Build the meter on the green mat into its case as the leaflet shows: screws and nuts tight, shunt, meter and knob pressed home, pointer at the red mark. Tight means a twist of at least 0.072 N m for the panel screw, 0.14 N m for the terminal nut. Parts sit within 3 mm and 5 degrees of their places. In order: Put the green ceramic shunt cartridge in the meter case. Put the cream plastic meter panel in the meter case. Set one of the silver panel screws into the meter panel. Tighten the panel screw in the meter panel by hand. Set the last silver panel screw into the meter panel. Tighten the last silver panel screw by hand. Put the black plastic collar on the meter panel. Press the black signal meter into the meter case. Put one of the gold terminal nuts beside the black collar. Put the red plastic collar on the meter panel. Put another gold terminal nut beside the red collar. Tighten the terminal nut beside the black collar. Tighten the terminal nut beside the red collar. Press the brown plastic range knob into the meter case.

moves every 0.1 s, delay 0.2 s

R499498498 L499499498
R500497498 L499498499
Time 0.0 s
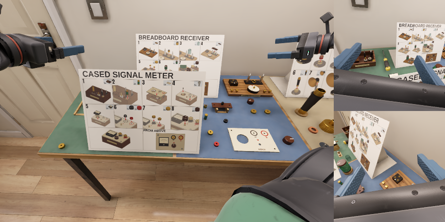C546 R603566404427534559558485580110e654631279 L418547368534528590593506463110e305561241

R500494499e501494502 L500494499e501497503
R500489499e500489502 L500490498e501492503
R499485498e500485502 L499485498e501488502
R499481498e500482501 L499482498e501485502
R499477499e501478502 L499478498e501480503
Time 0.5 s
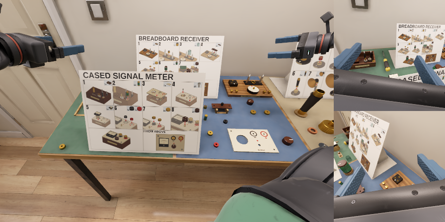C546 R603566404427534559558485580110e654630279 L418547368534528590593506463110e305561241

R500475499e502476503 L500475499e501478503
R500473498e502475504 L500473499e501477504
R500474498e501477503 L499476499e501479503
R499475499e501476503 L499476498e501479502
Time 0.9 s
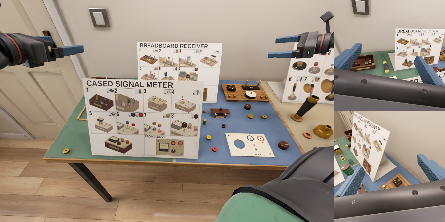C546 R603565404427534559558485580110e655629279 L418546368534528590593506463110e305559241

R499477499e501477502 L499477498e501480502
R499478498e501478502 L499478498e501481503
R500479498e500480502 L500480498e501482503
R500478498e500479502 L500478498e501481503
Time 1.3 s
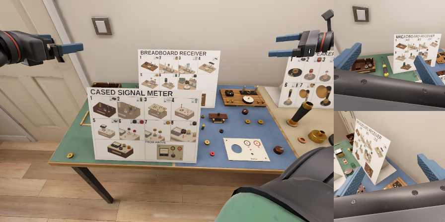C546 R603564404427534559558485580110e655630279 L418545368534528590593506463110e305560241

R499478499e500478502 L499479499e501481503
R499477499e501477502 L499478499e501480502
R499478498e501478501 L499479498e501481502
R500477498e501477502 L500477498e501480503
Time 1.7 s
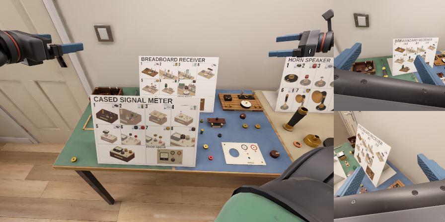C546 R603565404427534559558485580110e655630279 L418545368534528590593506463110e305560241

R500478498e500478502 L500478498e501481503
R499478498e500478502 L499479498e501481503
R499476498e501477502 L499477498e501479502
R499476499e501476503 L499477498e501479503
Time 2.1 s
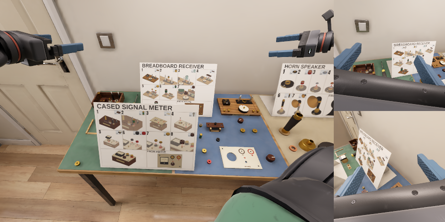C546 R603565404427534559558485580110e654629279 L418546368534528590593506463110e305559241

R500477499e501477502 L500478498e501480503
R500477498e501477502 L500477498e501480503
R499477498e501477502 L499477499e501480503
R499478498e501478503 L499478499e501481503
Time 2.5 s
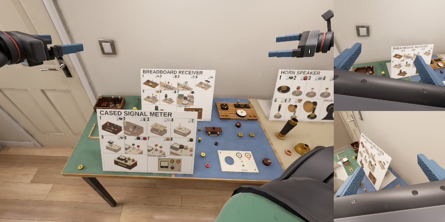C546 R603565404427534559558485580110e655630279 L418545368534528590593506463110e305560241

R499478498e500479503 L499479498e501482503
R500478498e500479502 L499479498e501482503
R500477498e501477502 L499478498e501480503
R499479498e501478502 L500479498e501481503
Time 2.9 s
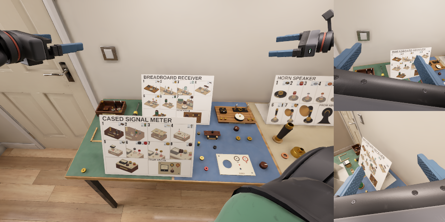C546 R603565404427534559558485580110e655629279 L418545368534528590593506463110e305559241

R499480498e500479502 L500480498e501482503
R499483499e499480501 L499483498e501484502
R499487499e499484500 L499488498e501488502
R500491498 L499492498e501494503
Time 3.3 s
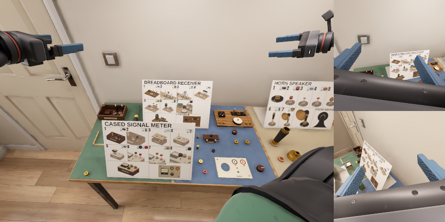C546 R603565404427534559558485580110e654630278 L418546368534528590593506463110e305560241

R500495498 Le501498503
hold
hold
hold
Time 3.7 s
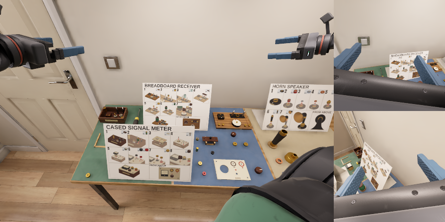C546 R603567404427534559558485580110e654631278 L418548368534528590593506463110e305562240

hold
B500501499
B501506493
B503514483
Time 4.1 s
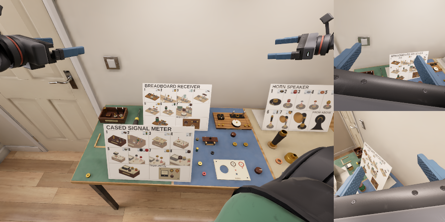C546 R603567404427534559558485580110e654631278 L418548368534528590593506463110e305562240

B506523471
B509531460
B511539450
B513546442
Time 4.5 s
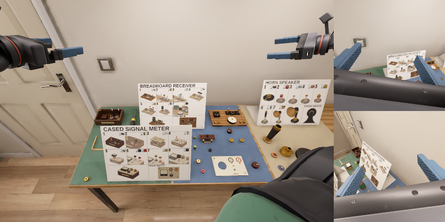C546 R602567404427534559558485580110e652631278 L417547368534528590593507463110e303562239

B515552434
B516555430
B517558426
B518561422
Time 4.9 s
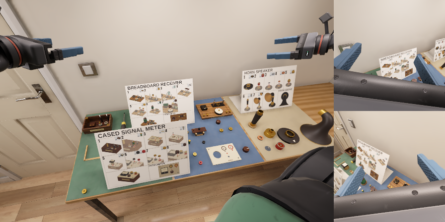C546 R602567405427534559558485580110e655631284 L418548368534528590593506463110e307562235

B517560425
B517558427
B516555430
B514550436
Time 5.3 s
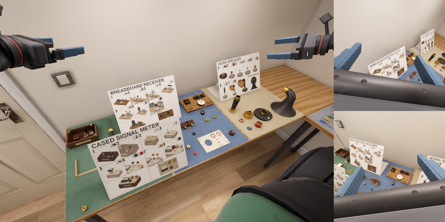C546 R603567405427534559558485580110e654631279 L418548368534528590593506463110e305562241

B513544444
B511538452
B508530461
B505521474
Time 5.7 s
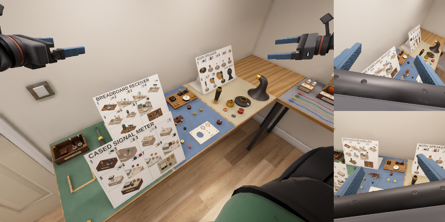C546 R603567404427534559558485580110e656631281 L419548368534528590593506463110e307562239

B503512486
hold
hold
hold
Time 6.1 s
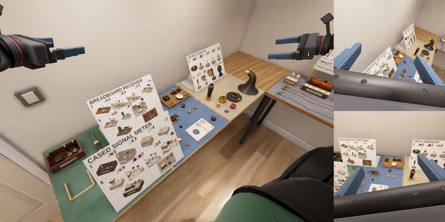C546 R603567404427534559558485580110e655632278 L419548368534528590593506463110e306562241

L500499499
hold
hold
hold
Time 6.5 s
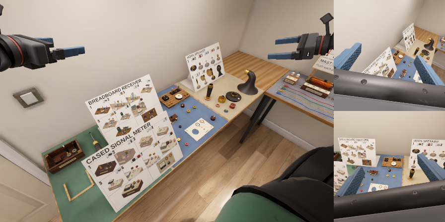C546 R603567404427534559558485580110e654631278 L418548368534528590593506463110e305562240

hold
hold
hold
L498499499
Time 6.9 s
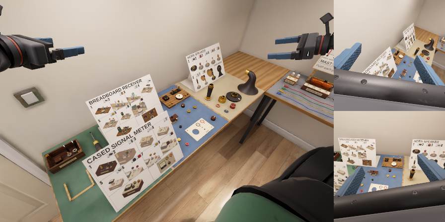C546 R603567404427534559558485580110e654631278 L418548368534528590593506463110e305562241

L496500501501499499500
L493502503502499499500e500501500
L490504506503499499500e498498496
L487505509505499499500e499498496
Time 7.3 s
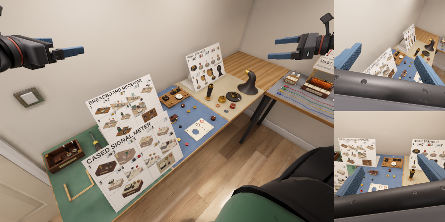C546 R603567404427534559558485580110e654631278 L416549370534526591593506464110e305562240

R499498498 L485507510505499498500e498499494
L482511511506499498500e499500494
L480514511506499499500e498499492
L479519510506501500500e498500490
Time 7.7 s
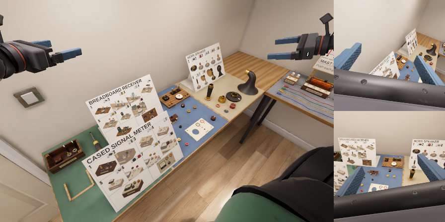C546 R603566404427534559558485580110e654631278 L409553375533518593594507466110e304560236

L477522508506502500500e499498490
L476530505505503501500e498499488
L476535502504505502500e497498486
L477540497502506503500e498498486
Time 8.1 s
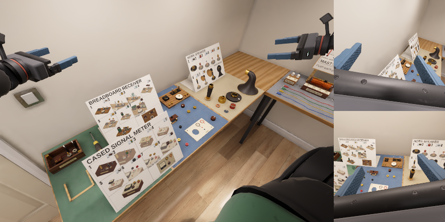C546 R603567404427534559558485580110e654631278 L400565379536510593592511463110e303560229

L476549493499508505500e498499485
L476554488497509506500e498498485
L475561482495509506500e498495485
L474565476492509507500
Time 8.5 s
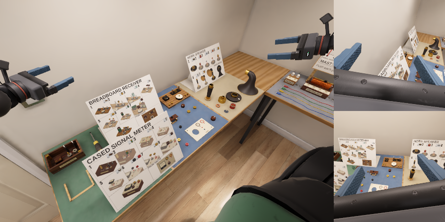C546 R603567404427534559558485580110e654631278 L391585377545514588587516453110e301560221

L473569471489510508500
L473570466487510507500e499499485
L471571461486509508500e500500487
L470568458485507508500e500497489
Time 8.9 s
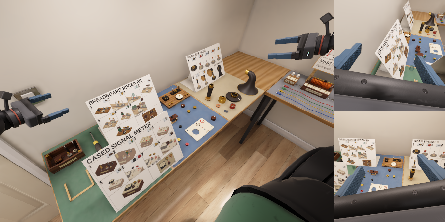C546 R603567404427534559558485580110e654631278 L379615365555532577577517438110e301559212

L471565456484506508500e500496491
L471561455484506508500e500498491
L472554457484505508500e500499492
L474547459485504507500
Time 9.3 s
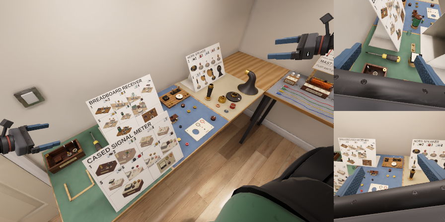C546 R603567405427534559558485580110e654631278 L366645347557554562569510428110e301558205

L477537464488503506500
L482529470490502505500
L487521477492501504500
L492512485495501502500
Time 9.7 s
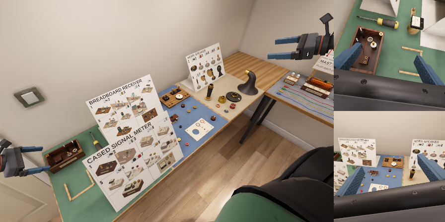C546 R603567405427534559558485580110e654631278 L356663331554570547565502424110e301558200

L496506492
hold
hold
hold
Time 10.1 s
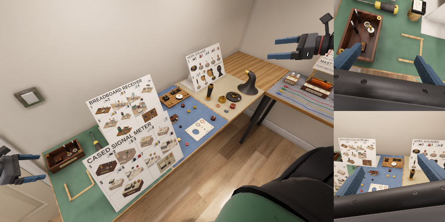C546 R603567405427534559558485580110e654631278 L354667327553573544564500423110e301558200

hold
hold
L500497498
hold
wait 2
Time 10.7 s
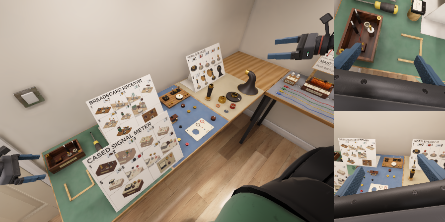C546 R603567405427534559558485580110e654631278 L354666327553573544564500423110e301558199

R494504498500499500500 L502509508499500501500
R487511498500499499460 L504520519499500501460
R481518499499498499460 L506528527500500500460
R476524498498497499460 L505531529500500500460
R472529497498496499460 L505526524500500500460
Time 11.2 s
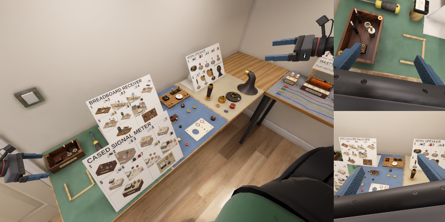C546 R599570405427535558557484581104e653633278 L355672333552574543564500423102e301561211

R469532496498496498460 L504517516501499500460
R467535495498496498500 L502507507501499501473
R466537494498495498500
R466538495497495498500
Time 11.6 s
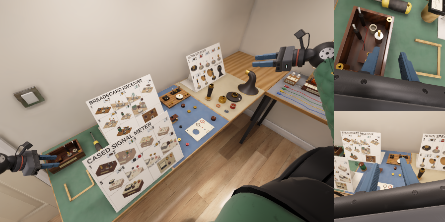C546 R586584404424539553552486584031e651637274 L357683342552573543564499423024e302567220

R466537497497495497500
R465539497497495497500
R465538497497494497500
R465539496497494496500
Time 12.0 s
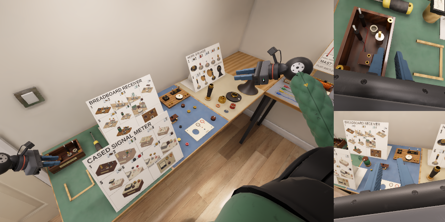C546 R571602403422543545545488589031e649639274 L357683342552574543564500423024e302567221

R465538496497493496500
R466538495496491495500
R466538495496490494500
R466539495495488492500 L500499499
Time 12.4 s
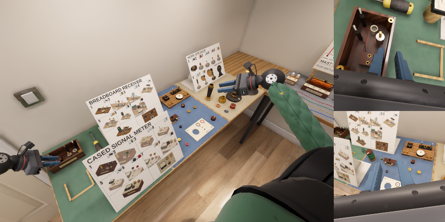C546 R555620402421550535535490593031e649639278 L357683342552574543564500423024e302566220

R467539494495486490500
R468538494495486490500
R467538495496489492500
R467538496498491493500e482507530
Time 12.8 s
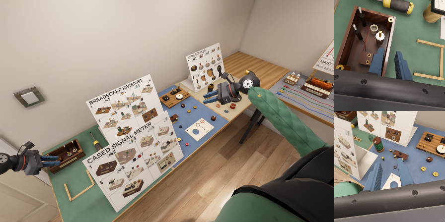C546 R540638400423562515515494599031e649634291 L357683342552574543564500423024e302567220

R467536496499493495500e477514525
R466536496499494496500e474516523
R465537496499494496500e471519522
R466538497499494496500e469520520
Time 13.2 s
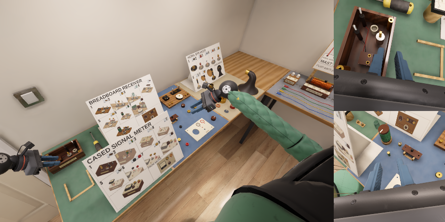C546 R525655399428569503501497600031e642638301 L357683342552574543564500423024e303566220

R468536497500495496500e469520517
R469534498500496496500e469519515
R471533498500496496500e469519514
R475528498500496497500
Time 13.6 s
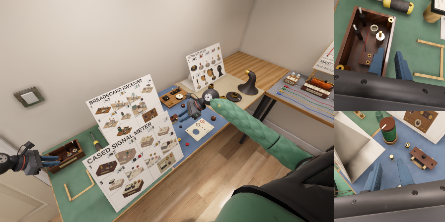C546 R510672398432574496492499600031e630646307 L357683342552574543564500423024e303566220

R479525497500497498500
R486519498
R492511499500499499500
R498505499
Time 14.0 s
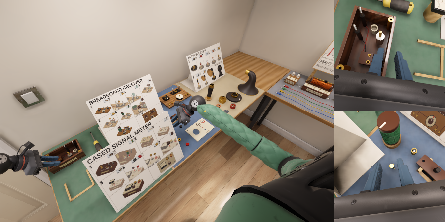C546 R500685398436576492487500599031e622651310 L358683342552574543564500423024e303566219

hold
hold
hold
hold
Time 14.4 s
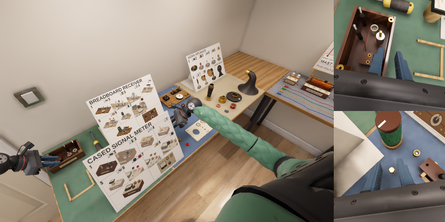C546 R498687398437577491486500599031e620652311 L358683342552574544564500423024e303566219

hold
hold
R502498499
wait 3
Re499496507
Re508485515
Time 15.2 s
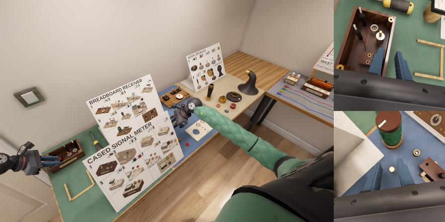C546 R498687397437577491487500599031e621651311 L358683342552574544564500423024e303566219

Re514477521
R501498500e514474522
Re512473522
Re510474521
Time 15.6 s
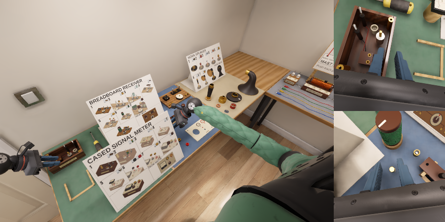C546 R498687397437577491487500599031e627642317 L358683342552574543564500423024e303566219

Re508475521
Re507476520
Re505477520
Re503478519
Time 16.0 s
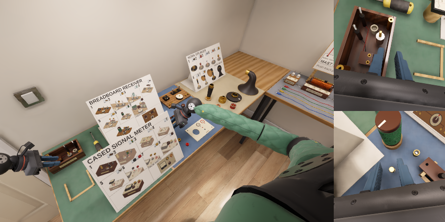C546 R498687397437577491487500599031e633629326 L357683342552574543564500423024e303566219

Re502479518
Re501479518
Re500481517
Re499481516
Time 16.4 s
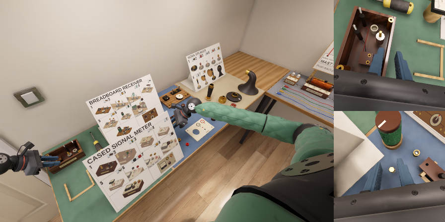C546 R498687397437577492487500599031e636618333 L357683342552574543564500423024e303566219

Re498482516
Re497483515
Re496483515
Re496483515
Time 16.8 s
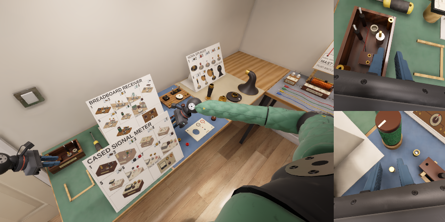C546 R498687397437577492487500599031e637609339 L357683342552574543564500423024e303566219

Re495485514
Re494486514
Re494485514
Re494486513
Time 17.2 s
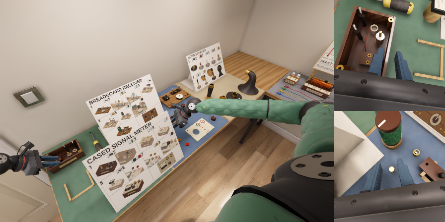C546 R498687397436577491487500599031e637600344 L357683342552574543564500423024e303566219

Re493486513
Re492487513
Re492486513
Re492486513
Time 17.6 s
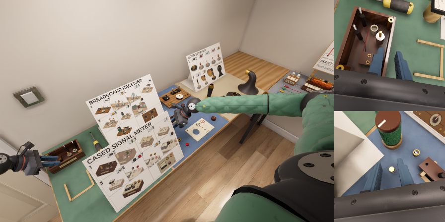C546 R498687397436577491487500599031e636592349 L358683341552574543564500423024e303566219

Re491487513
Re491486513
Re490486513
Re490488512
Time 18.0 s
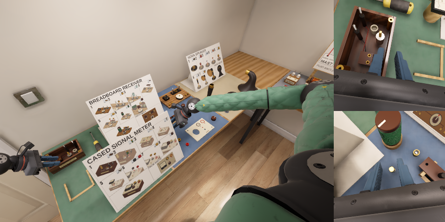C546 R498687397436577491487500599031e634585353 L358683341552574543564500423024e303566219

Re489487513
Re489486513
Re488486513
Re488487512
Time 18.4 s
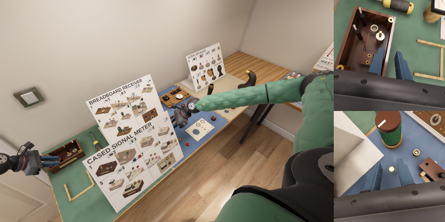C546 R498687397436577492487500599031e632578358 L358683341552574543564500423024e303566219

Re488487512
Re487488512
Re485487513
Re487490511
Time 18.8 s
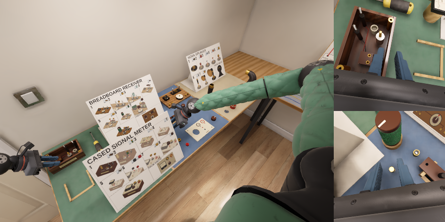C546 R498687397436577491487500599031e629571362 L358683341552574543564500423024e303566219

hold
hold
hold
hold
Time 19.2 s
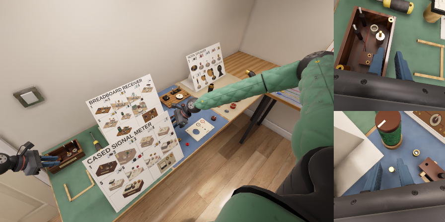C546 R498687397436577491487500599031e627567364 L358683341552574543564500423024e303566219

R501505498 L500506499500501500500
R500512498 L500513499
R500515499 L500514499
R500514499 L500512499
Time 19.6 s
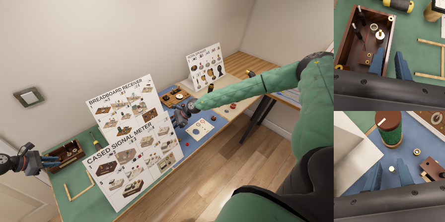C546 R498690397436577491487500599031e626569364 L357686341552574543564500423024e303568220

R501512499 L501509499
R500507499 L501506499e502506510
R500503498 L500503499e502505510
Le502506508
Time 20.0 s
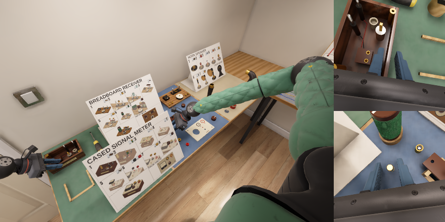C546 R499695397437577491487500599031e625573364 L358691341552574543564500423024e304571221

R501499500
L501499499
hold
L501498500500500500476
hold
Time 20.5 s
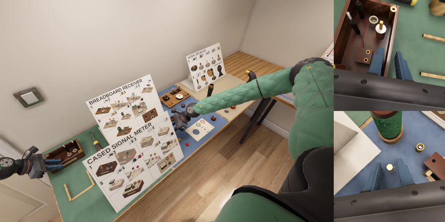C546 R498696397437577491487500599031e624573364 L357692341552574543564500423024e304572221

L500498499
hold
hold
hold
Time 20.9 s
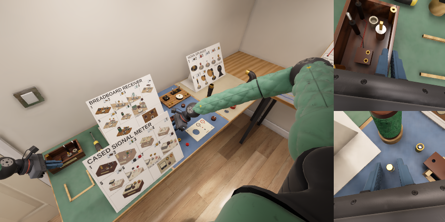C546 R499696397437577491487500599031e624573364 L357691341552574543563500423008e304572221

hold
hold
R499498498
hold
hold
hold
R500498499500500500468
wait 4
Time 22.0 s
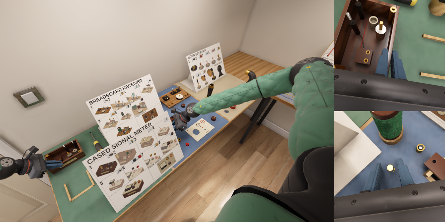C546 R498696397437577491487500599031e624573364 L357691341553574543563500423008e304572221

hold
hold
hold
L502498497
L504498494
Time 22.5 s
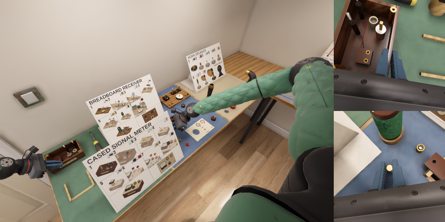C546 R498696397437577491487500599013e624573364 L357691341553574543563500423008e304572221

L507498491
L509498489
L510498489
L510498489
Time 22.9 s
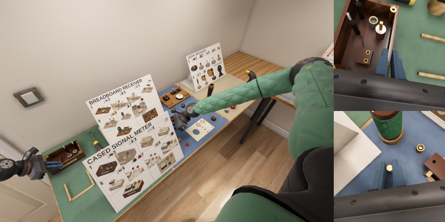C546 R498696397437577491487500599013e624573364 L359691339552574543564500423008e304571219

L509498490
L507498492
L505498494500501500516
hold
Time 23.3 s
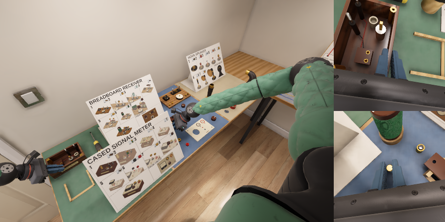C546 R498696397437577491487500599013e624573364 L363691335552574543564500423008e303570218

hold
hold
hold
hold
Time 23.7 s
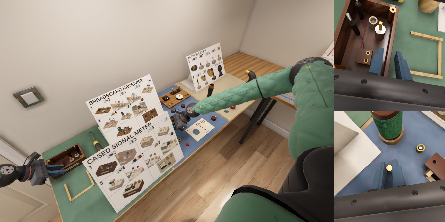C546 R498696397437577491487500599013e624573365 L363691334553574543563500423024e303570217

R500491499 L501491499e500496507
R499482500 L500482499
R494475505501501499500e493486507 L497474496500499500500
R487472511501503498500e483480514 L494473491500498500500
R479469515500504497500e477475518 L487472485501495499500
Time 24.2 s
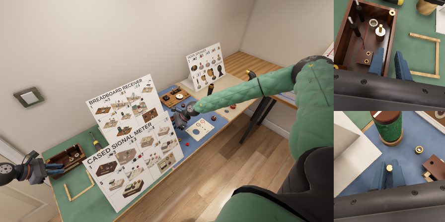C546 R498691397437577492487500599013e624568365 L363686334552574543563500423024e302565215

R474467517500504496500e474479518 L479476477501492499500
R467466516500504496500e471484518 L473480470501489499500
R464468513500505495500e469488517 L470484468501488499500e503499450
R461471508501505495500e465492518 L469490466501489499500
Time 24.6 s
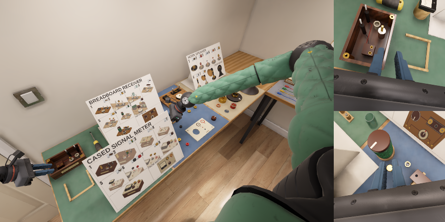C546 R486676406440580496494500600013e615558372 L354675324547572550573500431024e302559198

R458474504501504496500e459487520 L469494465501490499500
R456478499500503496500 L472496469501492500500
R455483493500503496500 L474499471500493500500
R455485489501503497500e459502515 L477498475500494500500
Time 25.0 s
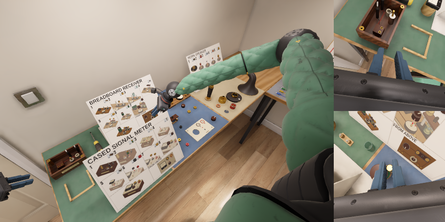C546 R467665409446584500500500600013e600550380 L340672310540571558582500443024e305559176

R454488485500503497500 L481499477500495500500
R455491482500504498500 L487498483
R454493479500504499500 L492499488500498500500
R457495477500504499500e451501510 L497499495
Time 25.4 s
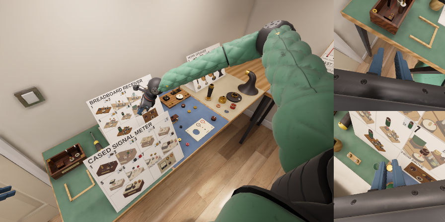C546 R449661404450586502504500600013e583549386 L332673301536571560586500449024e309558165

R457496475500504499500e450502508 Le498501506
R458498475500505500500e453506506
R458501473500506500500e454512505 L502498499
R459500472501506501500e455514503
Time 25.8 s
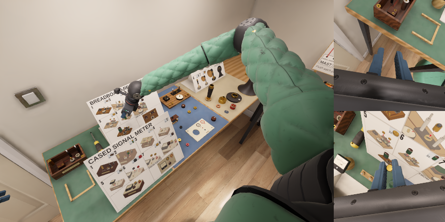C546 R429659394452587505510500599013e564549390 L330673300535571561587500450024e309559164

R459502471501506502500e455519501 Le497499509
R460506470500506503500e456525499
R459507470501505504500e455527497
R461512471501502504500e459527496
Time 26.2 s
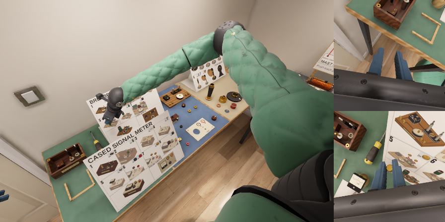C546 R410661382451587510520500598013e547556390 L331673300535571561587500450024e310558164

R460513470501500504500e459530494
R461515472501498505500e460530492
R462518472501495506500e460529490
R465521475501492506500
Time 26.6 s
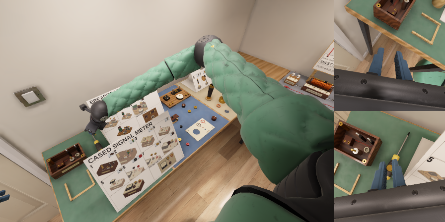C546 R392666370447584512522500598013e531568388 L331672300535571561587500450024e310558163

R468522478501490505500
R473521482501490505500e469519489
R479519485501491505500e472514490
R487514490500493504500e478510492
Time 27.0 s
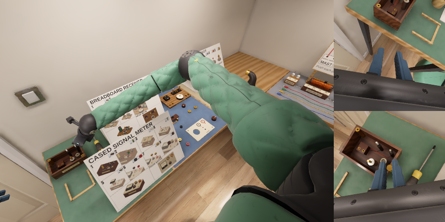C546 R374678359439579505508500600013e519578384 L331673300535571561587500450024e310558164

R493510493500495502500e484506494
R498503497
R501500499
hold
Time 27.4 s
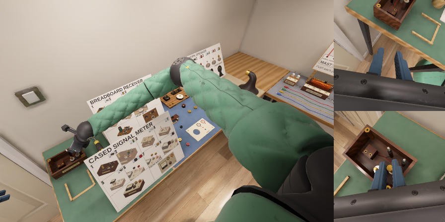C546 R370683356436577501501500600013e515581383 L331673300535571561587500450024e310558164

hold
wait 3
R503499500 L503497500
hold
hold
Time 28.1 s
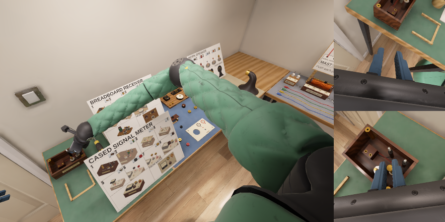C546 R370683356436577501501499600013e515581383 L331673300535571561587500450024e310558164

hold
R502504498
R502510498
R501512499
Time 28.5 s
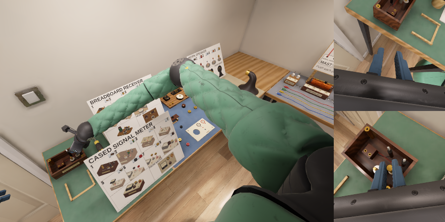C546 R370683357436577501501499600013e515582382 L331673300535571561587500450024e310558164

R501510500
R502507499
R502504498
R501503499
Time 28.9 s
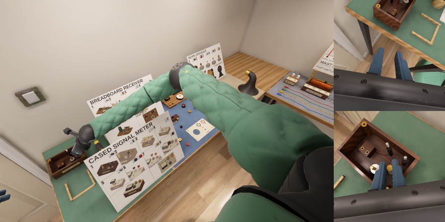C546 R370689356436577501501500600013e515587381 L331673300535571561587500450024e310558164

R502504499
hold
hold
hold
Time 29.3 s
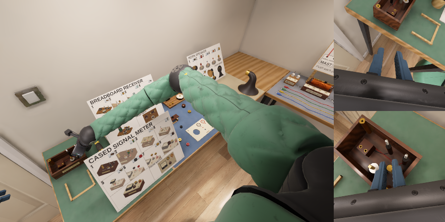C546 R370691356436577501501499600013e515588381 L331673300535571561587500450024e310558164

R501501499e489497498
R500504499
R500505499
R500507499
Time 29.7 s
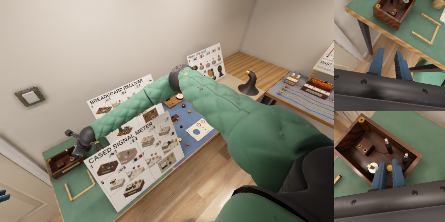C546 R370691356436577501501500600013e514587381 L331672300535571561586500450024e310558164

R500509499
R500510499
hold
hold
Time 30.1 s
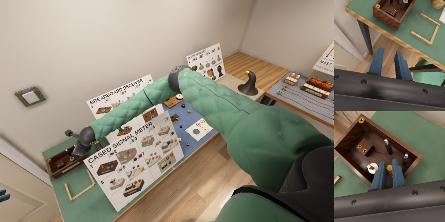C546 R369691357435576501501499600013e513589381 L331672300535571561587500450024e309558165

R501504499
R501500499
R502497499
R502495499
R502493499
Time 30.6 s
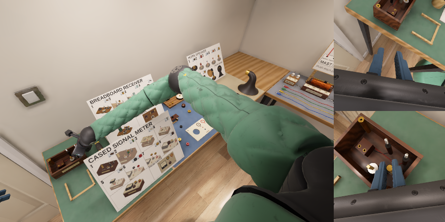C546 R370691357436577501501500600013e514588381 L331673300536571561587500450024e310558164

R503492499
hold
hold
hold
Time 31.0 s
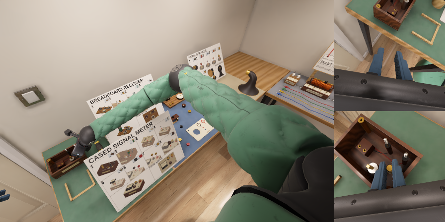C546 R370690356436577501501499600013e515587381 L332672300535571561586500450024e311558163

hold
R501500499
R501502499499500501510
R502501499499500501508
R502500499500500500500
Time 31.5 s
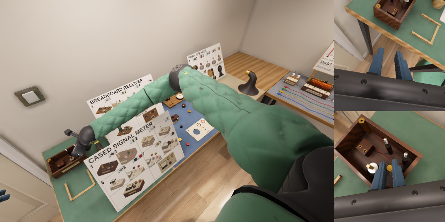C546 R370691356436577501501500600013e515588381 L332672300535571561587500450024e310558164

hold
hold
R502499499
hold
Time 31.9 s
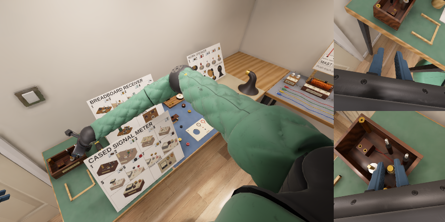C546 R370691356436577500501500600021e515588381 L331672300535571561587500450024e310558164

hold
R502490499e491490500
R503482499e492484502
R512477503500502499500e501482505
R524477507500504497500
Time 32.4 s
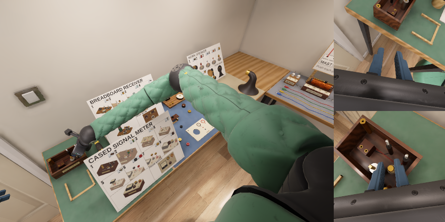C546 R370687356436577501501500600021e515585382 L331672300535571561587500450024e310558164

R534477512500504496500
R540477514500505496500e523476510
R544478517499505496500e527474510
R544479520499505496500e529473509
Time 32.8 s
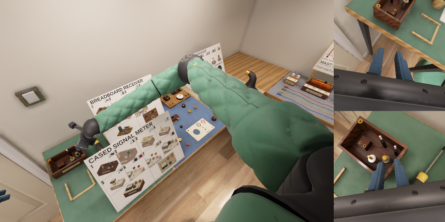C546 R384678361440580505508500600021e527576386 L332673300535571561586500450024e310558164

R544482522500505496500e529475507
R545484524500504496500e531474506
R545486527499503496500
R544488529499502497500
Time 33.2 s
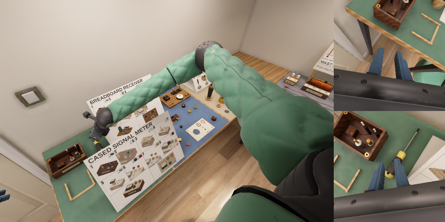C546 R403670371445583509515499599021e543565390 L331672300535571561587500450024e310558164

R542491530500501498500e527480501
R541493531500501498500e525480500
R541496533e525483499
R540498533e525484499
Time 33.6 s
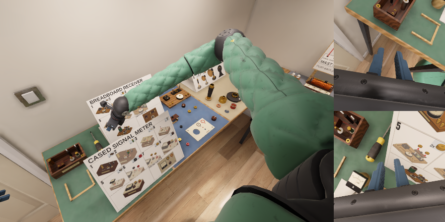C546 R421666384448585510517500598021e559556390 L331672300535571561587500450024e310558164

R540500534e525488497
R541501534500500501500e529499496
R540502532e533509494
R542505533500501502500e533510493
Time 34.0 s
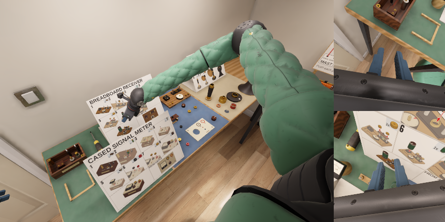C546 R438666399448585509517500598021e574551388 L331672300535571561587500450024e310558164

R542507529501502503500e528506493
R543509527501502504500e528508492
R544511523501503505500
R546513518501505506500e541525484
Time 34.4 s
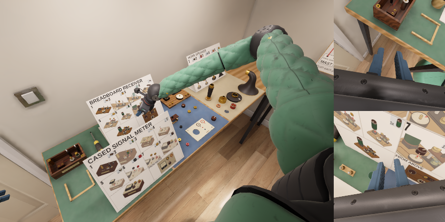C546 R456670413445583511519500598021e591554384 L330672300535571561586500450024e309558164

R549513513502507506500
R550514509502509507500
R549514504502510506500
R549514500502510505540
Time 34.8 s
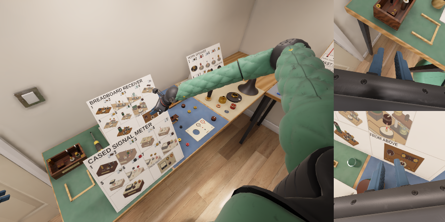C546 R480677419438576520531500595021e611564374 L330673300535571561587500450024e309558164

R550513497502510504540
R551513495501511503540e539521469
R551511494500511501540e534514471
R552509494500511500540e531508472
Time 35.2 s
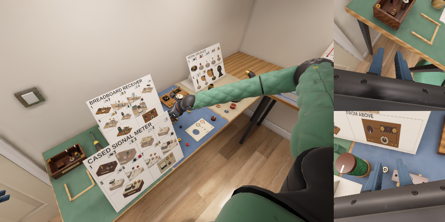C546 R499682418439573530544500590050e631575359 L330673300535571561587500450024e308558164

R552508494500512499540
R553509493499512498540
R553507493498511497526
R553506493497511497500
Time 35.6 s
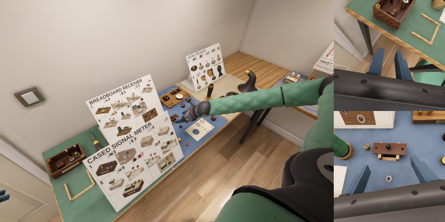C546 R522687416446574540559500581102e646577345 L330672300535571561587500450024e308558164

R550506493497510497500e517488483
R546506493497509496500
R541505494497509496500
R535505494497507497500
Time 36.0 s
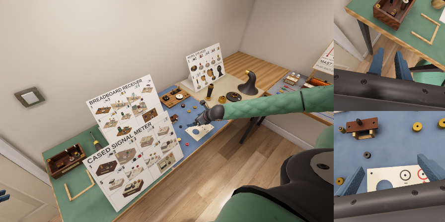C546 R546690412458579544572500569110e655572336 L330673300535571561587500450024e308558165

R526503496498505498500
R517503497498503499500
R508502498499502499500
hold
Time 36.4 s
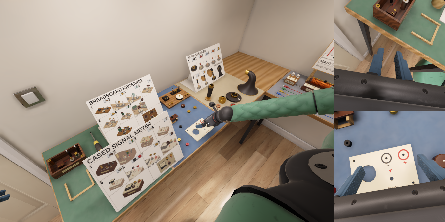C546 R555692411463582544577500564110e659569331 L330672300535571561587500450024e308558165

R500499499500500500500
hold
hold
hold
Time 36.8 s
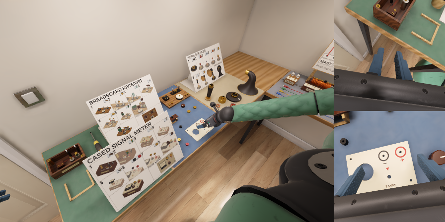C546 R556692411464582544577500564110e659569331 L330673300535571561587500450024e308558165

hold
R499499499
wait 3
R500505501
R500512502
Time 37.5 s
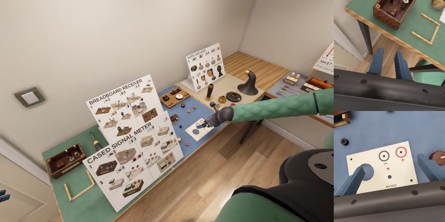C546 R555692411464582544577500564110e659570331 L330673300535571561587500450024e308558165

R500515501500499500500
R501514501
R501510500
R500506499
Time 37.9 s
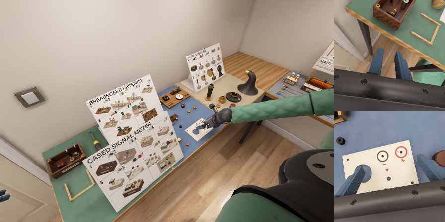C546 R555698412463582544577500564110e656573333 L330673300535571561587500450024e308558165

R501503499
R501501499
R501500499
hold
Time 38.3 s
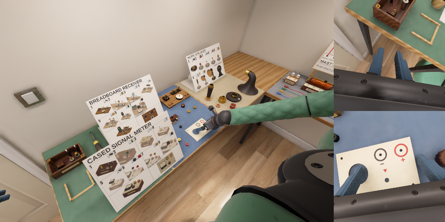C546 R555701412463582544576500564110e656574334 L330672300535571561587500450024e308558165

hold
hold
R500499499500500500460
R500499499500500500460
R501499499500500500460
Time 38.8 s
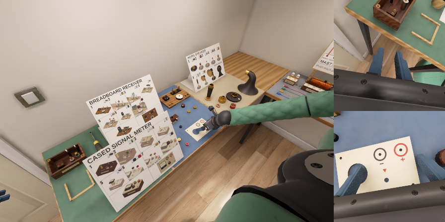C546 R555701412463582544576500564099e656574334 L330673300535571561587500450024e308558165

R501499499500500500490
R501499499500500500490
R500499499500500500490
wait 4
R500490500
R497482500501500501500
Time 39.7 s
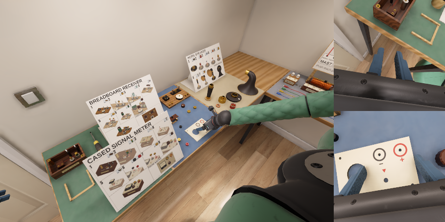C546 R555701412464582544576500564099e656574334 L330673300535571561587500450024e308558165

R485481503502497503500
R472482507504493504500e491501512
R461482511505491505500e486503518
R455481513505489506500
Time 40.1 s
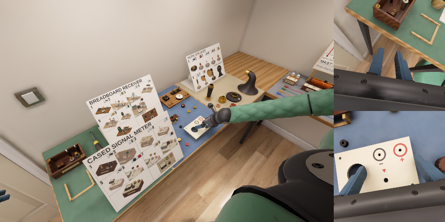C546 R547692415457578545572500570099e655573335 L329672300535571561587500450024e308558165

R452481512505488505500
R451480511504488505500
R451479510502488504500e471496532
R452478510501488502500e466488537
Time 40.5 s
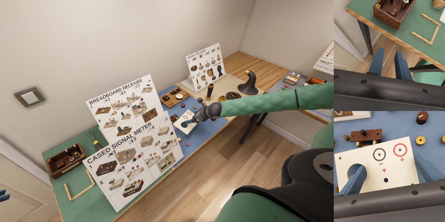C546 R525685420444572540558500581099e648574343 L330672300535571561586500450024e308558164

R453476509500489499500e464485537
R453475507498489496500e462480537
R455474504496490493500
R456474501496491491500
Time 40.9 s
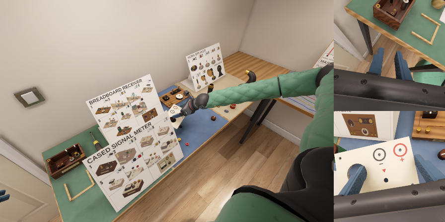C546 R505675425440575529544500590099e635568357 L330672300535571561586500450024e308558164

R458475495496493489500
R457475491495496489500e457483529 L501498499
R456475487495498489500
R457478484496500489500
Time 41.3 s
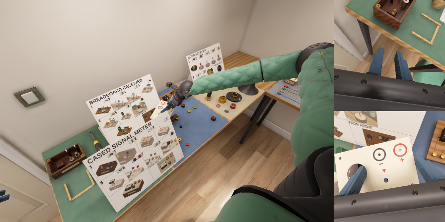C546 R488666423449584520536500593099e619559370 L330672300535571561587500450024e309558164

R459482480496503490500e454491523
R458482478497505492500e451489522
R459484475497506493500e450490520
R459485474497506494500e450493518
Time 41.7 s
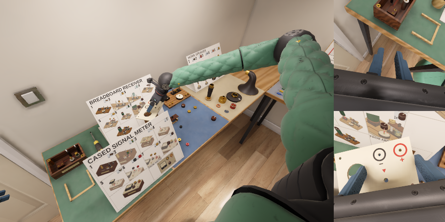C546 R469658415463592516539500592099e601553380 L330673300535571561586500450024e309558164

R458487473498507495500e449496516
R460489472498508496500e451499513
R459490470498508497500e448500512
R459491470498508498500e447500510
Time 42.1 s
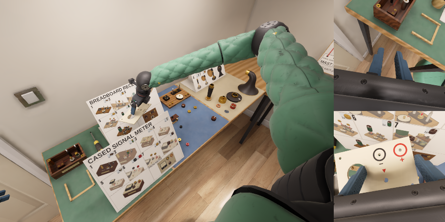C546 R450652404472595516549500587099e582550386 L330672300535571561586500450024e309558163

R460492470498508498500e449501508
R461495469499508499500e447504505
R460495469500508499500e448505504
R460496469500508500500e448507502
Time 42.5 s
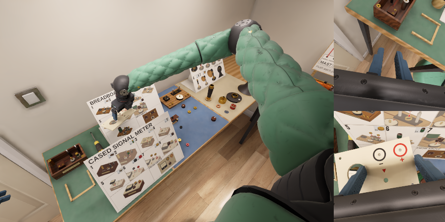C546 R431650391478596517560500580099e561550390 L331673300535571561586500450024e309558164

R459497468500508501500e446506500
R460501466500507501500e445509497
R460501466501507502500e446512495
R461503467502506502500e447512493
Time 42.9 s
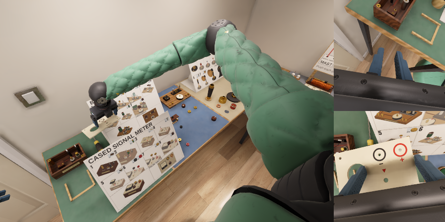C546 R411650376480596520570500572099e540551390 L331673300535571561587500450024e310558164

R462505468502505503500e449515491
R462507467503505504500e450518489
R463511467505504505500e451519487
R463513466506503505500e448519484
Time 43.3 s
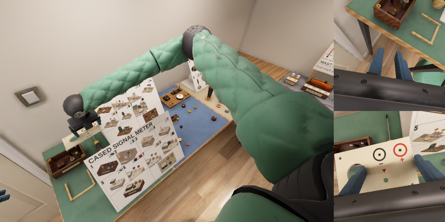C546 R395653364479595525575500566099e520556387 L331673300535571561587500450024e310558164

R464514468506502505500e453522483
R465517467506501506500e455525481
R468518470507500507500e458523480
R471519472507500506500e459519479
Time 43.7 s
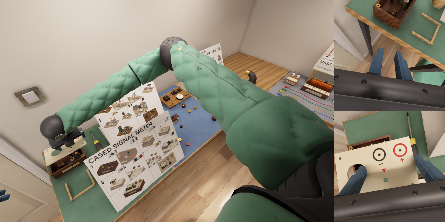C546 R378660350473590534578500563099e500564381 L331673300535571561587500450024e310558164

R476517477506500506500e461512479
R481515480506499505500e468512481
R488512486504499504500e477513485
R493508491502499503500
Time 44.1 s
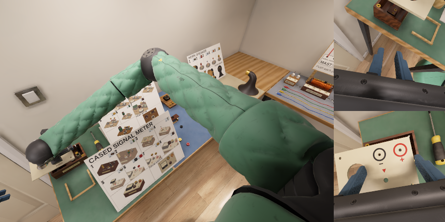C546 R367669339466584543577500563099e486569373 L332673300535571561586500450024e311558164

R498503496
R501500499
hold
R501498499501500500500
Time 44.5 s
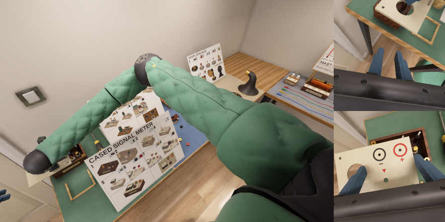C546 R364672337463582544577500564099e483572371 L332673300535571561586500450024e311558164

hold
hold
R502498500
hold
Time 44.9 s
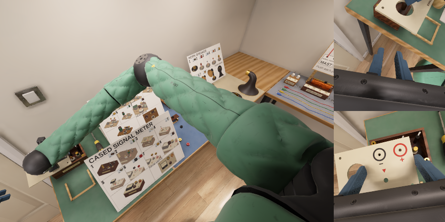C546 R364672337464582545577500564099e482572371 L332673300535571561587500450024e311558164

R503498500
R503498501
hold
hold
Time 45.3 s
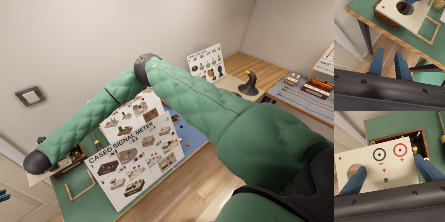C546 R365672337463582544577500564099e483572371 L332673300535571561586500450024e311558164

R504502509
R506507520
R507510528
R507511531e507506503
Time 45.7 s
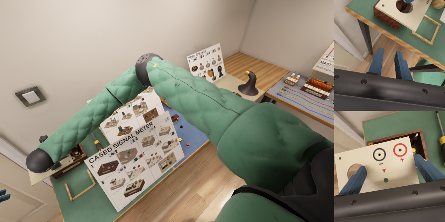C546 R366674344464582544577499564099e486572373 L332673300535571561587500450024e311558165

R507512530500501501500
R506510524
R505507513500500500500
R503503505
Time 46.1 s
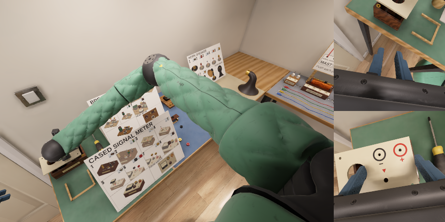C546 R368680355463582545577500563099e491574375 L332673300535571561587500450024e310558164

hold
hold
hold
hold
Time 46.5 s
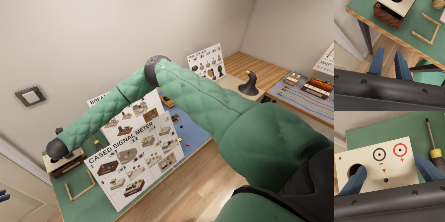C546 R368681356464582545577500563099e491575375 L332673300535571561587500450024e311558164

hold
R501498499
hold
hold
R501498499
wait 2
R501500500
R502501501
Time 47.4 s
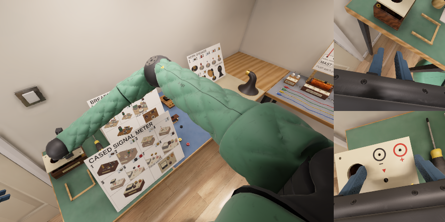C546 R368681356464582545577500563099e491575375 L332673300535571561587500450024e311558164

R502501500
R501501499
R501502499
R502503500
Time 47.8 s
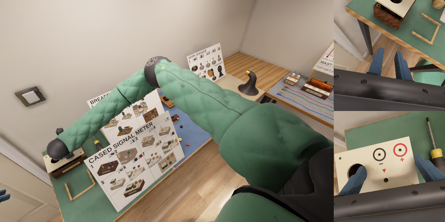C546 R368682356464582545577500563099e491576375 L332673300535571561587500450024e310558164

R502506500
R501508499e492509494
R501508499e492508494
R501507499e494507495
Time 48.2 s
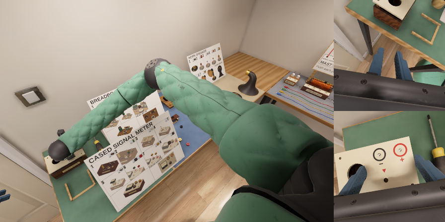C546 R368685356464582545577500563099e491578374 L332673300535571561587500450024e310558164

R502504499
hold
hold
R501500500500500500510
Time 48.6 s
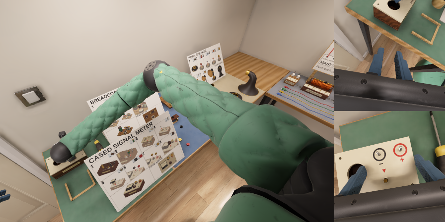C546 R368688356464582545577500563099e490579374 L332673300535571561587500450024e310558164

R501500500500500500507
hold
R501498499
hold
hold
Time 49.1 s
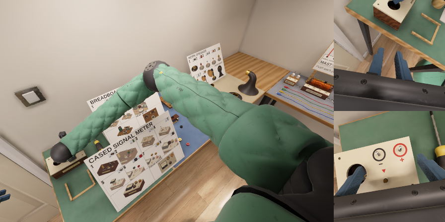C546 R368688356464582545577500563106e490580373 L332673300535571561587500450024e310558164

hold
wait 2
R501490500 L506496505499501501500
R503482500500499500500 L512493512498501502500
R512478504499495499500 L517492519497501502500
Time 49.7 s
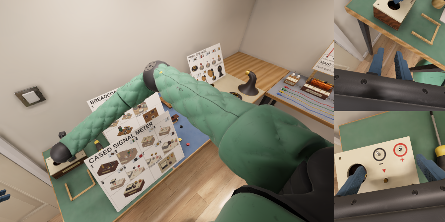C546 R368688356464582545577500563106e490579374 L332673300535571561586500450024e310558165

R522477509497491498460e520477514 L522493524496501503500
R532476514496487497460e529470518 L527493530494501504500
R538477517496484496460e534468518 L530494533493501504500
R541478518496482495460e538466517 L533494535493501504500e490502551
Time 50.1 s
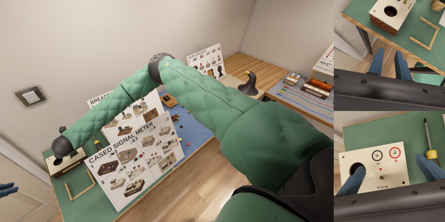C546 R375678359461584539571500571105e501568381 L340670310534575556586500448024e307558177

R542477520497481495460e537462514 L534495536493500504500e492505556
R543479520497481495466e536461511 L535498534493499504500e494503560
R544482521497481496500e533462508 L535497533493497505500e496500562
R545484524498481497500e541475508 L538499532491495505500e499501568
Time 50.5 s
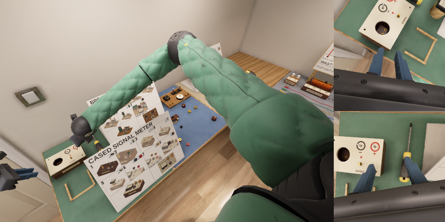C546 R394669367459589522546499589032e519551386 L354669326529584546585500448024e303558197

R545487525499482498500e545489507 L539501530490493505500e503503570
R545490527500484499500e550499506 L541503528488489506500
R545494528500485500500e550505504 L541504526487485507500
R543498527500487501500e546505502 L540504524487482506500
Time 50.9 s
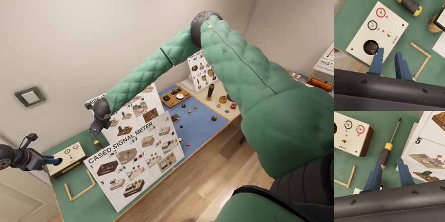C546 R411663377458590511523499597032e542543390 L369670339519591537589500455024e305559226

R542499527500489503500e550515499 L541505522487480504500
R544501526500490504500e551518498 L544508519488478502500
R546504525500492504500e548515495 L545511515489476501500
R544500525500494505500e541510494 L545508514491476501500
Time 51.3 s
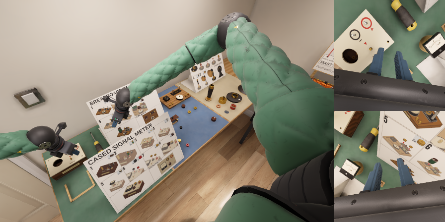C546 R432664390453588501503500600032e565548388 L389674349503598519599500487024e312562255

R547508521500495505500e545517492 L548514510492475500500
R545505520500496506500e542518490 L547512511495475499500
R548510518500497505500 L548517509495474499500
R547509516500498505500 L543514509496476499500
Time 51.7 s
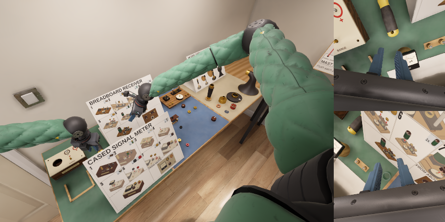C546 R448665399447585498496500600032e586551383 L406679354498600508598500520024e323571276

R547512512499498504500 L540515507497478498500e528525531
R548514509500498504500 L535515505498481498500
R547514507500498504500 L528514504498485499500
R547516505500498503500e535526479 L518512502499490499500
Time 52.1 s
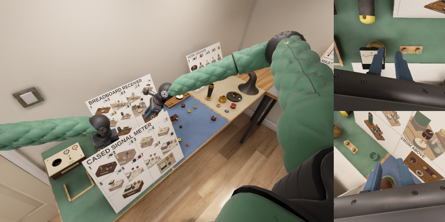C546 R471671406441580495492500600032e607560375 L426686358498600501583501555024e334580288

R546517504500498503500e530523480 L510509500500494499500
R546518502500498503500e529522479 L504505499
R545518501500499503500e525521480
R544518500500499502500
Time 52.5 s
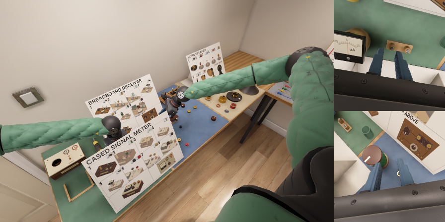C546 R490678408437578493489500599032e623569364 L431691359499600499577501564024e337585291

R540518499500499502500
R535517498499499502500 L499499499
R529515499
R521511498500499501500
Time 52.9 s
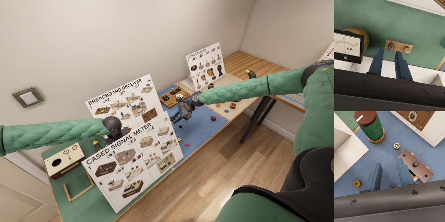C546 R510688409434575492487500599032e634575355 L431691359499600500577501564024e337585292

R512507498
R505503498
hold
hold
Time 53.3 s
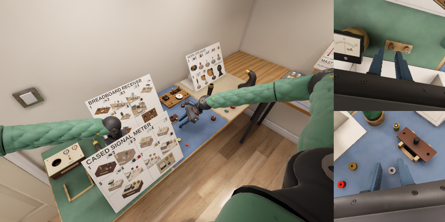C546 R517692408434574491486500599032e636577352 L431691359499600499577501564024e337585291

R500498499
hold
R499498498 L498499498
R498498498
hold
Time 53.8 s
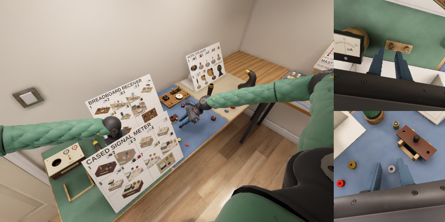C546 R517692408434574491486500599032e637577352 L431691359499600500577501564024e337585291

hold
hold
L501504500
L503509501
L502512501
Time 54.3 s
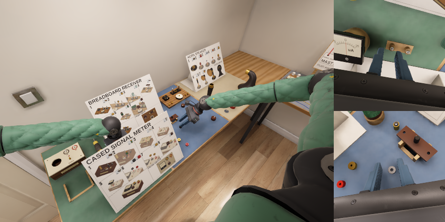C546 R516692408434574491486500599032e637577352 L431691359499600500577501564024e337586291

L501511500
L500508499
L500505499
L500502499
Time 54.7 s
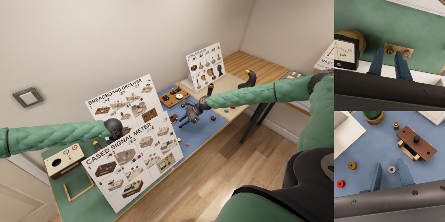C546 R516692408434574491486500599032e636577352 L432697360499600499577501564024e339589292

L500500499
hold
L500499499
hold
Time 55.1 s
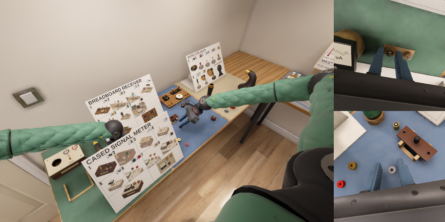C546 R516692408434574491486500599032e636577352 L432698360499600499577501564024e339590292

hold
L499499499500500500476
hold
hold
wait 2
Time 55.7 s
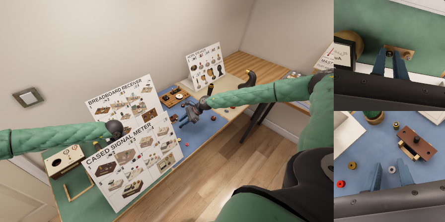C546 R516692408434574491486500599032e636577352 L432698360499600499577501564016e339590292

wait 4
L499498498501500500510
L499498498501500500506
hold
hold
hold
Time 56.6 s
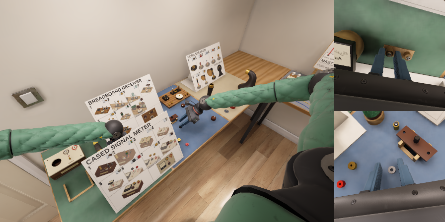C546 R516692408434574491486500599032e636577352 L432698360499600500577501564022e339590292

hold
hold
L500498499
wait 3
L500499499500500500478
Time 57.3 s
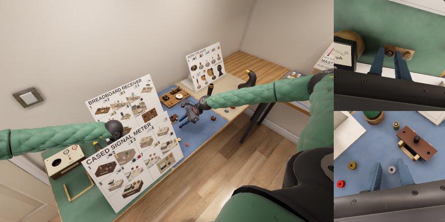C546 R516692408434574491486500599032e636577352 L432698360499600500577501564022e339590292

hold
hold
hold
hold
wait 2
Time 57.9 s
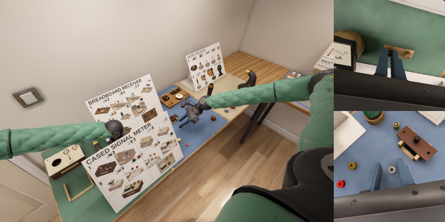C546 R516692408434574491486500599032e636577352 L432698360499600500577501564008e339590292

hold
L500490498
L498481498500499500500e499490503
L489476498500494500500e494488498
L478477498500489500500e487489489
L465478497500483500500e481489481
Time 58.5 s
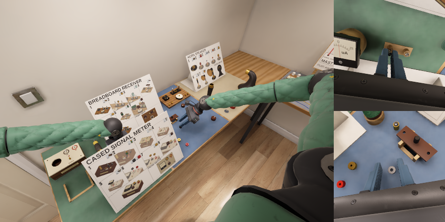C546 R516692408434574491486500599032e636577352 L430691360499600500574501567008e337586291

L456479496500477500500e478491475
L452482495500475499500e478493472
L449483495500473500500e479493471
L450485495500474500500e482493473
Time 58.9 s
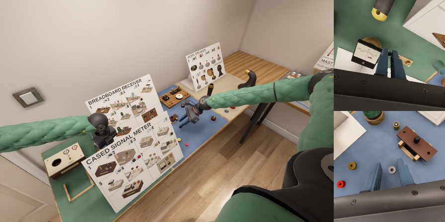C546 R516692408434574491486500599032e637577352 L412683359500600500549500587008e326580279

L447487494500474500500
L448490491500475500500
L447494489500475501500
L448498487500476501500e488499473
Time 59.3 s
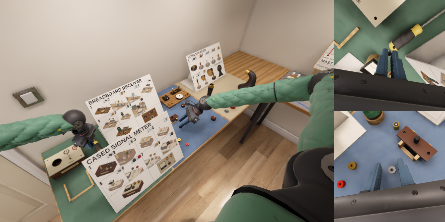C546 R517692408434574491486500599032e637577352 L387677357500600500507500600008e317577263

L447500486500475500500e488497472
L448502485500476500500e490499473
L448504485500476500500e492501475
L450506485500476501500e493502476
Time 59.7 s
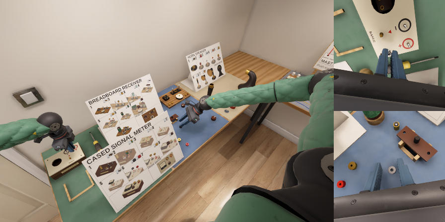C546 R517692409434574491486500599032e637577352 L367678352500600499475501597008e310575249

L456506486500478501500e495503481
L460506487500480500500e496501484
L467505490501484500500
L475505492501488501500
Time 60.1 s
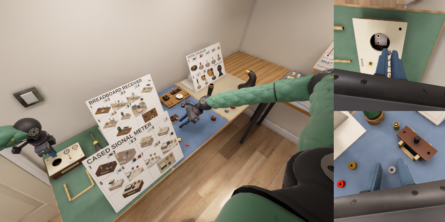C546 R517692409434574491486500599032e637577353 L347681347500600499443501582008e307575237

L485504494500493500500
L493501497500497500500
hold
L500499499
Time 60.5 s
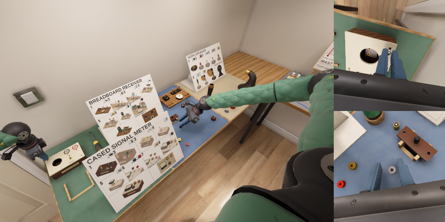C546 R517692409434574491486500599032e637577353 L339683345500600500434500575008e306575234

hold
hold
L500501498
L500503498
L500503499
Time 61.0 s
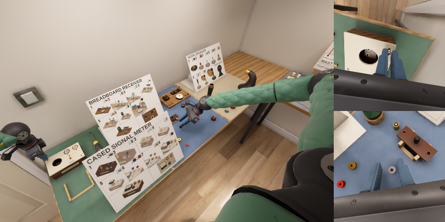C546 R517692409434574491486500599032e637577353 L339683345499600500434500575008e306576233

L500503499
L500503499
L500503499
L500503499
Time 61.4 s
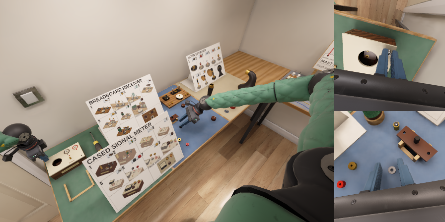C546 R517692409434574491486500599032e637577353 L339686345499600500434500575008e307577234

L500504499
hold
hold
hold
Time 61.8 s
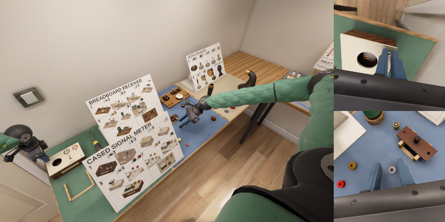C546 R517692409434574491486500599032e637577353 L339687345499600500434500575008e307577235

L500501499500522500500
L500501499500544500500e502498511
L500501498500552500500
L500501498500552500500
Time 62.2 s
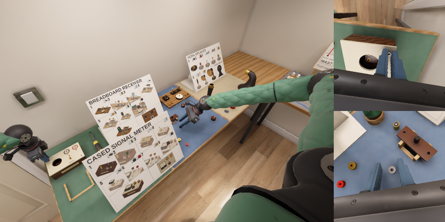C546 R517692409434574491486500599032e637577353 L339687345499600500461500592008e307576235

L500501498499552500500e502498510
L500501498499553500500
L500501498499554500500
L500501498500553500500e502497511
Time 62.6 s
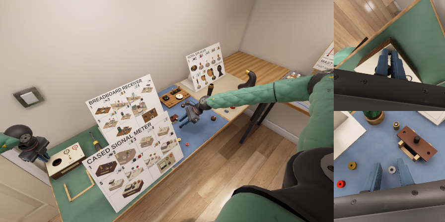C546 R517692409434574491486500599032e637577353 L339687345499600500548501588008e306574236

L500501498500552499500
L500501498499553499500
L500501498500552500500e502498510
L500501498500553500500
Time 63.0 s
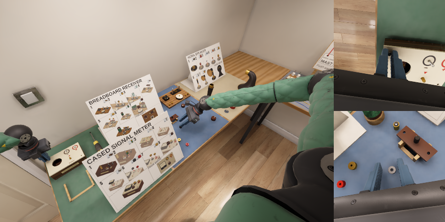C546 R517692409434574491486500599032e637577353 L339687345500600499593500536008e306572237

L500501498500553500500
L499501498500552500500e502498510
L499501498499552500500
L500501499499553500500
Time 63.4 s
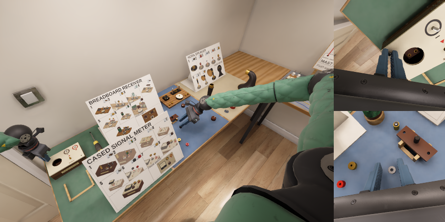C546 R517692409434574491486500599032e637577353 L339687345499600500591500459008e306569238

L499501499500553500500e503500511
L499501499500552499500
L499501499500552499500
L500501498500552500500e502497510
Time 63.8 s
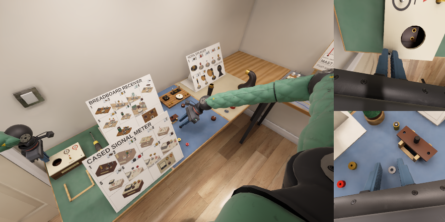C546 R517692409434574491486500599032e637577353 L339687345500600500524500403008e306568240

L500501499500553500500
L500501499500553500500
L500501499500553500500e503499511
L500501499500553500500
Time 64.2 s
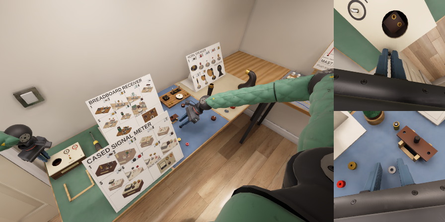C546 R517692409434574491486500599032e637577353 L339686345500600500456500410008e306566241

L500501499500553500500
L500501499500553500500e503500511
L500501499500553500500
L500501499500550500500
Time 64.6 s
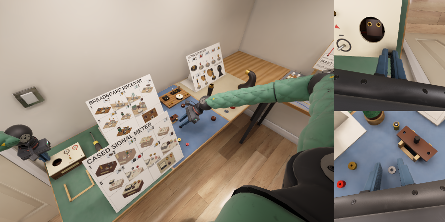C546 R517692409434574491486500599032e637577353 L339687345500600500402500479008e307564242

L500501499500530500500
L500501499500510500500
L500501499500502500500
hold
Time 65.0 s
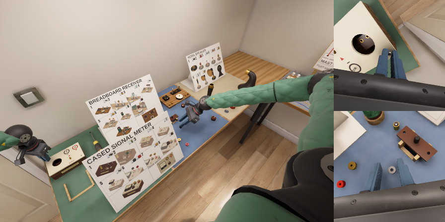C546 R517692409434574491486500599032e637577353 L339687345500600499401500515008e307564243

L500501499500500500510
L500501499500500500507
hold
hold
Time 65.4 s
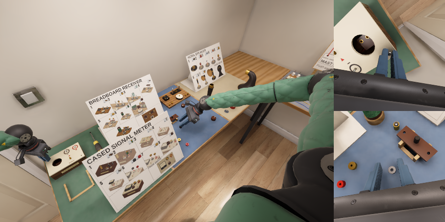C546 R517692409434574491486500599032e637577353 L339687345500600499401500516016e307564243

L500499498501496500500
L500498498501477500500e502501507
L500499498500457500500
L500499499500448500500
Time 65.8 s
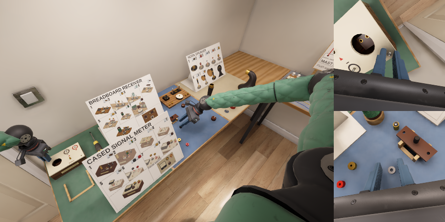C546 R517692409434574491486500599032e637577352 L339687344500600500400500501015e307563242

L500499498500446500500
L500498499501445500500e502506505
L500499499501447501500
L500499499500447501500
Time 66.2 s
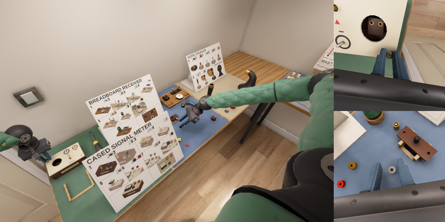C546 R517692409434574491486500599032e637577353 L339687344500600500431500428015e307565241

L500500498500446500500e502508504
L500499499501446500500
L500498499501446500500
L500499499501445500500e502506505
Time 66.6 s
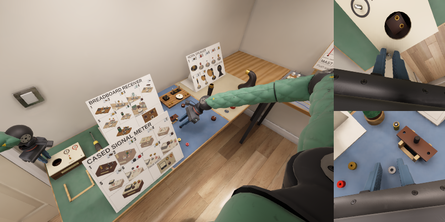C546 R517692409434574491486500599032e637577353 L340687344499600499505500400015e307567240

L499500498500445500500
L499499499500446500500
L500499498500447500500e502507504
L500498499501446501500
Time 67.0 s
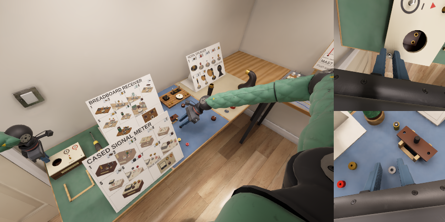C546 R517692409434574491486500599032e637577353 L339687344500600499577500437015e307569239

L500499499501446501500
L500500498500445500500e502508503
L500499499500446500500
L500498499500445500500
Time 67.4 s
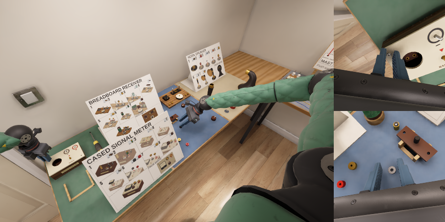C546 R517692409434574491486500599032e637577353 L339687344500600499597500524015e307571238

L500499499501446500500e502507504
L500499499501447501500
L500498499500446501500
L500499499500446500500e503508506
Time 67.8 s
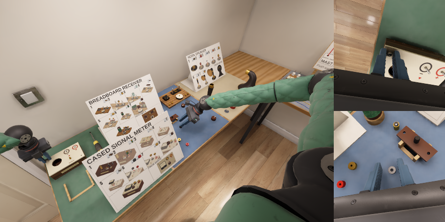C546 R517692409434574491486500599032e637577353 L340687345499600500549501587015e307573236

L500500499500446500500
L500499499501446500500
L500500498501447500500e502507504
L500499498500446500500
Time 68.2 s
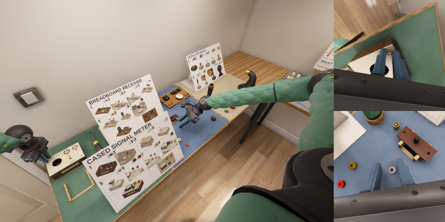C546 R517692409434574491486500599032e637577353 L339688345500600500478500598015e307577235

L500498499500451500500
L500499499500470500500
L499499499500490500500
hold
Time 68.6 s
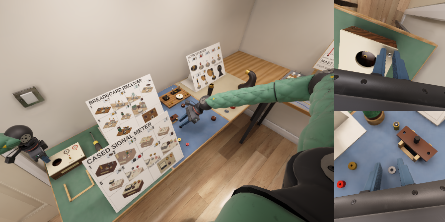C546 R517692409434574491486500599032e637577353 L340687345500600500421500562015e307578234

L500499499500500500485
hold
hold
hold
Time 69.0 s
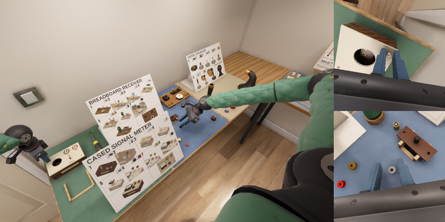C546 R517692409434574491486500599032e637577353 L339687345500600499421500561011e307578234

L500499498500504500500
L500499498500523500500e502499510
L500499498500543500500
L500499499500552500500
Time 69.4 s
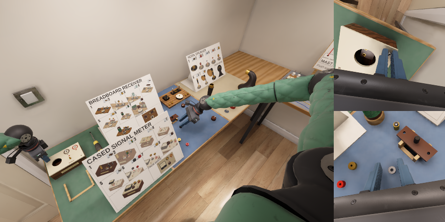C546 R517692409434574491486500599032e637577353 L339687345500600499431500573008e307577235

L500499499500555500500e502496512
L500499499500554500500
L500499499500555500500
L500499498500555500500e502498510
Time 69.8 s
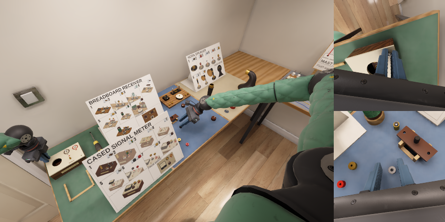C546 R517692409434574491486500599032e637577353 L339688345499600500516500599008e307575236

L500499498499554500500
L500499499499554500500
L500499499500554499500e502497511
L500499499500554499500
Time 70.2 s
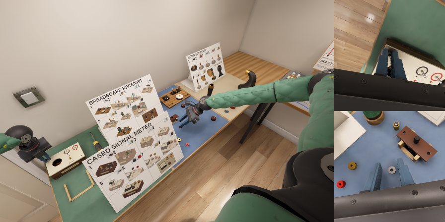C546 R517693409434574491486500599032e637577353 L339688344499600499577501563008e307573237

L500499499500555500500
L500499499500554500500e502498510
L500499499500553500500
L500499499500554500500
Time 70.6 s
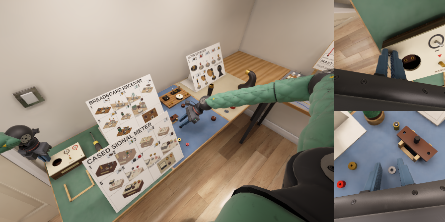C546 R517692409434574491486500599032e637577353 L339688345499600500599501486008e307571238

L500499499500555499500e502497509
L500499499500554499500
L500499499500553500500
L500499499499554500500e503498512
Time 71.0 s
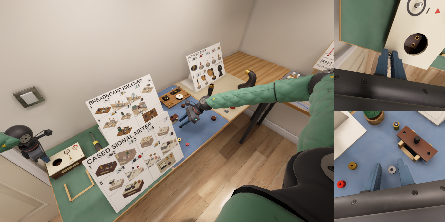C546 R517692409434574491486500599032e637577353 L339688345500600500556500417008e307569240

L500499499499554500500
L500499499500553500500
L500499499500554500500e502498509
L500499498500555500500
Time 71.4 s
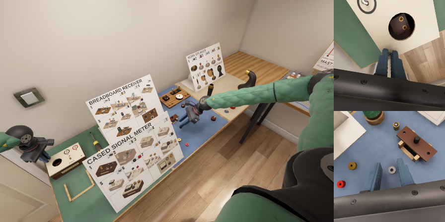C546 R517693409434574491486500599032e637577353 L339688345499600500477499403008e307567241

L500499498499555500500
L500499498499555500500e503497512
L500499499499554499500
L500499499500555499500
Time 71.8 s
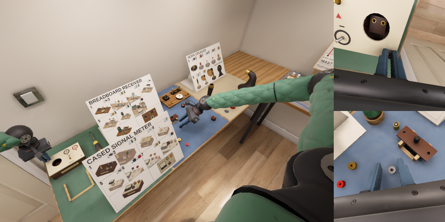C546 R517692409434574491486500599032e637577353 L339688344499600500413499451008e307565242

L500499499500551500500e503500510
L500499498500530500500
L500499499500510500500
hold
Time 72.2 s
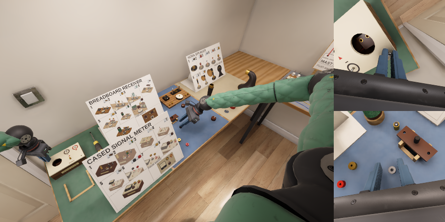C546 R517693409434574491486500599032e637577353 L339688345500600500402500518008e307564243

L500499498500500500500
L500499498500500500510
L500499498500500500507
hold
hold
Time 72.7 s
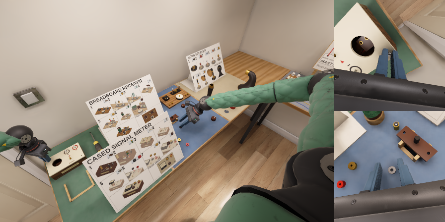C546 R517693409434574491486500599032e637577353 L340688344500600500402500519018e307564243

L500499499500496500500
L500499499500477500500
L499499499500457500500e502505506
L499498499501447500500
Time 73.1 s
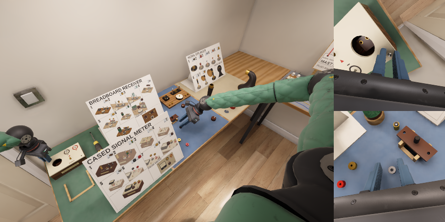C546 R517693409434574491486500599032e637577353 L340688344500600499400500494015e307564243

L500498499501446501500
L500499498500445500500e502506505
L500499499501447500500
L500499500501446500500
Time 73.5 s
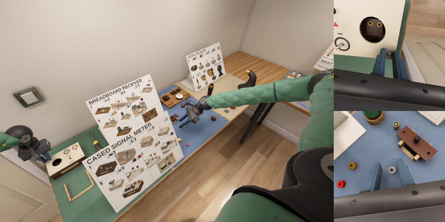C546 R517692409434574491486500599032e637577353 L339688344500600499429499430015e307565242

L500499499500446500500
L500498499500446500500e502506505
L500498499500446500500
L500498499501446500500
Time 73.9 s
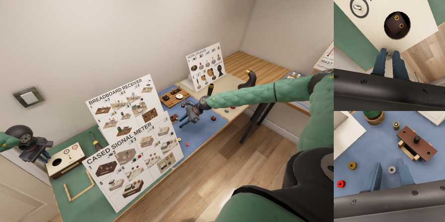C546 R517692409434574491486500599032e637577353 L339688344500600499504499400015e307567240

L500499498501446501500e502507504
L499499498500446501500
L499498499500446500500
L500499498501445500500e502507504
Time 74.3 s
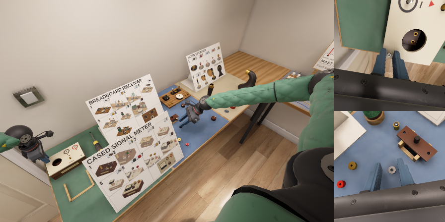C546 R517692409434574491486500599032e637577353 L339687345499600499583500444015e307569239

L500499499501446500500
L500498500500445500500
L500499498500447500500e502507504
L500499498500446501500
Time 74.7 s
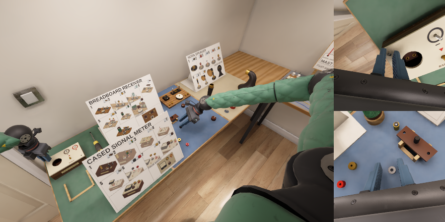C546 R517692409434574491486500599032e637577353 L339687345500600499599500512015e307572238

L500499499500445501500
L500499499501446500500e502506504
L500499499501446500500
L500498499500447500500
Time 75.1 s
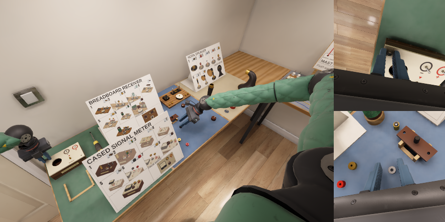C546 R517692409434574491486500599032e637577353 L339687344500600500549500587015e307573236

L500499499500446500500e503509506
L500499499500446501500
L500499499500445501500
L500499498501446500500e502507504
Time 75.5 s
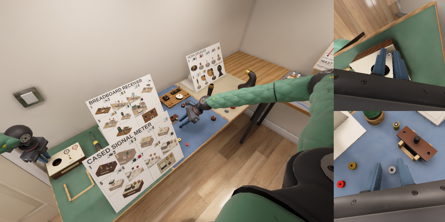C546 R517692409434574491486500599032e637577353 L339687345499600499469500595015e307576235

L500499498501450500500
L500498499500469500500
L500499499500489500500
hold
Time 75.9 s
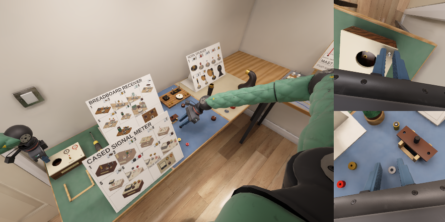C546 R517692409434574491486500599032e637577353 L339687344499600499422500563015e307578234

L500499499500500500485
hold
hold
hold
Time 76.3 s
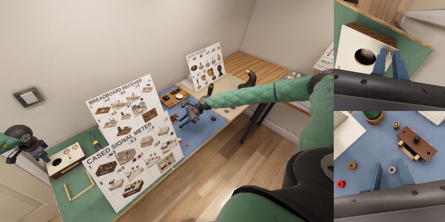C546 R517692409434574491486500599032e637577353 L339687345499600499421500561008e307578234

L500498498500504500500
L500498498500524500500
L500498499500544499500e502498510
L500498499500552499500
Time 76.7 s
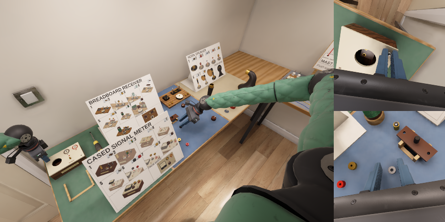C546 R517692409434574491486500599032e637577353 L340687344499600500438500579008e307577234

L500499499500554500500
L500499499500554500500e502497512
L500499499500555500500
L500499499500554500500
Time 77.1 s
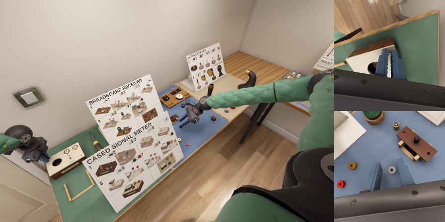C546 R517692409434574491486500599032e637577353 L339687345500600499516501599008e307575236

L500499499500554500500e502497511
L500499499500554500500
L500499499500553500500
L499499499500554500500e502497510
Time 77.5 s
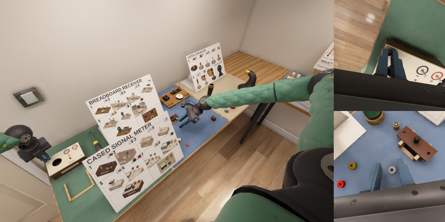C546 R517692409434574491486500599032e637577353 L339687345499600500584501555008e307573237

L499499499500555499500
L500499499500554500500
L500499499500554500500e502497510
L500499499500555500500
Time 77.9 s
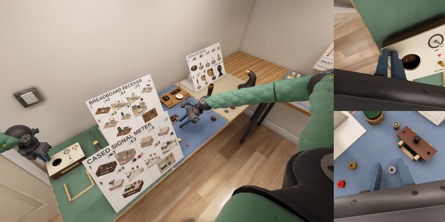C546 R517692409434574491486500599032e637577353 L339687345499600500597501475008e306571238

L500498499500554500500
L500498498499554499500e502498509
L500499498499554499500
L500499499500554500500e502497509
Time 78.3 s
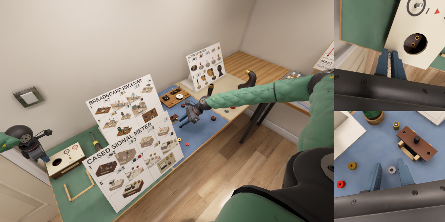C546 R517692409434574491486500599032e637577353 L340687344500600500556500417008e307568239

L500498499500553500500
L500499498500555500500
L500499499500554500500e502496509
L500498498499555500500
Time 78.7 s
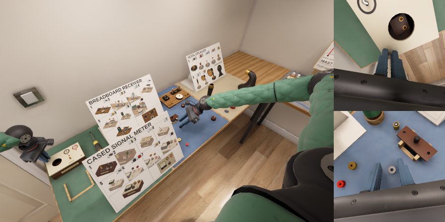C546 R517692409434574491486500599032e637577353 L339687344499600500467500406008e307567240

L500498499499555500500
L500499499499554500500
L500499499500554500500e503497512
L499499499500554500500
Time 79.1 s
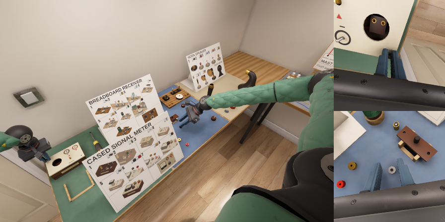C546 R517692409434574491486500599032e637577353 L339687344499600500408499462008e307565242

L500498499500550500500
L500498499500532500500
hold
L500498499500501500500
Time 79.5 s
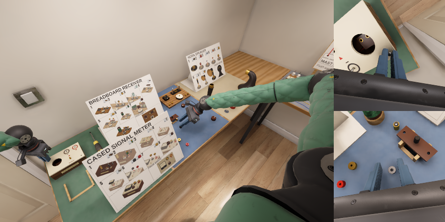C546 R517692409434574491486500599032e637577353 L339687344499600500402499518008e307563242

hold
L500498498500500500510
L500498498500500500507
hold
hold
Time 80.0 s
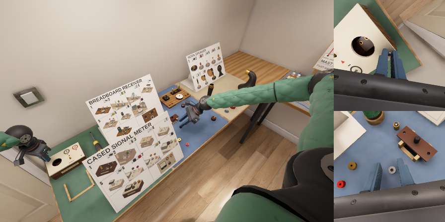C546 R517692409434574491486500599032e637577352 L339687344499600500402499519015e307563242

L499500499500496500500
L499500499500477500500
L500499499500456500500e502506505
L500499498500447500500
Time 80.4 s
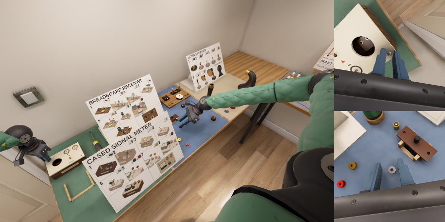C546 R517692409434574491486500599032e637577353 L339687344499600500401499512015e307564242

L500498499501446500500e502504506
L500498499501446500500
L500498500501445500500
L500499499500445500500
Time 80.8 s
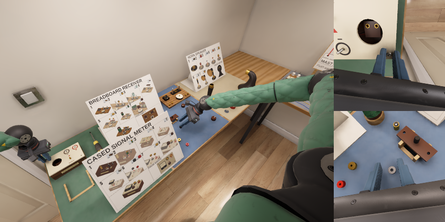C546 R517692409434574491486500599032e637577353 L339687344500600500428500430015e307565241

L500499498500446500500e502506505
L500499498500447501500
L499499499500446501500
L500500499501447500500e502508504
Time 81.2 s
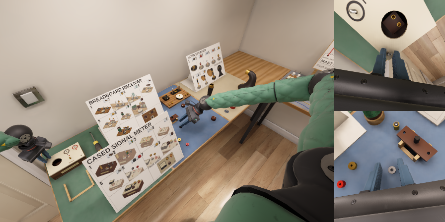C546 R517692409434574491486500599032e637577353 L339687344500600499494499400015e307567240

L500499499501446500500
L500499498500445500500
L500499498500445500500e502507504
L499498499501446501500
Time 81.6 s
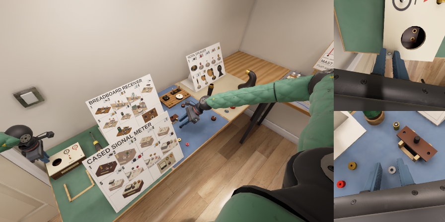C546 R517692409434574491486500599032e637577353 L339687344500600499569500427015e307569239

L500499499501445501500
L500499499501445500500e502507504
L500499499500446500500
L500498499500445500500
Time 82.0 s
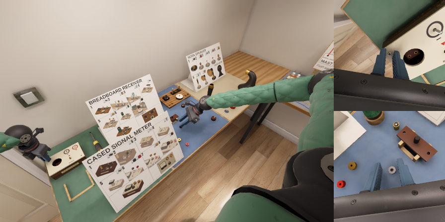C546 R517692409434574491486500599032e637577353 L339688344499600500600501501015e306571238

L500499499500447500500e502507504
L500499498500445500500
L500498499501446501500
L500499499501447501500e502506504
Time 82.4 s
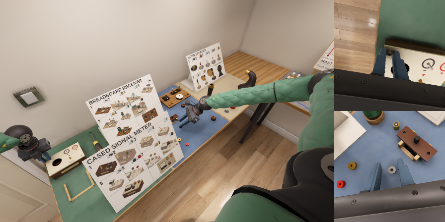C546 R517692409434574491486500599032e637577353 L339687344500600499566501575015e307573236

L500500499500447500500
L500499499500447500500
L500499499500446500500e502507503
L500499499500446500500
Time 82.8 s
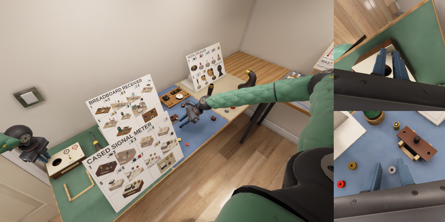C546 R517692409434574491486500599032e637577353 L339687345500600500489500599015e307576235

L500498499500449500500
L500499498500468500500
hold
L500499499500499500500
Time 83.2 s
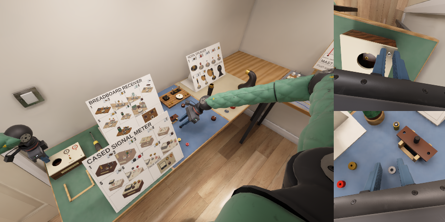C546 R517692409434574491486500599032e637577353 L339687345500600499422500563015e307578234

L500499499500500500485
hold
hold
hold
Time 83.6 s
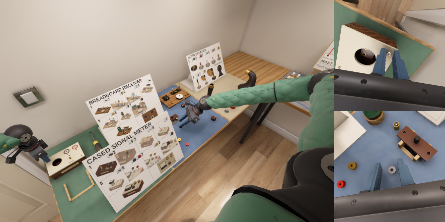C546 R517692409434574491486500599032e637577353 L339687345500600499421500562008e307578234

L499499498500504500500
L499499498500523500500e502499510
L499499498500543500500
L500499499500552500500e502497511
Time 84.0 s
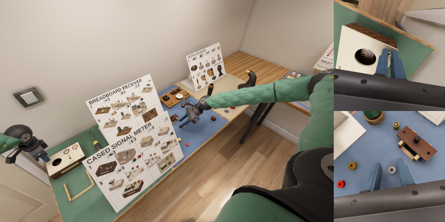C546 R517692409434574491486500599032e637577353 L339687345500600499426500567008e307577234

L500499499500555500500
L499499499500555500500e502497511
L499499498500555500500
L499499498500553500500
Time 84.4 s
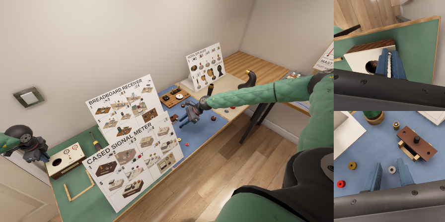C546 R517692409434574491486500599032e637577353 L339687345500600499496501600008e307575236

L499499499500553500500e502497511
L499499499500555500500
L500499499500554500500
L499499499500555500500e502498510
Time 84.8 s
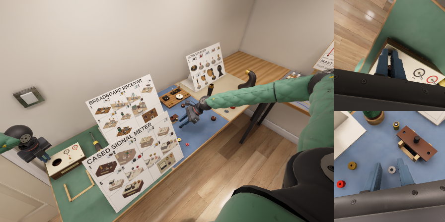C546 R517692409434574491486500599032e637577353 L339687345500600500571501571008e306573237

L499499499500555500500
L500499499500553500500e502496511
L500499499500555500500
L500499499500554500500
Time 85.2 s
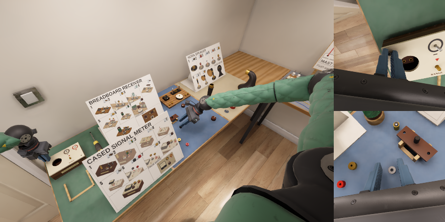C546 R517692409434574491486500599032e637577353 L339687345499600500599501485008e306570238

L500499498499553500500e502497509
L500499498499555499500
L500499499499554499500
L500499499500554500500e502498509
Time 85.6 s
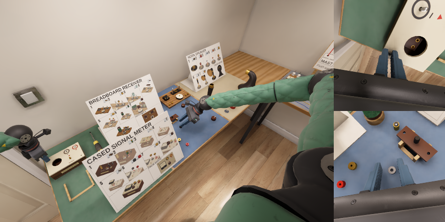C546 R517692409434574491486500599032e637577353 L339687344499600499556500417008e307568240

L500499498500554500500
L500499498500554499500
L500499498499555499500e503498512
L500499499499555500500
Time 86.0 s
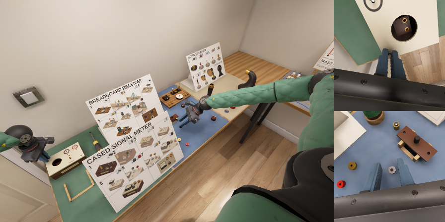C546 R517692409434574491486500599032e637577352 L339687344500600500477500403008e306567240

L500499499500554500500
L500499499500555500500e503499511
L500499498500554500500
L500499498500554500500
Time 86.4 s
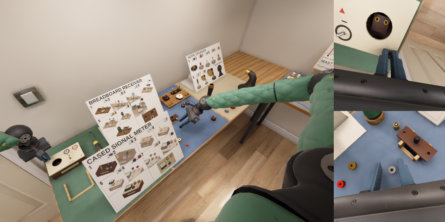C546 R517692409434574491486500599032e637577353 L339687345500600500418500443008e307564242

L500499498500551500500e503498512
L500499498499530500500
L500499499499511500500
hold
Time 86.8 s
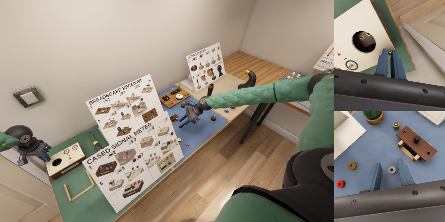C546 R517692409434574491486500599032e637577353 L339687344500600500401500516008e307562243

hold
L499499499501500500510
L499499499501500500507
hold
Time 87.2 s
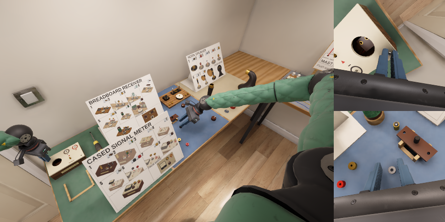C546 R517692409434574491486500599032e637577353 L339687345500600500402500520014e307562243

hold
L500499498500496500500
L500499498500477500500
L500499499500456500500
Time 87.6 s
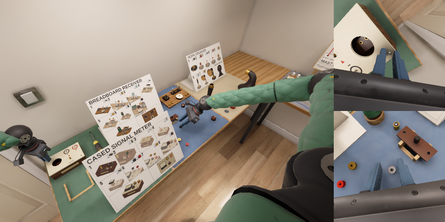C546 R517692409434574491486500599032e637577353 L339687345500600500402500519015e307562243

L500499499500446500500
L500499498500446500500e502506505
L500499499501447500500
L500499499501447501500
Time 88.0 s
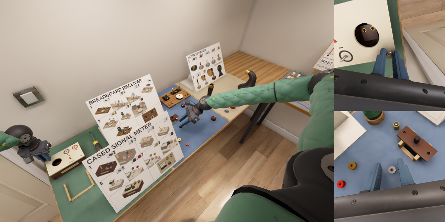C546 R517692409434574491486500599032e637577353 L339687344500600499411499455015e307565242

L500499498500445501500e502508504
L500499499500446500500e502505505
L500499499501446500500
L500499499501447500500
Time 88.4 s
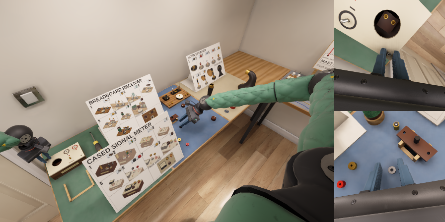C546 R517692409434574491486500599032e637577353 L339688344499600499483499401015e307566241

L500499498501446500500e502506505
L499499498500446500500
L500499499500447500500
L500499499500445500500
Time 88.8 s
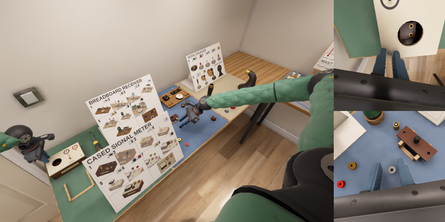C546 R517692409434574491486500599032e637577353 L339687344500600500561500420015e307568240

L500498499501445501500e502506505
L499499498501445501500
L500499499501447500500
L500500498500446500500e502506504
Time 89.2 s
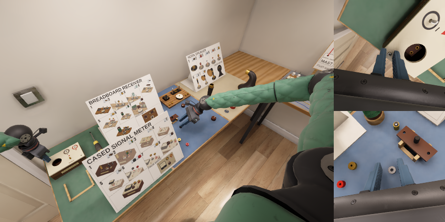C546 R517692409434574491486500599032e637577353 L339687344499600500598501482015e307570238

L500499499500446500500
L500498500500445500500
L500499498500446500500e502508503
L500499498500445501500
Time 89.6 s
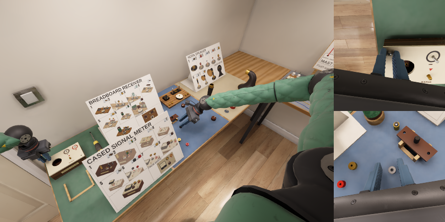C546 R517692409434574491486500599032e637577353 L339687345500600500580500560015e307573237

L500499499501446501500
L500499499501445500500e503509506
L500499499500446500500
L500499499500446500500
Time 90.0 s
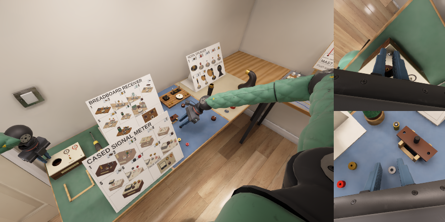C546 R517692409434574491486500599032e637577353 L339688344499600500510500600015e307575235

L500500498500447500500e502506504
L500499499501450500500
L500498500500469500500
L500499498500489500500
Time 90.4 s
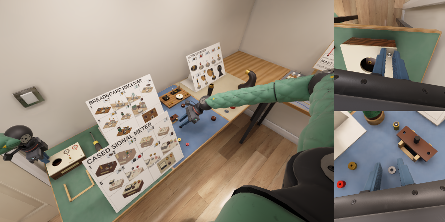C546 R517692409434574491486500599032e637577353 L339688344500600500434500575015e307577234

hold
L500499499500500500485
hold
hold
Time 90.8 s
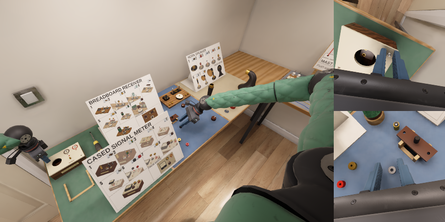C546 R517692409434574491486500599032e637577353 L339688344500600500421500561015e307578234

hold
L499499499500504500500
L499499499500523500500
L499499499500544500500e502498510
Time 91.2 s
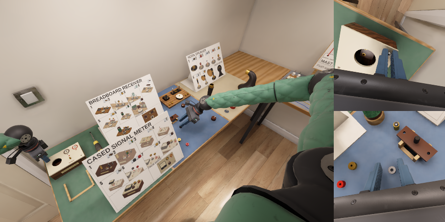C546 R517692409434574491486500599032e637577353 L339688344500600499421500562008e307578234

L500499499500553500500
L500499499500553500500
L500499498500553500500e501495509
L500499498500554500500
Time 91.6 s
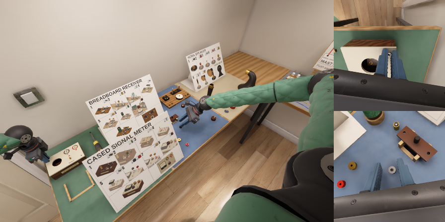C546 R517692409434574491486500599032e637577353 L339688345500600500485500599008e307576235

L500499498500555500500
L500499498500554500500e502498510
L500499498499555500500
L500499498499553500500
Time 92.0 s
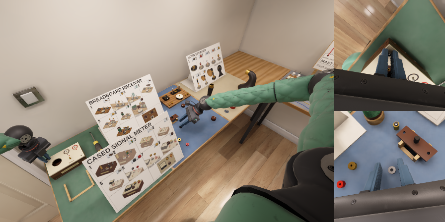C546 R517692409434574491486500599032e637577353 L339688344499600500555500584008e307573236

L500499499500555500500e502497510
L499499498500554499500
L499499498499554500500
L499499498499554500500e502497511
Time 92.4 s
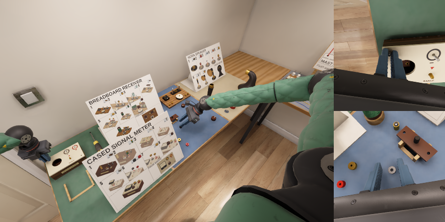C546 R517692409434574491486500599032e637577353 L339688344500600500600500506008e306571238

L499499499500554500500
L499499499500555500500
L499499498500555500500e502497509
L499499498500555500500
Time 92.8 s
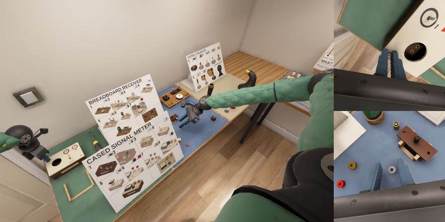C546 R517692409434574491486500599032e637577353 L339688344499600500573500431008e306569239

L499499499499554500500
L499499499499554500500e503498512
L499499499500554500500
L499499499500555500500
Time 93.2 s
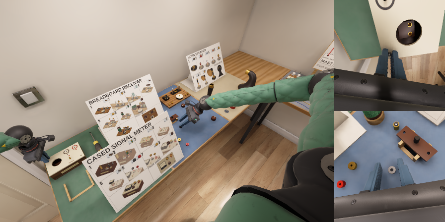C546 R517692409434574491486500599032e637577353 L339688344499600499498499400008e307567241

L499499499500554500500e503498512
L499499499500554500500
L499499499499554500500
L499499499499554500500
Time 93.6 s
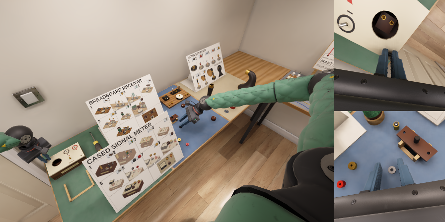C546 R517692409434574491486500599032e637577353 L339688344500600500432500427008e307565242

L499499499500554500500e503498512
L500499499500551500500
L500499499500531500500
L500499499500510500500
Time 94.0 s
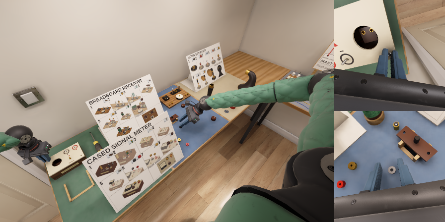C546 R517692409434574491486500599032e637577353 L339688344500600500401500510008e307563243

hold
hold
L500499499500500500510
L500499499500500500507
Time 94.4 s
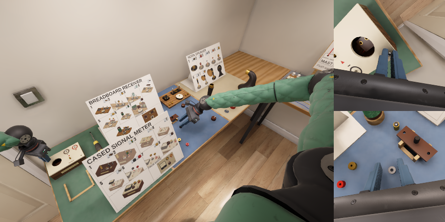C546 R517692409434574491486500599032e637577353 L339688344500600500402500519008e307563243

hold
hold
L499499498500496500500
L499499498500477500500
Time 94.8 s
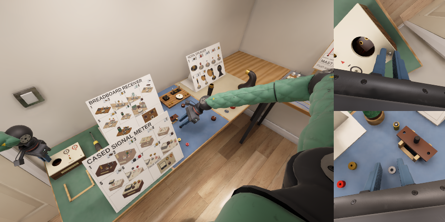C546 R517692409434574491486500599032e637577353 L339688344500600499402500519015e307563243

L500499499500457501500e502505505
L500499499501449501500
L500499499501447500500e502506505
L500499498500446500500
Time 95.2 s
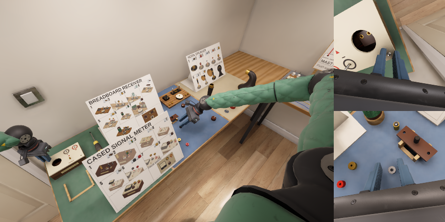C546 R517692409434574491486500599032e637577353 L339688344499600500406499466015e307564242

L500499499500446500500
L500499499501446500500e502507505
L500499499501446500500
L500499499500446500500
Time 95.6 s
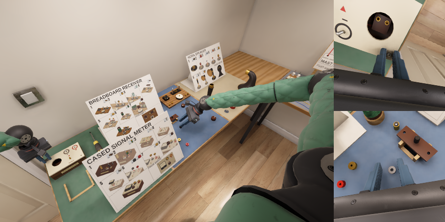C546 R517692409434574491486500599032e637577353 L339688344500600499451499413015e307566241

L500499498500447500500e502507504
L499499499501446501500
L499499499501447501500
L500499498500447500500e502506505
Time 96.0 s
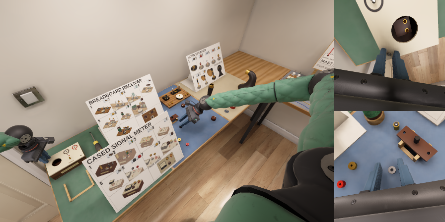C546 R517692409434574491486500599032e637577353 L339688344500600500531500405015e307568240

L500498499500448500500
L500498500501447500500
L500499499501446500500e502507504
L500500498500447500500
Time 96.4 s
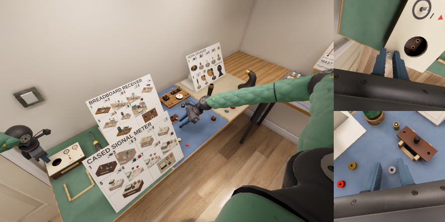C546 R517692409434574491486500599032e637577353 L339687345500600499590500456015e307570238

L500498499500446501500
L499499498500447501500e502508503
L500499499501446500500
L500499499501447500500e502506504
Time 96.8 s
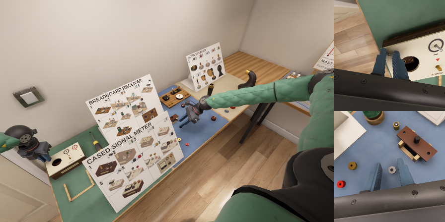C546 R517692409434574491486500599032e637577353 L339688344499600499589501545015e307572237

L500499498500451500500
L500498499500469500500
hold
hold
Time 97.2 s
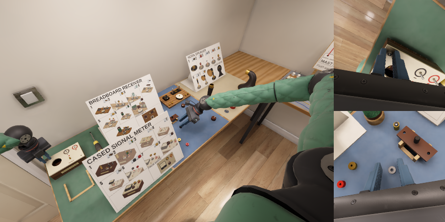C546 R517692409434574491486500599032e637577353 L339688344500600500545501590015e307574236

L500499499500500500485
hold
hold
hold
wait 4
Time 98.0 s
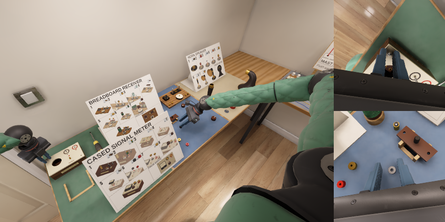C546 R517692409434574491486500599032e637577353 L339688344500600500541501591008e307574236

L500499499500503500500
L500499499500521500500
L500499499500540500500e502498510
L500499499500548500500
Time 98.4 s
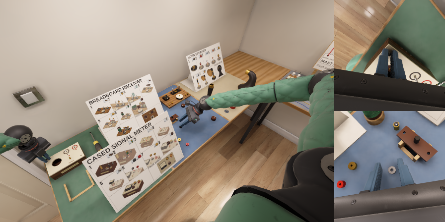C546 R517692409434574491486500599032e637577353 L339688344500600499553501585007e307574236

L500499499500550500500
L500499499500549500500e502498510
L500499499500550500500
L500499499500550500500
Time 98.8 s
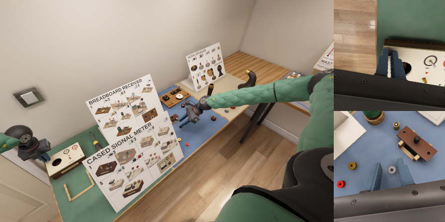C546 R517692409434574491486500599032e637577353 L339688344499600500593501536007e307571238

L500499499500550500500e502498509
L500499499500550500500
L500499499500550500500
L500499498499549499500e502498509
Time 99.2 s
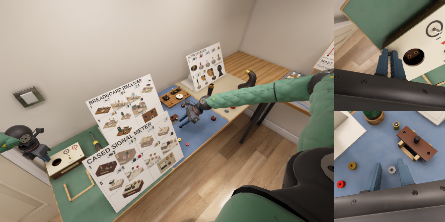C546 R517692409434574491486500599032e637577353 L339688345499600500592501461007e307570239

L500499498499550499500
L500499499500550500500e502496510
L500499499500550500500
L500499499500550500500
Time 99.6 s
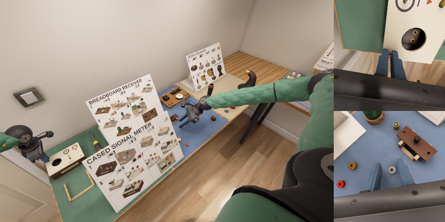C546 R517692409434574491486500599032e637577353 L339687344500600500540500408007e307567240

L500499499500550500500
L500499499499550500500e503499511
L500499499499546500500
L500499499500529500500
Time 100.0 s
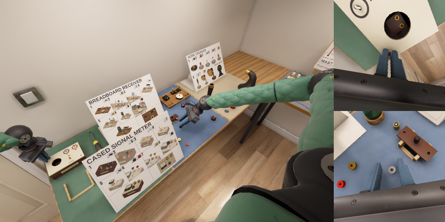C546 R517692409434574491486500599032e637577353 L339687344499600500465500406007e307566241

hold
hold
hold
L500499499500515499500e503500511
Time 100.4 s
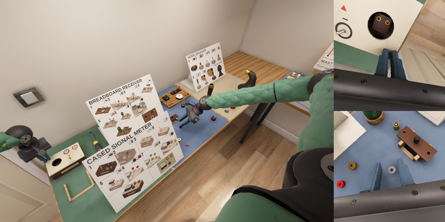C546 R517692409434574491486500599032e637577353 L339688344499600500435499424007e307566241

L500499499500529499500
L500499499500534500500
L500499499500532500500
L500499499500520500500
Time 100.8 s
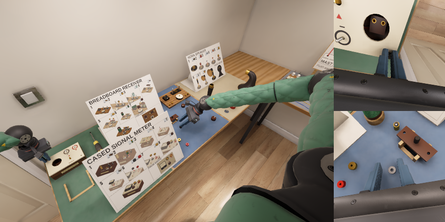C546 R517692409434574491486500599032e637577353 L339688344500600500417500445008e307565242

hold
hold
L500499499500500500510
L500499499500500500507
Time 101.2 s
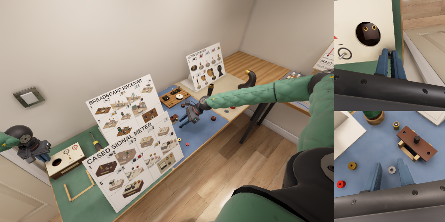C546 R517692409434574491486500599032e637577353 L339688344500600500406499467008e307564242

hold
hold
hold
hold
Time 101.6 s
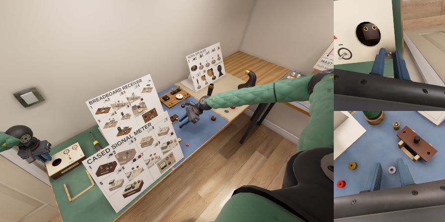C546 R517692409434574491486500599032e637577353 L339688344500600499406499467015e307564242

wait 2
L500490498
L502482499500498500500
L510481504500488500500e503495512
L519484508499478500507e505497519
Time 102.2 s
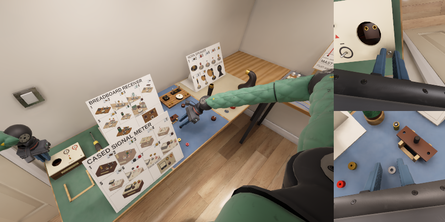C546 R517692409434574491486500599032e637577352 L340684344500600500406500465015e306563241

L525487511499474499500e506501521
L526490512499473499500e507502523
L525491511499473499500
L525491511499472499500
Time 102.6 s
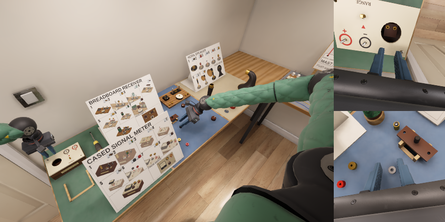C546 R517692409434574491486500599032e637577353 L349678349501600498425499434022e308561247

L524492510500472499500
L526492511500472499500
L525493510500472499500
L526493512500472499500e509504522
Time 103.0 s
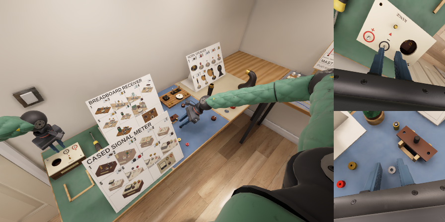C546 R517692409434574491486500599032e637577352 L362675355503600498464499407022e310562253

L526494511500472499500e510502524
L525495510500472500500e510506522
L525496510501472500500e510507521
L525497509501472501500
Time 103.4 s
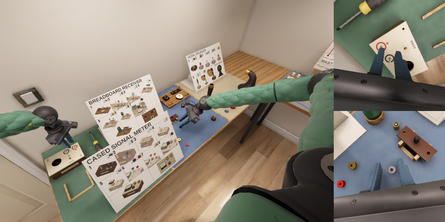C546 R517692409434574491486500599032e637577352 L372673360504600499501499400022e313563260

L526499508500472501500
L526501507500472501500
L526502506499472502500
L526502506499473502500
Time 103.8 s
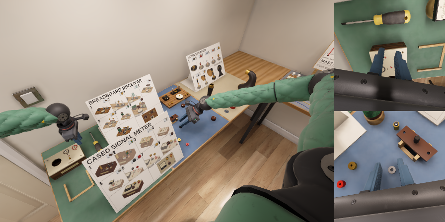C546 R517692408434574491486500599032e637577352 L385673364502600501548500412022e317565268

L528503505500473501500e516508526
L528504503500472501500e516511524
L529505502500472501500e515514521
L529507501500472500500e516516521
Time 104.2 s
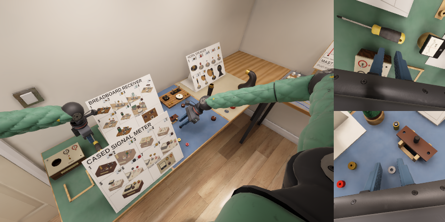C546 R517692408434574491486500599032e637577352 L396675366500600500576500435022e322568276

L529507501500472500500
L530508500500472500500
L530509499500472500500
L530509499501472500500
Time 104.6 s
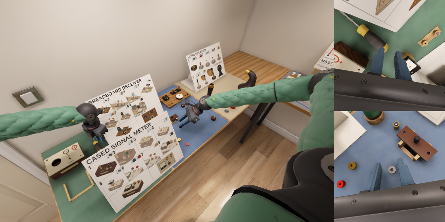C546 R517692408434574491486500599032e637577352 L409679367499600499596500473022e328574283

L530509499501472500500
L531509499500472500500e519517518
L531510499500472500500
L530510498501473500500
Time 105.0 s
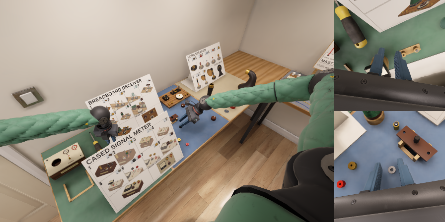C546 R517692408434574491486500599032e637577352 L422683367500600499599500516022e334581289

L530511498501473500500
L528511498500473500500
L521510498500480500500
L513507498500488500500
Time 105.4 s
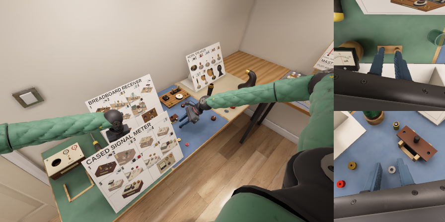C546 R516692408434574491486500599032e636577352 L437689367500600499582501558022e341590294

L507503498500494500500
hold
hold
hold
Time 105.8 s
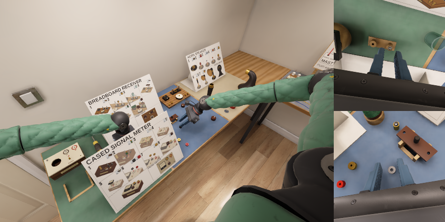C546 R516692408434574491486500599032e636577352 L439691366499600499577501564022e344594295

L500504499e505502504
L500509499e506505504
L499511499e507508503
L499511499e507509503
L500508499e506507503
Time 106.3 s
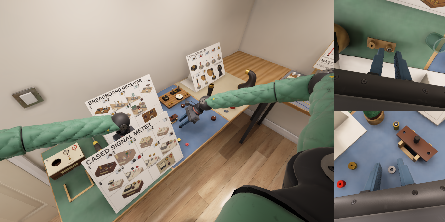C546 R516692408434574491486500599032e636577352 L439695367499600499577501564022e345595295

L500505498
L500502498
hold
L500499499
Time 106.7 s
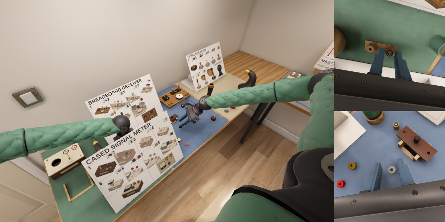C546 R516692408434574491486500599032e636577352 L439698366499600499577501564022e345596295

hold
hold
L499499499501500500478
hold
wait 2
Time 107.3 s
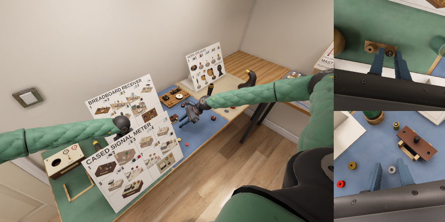C546 R516692408434574491486500599032e636577352 L439698367499600500577501564022e345596295

hold
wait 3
L500490498
L498481498500499500500
L490476496500495500500
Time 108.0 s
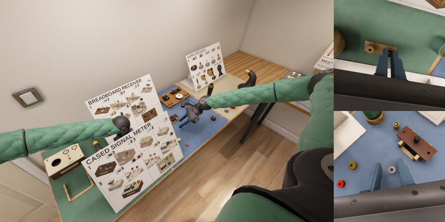C546 R516692408434574491486500599032e636577352 L439697366499600500577500564008e345596295

L480477493500490500500
L469478490500485500500
L460480489500481500500e477490477
L456482487500478500500e476489474
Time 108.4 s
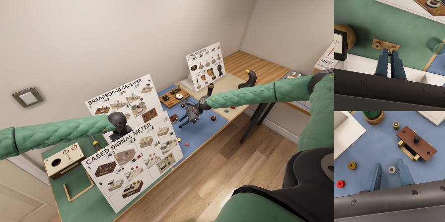C546 R516692408434574491486500599032e636577352 L433688365499600500569500572008e337591289

L453482486499476500500e475491470
L452484486499475500500e477493469
L452485486500474500500e478492468
L454488486500474500500
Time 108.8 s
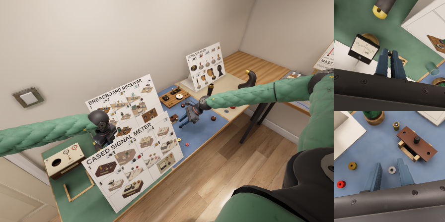C546 R517692408434574491486500599032e637577352 L413680360500600499541501591008e325586274

L455491487500474500500
L458496487500473500500
L463502488500473501500
L469509490500473501500
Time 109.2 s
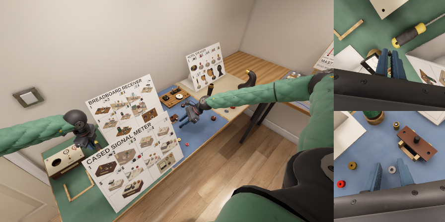C546 R517692409434574491486500599032e637577352 L393676355500600500502500600008e316584259

L475513491500475500500e497506488
L484513494501482500500
L492510497501490501500
L496506497500495500500
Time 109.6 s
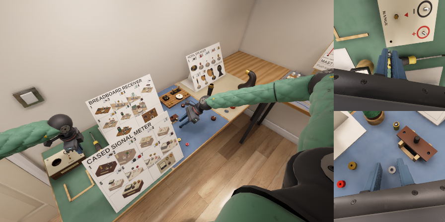C546 R517692409434574491486500599032e637577353 L381681351500600500462500592008e314586251

hold
L499499499500500500500
L500499499
hold
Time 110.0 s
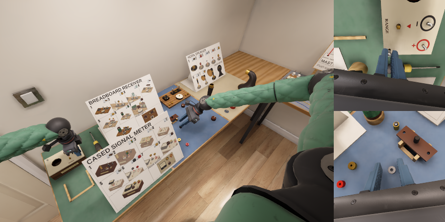C546 R517692409434574491486500599032e637577352 L380683351500600499457500590008e314587251

hold
L500501499
L500503499
L499503499
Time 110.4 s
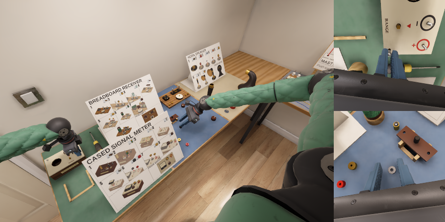C546 R517692409434574491486500599032e637577353 L380684351500600499458500591008e314587251

L499503498
L500504498
L500504499
L499503499
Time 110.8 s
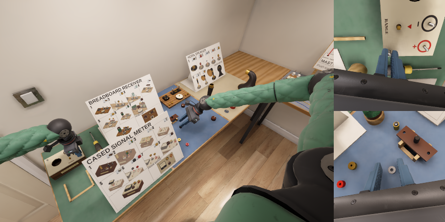C546 R517692409434574491486500599032e637577352 L380685351499600499458500591008e314588251

L499503499
hold
hold
L500500499500522500500
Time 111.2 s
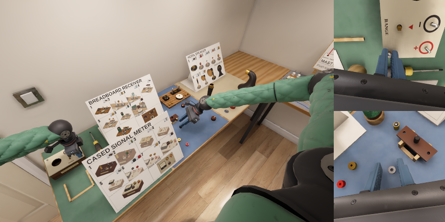C546 R517692409434574491486500599032e637577353 L380687351500600499458500591008e314589251

L500500499500544500500e502493511
L500500499500553500500
L500500499500553500500e502491512
L500500499500552500500
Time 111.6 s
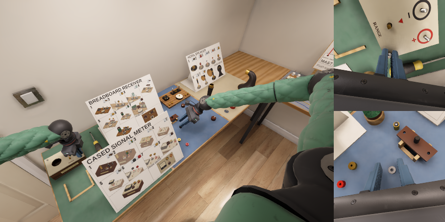C546 R517692409434574491486500599032e637577353 L380687351499600499509501600008e314586253

L500501499500552500500e502491511
L500500499500552500500
L500500498500554500500
L500500498500553499500e503493511
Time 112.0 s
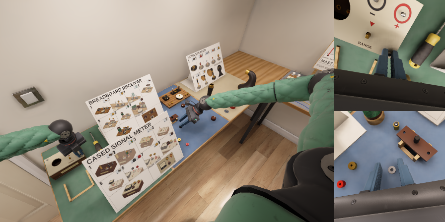C546 R517692409434574491486500599032e637577353 L380687351499600500584501554008e314581256

L500500498499551500500
L500500498499552500500e504493513
L500500498500552500500
L500500498500552499500e503492511
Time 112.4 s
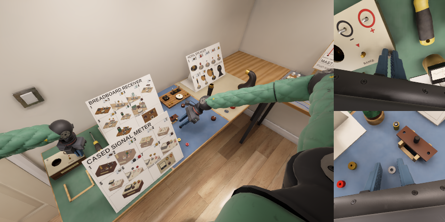C546 R517692409434574491486500599032e637577353 L380687351499600499599501488008e314577258

L500500498500551499500
L500500498500552500500
L499500498499551500500e504492512
L499500498499552500500
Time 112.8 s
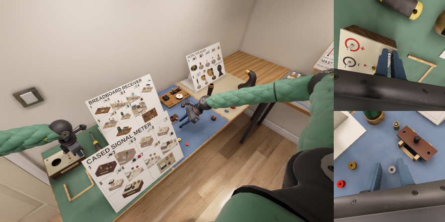C546 R517692409434574491486500599032e637577352 L380687351500600500560500420008e314572260

L499500498500553500500e505492513
L499500498500552500500
L499500498500551500500
L499500498500552500500e505493512
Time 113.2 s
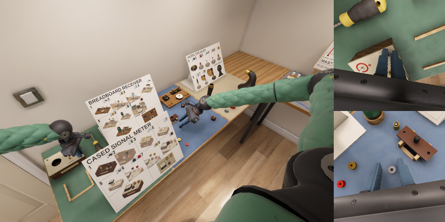C546 R517692409434574491486500599032e637577353 L380687351500600500485500401008e315568263

L499500498499552500500
L499500498499551500500
L499500498500552500500e506494513
L499500498500553500500
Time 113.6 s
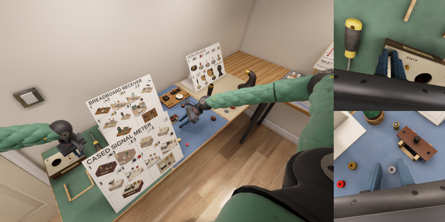C546 R517692409434574491486500599032e637577352 L380687351500600499414500449008e315564265

L499500499500553500500
L499500499500553500500
L499500499500549500500e506496512
L499500499500529500500
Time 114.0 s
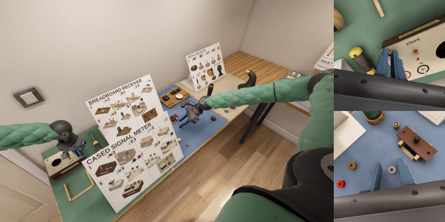C546 R517692409434574491486500599032e637577353 L380687351500600500402500518008e316560268

L499500499500510500500
hold
hold
L499500499500499501510
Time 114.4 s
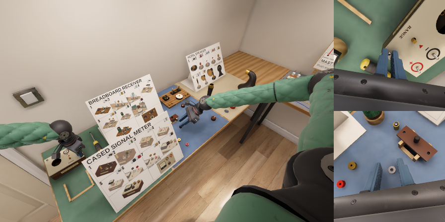C546 R517692409434574491486500599032e637577352 L380687351500600499410500544008e317558269

L499500499500499501507
hold
hold
L501498498501496500500
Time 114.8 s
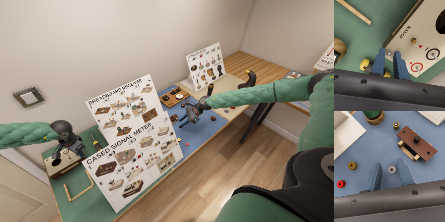C546 R517692409434574491486500599032e637577352 L380687351499600499410500543015e317558269

L501498498501477500500
L500499499500457500500e501509501
L499499499500448500500
L499499499500447500500
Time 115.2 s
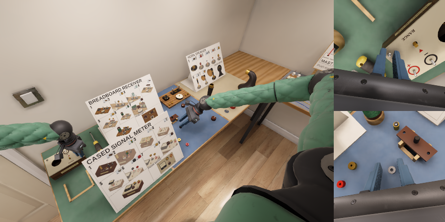C546 R517692409434574491486500599032e637577352 L380687351499600499400499501015e316560268

L499499499501446500500e500512498
L500499498501447500500
L500499499501447500500e501510500
L500499498500447500500
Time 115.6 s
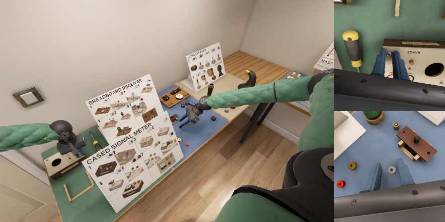C546 R517692408434574491486500599032e637577352 L380687351500600500432500427015e315564265

L500499499500446500500
L500499499500447500500
L499499499501446500500e502510501
L499499498501446501500
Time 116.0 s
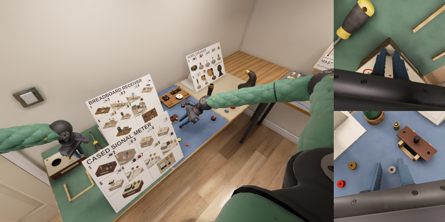C546 R517692409434574491486500599032e637577352 L380687351500600499496499400015e315569262

L500498499500447501500
L500499498500446500500
L500499499501447500500e502513499
L500499499501447500500
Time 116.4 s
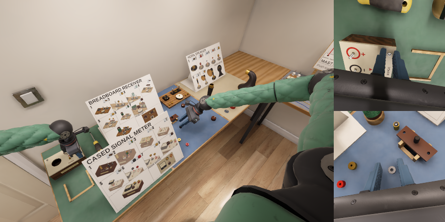C546 R517692409434574491486500599032e637577352 L380687351499600499571500429015e314573260

L500499498501448500500e502511500
L499499499500446500500
L500499499500446500500
L500499499500446501500e503513500
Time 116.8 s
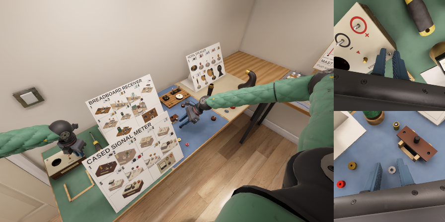C546 R517692409434574491486500599032e637577352 L380687351500600499600500502015e314577258

L500499498500447501500
L499499499501447500500e503512500
L499500498501447500500
L500499499500447500500
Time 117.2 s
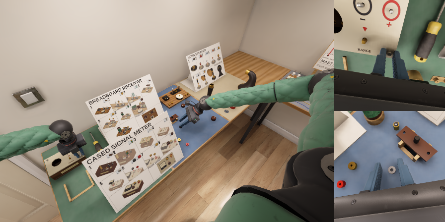C546 R517692409434574491486500599032e637577352 L380687351500600500566501575015e314582255

L500498499500447500500e504513501
L500499499500446501500
L500499499500447501500
L500499499501450500500e504513500
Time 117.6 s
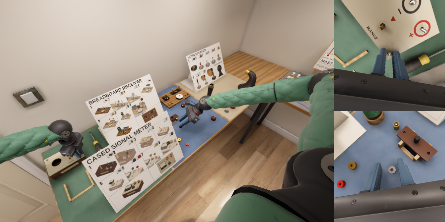C546 R517692409434574491486500599032e637577352 L380687351499600499491501600015e314587253

L499499498501469500500
L499499498500489500500
hold
L500499500500500500485
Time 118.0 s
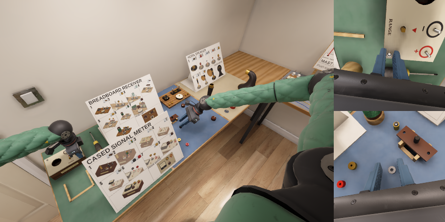C546 R517692409434574491486500599032e637577353 L380687351500600499446500584015e315590251

hold
hold
hold
L500498498501504500500
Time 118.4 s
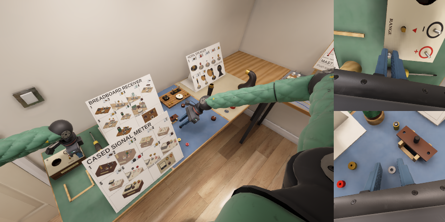C546 R517692409434574491486500599032e637577352 L380687351499600499446500584008e315590251

L500498498500523500500
L500498498500544500500e501491510
L499498499500553500500
L499498499500554500500
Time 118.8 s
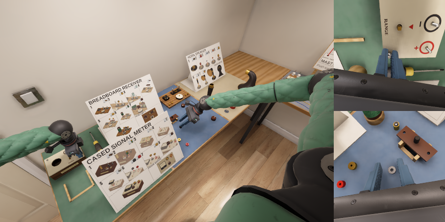C546 R517692409434574491486500599032e637577352 L380687351499600500488500599008e314588252

L499498499500554500500e502490512
L499498499500555500500
L500498499500554500500
L500498498499553500500e502491511
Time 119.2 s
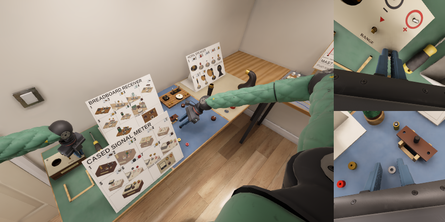C546 R517692409434574491486500599032e637577352 L380687351500600500565500576008e314583254

L500498498499554500500
L499498499500553500500e503491512
L499498499500555499500
L499498498500554500500e503491511
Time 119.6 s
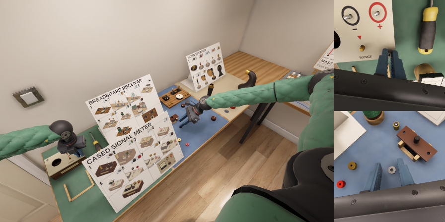C546 R517692409434574491486500599032e637577352 L380687351499600500599501514008e314578257

L499498498500554500500
L499498498500554500500
L499498499500555500500e504491513
L499498499499554500500
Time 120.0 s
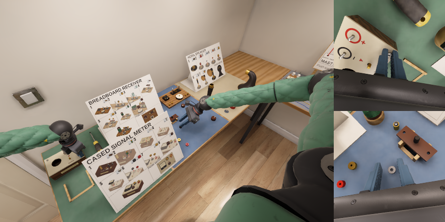C546 R517692408434574491486500599032e637577352 L380688351500600500570500429008e314574259

L499498499499555500500
L499498499500554500500e505492513
L499499499500554500500
L499498499500553500500
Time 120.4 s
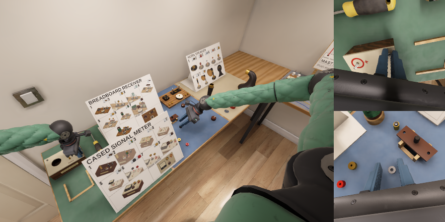C546 R517692409434574491486500599032e637577352 L380687351499600500493500400008e315568263

L499498498500553500500e505493512
L499498498499554500500
L499498499499553500500
L500498499500554500500e506493513
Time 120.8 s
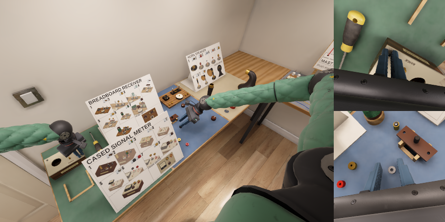C546 R517692408434574491486500599032e637577352 L380687351500600499423499437008e315564265

L500498499500554500500
L500498499500555500500
L499498498500554500500e506494512
L499498498500551500500
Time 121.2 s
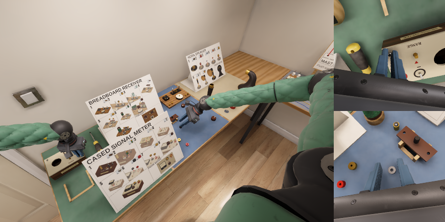C546 R517692408434574491486500599032e637577352 L380688351500600500400500503008e316561268

L500498499500531500500
L500498499500511500500
hold
hold
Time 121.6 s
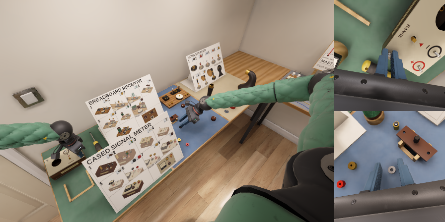C546 R517693408434574491486500599032e637577352 L380688351499600500414500550008e317558269

L500498499500500500510
L500498499500500500507
hold
hold
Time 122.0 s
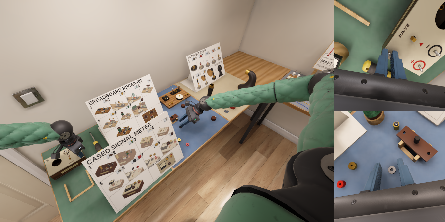C546 R517693408434574491486500599032e637577352 L380688351499600500414500551009e317558269

L499499498500496500500
L499499498500477500500
L499499498500457500500e501509501
L500499498501447500500
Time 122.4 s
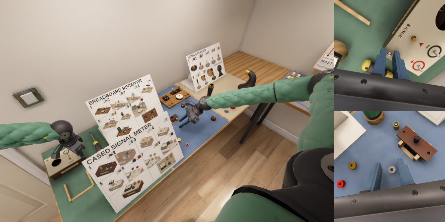C546 R517693408434574491486500599032e637577352 L380688351499600499404500529015e317559269

L500499499501445500500
L500499498500445500500e501512500
L499499499500447500500
L499499499500446500500
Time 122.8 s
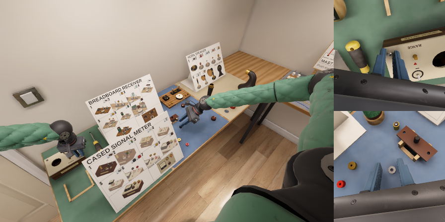C546 R517692408434574491486500599032e637577352 L380687351500600499409499458015e316562266

L500499499501445500500e501513499
L500499498501446501500
L500499498500445500500
L499498499501445500500e501511499
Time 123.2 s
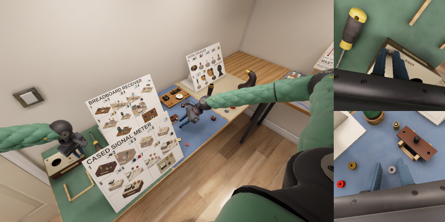C546 R517692409434574491486500599032e637577352 L380687351499600500469499405015e315567264

L499499498501446500500
L500498499500446500500
L500499499500447500500e503512502
L500499499501447501500
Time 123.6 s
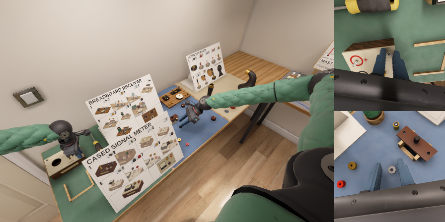C546 R517692409434574491486500599032e637577352 L380687351500600499551500414015e314571261

L500499499501446501500
L500499498500446500500e502513499
L499498498500446500500
L499499499501447500500e502512499
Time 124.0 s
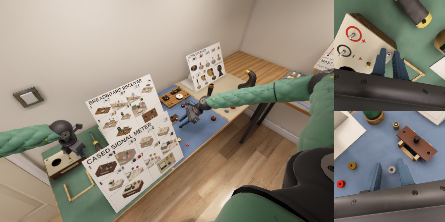C546 R517692409434574491486500599032e637577352 L380687351500600499599500488015e314576258

L500499499501445500500
L500499498500445500500
L500499498500445501500e503512500
L499499499501446501500
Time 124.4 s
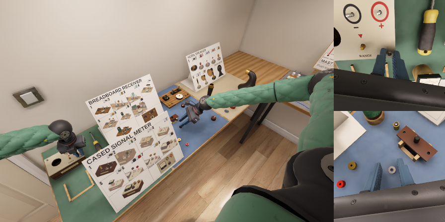C546 R517692409434574491486500599032e637577352 L380687351500600499582500557015e314581255

L500499499501446500500e503512500
L500499499500446500500
L500498499500447500500
L499498499500446500500e504513500
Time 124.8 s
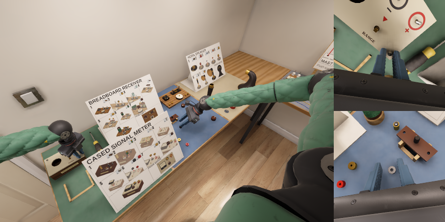C546 R517692409434574491486500599032e637577352 L380687351500600499514501599015e314585253

L499499499501450500500
L500499499501469500500
L500500498500490500500
hold
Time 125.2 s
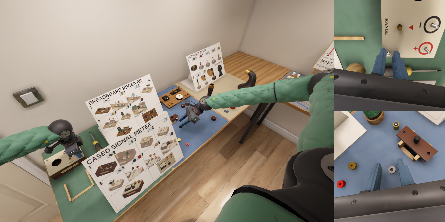C546 R517692409434574491486500599032e637577353 L380687351500600500448500586015e314590251

L500498499500500500485
hold
hold
hold
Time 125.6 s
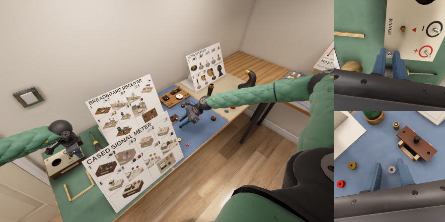C546 R517692409434574491486500599032e637577352 L380687351500600500447500585008e315590251

L499499498500504500500
L499499498500523500500e502495509
L499499498500544500500
L499499499500553500500
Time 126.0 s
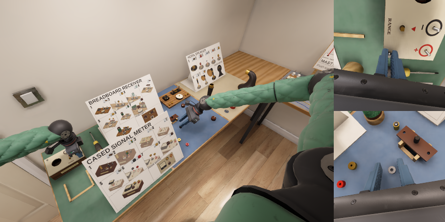C546 R517692409434574491486500599032e637577353 L380687351500600500470500595007e314588251

L499499499500553500500e502490513
L499499498500553500500
L499499498500555500500
L499499499500555500500e503491513
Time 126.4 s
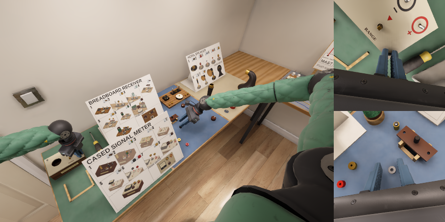C546 R517692409434574491486500599032e637577353 L380687351500600500549500587007e314583254

L499499499500554500500
L499499499500554500500
L499499498500555500500e503491512
L499499498500554500500
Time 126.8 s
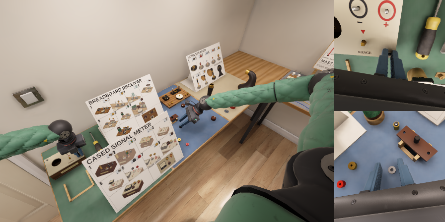C546 R517692409434574491486500599032e637577353 L380687351500600500594500533007e314579256

L499499498500555500500
L499499498500555500500e504491513
L499499498500554500500
L500499499500554500500
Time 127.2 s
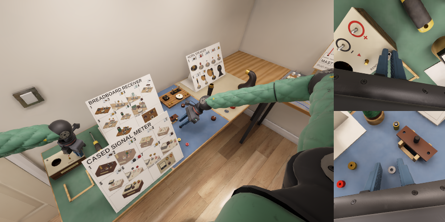C546 R517692409434574491486500599032e637577352 L380687351500600500588500452007e314574259

L499499499500555500500e504492512
L499499498500554500500
L499499498500553500500
L500499498499555500500e505492513
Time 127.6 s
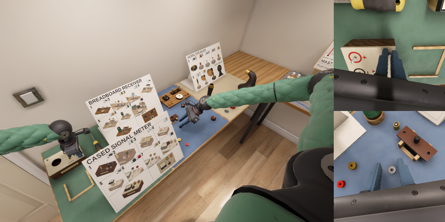C546 R517692409434574491486500599032e637577352 L380687351500600500524500403007e314569262

L500499498499554500500
L500499499500553500500e505491513
L500499498500554500500
L500499498500555500500
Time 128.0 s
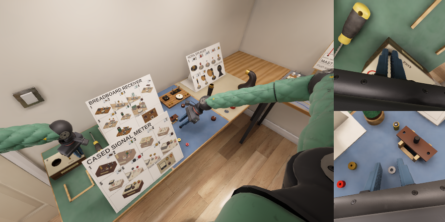C546 R517692409434574491486500599032e637577352 L380687351500600500445500417007e315565265

L500499498500555500500
L500499499499554500500e506494513
L500499499499554500500
L500499499500554500500e505493511
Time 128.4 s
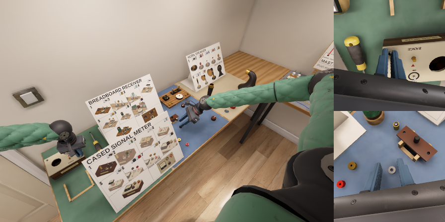C546 R517692409434574491486500599032e637577352 L380687351500600500401499485007e316561267

L499499499500550500500
L499499498500532500500
hold
hold
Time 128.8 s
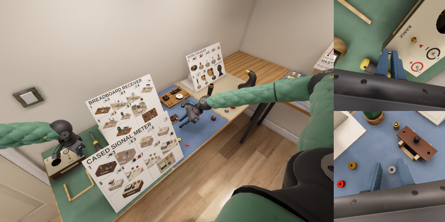C546 R517692408434574491486500599032e637577352 L380687351499600500414500552007e317558269

L500499499500500500500
hold
L500499499500500500510
L500499499500500500508
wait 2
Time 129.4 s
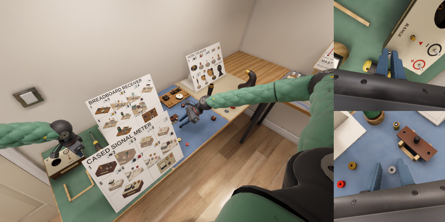C546 R517692409434574491486500599032e637577352 L380687351499600500414500552015e317558269

L499499498500496500500
L499499498500477500500e502506503
L499499499501457500500
L500499499501448500500e501512500
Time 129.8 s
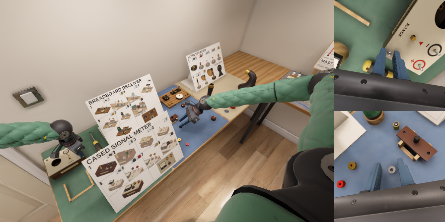C546 R517692408434574491486500599032e637577352 L380687351499600499411500545015e317558269

L500499498500446500500
L499499498500445500500e501511500
L499499499501446500500
L500499499501446500500
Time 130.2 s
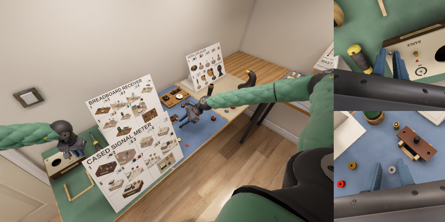C546 R517692409434574491486500599032e637577352 L380687351500600499405499469015e316562266

L500499498500446500500e501511500
L500499498500445500500
L500499499501446501500
L500499498501447500500
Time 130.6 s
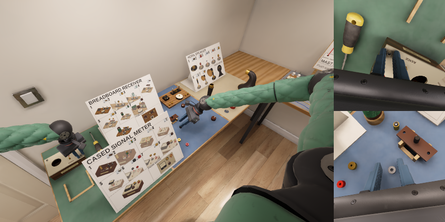C546 R517692409434574491486500599032e637577352 L380687351500600499460499408015e315566264

L499499499501445500500e501513498
L499499499500446500500
L500499499500446500500e502510501
L500499498500446500500
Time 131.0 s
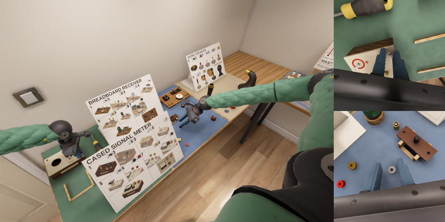C546 R517692409434574491486500599032e637577352 L380687351499600500539500408015e314571261

L500498499501447501500
L500499499501446501500e502513499
L499500498500446500500
L499499499500445500500e502512499
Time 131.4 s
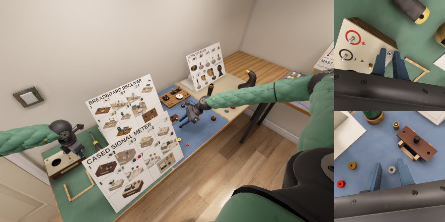C546 R517692409434574491486500599032e637577352 L380687351499600500594501467015e314575258

L500499499501445500500
L500499499501447500500e503512500
L500500498500446500500
L500499499500447501500
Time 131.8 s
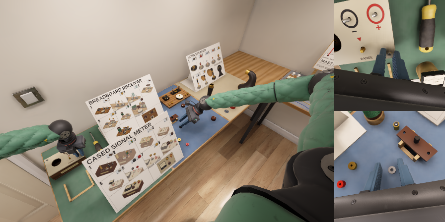C546 R517692409434574491486500599032e637577352 L380687351500600500587500548015e314580256

L500499498500447501500e503513500
L500498499501446500500
L499499499501446500500e503513499
L499499498500446500500
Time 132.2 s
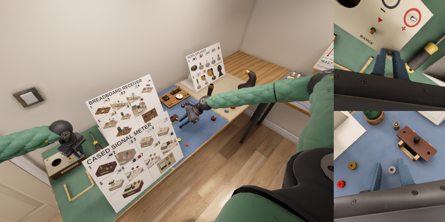C546 R517692409434574491486500599032e637577352 L380687351499600499524501597015e314585253

L500499499500449500500e504512501
L500499499500469500500
hold
L499499498500498500500
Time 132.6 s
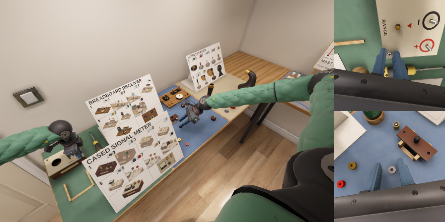C546 R517692409434574491486500599032e637577353 L380687351500600500451500587015e315589251

L499499499500500500485
hold
hold
hold
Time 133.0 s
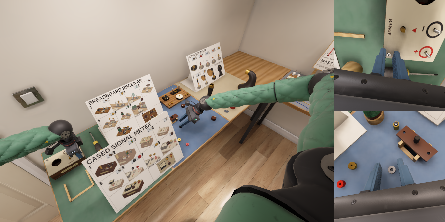C546 R517692409434574491486500599032e637577352 L380687351500600499447501585010e314589251

L500499499501504500500
L500499499501523500500
L500499499500543500500e502494510
L500499499500552500500
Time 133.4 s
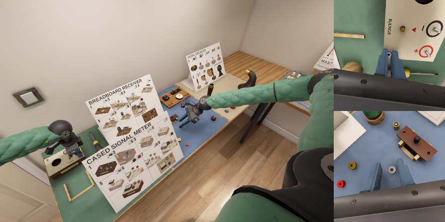C546 R517692409434574491486500599032e637577353 L380687351500600500454500589008e314589251

L500499499500554500500e502489513
L500499498500553500500
L500499498500554500500
L500499498500554500500e502491511
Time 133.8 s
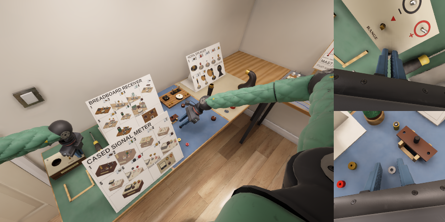C546 R517692409434574491486500599032e637577353 L380687351499600500541500591008e314583254

L500499498499555500500
L500499498499554500500
L500499498500555499500e503492511
L499499498500554499500
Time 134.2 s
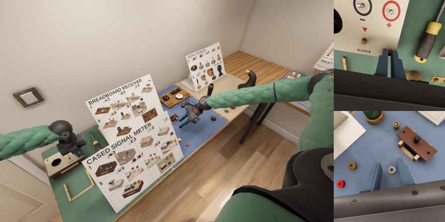C546 R517692409434574491486500599032e637577352 L380687351499600500595501532008e314579257

L499499498500554500500e503490512
L499499498499554500500
L499499498499555500500
L499499498500555500500e504494511
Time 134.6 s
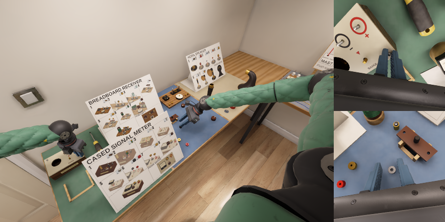C546 R517692409434574491486500599032e637577352 L380687351500600500592500462008e314574260

L499499498500554500500
L499499499500554500500e504491512
L499499499500555500500
L499499499500554500500
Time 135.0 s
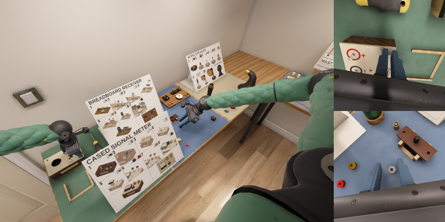C546 R517692409434574491486500599032e637577352 L380687351500600500534500406008e314569262

L499499499499554500500e505492513
L499499499499554500500
L499499499500554500500
L499499499500554500500e505492512
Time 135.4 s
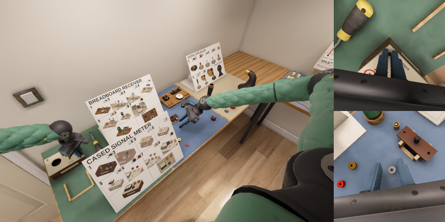C546 R517692409434574491486500599032e637577353 L380687351500600499453499412008e315565265

L499499499500555500500
L499499499500554500500
L499499499500554500500e505493511
L499499499500554500500
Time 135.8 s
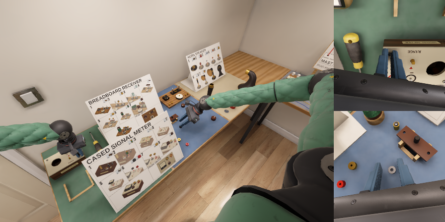C546 R517692409434574491486500599032e637577352 L380687351500600499403500475008e316561267

L499499499500551500500
L499499499500532500500
L499499499500511500500
hold
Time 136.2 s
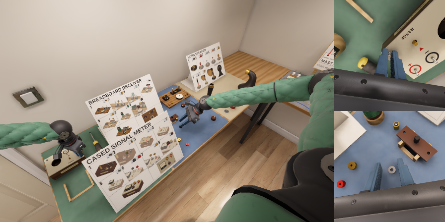C546 R517692409434574491486500599032e637577352 L380687351500600499413500548008e317558269

hold
L499499499500500500510
L499499499500500500507
hold
hold
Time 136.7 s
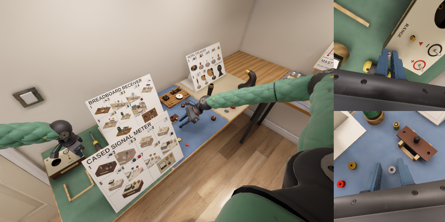C546 R517692409434574491486500599032e637577352 L380687351500600499415500553008e317558269

L500499498501495500500e504502507
L500499498501476501500
L500499499500457501500
L500499499500448500500e501513500
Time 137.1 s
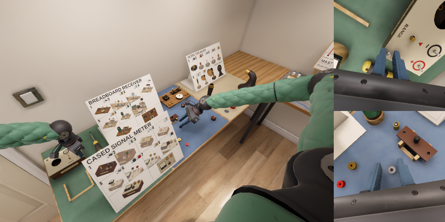C546 R517692408434574491486500599032e637577352 L380687351500600500411500546015e317558269

L500499499501445500500
L500499498501445500500e501511500
L500499498501445500500
L499499499500446500500
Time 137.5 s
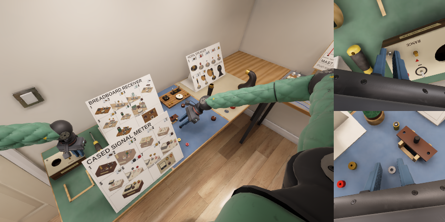C546 R517692409434574491486500599032e637577352 L380688351499600500405499469015e316562267

L499499499500446500500e501513499
L500499499501446500500
L501499498501447500500e501512499
L500499498501446500500
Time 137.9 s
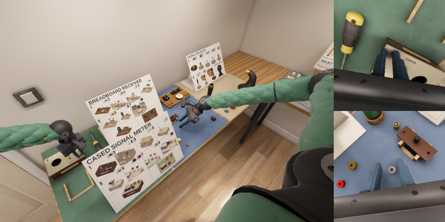C546 R517692409434574491486500599032e637577352 L380688351499600499459499409015e315567264

L499499499500445500500e502511501
L499499498500445500500
L500498499501446501500
L500500498501445501500
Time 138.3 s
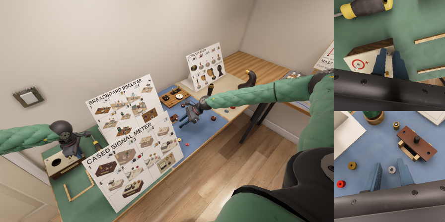C546 R517692409434574491486500599032e637577352 L380688351500600499539499408015e314570261

L500499499501445500500e502511500
L500499499501446500500
L499499499500445500500
L499499498500446500500e502513499
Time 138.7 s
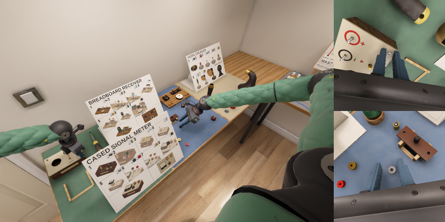C546 R517692409434574491486500599032e637577352 L380687351499600500595501468015e314575259

L500499499501446500500
L500499499501447500500
L500499498500446500500e503512500
L500499499500446500500
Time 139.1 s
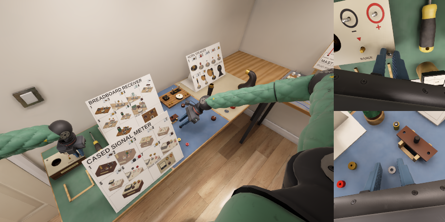C546 R517692409434574491486500599032e637577352 L380687351500600500588500548015e314581255

L500499499500446501500
L499499498500446501500e503513499
L500499499501446500500
L500499499501446500500e504513500
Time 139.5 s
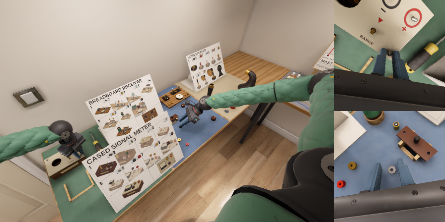C546 R517692409434574491486500599032e637577352 L380688351499600499514501599015e314585253

L500500498500449500500
L499498499500468500500
L499499499500489500500
hold
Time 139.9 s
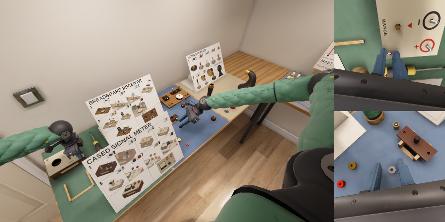C546 R517692409434574491486500599032e637577353 L380688351500600499451500587015e315590251

L500499499500500500485
hold
hold
hold
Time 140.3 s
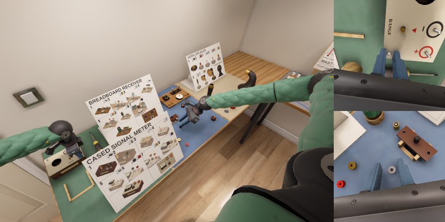C546 R517692409434574491486500599032e637577352 L380688351500600499447500585013e315590251

L500499498501504500500
L500499498500523500500
L500499498500544500500e501491511
L500499499500553500500
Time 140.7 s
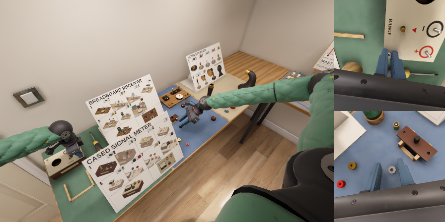C546 R517692409434574491486500599032e637577353 L380688351499600500460500592008e315589251

L500499499500553500500
L500499499499555500500e502490512
L500499498499554500500
L500499498500555499500e502490511
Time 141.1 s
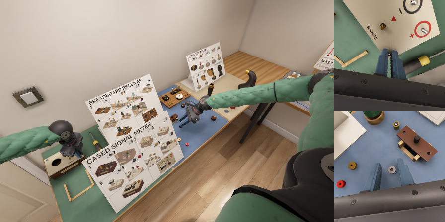C546 R517692409434574491486500599032e637577352 L380687351499600500529500596008e314584254

L500499498500555499500
L499499498500554500500
L499499498500554500500e503491512
L499499498499555500500
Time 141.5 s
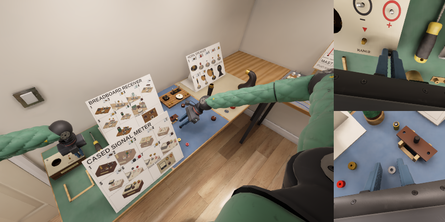C546 R517692409434574491486500599032e637577352 L380688351500600500590500543008e314579256

L499499498499554500500
L499499498500554500500e503491511
L499499498500555500500
L499499498500555500500
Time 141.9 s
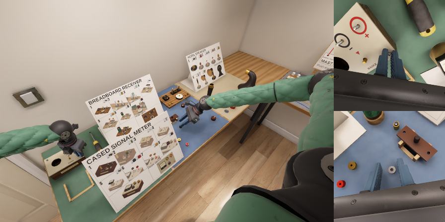C546 R517692409434574491486500599032e637577352 L380688351499600500593500463008e314574259

L499499499500555500500e504492512
L499499499499555500500
L499499499499554500500
L499499499500554500500e504492511
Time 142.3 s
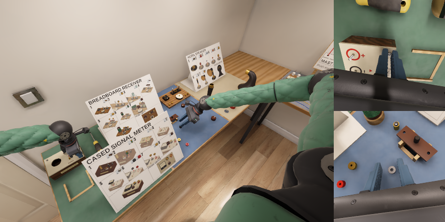C546 R517692409434574491486500599032e637577353 L380688351500600500534500406008e315569262

L499499499500554500500
L499499499500554500500
L499498499500555500500e505492512
L499498499500553500500
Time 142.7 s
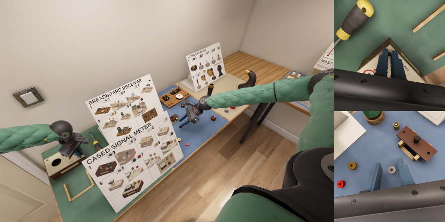C546 R517692409434574491486500599032e637577353 L380688351500600500444500417008e315566264

L499499499500554500500
L499498499500553500500e506493513
L499498499500554500500
L499499499500554500500
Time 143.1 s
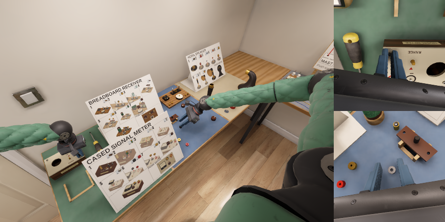C546 R517692409434574491486500599032e637577352 L380688351500600500403500474008e316561267

L499498499500550501500e506495512
L499498499500532501500
hold
hold
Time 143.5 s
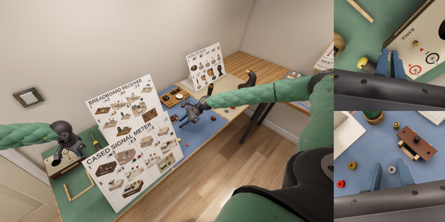C546 R517692408434574491486500599032e637577352 L380688351499600499413500550008e317558269

L499498499500500500500
hold
hold
L500498498500500500510
L500498498500500500507
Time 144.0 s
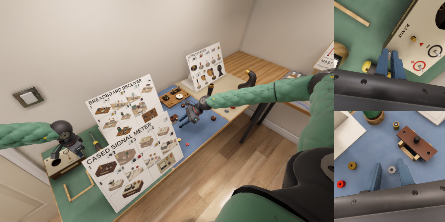C546 R517692408434574491486500599032e637577352 L380688351500600499414500551008e317558269

hold
hold
L500499499501496500500
L499499499501477500500e502506503
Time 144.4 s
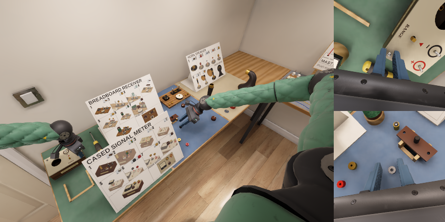C546 R517692408434574491486500599032e637577352 L380687351500600499414500551015e317558269

L499499499500457500500
L500499499500448500500
L500500498500447500500e501513500
L500500498500447500500
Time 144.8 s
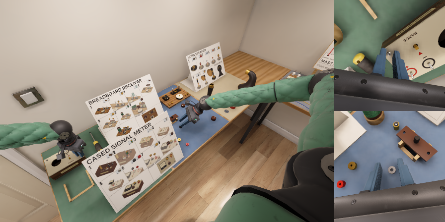C546 R517692408434574491486500599032e637577352 L380688351500600499401499489015e316560268

L500498499501446500500e501510500
L499499498501447501500
L499499499501447500500
L500499499500447500500e501513499
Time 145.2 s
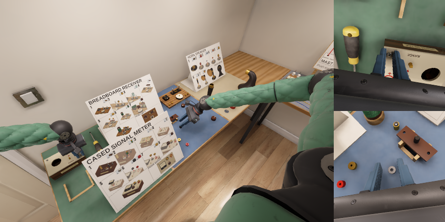C546 R517692409434574491486500599032e637577352 L380688351499600500433499426015e316564265

L500499498500447500500
L500499499501447500500e502511501
L500499498501446500500
L499498498500447500500
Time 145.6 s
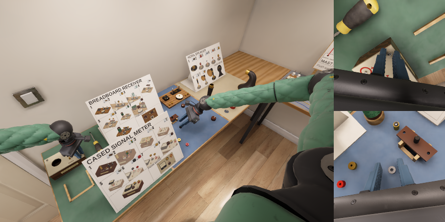C546 R517692409434574491486500599032e637577352 L380688351500600500518500402015e315568263

L499499499500446500500
L500499499501446501500e502512500
L500499498501448501500
L500499499501447500500e502511500
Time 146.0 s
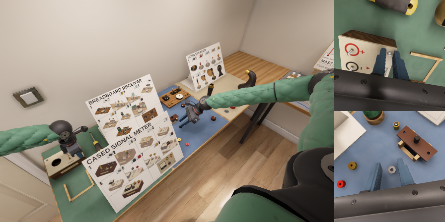C546 R517692409434574491486500599032e637577352 L380688351499600499578500438015e314573260

L500499499500446500500
L499498499500446500500
L499500498500446500500e502513498
L499499498501446500500
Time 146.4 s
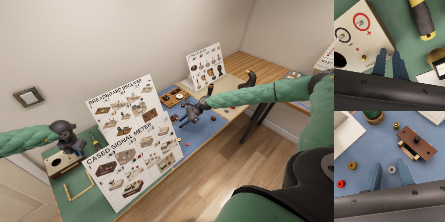C546 R517692409434574491486500599032e637577352 L380687351500600499599500514015e314578257

L500499499501450501500
L500499499500470501500e503507504
L501499499500490500500
L500498499
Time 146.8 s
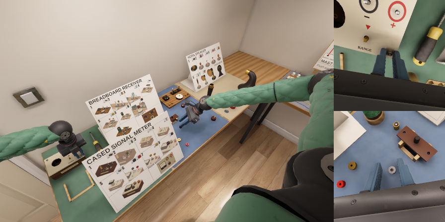C546 R517692409434574491486500599032e637577353 L380687351499600500568501574015e314581255

L500499498500500500485
hold
hold
L499499499
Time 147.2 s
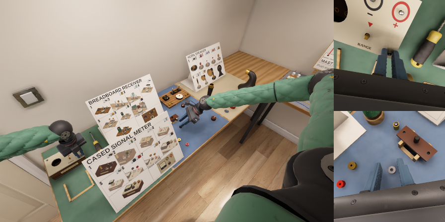C546 R517692409434574491486500599032e637577352 L380687351499600500567501574007e314581255

L499499499500504500500
L499499499500522500500
L499499499500541500500e503495510
L499499499500548500500
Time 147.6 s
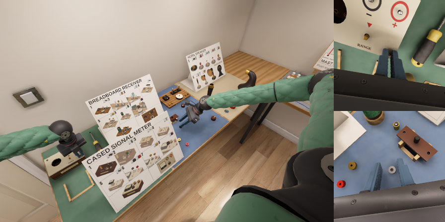C546 R517692409434574491486500599032e637577353 L380687351499600500578501563007e314581256

L499499499500549500500e503491512
L499499499500550500500
L500499499500550500500
L500499499500551500500e504493512
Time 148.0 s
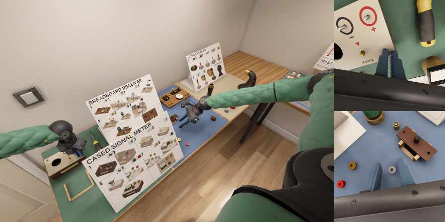C546 R517692409434574491486500599032e637577353 L380687351500600500599500484007e314576258

L500499499500550500500
L500499499500550500500
L500499498500551500500e504492512
L500499498500551500500
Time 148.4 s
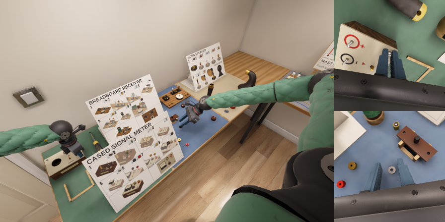C546 R517692409434574491486500599032e637577353 L380688351499600500568500426007e314573260

L500499498500551500500
L500499498499550499500e504493511
L500499498499549499500
L500499499500550500500
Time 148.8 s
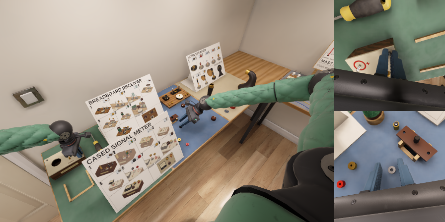C546 R517692409434574491486500599032e637577352 L380687351500600500496500400007e315568263

L500499499500551500500e505493512
L500499498499550500500
L499499499499547500500
L499499499500529500500
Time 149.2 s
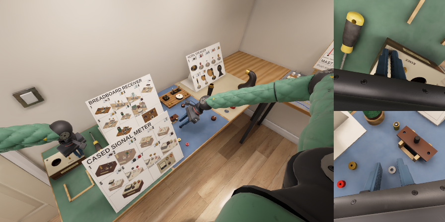C546 R517692409434574491486500599032e637577352 L380688351499600499422499437007e316564266

hold
hold
hold
L499499499500515500500e504499508
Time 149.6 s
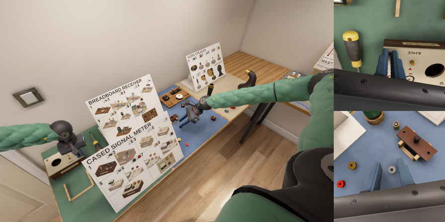C546 R517692409434574491486500599032e637577352 L380688351499600500413499451007e316563266

L499499499500530500500
L500499498500535500500
L500499498500531500500e504495509
L499499498500519500500
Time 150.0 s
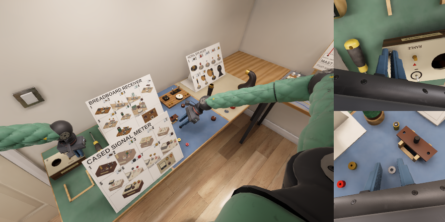C546 R517692409434574491486500599032e637577352 L380688351500600500400500491008e316561267

L499499498500506500500
hold
hold
L499499498500500500510
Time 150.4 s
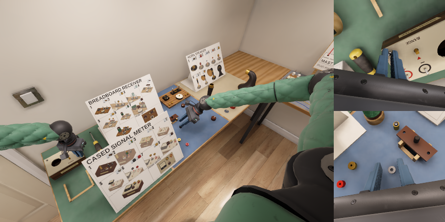C546 R517692408434574491486500599032e637577352 L380688351500600500400500502007e316559268

L499499498499500500508
hold
hold
hold
hold
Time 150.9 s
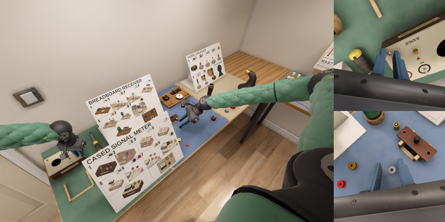C546 R517692408434574491486500599032e637577352 L380688351500600499400500502015e317559268

R500504499 L500490499
R500510499 L501482499500498500500
R500512498 L504478498499489500500
R500512498 L507479496497479500540
R499509499 L510481496495475499540
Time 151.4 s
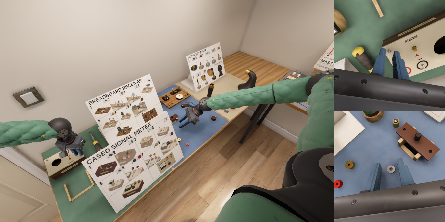C546 R517696409434574491486500599032e636579353 L381682350500600498400500495015e316557267

R499506499 L511485496495474499540
R500502499 L512488496495473498540e504500508
R500500499 L513488496496473498526
L513489496496473497500
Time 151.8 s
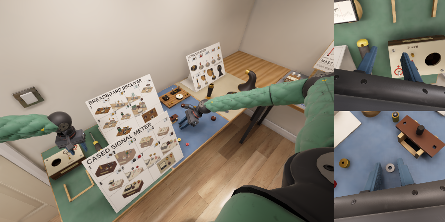C546 R517700408434574491486500599032e635581353 L386675349503600492410499456068e316555268

L514490495496473497500
L515492496497473497500
L517493497498474496500e502506503
L518495496498474496500e502506503
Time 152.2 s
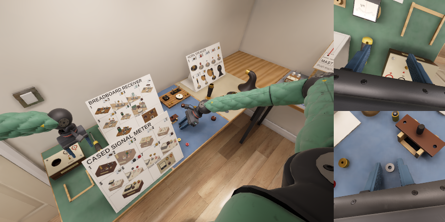C546 R517700409434574491486500599032e635581353 L392671348511599489435499424076e316556267

L519496497498473496500e501506502
Re494503505 L519499497499474495500e501509501
L520500497499473495500
L519502497499474494500
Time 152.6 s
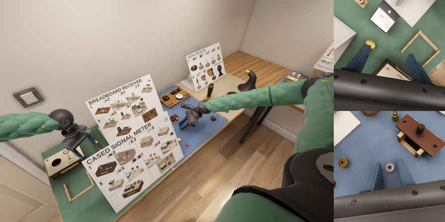C546 R517700409434574491486500599032e634581353 L401670347523597494476499403076e315557265

L519505497500474493500
L519506497501474492500
L518508498502474491500e499516494
L515509499503475490500
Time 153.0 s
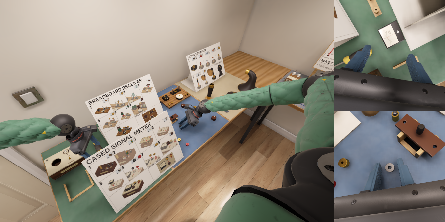C546 R517700409434574491486500599032e634581354 L409672346532595503511499401076e314563262

L514511499504476489500
L512514499506476489500
L509515499507477490500
L507513499506482491500
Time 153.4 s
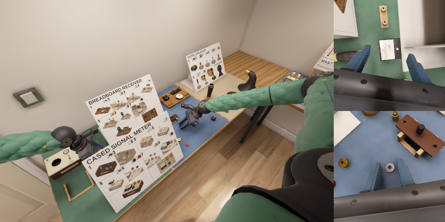C546 R517700409434574491486500599032e634581354 L415678347542588522547500412076e312572255

L504510499504488494500
L502505499503494497500
hold
hold
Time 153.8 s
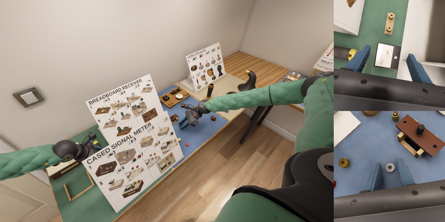C546 R517700409434574491486500599032e634581354 L418682347544583535563500422076e312582249

L499499499
hold
hold
R499498498
R499498498
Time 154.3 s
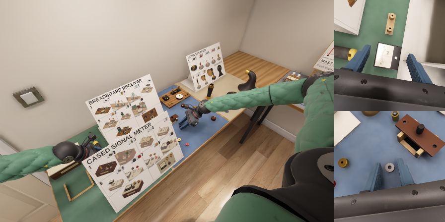C546 R517700409434574491486500599032e634581354 L417683347544582536563500423076e311582248

hold
hold
R500498499500500500468
hold
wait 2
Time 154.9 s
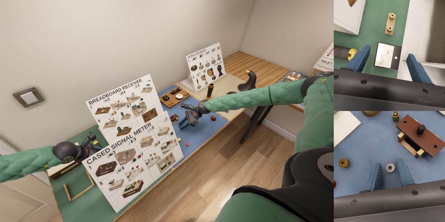C546 R517700409434574491486500599032e634581354 L418683347544582536563500423076e311582248

hold
hold
L500502499
L501507499500499500500e504503509
L501511499
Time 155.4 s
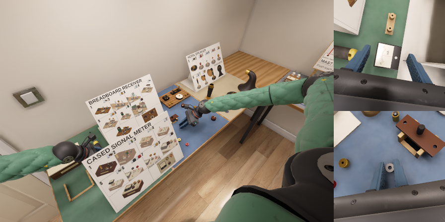C546 R517700409434574491486500599018e634581354 L417683347544582536563500423076e311582248

L501512499
L501510498
L500507498
L500504499
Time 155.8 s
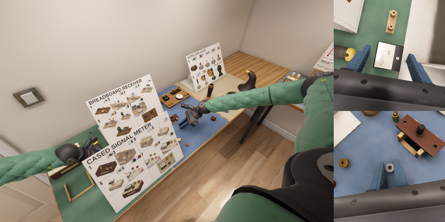C546 R517700409434574491486500599018e634581354 L418688347544582536564500423076e313585249

hold
L500500498
hold
hold
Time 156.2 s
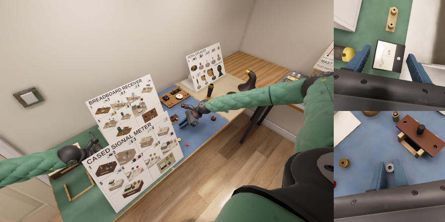C546 R517700409434574491486500599018e634581354 L418690347544582536564500423076e313586249

hold
L500499499500500500460
L500499499500500500460
L500498499500500500460
L500498498500500500490
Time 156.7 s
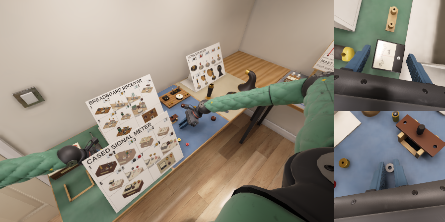C546 R517700409434574491486500599018e634581354 L418690347544582536564500423061e313586249

L500499498500500500490
L500499499500500500490
hold
hold
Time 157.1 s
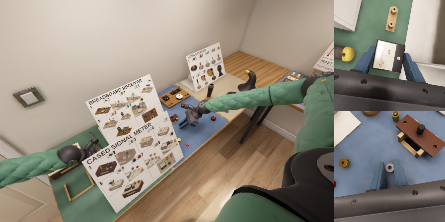C546 R517700409434574491486500599018e634581354 L418690347544582536564500423057e313586249

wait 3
R499490498 L500488498
R496481498 L500477498e497488502
R485477498 L499470498e496483502
R472475498 L496467498e495481499
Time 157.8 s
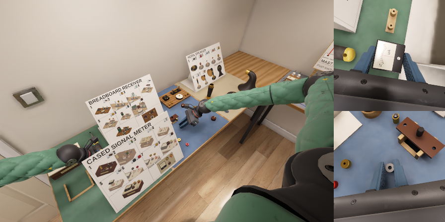C546 R516695408434574491487500599018e635579353 L418683347543582536564500423057e312584249

R463475498 L479473497e492478490
R457474497 L461481496e490476482
R454473496 L450487496e490478477
R451472494 L446489495e490479474
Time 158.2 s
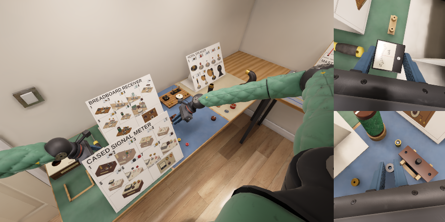C546 R499685408434574491487500599018e629575359 L406673346544582536564500423057e308574242

R452474494 L448491494e493486476
R451475493 L448492494e494491475
R450476492 L447492495e495495474
R450477491 L447494495e497499478
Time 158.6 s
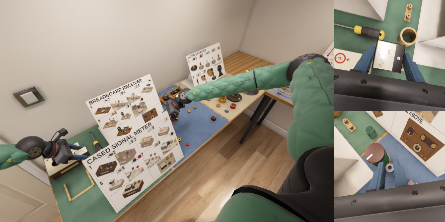C546 R480675406434574491486500599018e618569369 L386670345544582536564500423057e304567228

R451478490 L450497495e498500482
R450479488501500499500 L452499495e499502486
R451481487 L460504495e500504493
R451483485500500498500 L468509496
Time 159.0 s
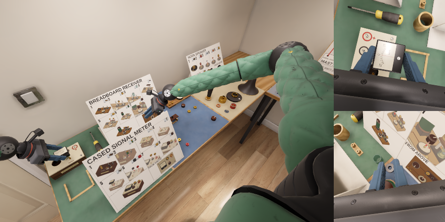C546 R458666403434575491486500599018e601562379 L364670344544582536564500423057e303565217

R452485483500500498500e444482518 L482510497
R452487481501500498500 L492510498500501500500e501508506
R452489479501500498500e440484513 L498505499
R453489479501500497500e442487509 Le501500509
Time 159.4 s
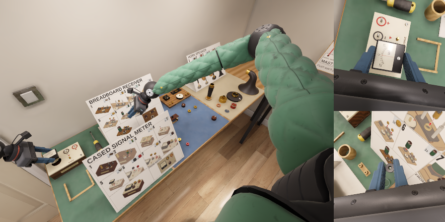C546 R437659396436577491486500599018e578549386 L354673342544582536563499423057e303567214

R460495479e445491506
R468495482500501498500e454493503
R476494486500501498500e464497501
R485498490e479510501
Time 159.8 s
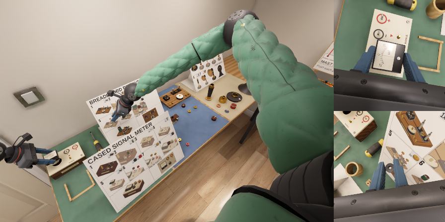C546 R418658388439579492487500599018e557542389 L355675342545582536563499422057e304567215

R493498494e493517501
Re497512501
hold
hold
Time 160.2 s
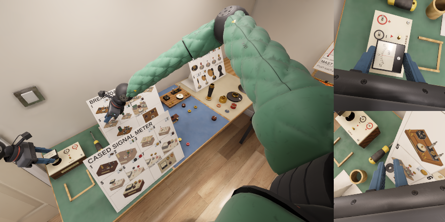C546 R414657386440580492487500599018e552541389 L355674343545582536563499422057e304567215

hold
R501499498
hold
L502498500
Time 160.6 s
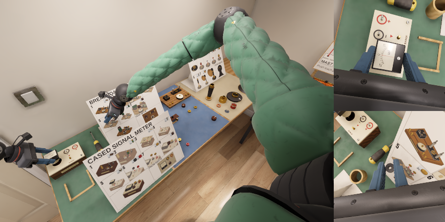C546 R413657386440580492487500599018e552541389 L355675343545582536563499422057e304567215

hold
hold
L502498499
hold
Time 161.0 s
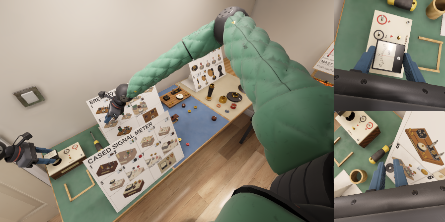C546 R414657386440580492487500599018e552541389 L355674343544582536563499422057e304567215

L501501499
L501505500
L502507500
L502508499
L501506499
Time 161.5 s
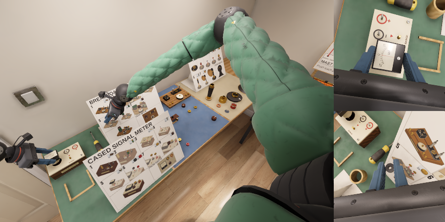C546 R414657386440580492487500599018e552541389 L355676343545582536563499422057e304568216

L501504499
L502504500
L502507499
L501509499
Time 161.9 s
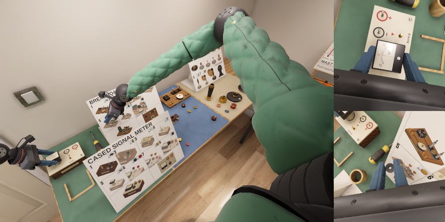C546 R414657386440580492487500599018e552541389 L355680343545582536563499422057e304570217

L501511499
L501508499
hold
hold
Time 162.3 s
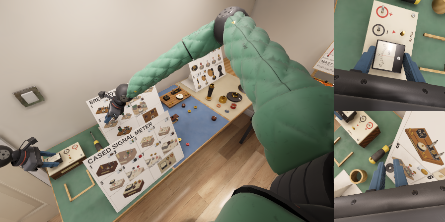C546 R414657386440580492487500599018e552541389 L355685343545582536563500422057e305572218

hold
hold
L502501500
L502504500
L503505500
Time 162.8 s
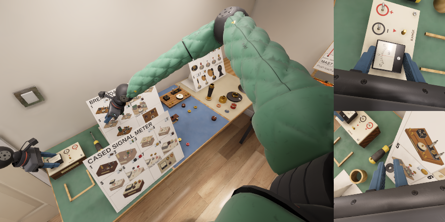C546 R414657386440580492487500599018e552541389 L355686343544582536563500422057e305573218

L503507500
L503509500
L503510500
hold
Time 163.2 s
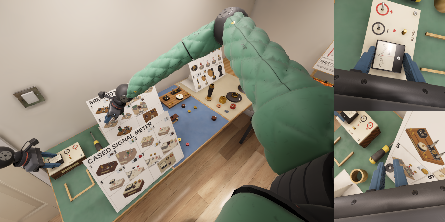C546 R413657386440580492487500599018e551542390 L354686344545582536563500422057e304573219

hold
L503505500
L502502499
L502498499
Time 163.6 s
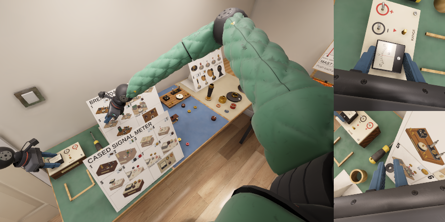C546 R413657386440580492487500599018e551542390 L354686344545582536563500422057e304573219

L502496499
L502494499
L502493499
hold
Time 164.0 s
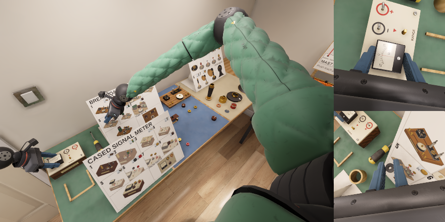C546 R414657386440580492487500599018e552541389 L355685343545582536563500422057e305573218

hold
hold
hold
L501497500
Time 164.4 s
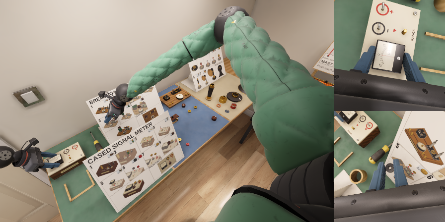C546 R414657386440580492487500599018e552541389 L355685342544583535563499422057e305572218

L501499499501500500510
L501499499501500500509
Le501502507
hold
hold
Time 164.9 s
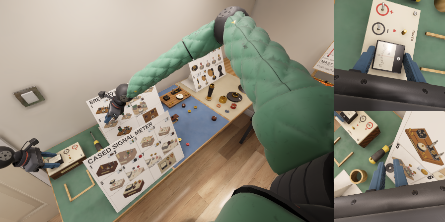C546 R414657386440580492487500599018e552541389 L355685343544582536563500422067e305572218

hold
hold
hold
L502498499500500500500
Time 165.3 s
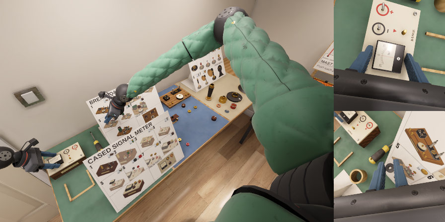C546 R414657386440580492487500599018e552541389 L355686343544582536563500422066e305572218

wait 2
R494499494501501499500e489510501 L501490499
R486499489501502498500e483515501 L503483498
R478501485501503498500e474517500 L510484489499499501500
R471504481500504497500e465516499 L518490477498497503470
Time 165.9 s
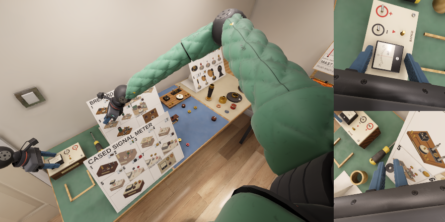C546 R410659384441581493488500599018e549544389 L355683343544582536563500422066e304571217

R465504478500505497500e454511497 L524491469497496504500
R461506474501506497500 L529494464496496504500
R458510472501506497500 L532498460495496504500
R457509474501506499500e449521491 L532498460495496505500e500498492
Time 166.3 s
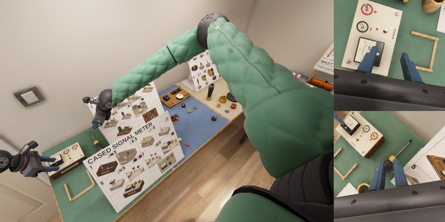C546 R394660375445583497496500600018e532547389 L365679330538586534567500426036e303565210

R456511473500506501500e450526489 L534499459495495505500e500499492
R457513475500506503500e456531488 L534500460494494506500e501505495
R459517478500504507500e465542487 L534502460492493507500e500508500
R461519481501503510500e474551487 L535504459491492508500e501509508
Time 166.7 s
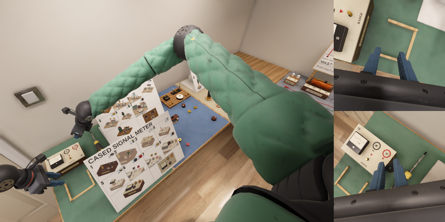C546 R375666364445583503505500600018e514557385 L379679313528591530573500431036e304566204

R469521485501501510500e481549487 L534507461488491509500e501512519
R477522489501499508500 L534509462486489509500e503516529
R486519493500499505500 L537512462487486508500e504521532
R495513497 L537513464489483507500e506526532
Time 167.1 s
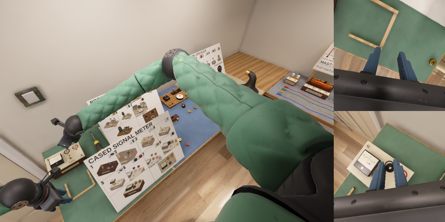C546 R360676358435576504506500600018e506576381 L393683295512598517582500443036e304571210

R500506498 L535513467491483505500e507527528
L534512470493483503500e508527524
L531511474494484502500e508525520
L526510479495487502500e508523517
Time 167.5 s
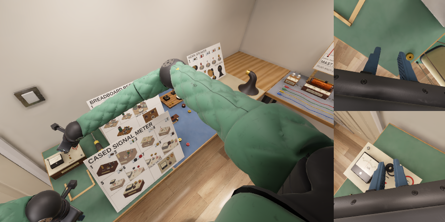C546 R358679357433575504506500600018e505581379 L408689280502600506594500466036e307583221

L519509484496491501500e506517511
L512507490498494500500e504510506
L506503495499497500500
hold
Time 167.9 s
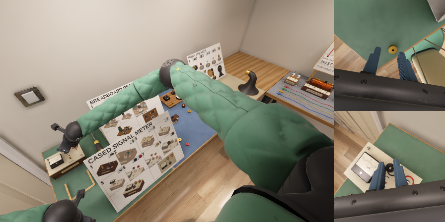C546 R357680357434575504506500600018e505581379 L416693273500600500598500480036e310591226

hold
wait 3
R503499500
R504499500
hold
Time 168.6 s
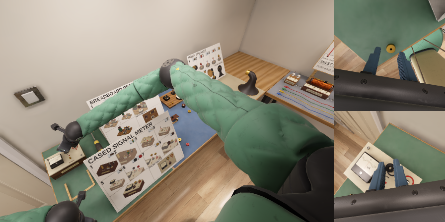C546 R358680357434575504506500600018e505581379 L416693273500600500598500481036e310592226

hold
R501501499
R501502499
R501503499
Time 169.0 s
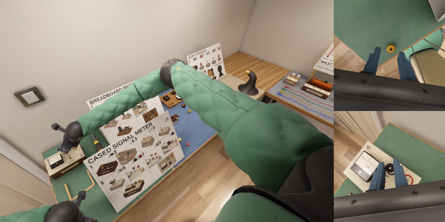C546 R358680357434575504506500600018e505581379 L416693273500600500598500481036e310592226

R501502499
R501503499
R502503499
R502504499
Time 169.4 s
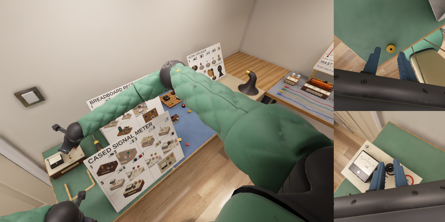C546 R358682357434575504506500600018e505583379 L416693273500600500598500481036e310592226

R501506499
R501507498
R501506499
R501503499
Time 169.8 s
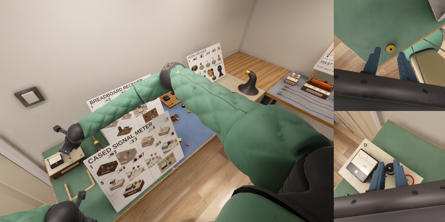C546 R358685357434575504506500600018e505585378 L416693273500600500598500481036e310592226

hold
hold
R502500499500500500510
R502500499500500500506
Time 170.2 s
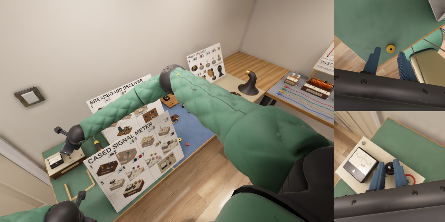C546 R358686357434575504506500600018e505586378 L416693273500600500598500481036e310592226

hold
R501498499
hold
hold
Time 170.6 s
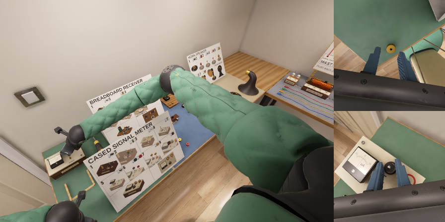C546 R358686357434575504506500600024e505586378 L416693273500600500598500481036e310592226

hold
R502490499e493491500 L503504499
R504481500500499500500e495483503 L505510498
R514478503500498499500e502474507 L504512498
R527479505500497497508e508467510 L502512499
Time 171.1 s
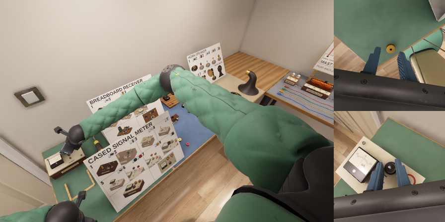C546 R358682357434575504506500600024e505583379 L417695273500600500598500481036e311593227

R538478509500496496500e513459512 L502509499
R545480510500495495500e517454512 L502505499
R549480513500494495500e519448511 L501503500
R551482514500494494500e517449508
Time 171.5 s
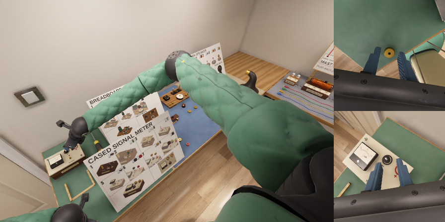C546 R370675360437577501501500600032e515567385 L417700272500600499598500481036e312596228

R550483516500494495500e525459508
R550484517500493496500e531471507 L501499499e499498501
R551489519500493497500e540486506 Le500500501
R551490522500494498500e546495505 Le500498502
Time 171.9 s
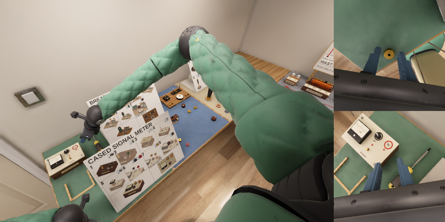C546 R391667367442582496492499600032e529551389 L417701272500600500598500481036e312596228

R550494523500494499500e545499503 Le500498502
R548496524500494500500e545502502 Le500499501
R547498524499495501500e548510500 Le500499501
R547499525499496502500e551518498
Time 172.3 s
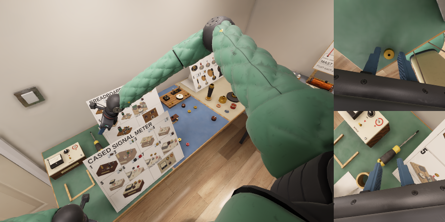C546 R412664377445583491483499598032e550547390 L417701272500600500598500481036e311596227

R547501524499497502500
R548504524499497503500
R549505524500497503500
R548506523500498503500
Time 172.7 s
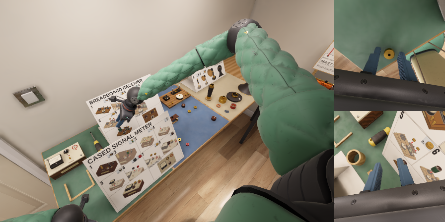C546 R433664388443581486477500597032e575554387 L416701272500600500598500481036e311596227

R548507520499498503500e546527485
R549508518499498503500e544526483
R549508515499498504500e543524481
R551510512499499503500
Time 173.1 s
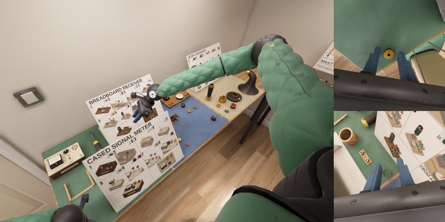C546 R453667397440578484474500597032e597564380 L416700272500600500598500481036e310595227

R551511507499499503500
R551512503
R550513496500499502500
R549513490500499502500e532510478
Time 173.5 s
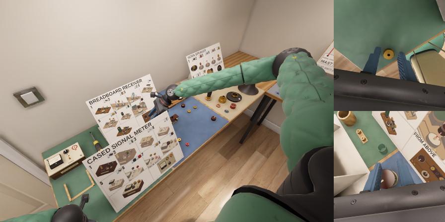C546 R476673402436575481472500596032e616571370 L416701272500600500598500481036e310596227

R547514483e529505479
R547516478500499500500e529504478
R543515475e526503479
R542516471e525503478
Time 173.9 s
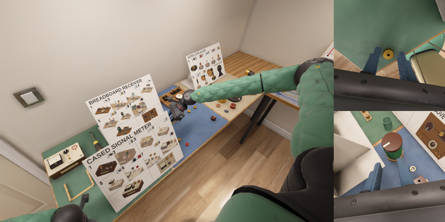C546 R497679397435574481471499596032e632573358 L416701272500600500598500481036e310596227

R537514470e522501480
R534514469500499499500
R528513473
R524512476
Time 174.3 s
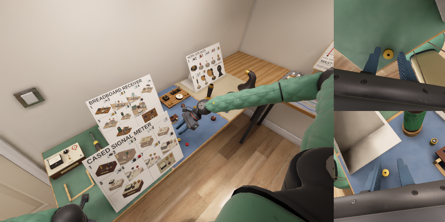C546 R515686385435574480470499596032e643572348 L416701273500600500598500481036e310596227

R516508483
R510505488
R504502494
R501500497500500499500
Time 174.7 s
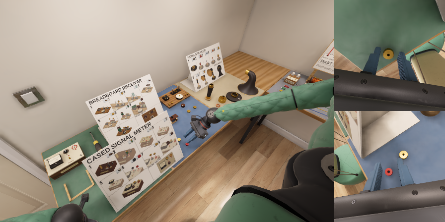C546 R524691376436574480470499595032e648572343 L415700273500600500598500481036e310595228

hold
hold
hold
hold
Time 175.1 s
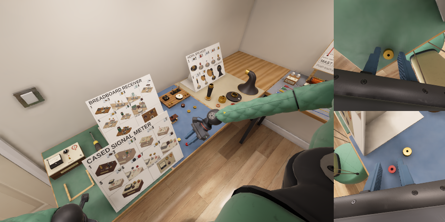C546 R525692375436574480470500595032e648572342 L415701273500600500598500481036e310595228

R498498499
L499500498
R498499499
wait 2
L500499499500500500464
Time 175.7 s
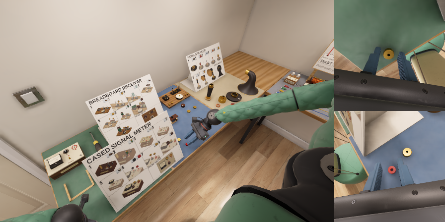C546 R524692375436574480470500595032e648572343 L415701273500600500598500481036e310595227

hold
hold
hold
hold
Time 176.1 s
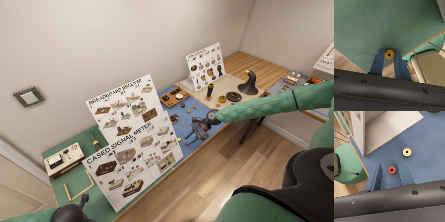C546 R524692375436574480470500595032e648572343 L415701273500600499598500481020e310596227

R500503499
R500509499
R500512498
R499512499
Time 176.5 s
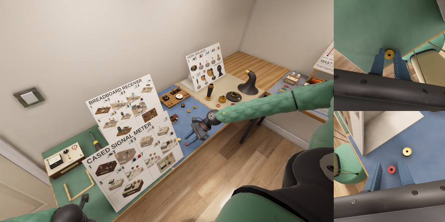C546 R524694375436574480470500595032e647573343 L415701273500600499598500481019e310596227

R500509499
R500506498
R500503498
hold
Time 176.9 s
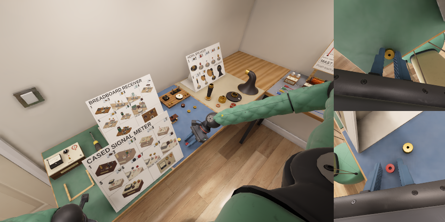C546 R524699375436574480470500595032e646576344 L415701273500600499598500481019e310595227

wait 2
R499499499500500500468
hold
R500498499
R500498499
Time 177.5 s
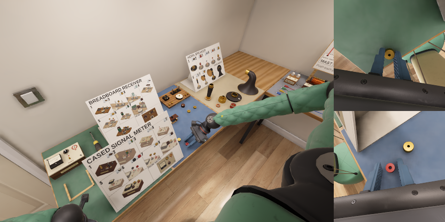C546 R524700375436574480470500595032e646576345 L415701273500600499598500481019e310596227

hold
hold
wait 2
R499490499 L499491499
R497482501e499492503 L497483500
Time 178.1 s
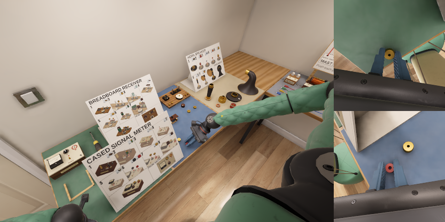C546 R524700375436574480470500595017e646576345 L415701273500600499598500481019e310596227

R489478509500500501500 L489480504502500500500
R479479517 L479480509503500500500
R470478523499500501500 L470480515504500499500
R465477526499500502500 L464480518503500499500e490470478
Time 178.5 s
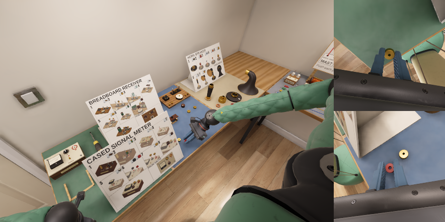C546 R519692379435574480470500595017e644574347 L411693275500600502598501481019e307589223

R463477526500500502500 L461481520e492471483
R461477527 L460482521499500500500e494475486
R459477525500500501500 L462484520498500501500e496480492
R457477523500501501500e466500526 L465485519498500501500e497483496
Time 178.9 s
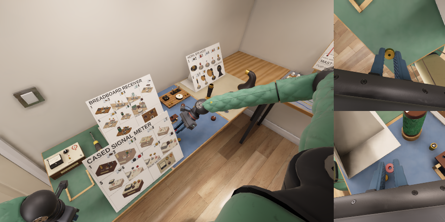C546 R501681393434572479470500595017e635574355 L392684286501600503598500481019e303577212

R456477521e465498526 L469487517498500501500
R454477519501501501500e461498527 L472489515498500501500
R454480514501502500500 L480493510
R452479512501502499500 L488494506
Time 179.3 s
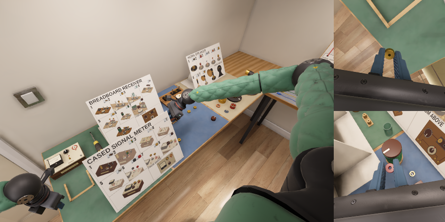C546 R485674401433571479471500596017e622573366 L381680292500600500598501481019e303571209

R452480507501502498500 L494497503500500500500
R450481502501503498500
R450483496501503497500e451485524
R452485492501503496500e449478523
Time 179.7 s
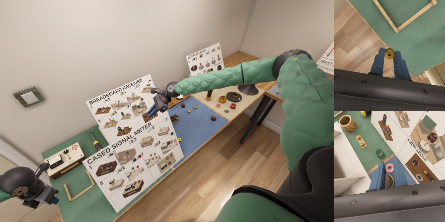C546 R460665405434573483475500597017e606568376 L377679294500600500598500481019e303569208

R450486487502504495500
R453489483502504495500
R454489480501505495500
R455491478501505495500e435469513 Le500501505
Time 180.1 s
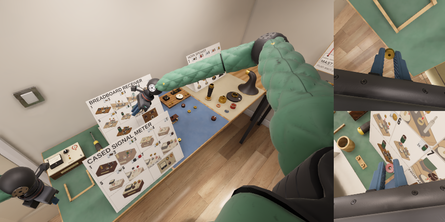C546 R441660401438578487479500598017e584556385 L377679294500600500598500481019e303569208

R456493476501505494500e433469509 L502498499
R456494473501506494500e438483505
R457496472501507495500e448503503 Le500500507
R459498472501507495500e452512501
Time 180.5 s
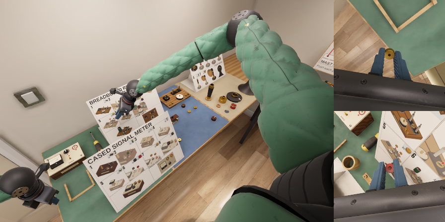C546 R421657391444583493487500599017e557541389 L378678294500600500598500481019e303569208

R459499472500508496500e447509499
R459503471500509497500
R456503472501511498500
R456509472500512498500e447521493
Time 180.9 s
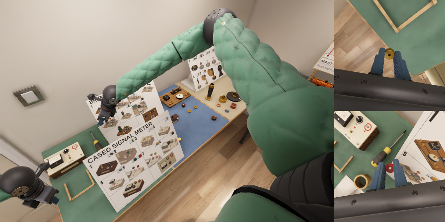C546 R402658379449586499499500600017e537543389 L378678294500600500598500481019e304569209

R457513476500513501500e451527492
R459517480501514504500e456537490
R461523483502513506500e463549489
R466524488502510509500e474553489
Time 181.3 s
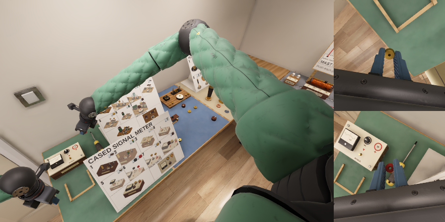C546 R382664369450586510519500598017e517553386 L379678294500600500598500481019e304569209

R472525490502503511500e485550490
R480525493503495512500e492546491
R487519495503493509500e497534493
R495513497501494506500e497520495
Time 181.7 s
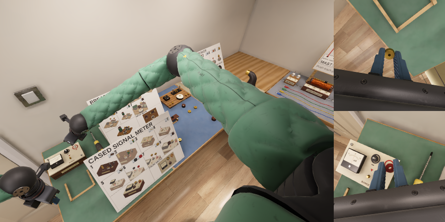C546 R368676365439578515523500597017e511574383 L379679294500600500598500481019e304569209

R500507498e497509497
Re496503498
hold
hold
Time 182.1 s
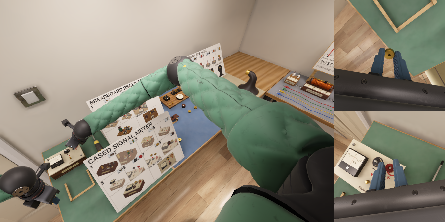C546 R366680364434574512518500598017e512579382 L379679294500600500598500481019e304569209

hold
hold
R502499500 L502498500
R503499500 L503498500
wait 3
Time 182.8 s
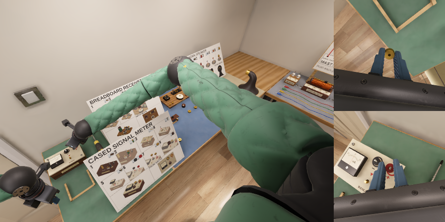C546 R367680364434574512518500598017e513580382 L379679295500600500598500481019e304569210

R501500499
R501501499 L501499500
R501502499
R501502499
R502503499
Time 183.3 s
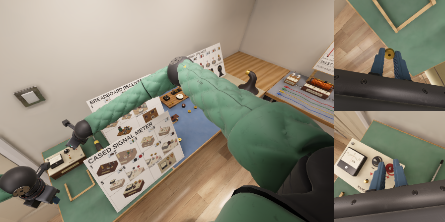C546 R367680364434574512518500598017e512580382 L379679295500600500598500481019e304569210

R502503499
R502504500
R501506500
R501507499
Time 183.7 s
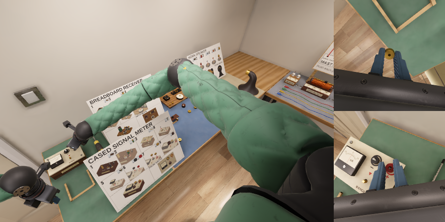C546 R367682364434574512518500598017e513582381 L379679295500600500598500481019e304569210

R501506499
R502503499
hold
hold
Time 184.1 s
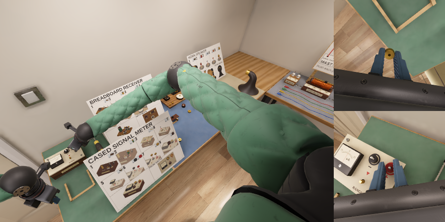C546 R366686364434574512518500598017e512585381 L379679295500600500598500481019e304569210

R501499499500500500510
R501499499500500500507
hold
hold
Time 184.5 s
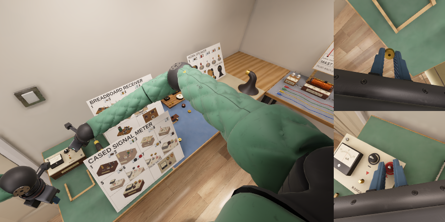C546 R366686364434574512518500598027e512585381 L379679295500600500598500481019e304569210

hold
hold
hold
R502490499e491489500 L499495507500493500500
R503482500e492482502 L496493516500485500500
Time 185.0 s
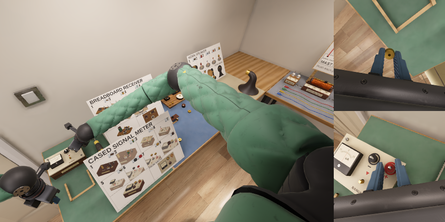C546 R366686364434574512518500598024e513585381 L379679295500600500598500481019e304569210

R511477502500499498500e498475505 L494492523500479500500
R522475503500499496512e505468508 L493492528500475501500
R532473505499499494500e510458510 L492492531500473501500
R539473507498498493500e511453509 L492492531501472500500
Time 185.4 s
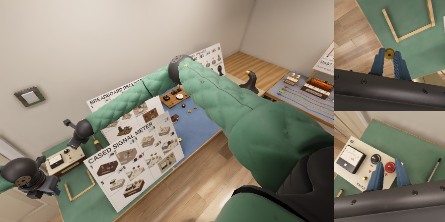C546 R373676365437577512517499598024e515574384 L376676306500600499599501517019e305570215

R543473509499496493500e514447508 L492493530501472500500
R545475510499494493500e514445506 L491493530500473501500
R548479513499492493500 L491494531500472501500
R548482517499490495500e528467504 L491493530501472501500
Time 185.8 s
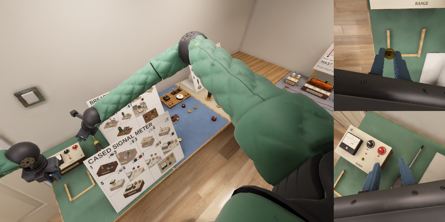C546 R389666369444582507512500599036e525553388 L372674318500600499586501552019e305571223

R548489519500490496500e541492505 L491495530501473500500
R548492520500490498500e543496504 L491494530500473500500
R548495521499491500500e544503502 L492493530500472500500
R547499522499492501500e549515501 L492495528500472501500e506506525
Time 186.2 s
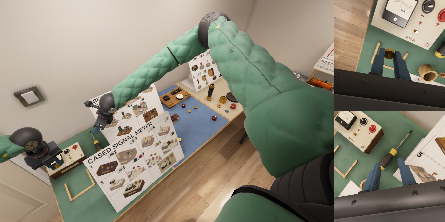C546 R409661377448585499497499600036e544544389 L367672332500600499556500583019e307572230

R547502523500493502500e550519499 L492497527500472501500e506506524
R544500523500495504500e545513497 L492496526501473501500e507504524
R546505522499497504500 L493502522501472500500e507510521
R545504523499497504500 L493503521501472500500e507510520
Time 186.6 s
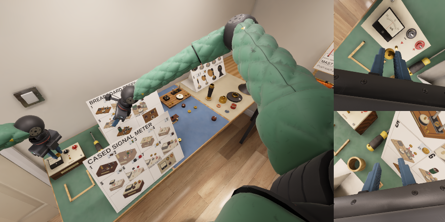C546 R429661387445583493487500599036e567547388 L363671344499600499516501599019e308574238

R545505521500498504500 L494506517501473500500e507510519
R546506520500498504500 L496508515500473501500
R548508519499498505500 L497511512500472501500
R549509517499499505500 L498514510501473500500
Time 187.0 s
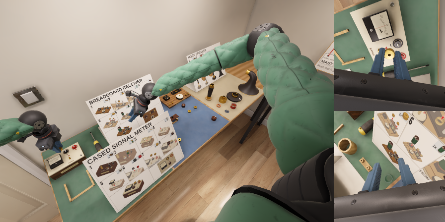C546 R448664397440580491484499599036e589555383 L360674352500600499474500597019e310577243

R547510513499499504500 L499513506501480500500
R548511510499499504500 L499511503500486500500
R548513505500499504500e536521479 L499506501500493500500
R549515500500500503500
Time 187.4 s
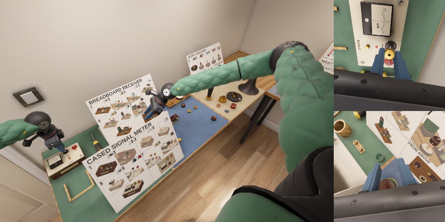C546 R472669403435575488482500598036e611566373 L358680356500600499443500582019e311582246

R546516493499500502500
R546518487499499501500
R543519481500499501500
R540519476
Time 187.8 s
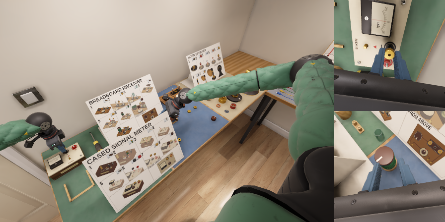C546 R490676401433573487481500598036e627572362 L358681356500600500443500582019e311582246

R537519474500499499500
R531518474e514502488
R526517474
R520513478501500499500
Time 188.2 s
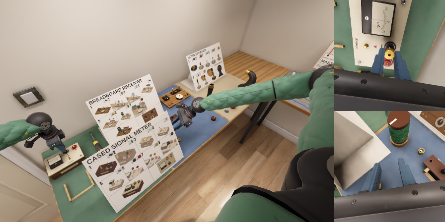C546 R506686390433573486480500598036e638573353 L358680356500600500443500582019e311582246

R514511483
R509507489500499499500
R503503494
R500500498500500499500
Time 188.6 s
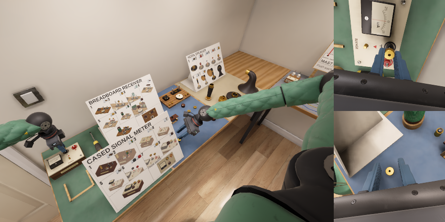C546 R513691383434574487480500598036e642574349 L358680357500600500443500582019e311582247

hold
hold
hold
R500498498
R499498497 L499498498
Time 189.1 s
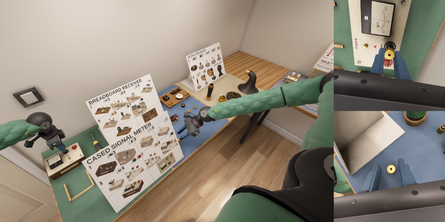C546 R513691383435574486480500598036e642574349 L358680356500600500443500582019e311582247

R498498497 L498498497
hold
hold
hold
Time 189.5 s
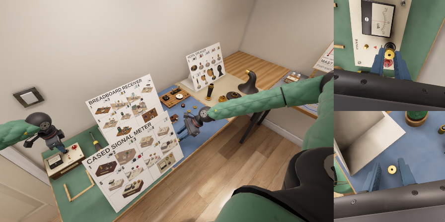C546 R513691382435574486480500598036e642574349 L358680356500600500443500582019e311582246

L500501500
L500502500
L500503500
L499503499
L499503498
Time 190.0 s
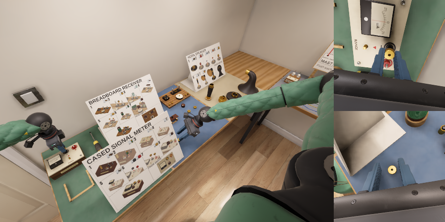C546 R513691382435574486480500598036e642574349 L358681357500600500443500582019e311583247

L499503498
L500503499
L500503499
hold
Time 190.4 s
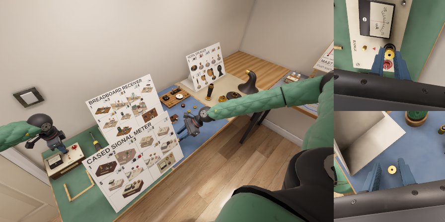C546 R513691382435574486480500598036e642574349 L358683356500600500443500582019e311584247

hold
R499504499 L499501499500522500500e502497509
R499510499 L499501499500544500500
R499513499 L499501499500552500500
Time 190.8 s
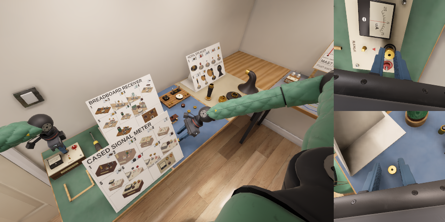C546 R513693383435574486480500598036e641574350 L358683357500600500463500593019e311583248

R500512499 L499501498500553500500e502495509
R500508500 L499501498500553500500
R500505500 L499501498500553500500
R499503498 L499501498500552500500e502495509
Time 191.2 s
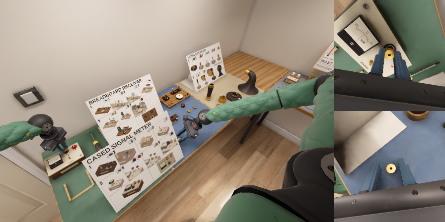C546 R513698383435574486480500598036e639577350 L358684357500600500540500592019e311580249

L499501498500553500500
R499499499 L499501498499552500500
L499501498499552500500e503496511
L499501498500553500500
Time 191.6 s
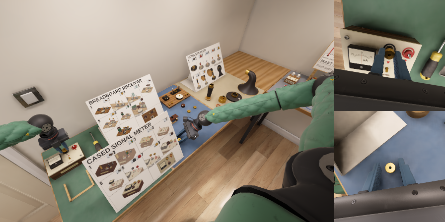C546 R513699383435574486480500598036e639578351 L358684357500600500590501544019e311577250

L499501498500553500500
L499501498500552500500e503496510
L499501498500552500500
L499501498499552500500
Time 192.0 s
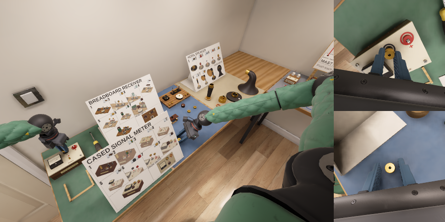C546 R513699383435574486480500598036e639578351 L358684357499600500594501467019e311574252

L499501498499553500500
L499501499500552500500e503496510
L499501499500553499500
L499501499499552500500
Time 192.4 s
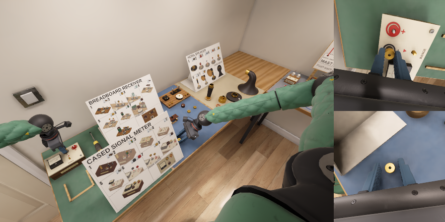C546 R513699383435574486480500598036e639578351 L358684357499600500542500409019e311571253

L499501499500552500500
L499501499500554500500e503497509
L499501498500552500500
L499501499500552500500e504495512
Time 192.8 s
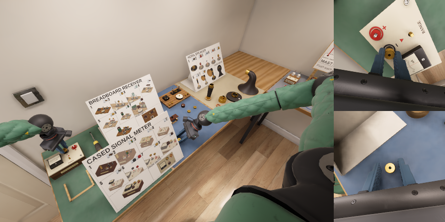C546 R513699383435574486480500598036e639578351 L358684357500600500455500411019e311569255

L499501499499553500500
L499501499500552500500
L499501499500553500500
L499501499500553500500
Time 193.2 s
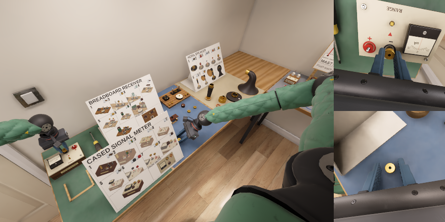C546 R513699383435574486480500598036e639578351 L358684357500600500405500469019e311566256

L499501499500550500500e504496511
L499501499500531500500
hold
hold
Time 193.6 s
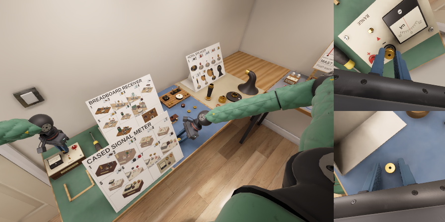C546 R513699383435574486480500598036e639578351 L358684357500600499403500525019e312564258

hold
hold
R500498499500500500464 L499501499500501500510
L499501499500501500509
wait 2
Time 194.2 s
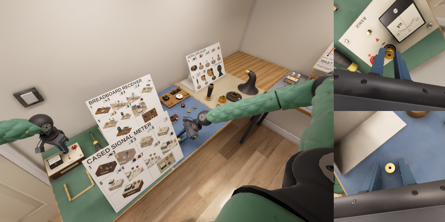C546 R513699383434574486480500598036e639578351 L358684357500600499403500526021e312564258

hold
hold
L500498498500496500500
L500498498501477500500
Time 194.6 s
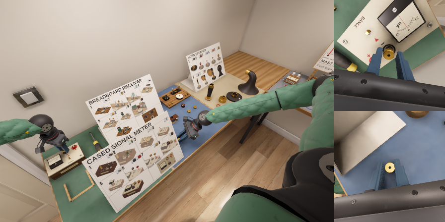C546 R513699382435574486480500598021e639578350 L358684356500600499403500526028e312564257

L500499499501457501500
L499500498500448500500
L499499499500446500500e502507503
L499499498500446500500
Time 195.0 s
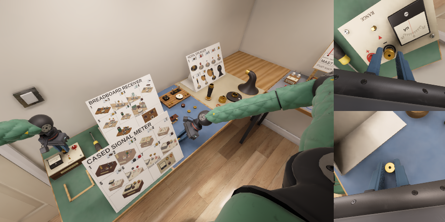C546 R513699382434574486480500598021e639578350 L358684357500600500404500472028e312566256

L500498499500446500500
L500499499501447500500
L500499499501446501500e502508502
L499499498500446500500
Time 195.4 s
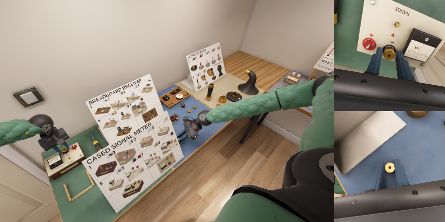C546 R513699382434574486480500598021e639578350 L358684357500600499446499416028e311569254

L499499498500445500500e503507505
L500500498500446500500
L501498500501446501500
L500499499501447501500
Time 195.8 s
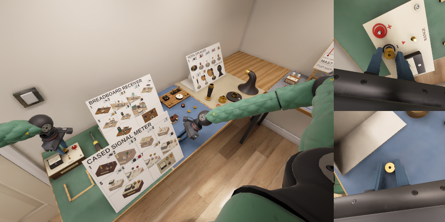C546 R513699382434574486480500598021e639578350 L358684356500600499526499403028e311571254

L500499498501446500500e502508502
L499499498500447500500
L499498499500447500500
L500499499501445500500e503510503
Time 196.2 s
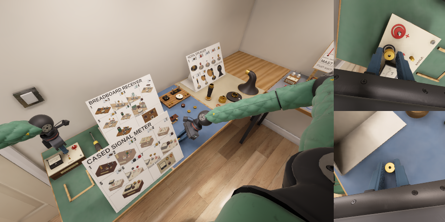C546 R513699382434574486480500598021e639578350 L358684356500600500588500452028e311574252

L500499499501445500500
L499499499500447501500
L499499498500446501500e503508504
L500499498501447500500
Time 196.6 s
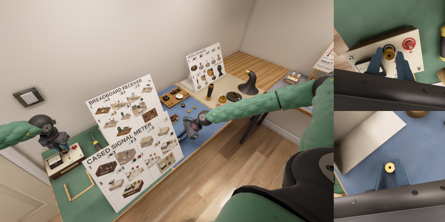C546 R513699382434574486480500598021e639578350 L358684357500600500594500533028e311577250

L500498499501447500500
L499499498500447500500e503509503
L499499499500447500500
L499499499500445500500
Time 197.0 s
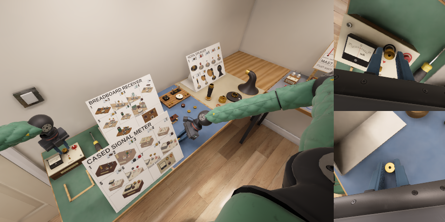C546 R513699382434574486480500598021e639578350 L358684356500600500531501595028e311580249

L500499499500447500500e503509503
L500499498500447500500
L500499499501450501500
L500499498500469501500
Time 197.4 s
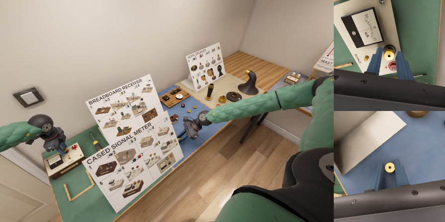C546 R513699382435574486480500598021e639578350 L358684357500600499460501592028e312583247

L500499499500490500500
hold
L500499499500500500484
hold
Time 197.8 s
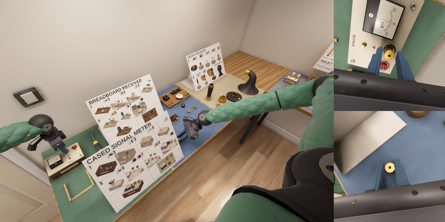C546 R513699383434574486480500598021e639578350 L358684357499600499429500570028e312584247

hold
hold
L499499498500504500500
L499499498500523500500e502497508
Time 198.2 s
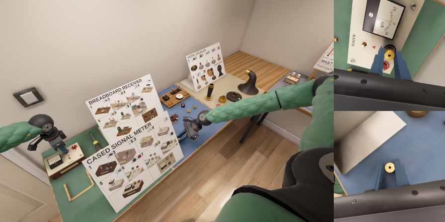C546 R513699382434574486480500598021e639578350 L358684357499600499429500570021e312584247

L499499498500544499500
L499499498500553499500
L499499498500553500500e502494510
L499499498500555500500
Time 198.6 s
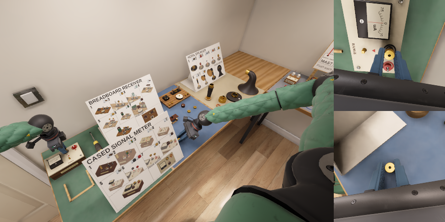C546 R513699382434574486480500598021e639578350 L358684356500600500466500594021e311582247

L499499499500555500500
L499499498500555500500e502494511
L499499498500554500500
L499499498500553500500
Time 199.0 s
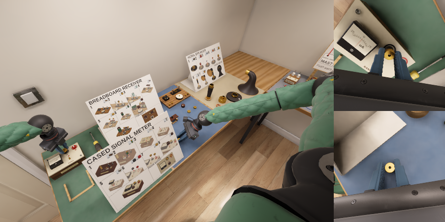C546 R513699382434574486480500598021e639578350 L358684357500600500547500588021e311579249

L499499498500554500500e503495511
L499499498500555500500
L499499498500555500500
L499499498500555500500
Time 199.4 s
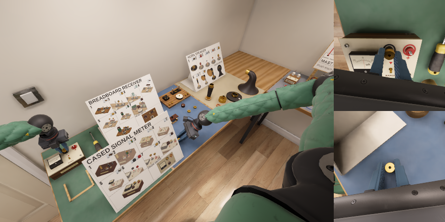C546 R513699382434574486480500598021e639578350 L358684356500600500597500526021e311575251

L499499498500554500500e503495511
L499499498499554500500
L499499498499554500500
L499499499500555500500e503496510
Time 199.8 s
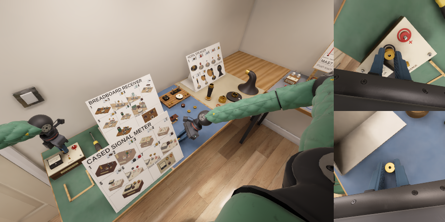C546 R513699382434574486480500598021e639578350 L358684356500600500578500437021e311572252

L500499499500555500490
L500499499500554500500
L500499499500553500500e503496509
L500499498500554500500
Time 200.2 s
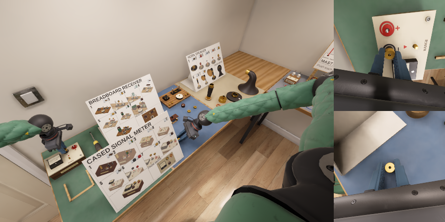C546 R513699382435574486480500598021e639578350 L357684356499600500506500400020e311570254

L500499498499554500500
L500499498499555500500
L500499498499555499500e504497511
L500499498499555499500
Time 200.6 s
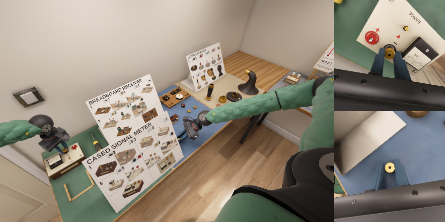C546 R513699382434574486480500598021e639578350 L357684356499600500439499421020e311568255

L500499497499553500500
L500499497500553500500e504497511
L499499497500550500500
L499499498500531500500
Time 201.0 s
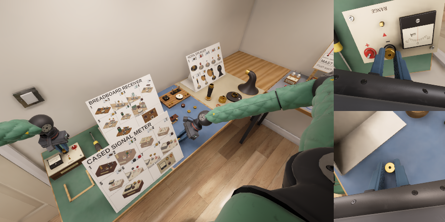C546 R513699382434574486480500598021e639578350 L358684356500600500400500493019e312565257

L499499498500511500500
hold
hold
hold
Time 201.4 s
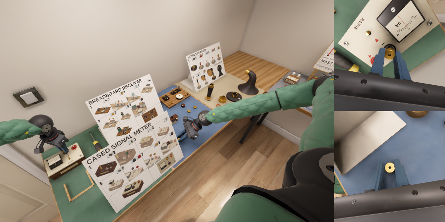C546 R513699382434574486480500598021e639578350 L358684356500600500405500531019e312564257

hold
R499498499
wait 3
L499499498499500500510
L499499498499500500509
hold
hold
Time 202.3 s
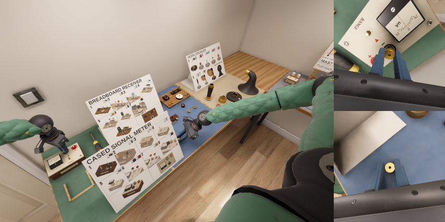C546 R513699382434574486480500598021e639578350 L358684356500600499405500531019e312564257

R499494499 L500498499501487500500
R499487499 L500498499501465500500
R495480504500500501500 L500499498500451500500e502507503
R488477513500500502500 L499499498500446500500
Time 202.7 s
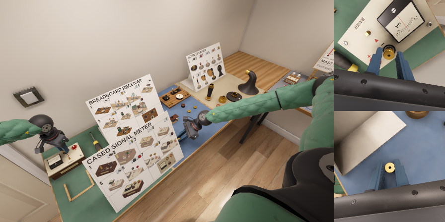C546 R513697382434574486480500598021e640577350 L358684356500600500401500516028e312565256

R480476520500500502500 L499498499500447501500
R472474524499501502500e480499518 L499499499500447501500e503509505
R466472525499501503500e476499521 L500499499501445500500
R462473523 L499499499501445500500
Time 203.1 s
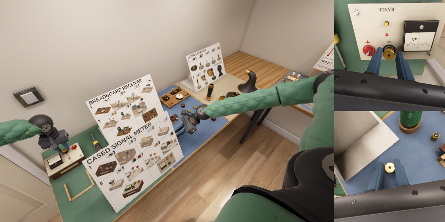C546 R504686391432572486480500598021e636575354 L357684356499600499427499431028e311567256

R459474519501500502500 L499499498501446500500e502506503
R457474515 L500498498501447500500
R454475510 L501498498500446500500
R454478505 L500499498500447500500
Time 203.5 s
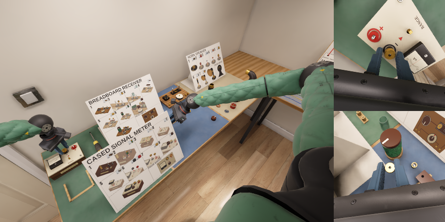C546 R489677400430570486481500598021e626573362 L358684356499600500492500400028e311569253

R452479500500501499500e458492526 L500499499501446500500e502507503
R452481495500501498500e454487527 L500498499501447500500
R451482491501500497500 L500498499500446500500
R452485488501500496500 L500499498500446500500
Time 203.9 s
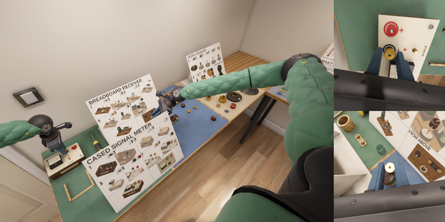C546 R466667402431571487481500598021e610568373 L358684356500600500575500434028e311572252

R451486485501500496500 L500499498500445501500
R452487483501500496500e443481521 L500498499500446501500e503509504
R453489482501501496500e440478519 L500498499501446501500
R453490481502501496500e438478516 L500498499501446501500
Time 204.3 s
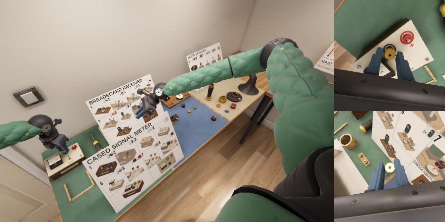C546 R447662397435574487481500598021e590558383 L358684356500600499600500500028e312575250

R454491479502501496500e436479512 L501498498500446500500e503509504
R454492478501502495500e432479509 L501499498500445500500
R457493479501503495500e435481505 L501498499501445500500
R464496481501503496500e451499502 L501498499501445500500
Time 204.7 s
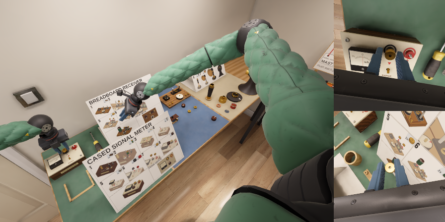C546 R426659389439579489483500598021e563544388 L358684356500600499568501574028e312577249

R472497484501503497500e469514502 L501498499500445501500
R482497489500503498500 L503497500500446501500
R491498494500502499500 L504497501500446500500
R497500496 L502500499500445500500
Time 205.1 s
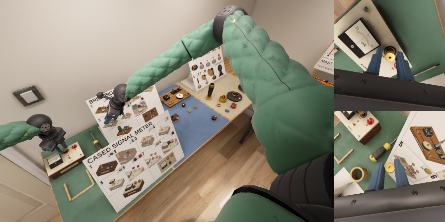C546 R412658383444582493487500599021e549543389 L359685356499600500491500600028e313580248

L500498499500458500500
L500499499500480500500
hold
hold
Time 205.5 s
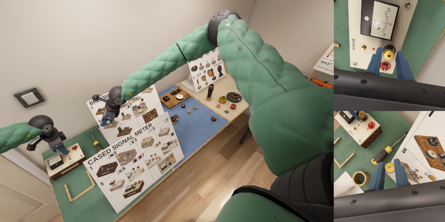C546 R409659381444583493488500599021e547543389 L358685355500600499430500571028e313585246

L502498499500501500484
hold
hold
L501498500
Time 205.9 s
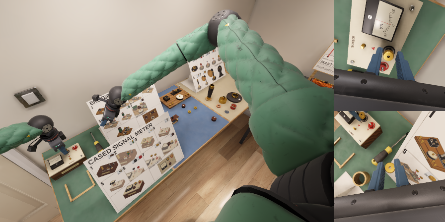C546 R409659382444583493488500599021e547543389 L359685355500600499429501571021e313585246

L501498500500512501500
L501498500500534500500e501496510
L501498500500549500500
L502498499500553500500
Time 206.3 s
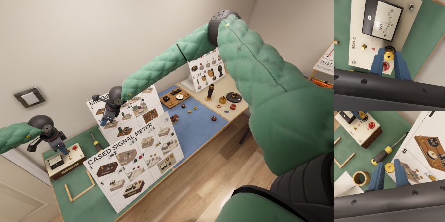C546 R409658382444583493488500599021e547543389 L358684356500600499449500586021e313583247

L502498499500554500500e502495509
L502498498500555500500
L502498498500554500500
L501498498499554500500e503496511
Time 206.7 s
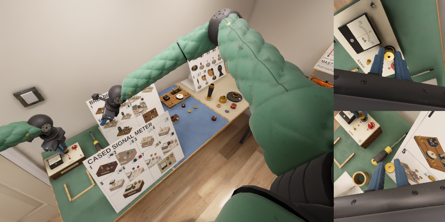C546 R409658381444583493488500599021e547543389 L359684356500600500518500598021e312579248

L501498498499554500500
L501498498500554500500
L501498498500553500500e503496511
L500498498500554500500
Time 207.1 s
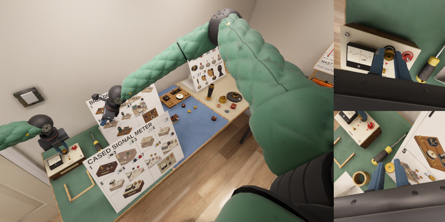C546 R409658381444583493488500599021e547543389 L359684356500600500584500553021e312577249

L500498499499555500500
L500498499499554500500e503495511
L500498499500554500500
L500498499500554500500
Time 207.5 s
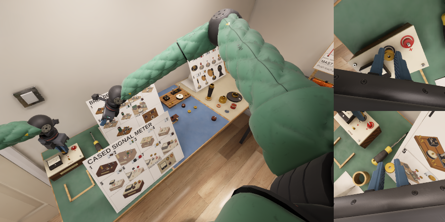C546 R409658381444583493488500599021e547543389 L359684356500600499593500463021e312573251

L500498499500555500500e503496510
L500498500500555500500
L500498500500554500500
L500498500500554501500
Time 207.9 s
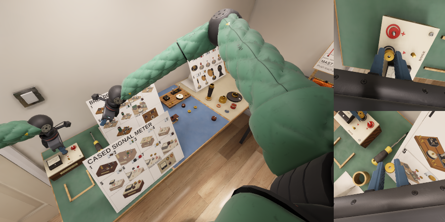C546 R409657382444583493488500599021e547543389 L359684355500600500545500411021e312570252

L500498500500555501500e504496512
L501498501500554500500
L501498501500553500500
L501498501500554500500e504498511
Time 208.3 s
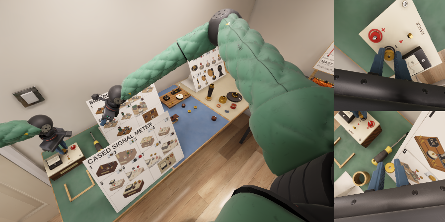C546 R409658382444583493488500599021e547543389 L358684355500600499455500410021e312568254

L501498501500555500500
L502498501500554500500
L502498500500554500500e504497511
L502498500500555500500
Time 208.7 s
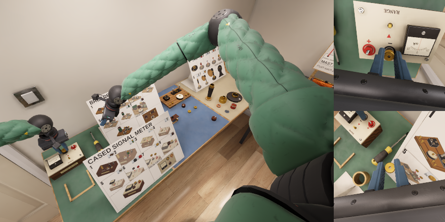C546 R409658382444583493488500599021e547543389 L358684356500600499404499472021e313566255

R502498498 L503498500500542500490
L503498499500519500500
hold
hold
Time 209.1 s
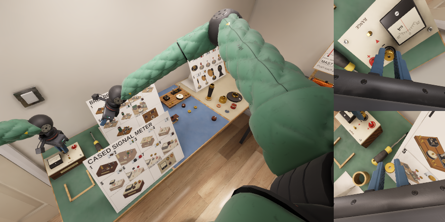C546 R410657381444583493488500599021e547543389 L359684356499600500405500530020e313564256

hold
hold
L502498499500500500510
L502498499500500500509
hold
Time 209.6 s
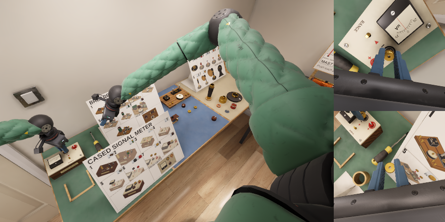C546 R410657381444583493488500599021e547543389 L359684356499600500405500531026e313564256

hold
L500498499500487500500
L500498499500465500500e503506506
L501498499500451500500
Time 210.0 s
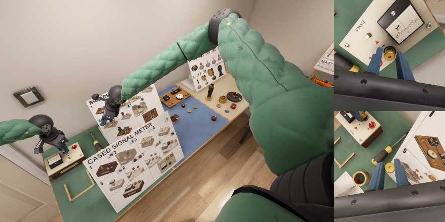C546 R409657381444583493488500599021e547543389 L358684356500600499403500523028e313564256

L502498500501447501500
L502498500500446501500e503509505
L501498500500446500500
L501498500501446500500
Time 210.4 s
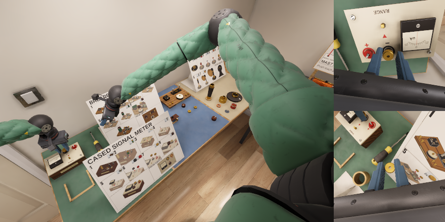C546 R409657381444583493488500599021e547543389 L359684356499600499415499448028e313566255

L501498499501447500500e503508505
L502498499500447500500
L502498500500445501500
L501499499500446501500
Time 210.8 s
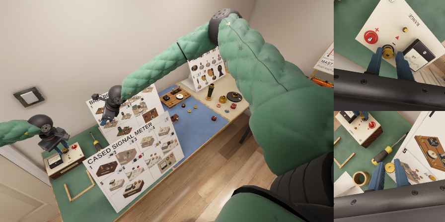C546 R409657381444583493488500599021e547543389 L359684356500600499492499400028e313568254

L501498500501446500500e503510504
L501498500501446500500
L502498500500447500500
L502499499500446500500e503509504
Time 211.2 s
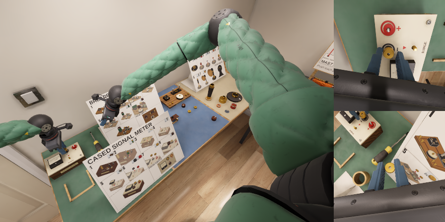C546 R409657381444583493488500599021e547543389 L358684356500600500560500420028e312571252

L501498499500445501500
L501498500500445501500
L501498500500445501500e503509504
L501498499501446501500
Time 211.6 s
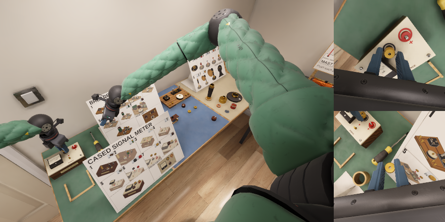C546 R409658381444583493488500599021e547543389 L359684356500600499600500501028e312574251

L501498499501447500500
L501498499500447500500e504511505
L502498499500446500500
L502498500500446501500e504509506
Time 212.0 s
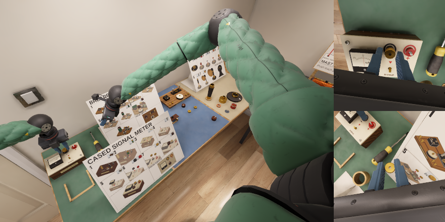C546 R409657381444583493488500599021e547543389 L358684356500600499575500567028e312577249

L501499500500447501500
L501498500501446500500
L501499499500446500500e503510502
L501498500500446500500
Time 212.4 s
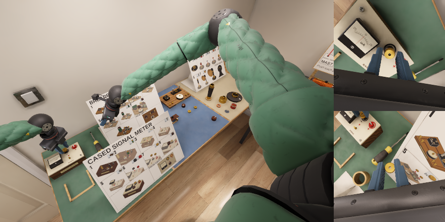C546 R409658381444583493488500599021e547543389 L359684356500600500502500600028e312580248

L502498500500446501500
L502499499500459501500e504509505
L502498500500481500500
L501498500500495500500
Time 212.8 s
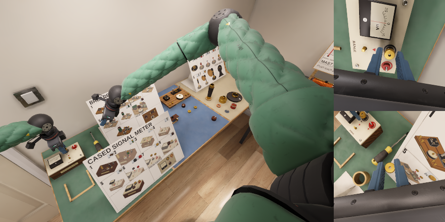C546 R409657381444583493488500599021e547543389 L359684356499600500433500574028e313583247

hold
L501498499500500500484
hold
hold
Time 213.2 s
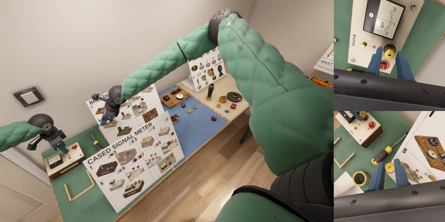C546 R409658381444583493488500599021e547543389 L359684356500600499429500571027e313583247

hold
L502498499500513500500
L502498499500535500500
L502498499500549500500e502495510
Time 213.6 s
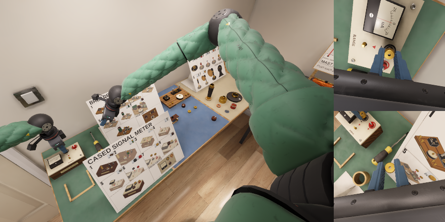C546 R409658381444583493488500599021e547543389 L359684356500600499435500576021e313583247

L502499499500553500500
L502499499500555500500
L502498499500555500500e503495512
L502498499499555500500
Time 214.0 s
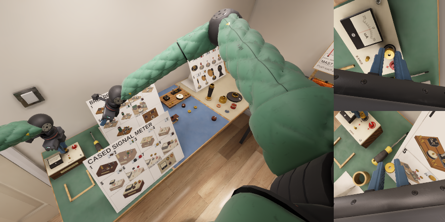C546 R410657381444583493488500599021e547543389 L359684356500600500518500598021e313580248

L502499499499555500500
L502498498499554500500e503497510
L502498498500554500500
L501498499500554500500e503496511
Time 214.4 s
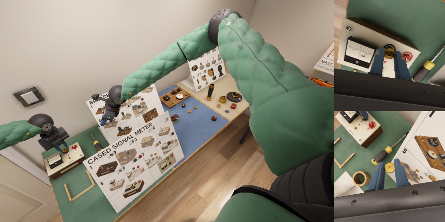C546 R410658381444583493488500599021e547543389 L359684356500600500579500561021e313577250

L501498499499554500500
L501498499499555500500
L501498499500555500500e503496510
L501498499500555500500
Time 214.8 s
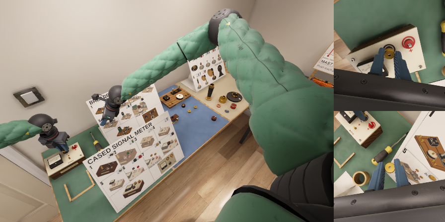C546 R409657381444583493488500599021e547543389 L359684356500600500596500473021e312574251

L501498499499555500500
L501498499499555500500e504497512
L501498499500555500500
L500498499500553500500
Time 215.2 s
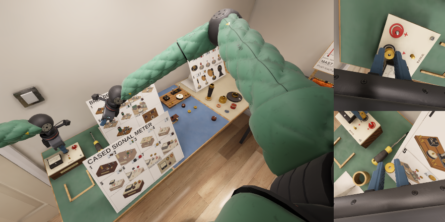C546 R409658381444583493488500599021e547543389 L359684356500600500553500415021e312571253

L500498499500554500500e504497512
L500498499500554500500
L500498499499555501500
L500498499500555501500
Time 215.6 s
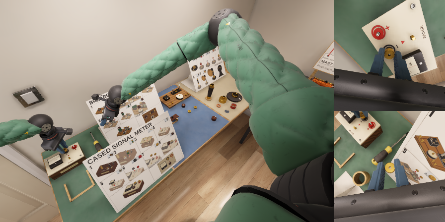C546 R409657381444583493488500599021e547543389 L359684356500600500464500407021e312568254

L501498500500554500500e504497511
L501498499499555500500
L501498500500554500500
L501498500500554500500e504497511
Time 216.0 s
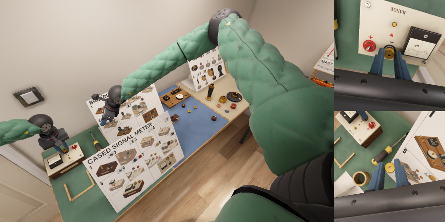C546 R409657381444583493488500599021e547543389 L359684356500600500411500454021e313566255

L501498499500554501500
L501498500500542501500
L501498500500519500500
L501498500500505500500
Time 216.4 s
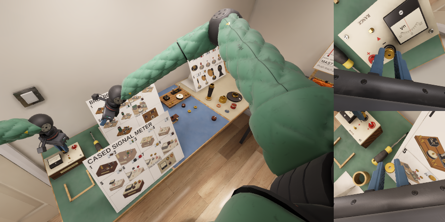C546 R409657381444583493488500599021e547543389 L359683356500600500405500530021e313563257

hold
hold
L501498500500500500510
L501498500500500500507
hold
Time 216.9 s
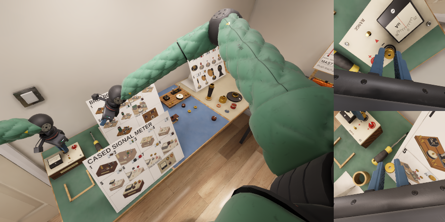C546 R409657381444583493488500599021e547542389 L359683356500600499405500532028e313563257

hold
L502499499500487501500
L502498499500465501500
L502498499501451500500e503508505
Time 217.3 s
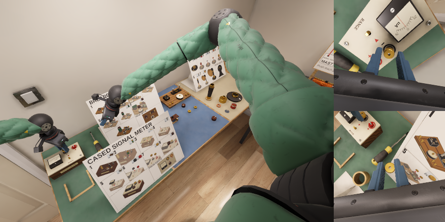C546 R409657381444583493488500599021e547542389 L359683356500600499403500524028e313564257

L501499499501446500500
L501499499500446500500
L501499499500445500500e503509505
L501498499500446501500
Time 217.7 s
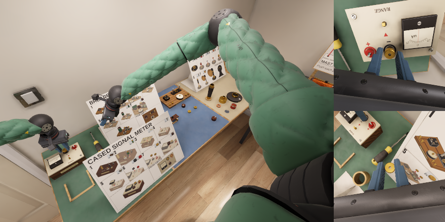C546 R409658381444583493488500599021e547543389 L359684356500600500414500449028e313566255

L501498499500446501500
L501498499501446500500
L501498499501447500500e503508505
L501498500500447500500
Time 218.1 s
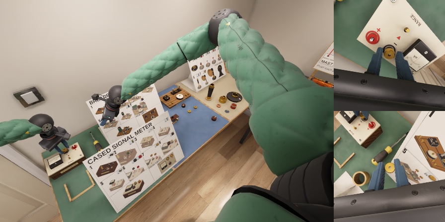C546 R409658381444583493488500599021e547543389 L359684356500600500480500402028e313569254

L502499500500447501500
L502499499500445501500
L501498500501446500500e503509504
L501498499501447500500
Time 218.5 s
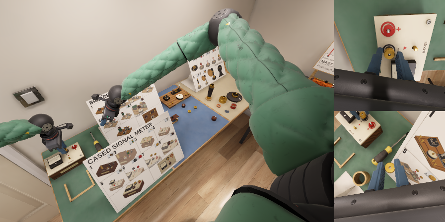C546 R409657381444583493488500599021e547543389 L359684356499600499558500419028e313571253

L502498499500447501500
L502499499500446501500e503509504
L501498500501447500500
L501498500500458500500
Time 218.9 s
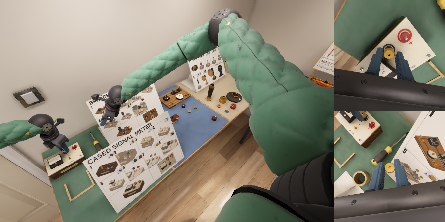C546 R409658381444583493488500599021e547543389 L359684356500600500600500497028e313574252

L501499499500481500500
hold
hold
L501498499500500501485
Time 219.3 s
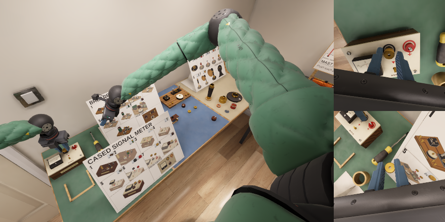C546 R409658381444583493488500599021e547543389 L359684356500600500597500525028e312575250

hold
hold
hold
L501498499500511500500
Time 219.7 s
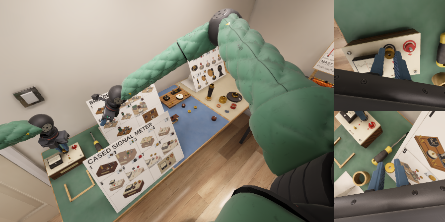C546 R409658381444583493488500599021e547543389 L359684356499600500597501525020e312575251

L501498499500531500500
L501498499500545500490e503496511
L501498500499549500500
L501498500499549500500
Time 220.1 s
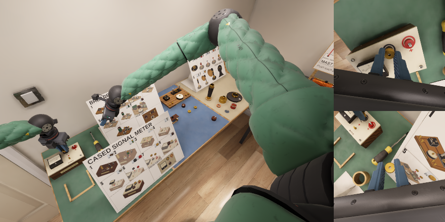C546 R409657381444583493488500599021e547543389 L359684356500600500599500485020e312573251

L501498500500549500500
L501499499500549500500e504498511
L501499499500549500500
L501499499500549500500
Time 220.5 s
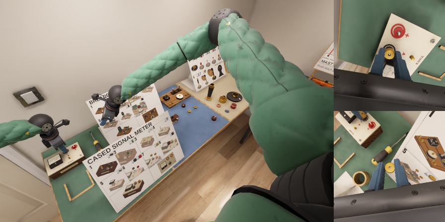C546 R409657381444583493488500599021e547543389 L359684356499600500562500421019e312571253

L501499499499549500500e504497512
L501499499499549500500
L502499500500549500500
L501499499500549500500
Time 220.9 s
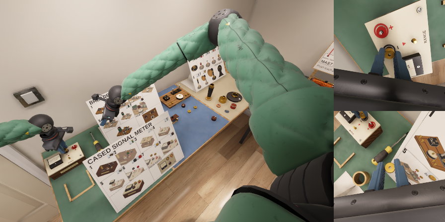C546 R409657381444583493488500599021e547543389 L359684356499600500481500402019e313568254

L501499499499548500500e504498511
L501499499499548500500
L501499499499548500500
L501499499500539500500
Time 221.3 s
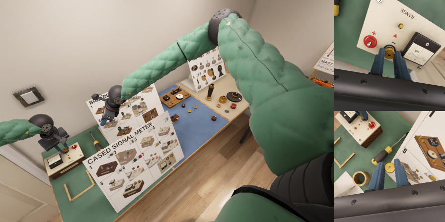C546 R409657381444583493488500599021e547543389 L359684356500600500426500433019e313566255

L501499499500519500500
hold
hold
L501499499500510500500e504500510
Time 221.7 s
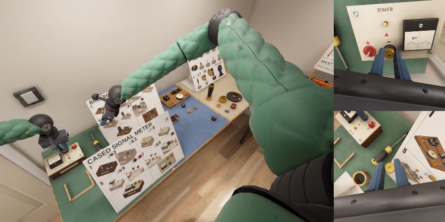C546 R409657381444583493488500599021e547543389 L359684356500600500407500462019e313566255

L501499499500518500500
L501499499500513500500
hold
hold
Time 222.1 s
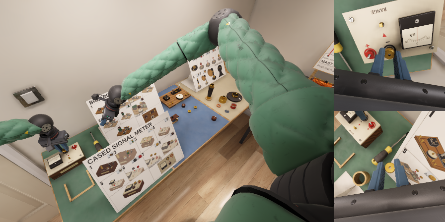C546 R409657381444583493488500599021e547543389 L359684356500600500402500478019e313565256

L501499499500510500500
L501499499500518500500
L501499499499514501500
hold
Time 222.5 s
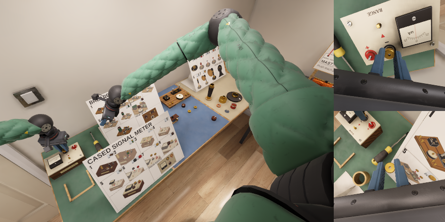C546 R409657381444583493488500599021e547543389 L359684356500600500400500491019e313564256

hold
L501499499500511500500
L501499499500519500500
L501499499500514500500
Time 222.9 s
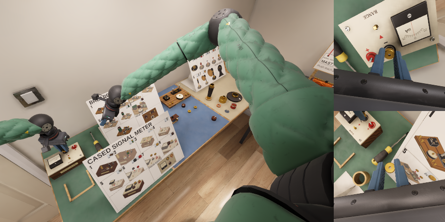C546 R409657381444583493488500599021e547543389 L359684356500600499400500502020e313564256

hold
hold
L501499500500511500500
L501499500500519500500
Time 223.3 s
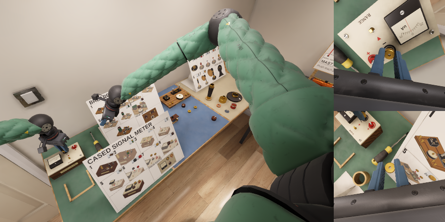C546 R409657381444583493488500599021e547543389 L359684356500600499401500515020e313564256

L501499499500514501500
L501499499500505501500
L501499499500502500500
hold
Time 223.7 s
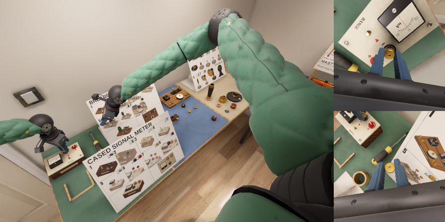C546 R409657381444583493488500599021e547543389 L359684356500600499405500530021e313564257

hold
L501499499500501500510
L501499499500501500508
hold
hold
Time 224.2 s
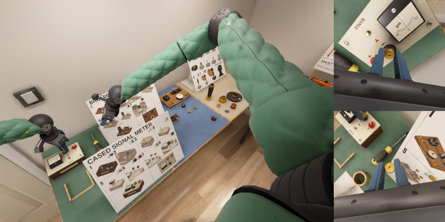C546 R409657381444583493488500599021e547543389 L359684356500600500405500531031e313564256

hold
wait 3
L503498500
hold
hold
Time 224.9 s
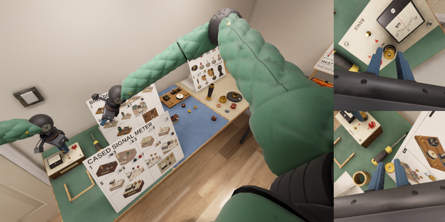C546 R409657381444583493488500599021e547542389 L359684356500600500405500531029e313564257

hold
L502490500e503497508
L501482498500498501500
L500481489498489501500
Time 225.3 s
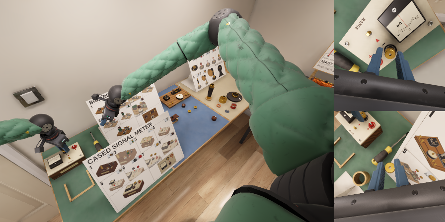C546 R409657381444583493488500599021e547542389 L359684356500600500405500531029e313563257

L500486478496479501540
L498490473496475500540
R500499498 L499492472496474500540
R494499495500501499500 L499493473495474500500
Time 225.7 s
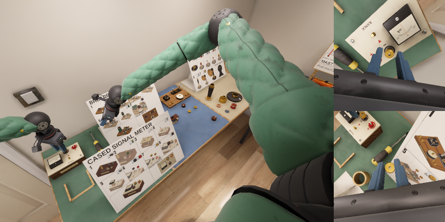C546 R409657381444583493488500599021e547543389 L359677350499600496400500510041e310560251

R487500492500503498500 L499493473495474499500e497500490
R479502488501505497500 L499494473495474499500
R472505485501507497500e456504496 L500494474495474498500
R466508481500509497500e450509494 L500494473495474498500
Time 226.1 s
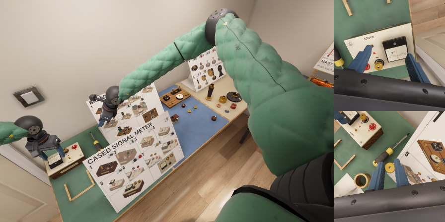C546 R405658379446584495491500600021e539542389 L357675339503599490405500470070e308559242

R462510479500509497500 L500494474496474497500
R460512479501510498500 L500494475496474496500
R458514479501512500500e451529489 L500494474496474496500e497501481
R460517482501513503500e457536488 L501495475496475496500
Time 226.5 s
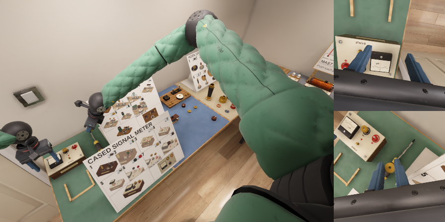C546 R389662372450587502504500600021e520547386 L357673328512598486424500435070e305559230

R464519486501512506500e468545489 L501495476496475495500
R470522490502508511500e484556491 L501495476496474493500
R478522494503504514500e499560493 L501496477497475492500
R487516497502499512500e502544494 L500496480497476490500
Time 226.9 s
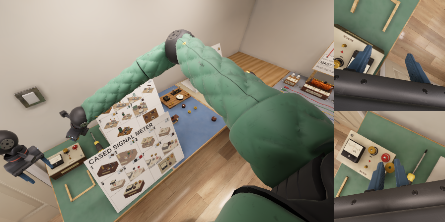C546 R371671365446584512521500598021e509564383 L357672317525596487455500411070e304559217

R495513497502495508500 L500499480497476489500
R499505499501496504500 L499498482499477489500
R502502498500498501500 L499500480500476488500
R502499499 L499500480501476489500
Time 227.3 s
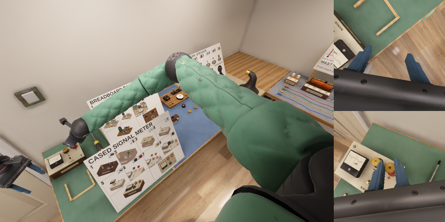C546 R365679364434574513519500598021e511578382 L356671307544590497495499400070e303561201

L498500481502476491500
L497500481503474492500
L498499480503474493500
L497499480503475494500
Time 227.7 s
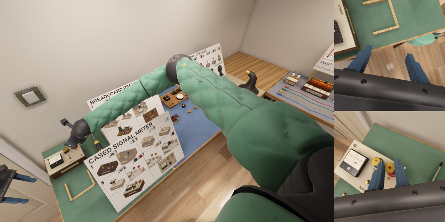C546 R366679365434574512518500598021e512578382 L355672301554583515528500404070e306561182

L496499480504475494500
L496500480505475494500
L496500480505475495500
L497499484504480497500
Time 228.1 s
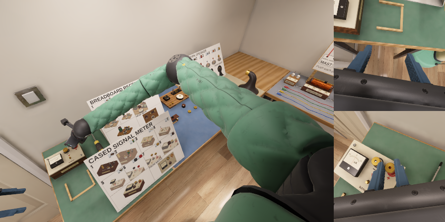C546 R366679365434574512518500598021e511578382 L353672292551576541563500422070e310559163

L498500488503485498500
L500499495
L501499498501498500500
hold
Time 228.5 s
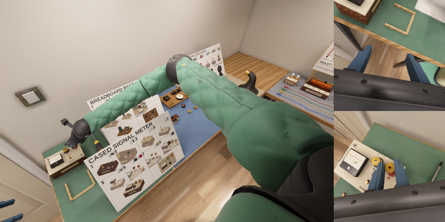C546 R366679365434575512518500598021e511578383 L351673286541571557581500442070e313557155

L502498500500500500500
hold
hold
R503498499
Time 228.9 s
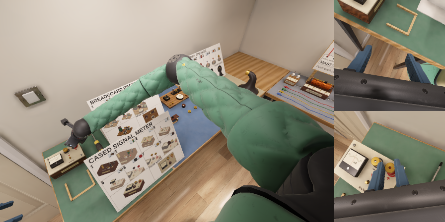C546 R366679365434575512518500598021e511578382 L351673286541571558582500442070e314556155

R504498499
L502498500
hold
hold
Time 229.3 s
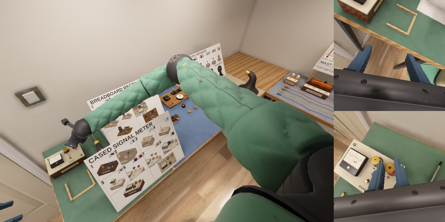C546 R366679365434575512518500598021e512578383 L350673286541571558582500442070e313556155

R502500499
R502502499
R502503499
R502502499
R502502499
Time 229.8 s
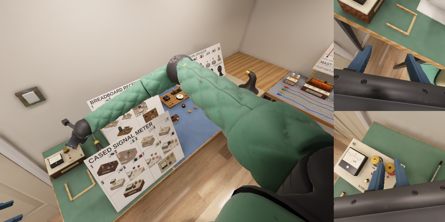C546 R366680365434575512518500598021e512579383 L351673286541571558582500442070e314556155

R501503499
R501503499
hold
R502500500
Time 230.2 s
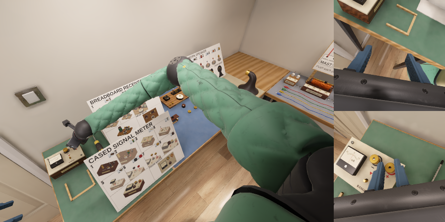C546 R366682365434575512518500598021e512580382 L351673286541571558582500442070e313556155

hold
hold
R501499499500500500510
R501499499500500500507
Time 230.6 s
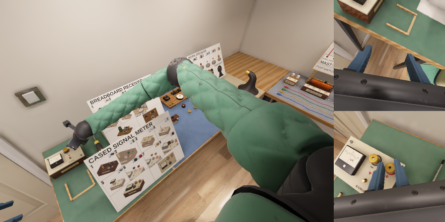C546 R366682365434575512518500598021e512581382 L351673286541571558582500442070e314556155

hold
hold
R502499499500500499500
R502500499499500493500e472474496
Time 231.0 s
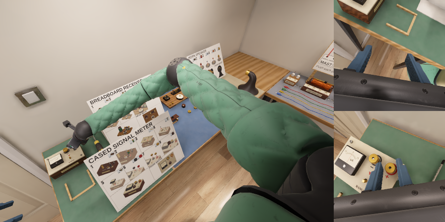C546 R366682365434575512518500598028e512581382 L350673286541571558582500442070e313556155

R502500499498500487500
R501499500498500483500
R502500500497500482500e458468486
R502499499497500483500e471492488
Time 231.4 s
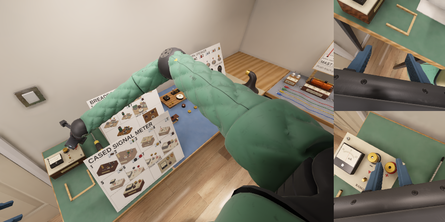C546 R366683365448585510518499598028e499566380 L350673286541571558582500442070e313556155

R504499499497500482500
R505499499497500482500
R503498498497500483500
R503500498497500483500
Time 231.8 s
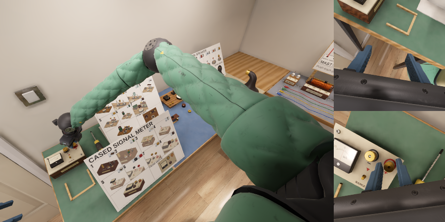C546 R367683365472596506518500598028e489560376 L351672286541571558582500442070e314556154

R502499498497500483500
R502498499498500486500
R502498499499500490500
R503498500499500495500
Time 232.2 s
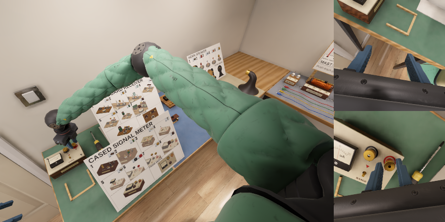C546 R368683365495600501518500598028e480563371 L351672286541571558582500442070e314556154

R503498500
hold
R501498499
hold
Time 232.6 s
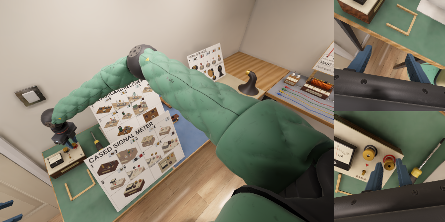C546 R369683365500600500518500598028e479563370 L351672286541571558582500442070e314556154

hold
R500499500
hold
hold
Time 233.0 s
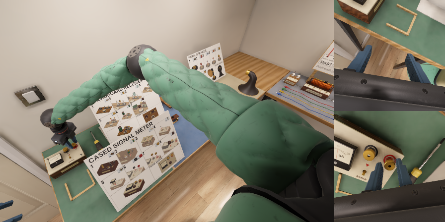C546 R368683365500600500518500598028e479564370 L351672286541571558582500442070e314556155

hold
R501498499501478500500
R501498499501455500500
R502498499500448500500e496512496
R502498500500449500500
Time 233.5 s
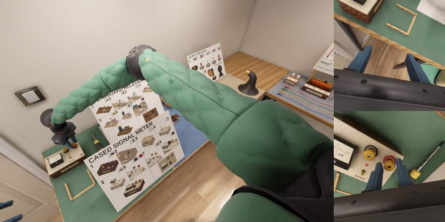C546 R368683365500600501494499600028e479564370 L351672286541571558582500442070e314556154

R502498500500448500500
R502499499500447500500
R502498499500447500500e496509496
R502498500500448500500
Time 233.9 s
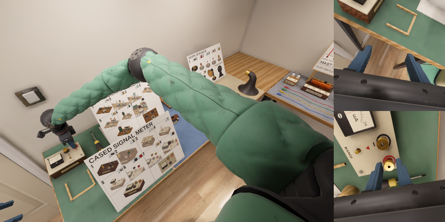C546 R368684365500600500424500565028e480567370 L351673286541571558582500442070e314556155

R501498500500447500500
R501498500500448500500
R502498499500447500500
R502498499500448500500e494508495
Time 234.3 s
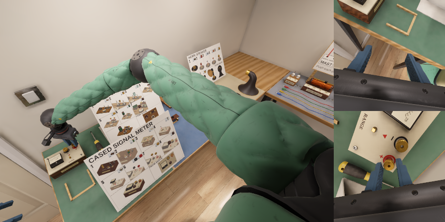C546 R368683365500600500400500491028e481568371 L351672286541571558582500442070e314556155

R501498499500448500500
R501498499500447500500
R502499499500446500500
R502498499500450500500
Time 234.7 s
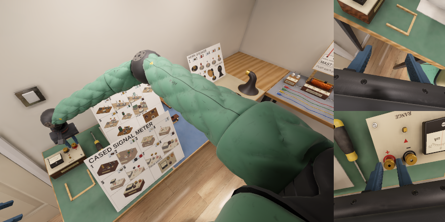C546 R368683365500600500437500422028e482569371 L351672286541571558582500442070e314556155

R502498500500471500500
R501498500501490500500
hold
R501498499500500500485
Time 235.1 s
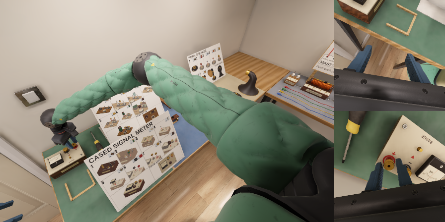C546 R368683365500600500490500400028e482570371 L351672286541571558582500442070e314556155

hold
hold
hold
hold
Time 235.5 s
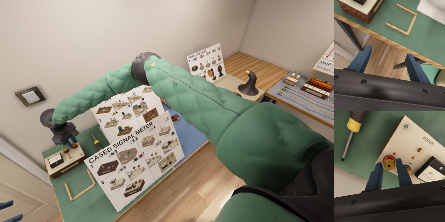C546 R368683365500600500490500400021e482570371 L351672286541571558582500442070e314556155

R502499499
R502500499500504500500
R502500499500523500500e492504494
R502500499500544500500
R502500499500553500500
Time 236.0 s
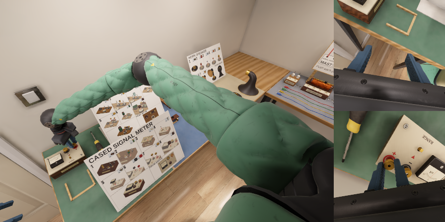C546 R368684365500600500467500406021e482570371 L351672286541571558582500442070e314556155

R502500499500555500500
R502500499500555500500
R502500499500554500500e491503494
R501500499500554500500
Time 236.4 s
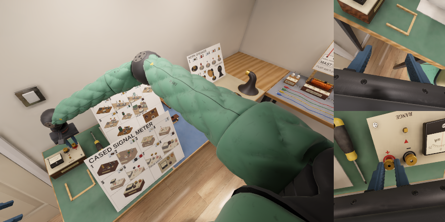C546 R368684365500600500408500461021e481569371 L351673286541571558582500442070e314556155

R501500499500554500500
R501500499501554500500
R501500499501555500500 L502498500
R501500499500556501500e491502494
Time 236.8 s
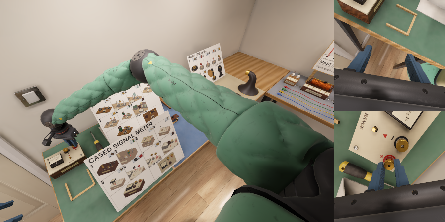C546 R368684365500600500405500531021e480567371 L351672286541571558582500442070e314556155

R501500499500555501500
R501500499500554500500
R501500499500555500500
R501500499500553501500
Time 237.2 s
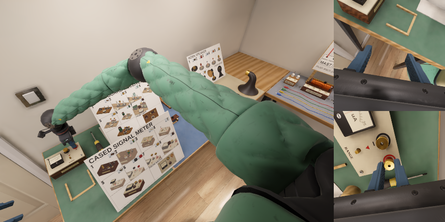C546 R368684365501600500470500595021e479566370 L351673286541571558582500442070e314557155

R501500499501554501500
R501500499501554500500e490501493
R501500499500554500500
R501500499500555501490
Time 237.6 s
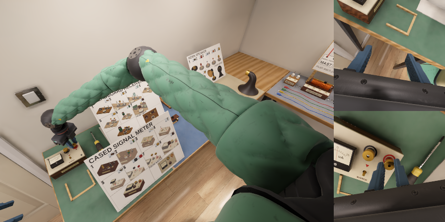C546 R368684365500600500540500592021e478564370 L351673286541571558582500442070e314557155

R501500499500554501500
R501500499500555500500e488500492
R501500499500554500500
R501500499500555500500
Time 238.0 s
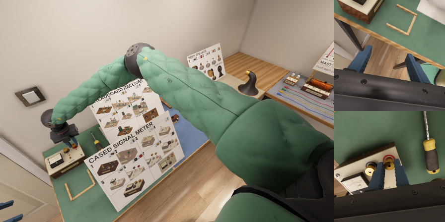C546 R368684365500600500597500522020e476561369 L351673286541571558582500442070e314557155

R501500499500555500500
R501500500500554500500
R501500499500554500500
R502500499500554500500
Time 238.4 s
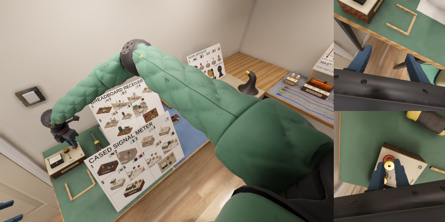C546 R368684365500600500587500451020e474558368 L351673286541571558582500442070e314557155

R502500499500550500500e487499491
R502500499500531500500
hold
hold
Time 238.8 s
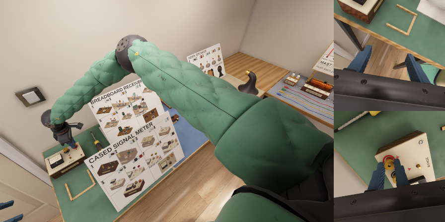C546 R368684365500600500537500407020e472554366 L351673286541571558582500442070e314557155

hold
R502499499500500500510
R502499499501500500508
hold
hold
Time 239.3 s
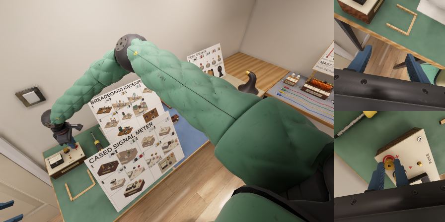C546 R368684365500600500535500407030e472553366 L351673286541571558582500442070e314557155

R501498499500487500500e502522501
R501498500500465500500e507530504
R502499501500451500500
R501498500500447500500
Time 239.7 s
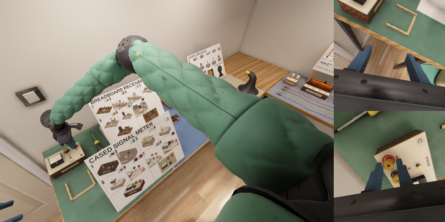C546 R368684365500600500566500425028e475558368 L351672286541571558582500442070e314557155

R502499499500447500500
R501498499500446500500
R502499499500445500500
R501499499500446500500
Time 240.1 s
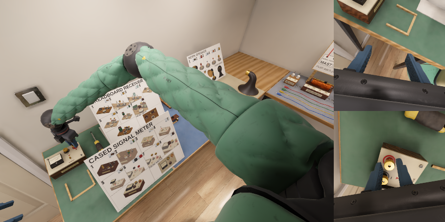C546 R368684365500600500599500486028e477562369 L351673286541571558582500442070e314556155

R501498500500445500500
R501498500500446500500
R502499499500446501500e497511497
R502499499500445501500
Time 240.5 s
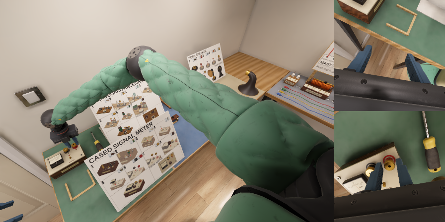C546 R368684365501600500578499563028e479565370 L351673286541571558582500442070e314556155

R502498500500445500500
R501498500500446500500
R501498500500447500500
R501498499500445500500
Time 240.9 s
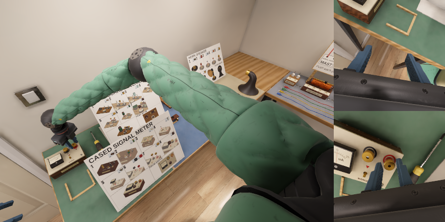C546 R368684365500600500506500600028e480567370 L351672286541571558582500442070e314556155

R502499499500447500500e494509495
R502499499500445500500
R501498499500446500500
R502499499500446500500
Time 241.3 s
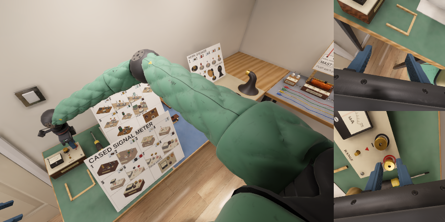C546 R368684365500600500430500571028e481568370 L351672286541571558582500442070e314556155

R501498500500446500500
R501498500500446500500
R501498499500446500500e495508495
R502498499500447500500
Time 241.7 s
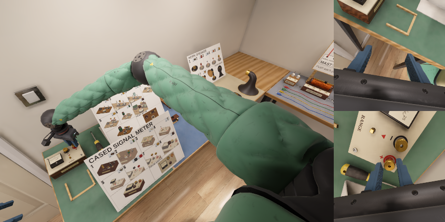C546 R368684365500600500401500487028e482570371 L351672286541571558582500442070e314556155

R501498499500446500500
R501499500500445500500
R502498500500446500500e494507495
R502498499500447500500
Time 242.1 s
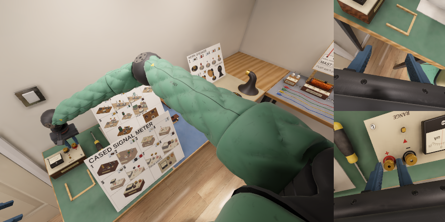C546 R368684365500600500435500424028e482571371 L351672286541571558582500442070e314556155

R501498499500458500500
R501499499500481500500
R501498500500495500500
hold
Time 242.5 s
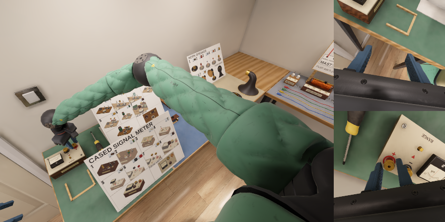C546 R368684365500600500487500401028e482571371 L351673286541571558582500442070e314556155

R502498499500501500484
hold
hold
hold
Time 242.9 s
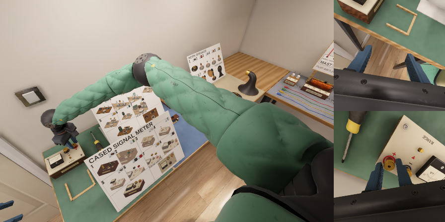C546 R368684365500600500487500401020e482571371 L351673286541571558582500442070e314556155

R501498499500512500500
R501498499500534500500
R501498499500549501490
R501499500500554501500e493503495
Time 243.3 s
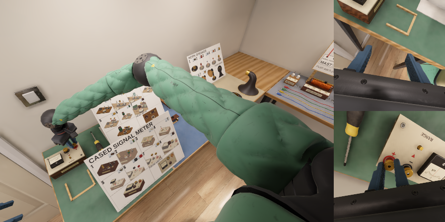C546 R368684365500600500455500411020e482571371 L351673286541571558582500442070e314556155

R501499500500555500500
R501498500500555500500
R501498500500555500500
R502499500500554500500
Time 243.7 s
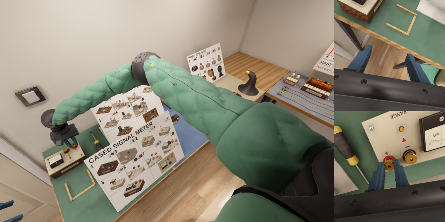C546 R368684365500600500404500473019e482570371 L351672286541571558582500442070e314556155

R502499500501555500500e491502494
R502499500501554500500
R502499499500554500500
R502499500500555500500
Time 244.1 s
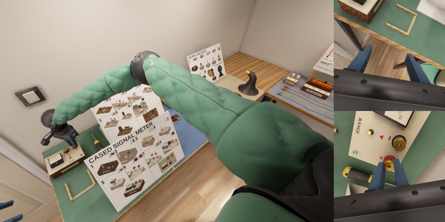C546 R368684365500600500415500553019e481569371 L351672286541571558582500442070e314556155

R502499500500554500500
R502499499500555500500e491503494
R502499499500554500500
R502499499500555500500
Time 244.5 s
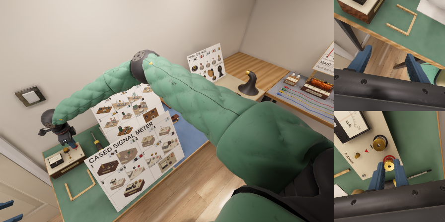C546 R368684365500600500471500596019e480567371 L351672286541571558582500442070e314556155

R502499499500554500500
R502499499500555500500e489500493
R502499499500555500500
R502499499500555500500
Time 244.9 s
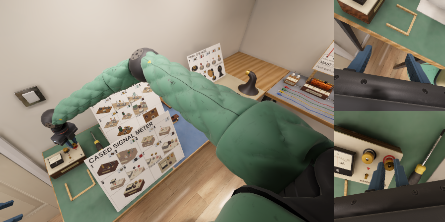C546 R368684365500600500552500586019e479565370 L351672286541571558582500442070e314556155

R502499499500554500500
R502499499500555500500
R502499499500554500500
R502499499500554500500
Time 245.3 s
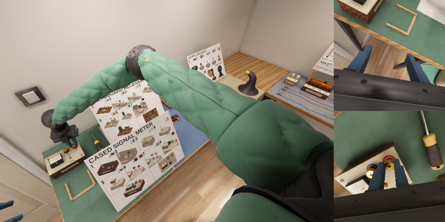C546 R368684365500600500598500519019e478563370 L351673286541571558582500442070e314556155

R502499499500554500500
R502499499500554500500
R502499499500555500500e487501492
R501499499500554500500
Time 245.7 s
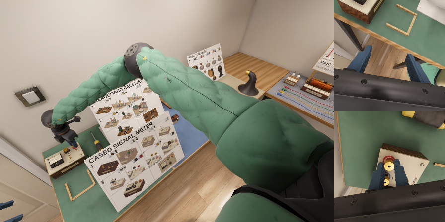C546 R368684365500600500580500441019e477561369 L351673286541571558582500442070e314556155

R501499499500542500500
R501498499500521500500
hold
hold
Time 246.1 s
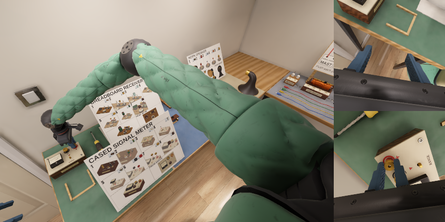C546 R368684365500600500534500406019e475558368 L351672286541571558582500442070e314556155

hold
R501498499500500500510
R501498499500500500509
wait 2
R502499500
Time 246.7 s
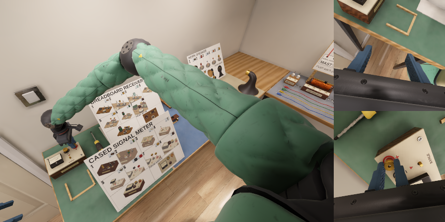C546 R368684365500600500534500406028e475558368 L351672286541571558582500442070e314556155

hold
R502498500500488500500
R501498499500465500500
R502498499500451500500
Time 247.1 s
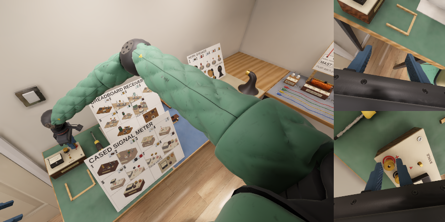C546 R368684365500600500536500407028e475558368 L351672286541571558582500442070e314556155

R502498500500446500500
R501498500500446500500
R502499500500447500500
R502499499500446500500e496512496
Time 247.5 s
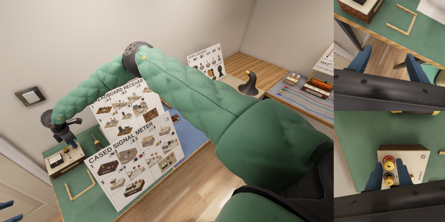C546 R368684365500600500589500455028e477562369 L351672286541571558582500442070e314556155

R501498499500446501500
R501498499500446501500
R502499500500446500500
R501498499500445500500
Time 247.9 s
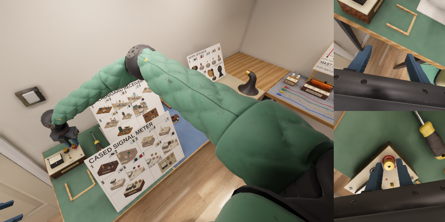C546 R369684365500600500590500544028e479564370 L351673286541571558582500442070e314556155

R501498499500445500500
R502498500500445500500
R501498500500446500500e494509495
R501498499500447501500
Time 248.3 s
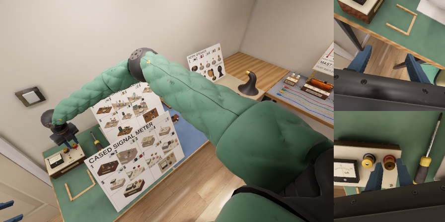C546 R368684365500600500536500593028e480567370 L351673286541571558582500442070e314556155

R501498499500445501500
R502498500500445500500
R502499500500446500500
R502499499500445500500
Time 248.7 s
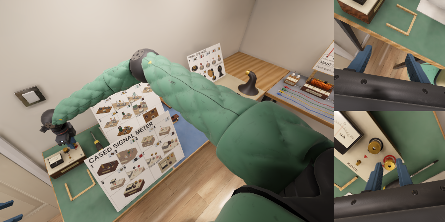C546 R368684365500600500457500590028e481568371 L351672286541571558582500442070e314556155

R501498499500447500500e492508494
R501498499500445500500
R501498499500445500500
R501499499500447500500
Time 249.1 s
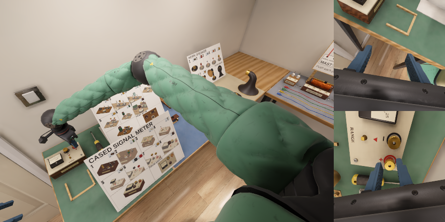C546 R368684365500600500404500528028e481569371 L351673286541571558582500442070e314556155

R501497500500446500500
R502498500500446500500
R502498499500446500500
R501498499500446500500e494506495
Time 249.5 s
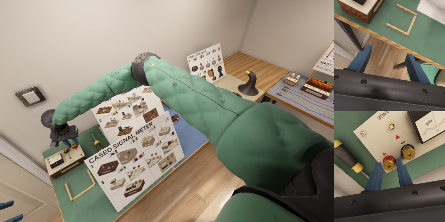C546 R368684365500600500415500448028e482571371 L351673286541571558582500442070e314556155

R501498499500446500500
R501498499500459500500
R501498500500481500500
hold
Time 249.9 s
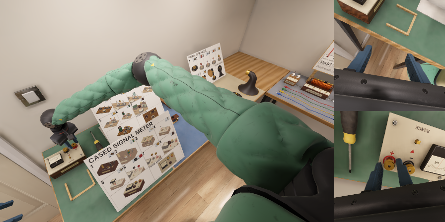C546 R368684365500600500479500402028e482571371 L351672286541571558582500442070e314556154

hold
R502498499500501501484
hold
R502498500500500500500
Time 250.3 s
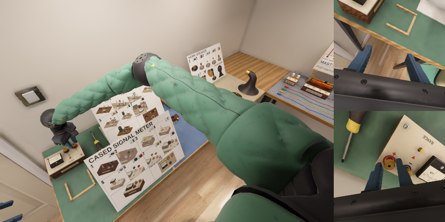C546 R368684365500600500488500401028e482571371 L351672286541571558582500442070e314556155

hold
hold
hold
R501499500500512500500
R501499500500534500500
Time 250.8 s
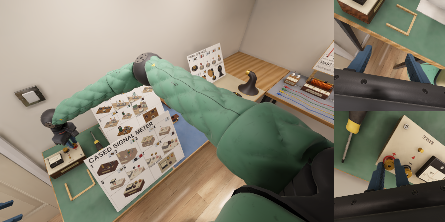C546 R368684365500600500488500401021e482571371 L351672286541571558582500442070e314556155

R501499500500549500500e492503494
R501499500500553500500
R501499500501554500500
R501499500501555500500
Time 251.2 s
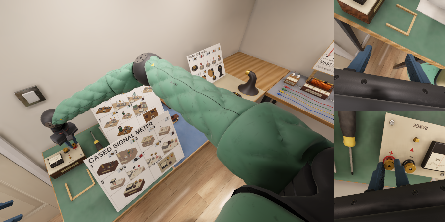C546 R368684365500600500438500422021e482570371 L351672286541571558582500442070e314556155

R501499500500554501500
R501499500500554501500
R501499500501554500500e490502493
R501499500501553500500
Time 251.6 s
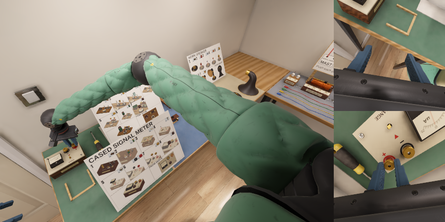C546 R368684365500600500400500504021e482570371 L351672286541571558582500442070e314556155

R501499500500553500500
R502499500500553500500
R502499500500553500500
R502499499501554500500e491501494
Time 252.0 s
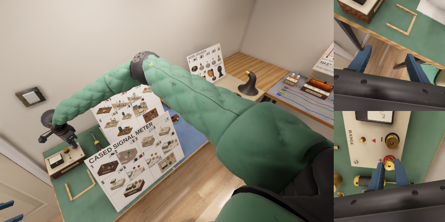C546 R368684365500600500428500569021e481569371 L351673286541571558582500442070e314557155

R502498499501554500500
R501499499501555500500
R502499499500553500500
R502498500500553501500
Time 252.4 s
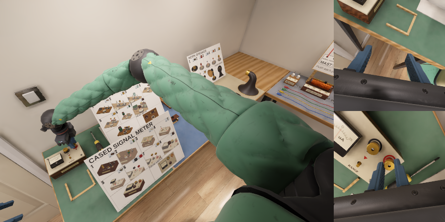C546 R368684365500600500502500600021e480567370 L351673286541571558582500442070e314556155

R502498500500554500500e491501494
R502498499500554500500
R501498499500555500500
R502498499500554500500
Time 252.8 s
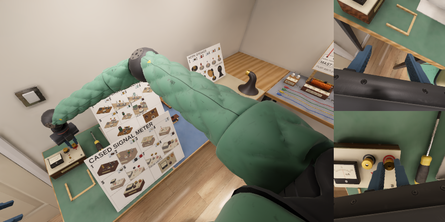C546 R368684365500600500574500567021e479565370 L351673286541571558582500442070e314556155

R502498499500554500500
R501498499500555500500
R501498499500553500500e488499492
R501498499500553500500
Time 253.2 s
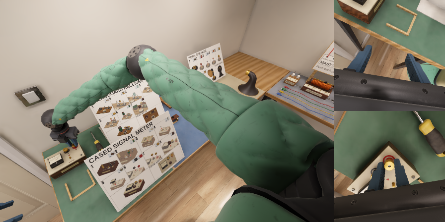C546 R368684365500600500599500489021e478563370 L351673286541571558582500442070e314556155

R501498499500554500500
R501498500500554500500
R501498500500542500500
R501498500500520500500
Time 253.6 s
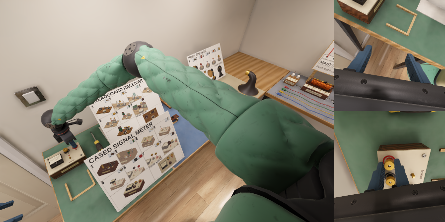C546 R368684365500600500560500420021e475559368 L351673286541571558582500442070e314556155

hold
hold
R501498499500500500510
R501498499500500500507
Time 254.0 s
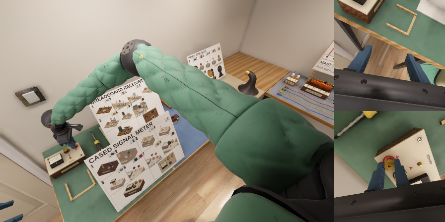C546 R368684365500600500535500406021e475558368 L351673286541571558582500442070e314556155

hold
hold
R502498500500495500500
R502498500500476500500
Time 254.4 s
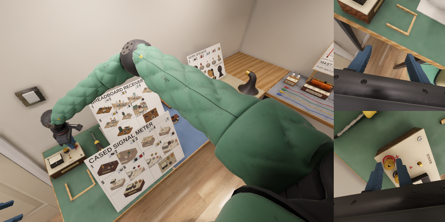C546 R368684365500600500535500406028e475558368 L351673286541571558582500442070e314556155

R502499500500456500500
R502499500500449500500
R501498499500447500500
R502498499500446500500
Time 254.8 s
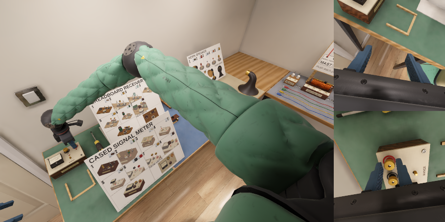C546 R368684365500600500579500439028e477561369 L351673286541571558582500442070e314556155

R501498499500445500500
R501498499500446501500e497512497
R501499499500447501500
R501498500500445500500
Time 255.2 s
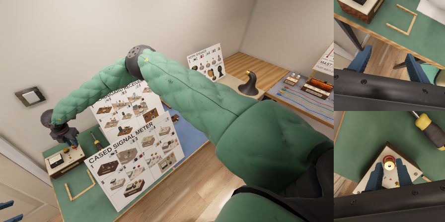C546 R368684365500600500599500517028e478564370 L351673286541571558582500442070e314556155

R502498500500446500500
R502499500500445500500
R502499500500446500500
R501498499500445500500e495509495
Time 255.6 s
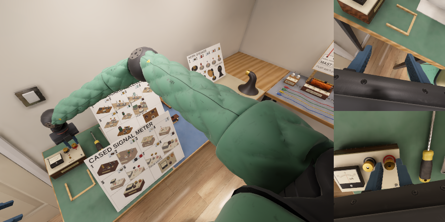C546 R368684365500600500554500584028e480566370 L351672286541571558582500442070e314556155

R501498499500445500500
R501498499500446501500
R502498500500447501500
R502498500500446500500
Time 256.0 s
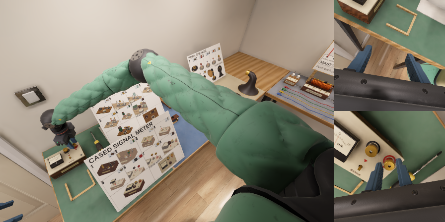C546 R368684365500600500463500593028e481568371 L351673286541571558582500442070e314556155

R501499499500446500500e492508494
R501499499500445500500
R501497499500446500500
R502498499500447500500
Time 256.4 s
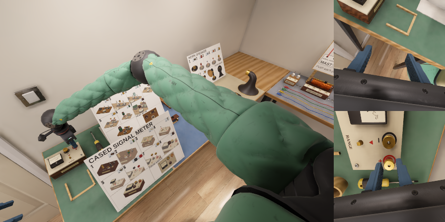C546 R368684365500600500411500545028e481568371 L351672286541571558582500442070e314556155

R501498499500446500500
R501498499500446500500
R502498500500445500500
R502499500500445500500
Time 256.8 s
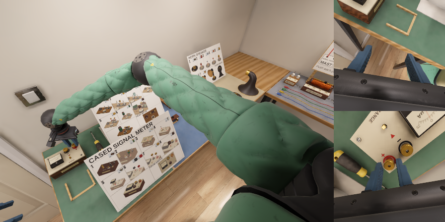C546 R368684365500600500406500466028e482570371 L351673286541571558582500442070e314556155

R501498499500446500500e492506494
R501498499500446500500
R501498500500450500500
R502499500500469500500
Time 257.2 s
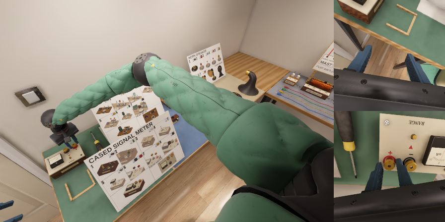C546 R368684365500600500472500404028e482571371 L351673286541571558582500442070e314556155

hold
R502498499500499501500
R501498499500500501485
hold
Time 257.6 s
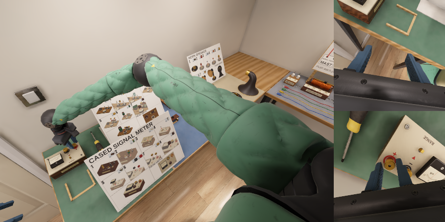C546 R368684365500600500490500401028e483571371 L351673286541571558582500442070e314556155

hold
hold
R502498499500504500500
R502499499500523500500
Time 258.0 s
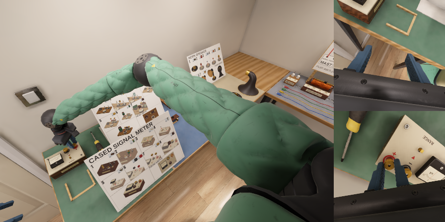C546 R368684365500600500489500401020e483571371 L351673286541571558582500442070e314556155

R502499499500543500490
R502499499500552500500e491504494
R502499499500554500500
R502499499500555500500
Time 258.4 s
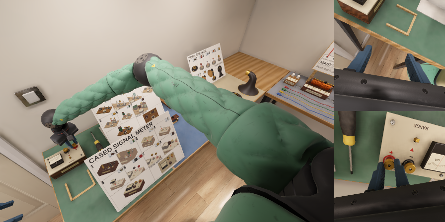C546 R368684365500600500440500420020e482571371 L351673286541571558582500442070e314556155

R502499499500554500500
R502499499500554500500
R501499499500555500500e492504494
R501499499500554500500
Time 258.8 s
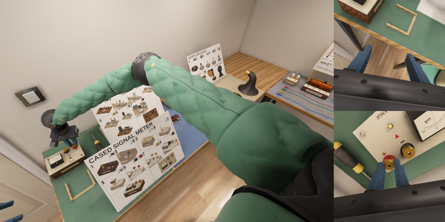C546 R368684365500600500400500492020e482570371 L351673286541571558582500442070e314556155

R501499499500554500500
R501499499500554500500e493504494
R501499499500554501500
R501499499500554501500
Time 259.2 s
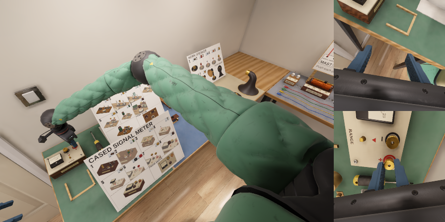C546 R368684365500600500427500568020e481569371 L351672286541571558582500442070e314556155

R501499499500554500500e492503494
R501499499500553500500
R501499499500554500500
R501498499500554500500
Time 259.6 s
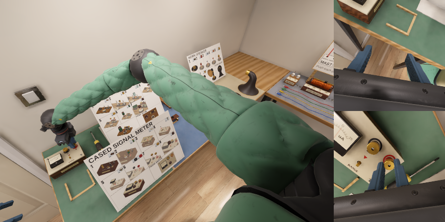C546 R368684365500600500510500599020e480567370 L351672286541571558582500442070e314556155

R501498499500555500500e492502494
R501498499500554500500
R501498499501555500500
R501498499501553500500
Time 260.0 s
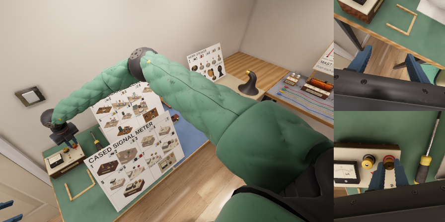C546 R368684365500600500575500567019e479565370 L351672286541571558582500442070e314556155

R501498499500554500500e490501493
R501498499500554501500
R501498499500554501500
R501498499500554500500
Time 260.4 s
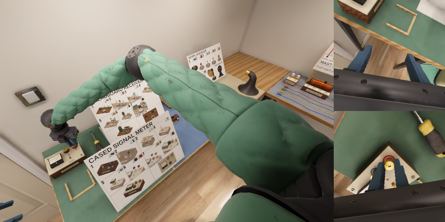C546 R368684365500600500600500490019e478563369 L351673286541571558582500442070e314556155

R501498499500554500500
R501498499500555500500
R501498499500550500500
R501498499500531500500
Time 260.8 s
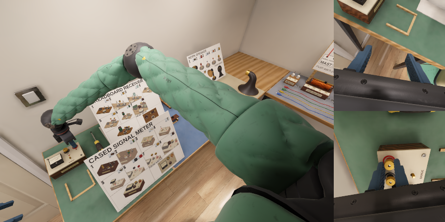C546 R368684365500600500560500420019e476561368 L351673286541571558582500442070e314556155

hold
R501498499500501501500
hold
hold
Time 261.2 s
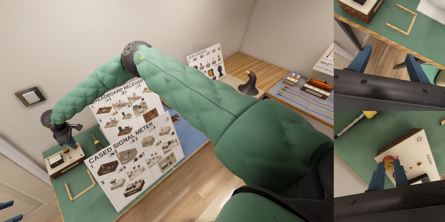C546 R368684365500600500535500406019e476560368 L351673286541571558582500442070e314556155

R501498499500499500510
R501498499500499500509
hold
hold
R502499501500497500500
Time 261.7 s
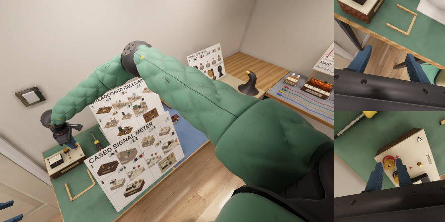C546 R368684365500600500536500407028e476560368 L351673286541571558582500442070e314556155

R502499500500478500500
R502498500500458501500e496510497
R502498499500450501500
R501498500500448500500
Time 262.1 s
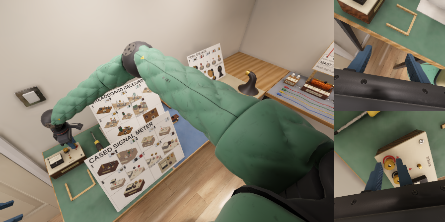C546 R368684365500600500556500417028e476560369 L351673286541571558582500442070e314556155

R501498499500448500500
R502498500500448500500
R502498499501449500500
R501499499501448500500
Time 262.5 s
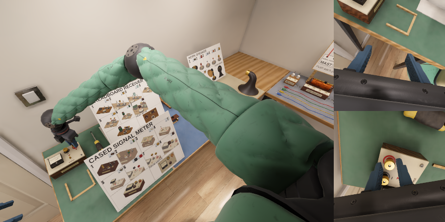C546 R368684365500600500598500481028e478563370 L351672286541571558582500442070e314556155

R501499499500448500500
R501498500500449500500
R502498500500449500500
R502498500500449500500e496510496
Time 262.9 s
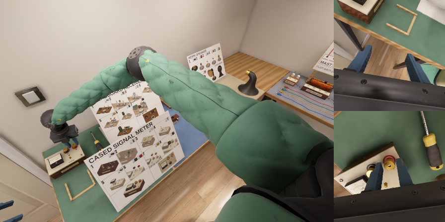C546 R368684365500600500582500557028e479566370 L351673286541571558582500442070e314556155

R501498499500448500500
R501498499500448500500
R502498500500449500500
R502498500500448500500
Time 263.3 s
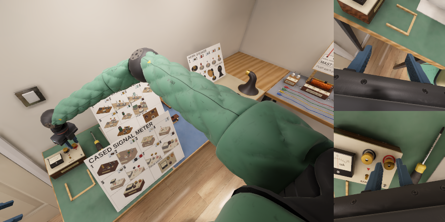C546 R368684365500600500517499598028e480567370 L351672286541571558582500442070e314556155

R501499499500448500500e495509495
R501499499500452500500
R501498499500471500500
R502498499499491500500
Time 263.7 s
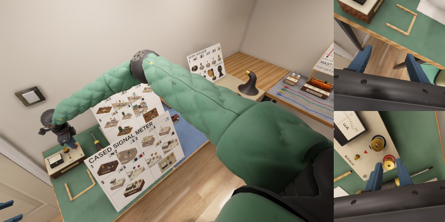C546 R368684365500600501442500582028e481568371 L351672286541571558582500442070e314556155

hold
R501499500500500500484
hold
R501498499
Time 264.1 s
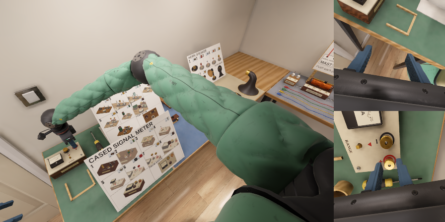C546 R368684365500600500429500571028e481569371 L351672286541571558582500442070e314556155

hold
R501498499500504501500
R501498499500523501500
R501498499501543500500
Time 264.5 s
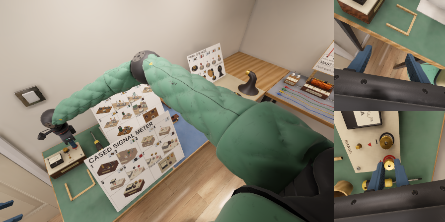C546 R368684365500600500430500571021e481569371 L351672286541571558582500442070e314556155

R501498499501551500500e492503494
R501498499500552501500
R501498499500553501500e493502495
R502498499500554500500
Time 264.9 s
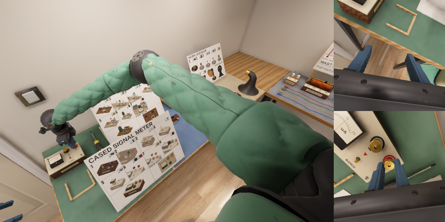C546 R368684365500600500485500599021e480568370 L351672286541571558582500442070e314556154

R501498499500553500500
R501498499500553500500
R501499499500554500500
R501499500500553500500e491501493
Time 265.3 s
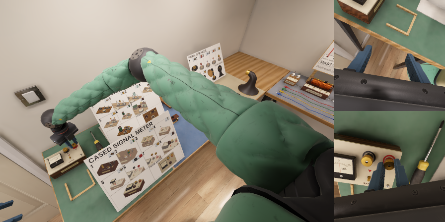C546 R368684365500600500570500571021e480566370 L351672286541571558582500442070e314556154

R501499500500553500500
R502499499500554500500
R502499499500554500500
R501499500500548500490
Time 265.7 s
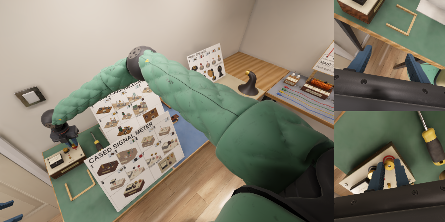C546 R368685365500600500600500507020e478564370 L351673286541571558582500442070e314557155

R502499500500532500500
hold
hold
hold
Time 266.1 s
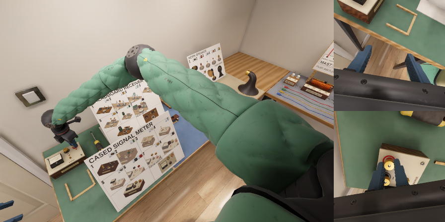C546 R368685365500600500588500453020e478563369 L351673286541571558582500442070e314556155

hold
hold
R501498500500511500500
R501498500500519500500
R501498500501514500500
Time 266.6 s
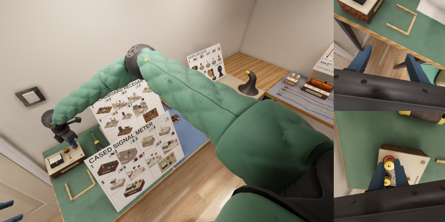C546 R368685365500600500585500447020e477563369 L351673286541571558582500442070e314556155

hold
hold
R501498499500501500510
R501498500500501500508
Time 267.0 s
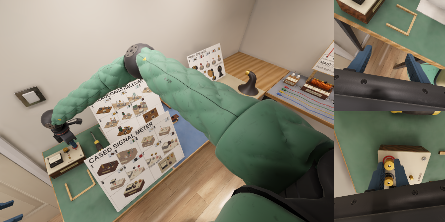C546 R368685365500600500578500438020e477562369 L351673286541571558582500442070e314556155

hold
hold
hold
hold
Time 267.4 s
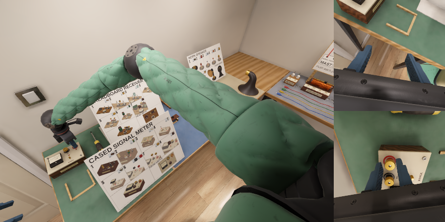C546 R368684365500600500578500437028e477562369 L351673286541571558582500442070e314556155

hold
hold
R503498499
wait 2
R501499500
hold
R501497499
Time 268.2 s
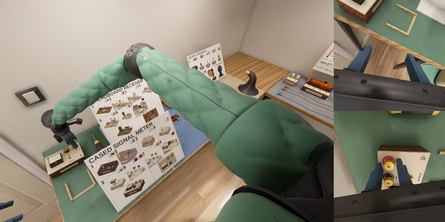C546 R369685365500600500578500437028e477562369 L351673286541571558582500442070e314556155

R501489499
R503481500500498500500
R512475502501490500500e505486504
R522474504502482499514e510481507
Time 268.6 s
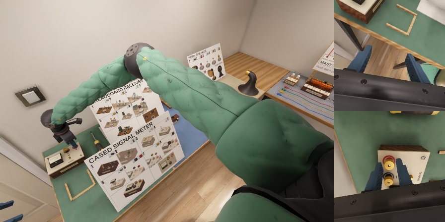C546 R369682365501600500578500438028e478559370 L351673286541571558582500442070e314556155

R527474507503477498500
R530476509504474498500
R532479510504472499500
R531481511503473499500
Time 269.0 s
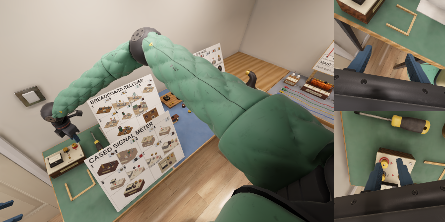C546 R378671367502600504593500463042e487547375 L351672286541571558582500442070e314556155

R533483514504473499500
R534485515504473500500
R534486516503474500500
R535488518503474500500e530489510
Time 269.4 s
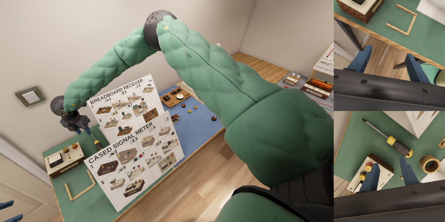C546 R391664373499599511600500504042e500538380 L351672286541571558582500442070e314556155

R537491520504473501500e533491510
R539493523504473502500e536493510
R541496525503473502500e547507513
R542497527503473502500e555518514
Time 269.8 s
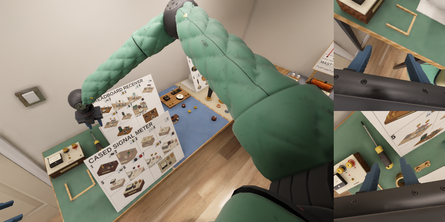C546 R407660381493599515590500543042e517531385 L351673286541571558582500442070e314556155

R544501529502474502500e554517511
R543501529502475502500e550512507
R543502529502476503500e557524506
R542504528502477503500e555525503 Le498503506
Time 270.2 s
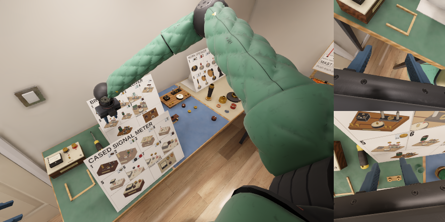C546 R424659393484598514566500575042e542535389 L350672286541571558582500442070e313556154

R543506529502479503500e547515499
R544506529502481503500e544511497
R543505528501483504500e542511496
R543506527501484504500
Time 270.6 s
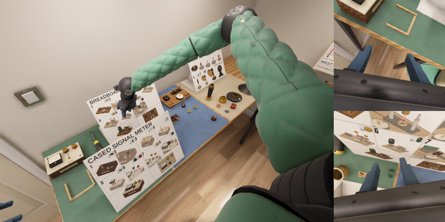C546 R443661406476596510537500593042e566541389 L350671286541571558582500442070e313556154

R543509526501486504500
R544509527501488504500
R543509527501489505500e532520492
R545511527500490505500e533521490
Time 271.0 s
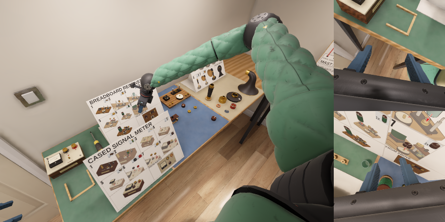C546 R461665418468595505515500599042e586548385 L350672286541571558582500442070e313556154

R542511525500490505500e529525490
R542513525500490505500e525527490
R542513526500490506500e523528489
R543514526500490506500e520529489
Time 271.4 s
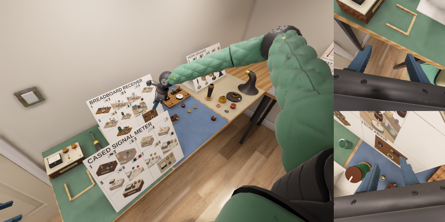C546 R480670429461592499499500600042e601556380 L349672286541571558582500442070e312556154

R543516525500490506500e516529490
R542516526499490506500
R541515526499489506500
R541517525499489506500
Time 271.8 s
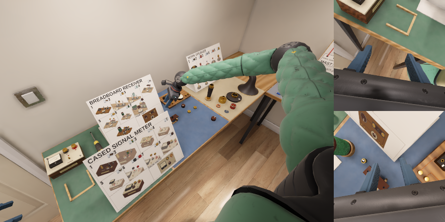C546 R500678442453588491482500598042e610568374 L349672286541571558582500442070e312556154

R539517523499490506500
R536515522499490506500
R531514519499491505500e482521504
R527513516499493504500
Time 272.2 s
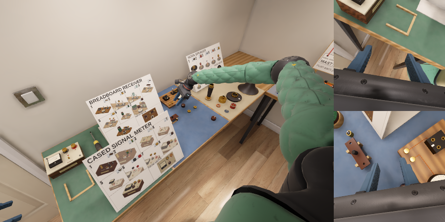C546 R515685452448583482468500595042e610579372 L349672286541571558582500442070e312556154

R518509510499495502500
R512506506499497501500
R506502502
hold
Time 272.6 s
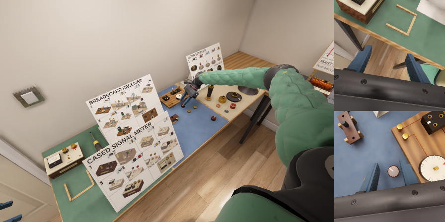C546 R525691458445580475459500591042e606585373 L349672286541571558582500442070e312556154

hold
hold
hold
hold
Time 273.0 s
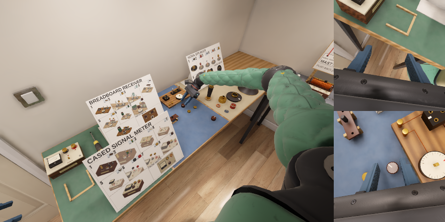C546 R526691459445580475458500591042e606585373 L349672286541571558582500442070e312556154

R500499500
R499499500
R500499499
R501499499
hold
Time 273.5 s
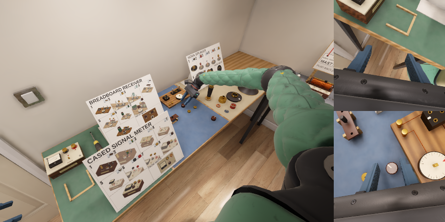C546 R526691459445580475458500591042e605585373 L349672286541571558582500442070e312556154

hold
R500504500
R500510500
R500513499
R501514499
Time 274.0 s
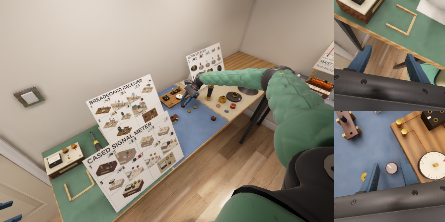C546 R526694459445580475458500591042e604587373 L349672286541571558582500442070e312556154

R501510499
R501506499
R501502499
R501501499
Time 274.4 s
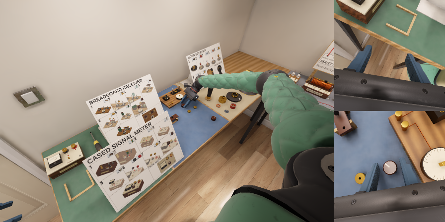C546 R526699459445580475458500591042e602590373 L349672286541571558582500442070e312556154

hold
hold
hold
hold
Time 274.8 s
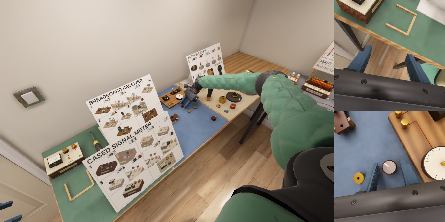C546 R526700459445580475458500591042e601590373 L349672286541571558582500442070e312556154

hold
R501498498
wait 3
R501499499500500500460
R501499499500500500460
R501499499500500500466
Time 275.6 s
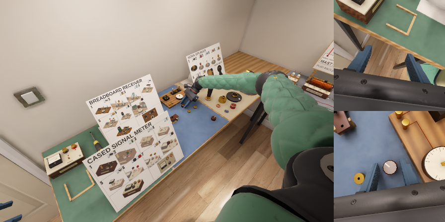C546 R526699459445580475458500591042e602590373 L349672286541571558582500442070e312556154

hold
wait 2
R500490499
R498482497
R489479491501503500500
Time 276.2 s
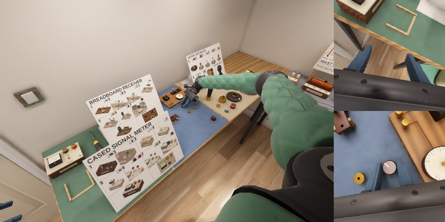C546 R526699459446580475458500591029e603589373 L349672286541571558582500442070e312556154

R477479485501507500500
R469478479500509499500e507483501
R463478476500509498500e503481503
R460478474501510498500e501482504
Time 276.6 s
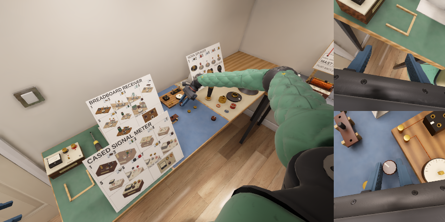C546 R519691454445581480465500594029e609582372 L349672286541571558582500442070e312556154

R459479473500510499500e497484505
R458479472500510499500
R458479472500511498500
R459480472500510498500
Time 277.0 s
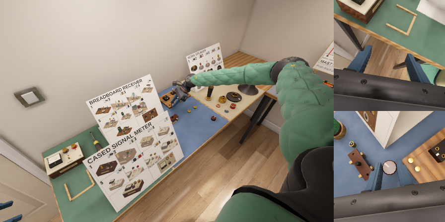C546 R501682443444582489480500598029e611573373 L349673286541571558582500442070e312556155

R459480472500509498500
R458481472500509497500e473474515
R459482473500509497500e466472517
R458484472500508497500e462471517
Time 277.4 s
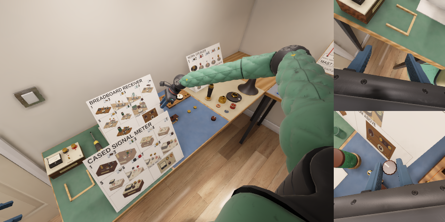C546 R482674431446584497495500600029e604562378 L349673286541571558582500442070e312556155

R457485471500507497500e458475516
R457485471500507497500e463489513
R457485471500507497500e461494512
R458489470499507497500e456493511 Le497502507
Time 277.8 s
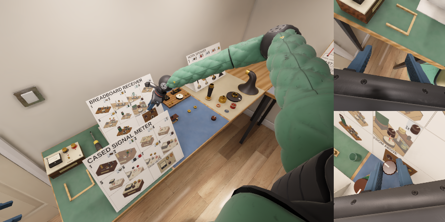C546 R460666418451587504508500600029e590550384 L350672286541571558582500442070e313556154

R458490471499508497500
R458493469499509496500
R457491470500511496500
R459494469499514496500e448502506
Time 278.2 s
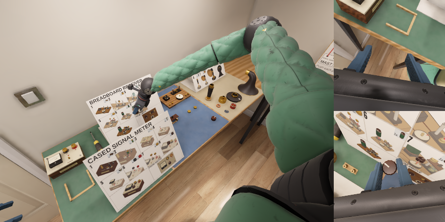C546 R440662405456590509520500598029e572546388 L350672286541571558582500442070e313556154

R458495468499517496500e445504505
R459496469499519497500e444508502 Le497501507
R460498469499521498500e444510500
R461502467499523498500e443516498
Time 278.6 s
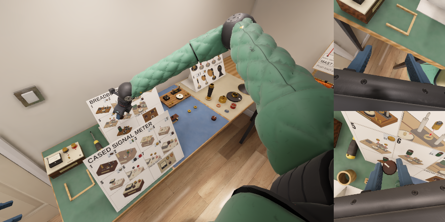C546 R424662394464592516540500592029e551548391 L350673286541571558582500442070e313557155

R460499467499524499500e442515495
R460504466500525500500e440519492
R462507467501525501500e441524489
R462509468503526502500e439526485 Le497501507
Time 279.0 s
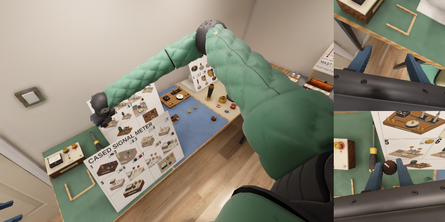C546 R406662380474593525569500572029e528553389 L350672286541571558582500442070e313557154

R462512468505526503500e438527481
R464515469506524503500e439529477
R466518469508523503500e438532472
R468517471509522503500e439530468
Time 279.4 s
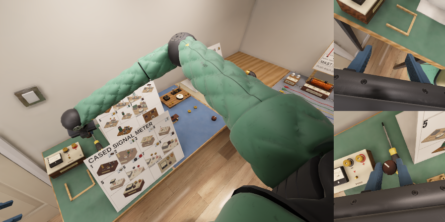C546 R388667366483591538592500540029e503564382 L351672286541571558582500442070e314556155

R470518472510521503500e440530464
R475517477509517502500
R480516480508514501500
R487512487506510500500
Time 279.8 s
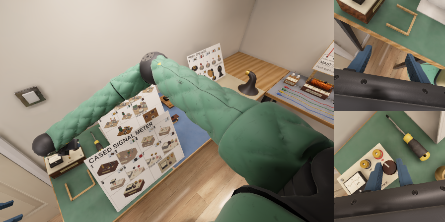C546 R374676355495584554600500509029e480575369 L351673286541571558582500442070e314556155

R493508492504506500500
R498503496
hold
hold
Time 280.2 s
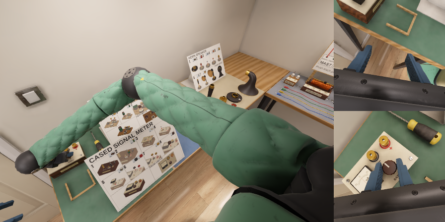C546 R369681350503580560600500495029e472581362 L351673287541571558582500442070e314556155

hold
R501500499
R501501499
R501502500500499500500
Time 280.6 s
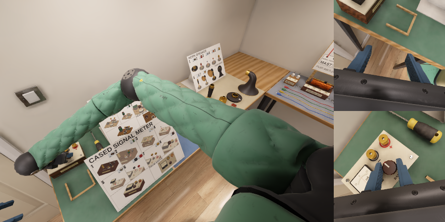C546 R369682350503580560600500495029e471581362 L351673287541571558582500442070e314556155

R501501500
R501501500
R501502500
R502503499
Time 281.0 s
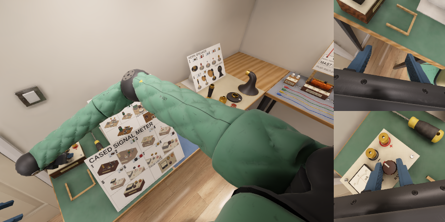C546 R369683350502580560600500496029e472582362 L351673287541571558582500442070e314556155

R501505499
hold
hold
R501505500499498500500
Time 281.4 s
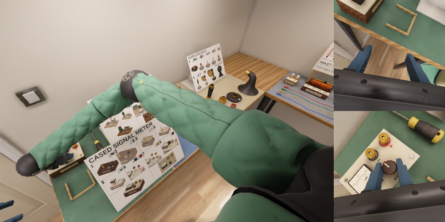C546 R368683350503579561600500496029e470582362 L351673287541571558582500442070e313557156

R501505501499497500500
R501505501499501501500
R502505501499505501500
R501505501499503501500
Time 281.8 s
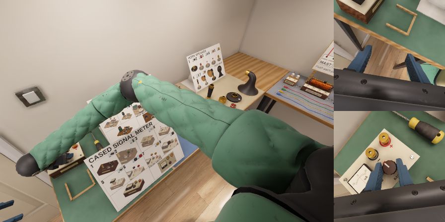C546 R368683350502579561600499498029e470582362 L350673287541571558582500442070e313557156

R501504501499499501500
hold
R502497500500499500500
hold
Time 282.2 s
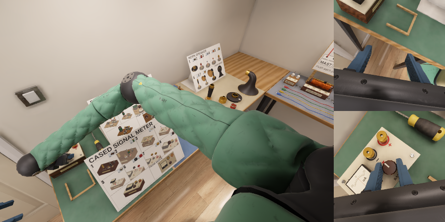C546 R369685350503580560600500495029e472583361 L351673287541571558582500442070e314556155

hold
R501501500
R501504501
R502505501
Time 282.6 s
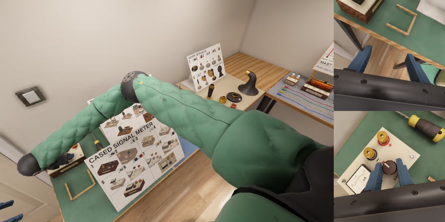C546 R368685350503580560600500496029e471583361 L351672287541571558582500442070e314556155

R502507502
R502508502
R502509503
hold
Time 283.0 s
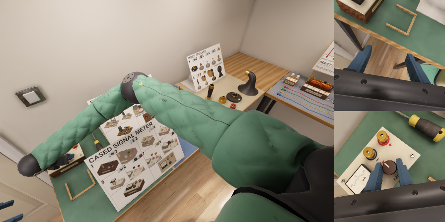C545 R368685351503579561600500496029e471584362 L351673287541571558582500442070e313557156

hold
R502505502
R502502502
R502499501
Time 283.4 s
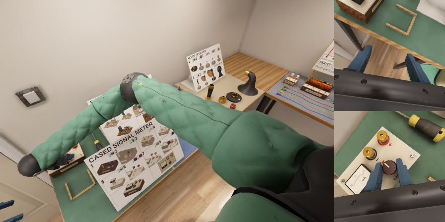C545 R368685351503579561600500496029e470584362 L350673287541571558582500442070e313557157

R502497501
R502495500
hold
R502495499
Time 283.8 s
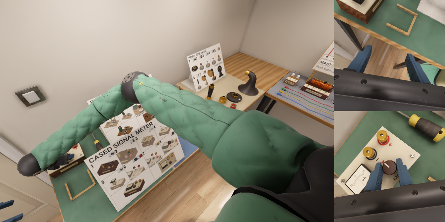C546 R369685350503580560600499496029e472583362 L351673287541571558582500442070e314556155

hold
R501495499501500501500
hold
hold
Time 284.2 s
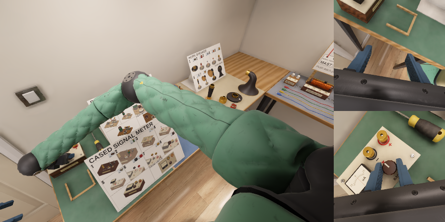C546 R369685350503580560600499496029e472583361 L351672286541571558582500442070e314556155

hold
R501497499501500501510
R501498499501500501506
hold
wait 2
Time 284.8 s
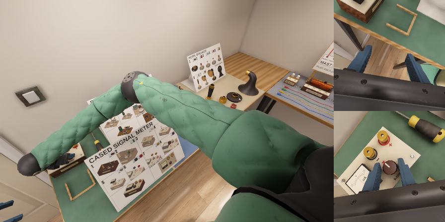C546 R369684350503580560600499496038e472583361 L351672286541571558582500442070e314556155

hold
hold
hold
hold
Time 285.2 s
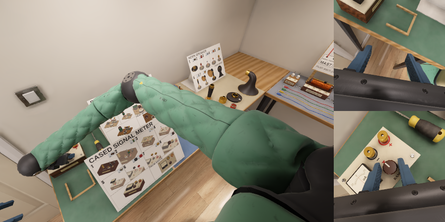C546 R368685350503580561600500496035e472583361 L351673287541571558582500442070e314556155

hold
hold
R502498500
hold
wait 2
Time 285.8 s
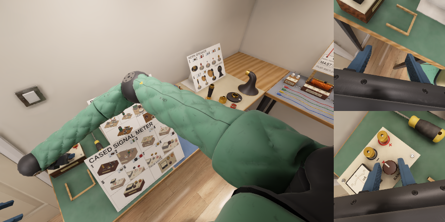C546 R369685351503580561600500496035e472583362 L351673287541571558582500442070e314556155

R501489499e496494498
R502480499
R503474499500498500500
R505472499500495500500
R506471498500490500500
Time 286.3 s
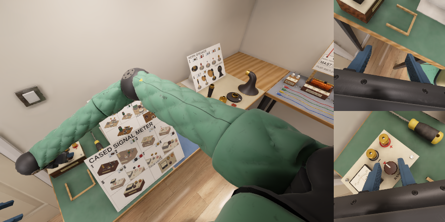C546 R369679350502579561600500497035e473578363 L351673287541571558582500442070e314556155

R508474498500486500535
R509473497501484500500
R509474497501484500500
R509474497500484500500e512477510
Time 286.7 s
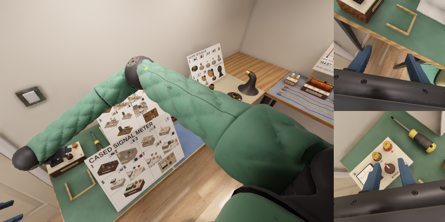C546 R371668350492579560599500514035e479567370 L351673287541571558582500442070e314556155

R509474497500485500500e513475510
R507479497500488500500
R506485498500491500500
R503491498
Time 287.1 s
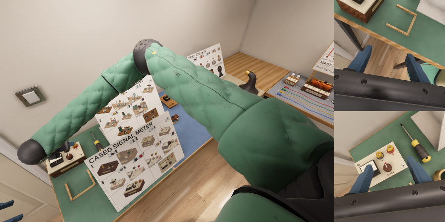C546 R375656348477579557592500538070e485556375 L351672286541571558582500442070e314556155

R502497499
hold
hold
hold
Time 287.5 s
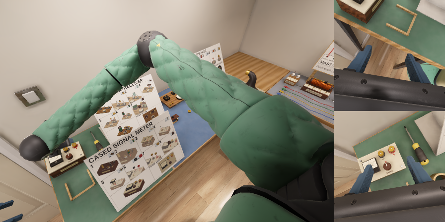C546 R375654348475579556591500542070e487555375 L351672287541571558582500442070e314556155

hold
hold
hold
hold
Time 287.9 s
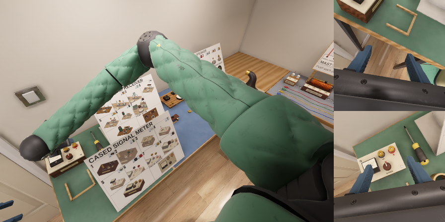C546 R375654348475579556591500542070e487555375 L351672286541571558582500442070e314556155

hold
hold
hold
hold
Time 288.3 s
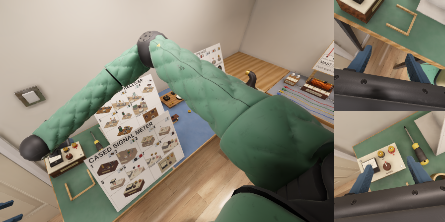C546 R375654348475579556591500541070e487555375 L351672286541571558582500442070e314556155

done
